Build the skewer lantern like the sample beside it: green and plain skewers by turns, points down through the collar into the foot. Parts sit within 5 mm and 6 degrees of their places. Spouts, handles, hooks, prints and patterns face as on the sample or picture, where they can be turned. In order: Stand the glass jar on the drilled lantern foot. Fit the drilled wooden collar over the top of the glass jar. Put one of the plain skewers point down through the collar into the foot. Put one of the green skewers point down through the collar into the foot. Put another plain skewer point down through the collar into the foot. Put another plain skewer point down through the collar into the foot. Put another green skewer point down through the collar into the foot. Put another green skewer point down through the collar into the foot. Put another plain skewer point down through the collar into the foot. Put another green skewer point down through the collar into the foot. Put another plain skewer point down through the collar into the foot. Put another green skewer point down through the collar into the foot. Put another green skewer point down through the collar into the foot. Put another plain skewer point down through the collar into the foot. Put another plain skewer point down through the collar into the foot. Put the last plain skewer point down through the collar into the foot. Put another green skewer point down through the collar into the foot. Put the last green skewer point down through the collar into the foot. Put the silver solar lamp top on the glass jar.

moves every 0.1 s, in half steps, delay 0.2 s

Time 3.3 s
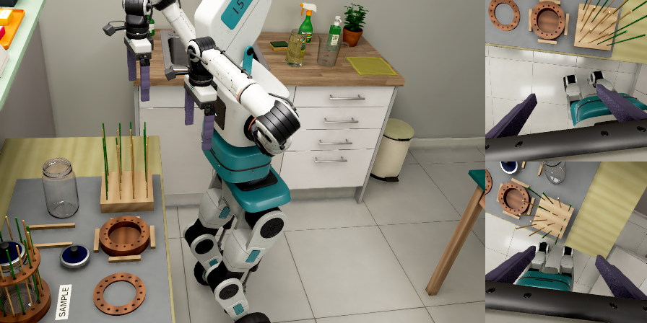C536 R438688585500600500457500590128e446635659 L488699544500600500457500590128e536648489

hold
B500500502
B500500508
B500500516
B500500524
B500500532
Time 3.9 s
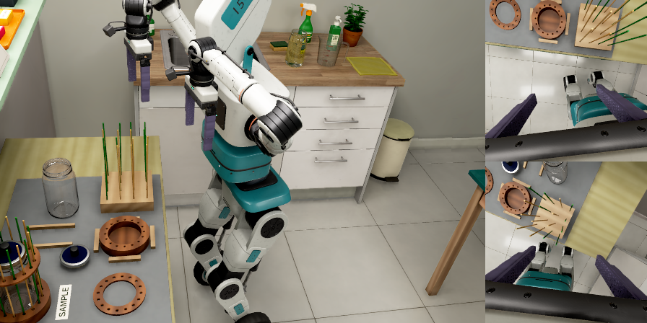C536 R439688584500600500456500590128e446635658 L489699543500600500456500590128e538648489

R501500499 B500500539
L501500499 B500500545
B500500552
B500500558
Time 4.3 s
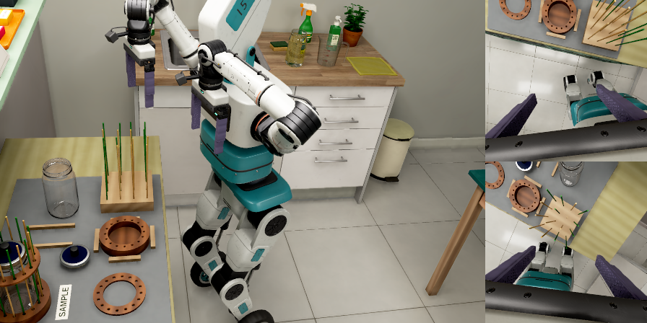C536 R442688575500600500446500584128e441635650 L496699539500600500446500584128e549648490

B500500563
B500500568
B500500572
R501500499 B500500575
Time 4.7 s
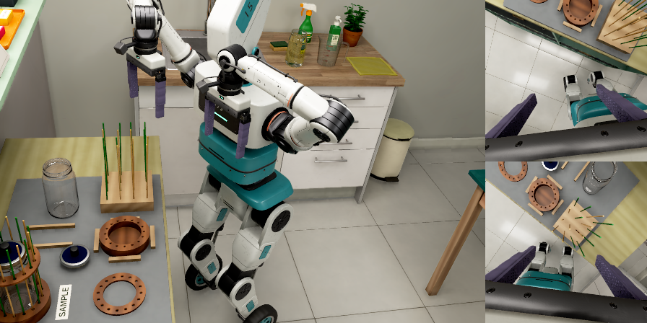C536 R450688559500600500432500573128e435635634 L509699534500600500432500573128e569648495

B500500578
B500500580
B500500581
L501500501 B500500581
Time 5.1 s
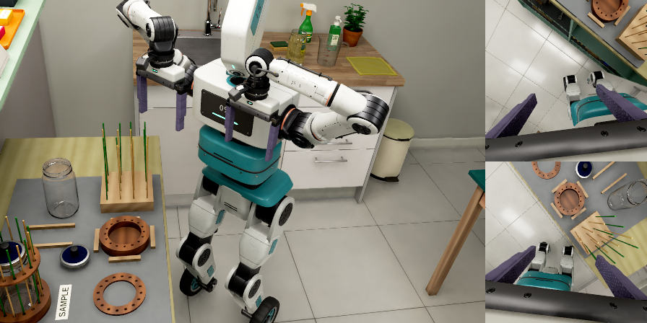C536 R463688542500600500416500555128e432635611 L527699532500600500416500555128e594648508

B500500580
B500500579
B500500577
B500500574
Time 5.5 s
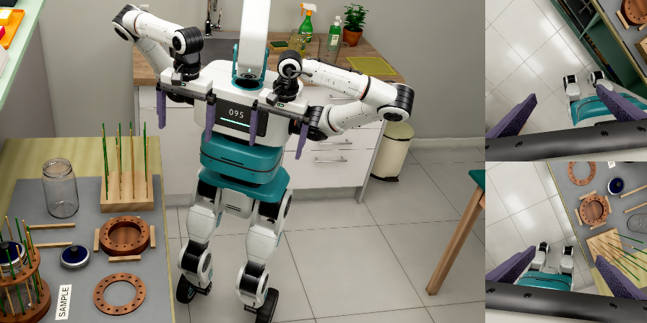C536 R482688527500600500405500532128e434635587 L547699534500600500405500532128e617648527

B500500570
B500500566
B500500561
B500500556
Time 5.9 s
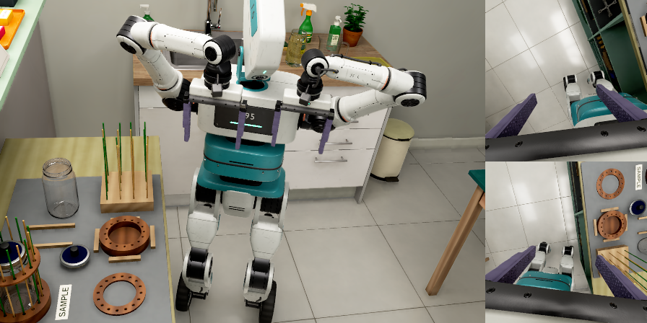C536 R501688519500600500401500510128e441635566 L563699540500600500401500510128e633648550

B500500550
L499500499 B500500543
R497500500 B500500536
B500500529
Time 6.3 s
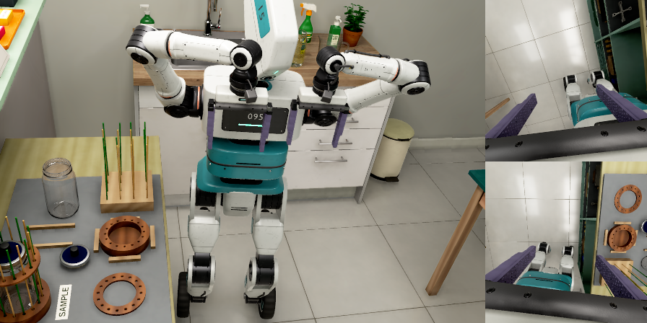C536 R517688516500600500400500493128e450635551 L574699546500600500400500494128e642648569

B500500521
B500500513
B500500506
B505500501
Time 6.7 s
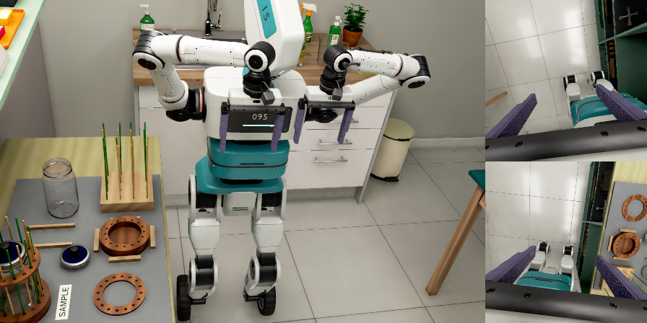C536 R524688515500600500401500485128e456635544 L578699550500600500401500485128e645648580

B515500499
B526500500
B537500500
B546500500
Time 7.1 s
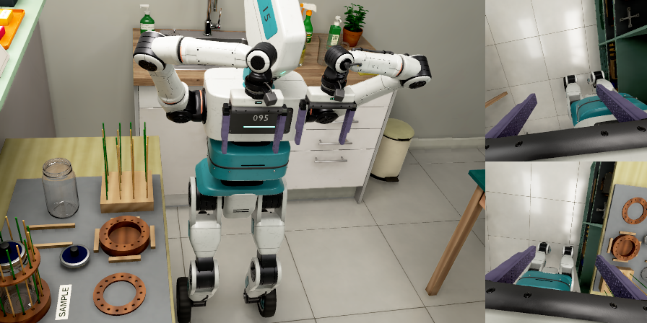C536 R525687511500600500401500485128e456635541 L579699547500600500401500485128e646648578

B554500500
B559500501
L500500497 B563500500
B564500500
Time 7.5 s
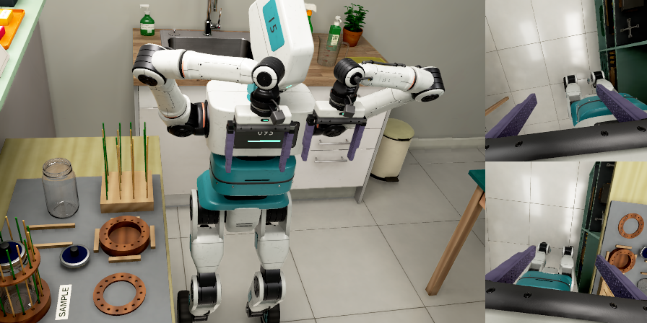C536 R528688490500600500401500485128e459635521 L582699525500600500401500485128e649648559

B564500500
B562500500
B558500500
B551500500
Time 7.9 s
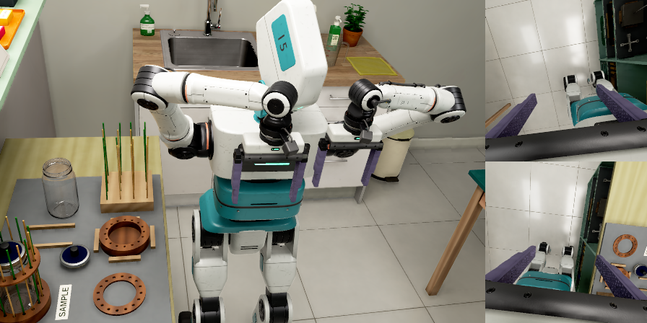C536 R532688461500600500401500485128e464635493 L587699496500600500401500485128e653648531

B543500500
B534500500
B524500501
B513500501
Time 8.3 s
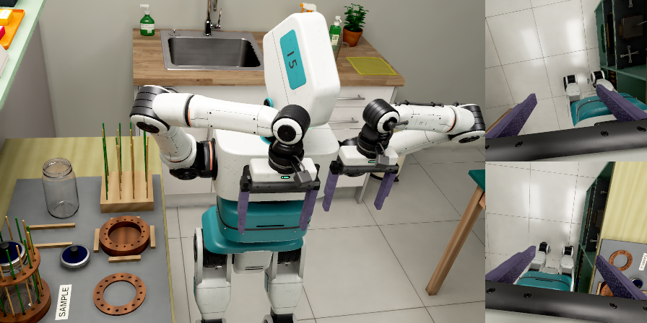C536 R536688439500600500401500485128e467635470 L590699475500600501401500485128e656648507

B504500499
R499498504 B500500494
B499500487
B500500480
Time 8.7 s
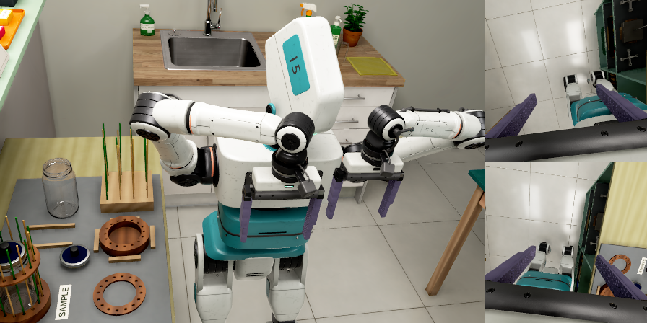C536 R536688435500600500401500485128e468635463 L591699470500600500401500485128e657648500

B500500473
L499500499 B501500467
B501500461
R499500499 B500500454
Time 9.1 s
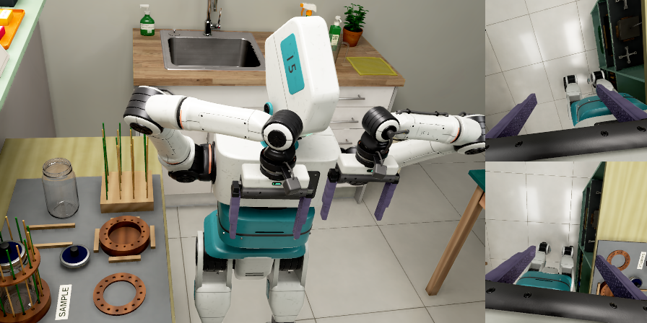C536 R530688436500600500400500492128e465635468 L587699467500600500400500492128e656648494

B500500448
L499500501 B500500444
R499500501 B500500439
B500500434
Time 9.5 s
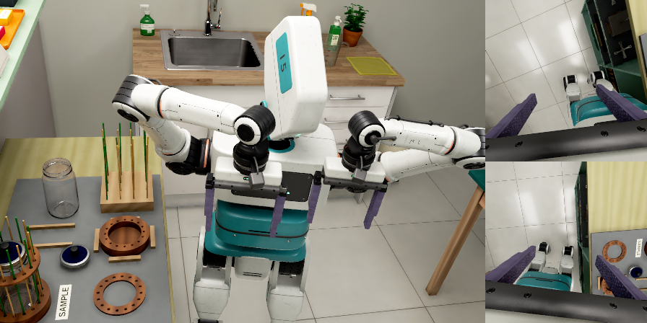C536 R516688438500600500400500507128e457635479 L577699461500600500400500507128e650648478

B500500430
B500500427
B500500424
B500500421
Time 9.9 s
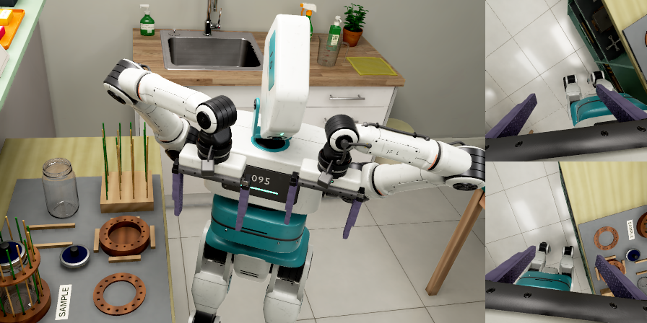C536 R498688445500600500404500527128e449635497 L562699455500600500404500527128e637648457

B500500419
B500500418
B500500418
B500500418
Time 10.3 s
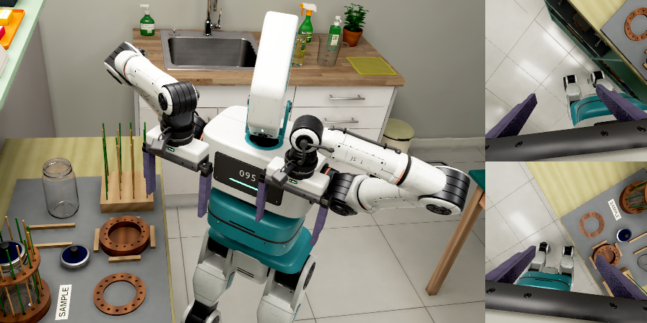C536 R479688458500600500413500550128e444635520 L543699452500600500413500550128e617648436

B500500419
B500500420
B500500421
B500500423
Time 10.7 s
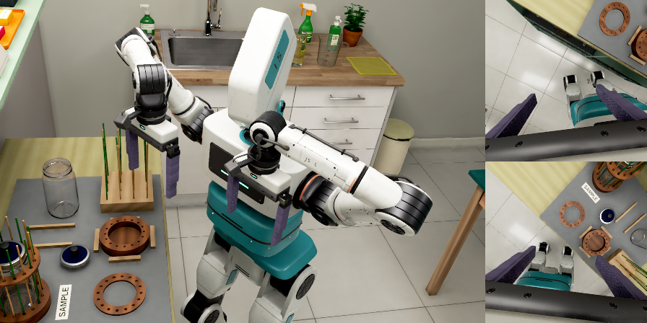C536 R464688476500600500429500570128e445635545 L524699454500600500429500570128e592648420

B500500427
B500500430
B500500434
B500500439
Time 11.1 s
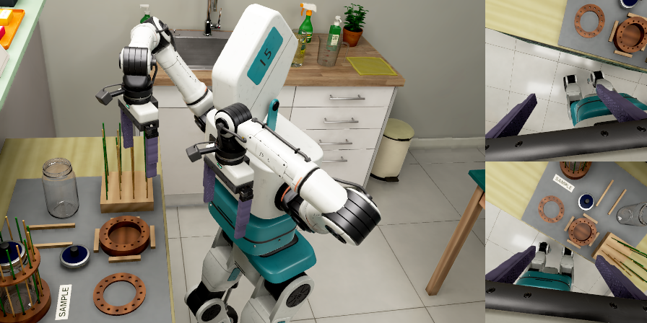C536 R454688496500600500447500585128e452635567 L507699460500600500447500585128e565648411

B500500444
B500500448
B500500454
B500500460
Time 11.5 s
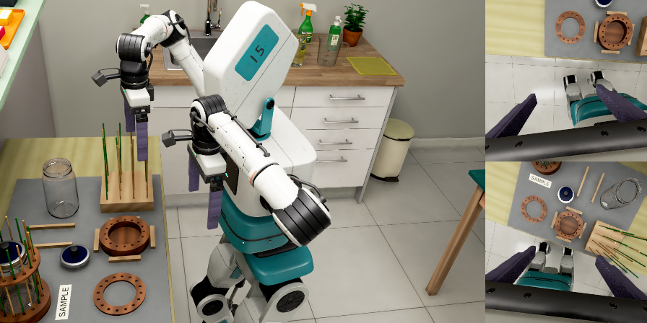C536 R449688513500600500464500593128e461635584 L495699467500600500464500593128e542648409

B500500467
B500500473
B500500480
R500500497 L501500499 B500500487
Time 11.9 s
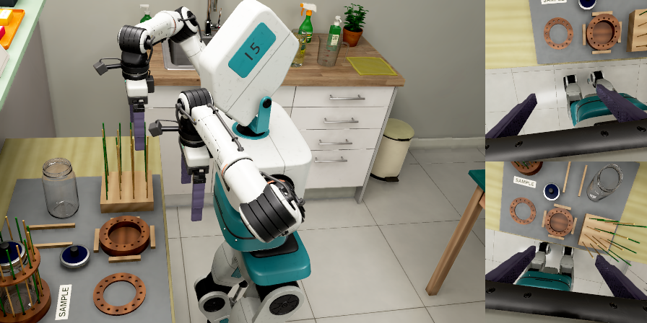C536 R448688523500600500475500597128e469635593 L488699473500600500475500597128e527648409

B500500494
hold
hold
hold
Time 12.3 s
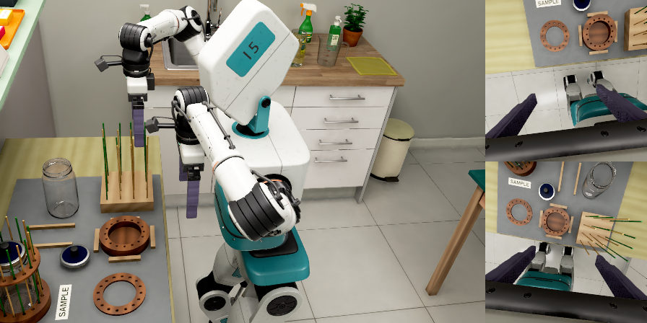C536 R448688526500600500478500598128e472635596 L487699474500600500478500598128e522648410

R483510503500500503500 L490504484
R463520506499500504500 L477508463500502500500
R439534507499502507500 L462514442
R421544511499502510500e477520506 L452518426500502500500
R412548514499502510500e476520507 L449518418499504501500
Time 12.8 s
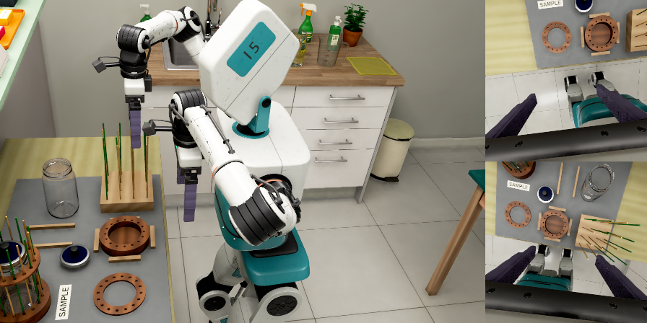C536 R444690527498600499478500598128e470636597 L485700471500600500479500598128e522651408

R412546514499502510500e475522506 L451518419
R412546514497500511500e473526504 L461514438499502501500
R412548514497500511500e475526503 L473510459
R412548514497502511500 L486504480
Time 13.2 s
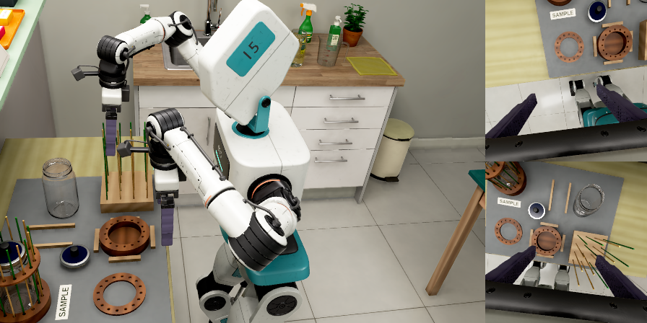C536 R428699529493600499480500598128e464641598 L475703456500600501481499598128e523659401

R412546514497502511500
R412546514499502513500
R414548513499502513500
R417546513499502510500e477528489
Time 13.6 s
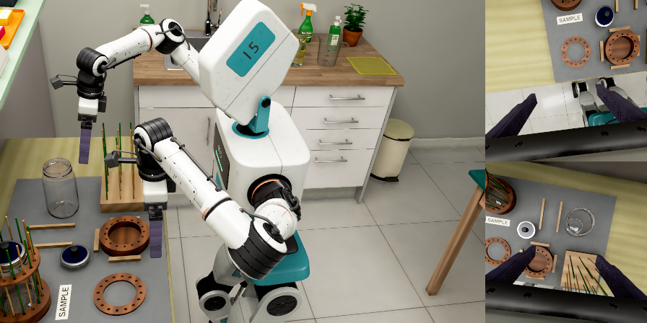C536 R406711532484599496480500598128e458648598 L470705448500600500482500598128e523662400

R424544511499502510500
R450538507
R477532503499500504500
R492518500
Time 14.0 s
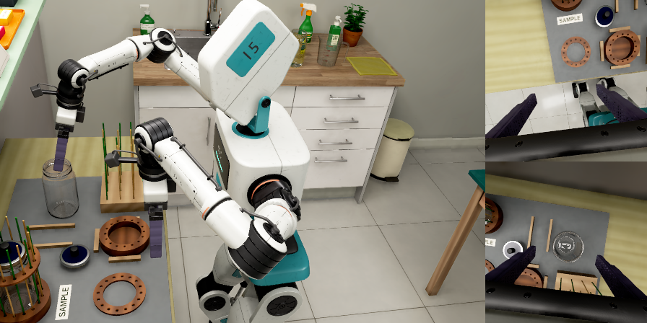C536 R388721535477597496482500598128e452654595 L470705448500600500482500598128e523662400

hold
hold
R500510500
R500522500
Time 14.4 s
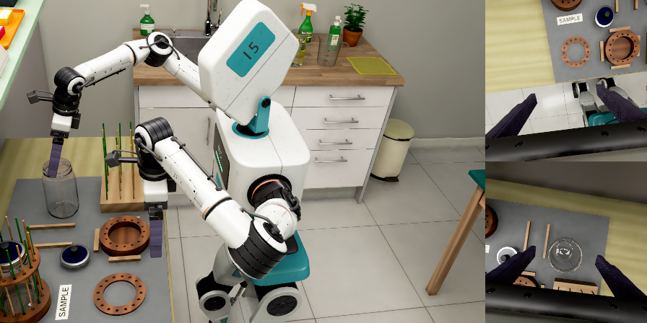C536 R385725535475597495482500598128e451657595 L470705448500600500482500598128e523662400

R500532503
R500532500
R500528500
R500524500
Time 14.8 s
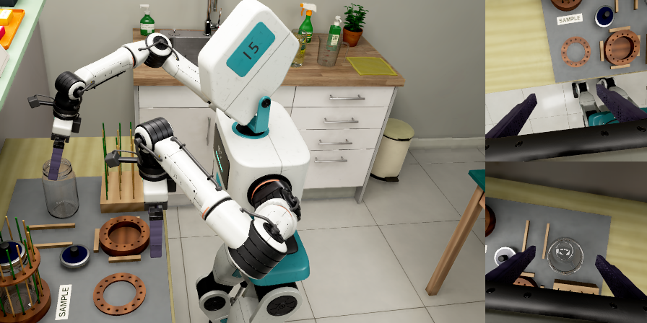C536 R385730536475597495482500598128e450658596 L470705448500600500482500598128e523662400

R500514500
hold
hold
R500498500500500500460
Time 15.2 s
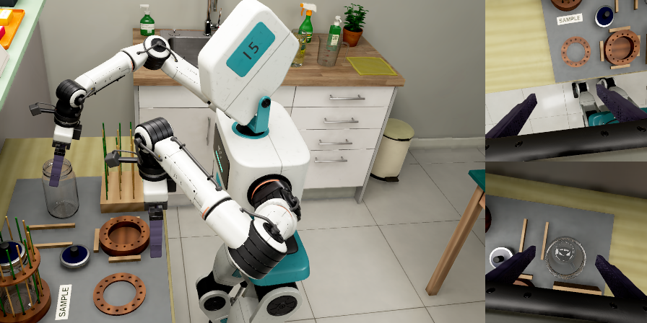C536 R385735536475597495482500598128e449660596 L470705448500600500482500598128e523662400

R500500500500500500460
R500500500500500500460
hold
R500500500500500500460
R500500500500500500460
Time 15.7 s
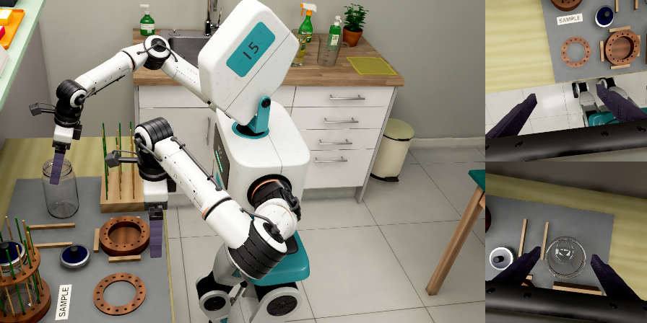C536 R385735536475597495482500598096e449660596 L470705448500600500482500598128e523662400

R500500500500500500460
R500500500500500500460
R500500500500500500490
R500500500500500500490
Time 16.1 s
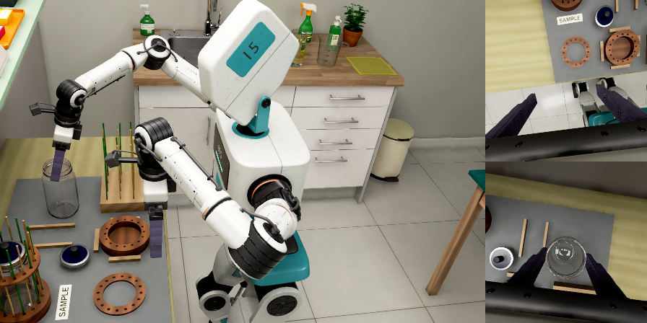C536 R385735536475597495482500598080e449660596 L470705448500600500482500598128e523662400

R500500500500500500490
hold
hold
hold
hold
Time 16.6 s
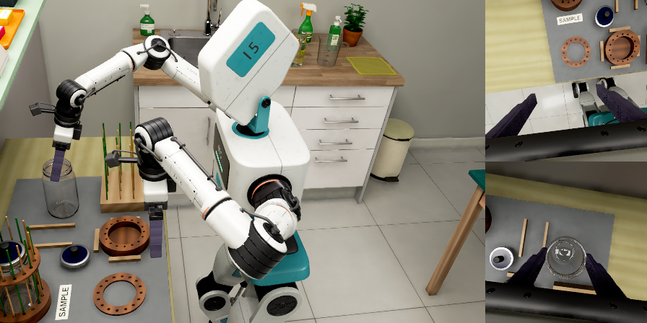C536 R385735535475597495482500598080e449660596 L470705448500600500482500598128e523662400

R503480500
R510458496
R533442482e521464496
R561436468
R578440459
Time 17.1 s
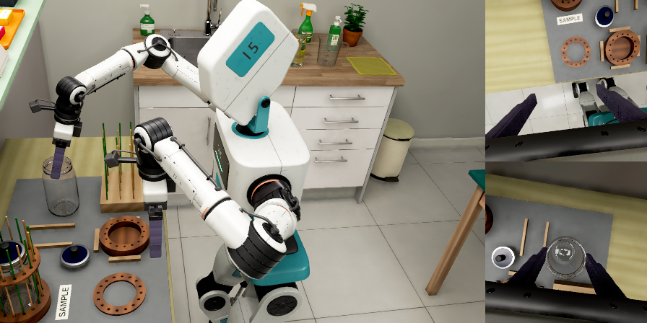C536 R385731535475597495482500598079e450659596 L470705448500600500482500598128e523662400

R586452456
R589466454
R593478452e530464482
R595496451e527466476
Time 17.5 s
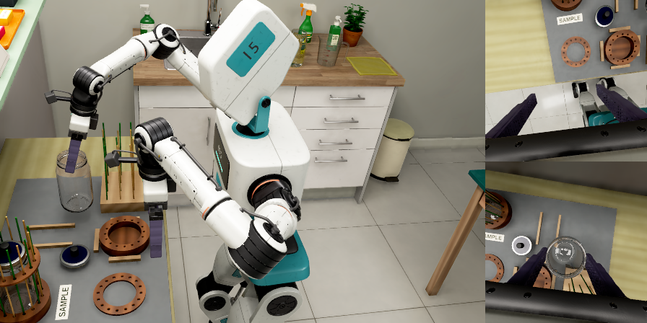C536 R401719527474597495482500598079e456649595 L470705448500600500482500598128e523662400

R593510452
R592522454
R586528456
R568524466
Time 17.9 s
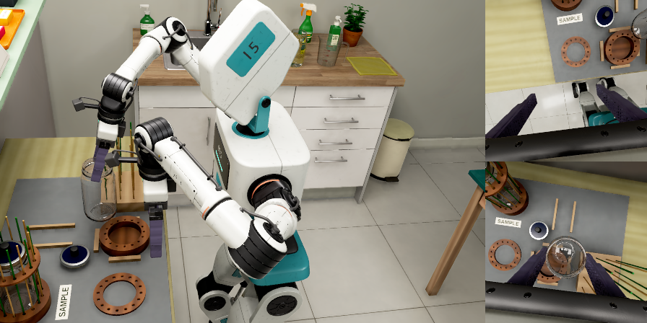C536 R422718516474597495482500598079e462642591 L470705448500600500482500598128e523662400

R547514476
R523506489e509492486
hold
R500498500
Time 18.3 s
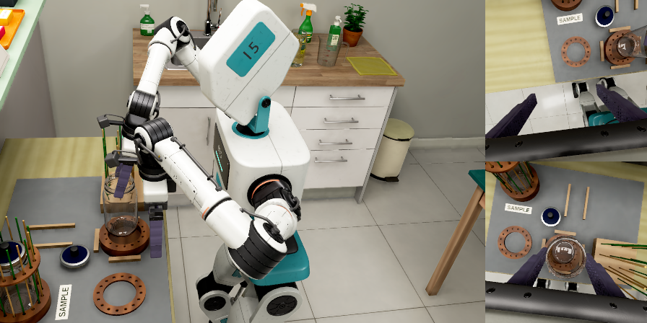C536 R437723509474597495482500598079e464640584 L470705448500600500482500598128e523662400

hold
R500498500
R500508500
R501520499
R501526499
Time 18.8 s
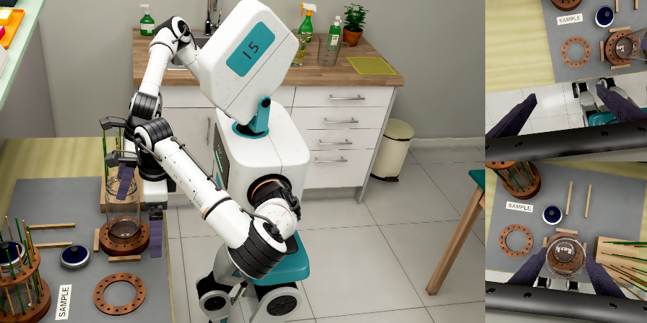C536 R438724508475597495482500598079e465639584 L470705448500600500482500598128e523662400

R501526499
R500524500
R501520501
R501512501
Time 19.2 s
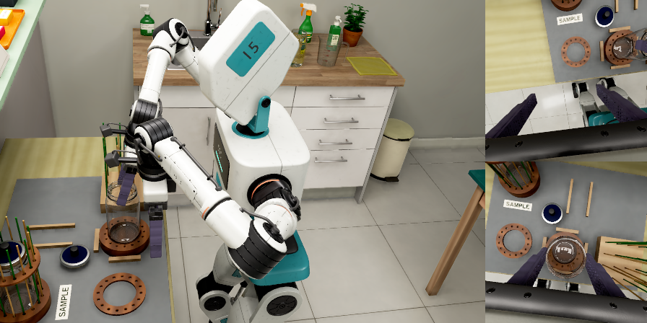C536 R438729508475597495482500598079e463640582 L470705448500600500482500598128e523662400

hold
hold
R501502501500500500525
hold
hold
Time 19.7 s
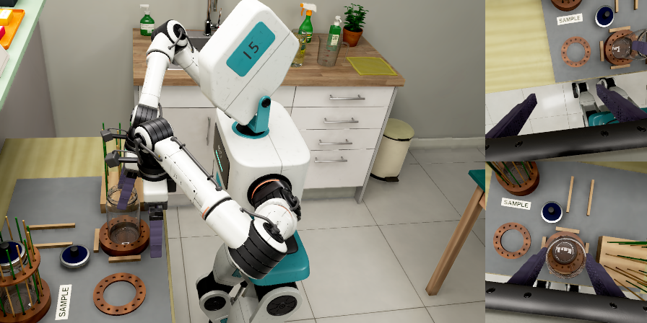C536 R438732508475597495482500598079e462641582 L470705448500600500482500598128e523662400

hold
hold
hold
hold
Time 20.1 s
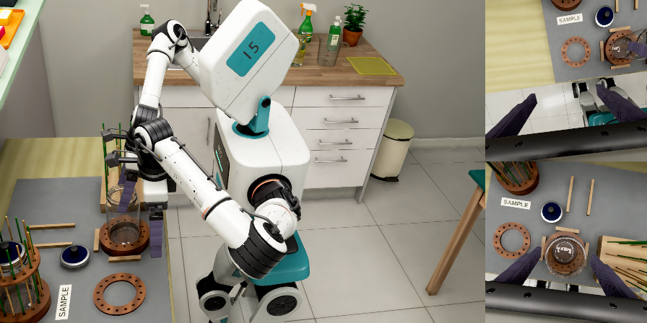C536 R438733508475597495482500598104e462641582 L470705448500600500482500598128e523662400

hold
R499480499 L493506493507500501460
R499464499 L486512486513500501460
R501472499e490510510 L490510487510500501460
Re467534513
Re456548513 L499498501500500500460
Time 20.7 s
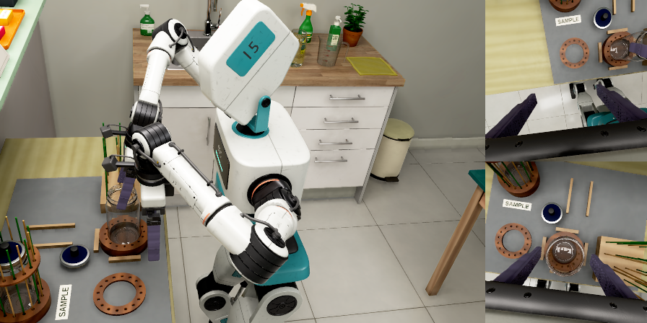C536 R438730508475597495482500598104e463641583 L469706447499600504482496598128e524664398

Re456552510 L499498501499500499460
Re456556507 L500500500499500501460
Re459558504 L500502500499500501477
R499496499500500500460e467552499 L497502497503500500500
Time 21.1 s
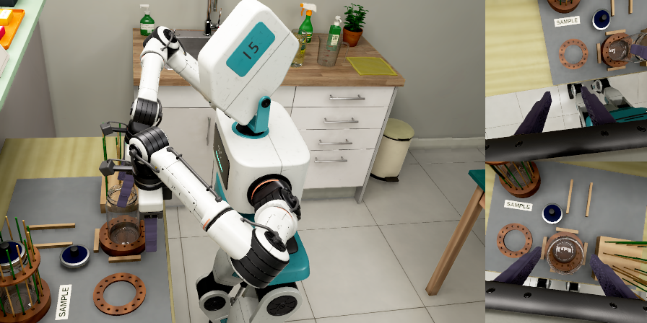C536 R438727508475597495482500598104e455650586 L468706446499600507482493598064e524665398

R499478493501498499460e486524491 L483514483517500503500
R499462479503494497460 L469526469530500504500
R499466448504486490500 L465530462534500506500
R497480424506478486500 L463528463535500507500
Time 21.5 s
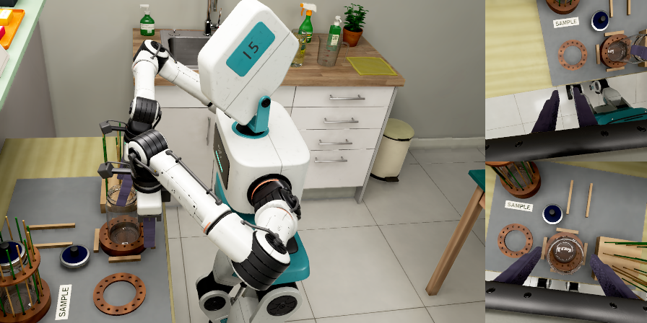C536 R438725508475597495481500598104e448659586 L467708445498599511482488598030e526668396

R497488409507474484460 L463528463535500507500
R497490404506472483478 L463526463535500507500
R496502402506472483500 L463526463533500507500
R495522409504474484500 L463526463533500507500
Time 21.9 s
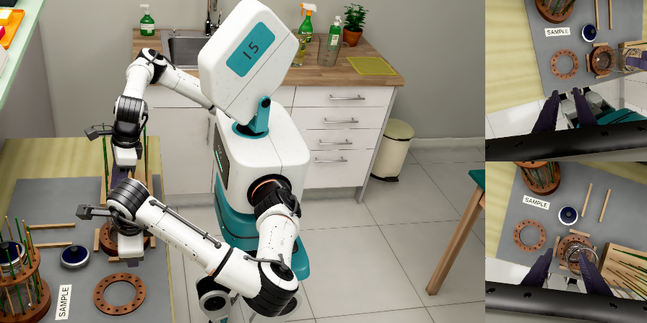C536 R438720493485599497467498594048e449661569 L459714437493592538483462591030e531679392

R495550429503478489500 L463526463535500507500
R496576450501486493500 L463524463535500507500e486514500
R496592473500494497500 L463522463533500507500
R497598492499498501500 L465520465530500507500
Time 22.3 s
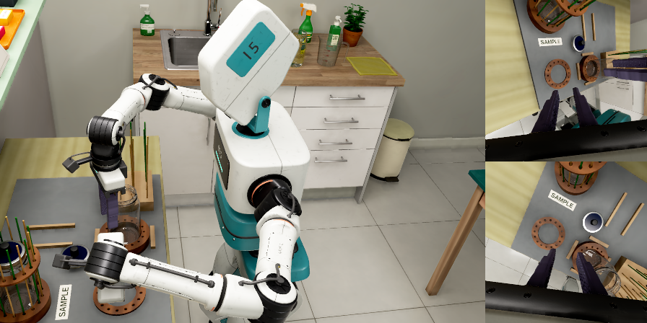C536 R438725474499600500449499586044e454669546 L451720428489578561486438577030e531685390

R497600500 L473518473524498504500
R499600501 L483512483516498501500
R500598500500500500500 L494504492507500501500
R500592500 L499500499
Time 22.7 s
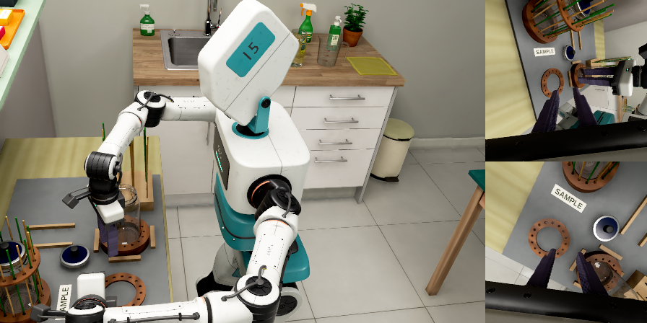C536 R437746470500600500446500584044e452680544 L443724421486561578489421560030e524688391

R500570500
R500544500 L500500500
R500520500
R500506500
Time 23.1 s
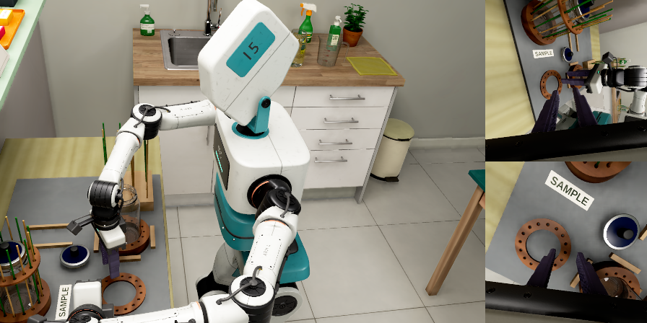C536 R437764470500600501446500584044e450690544 L442725419486559580489419558030e523689392

hold
hold
R500512500
R501526499
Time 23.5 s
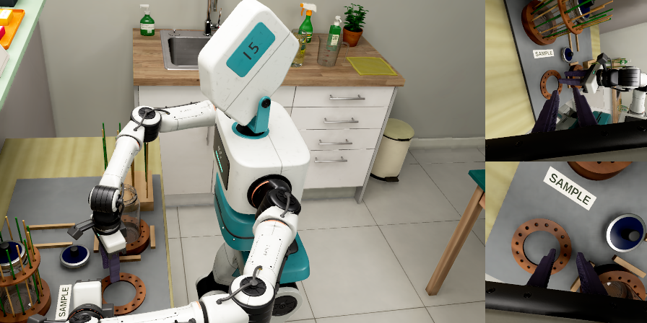C536 R437768470500600500446500584044e450692544 L442725419485559580489419558030e523689392

R501530499
R500526500
R500516500
hold
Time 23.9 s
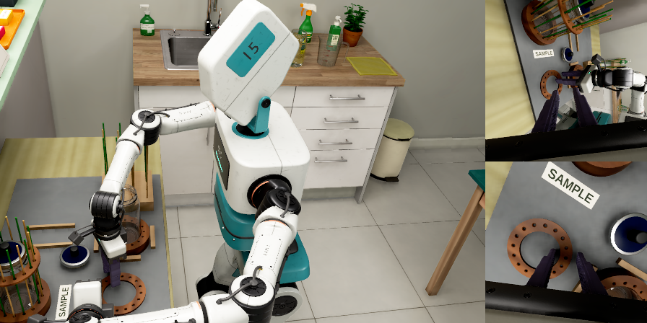C536 R437774470500600500446500584044e450694543 L442725419485559580489419558030e523689392

R500502500500500500460
R500502500500500500460
R500502500500500500460
hold
R500502500500500500474
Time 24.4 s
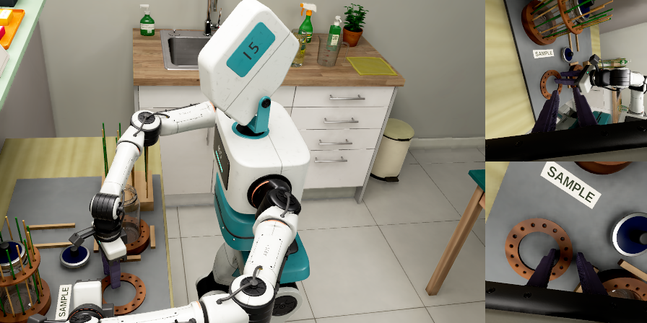C536 R438775470500600500446500584044e450695543 L443725419485559580489419558030e523689392

hold
hold
hold
hold
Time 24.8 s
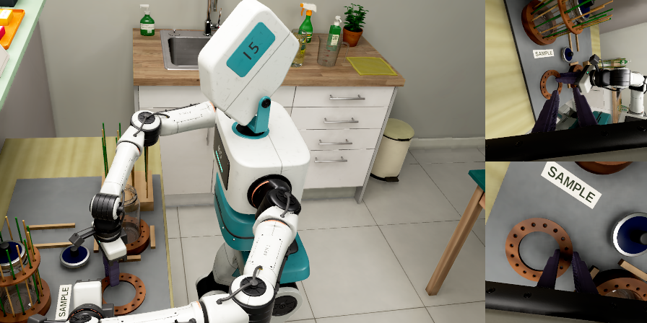C536 R438775470500600500446500584026e450695543 L443725419485559580489419558030e523689392

hold
hold
R499480501
R499452501
R499422499
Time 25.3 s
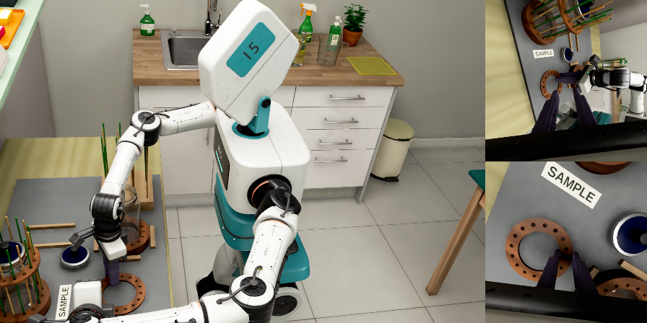C536 R438775470500600500446500584026e450695543 L443725419485559580489419558030e523689392

R501402499
R500394500
R500392503
R500394514500502500500
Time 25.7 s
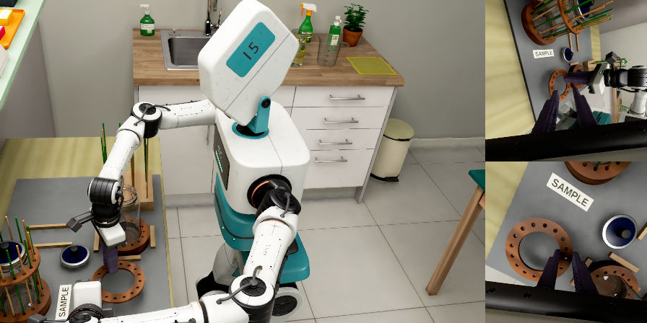C536 R437759470500600500446500584026e450687544 L442725419486559580489419558030e523689392

R500400528500506500500 L500500503
R498410549500508500500 L501500524507500501500
R496422569501510499500 L501500550514500503500
R497444585501514499500 L501500578521500504500
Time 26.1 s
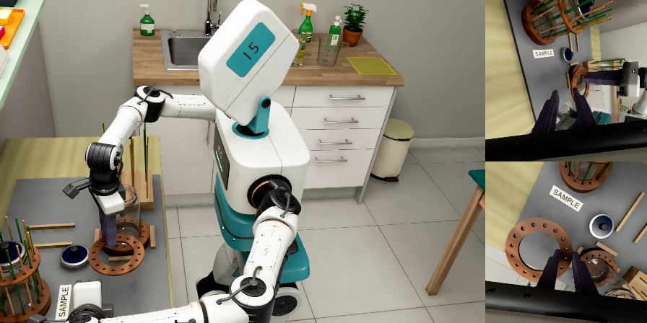C536 R437736473500600500447500585026e451676547 L443725420486559580489419558030e523689392

R496466598501516499500 L503500602530500504500
R497488605501516499500 L503500610534500506500
R496506606501516499500e484494606 L503500610534500506500e518540496
R496514598501516499500 L503500602531500506500
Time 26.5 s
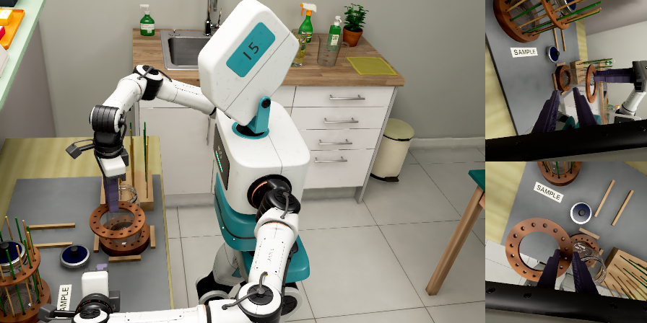C536 R436723491499600500456500590026e447668565 L443725436484545588492411544030e527693390

R497514588501516499500 L504500592528498506500e507558501
R497512574501512499500 L503498591528498506500e503576506
R497508557501508499500 L504500595528500506500e497582511
R498506538501506499500 L503500588528500506500e494572514
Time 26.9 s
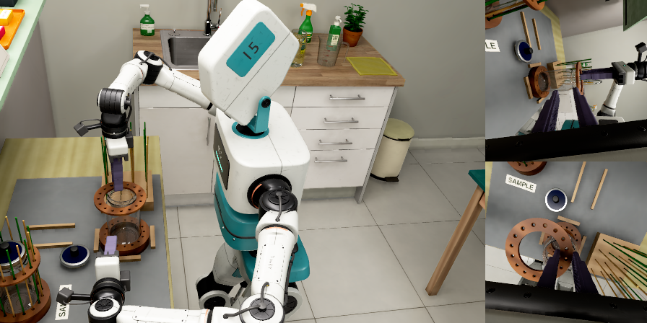C536 R435724513499600500467500595026e444668587 L443725459483523596496403523030e530703390

R499504518 L503500568523498503500e494554514
L501500544514498503500e497538511
R500500500 L501498518507500501500
L501500504
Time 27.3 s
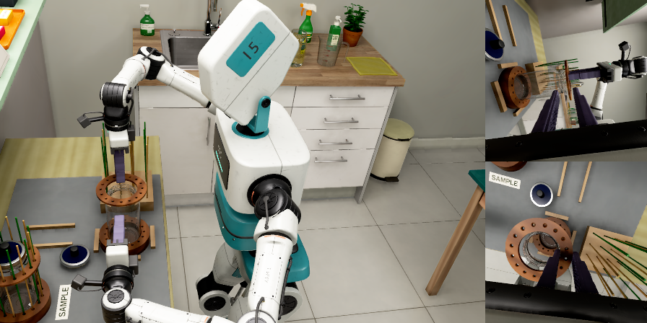C536 R435726522500600500472500596026e445669596 L444725477482503598499400503030e529718392

hold
hold
hold
L496502521
L490502541e482526513
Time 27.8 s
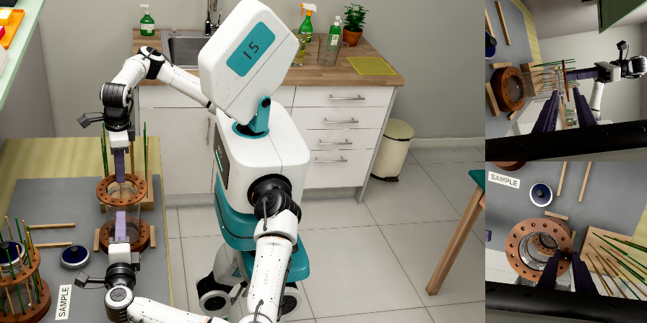C536 R435726522500600500472500596026e445669596 L444725480482500598500400500030e529720393

R500500500 L489502551e477536517
L489502551e479534518
L491500545e479530518
L493498535e484526516
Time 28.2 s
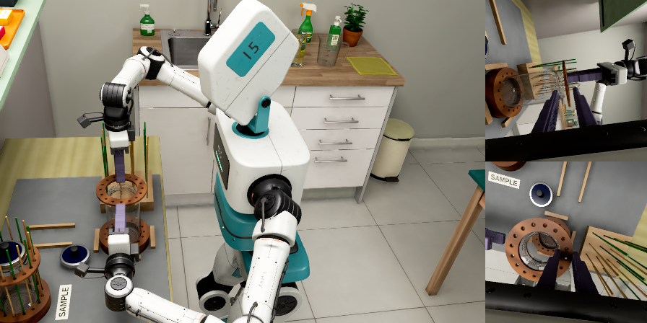C536 R435726522500600500472500596026e445669596 L442725489482500598500400500030e525725395

L496500521e493518510
hold
hold
L501500499500500500470
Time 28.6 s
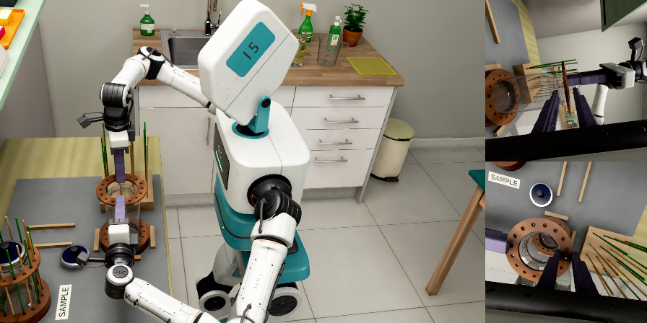C536 R435726522500600500472500596026e445669595 L441725495482500598500400500030e522731399

hold
hold
hold
hold
hold
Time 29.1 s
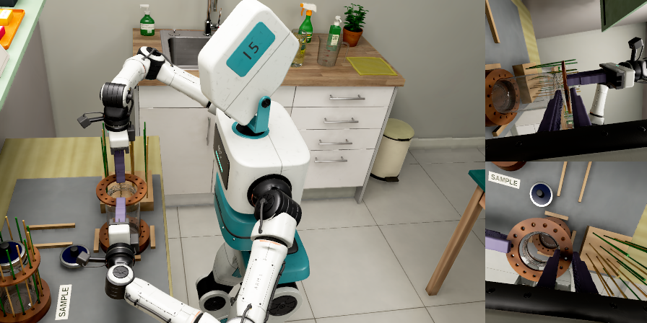C536 R435726522500600500472500596026e445669595 L441725495482500598500400500007e522731399

hold
hold
R500500500500500500515
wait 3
L500500500
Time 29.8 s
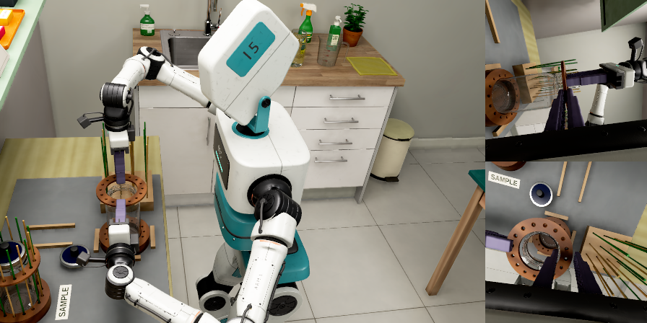C536 R435726522500600500472500596041e445669595 L441725495482500598500400500005e522731399

hold
R500492500
R500476500
R500458500
R500440500
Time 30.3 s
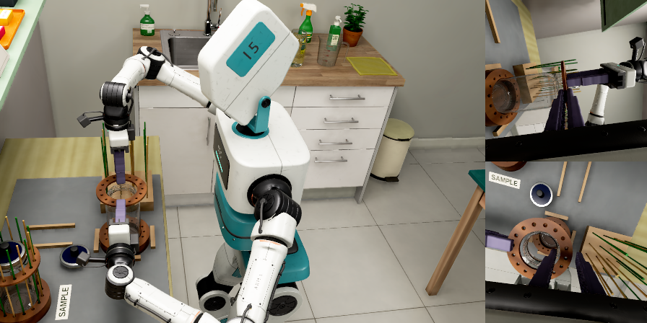C536 R435725522500600500472500596041e445669595 L441725495482500598500400500005e522731399

R500440500
R500454500
R500474500
R500490500
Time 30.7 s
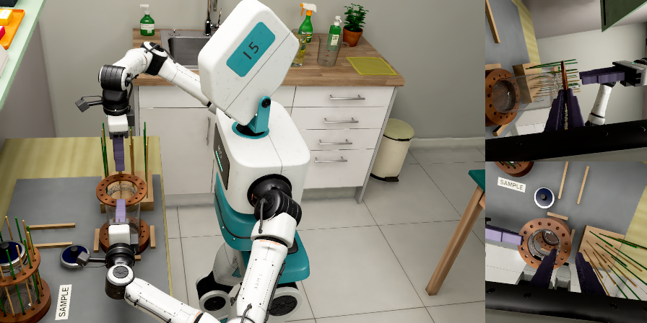C536 R435712522500600500472500596041e446664594 L441725495482500598500400500005e522731399

hold
hold
hold
L500514500
L501526499e508526511
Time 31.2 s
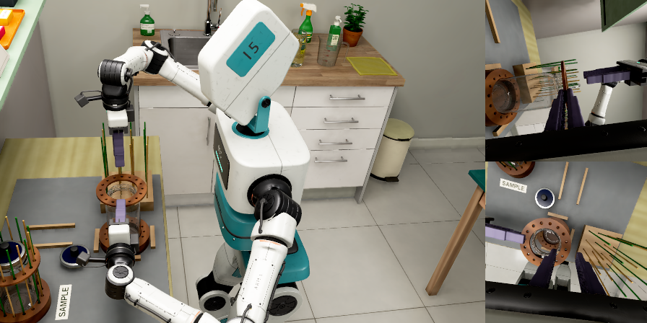C536 R435710522500600500472500596041e447663593 L441725495482500598500400500005e522731399

L501532499e510538518
L500534500e508534517
L500528500e506522511
L500520500
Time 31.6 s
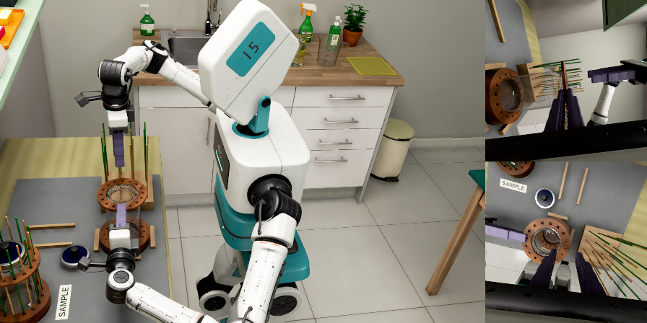C536 R435710522500600500472500596041e447663593 L441730495482500598500400500005e523735401

L500510500
hold
hold
L499500501500500500513
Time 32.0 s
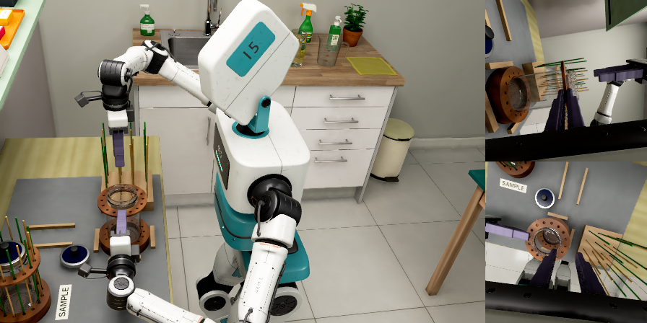C536 R435710522500600500472500596041e447663593 L441735495482500598500400500005e524739403

hold
hold
L500500500
hold
hold
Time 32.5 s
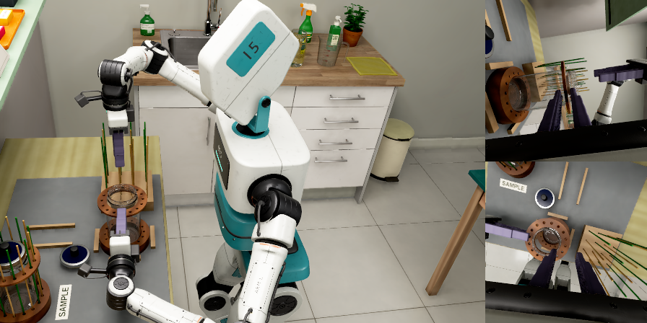C536 R435710522500600500472500596041e447663593 L441735495482500598500400500018e524739403

R494498517499502504483 L503500480
R489498537497506508500 L506500455e521498493
R481494561497510514500 L500500432e520500494
R477494576496510518500 L492500418e510504499
R479498575497510517500 L489500429500500500500e501508504
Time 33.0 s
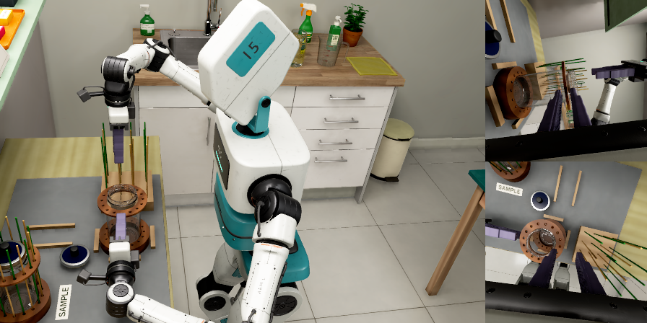C536 R434710526497600499474500597041e448663598 L442735490482500598500400500018e526738402

R483504562499508513500 L489500452e494506506
R489526537499506507500 L493500476
R494546514500502503500
R499550504e500514511
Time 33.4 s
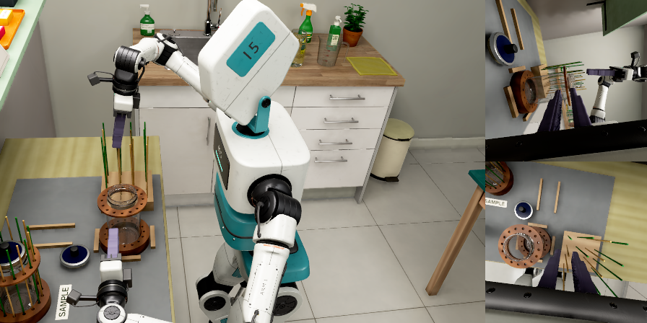C536 R429710542483598497481500598024e452665614 L440735474482500598500400500018e527739402

R501540501
R500520500 L500500500
hold
R500500500
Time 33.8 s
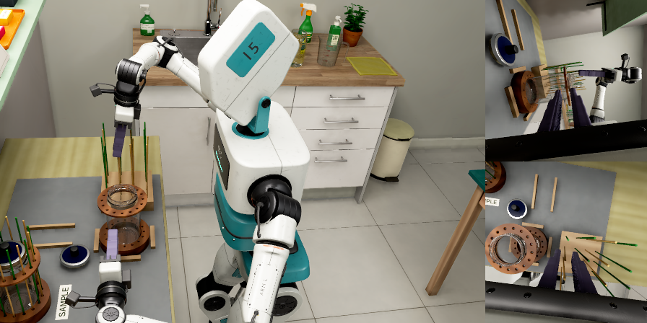C536 R429720543483598497482500598024e452668618 L440735474482500598500400500018e527739402

hold
R500500500500500500476
R500500500
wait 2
R500496500
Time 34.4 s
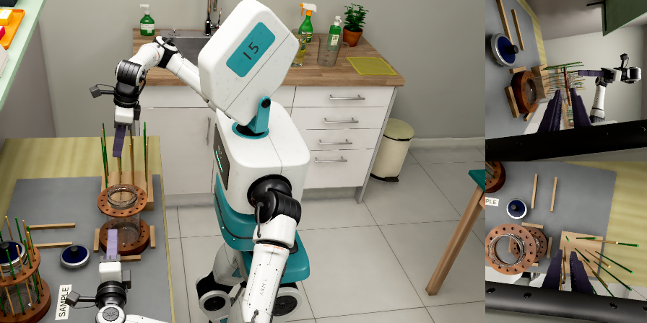C536 R428720543483598497482500598016e452669618 L440735474482500598500400500018e527739402

R500476500
R501452499
R503424497
R503404494e518446479
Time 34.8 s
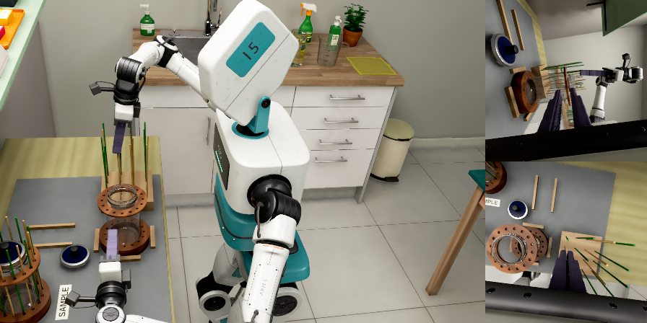C536 R428716543483598497482500598002e452668618 L440735474482500598500400500018e527739402

R501396487e527430470
R503394480e535422462
R504396473e544418453
R506400463e548422444
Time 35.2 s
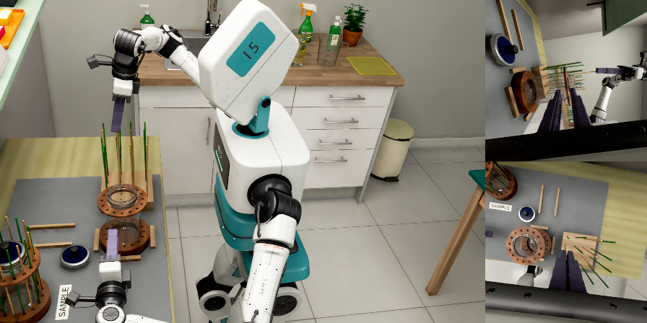C536 R429698542483598497482500598002e456657613 L440735474482500598500400500018e527739402

R511412446e536438428
R516428428e530452414
R519454411e529462407
R523478401e521478402
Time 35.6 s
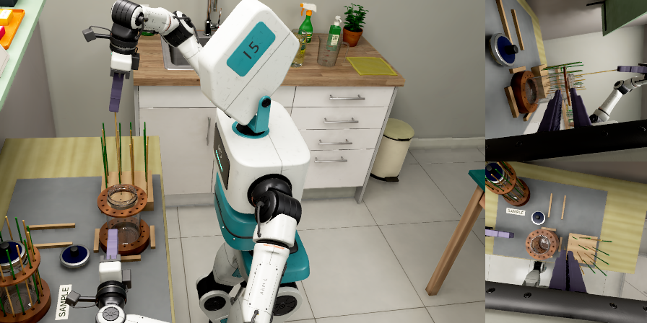C536 R431674531483599497482500598002e465641600 L440735474482500598500400500018e527739402

R526492395e513492402
R526500395499500499500e513500402
R523506404
R520514418
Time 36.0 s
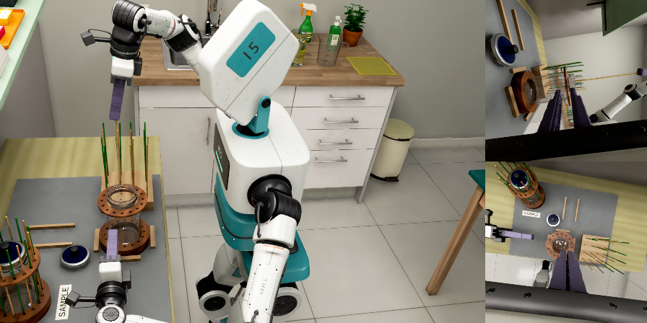C536 R437669509483599498482499598002e470635577 L440735474482500598500400500018e527739402

R513524448
R506530477
R501520496
hold
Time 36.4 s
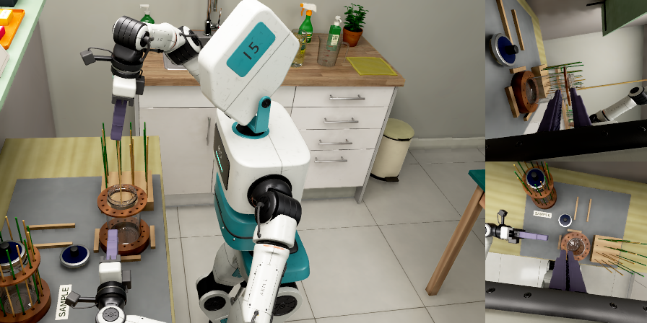C536 R440673494483599498482499598002e473637561 L440735474482500598500400500018e527739402

hold
R500500500
R500504500
R500516500
R500528500
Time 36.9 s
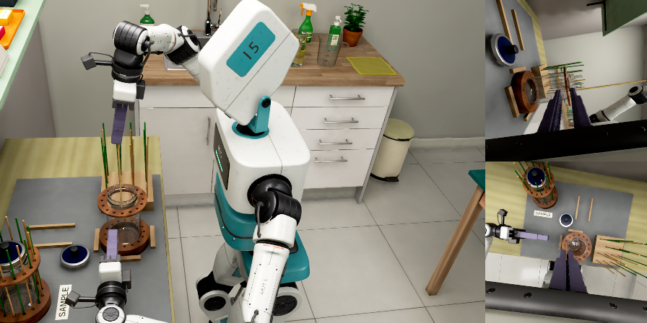C536 R441675494484599497482500598002e472638562 L440735474482500598500400500018e527739402

R499544501
R499558501
R500576500e480510525
R501592501e479512524
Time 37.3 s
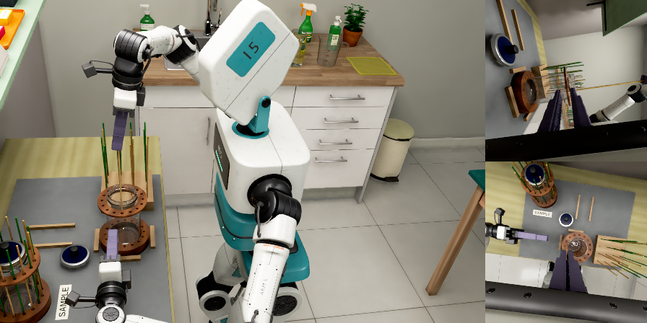C536 R441679494483599497482500598002e469638565 L440735474482500598500400500018e527739402

R501598501e474518520
R500596500e475520514
R500580500e479518507
R500562500e484514504
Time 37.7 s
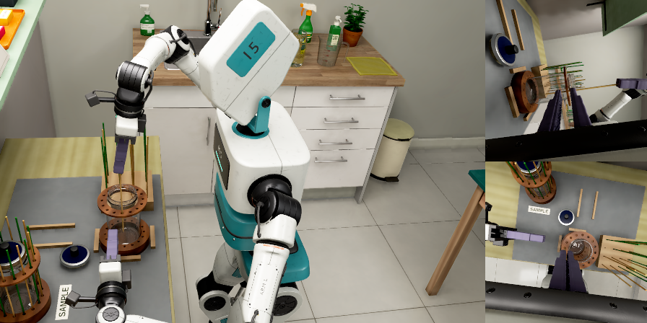C536 R441698494483599497482500598002e464641570 L440735474482500598500400500018e527739402

R500548500
R500536500
R500520500
hold
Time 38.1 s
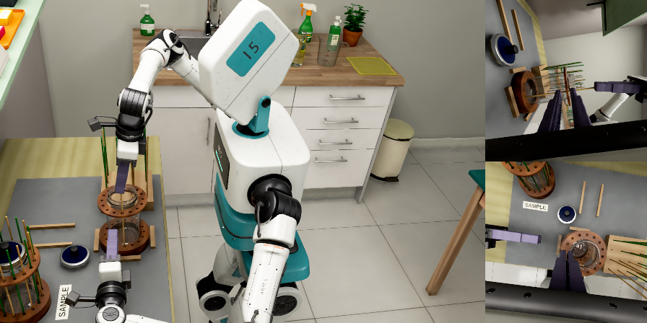C536 R441715494484599497482500598002e460645571 L440735474482500598500400500018e527739402

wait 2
R500498500500500500511
hold
R500500500
hold
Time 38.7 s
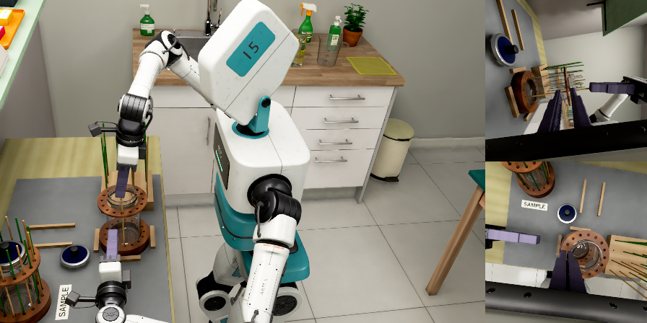C536 R441718494484599497482500598002e460646571 L440735474482500598500400500018e527739402

hold
hold
R500490500
R500470500
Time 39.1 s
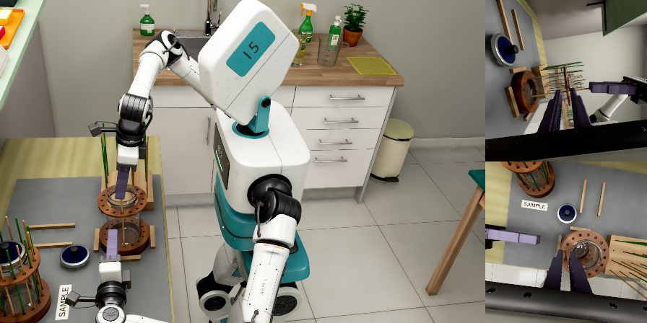C536 R441718494483599497482500598013e460646571 L440735474482500598500400500018e527739402

R500446503
R496426510
R487426527500502500511e517480520
R476444552500506500500e511482542
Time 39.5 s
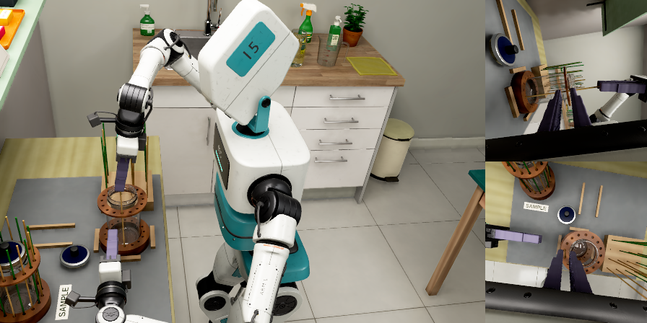C536 R441711494484599497482500598013e461644571 L440735474482500598500400500018e527739402

R467470575500506500500e501492561
R462492586501506501500
R457500590500508503500
R459504592501508501500
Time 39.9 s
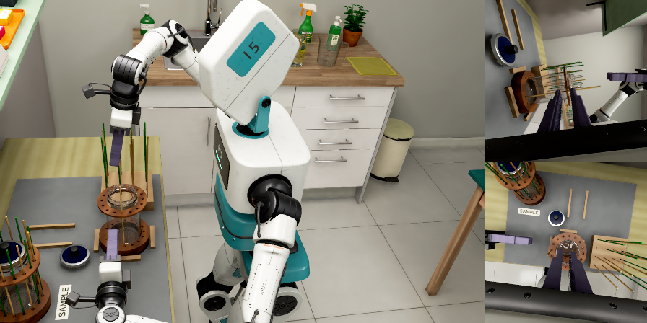C536 R435699507483599497485500599024e463641580 L440735474482500598500400500018e527739402

R459506592501508501500e501512572
R457506590501508501500e505512571
R463516582501506501500e504518564
R470538569501506501500e498524555
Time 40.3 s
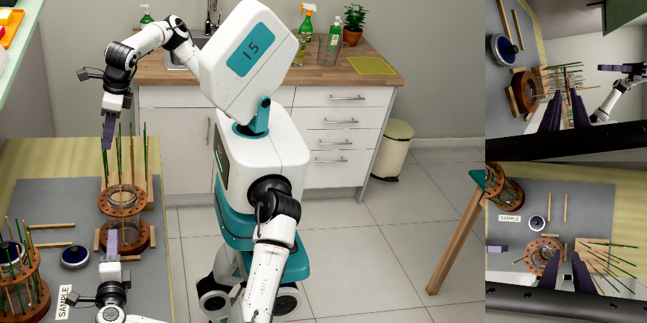C536 R426700525482598498491500600024e462644597 L440735474482500598500400500018e527739402

R477558548e494526542
R487572524e489524525
R496568507
R500554500
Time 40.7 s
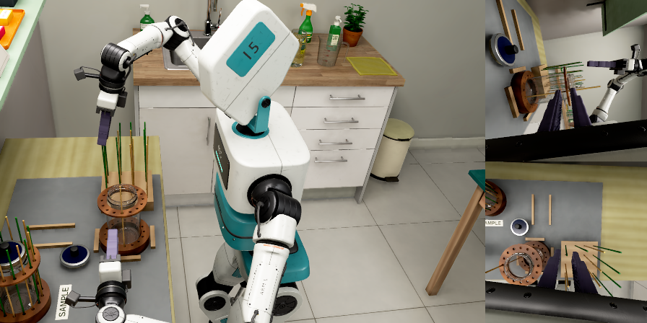C536 R419710541481598499495500600024e462648610 L440735474482500598500400500018e527739402

R501534499
hold
R500502500
hold
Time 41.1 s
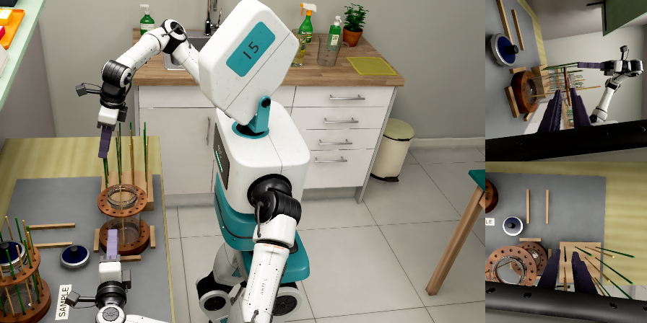C536 R419720541481598499495500600024e459652612 L440735474482500598500400500018e527739402

hold
R500500500500500500475
hold
hold
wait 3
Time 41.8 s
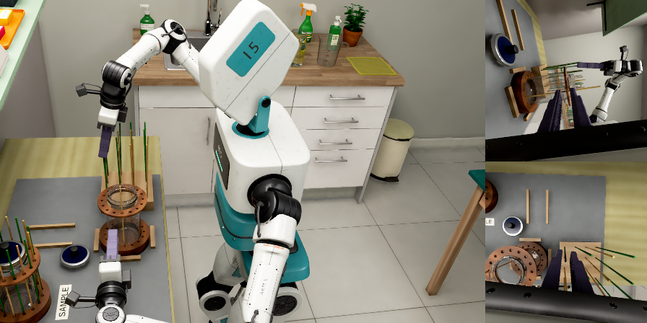C536 R419720541481598499495500600006e459653612 L440735474482500598500400500018e527739402

R500488500
R501466499
R501438499
R503414497e520470486
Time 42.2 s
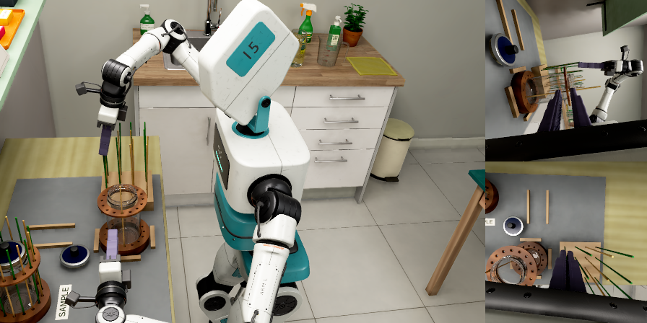C536 R419718541481598499495500600002e459652612 L440735474482500598500400500018e527739402

R504400490e521464473
R506396480e517464460
R506400472e513466451
R506400466e514466443
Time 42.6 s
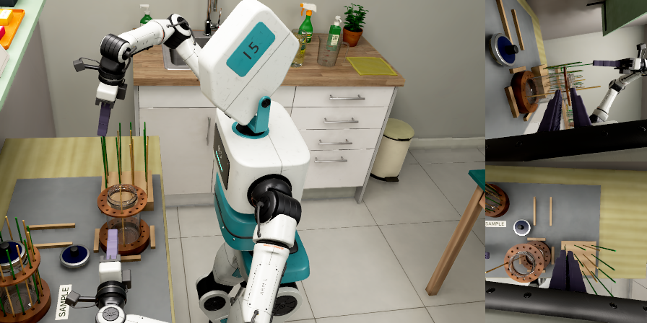C536 R420698540481598499495500600002e463647609 L440735474482500598500400500018e527739402

R511408458e514468432
R517418441500500500500e516472419
R524438425
R530462411500500500500
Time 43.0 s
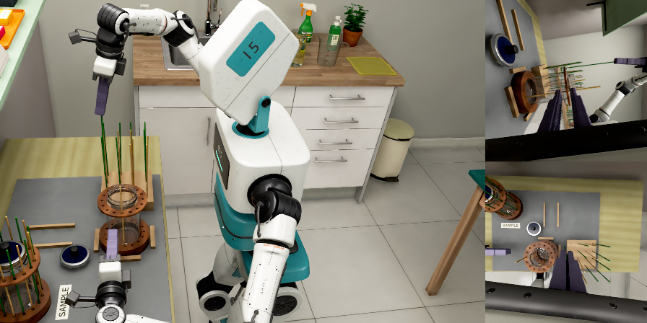C536 R422677531481598499495500600002e466639596 L440735474482500598500400500018e527739402

R533482402
R534494401499500499500
R534502404
R530510414499500499500
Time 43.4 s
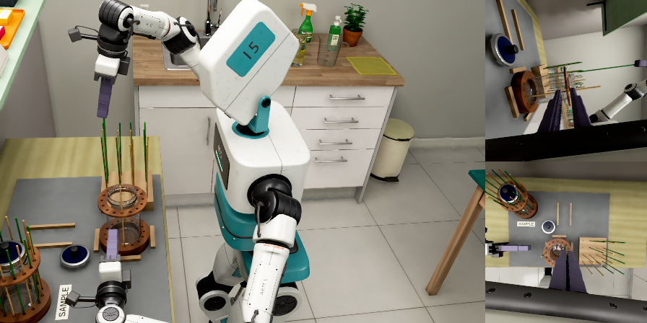C536 R429669511482598499495500600002e469636575 L440735474482500598500400500018e527739402

R521520436
R511530466e506504483
R504526490e500498506
Re496498507
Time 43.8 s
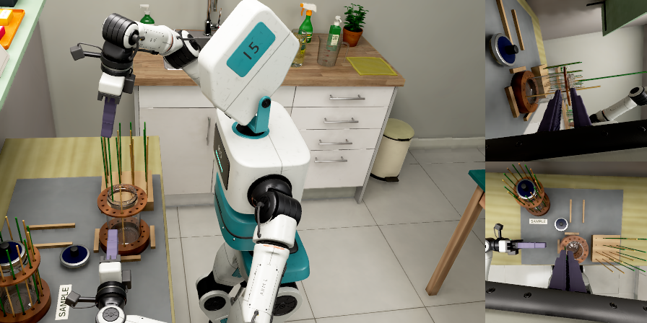C536 R435672495483599499495500600002e472639558 L440735474482500598500400500018e527739402

R500502500
hold
hold
R499514501501500499500
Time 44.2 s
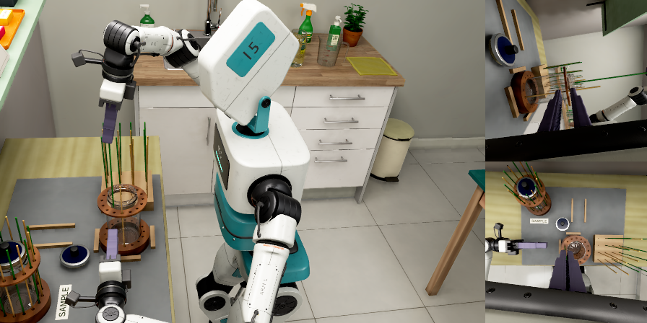C536 R435675494483599499495500600002e472639559 L440735474482500598500400500018e527739402

R499530501
R499546499
R500558500
R500576500
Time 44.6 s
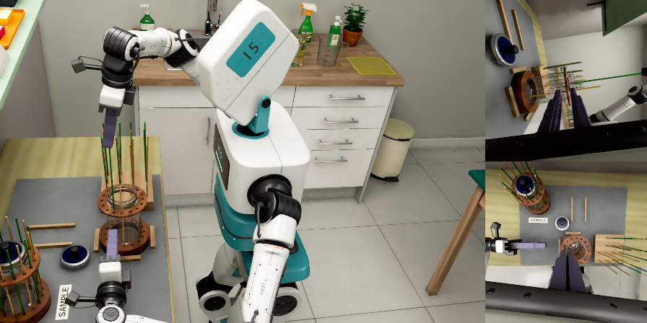C536 R435679494483599499495500600002e471639560 L440735474482500598500400500018e527739402

R500592500e476510527
R501600501e477512523
R501594501e477516517
R500578500
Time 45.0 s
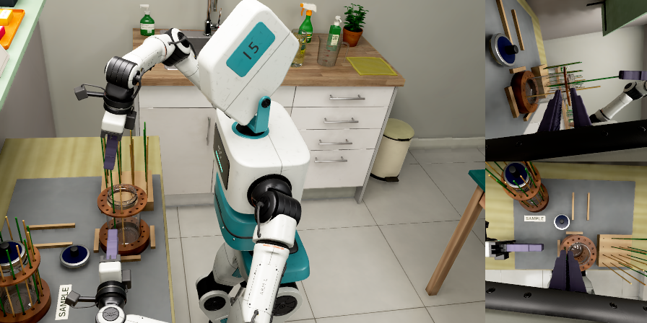C536 R435698494483599500495500600002e466641566 L440735474482500598500400500018e527739402

R500562500
R500548500
R500536500
R500520500
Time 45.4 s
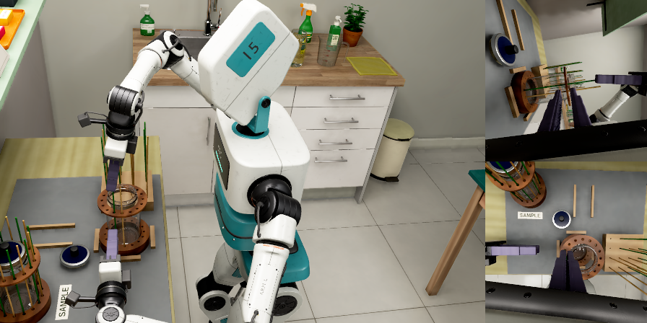C536 R435714494483599499495500600002e461645568 L440735474482500598500400500018e527739402

hold
R500500500
hold
R500500500500500500511
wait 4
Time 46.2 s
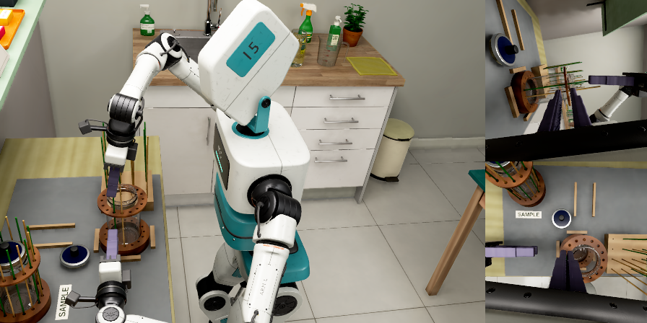C536 R435718494483599499495500600002e460646569 L440735474482500598500400500018e527739402

hold
R500496500
R500480500
R500462500500500500511
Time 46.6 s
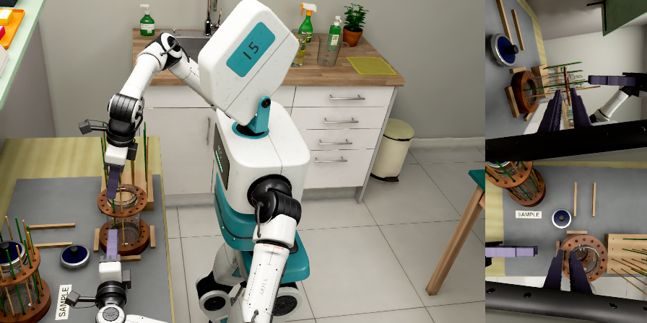C536 R435718494483599499495500600013e460646569 L440735474482500598500400500018e527739402

R499446507
R494438517e514482509
R483456540500498497500e506486531
R476484564501496496500
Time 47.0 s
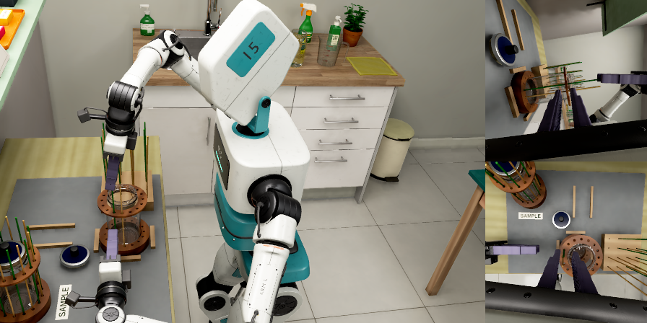C536 R435708495483599499495500600024e461645569 L440735474482500598500400500018e527739402

R477502582501494496500
R488508590500492494500
R505508596500492494500e500504596
R518508598501494496500e510504595
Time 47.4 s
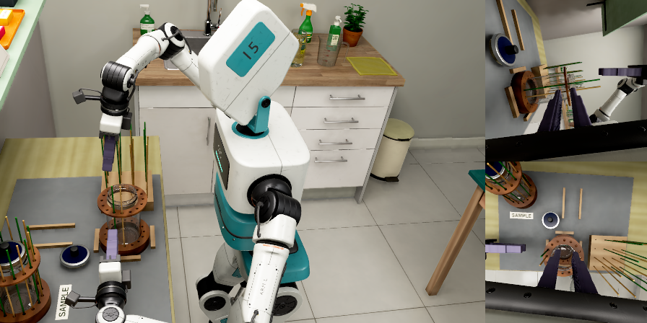C536 R430705510486599499491500600024e460643580 L440735474482500598500400500018e527739402

R525510593501494496500e514510593 L500500500
R527510592501494493500e515516589
R524510586501494493500e518520581
R521514575501494496500e517522568
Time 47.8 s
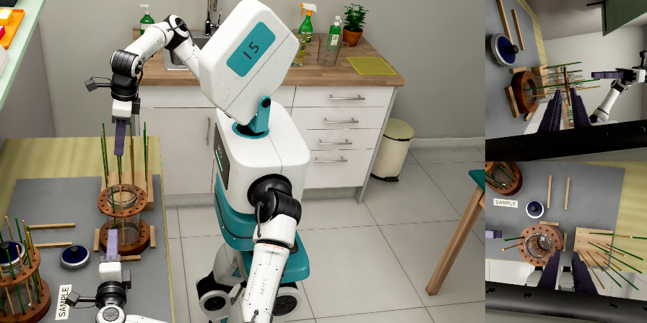C536 R434707531490599498486501599024e462645602 L440735474482500598500400500018e527739402

R513532547503496497500e506522545
R506550520e494518520
R500552506e491516508
R499540501e493512504
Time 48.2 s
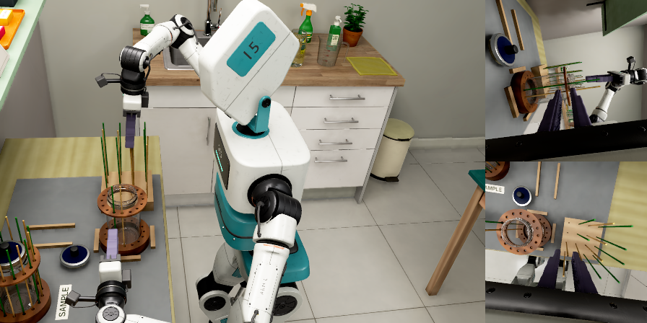C536 R438711545492600498482501598024e465650618 L440735474482500598500400500018e527739402

R501522501
R501506499
hold
R500500500
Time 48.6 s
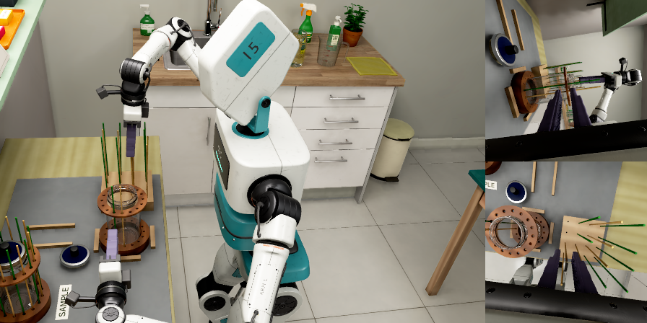C536 R438720545493600498482500598024e463653619 L440735474482500598500400500018e527739402

R500500500500500500475
hold
R500500500
hold
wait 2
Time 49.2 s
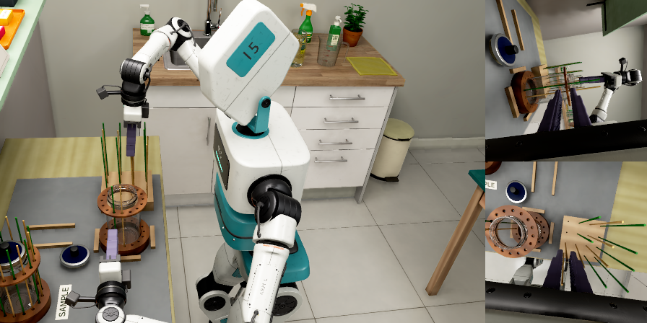C536 R438720545493600499482500598005e463653619 L440735474482500598500400500018e527739402

R500496500
R500480500
R500456500
R499428499
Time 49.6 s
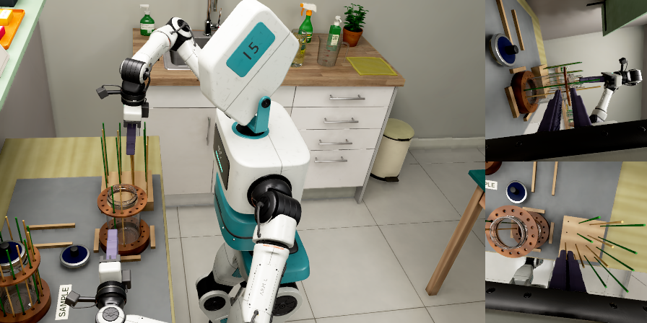C536 R438720545493600498482500598002e463653619 L440735474482500598500400500018e527739402

R500408494e517468483
R504400487e520462472
R510398479e517462463
R510400473e514462455
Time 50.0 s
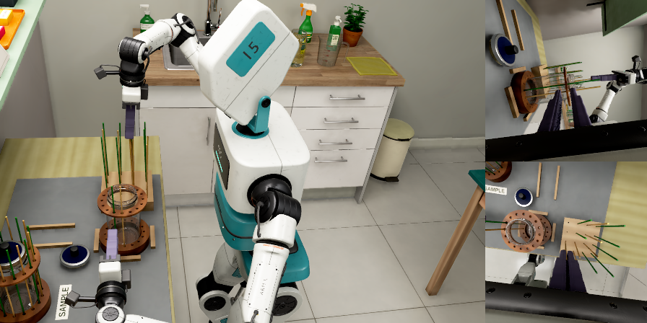C536 R438702544493600498482500598002e466648617 L439735474482500598500400500018e527739402

R511404469e516462448
R514414455e514464435
R517424438e513468422
R521446419e513472414
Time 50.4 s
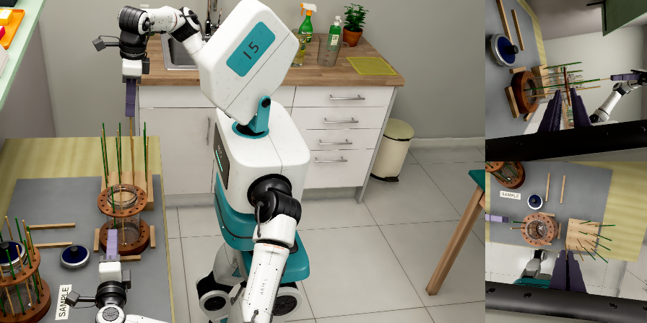C536 R441680538493600498482500598002e469640607 L440735474482500598500400500018e527739402

R523468407500500503500e512480410
R523486401e510488408
R524500400e510494411
R521508408499500501500e510500419
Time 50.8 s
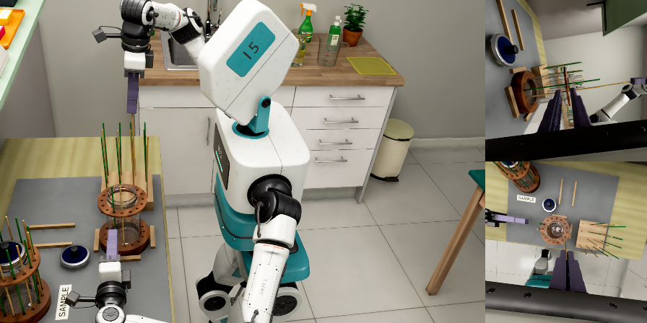C536 R446669520492600499482500598002e472634588 L440735474482500598500400500018e527739402

R517514424e509506435
R510524453
R503530480
R499520496
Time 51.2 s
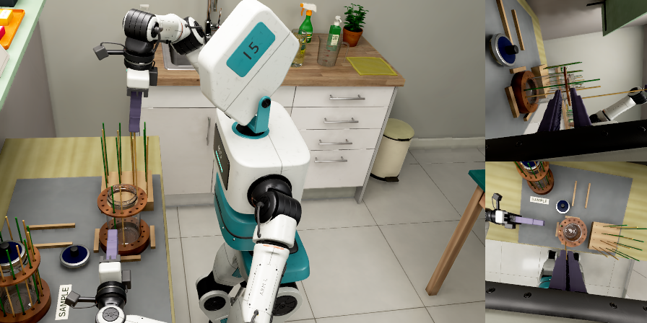C536 R450671501491600499482499598002e475633570 L440735474482500598500400500018e527739402

R500506500
hold
hold
R500514500
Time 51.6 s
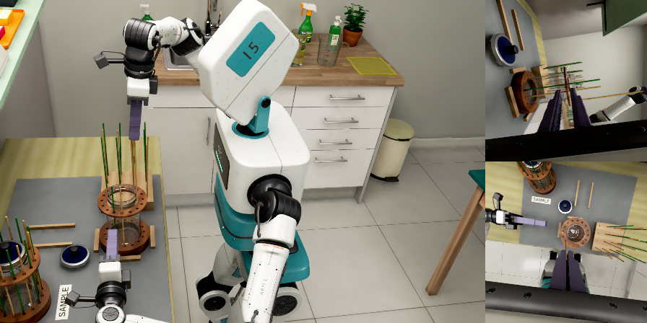C536 R450675500491600498482500598002e474634569 L440735474482500598500400500018e527739402

R500530500
R497546500
R499558501
R500578500e483508523
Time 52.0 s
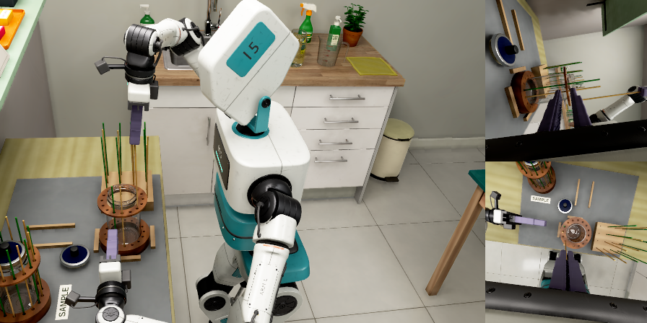C536 R450679500491600499482500598002e473635570 L440735474482500598500400500018e527739402

R500592500e482510521
R501598501e477516517
R500594500e477518511
R500578500
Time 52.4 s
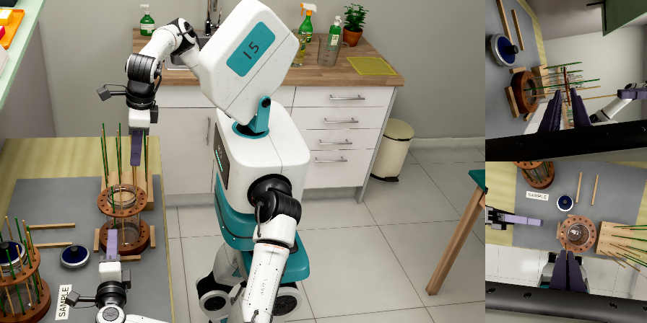C536 R450698500491600499482500598002e468637575 L440735474482500598500400500018e527739402

R500560500
R500546500
R500536500
R500520500
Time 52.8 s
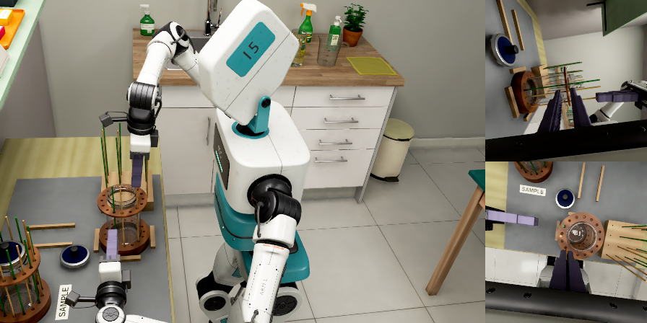C536 R450714500491600499482500598002e464641576 L440735474482500598500400500018e527739402

hold
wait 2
R500500500500500500511
hold
hold
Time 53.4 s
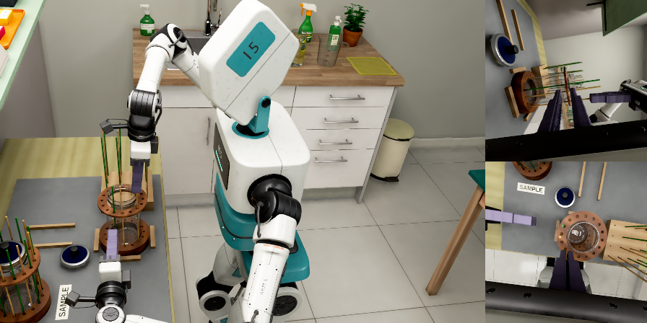C536 R450718500491600499482500598002e462642576 L440735474482500598500400500018e527739402

hold
hold
hold
R500488500
R500470500
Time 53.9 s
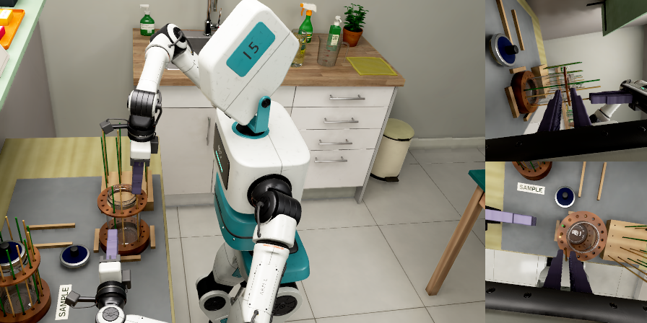C536 R450718500491600499482500598013e462642576 L440735474482500598500400500018e527739402

R500444503e517484506
R500420506499496501500e524478507
R501416521500492503511e521480524
R500432542499484504500e513486547
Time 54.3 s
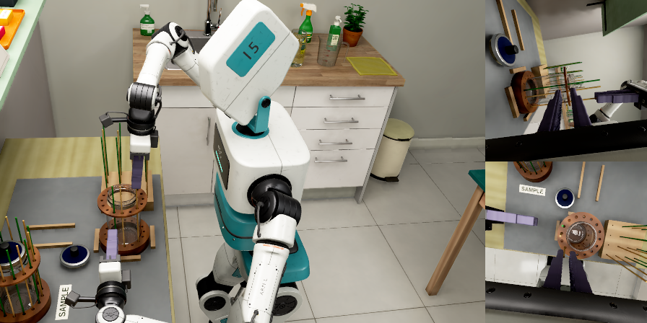C536 R450711500491600498482500598013e464640576 L439735474482500598500400500018e527739402

R498460564497476506500e505494574
R496490581496470507500e501506595
R497510588497468508500
R498520589497466508500
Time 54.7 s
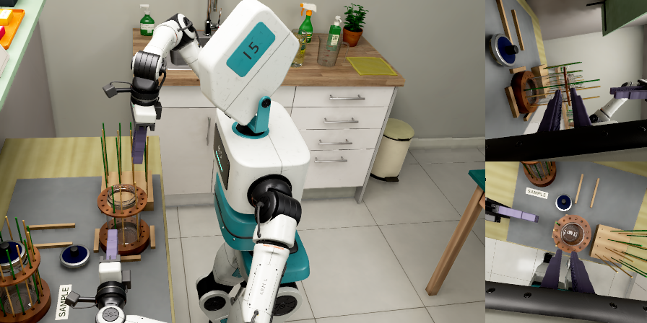C536 R450696509488599495470501596025e467637587 L440735474482500598500400500018e527739402

R498524589497466508500
R498526589497468508500e510546606
R498528583497470508500e517550599
R498532575497472506500e517554588
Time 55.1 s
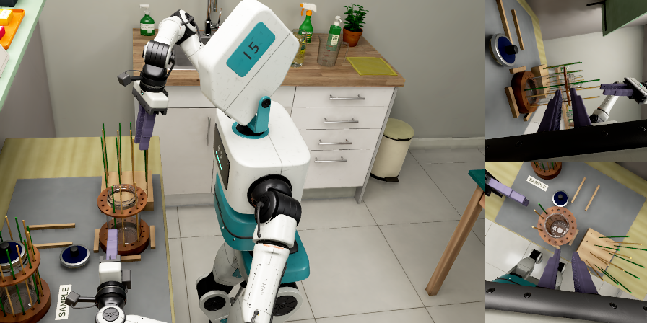C536 R450700529484598488447501585024e467644611 L440735474482500598500400500018e527739402

R498544555499478504500
R500562531500488503500
R500566511
R500554503
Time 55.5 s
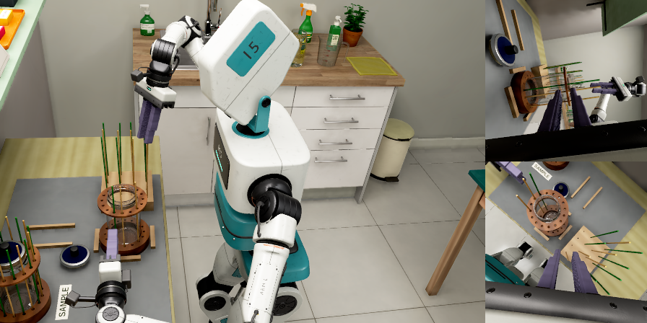C536 R449708545481596481430501571024e470656631 L440735474482500598500400500018e527739402

R500534500
R500514500
hold
hold
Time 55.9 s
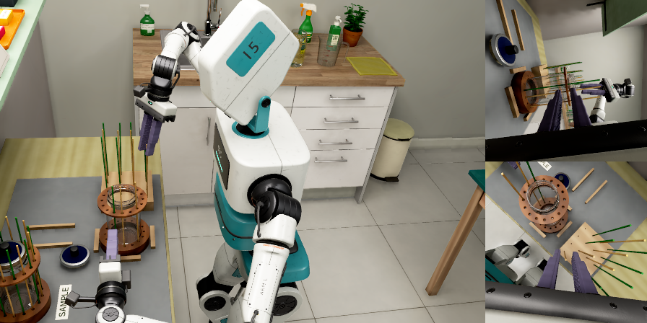C536 R449719546481596481429500570024e469661634 L439735474482500598500400500018e527739402

R500500500500498500475
hold
R500500500500500500500
hold
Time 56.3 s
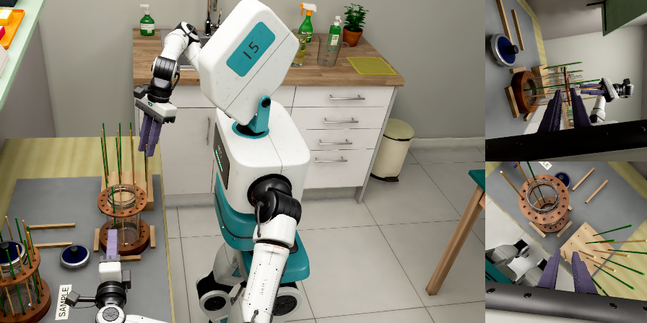C536 R449720546481596481428500570024e468661634 L440735474482500598500400500018e527739402

hold
hold
R500486500
R500464500e510484496
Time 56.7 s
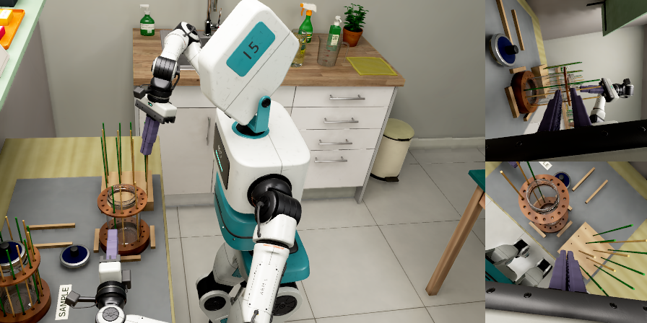C536 R449720546481596481428500570002e468661634 L440735474482500598500400500018e527739402

R501438499e514474492
R499412496e511466483
R494396486e507458470
R489396475e502454456
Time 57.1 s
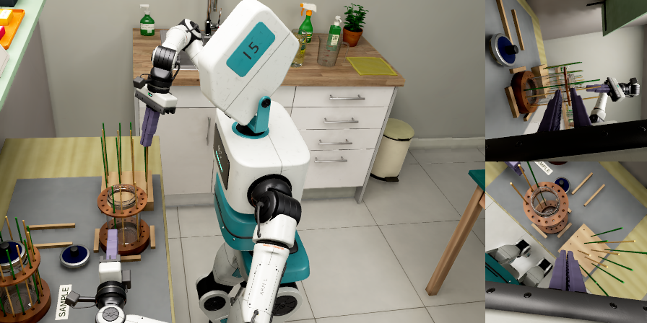C536 R449712546481596481429500570002e470658633 L440735474482500598500400500018e527739402

R486398466e500452446
R483400460e499452439
R479408450e496454428
R473420433e493456414
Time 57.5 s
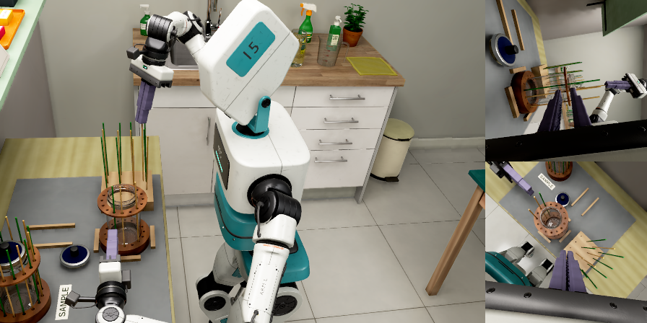C536 R447686540482597481428500570002e471649624 L439735474482500598500400500018e527739402

R469440418e490462402
R462466405500500500500e486474395
R459486399e485486391
R458496395e486494390
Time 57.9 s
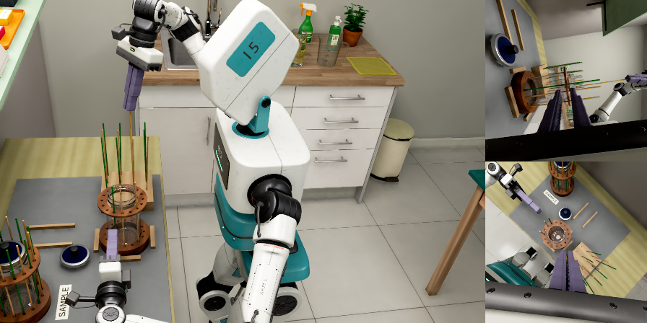C536 R441670525482597482428500570002e470639606 L440735474482500598500400500018e527739402

R459504399e490502394
R463510409e492510401
R472520432e490512428
R485532462500500500500e492510472
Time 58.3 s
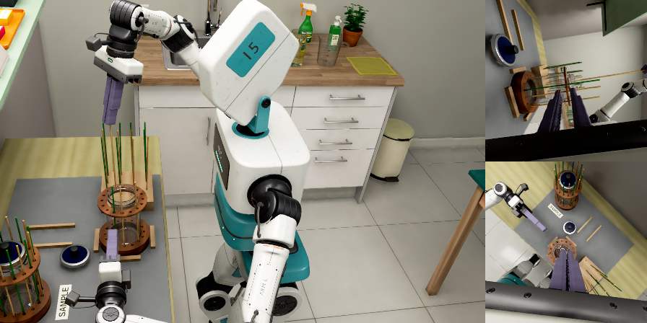C536 R433669503483597482428500570002e467637581 L440735474482500598500400500018e527739402

R493530487e490506499
Re494504506
hold
hold
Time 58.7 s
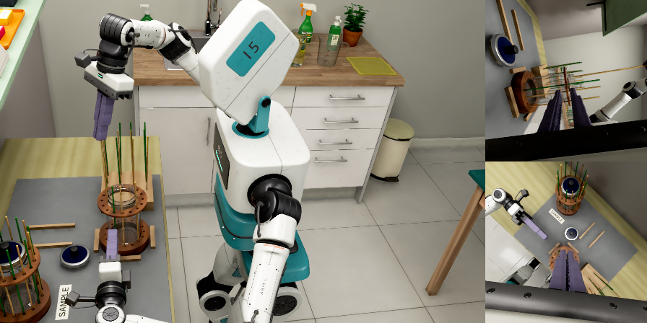C536 R430675496483597482428500570002e465640572 L440735474482500598500400500018e527739402

hold
R500516500
R500532500500500503500
R499546499
R500556500
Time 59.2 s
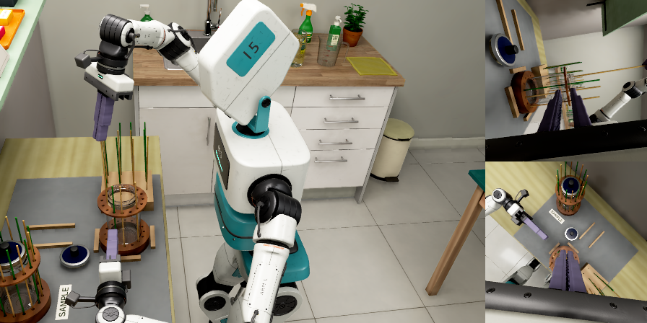C536 R430676496483597482428500570002e465640573 L440735474482500598500400500018e527739402

R500576500
R500594500
R500600500e479522521
R501594501e482520516
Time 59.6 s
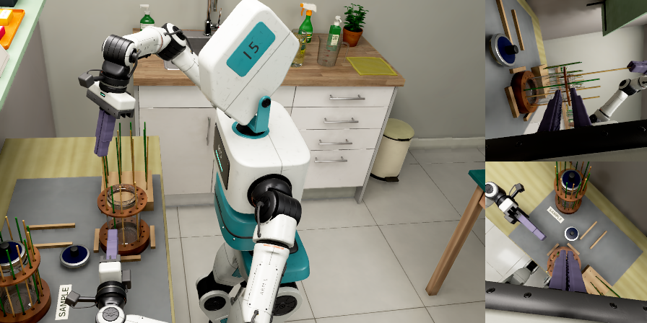C536 R430689495482597482428499570002e461643578 L440735474482500598500400500018e527739402

R501578501e483520511
R500562500e486516506
R500548500
R500536500
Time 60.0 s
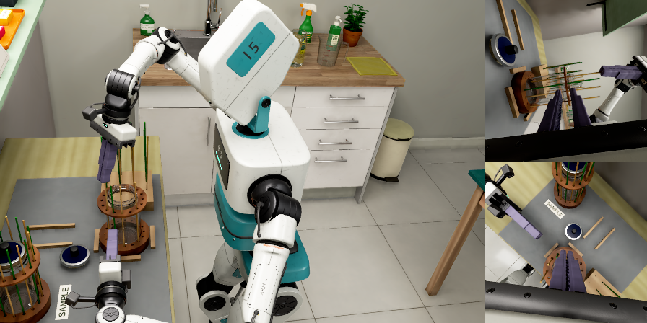C536 R430708496482597482428499570002e456648582 L440735474482500598500400500018e527739402

R500520500
R500506500
R500500500
hold
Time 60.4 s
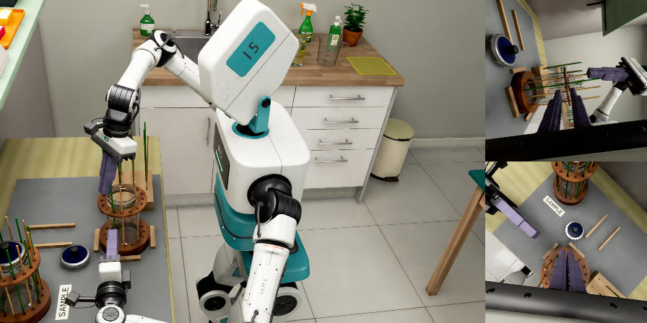C536 R430718496482597482428500570002e454650582 L440735474482500598500400500018e527739402

R500500500500500500511
hold
hold
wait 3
R500496500
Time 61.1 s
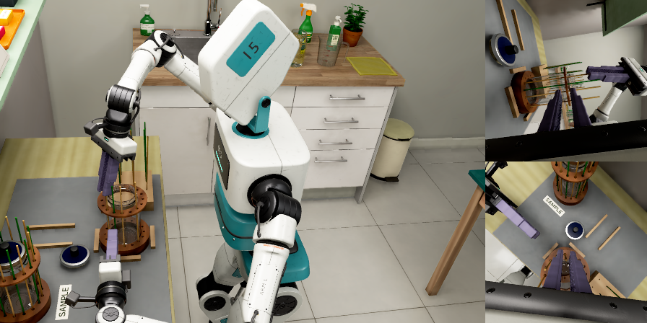C536 R430718495482597482428500570013e454650582 L440735474482500598500400500018e527739402

R500478500
R499454501
R500432506500502500500
R497422514501504499511
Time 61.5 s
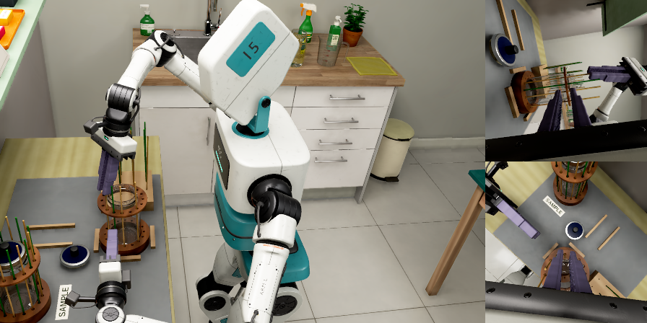C536 R430716495482597482428500570013e455650582 L439735474482500598500400500018e527739402

R490442538503506497500e516482518
R483472565503510494500e510490541
R477498588504516493500
R474514599506518492500
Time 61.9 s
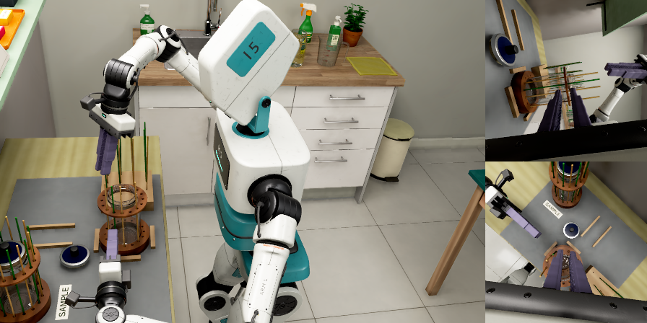C536 R429701500482597483430500572014e458646584 L440735474482500598500400500018e527739402

R473520603506518492500
R473520603506518492500e504514566
R474518605506520492500e508514562
R474518602506520492500e508518559
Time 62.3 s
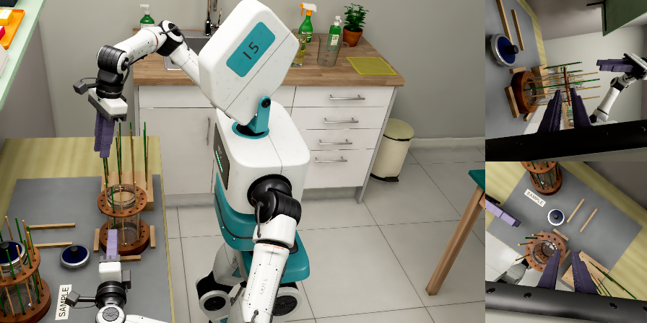C536 R423703521486598488440501580024e458648599 L440735474482500598500400500018e527739402

R476518598506518492500e507520552
R477520588506514492500e507518544
R486536559506510494500
R493550530
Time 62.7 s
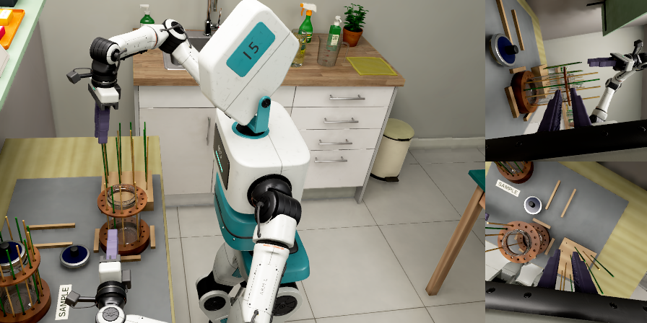C536 R418707543491599493452502588024e460652612 L440735474482500598500400500018e527739402

R497552508503502500500
R499546501
R500526500
hold
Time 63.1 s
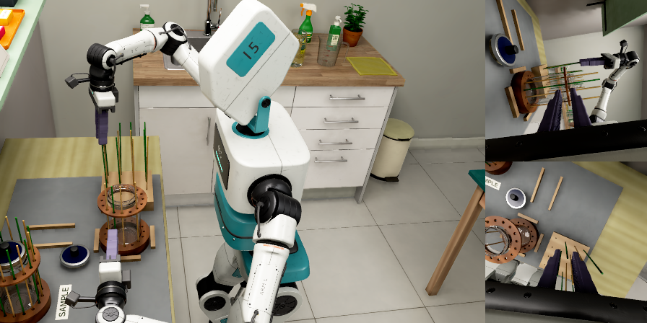C536 R416717552494600496457501590024e459657618 L440735474482500598500400500018e527739402

hold
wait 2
R499500499500500500475
hold
hold
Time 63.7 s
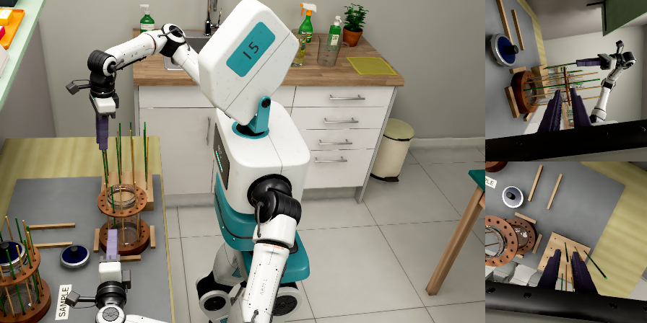C536 R416720552494600496457501590024e459658618 L440735474482500598500400500018e527739402

hold
hold
hold
R501498501
R501480501
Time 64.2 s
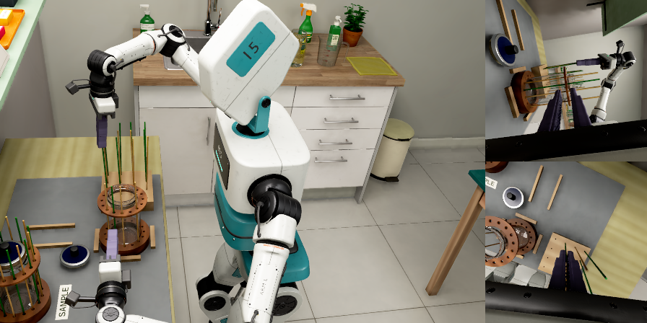C536 R415720551494600496457501590003e458658618 L440735474482500598500400500018e527739402

R500456500
R499426499500500500500e511472483
R501408496e516464476
R511402480e513462465
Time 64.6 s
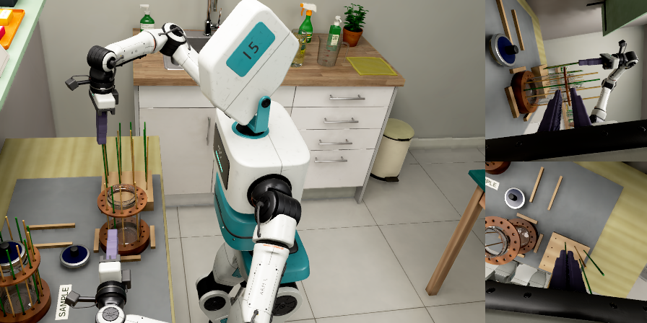C536 R415715552494600496457501590002e459657618 L440735474482500598500400500018e527739402

R521406465e510460456
R527410456e511458449
R530414451e513462442
R533420445e513464436
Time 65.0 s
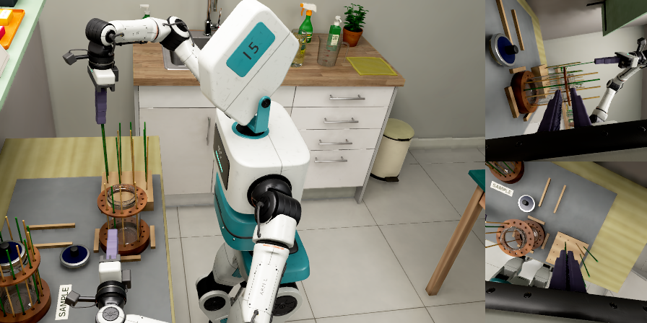C536 R417697549494600496457501590002e462648610 L440735474482500598500400500018e527739402

R534428438e516466431
R540442429e517470429
R544456419e517476427
R547474414e516482428
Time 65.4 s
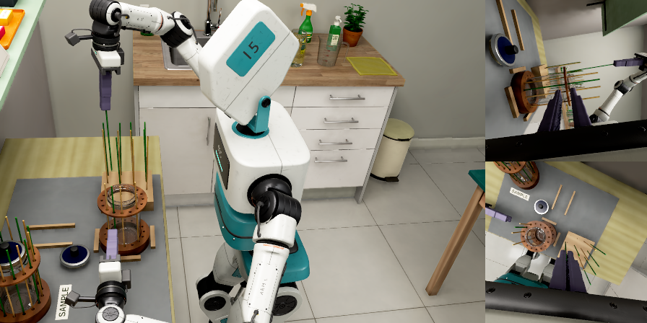C536 R425676535494600496457501590002e465640596 L440735474482500598500400500018e527739402

R548488410499500501500e517488429
R548496407e519492428
R547500408499500501500
R544506417
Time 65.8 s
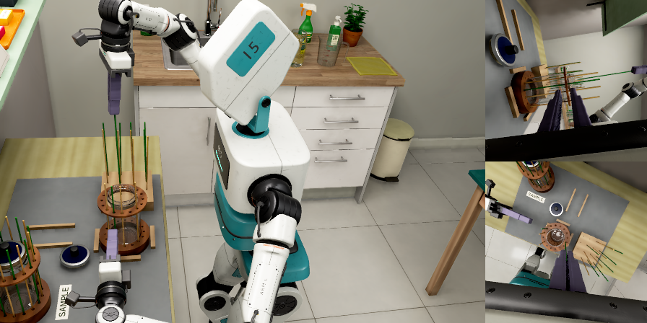C536 R435669517493600496457500590002e469636580 L440735474482500598500400500018e527739402

R536514431499500501500
R520524458
R509530483
R503520497
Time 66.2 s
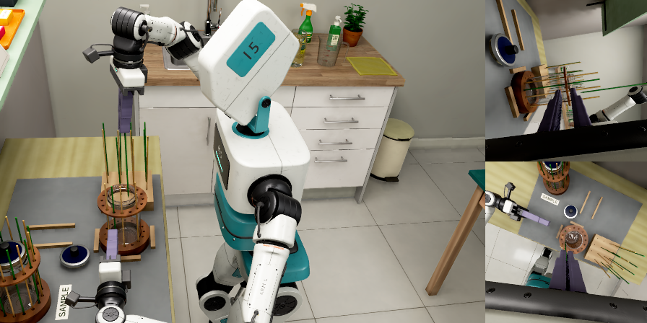C536 R445671498492600496457500590002e473636565 L440735474482500598500400500018e527739402

R500506500
hold
hold
R499514501
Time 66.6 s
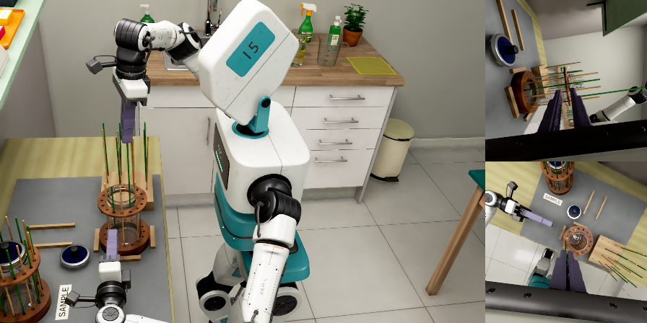C536 R446675496492600496457501590002e472636565 L439735474482500598500400500018e527739402

R499530501503500500500
R499546501e491502514
R500558500e489504520
R500576500e480510525
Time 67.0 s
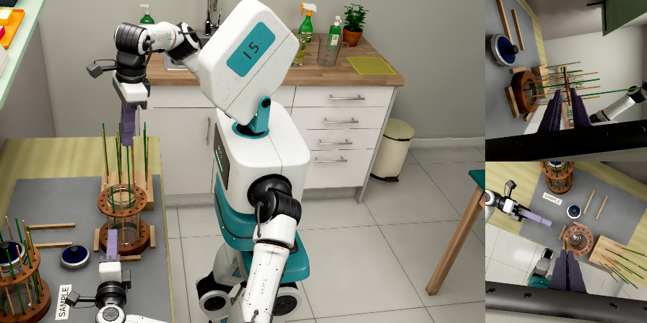C536 R446677496492600496457500590002e471637566 L440735474482500598500400500018e527739402

R499592501e476514524
R499598501
R501596501
R501580501
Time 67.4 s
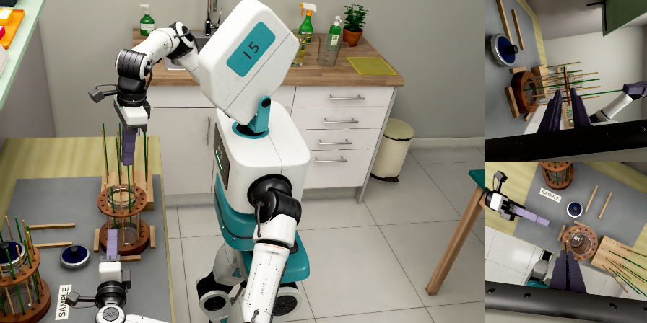C536 R446695496492600497457500590002e467639571 L440735474482500598500400500018e527739402

R501562501
R500548500e494506500
R500536500
R500520500
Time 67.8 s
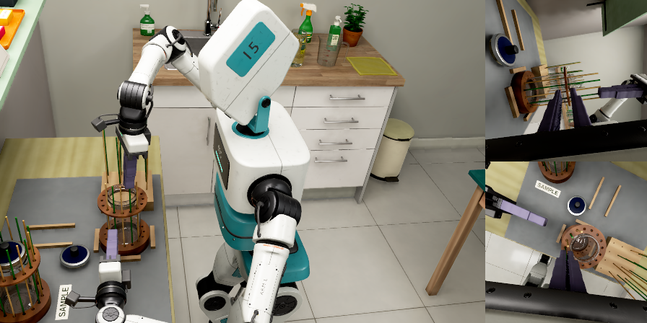C536 R446711496492600497457500590003e462643573 L440735474482500598500400500018e527739402

hold
hold
hold
R500498500500500500510
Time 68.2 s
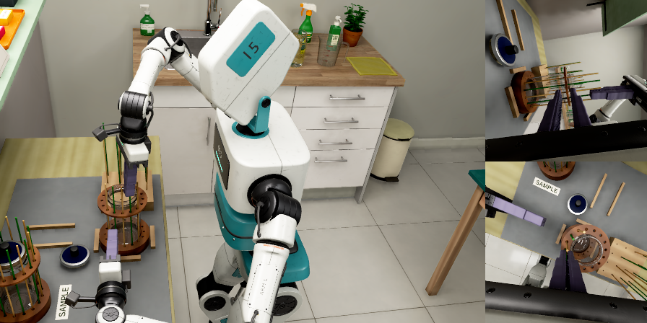C536 R446718496492600497457500590003e461644573 L440735474482500598500400500018e527739402

hold
hold
R500500500
hold
hold
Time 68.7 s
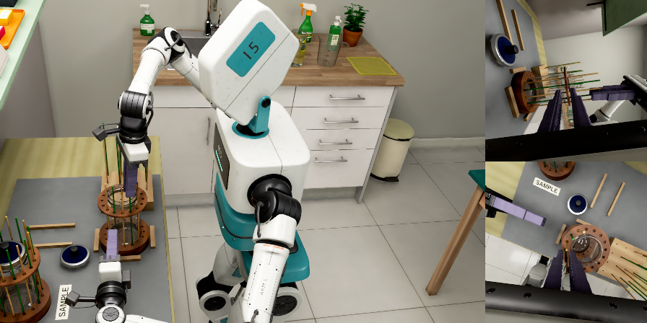C536 R446718496492600497457500590013e461644573 L440735474482500598500400500018e527739402

R500488500
R500468500
R497448506500500500511
R496436516499498501500
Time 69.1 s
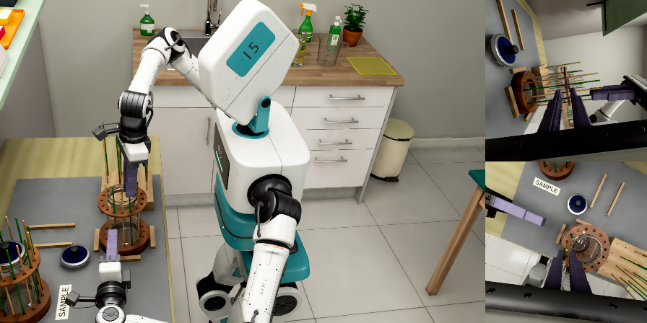C536 R446717496492600497457500590013e461643573 L439735474482500598500400500018e527739402

R489446537499496501500
R477472565500492503500e503492562
R467492586500490503500e500500585
R466500596497490503500e497510596
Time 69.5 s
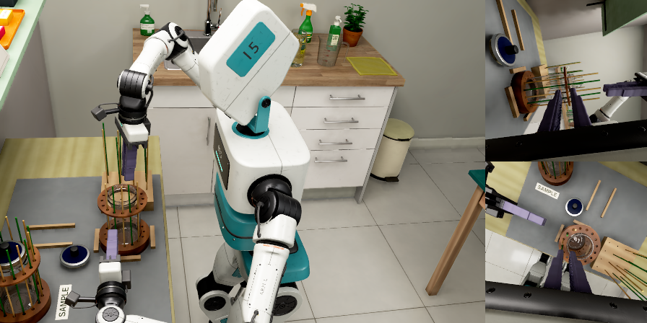C536 R445705500492600496456500590013e463641577 L440735474482500598500400500018e527739402

R466504599497490503500e497518599
R464504600500490503500e501522595
R464504600500490503500e507528589
R466502599500488503500e513532586
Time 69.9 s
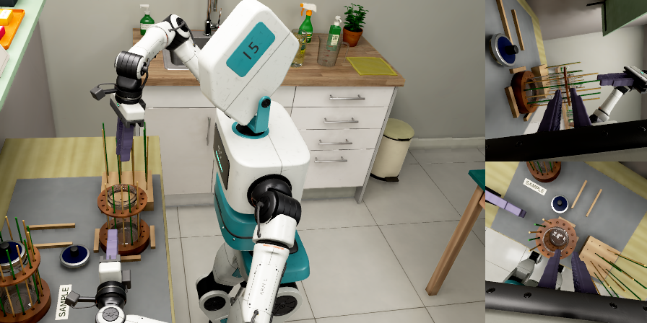C536 R438704521490599493449501586024e463643598 L440735474482500598500400500018e527739402

R467504595500488503500e515534581
R467510589500490503500e515536572
R476528569500494503500e510536558
R486554540e503532540
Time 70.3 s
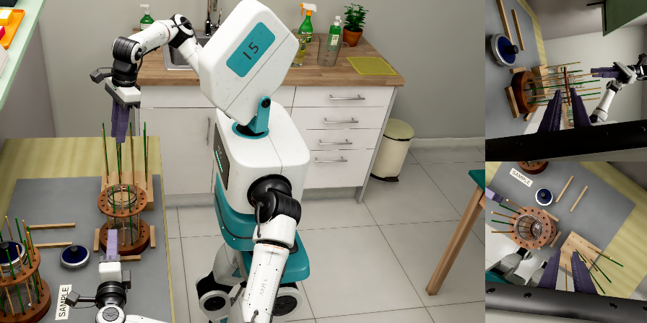C536 R431705540488599491442501582024e465650618 L440735474482500598500400500018e527739402

R494564517500498500500e496526521
R499556504
R500538500
hold
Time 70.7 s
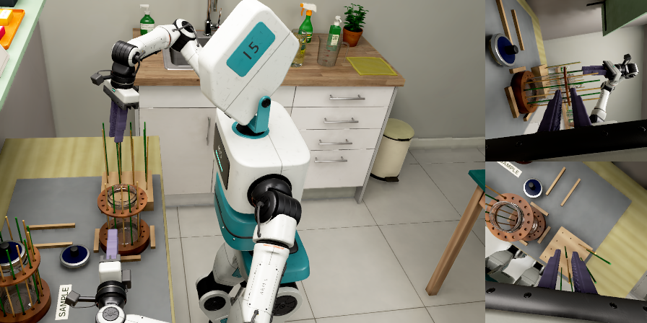C536 R426715553487599489438501579024e466657628 L440735474482500598500400500018e527739402

R500502500
hold
hold
R500500500500500500476
hold
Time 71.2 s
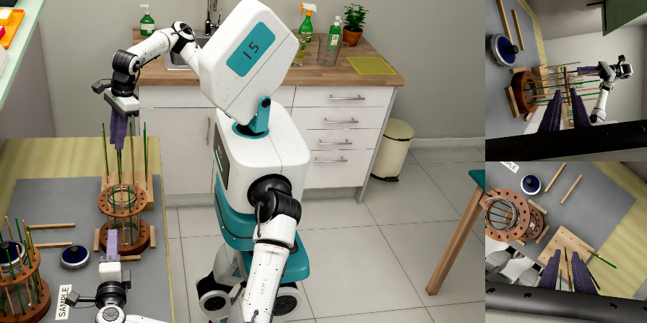C536 R426720553487599489438501579024e465659629 L440735474482500598500400500018e527739402

hold
hold
hold
hold
R500488500
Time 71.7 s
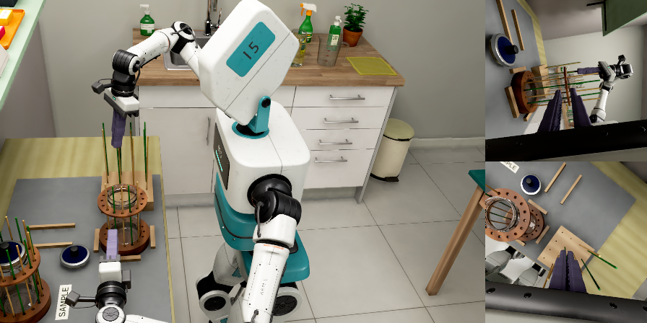C536 R426720553487599489438501579002e465659629 L440735474482500598500400500018e527739402

R500468500
R499440499
R499414496e510466479
R500402486e510456465
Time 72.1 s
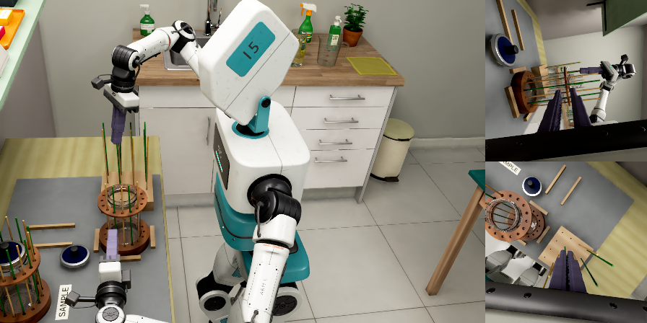C536 R426715553487599489438501579002e465659628 L440735474482500598500400500018e527739402

R500402469e503454452
R502406456e499454439
R502408448e500456432
R503414441e500458424
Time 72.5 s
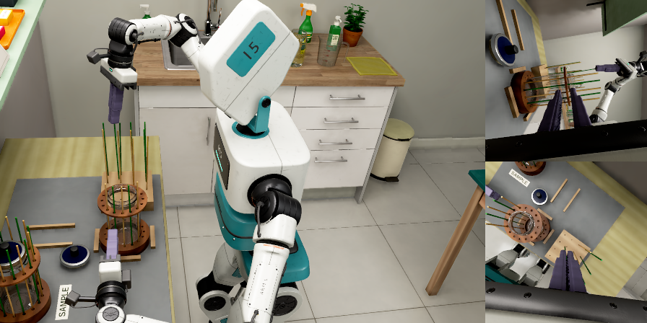C536 R426693548487599489438501579002e467650621 L440735474482500598500400500018e527739402

R502422434e500462415
R500434421e500468407
R499452408e500476398
R499472400500500503500
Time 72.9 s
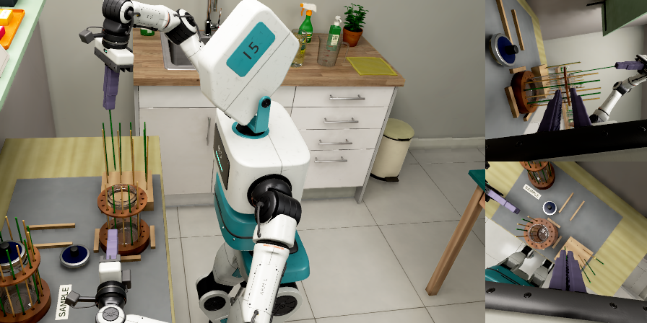C536 R427675534488599490438501579002e467641604 L440735474482500598500400500018e527739402

R497488395
R497500401
R497510409
R499518434
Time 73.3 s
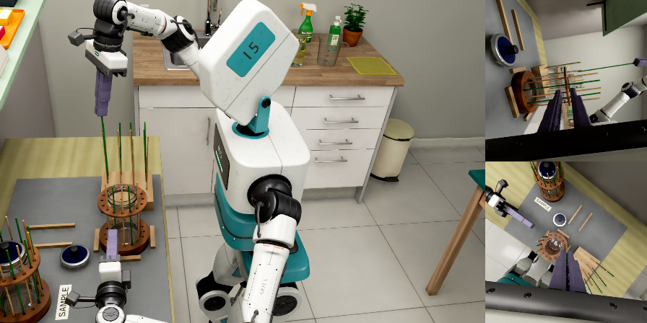C536 R427669515487599490438500579002e467637580 L440735474482500598500400500018e527739402

R499528465
R500524489
R500512500
hold
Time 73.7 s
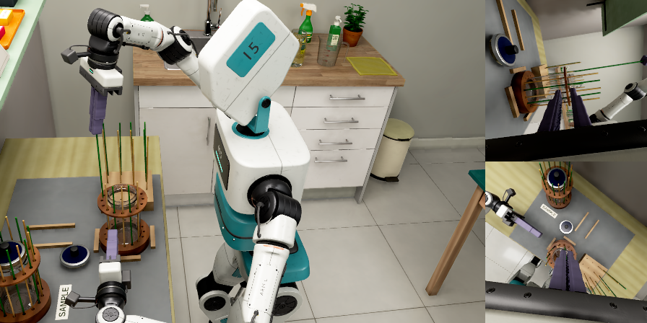C536 R427674500486599490438499579002e467640567 L440735474482500598500400500018e527739402

hold
R499514499499500501500e500496511
R499530499e496498521
R500544500e489504525
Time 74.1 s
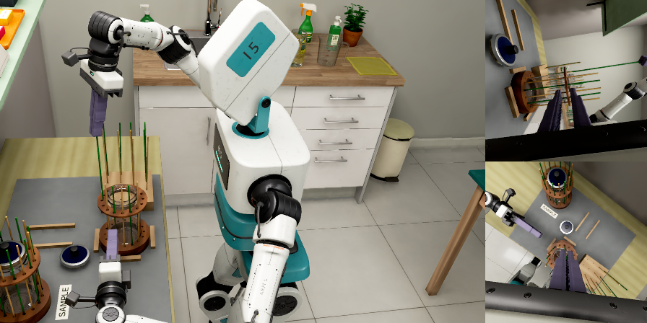C536 R427675500486598489438500579002e466640568 L440735474482500598500400500018e527739402

R500558500e484508527
R499578501
R500592503
R500598503
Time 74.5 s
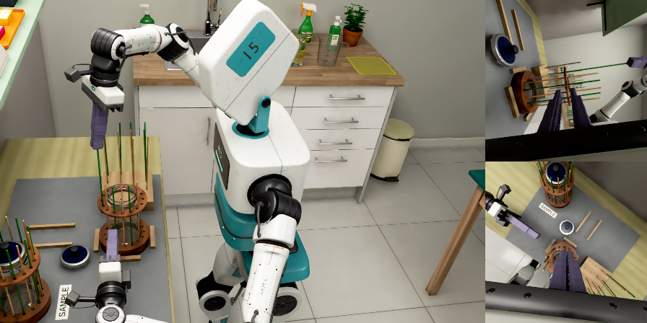C536 R427686500486598489438500579002e464641573 L440735474482500598500400500018e527739402

R501596501e480520520
R500582500e486516511
R500562500
R500548500
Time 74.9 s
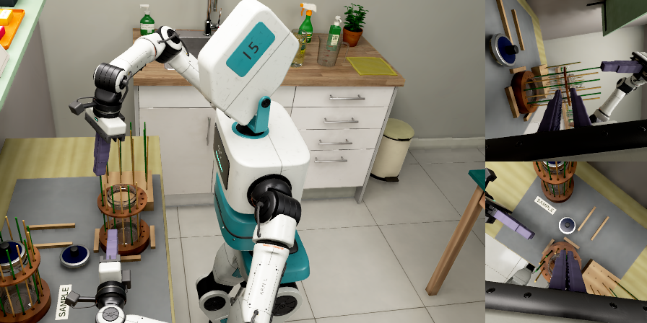C536 R427708500486598489438500579003e459645579 L439735474482500598500400500018e527739402

R500538500
R500520500
hold
hold
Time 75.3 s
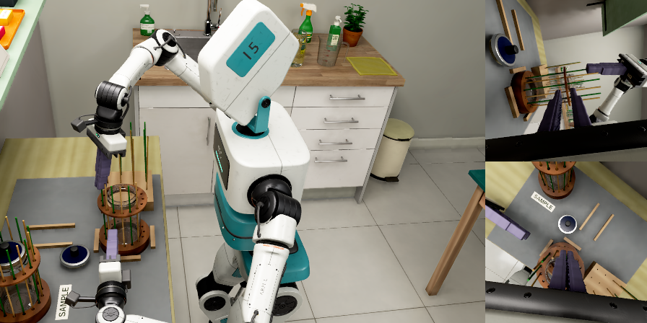C536 R427718500486598489438500579003e456649580 L440735474482500598500400500018e527739402

R500500500500500500510
hold
hold
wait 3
R500488500
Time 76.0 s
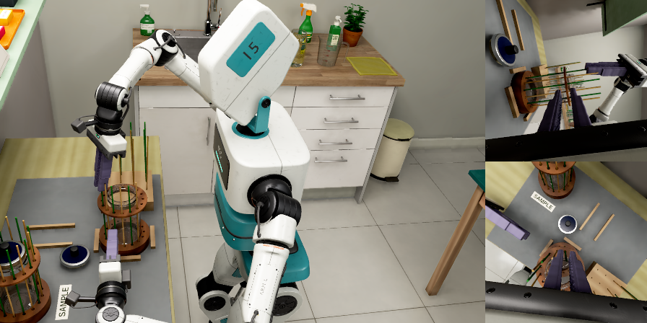C536 R427718500486598489438500579013e456649580 L440735474482500598500400500018e527739402

R500466500
R503440506500502500511
R507418516e524472507
R515424538500506500500
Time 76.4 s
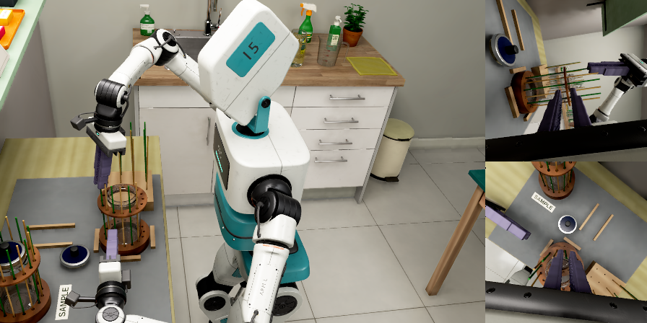C536 R426716500486598489438500579013e456648580 L439735474482500598500400500018e527739402

R525452568500512500500
R534480591500516500500
R537494602500518500500e532488598
R538502603500518500500e538494598
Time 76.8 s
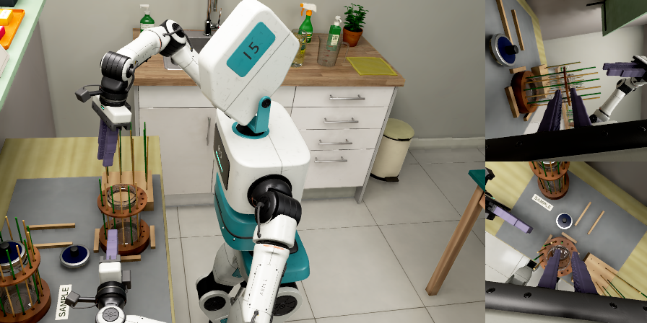C536 R430700509485598489443500582024e461642588 L440735474482500598500400500018e527739402

R539504602500518500500
R541504603501518499500
R539504605501518499500
R537514599501518499500e542524585
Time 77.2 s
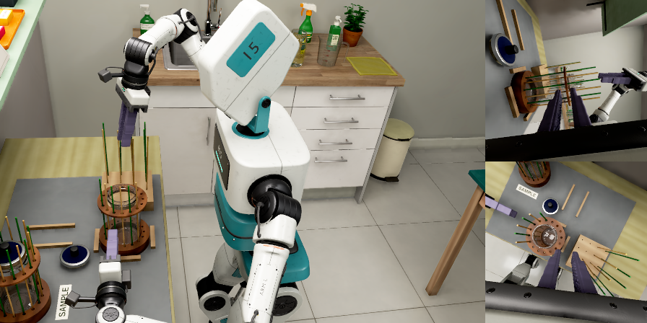C536 R438699531483598490454501589024e469642610 L440735474482500598500400500018e527739402

R534530588503516500500e530538578
R525552565503512500500e506552562
R513574538501506499500e494546540
R506576514
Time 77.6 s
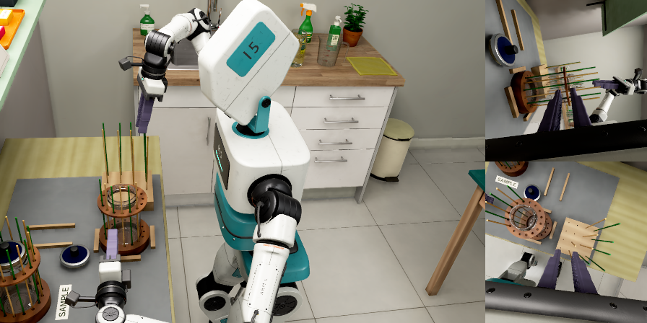C536 R447702553481598493466501594024e477648630 L440735474482500598500400500018e527739402

R503562503
R500540500
hold
R500502500
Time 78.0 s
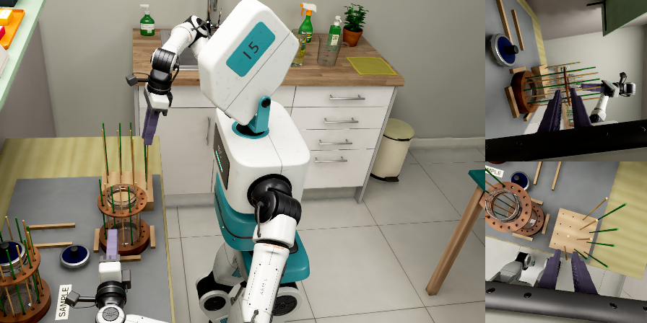C536 R448718558481598494469500595024e475656636 L440735474482500598500400500018e527739402

hold
hold
R500500500500502500476
hold
hold
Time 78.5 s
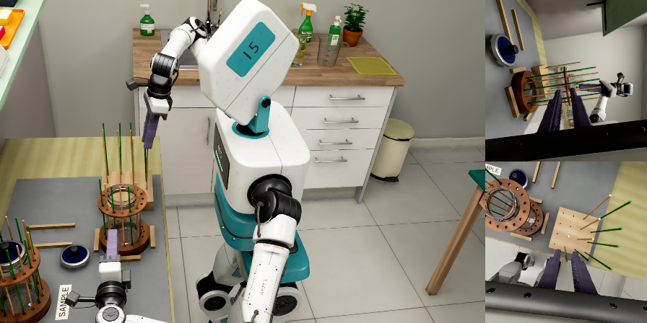C536 R448720558481598494469500595024e475657636 L440735474482500598500400500018e527739402

hold
hold
hold
R500488500
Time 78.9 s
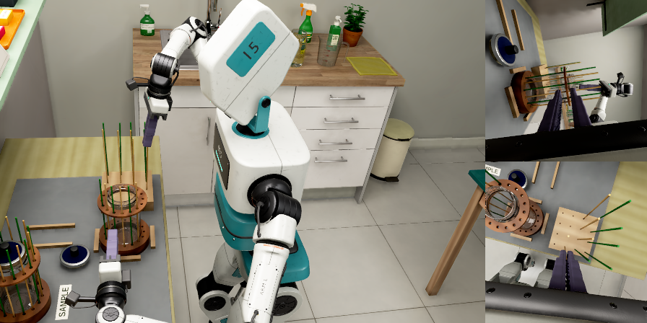C536 R448720558481598494470500595003e475657636 L440735474482500598500400500018e527739402

R500466500
R500438497e511478492
R499412493e514466483
R490402479e509458466
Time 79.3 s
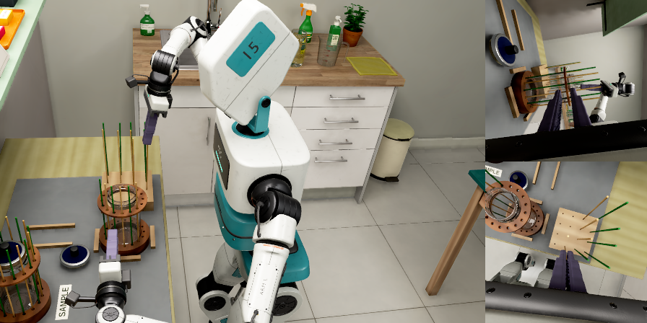C536 R448716558481598494470500595003e475656636 L439735474482500598500400500018e527739402

R480406460e497452446
R473410448e490450434
R472410443e490452428
R469414441e490458422
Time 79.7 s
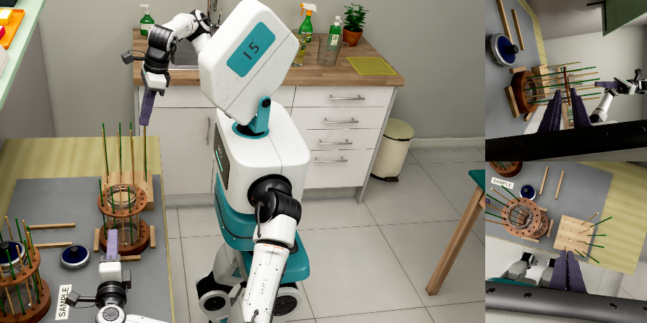C536 R446696553482598494470500595003e477647628 L440735474482500598500400500018e527739402

R466422435e489462412
R463436424e486468404
R459452414500500500500e482476394
R456470405e480488387
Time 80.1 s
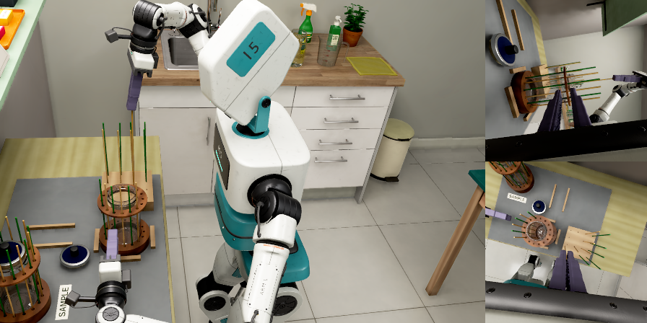C536 R441679542482598494470500595003e474638610 L440735474482500598500400500018e527739402

R454488399500500500500e480500381
R455500404500500500500e483510384
R459508414
R469520435
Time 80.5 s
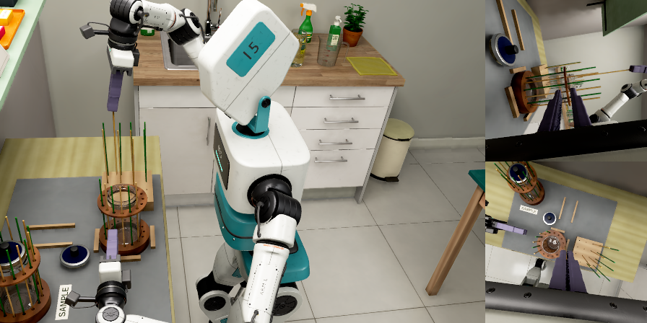C536 R432669523483598494469500595003e470635585 L440735474482500598500400500018e527739402

R482532465
R493528487500500500500
hold
R499504499
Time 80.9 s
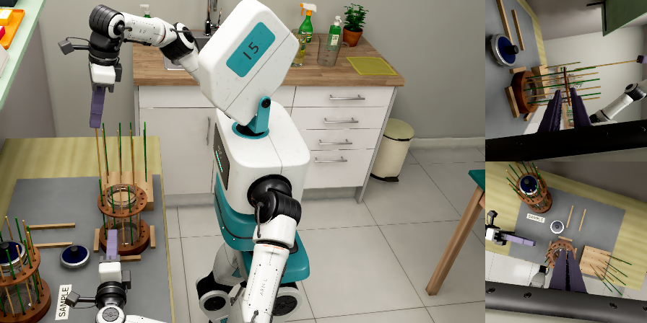C536 R425673505483598495469500595003e468638569 L439735474482500598500400500018e527739402

hold
hold
R500514503
R500530503
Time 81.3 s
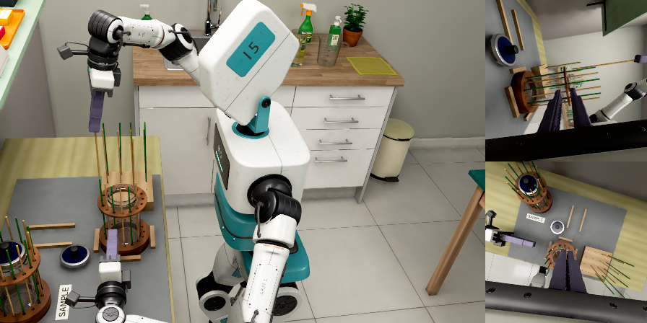C536 R424675505484599495469500595003e467639569 L440735474482500598500400500018e527739402

R499546501
R499558501
R500576500e483510531
R501592501e482512530
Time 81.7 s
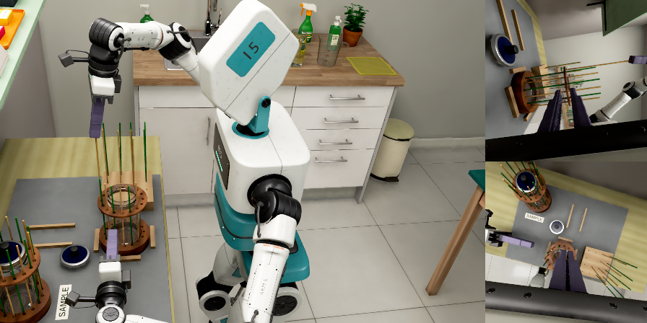C536 R424681505483598495469500595003e465640573 L440735474482500598500400500018e527739402

R501598501e479518527
R500596500e477522520
R500580500e482520513
R500562500e486516508
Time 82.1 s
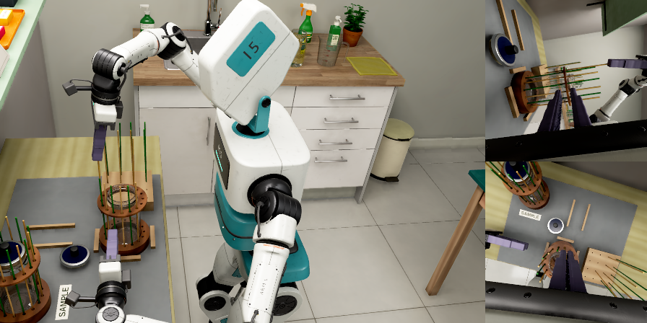C536 R424700506483598495469500595003e461643579 L440735474482500598500400500018e527739402

R500546500e489512506
R500536500e492508503
R500522500
R500506500
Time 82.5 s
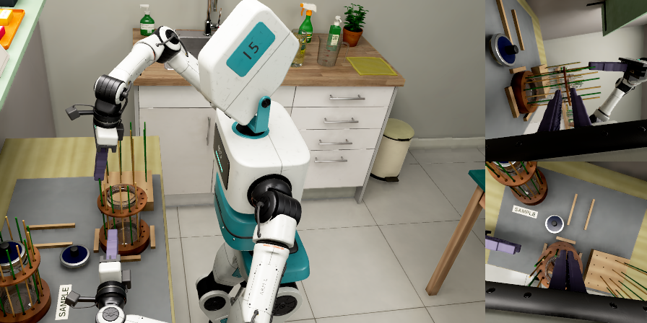C536 R424715506484598495469500595003e457647581 L440735474482500598500400500018e527739402

hold
hold
R500500500500500500510
hold
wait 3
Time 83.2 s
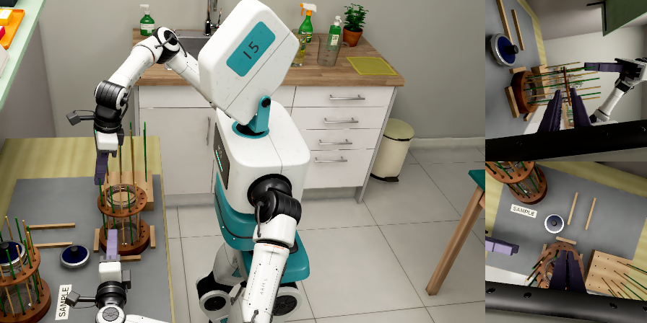C536 R424718506484599495469500595003e457647581 L440735474482500598500400500018e527739402

hold
R500488500
R500470500
R501444501
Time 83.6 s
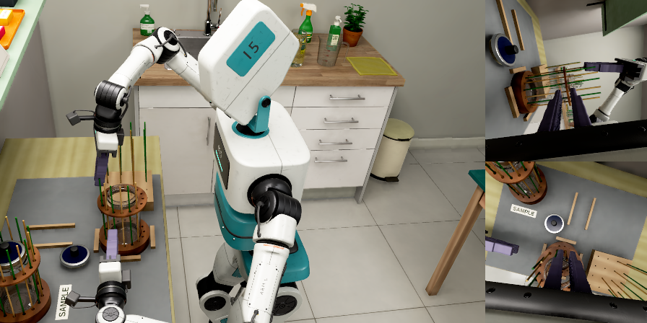C536 R424718506484599495469500595013e457647581 L440735474482500598500400500018e527739402

R504418507
R510416524501496499511e523478511
R517430548501490496500e521480535
R522460571503486494500e514490562
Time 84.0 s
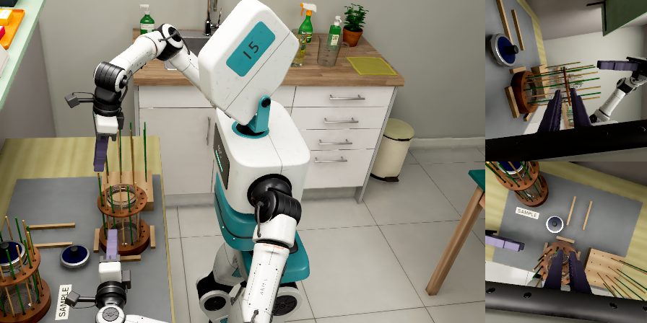C536 R425703507484599495469500595013e459644581 L440735474482500598500400500018e527739402

R528492588504484493500e507500581
R532512595504484493500e507510589
R532522595506484492500e508518591
R532526595506482492500e510524586
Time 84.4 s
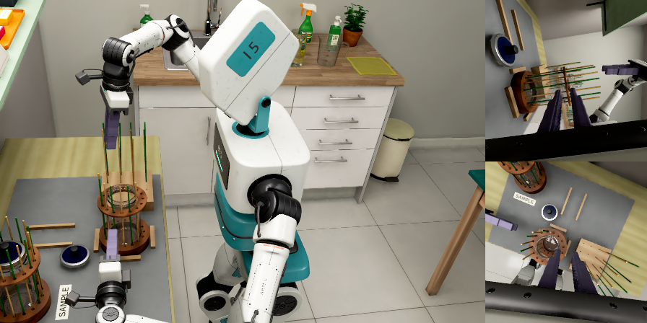C536 R430697523488599495459500591024e463642594 L440735474482500598500400500018e527739402

R532526595506482492500e514530585
R531526596506484492500e518534583
R531524596504484490500e522536579
R531524593506484492500
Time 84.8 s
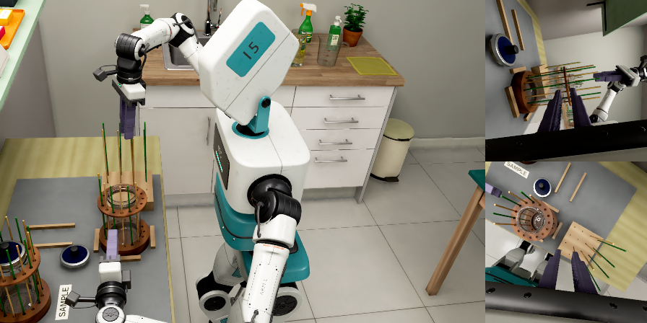C536 R438702545494600497447499585024e465647614 L440735474482500598500400500018e527739402

R529524586504484493500
R522532565503488494500
R513548538504494496500
R506554514e500520514
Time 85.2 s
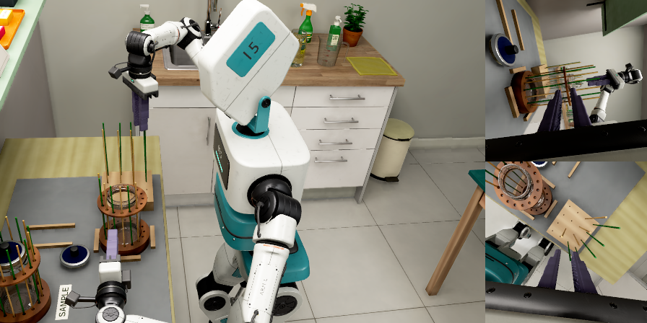C536 R444708564500600499437501578024e470657632 L440735474482500598500400500018e527739402

R500550503501498499500e499512507
R500534500
R500514500
hold
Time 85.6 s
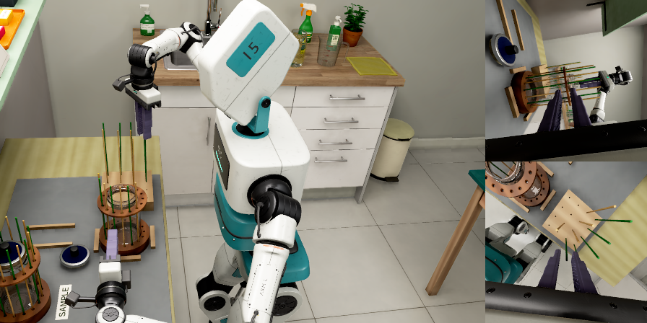C536 R445719568501600500435501576024e471662637 L440735474482500598500400500018e527739402

hold
hold
R500500500500500500476
hold
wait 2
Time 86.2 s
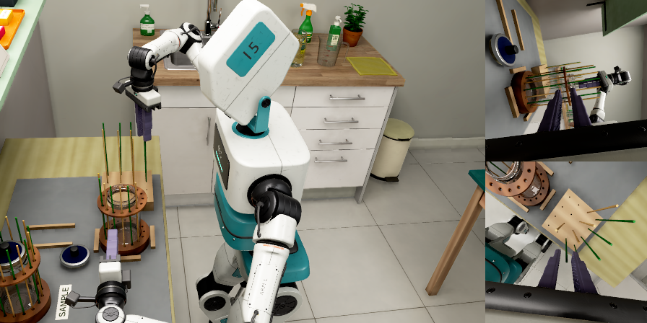C536 R445720568501600500435501576024e471663637 L440735474482500598500400500018e527739402

R500496500
R500480500
R499458499
R500432497
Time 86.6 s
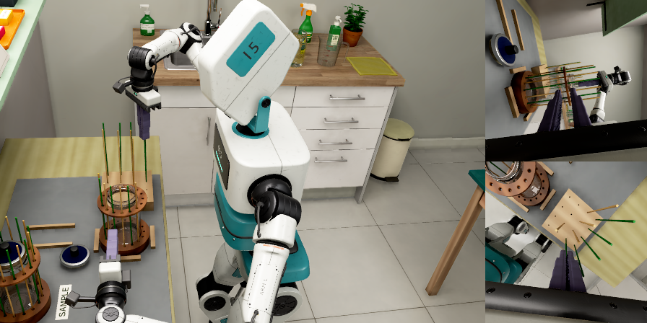C536 R445720568501600500435501576002e471663637 L440735474482500598500400500018e527739402

R500412492e507462476
R504410470e502450459
R507418448e494446443
R509430429e492444432
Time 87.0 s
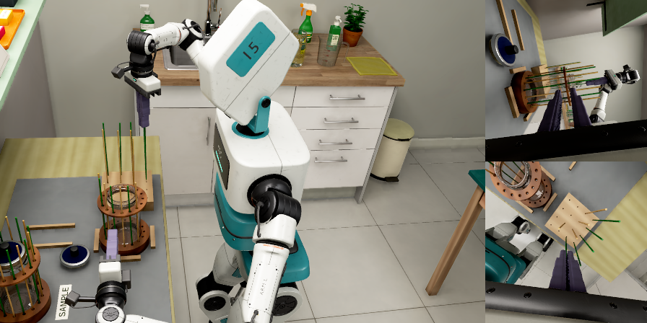C536 R445705567501600500435501576002e472657634 L439735474482500598500400500018e527739402

R510436422
R512438421
R512442418
R510450414e502462417
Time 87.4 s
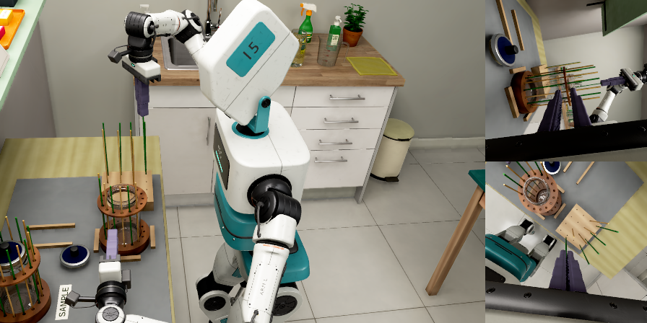C536 R447689553501600501435500576002e470645619 L439735474482500598500400500018e527739402

R510460408e506466412
R512470404499500501500e503474409
R510480402e503482409
R510492402499502501500
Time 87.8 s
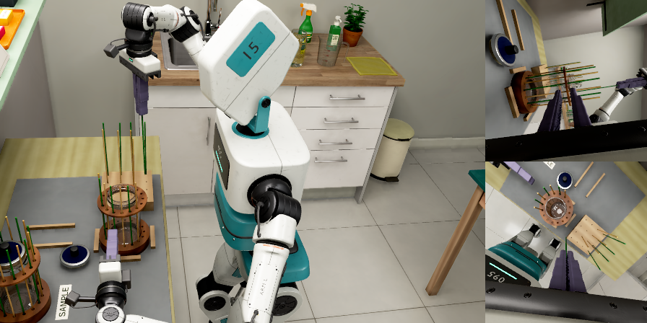C536 R450677533502600501435500576002e470637600 L440735474482500598500400500018e527739402

R510500405
R507502425497500503500
R504502451
R503500477
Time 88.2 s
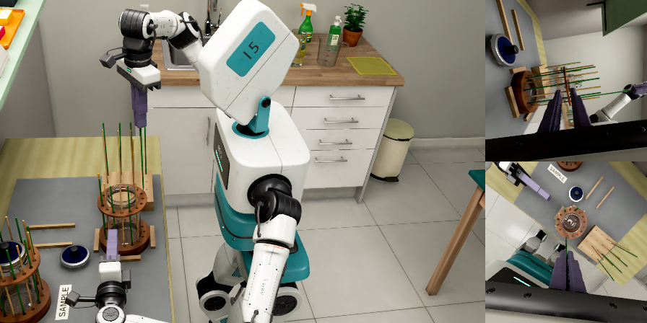C536 R452675514501600501436500576002e471635579 L440735474482500598500400500018e527739402

hold
hold
R499500501
R500502500
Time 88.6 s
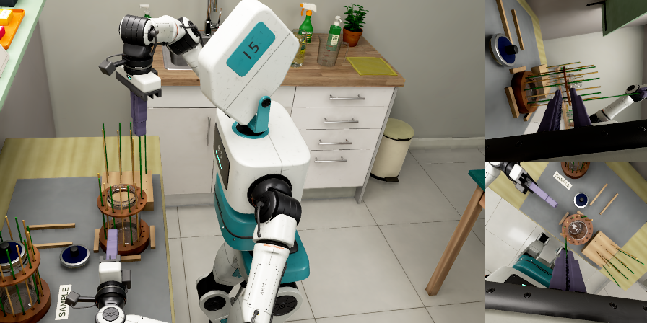C536 R453675505500600500435500576002e471635573 L440735474482500598500400500018e527739402

R499514499
R497530500e497502508
R497546503e493502516
R501558501
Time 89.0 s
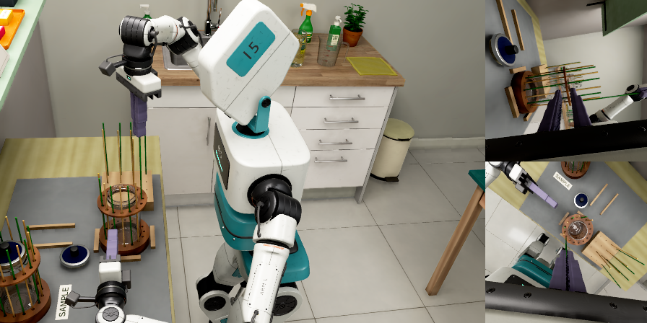C536 R453675505500600499435500576002e471635573 L440735474482500598500400500018e527739402

R501576501
R499592501
R499598501e477518514
R501594501e482516510
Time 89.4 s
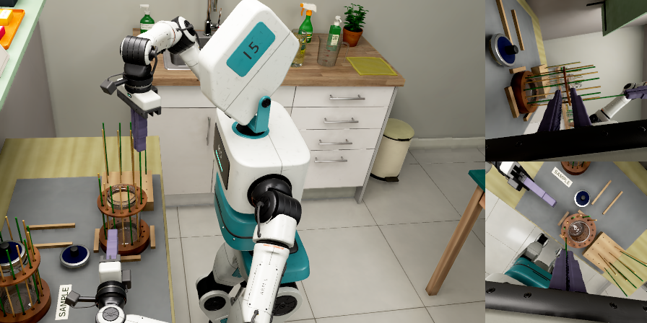C536 R453689505500600500435500576002e467637577 L440735474482500598500400500018e527739402

R501578501e482516504
R500562500e484514499
R500548500
R500536500
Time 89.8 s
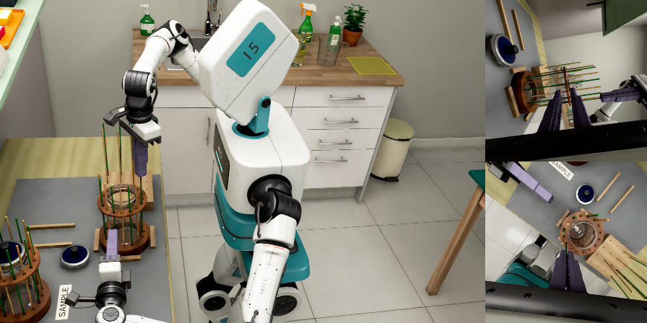C536 R453710505500600500435500576003e463641580 L440735474482500598500400500018e527739402

R500520500
R500506500
hold
hold
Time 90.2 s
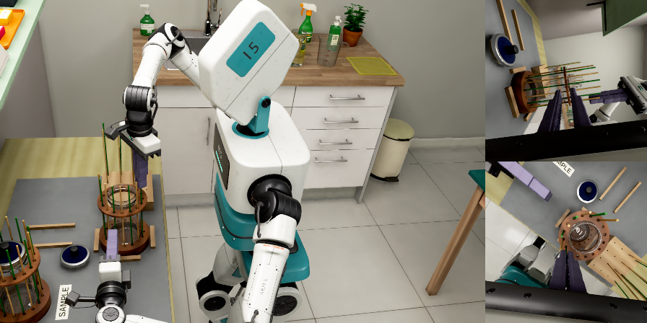C536 R453718505500600500435500576003e460643580 L440735474482500598500400500018e527739402

R500500500501500501510
hold
hold
hold
hold
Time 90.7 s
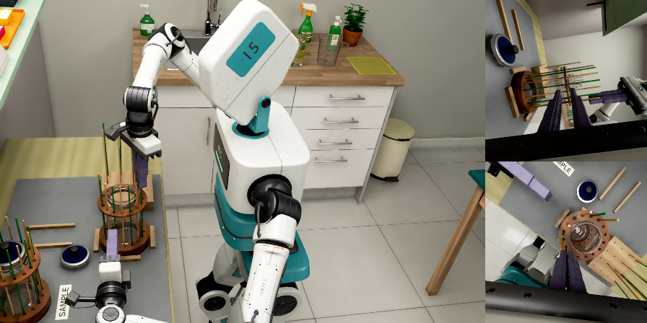C536 R453718505499600500435500576003e461643580 L440735474482500598500400500018e527739402

hold
R500490500
R500470500
R500456503500500500511
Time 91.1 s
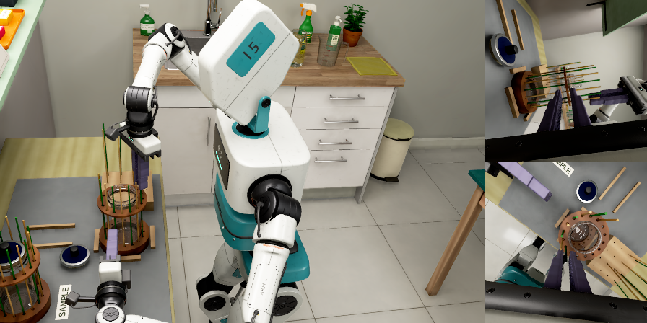C536 R453718505499600500435499576013e461643580 L440735474482500598500400500018e527739402

R499450507499502499500
R493458527500508500500e514486523
R484478552500518500500e514488545
R480492573500526500500e510494564
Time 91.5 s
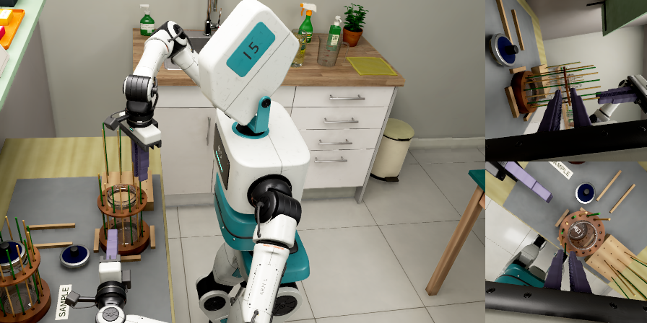C536 R453709506500600500436500577013e462642581 L440735474482500598500400500018e527739402

R474496588501532501500e511498576
R471498596503534500500e514502579
R473498598501534499500e518508581
R473498595501534501500e520512579
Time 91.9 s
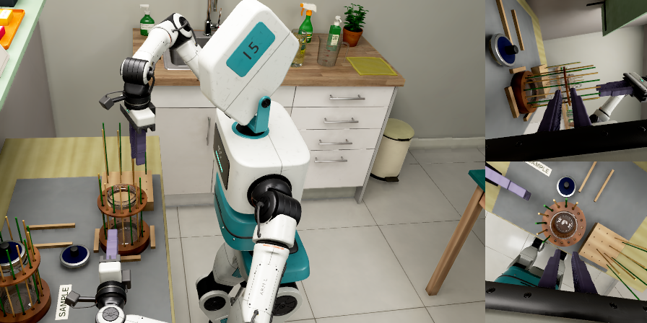C536 R449706518499600500448500586024e465640595 L440735474482500598500400500018e527739402

R473496595501534501500e522514574
R474500588501530501500e521516567
R479510575501526501500e517518554
R486530554503518500500e507518538
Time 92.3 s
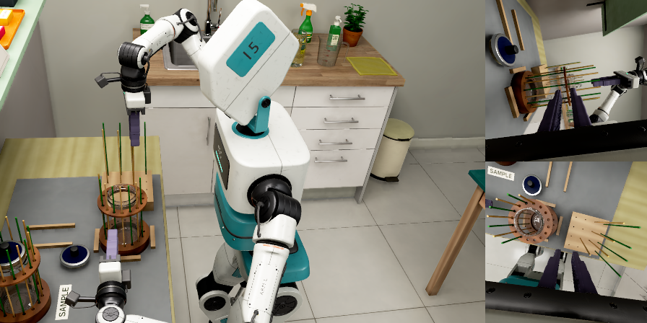C536 R442705543499600500476499597024e469643613 L440735474482500598500400500018e527739402

R491554528503510500500e497520523
R496560510e491518511
R499550501e490514507
R500532500500500500500e492508503
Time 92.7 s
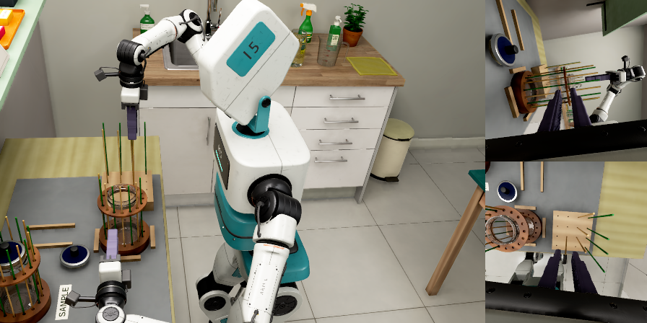C536 R438712555498600501490499599024e471647622 L440735474482500598500400500018e527739402

R500514500e497502500
hold
hold
hold
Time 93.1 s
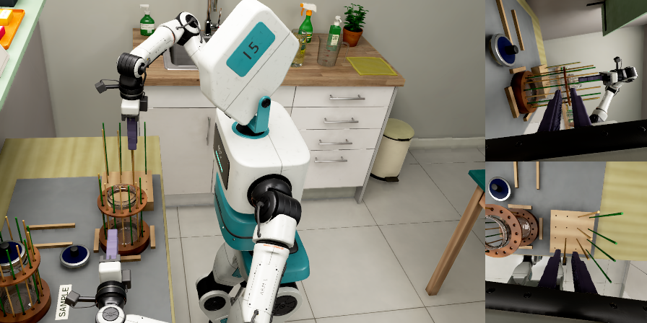C536 R438720555499600501490498600024e469649623 L440735474482500598500400500018e527739402

R500500500500500500476
hold
hold
hold
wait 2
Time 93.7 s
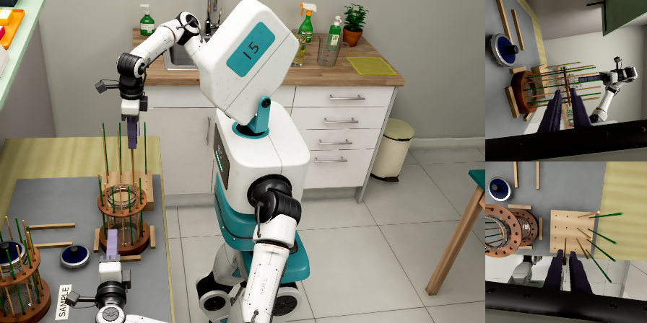C536 R438720555498600501490498600004e470649623 L440735474482500598500400500018e527739402

R500490500
R500472500
R501446499
R503422494e516476487
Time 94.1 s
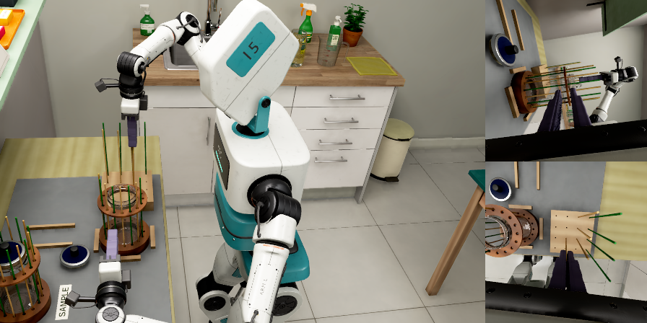C536 R438718555499600501491499600003e470649623 L439735474482500598500400500018e527739402

R506410483e516466473
R511410466e511464458
R513414453e509464446
R513418448e507464442
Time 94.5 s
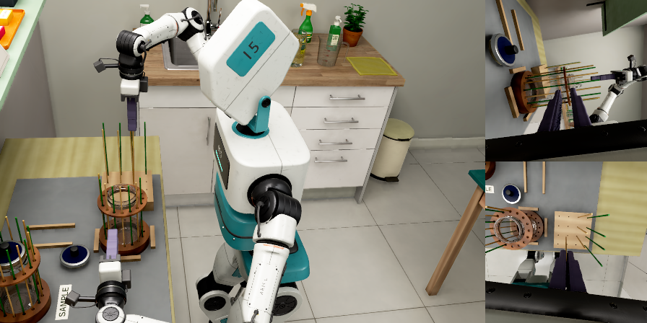C536 R439701552498600501491499600003e472644620 L440735474482500598500400500018e527739402

R516422442e507466436
R520432435e507470431
R524444425e507474425
R526460415499500499500e506480421
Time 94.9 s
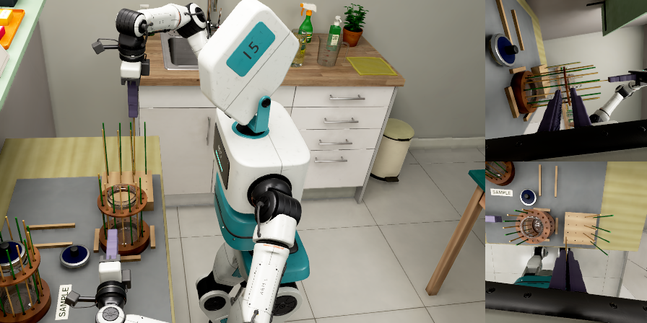C536 R443683540499600501490498600003e474636607 L440735474482500598500400500018e527739402

R527476411e506486421
R530490411499500499500e506492424
R527498422e504496436
R519502442497500497500e503500455
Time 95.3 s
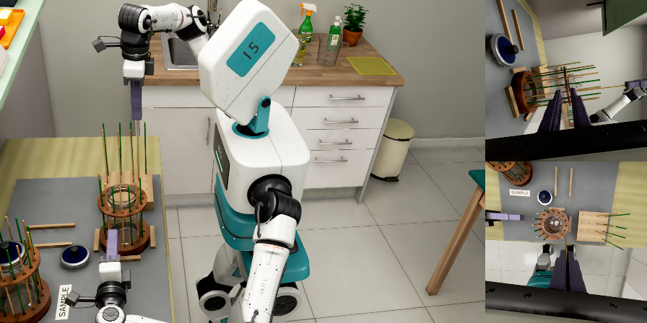C536 R449675521499600501490498600003e476631589 L440735474482500598500400500018e527739402

R511502466e501500476
R504500487e500502492
R501500499499500501500
hold
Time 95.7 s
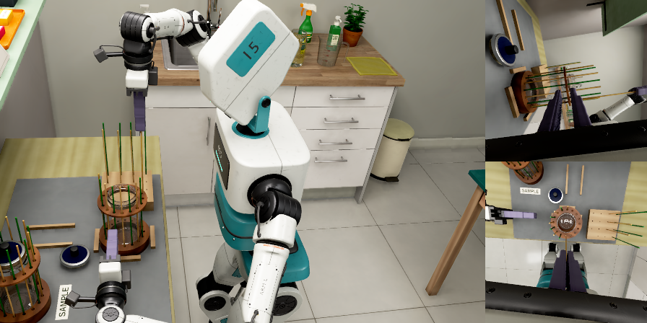C536 R453675510501600500491500600003e477631578 L439735474482500598500400500018e527739402

hold
R497514500
R497530500
R499544501
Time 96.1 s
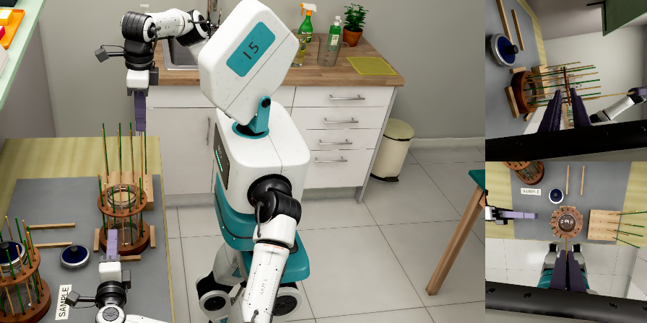C536 R453675510500600500491500600003e477631578 L440735474482500598500400500018e527739402

R500558500
R500576500e487508518
R500592500e484510518
R500598500e480512514
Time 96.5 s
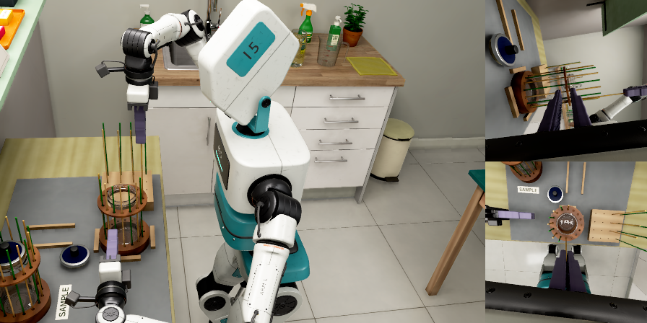C536 R453687510500600500491500600003e474632581 L440735474482500598500400500018e527739402

R499596501e479514510
R501578501e483514506
R501560501e486512503
R500546500e489508500
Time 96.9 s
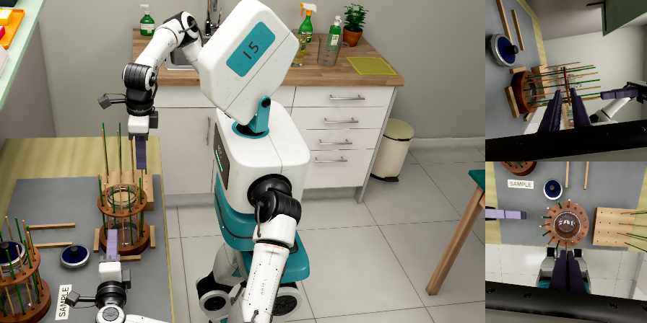C536 R453708511500600500491500600003e470635584 L439735474482500598500400500018e527739402

R500536500e492506497
R500522500
hold
hold
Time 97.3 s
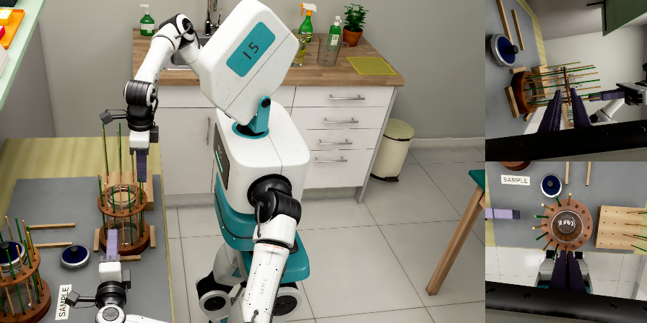C536 R453717511500600500491500600003e467637583 L440735474482500598500400500018e527739402

R500500500500500500510
hold
hold
hold
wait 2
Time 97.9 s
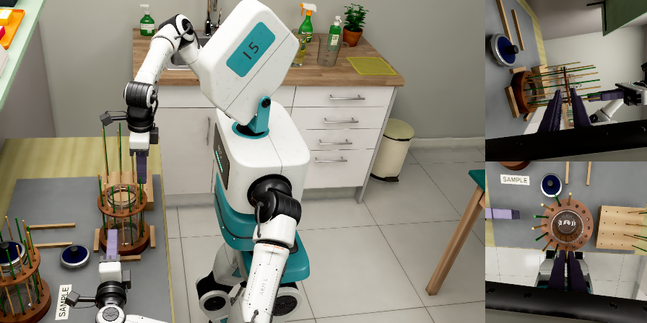C536 R453718511500600500491500600013e467637583 L440735474482500598500400500018e527739402

R500496500
R500476500
R499452501500500500511
R494428508e517486511
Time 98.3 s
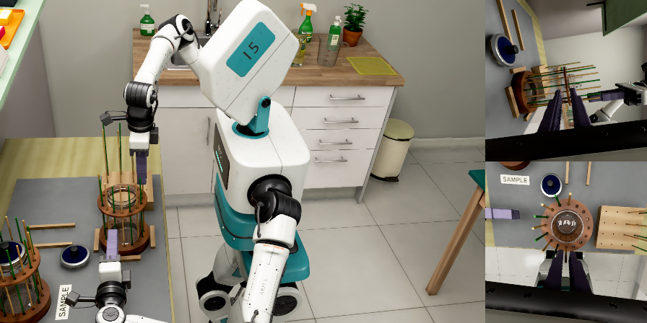C536 R453718511500600500491500600013e467637583 L440735474482500598500400500018e527739402

R486418523500498500500e518486518
R469436548500494500500e507498538
R453466572500494500500e496510555
R443488588501494499500e490516566
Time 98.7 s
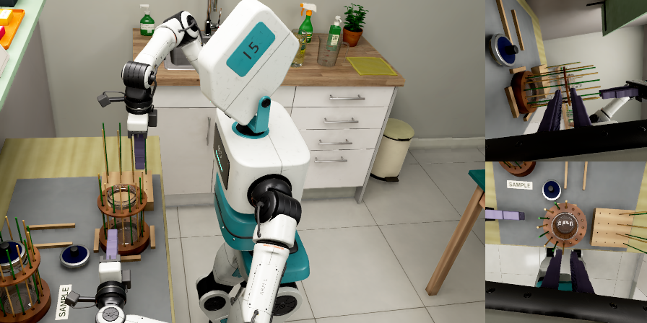C536 R451703513500600500490500599024e470635586 L440735474482500598500400500018e527739402

R442500592501492499500e490522566
R440504590501492499500e490524564
R439504592501494501500e493526558
R439504592501494501500e496526555
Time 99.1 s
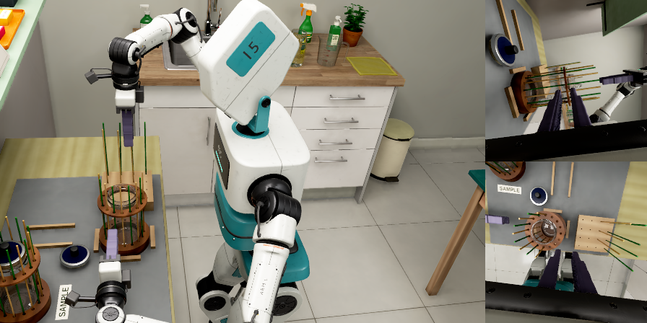C536 R441698528501600500485501599024e469638600 L439735474482500598500400500018e527739402

R442504592503492500500e496528549
R440502590503492500500e497526542
R440506590501492501500e497528540
R446520582501494501500e497530537
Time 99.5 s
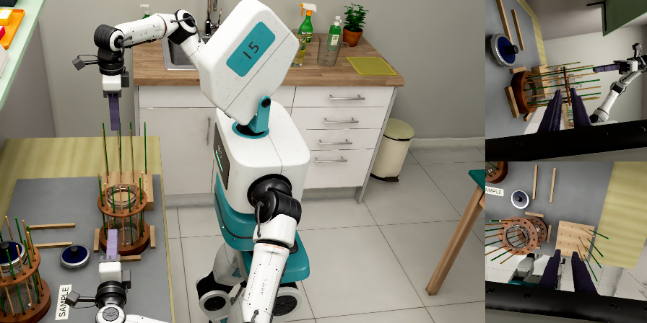C536 R426699551501600500479500598024e467644613 L440735474482500598500400500018e527739402

R455538571500496500500e493530533
R470562544500496500500e491530528
R486576520501498501500e493528524
R496570507
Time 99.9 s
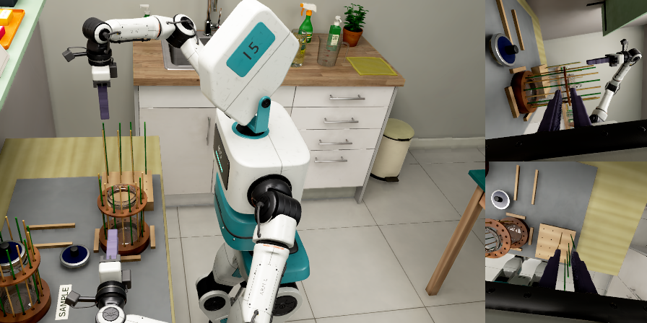C536 R414704569501600500474501597024e466651621 L440735474482500598500400500018e527739402

R499552501
R500528500
hold
hold
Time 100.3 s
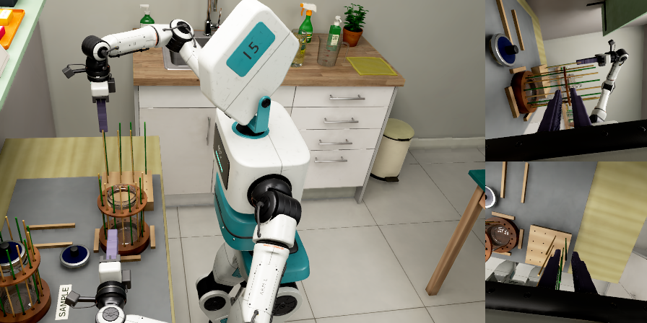C536 R412719572501600500473500596024e464657625 L440735474482500598500400500018e527739402

hold
hold
R500500500500500500476
hold
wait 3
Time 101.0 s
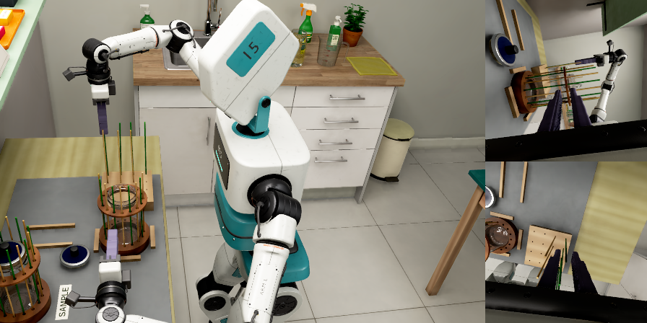C536 R412720572501600500473500596024e464657626 L440735474482500598500400500018e527739402

hold
R500488500
R500468500
R500440497
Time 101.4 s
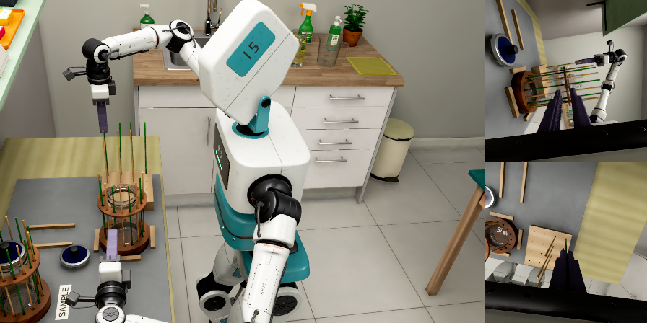C536 R412720572501600500473500596002e464657626 L440735474482500598500400500018e527739402

R501412496
R510402484
R524410465
R538424445
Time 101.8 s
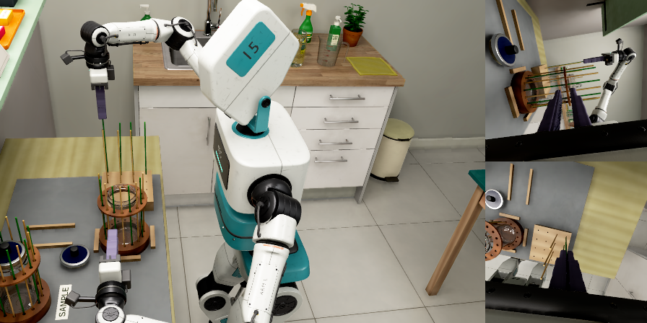C536 R413704571501600500473500596002e465654623 L439735474482500598500400500018e527739402

R548440429e510460453
R553448422e513460451
R553450422e511464449
R554452421e513468448
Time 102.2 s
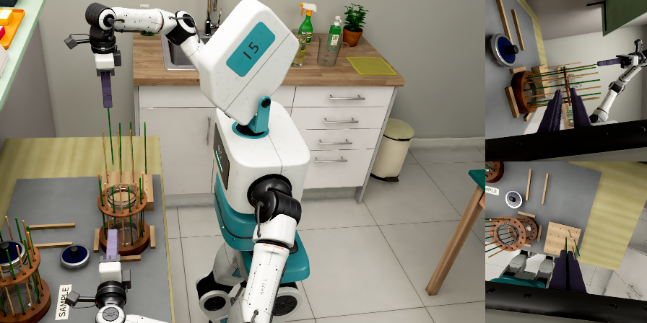C536 R420690561501600501473500596002e467645614 L440735474482500598500400500018e527739402

R555458420e513470445
R557466418e514472443
R557472415e514476441
R558482414e514480441
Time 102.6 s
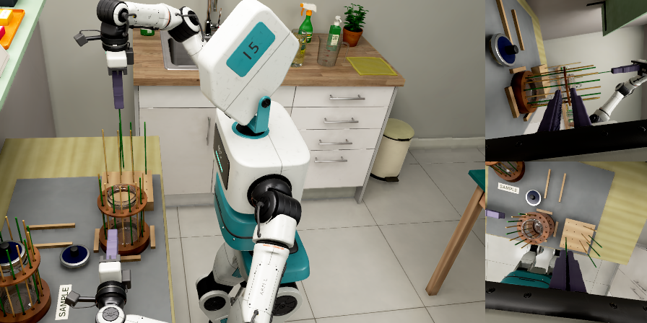C536 R434678541501600501473499596002e470638602 L440735474482500598500400500018e527739402

R557492412499500501500e517482441
R550496425e516486448
R537500444e510492462
R521502468
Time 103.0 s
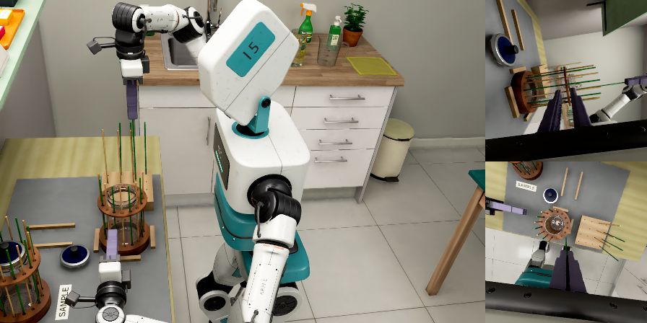C536 R447675522500600501473499596002e474633588 L440735474482500598500400500018e527739402

R507500487
hold
hold
R500516500
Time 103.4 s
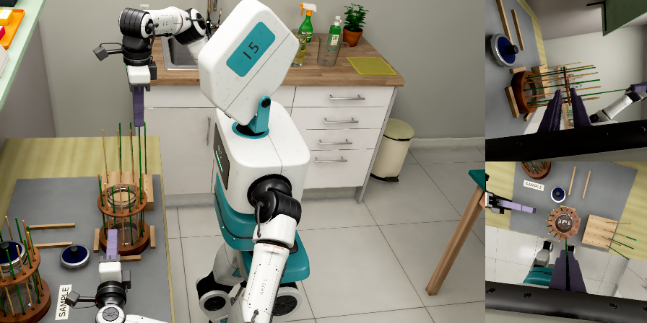C536 R451675516500600500473500596002e475632582 L440735474482500598500400500018e527739402

R501532501
R500544503499500501500
R499556501e491506520
R500576500e487510518
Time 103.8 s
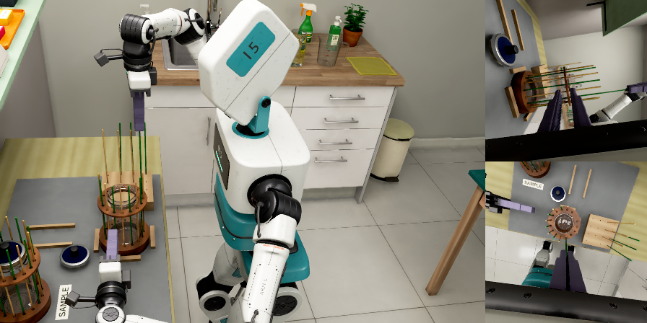C536 R451679516500600500473500596002e474632584 L440735474482500598500400500018e527739402

R500592500e482514518
R500600500e479516516
R500596503e477516511
R501580501e480514506
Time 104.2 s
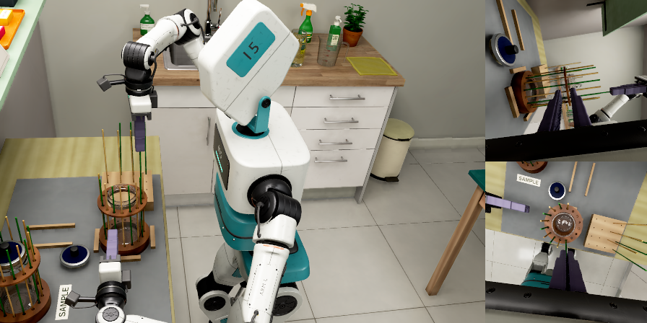C536 R451697516499600500473500596002e471634588 L440735474482500598500400500018e527739402

R500562500e484512501
R500548500e489510500
R500538500e492508497
R500520500
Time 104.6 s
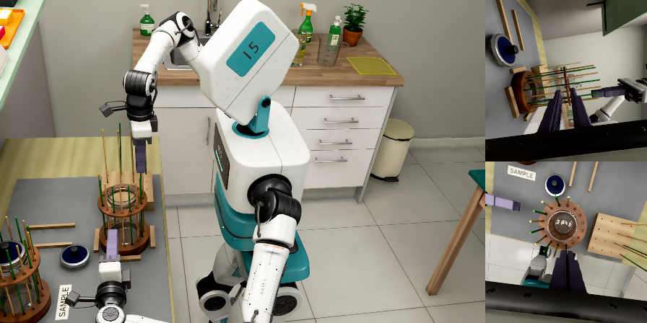C536 R451713516499600500473500596002e467638589 L440735474482500598500400500018e527739402

hold
hold
R500502500500500500510
hold
hold
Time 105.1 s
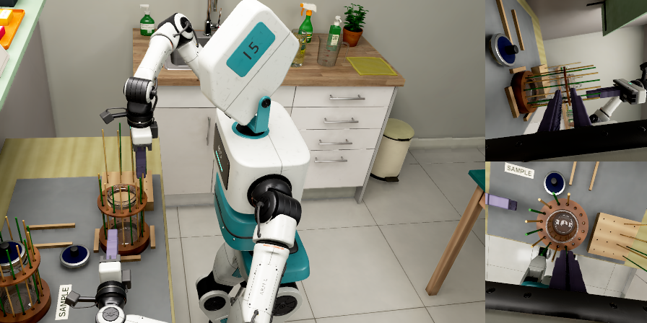C536 R451718516499600500473500596003e466639589 L440735474482500598500400500018e527739402

hold
hold
hold
R500496500
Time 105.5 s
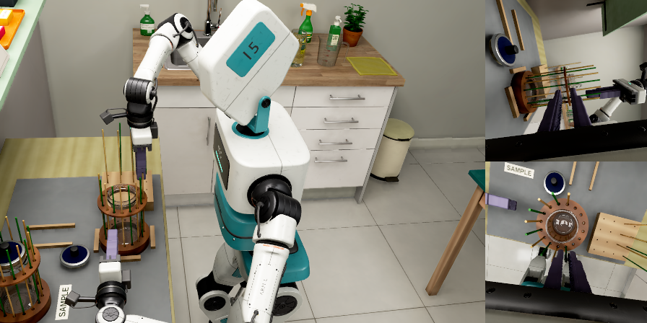C536 R451718516499600500473500596013e466639589 L439735474482500598500400500018e527739402

R500480500
R500458500
R499434507
R497420517500500500511e523484514
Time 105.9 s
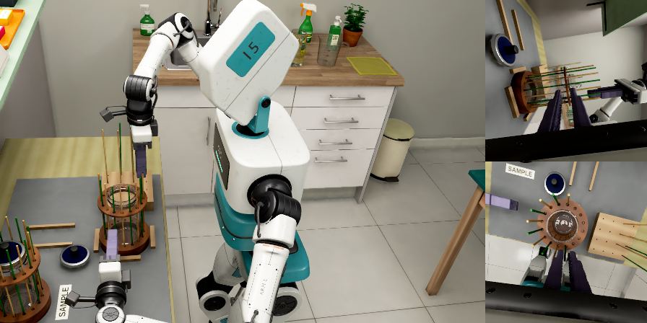C536 R451716516499600500473500596013e466638589 L439735474482500598500400500018e527739402

R496434544500502500500e525486537
R493458569500504503500e521496561
R490480589500506503500e518506581
R488496596500506503500e518514586
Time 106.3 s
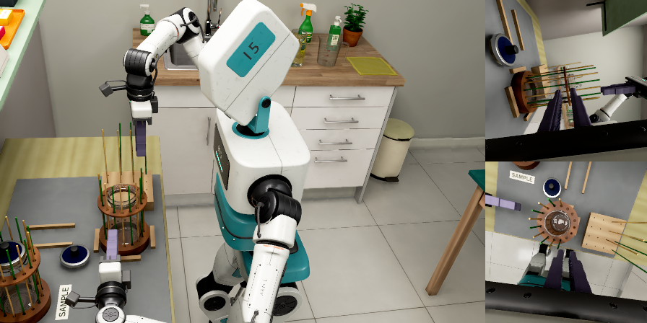C536 R450700523499600499475500597022e470636594 L440735474482500598500400500018e527739402

R488504599500506503500e520522588
R488504599500506503500
R488502599501506504500e510546586
R488502599501506504500
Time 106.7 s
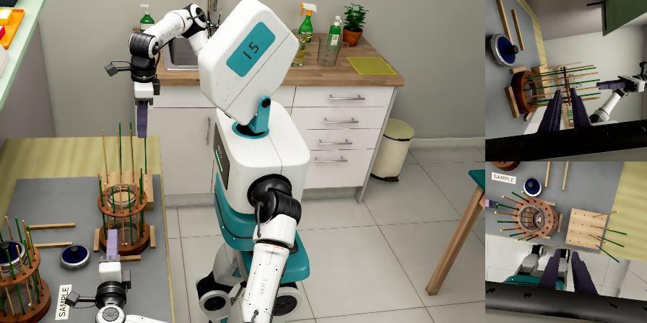C536 R448699544496600498479501598024e475639613 L440735474482500598500400500018e527739402

R487504598500506503500
R488508596500506503500
R490528583503506503500e524550558
R491548565503504503500
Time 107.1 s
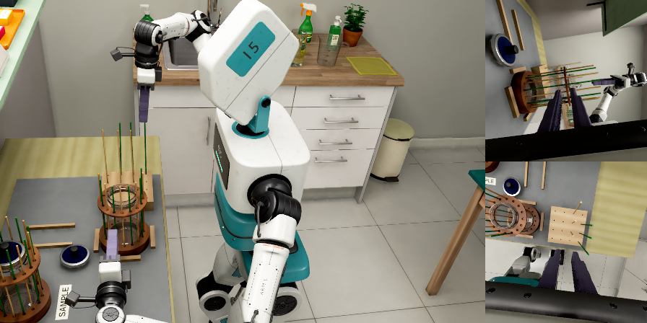C536 R445700563494600497483501599024e478650632 L440735474482500598500400500018e527739402

R494564537e500554537
R497572517e490550524
R499562504e491534514
R500544500e497518508
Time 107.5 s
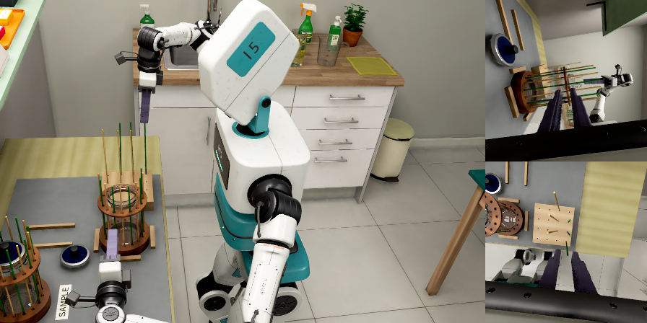C536 R443712578492600498486501599024e481662644 L440735474482500598500400500018e527739402

R500524500
hold
hold
hold
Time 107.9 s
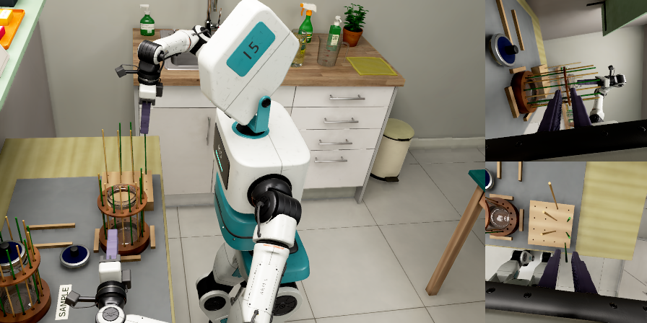C536 R443720578492600499486500599024e480668646 L440735474482500598500400500018e527739402

R501498499500500500476
hold
R500500500
hold
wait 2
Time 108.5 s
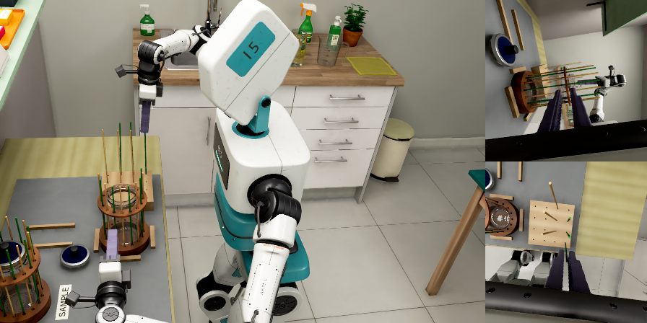C536 R443720578492600499486500599003e480667646 L440735474482500598500400500018e527739402

R500488500
R500466500
R499440499
R497414494
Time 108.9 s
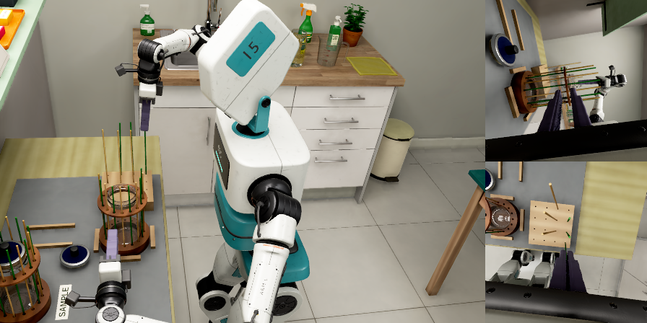C536 R443718578492600498486500599002e480667646 L439735474482500598500400500018e527739402

R493406476e496442462
R487416448e487430442
R480428426e478432426
R476436417e475438418
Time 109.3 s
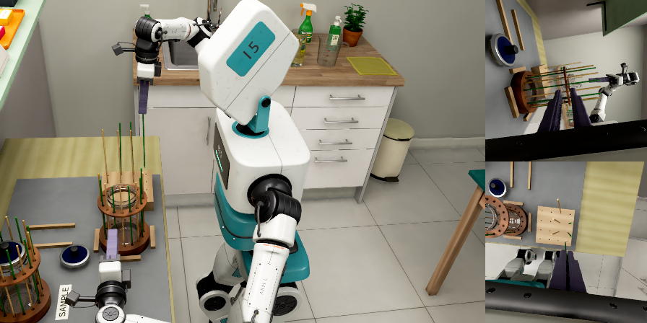C536 R442702576492600498486501599002e480659641 L440735474482500598500400500018e527739402

R476440414e478444415
R476440414
R475446409
R473456405
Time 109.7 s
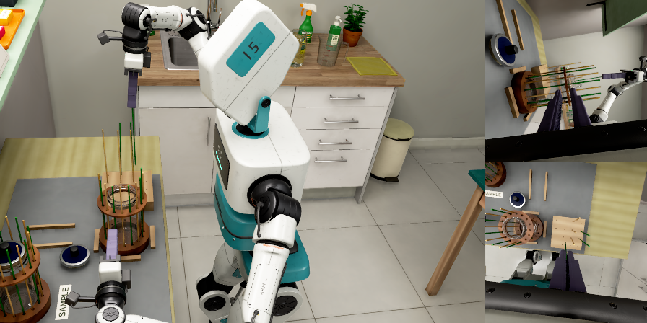C536 R438687558492600499486500599002e475644623 L439735474482500598500400500018e527739402

R472466404e483476398
R471478400e486482395
R469488398e486494392
R469496398
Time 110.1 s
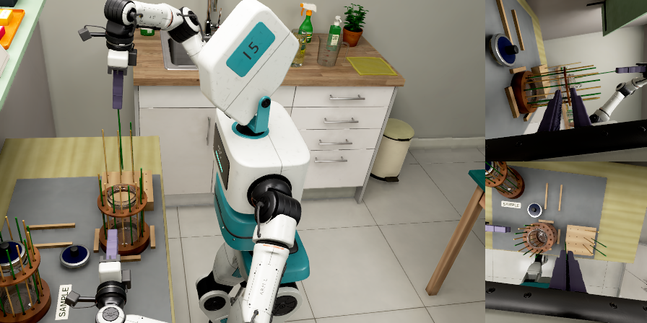C536 R431676535492600499486500599002e470637600 L439735474482500598500400500018e527739402

R475500412
R480502435
R487500462
R494500486
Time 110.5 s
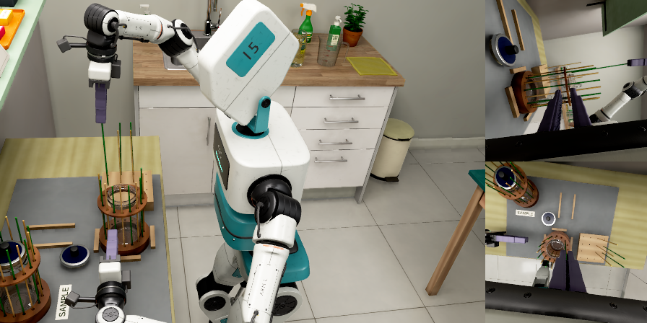C536 R426675514492600499486500599002e467638576 L439735474482500598500400500018e527739402

hold
hold
hold
R500514500
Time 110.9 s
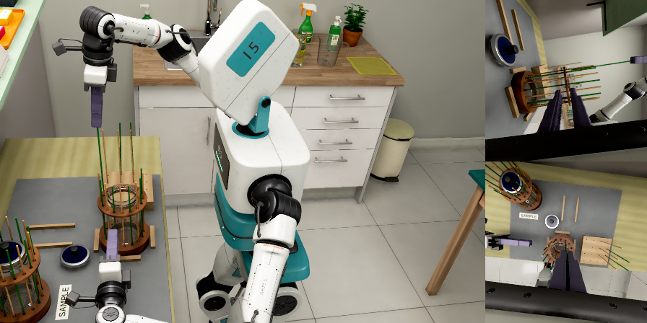C536 R425675511492600499486500599002e466640570 L440735474482500598500400500018e527739402

R500530500
R500546500500502500500
R500558500
R501576501500500500500e486508534
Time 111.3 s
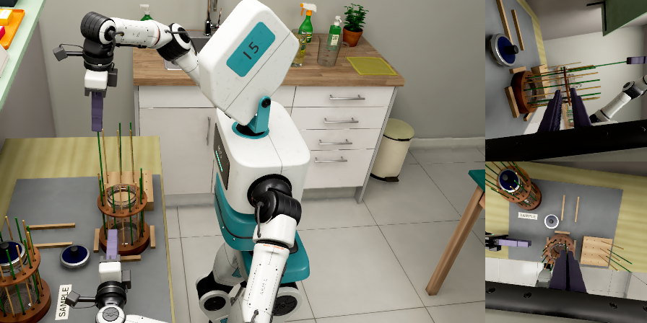C536 R425678511491600499486500599002e465640572 L440735474482500598500400500018e527739402

R499592501e483512534
R500598500e480518528
R500596500e479520521
R501580501
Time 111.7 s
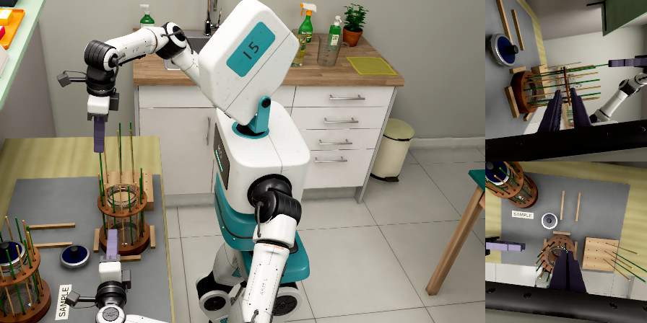C536 R425697511491600499486500599002e462642579 L440735474482500598500400500018e527739402

R501560501
R500546500
R500536500
R500522500
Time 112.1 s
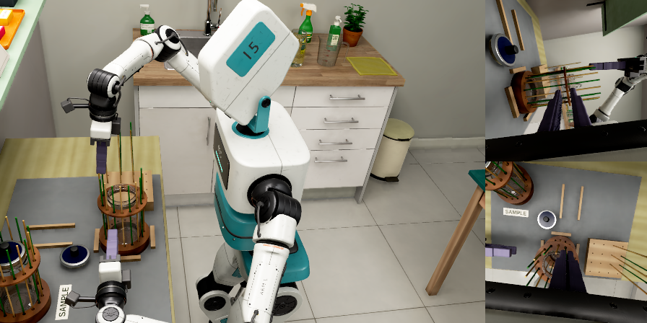C536 R425714511491600499486500599002e458646582 L440735474482500598500400500018e527739402

hold
hold
R500498500500500500511
hold
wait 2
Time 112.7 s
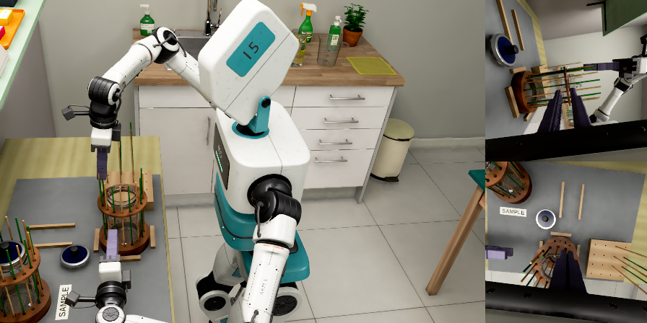C536 R425718511491600499486500599002e456648583 L440735474482500598500400500018e527739402

hold
hold
R500498500
R500480500
R500458500
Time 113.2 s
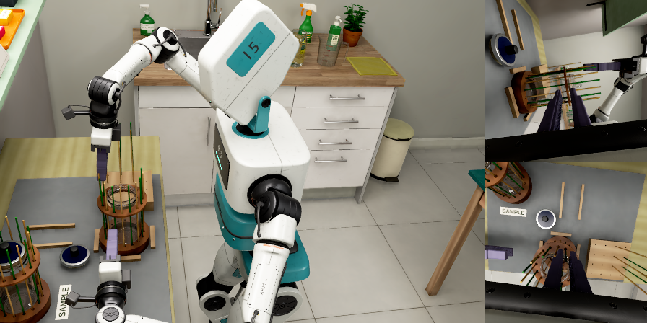C536 R425718511491600499486500599013e456648583 L440735474482500598500400500018e527739402

R499432504e520478494
R497414514500502500511
R493422535500508500500
R489444559500514500500
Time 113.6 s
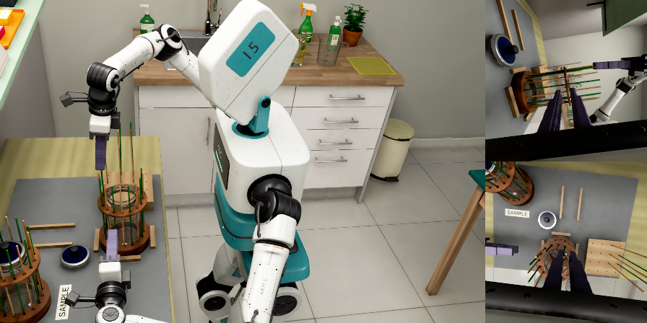C536 R425709512491600499486500599013e459645582 L439735474482500598500400500018e527739402

R483474579500518500500
R480502593501520499500e510500569
R480518599501522499500e510506575
R479524598501522499500e510512575
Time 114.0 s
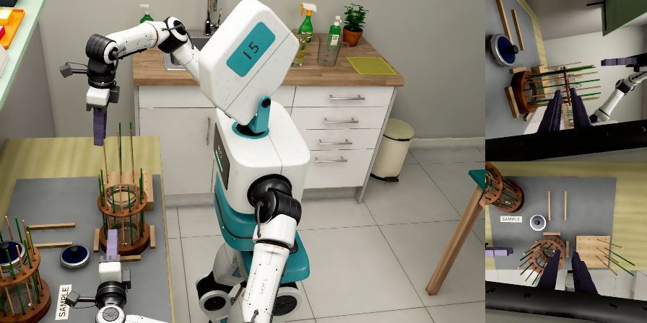C536 R422696526491600499498501600024e462642590 L440735474482500598500400500018e527739402

R479524598501522499500e510516572
R480526593501520499500e511520568
R481530589500520500500e511522562
R483536576500518500500e511522554
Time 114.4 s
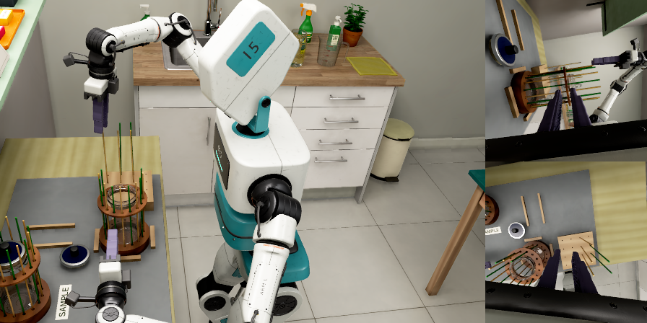C536 R418701545492600501512500599024e464645607 L440735474482500598500400500018e527739402

R490552549501510499500
R496566524501504499500
R499562507
R500546500
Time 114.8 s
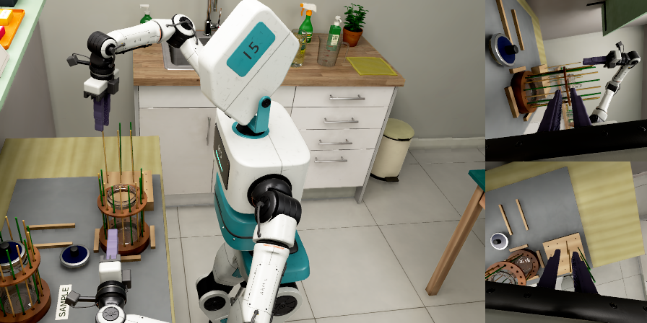C536 R414711562493600501525500597024e466650619 L440735474482500598500400500018e527739402

R500524500
R500508500
hold
hold
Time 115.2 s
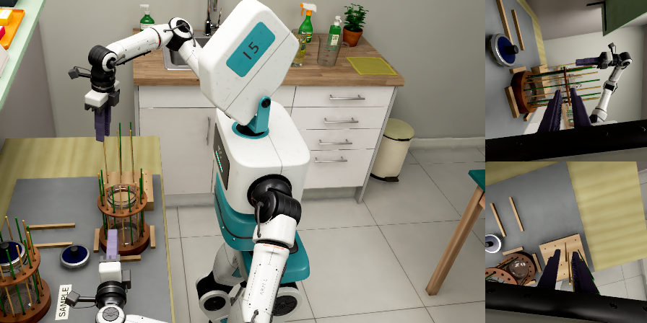C536 R414720563493600502525500597024e464654621 L440735474482500598500400500018e527739402

R500498500500500500475
hold
hold
hold
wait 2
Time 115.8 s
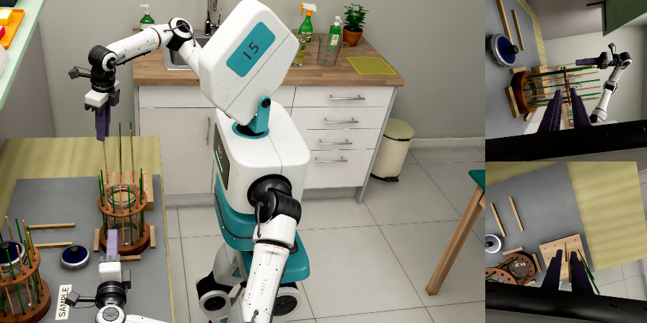C536 R414720562493600502525500597006e464654621 L440735474482500598500400500018e527739402

R500498500
R500482500
R500460500e509482492
R500434497e511474483
R501418490e510472476
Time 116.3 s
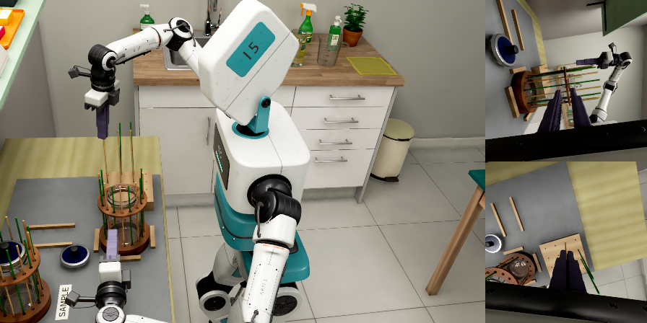C536 R414718562493600502525500597002e464653621 L439735474482500598500400500018e527739402

R509418469e507468462
R516426448
R520432435
R520434432
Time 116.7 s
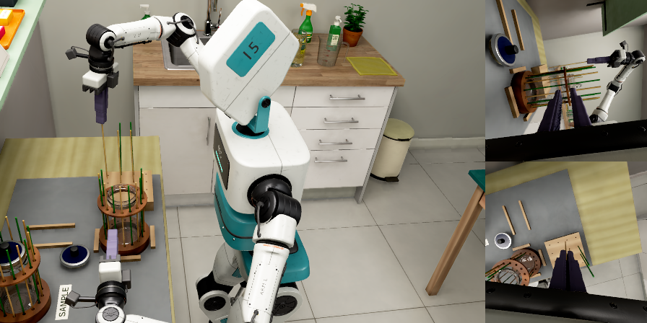C536 R415702559493600501525500597002e466647616 L440735474482500598500400500018e527739402

R520434432
R520436429e507470428
R523444424e510474422
R523454418e509482418
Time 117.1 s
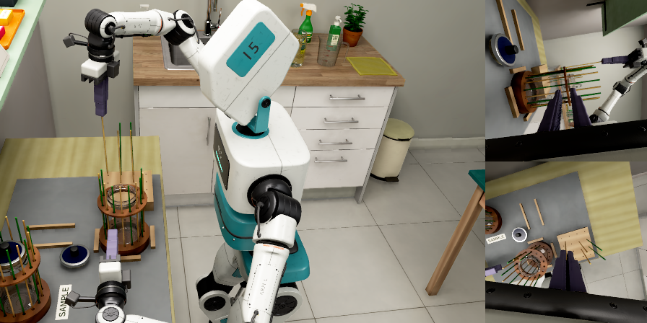C536 R419686545493600502525500597002e466641602 L440735474482500598500400500018e527739402

R523468415500500503500
R521480417
R519490434
R511498455
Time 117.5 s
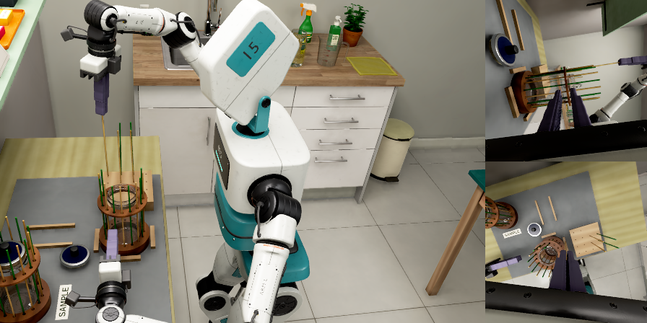C536 R424676527492600502525500597002e468636584 L439735474482500598500400500018e527739402

R504500479499500501500
hold
hold
hold
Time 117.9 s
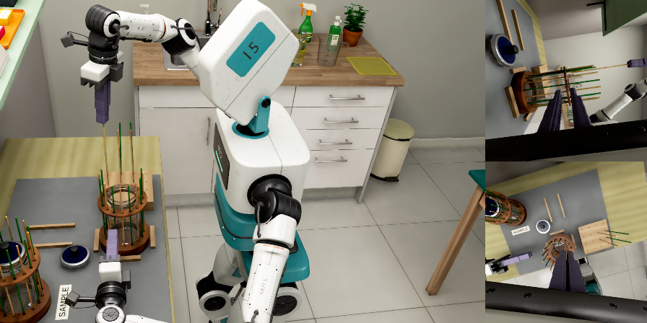C536 R427675516492600502525500597002e469636574 L440735474482500598500400500018e527739402

R500514500
R500530500503500500500
R500544503
R499558501e493504527
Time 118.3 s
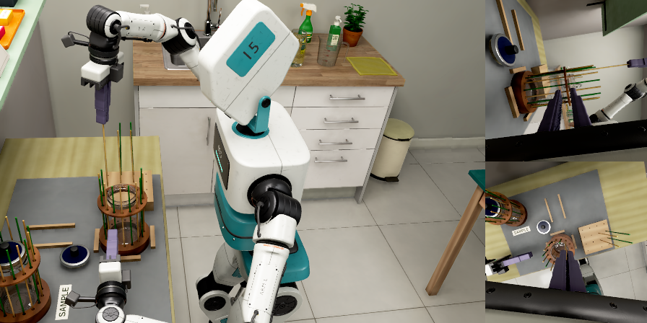C536 R427675516491600502525501597002e469636575 L440735474482500598500400500018e527739402

R500578500e490506530
R500592500e483512528
R500598500e480518525
R500596500e480520520
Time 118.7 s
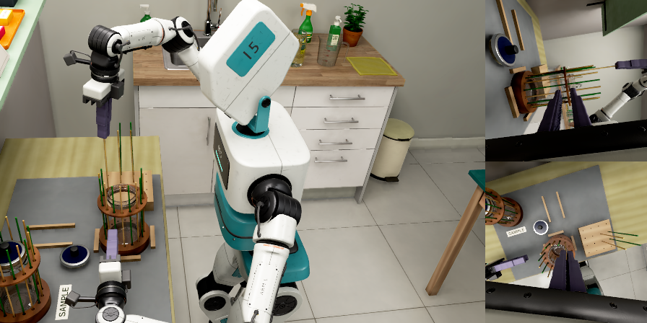C536 R427686516491600503525499597002e467637580 L440735474482500598500400500018e527739402

R500580500e483516514
R501562499
R500548500
R500538500
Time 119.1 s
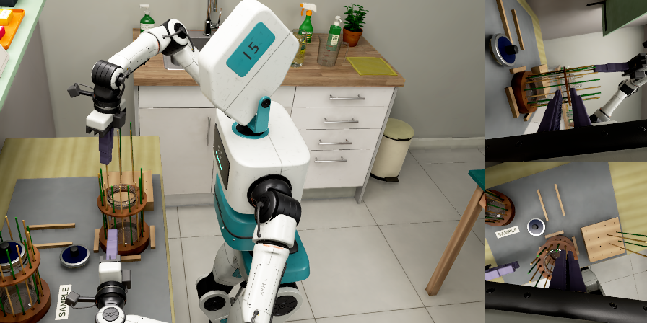C536 R427709516491600503525499597002e462641584 L439735474482500598500400500018e527739402

R500520500
R500506500
hold
hold
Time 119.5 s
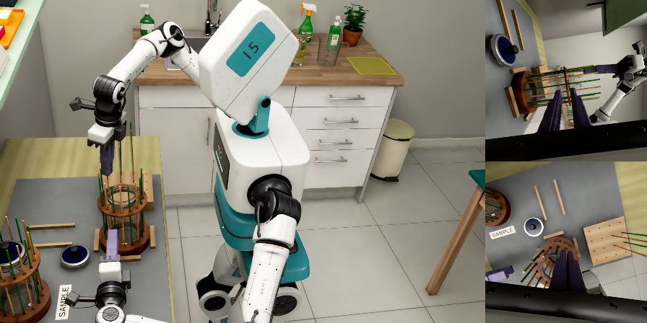C536 R427718516491600503525499597002e460643584 L439735474482500598500400500018e527739402

R500502500500500500510
hold
hold
hold
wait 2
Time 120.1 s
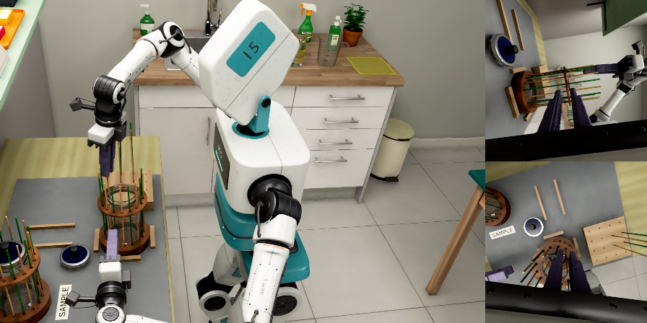C536 R427718516491600503525499597013e460643584 L440735474482500598500400500018e527739402

R500486500
R500466500
R500442506
R501420516e523480506
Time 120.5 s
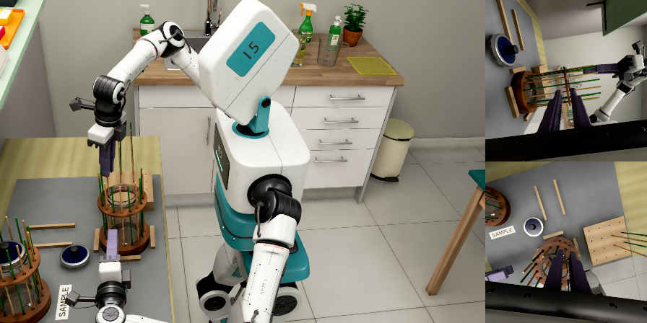C536 R427717516491600503525499597013e460643584 L439735474482500598500400500018e527739402

R498422538499502499511e524480527
R498450569499504496500e517490557
R496478595500506494500e513500578
R497496605500506494500e511508588
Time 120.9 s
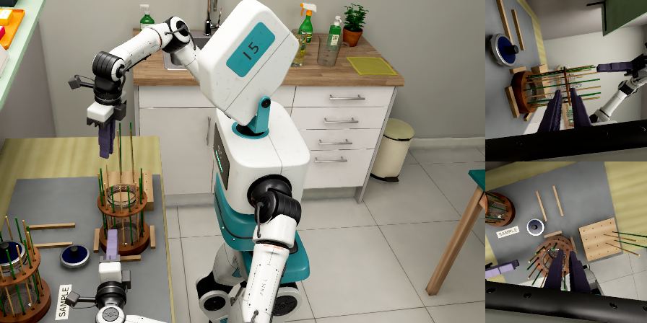C536 R427703519491600503525500597013e464640587 L440735474482500598500400500018e527739402

R498504606500506494500e514514591
R497506607500506494500e517520585
R496514600500506494500e517526579
R496532589500506494500e514530571
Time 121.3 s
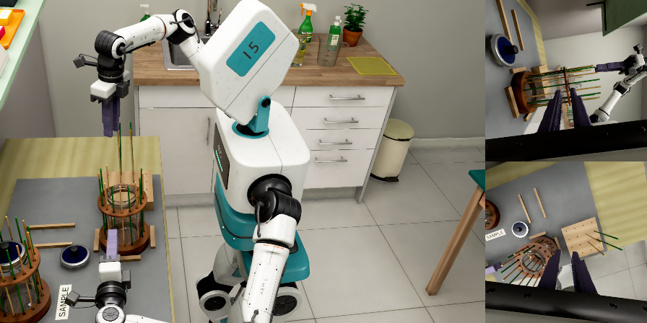C536 R427699542495600502530500595024e467641606 L440735474482500598500400500018e527739402

R497554565
R499572535
R500574514
R500560503e484530516
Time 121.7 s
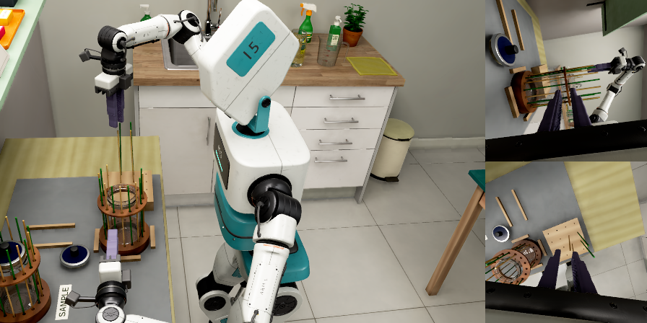C536 R426704560499600500533500594024e470648622 L440735474482500598500400500018e527739402

R500538500e484526510
R499516499
hold
hold
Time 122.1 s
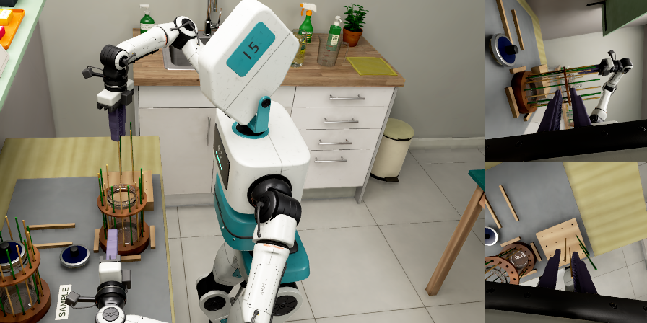C536 R426719564499600501533499594024e467654626 L439735474482500598500400500018e527739402

hold
R500500500499500499476
hold
hold
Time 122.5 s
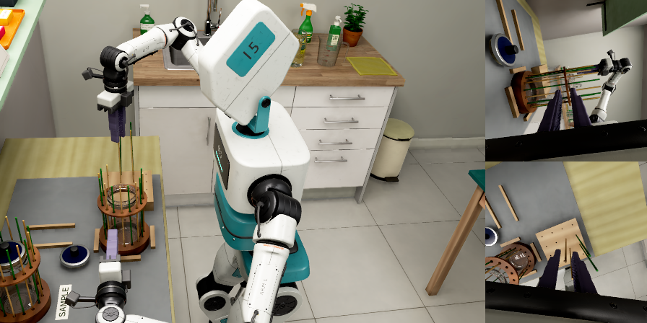C536 R426720563499600501533499594024e467655626 L440735474482500598500400500018e527739402

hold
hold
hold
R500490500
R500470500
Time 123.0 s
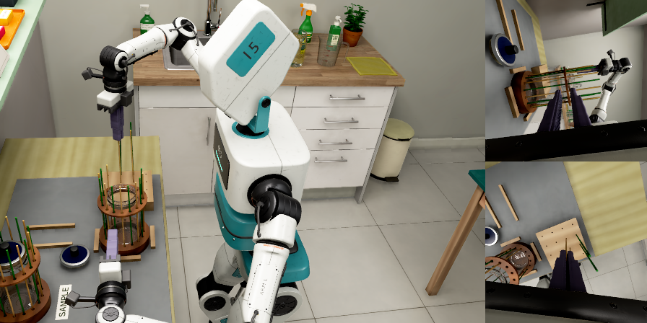C536 R426720563500600501533499594002e467655626 L440735474482500598500400500018e527739402

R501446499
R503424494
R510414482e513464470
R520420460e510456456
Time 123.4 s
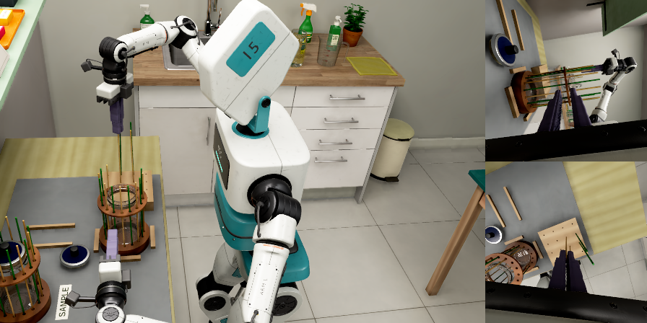C536 R426711563499600501533500594004e467653625 L440735474482500598500400500018e527739402

R527426445
R528430438
R530432436
R531434435
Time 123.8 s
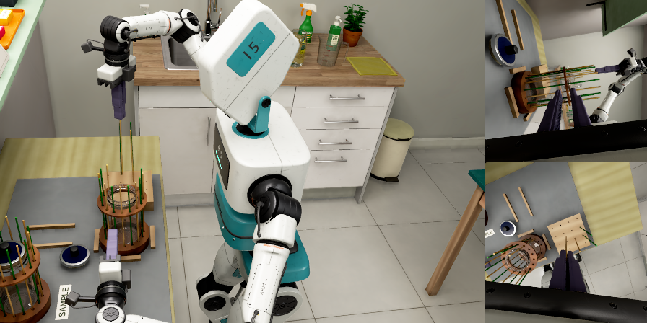C536 R430695555499600501533499594003e469645617 L440735474482500598500400500018e527739402

R533440431e514466435
R537450424e516468431
R538464419e511476432
R540478418e509482435
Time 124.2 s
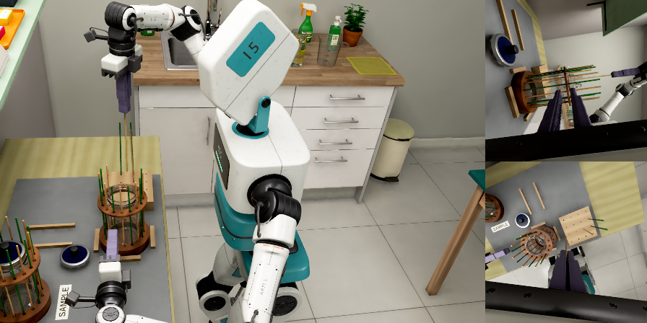C536 R438679539499600501533499594003e471637603 L440735474482500598500400500018e527739402

R534488429e507488445
R524496448497500500500e507494462
R514500469
R506500489499500499500
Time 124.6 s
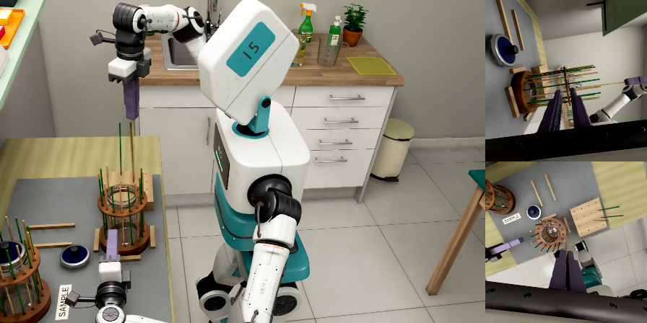C536 R446675522499600501533499594003e473633588 L440735474482500598500400500018e527739402

hold
hold
R500516500
R501532499
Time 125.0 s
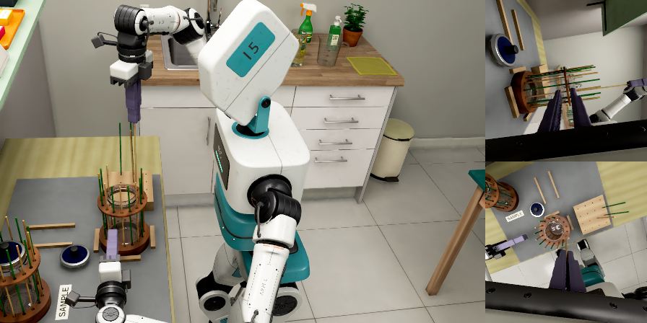C536 R447675520500600500533500594003e474632585 L440735474482500598500400500018e527739402

R500544500
R499556501
R499576501e487510524
R500594500e484512524
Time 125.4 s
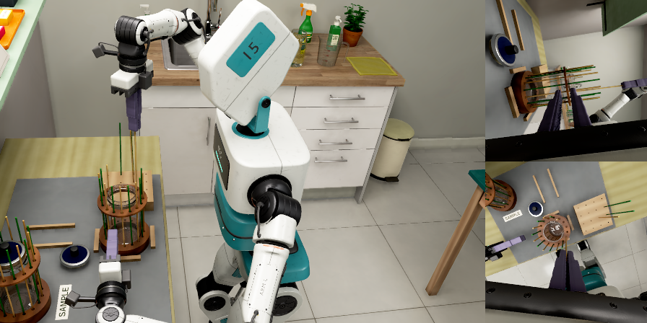C536 R447683519500600500533500594003e472634587 L440735474482500598500400500018e527739402

R500598500e480516520
R500594500e480518514
R500580500e483516508
R500562500e486514506
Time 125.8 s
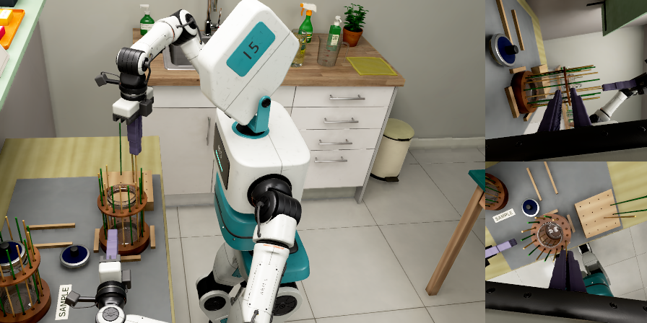C536 R447703520500600500533500594003e469636591 L440735474482500598500400500018e527739402

R500548500e489510503
R500536500
R500520500
R500506500
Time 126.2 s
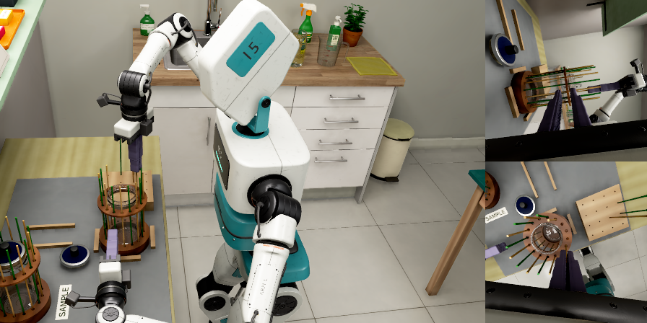C536 R447716520500600500533500594003e465640592 L440735474482500598500400500018e527739402

hold
hold
R500500500500500500510
hold
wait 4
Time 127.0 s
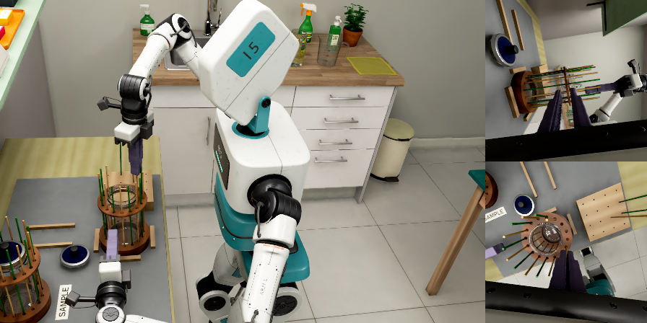C536 R447718520500600500533500594003e464640592 L440735474482500598500400500018e527739402

R500488500
R500466500
R499446504499498501511
R497434514499496501500e517486514
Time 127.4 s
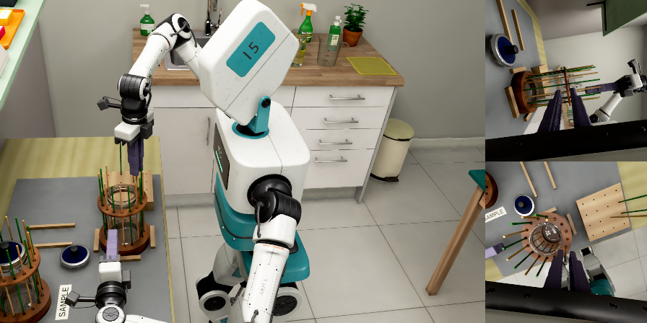C536 R447718520500600500533500594013e465640592 L440735474482500598500400500018e527739402

R491442537500488500500e517492531
R481466566501478501500e510506558
R474486590501472504500e507520578
R471492602503468506500e508526588
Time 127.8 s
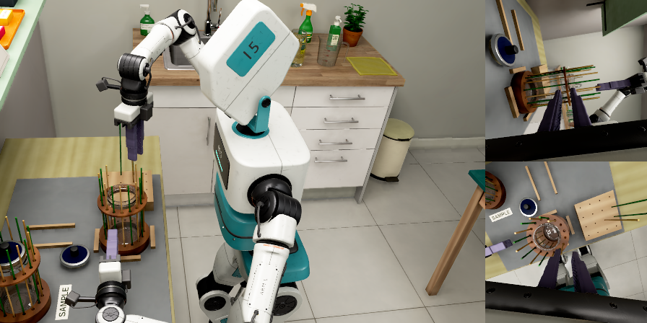C536 R446704524499600499529501596024e468638596 L440735474482500598500400500018e527739402

R473492603503466506500e510532586
R473492603503466506500e514538585
R473504598503468506500e515542578
R476522586503472503500e514544568
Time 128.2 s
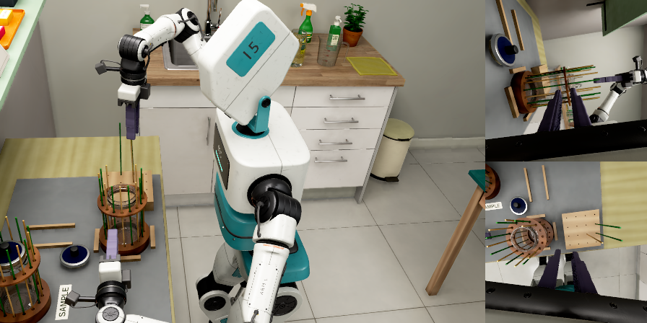C536 R441702542496600500509501600024e470644615 L440735474482500598500400500018e527739402

R481544564503478503500
R490568535503488503500
R497574514
R500562503
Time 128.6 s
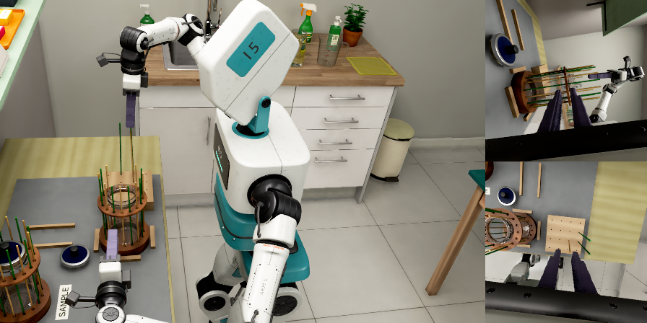C536 R435706563493600499484500599024e472654631 L440735474482500598500400500018e527739402

R500540500500500500500
Re500500500
R500502500
hold
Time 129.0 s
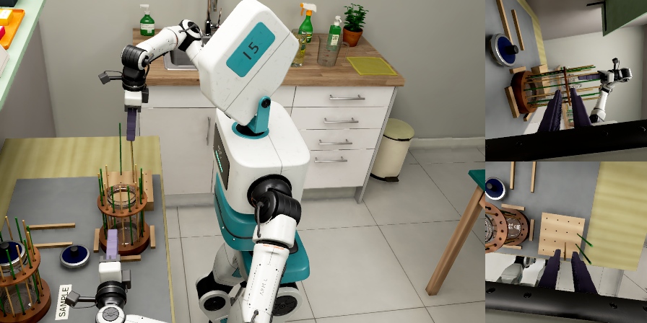C536 R435719565492600499482499598024e471660634 L440735474482500598500400500018e527739402

hold
R500500500500500500476
hold
hold
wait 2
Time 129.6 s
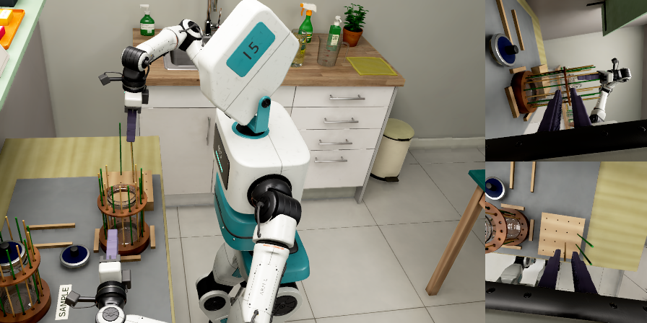C536 R435720565492600499482499598024e471659634 L440735474482500598500400500018e527739402

hold
R499488499
R499466499
R500440497
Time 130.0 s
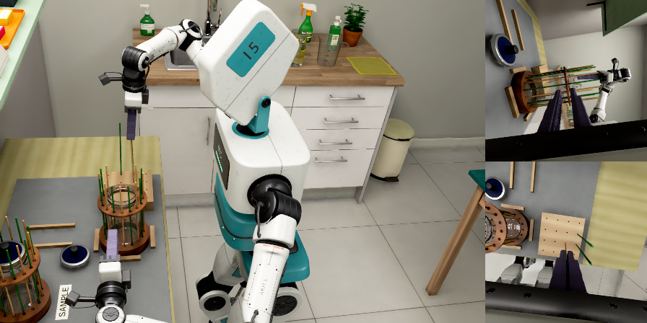C536 R435720565492600499482499598002e471659634 L440735474482500598500400500018e527739402

R500414494e510466479
R500404477e506454463
R502410453e497448443
R503418435e492448429
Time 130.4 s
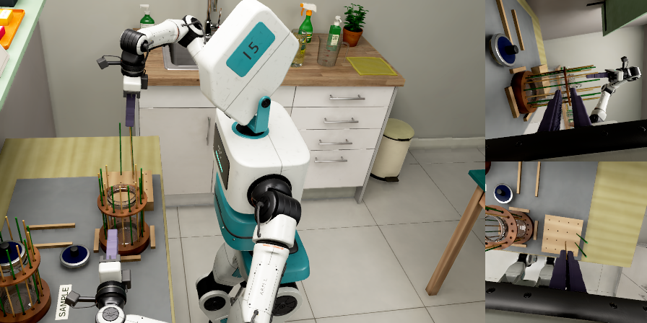C536 R434704564492600499482500598003e472655632 L440735474482500598500400500018e527739402

R503424424e492452421
R503430418e493456417
R503436415e495462412
R503446409e497468409
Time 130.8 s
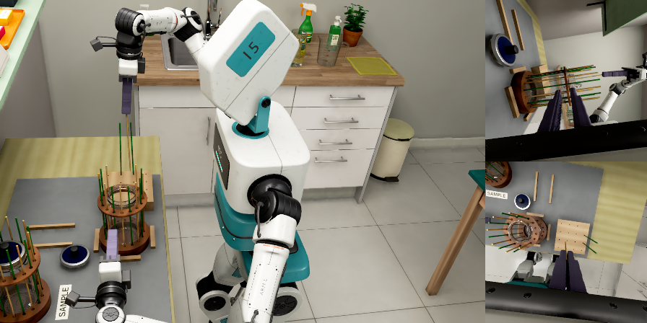C536 R435686549492600500482499598003e471643617 L440735474482500598500400500018e527739402

R502462405499500501500e496476408
R502478414e497486421
R500492435e499494442
R499498462496500501500e500500469
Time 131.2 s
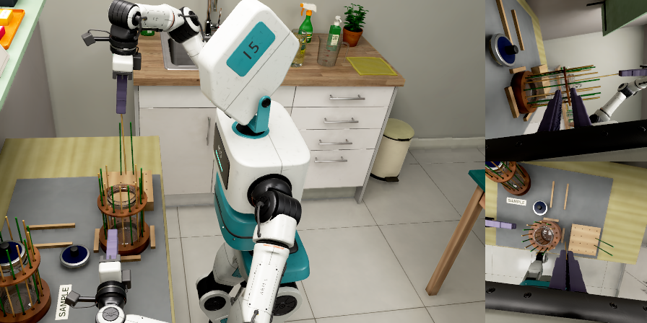C536 R436675529492600500482499598003e470636596 L440735474482500598500400500018e527739402

R500500486e500502492
hold
hold
hold
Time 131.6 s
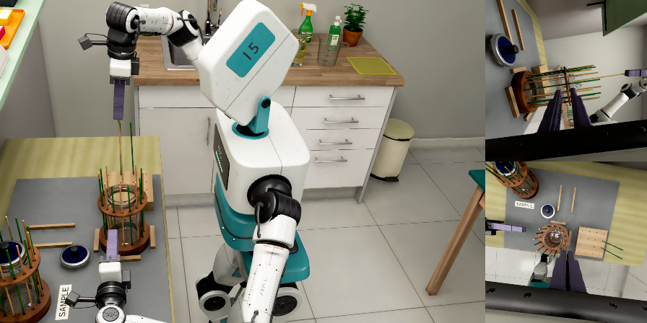C536 R436675522492600498482501598003e470635587 L440735474482500598500400500018e527739402

R500516500501500501500
R500532500
R500544500
R500556500
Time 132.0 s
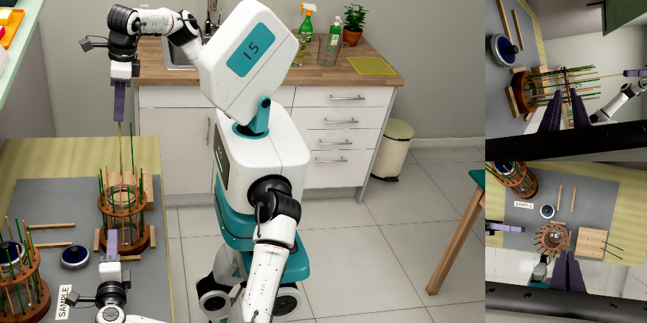C536 R436677522491600498482500598003e470635588 L440735474482500598500400500018e527739402

R500576500e486512523
R500594500e483516523
R500600500e479520518
R500596500e477522514
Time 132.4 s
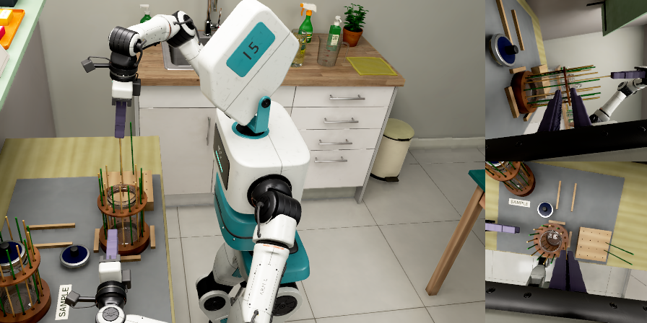C536 R436692522491600499482500598003e467638592 L440735474482500598500400500018e527739402

R501578501e482518510
R501562501
R500546500
R500536500
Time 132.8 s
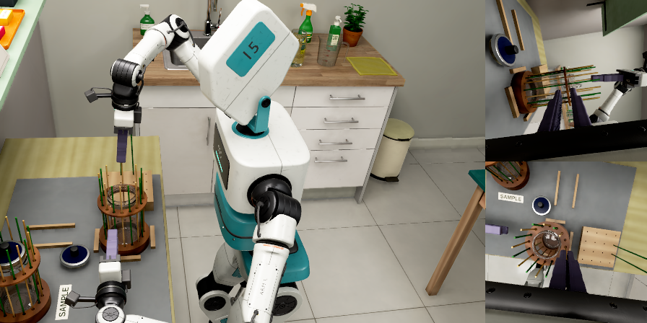C536 R436711522491600499482500598003e463642595 L439735474482500598500400500018e527739402

R499520501
R500506500
hold
hold
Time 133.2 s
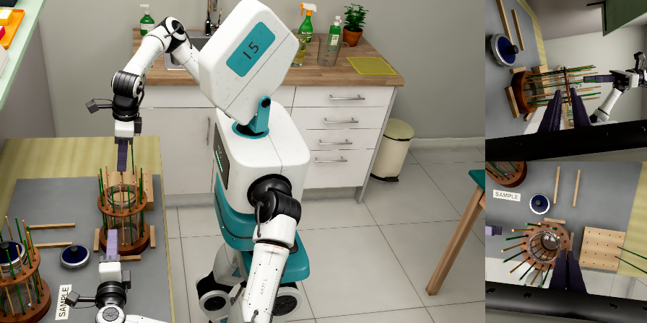C536 R436718522491600498482500598003e460645596 L440735474482500598500400500018e527739402

R500500500501500499510
hold
hold
hold
R500496500
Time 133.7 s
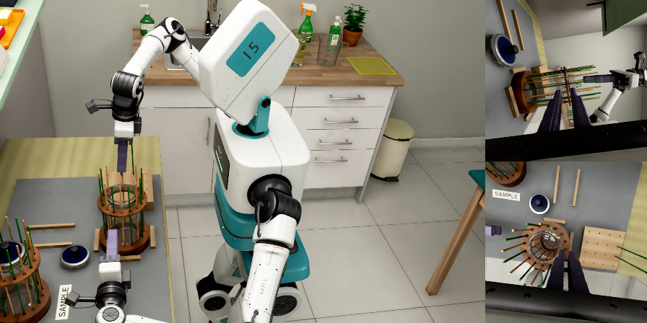C536 R436718522491600499482499598013e460645596 L439735474482500598500400500018e527739402

R500480500
R500460500
R497436506e520482503
R496422516500498500511e524480507
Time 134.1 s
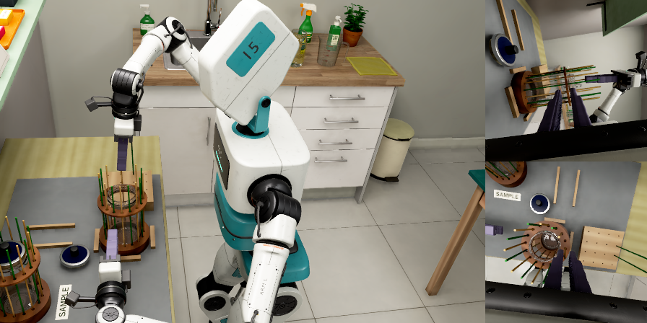C536 R436716522491600499482500598013e461644596 L439735474482500598500400500018e527739402

R491438542501496499500e517492528
R486464568500494497500e510506552
R480490585500494497500e505516568
R479506595503494497500e505524574
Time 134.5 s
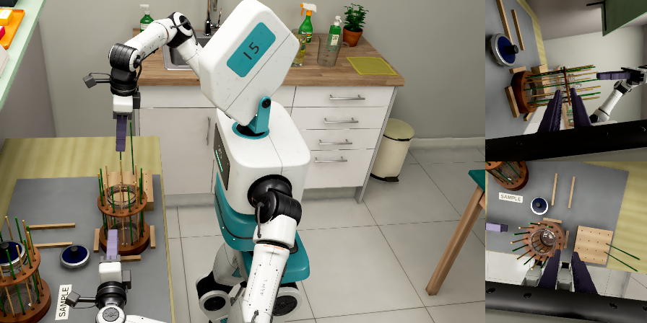C536 R435701529492600499480500598024e464641599 L440735474482500598500400500018e527739402

R479512598503494497500e507530572
R477514596501494496500e511534568
R479514598501492496500e513534564
R479514595503492497500e514534559
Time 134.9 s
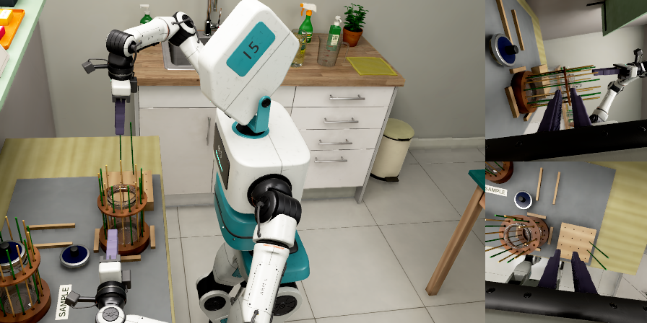C536 R430702549494600499475500597024e466647615 L440735474482500598500400500018e527739402

R480518588503494497500e514532551
R484528575503496497500
R489548548503498497500
R494564523501498499500
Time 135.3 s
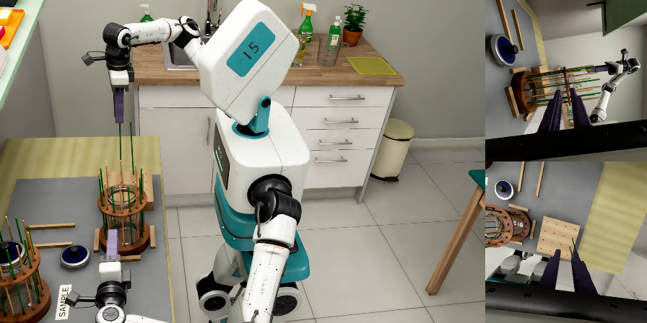C536 R425706570497600499470500595024e469655629 L440735474482500598500400500018e527739402

R499560507
R501544501
R500524500
hold
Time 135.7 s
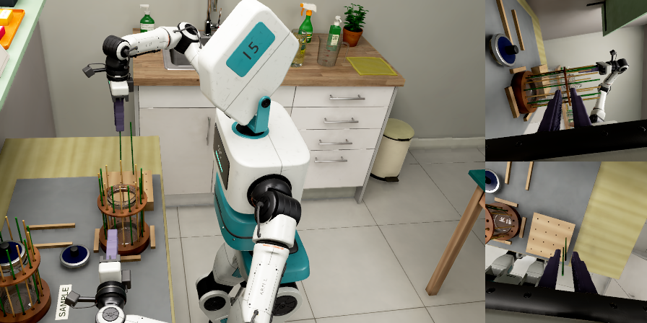C536 R424717574498600500469500595024e469662635 L439735474482500598500400500018e527739402

hold
hold
R500498500500500500476
hold
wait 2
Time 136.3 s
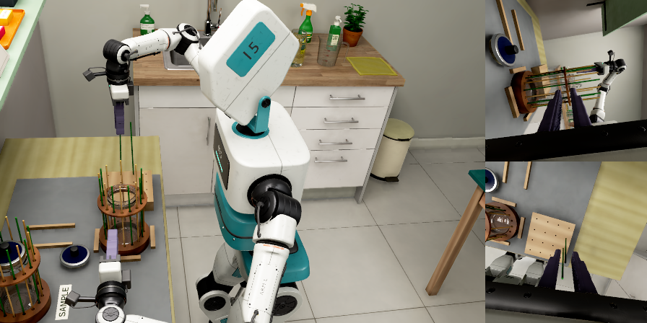C536 R424720574498600500469500595024e469663635 L440735474482500598500400500018e527739402

hold
hold
R500490500
R501468499e506482492
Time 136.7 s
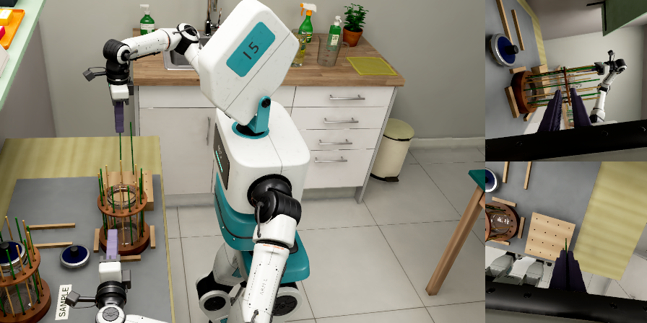C536 R424720574498600500469500595002e469663635 L440735474482500598500400500018e527739402

R501442499e509470486
R503416494
R503408477
R507418451
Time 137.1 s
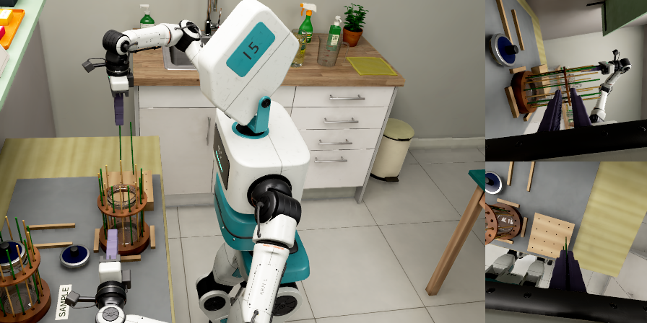C536 R424713574498600500469500595003e470660634 L440735474482500598500400500018e527739402

R507430428
R507438417e489450424
R507442414e492454421
R509442415e493462419
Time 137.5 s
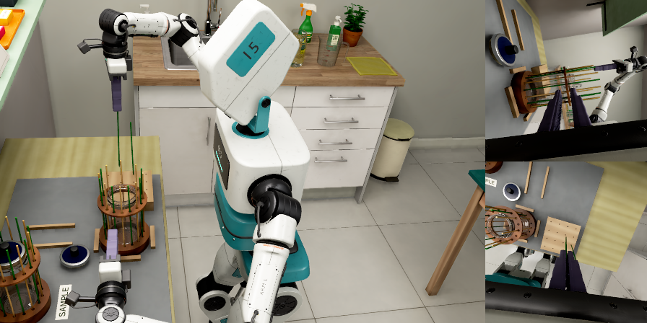C536 R426693562498600500469499595003e468650623 L440735474482500598500400500018e527739402

R509448412e495468415
R510452408500500500500e495472409
R510460405e496478405
R512474404499500499500e497486404
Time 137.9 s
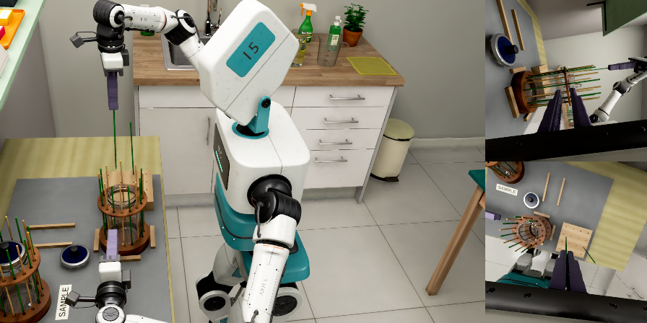C536 R428682545498600500469499595003e467641604 L440735474482500598500400500018e527739402

R512486415500500497500
R509494438
R506498463499500499500
R503500486
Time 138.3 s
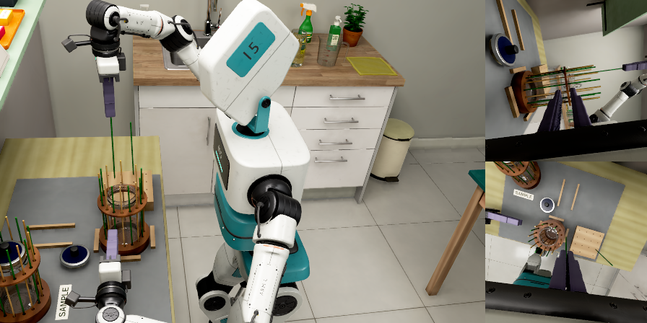C536 R431675523500600501469499595003e466638583 L440735474482500598500400500018e527739402

hold
hold
hold
R499514501
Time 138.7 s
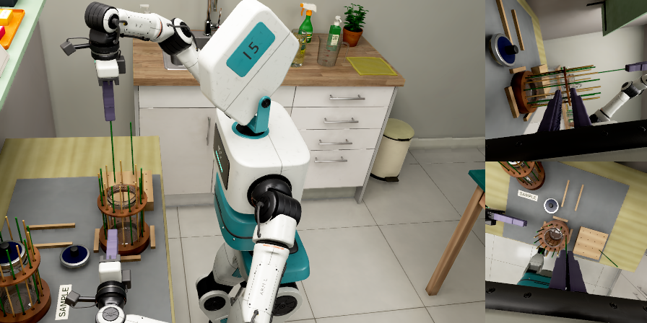C536 R431675520500600500469500595003e466639578 L440735474482500598500400500018e527739402

R497530503499500501500
R497546503
R500558500e490508527
R500576500e487512527
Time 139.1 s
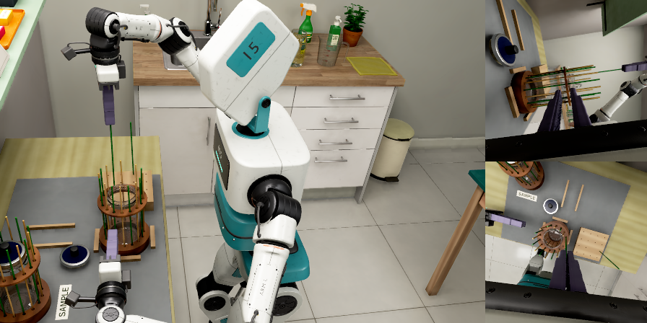C536 R431678520500600500469500595003e465639581 L440735474482500598500400500018e527739402

R500590500e482518530
R500598500e477522525
R500596500500500500500e479522521
R500580500e483520514
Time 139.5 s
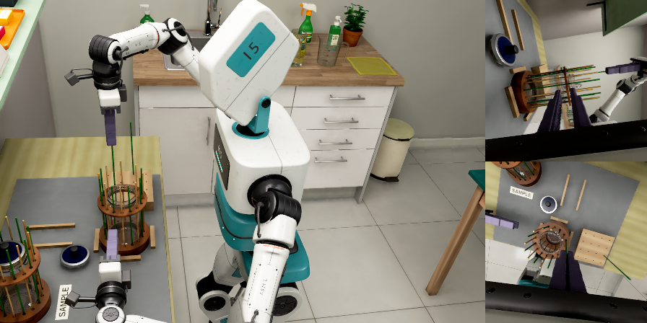C536 R431697520500600500469500595003e462642587 L440735474482500598500400500018e527739402

R500562500
R500546500
R500536500
R500520500
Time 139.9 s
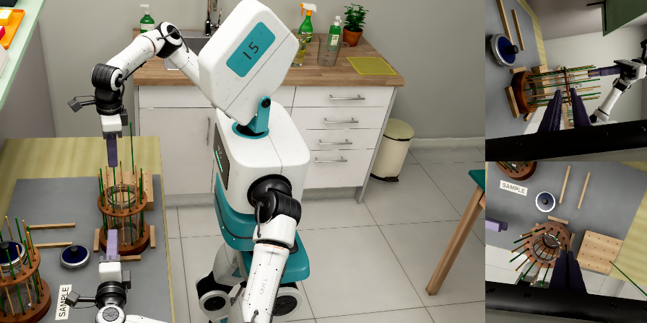C536 R431713520500600500469500595003e458647590 L440735474482500598500400500018e527739402

R500506500
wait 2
R500498500500500500510
hold
R500500500
hold
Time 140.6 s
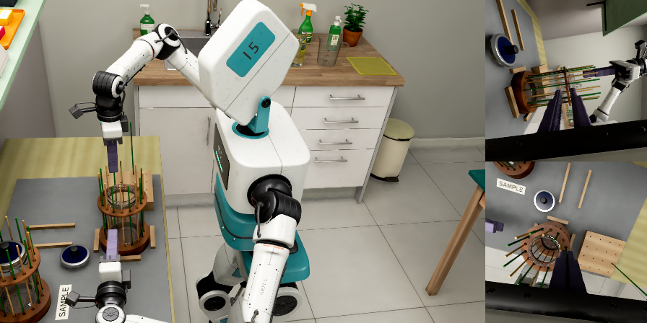C536 R431718520500600500469500595003e456648591 L440735474482500598500400500018e527739402

hold
hold
R500496500
R500480500
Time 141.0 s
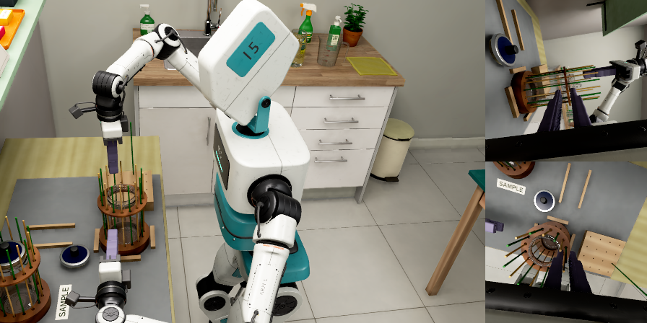C536 R431718520500600500469500595013e456648591 L440735474482500598500400500018e527739402

R500460500500500500511
R501450507e514482500
R503452520500502500500e517482511
R501468550500508500500e517490540
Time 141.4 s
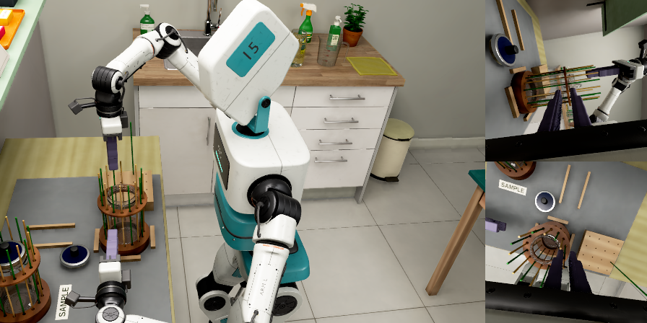C536 R431715520500600500469500595013e457647591 L439735474482500598500400500018e527739402

R503488576500510500500e517500568
R503498593500512497500e520506582
R504498600500514497500e524510586
R505498602501514499500e527514586
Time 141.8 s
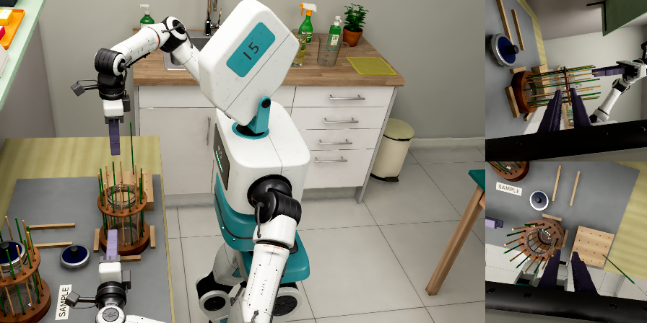C536 R431706528500600500473500596024e461645600 L440735474482500598500400500018e527739402

R504498603503514500500e531520582
R503498602501514499500e532524578
R504498600501514499500e534528574
R504504592501512499500e531532565
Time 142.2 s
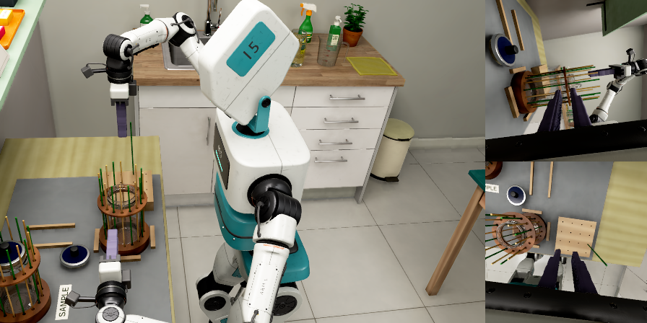C536 R432706553500600499484501599024e467648619 L440735474482500598500400500018e527739402

R503514579501510499500e527534555
R501538550501506499500e515532538
R500560523e503528525
R500560508e497522514
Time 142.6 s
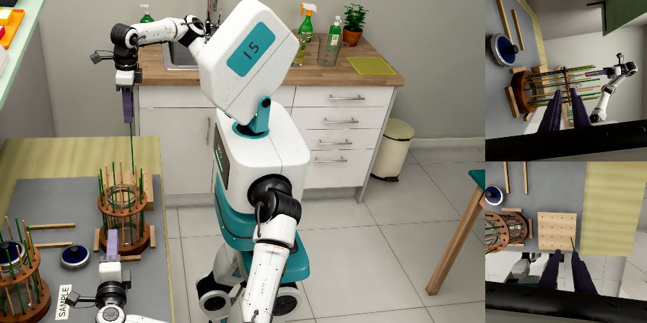C536 R433707573501600499493501600024e474656634 L440735474482500598500400500018e527739402

R500546503
R500526500501502501500
hold
R501500499500500500500
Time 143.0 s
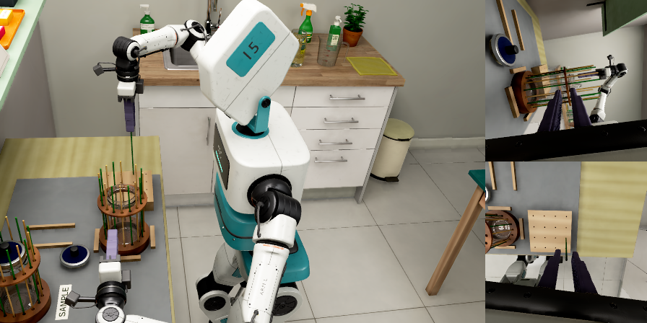C536 R433719577501600500494501600024e474661638 L440735474482500598500400500018e527739402

hold
R500498500500500500476
hold
hold
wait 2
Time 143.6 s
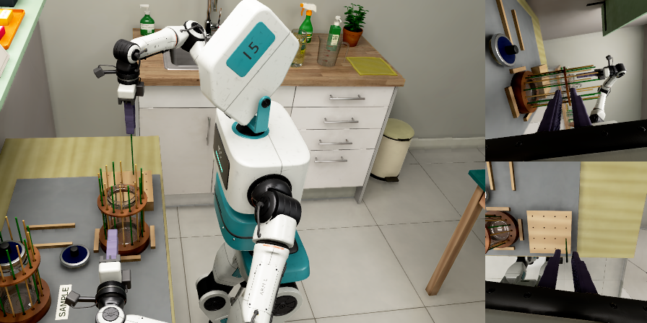C536 R433720576501600500495500600024e474661638 L440735474482500598500400500018e527739402

hold
R500498500
R500480500
R500456500
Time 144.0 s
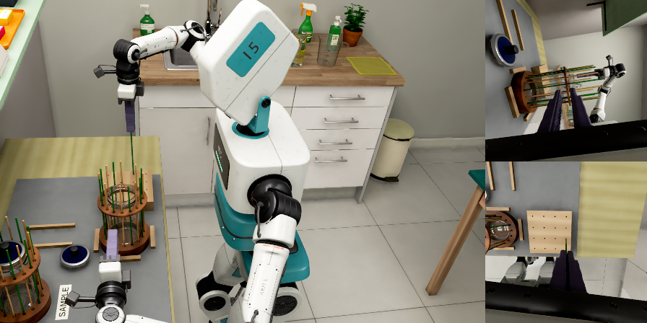C536 R433720576501600500495500600002e474661638 L440735474482500598500400500018e527739402

R500428497
R500408489e504460473
R506412463e499448456
R510424436e493446442
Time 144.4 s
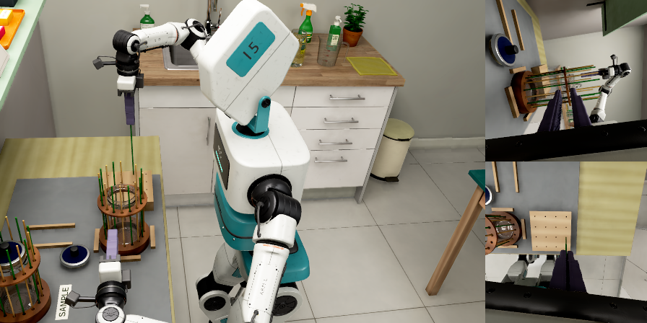C536 R433710576501600500495500600002e475658637 L440735474482500598500400500018e527739402

R512436421e489448432
R514442415e490452428
R516442414e492456426
R516444414e495462424
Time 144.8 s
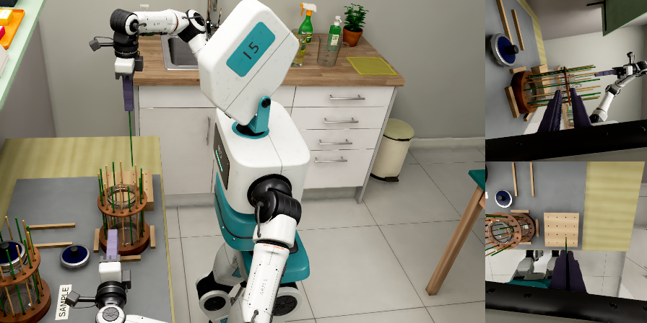C536 R435693564501600500495500600002e473647624 L440735474482500598500400500018e527739402

R516450411e496466419
R516456408e497470415
R514466404e499476414
R513478408499500501500e500484415
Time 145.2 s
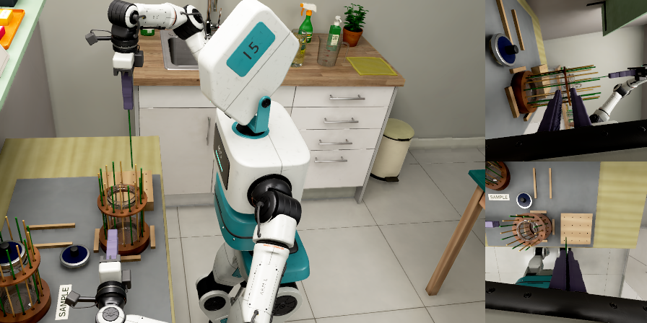C536 R438680545501600500495500600002e472638607 L440735474482500598500400500018e527739402

R510490425
R507498451500500503500
R504500476
R501500493
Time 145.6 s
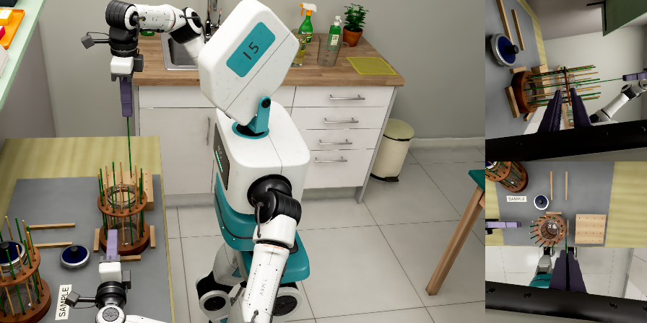C536 R441675527501600500495500600002e472634588 L440735474482500598500400500018e527739402

hold
hold
hold
R500514500
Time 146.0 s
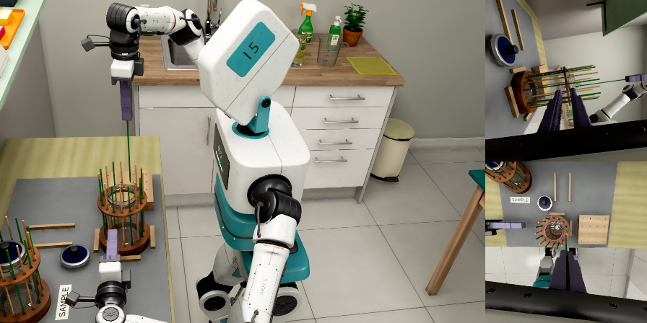C536 R442675522500600500495500600002e472634586 L440735474482500598500400500018e527739402

R500530500497500500500
R500546500
R500558500e491508520
R500576500e489510520
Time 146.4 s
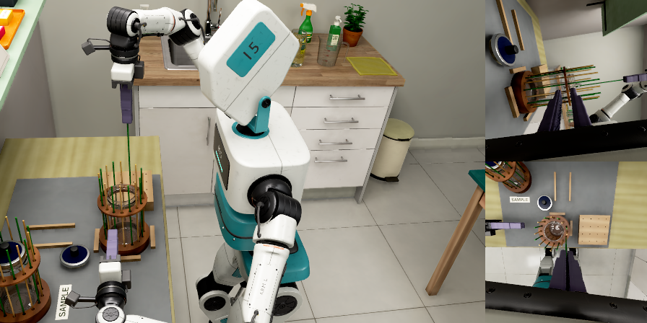C536 R442677522500600500495500600002e471634587 L440735474482500598500400500018e527739402

R500592500e482514521
R499598501e479518518
R499596501500500500500e479520513
R500580500e482518507
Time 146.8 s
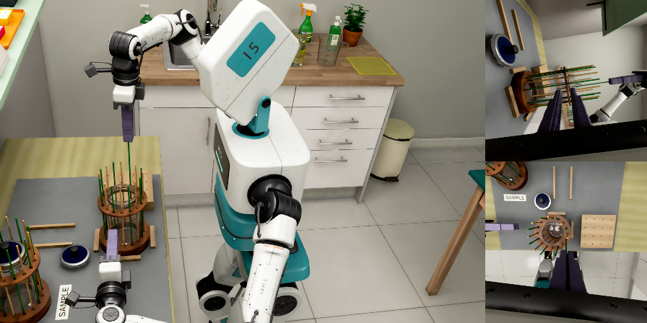C536 R442695522500600499495500600003e468637592 L440735474482500598500400500018e527739402

R500560500e484514504
R501546501e489510503
R500536500
R500520500
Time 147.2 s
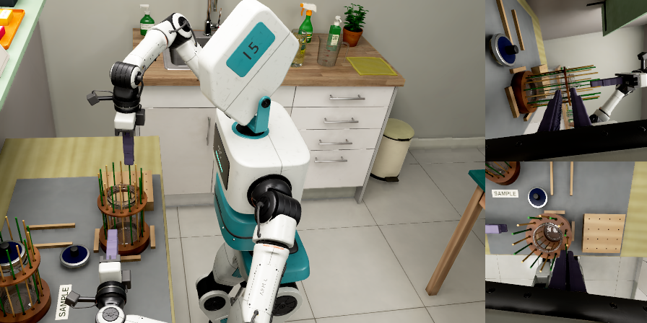C536 R442713522500600500495500600003e464641594 L440735474482500598500400500018e527739402

R500506500
R500500500
hold
R500500500500500500510
hold
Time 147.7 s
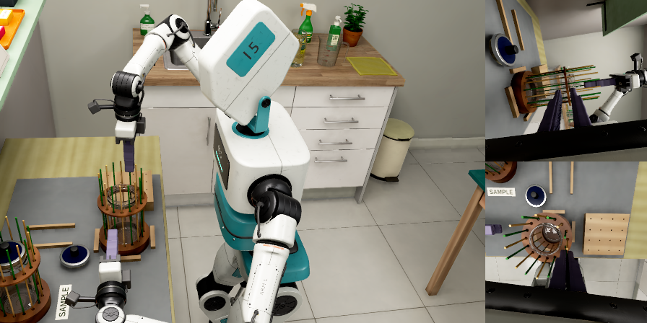C536 R442718522500600500495500600003e463642594 L440735474482500598500400500018e527739402

hold
hold
hold
hold
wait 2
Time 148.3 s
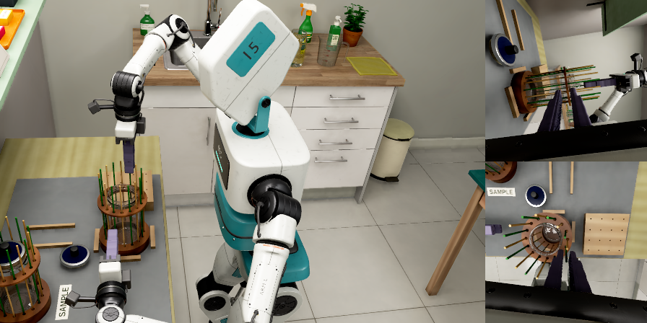C536 R442718522500600500495500600013e463642594 L440735474482500598500400500018e527739402

R500478500 L496498504493502501530
R500454500 L489498508483504500500
R497432508 L483494511475504500500
R496420521e523482511 L477494511467506501500
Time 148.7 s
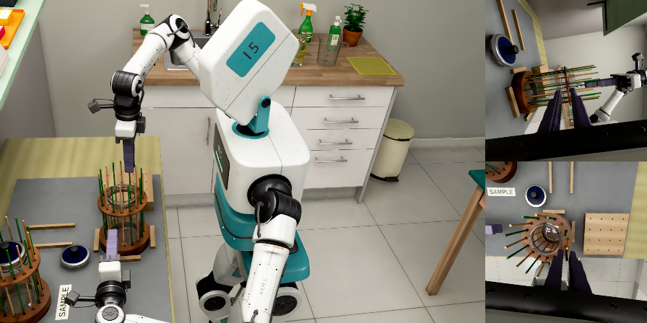C536 R442716522500600500495500600013e463642594 L439735475482502598500400502018e526739402

R491438551e523488537 L476492513465506501500
R487470578e515504561 L476492513463506500500
R481496595e511518576 L477492514463506500500
R480508602e513524581 L476492513463506500500
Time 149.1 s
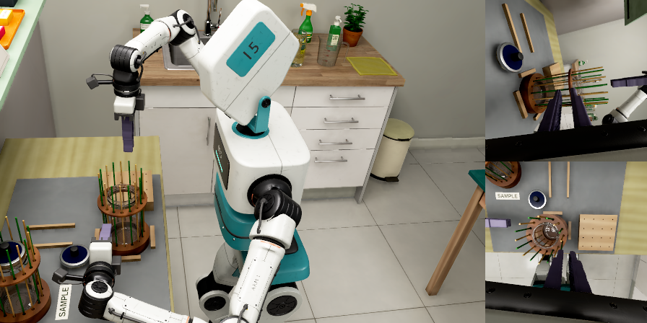C536 R441701528499600499495501600013e467639599 L435733477486524596501403525018e516732401

R480512602e515530581 L475492511465508501500
R480514602e517534576 L476492510465508501500
R480514602e518536572 L476492510463506500500
R481512598e520536565 L476490510463506500500
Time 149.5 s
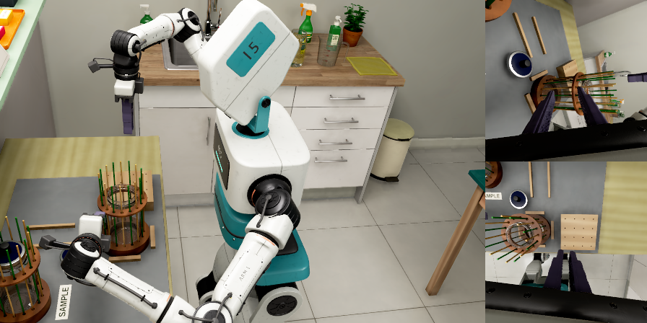C536 R437702549500600499495501600013e470644617 L429732480492550586504414550048e503723404

R486510576e515530547 L476490510465506501500
R490506549e511520528 L476492507465506501500
R496502524 L475490506465508501500
R499500507 L476488507465508501500
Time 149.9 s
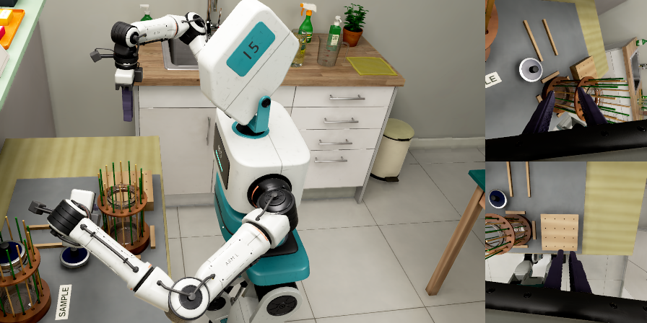C536 R433704570500600499495501600013e474652631 L424729482496572569507431572048e491712410

L476488507463506503500
L476490507463506503500
L475496506463506500500
L475504506463506500500
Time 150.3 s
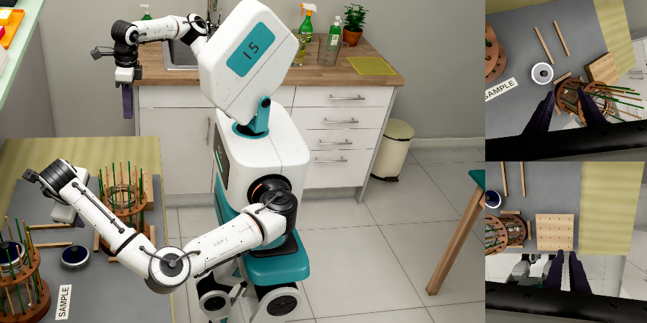C536 R432705573500600499495501600013e475653633 L418727483498588547512453588048e480700420

L475522506465508501500
L475540506466508503500
L477568506469506503500
L482590504475504500500
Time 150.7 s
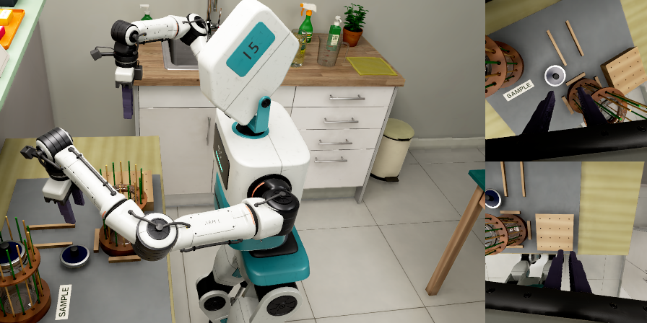C536 R432705573500600500495500600013e475653633 L413729485500598521517479596048e472691434

L487600501483502500500e491536517
Re500500500 L493596501492502503500e499538501
L499576501e500532494
L500552500500500500500
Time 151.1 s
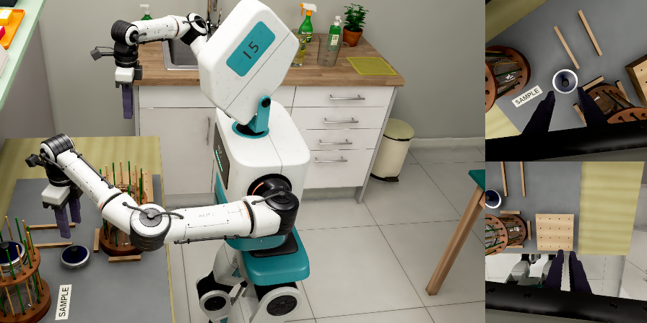C536 R432704573500600500495500600013e475652633 L409747485501600501520498598048e468695442

L499522501
L500508500
hold
hold
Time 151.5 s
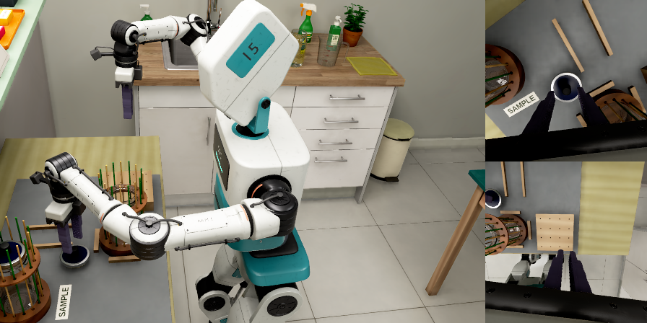C536 R432705573500600499495500600013e475654633 L408759486500600500521500598048e468701441

L500518503
L501536504
L501540504
L499534501
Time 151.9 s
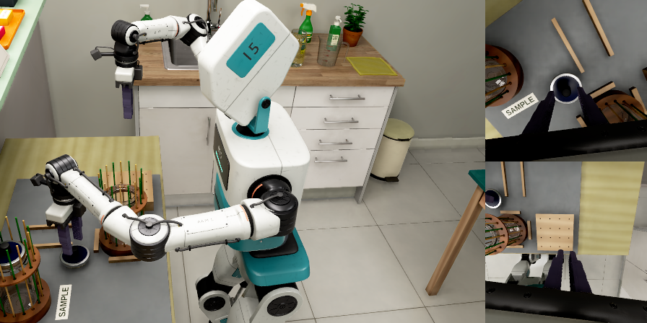C536 R432705573500600500495500600013e475654633 L408762486500600500521500598048e468702441

L500522500
hold
hold
L500500500500500500460
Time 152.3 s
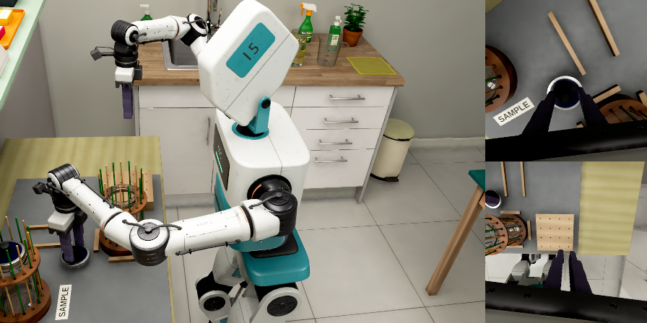C536 R432705573500600500495500600013e475654633 L408768486500600500521500598048e469705441

L500500500500500500460
L500500500500500500460
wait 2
L500500500500500500472
hold
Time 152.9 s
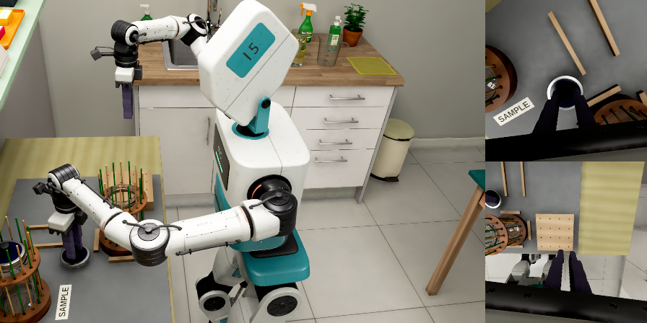C536 R432705573500600500495500600013e475654633 L408768486500600500521500598021e469706441

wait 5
L500476500
L500450500
L500422500
L500402500
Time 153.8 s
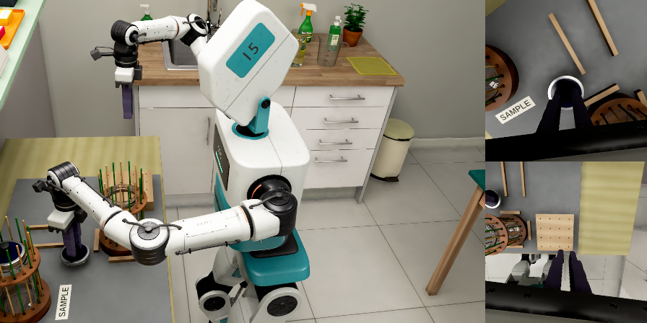C536 R432705573500600500495500600013e475654633 L408764486500600500521500598021e469705441

L500392500
L500390500e499436518
L500392500e500430520
L500392500e504422524
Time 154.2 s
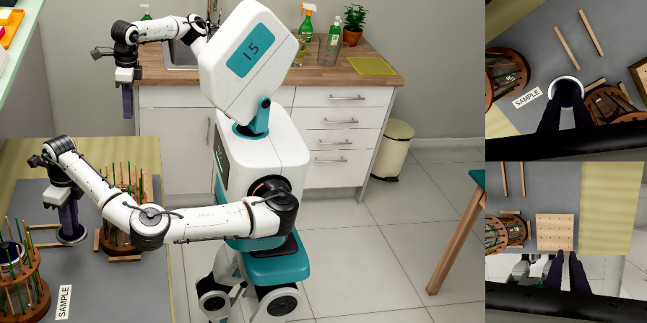C536 R432705573500600500495500600013e475654633 L408746486500600500521500598021e468695443

L501392501e507422533
L501392501e513424541
L507394507e514428545
L518398513e517436542
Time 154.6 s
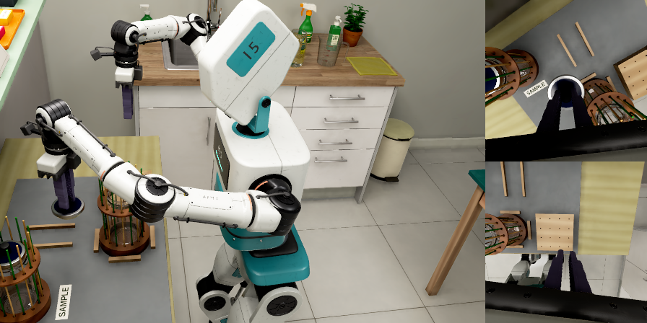C536 R432705573500600500495500600013e475653633 L408719486500600500521500598021e469678448

L541416530e521444518
L562438545e528446494
L578468555e534448475
L586494561e535454470
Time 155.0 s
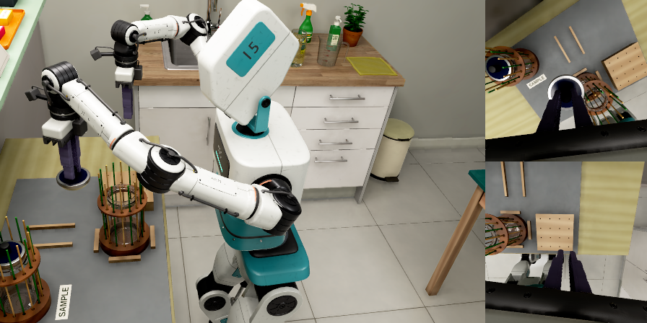C536 R432705573500600500495500600013e475653633 L415698491499600500521500598021e473664456

L588506560e527468476
L579510554e516484484
L552518538
L528524520
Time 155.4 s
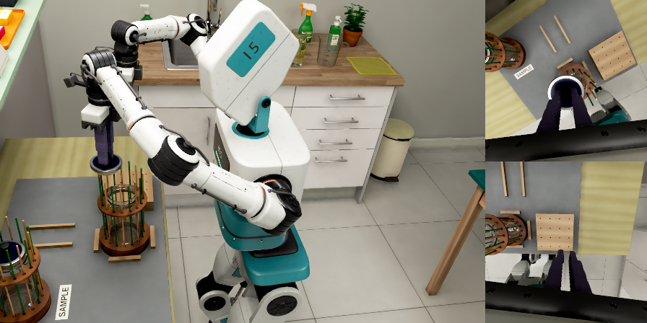C536 R432705573500600499495501600013e475653633 L433696504499600499521501598021e480654451

L510518507
L501506501
hold
hold
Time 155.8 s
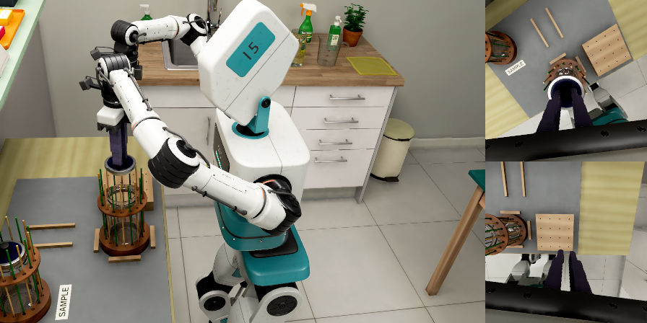C536 R432705573500600500495500600013e475653633 L439700508500600500521500598021e480654449

L500522500
L500548500
L500574497
L501588499e487530476
L500574500
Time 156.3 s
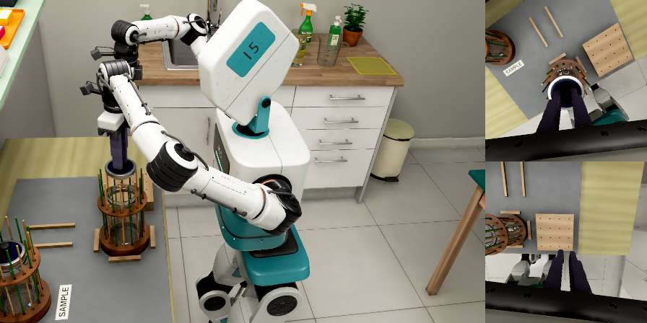C536 R432705573500600500495500600013e475653633 L439705508500600500521500598021e479656447

L500550500
L501534501
L500524500
L500514500
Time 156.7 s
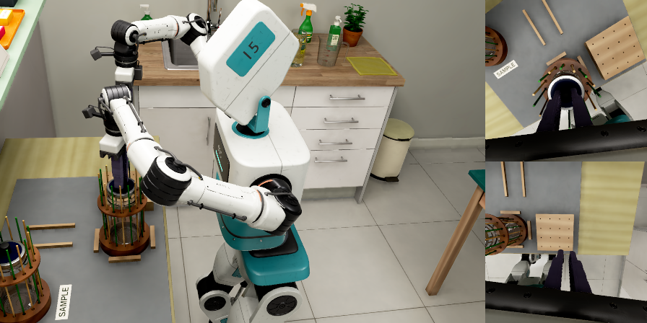C536 R432705573500600500495500600013e475653633 L439721508500600500521500598021e477662443

hold
hold
hold
hold
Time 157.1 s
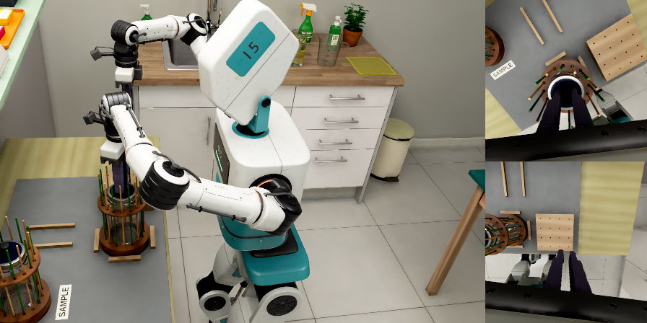C536 R432705573500600500495500600013e475653633 L439724508500600500521500598021e476664443

L500500500500500500510
L500500500500500500507
hold
hold
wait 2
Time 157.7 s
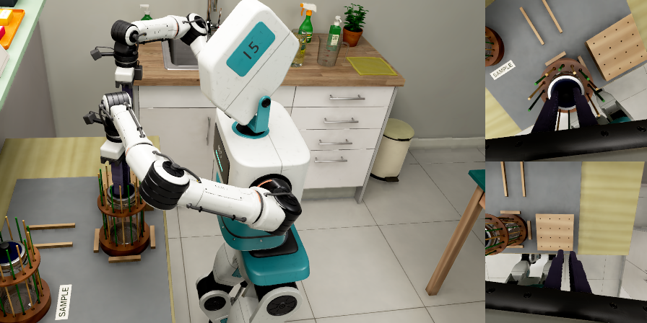C536 R432705573500600500495500600013e475653633 L439724508500600500521500598031e476664443

hold
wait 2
R500500500500500500540 L500478500
R500500500500500500540 L500452500
R500500500500500500540 L500424500e514468514
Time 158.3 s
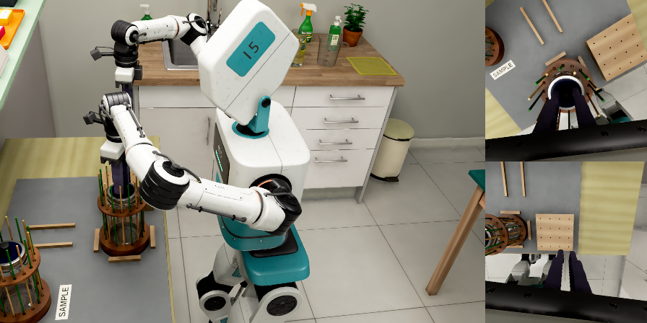C536 R432705573500600500495500600013e475653633 L439724508500600500521500598028e476664443

R500500500500500500540 L503410494500500500540e520460514
R500500500500500500540 L513422473500500500540e525466492
R500500500500500500540 L524444448500500500540
R500500500500500500540 L536464425500500500540
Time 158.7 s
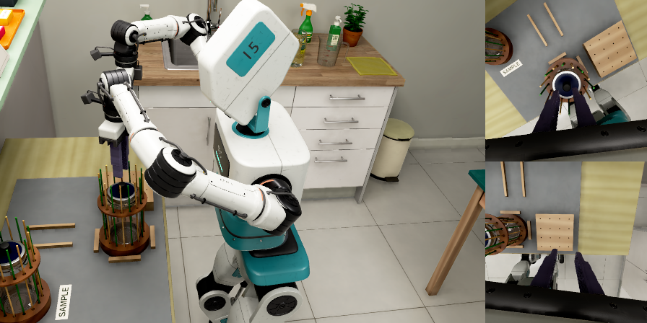C536 R432705573500600500495500600048e475653633 L440707507500600500521500598028e479657445

R500500500500500500540 L543478410500500500540
R500500500500500500520 L545484404499500499530e555494420
L545486404e567488425
L545486407e565498429
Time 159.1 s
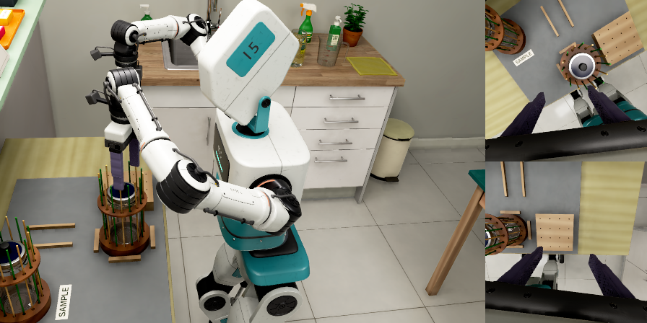C536 R432705573500600499495501600100e475653633 L448700489499600501521499598100e487655432

L543486412e562504438
L534488429e555498456
L523492452e540498472
R500500500 L510496476
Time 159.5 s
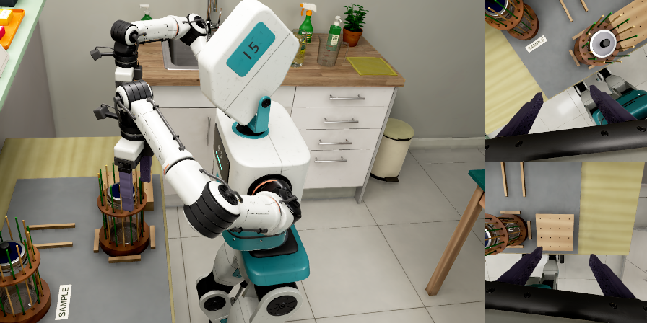C536 R432705573500600499495501600100e475653633 L457697472499600501521500598100e502654416

hold
hold
hold
hold
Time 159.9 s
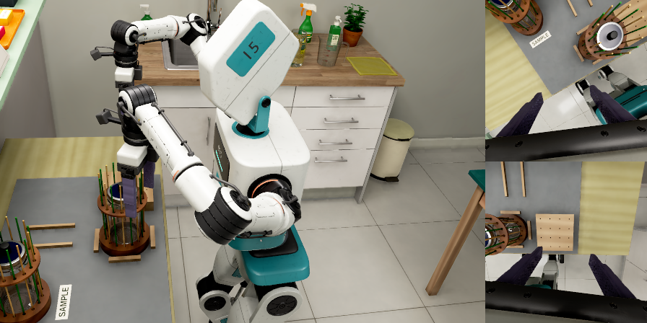C536 R432705573500600499495501600100e475653633 L460696465500600500521500598100e507654412

hold
hold
hold
hold
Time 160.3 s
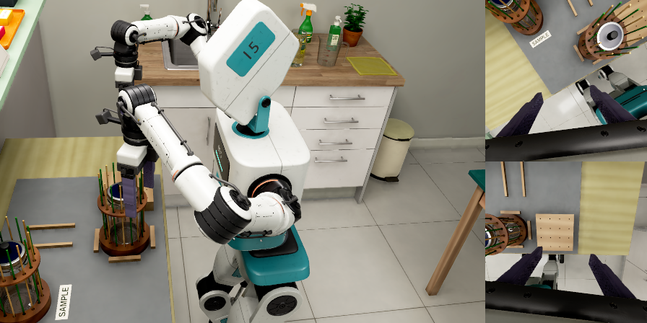C536 R432705573500600499495501600100e475653633 L460696465500600500521500598100e507654412

hold
hold
hold
hold
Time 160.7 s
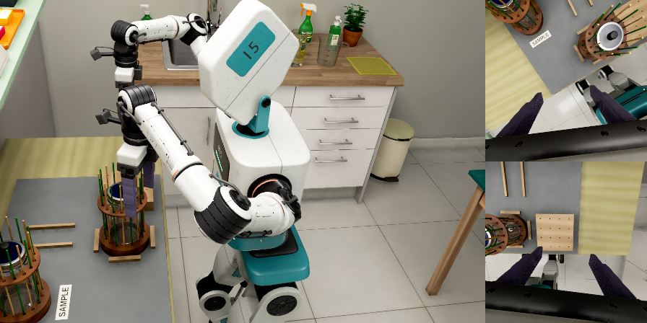C536 R432705573500600499495501600100e475653633 L460696465500600500521500598100e507654412

done
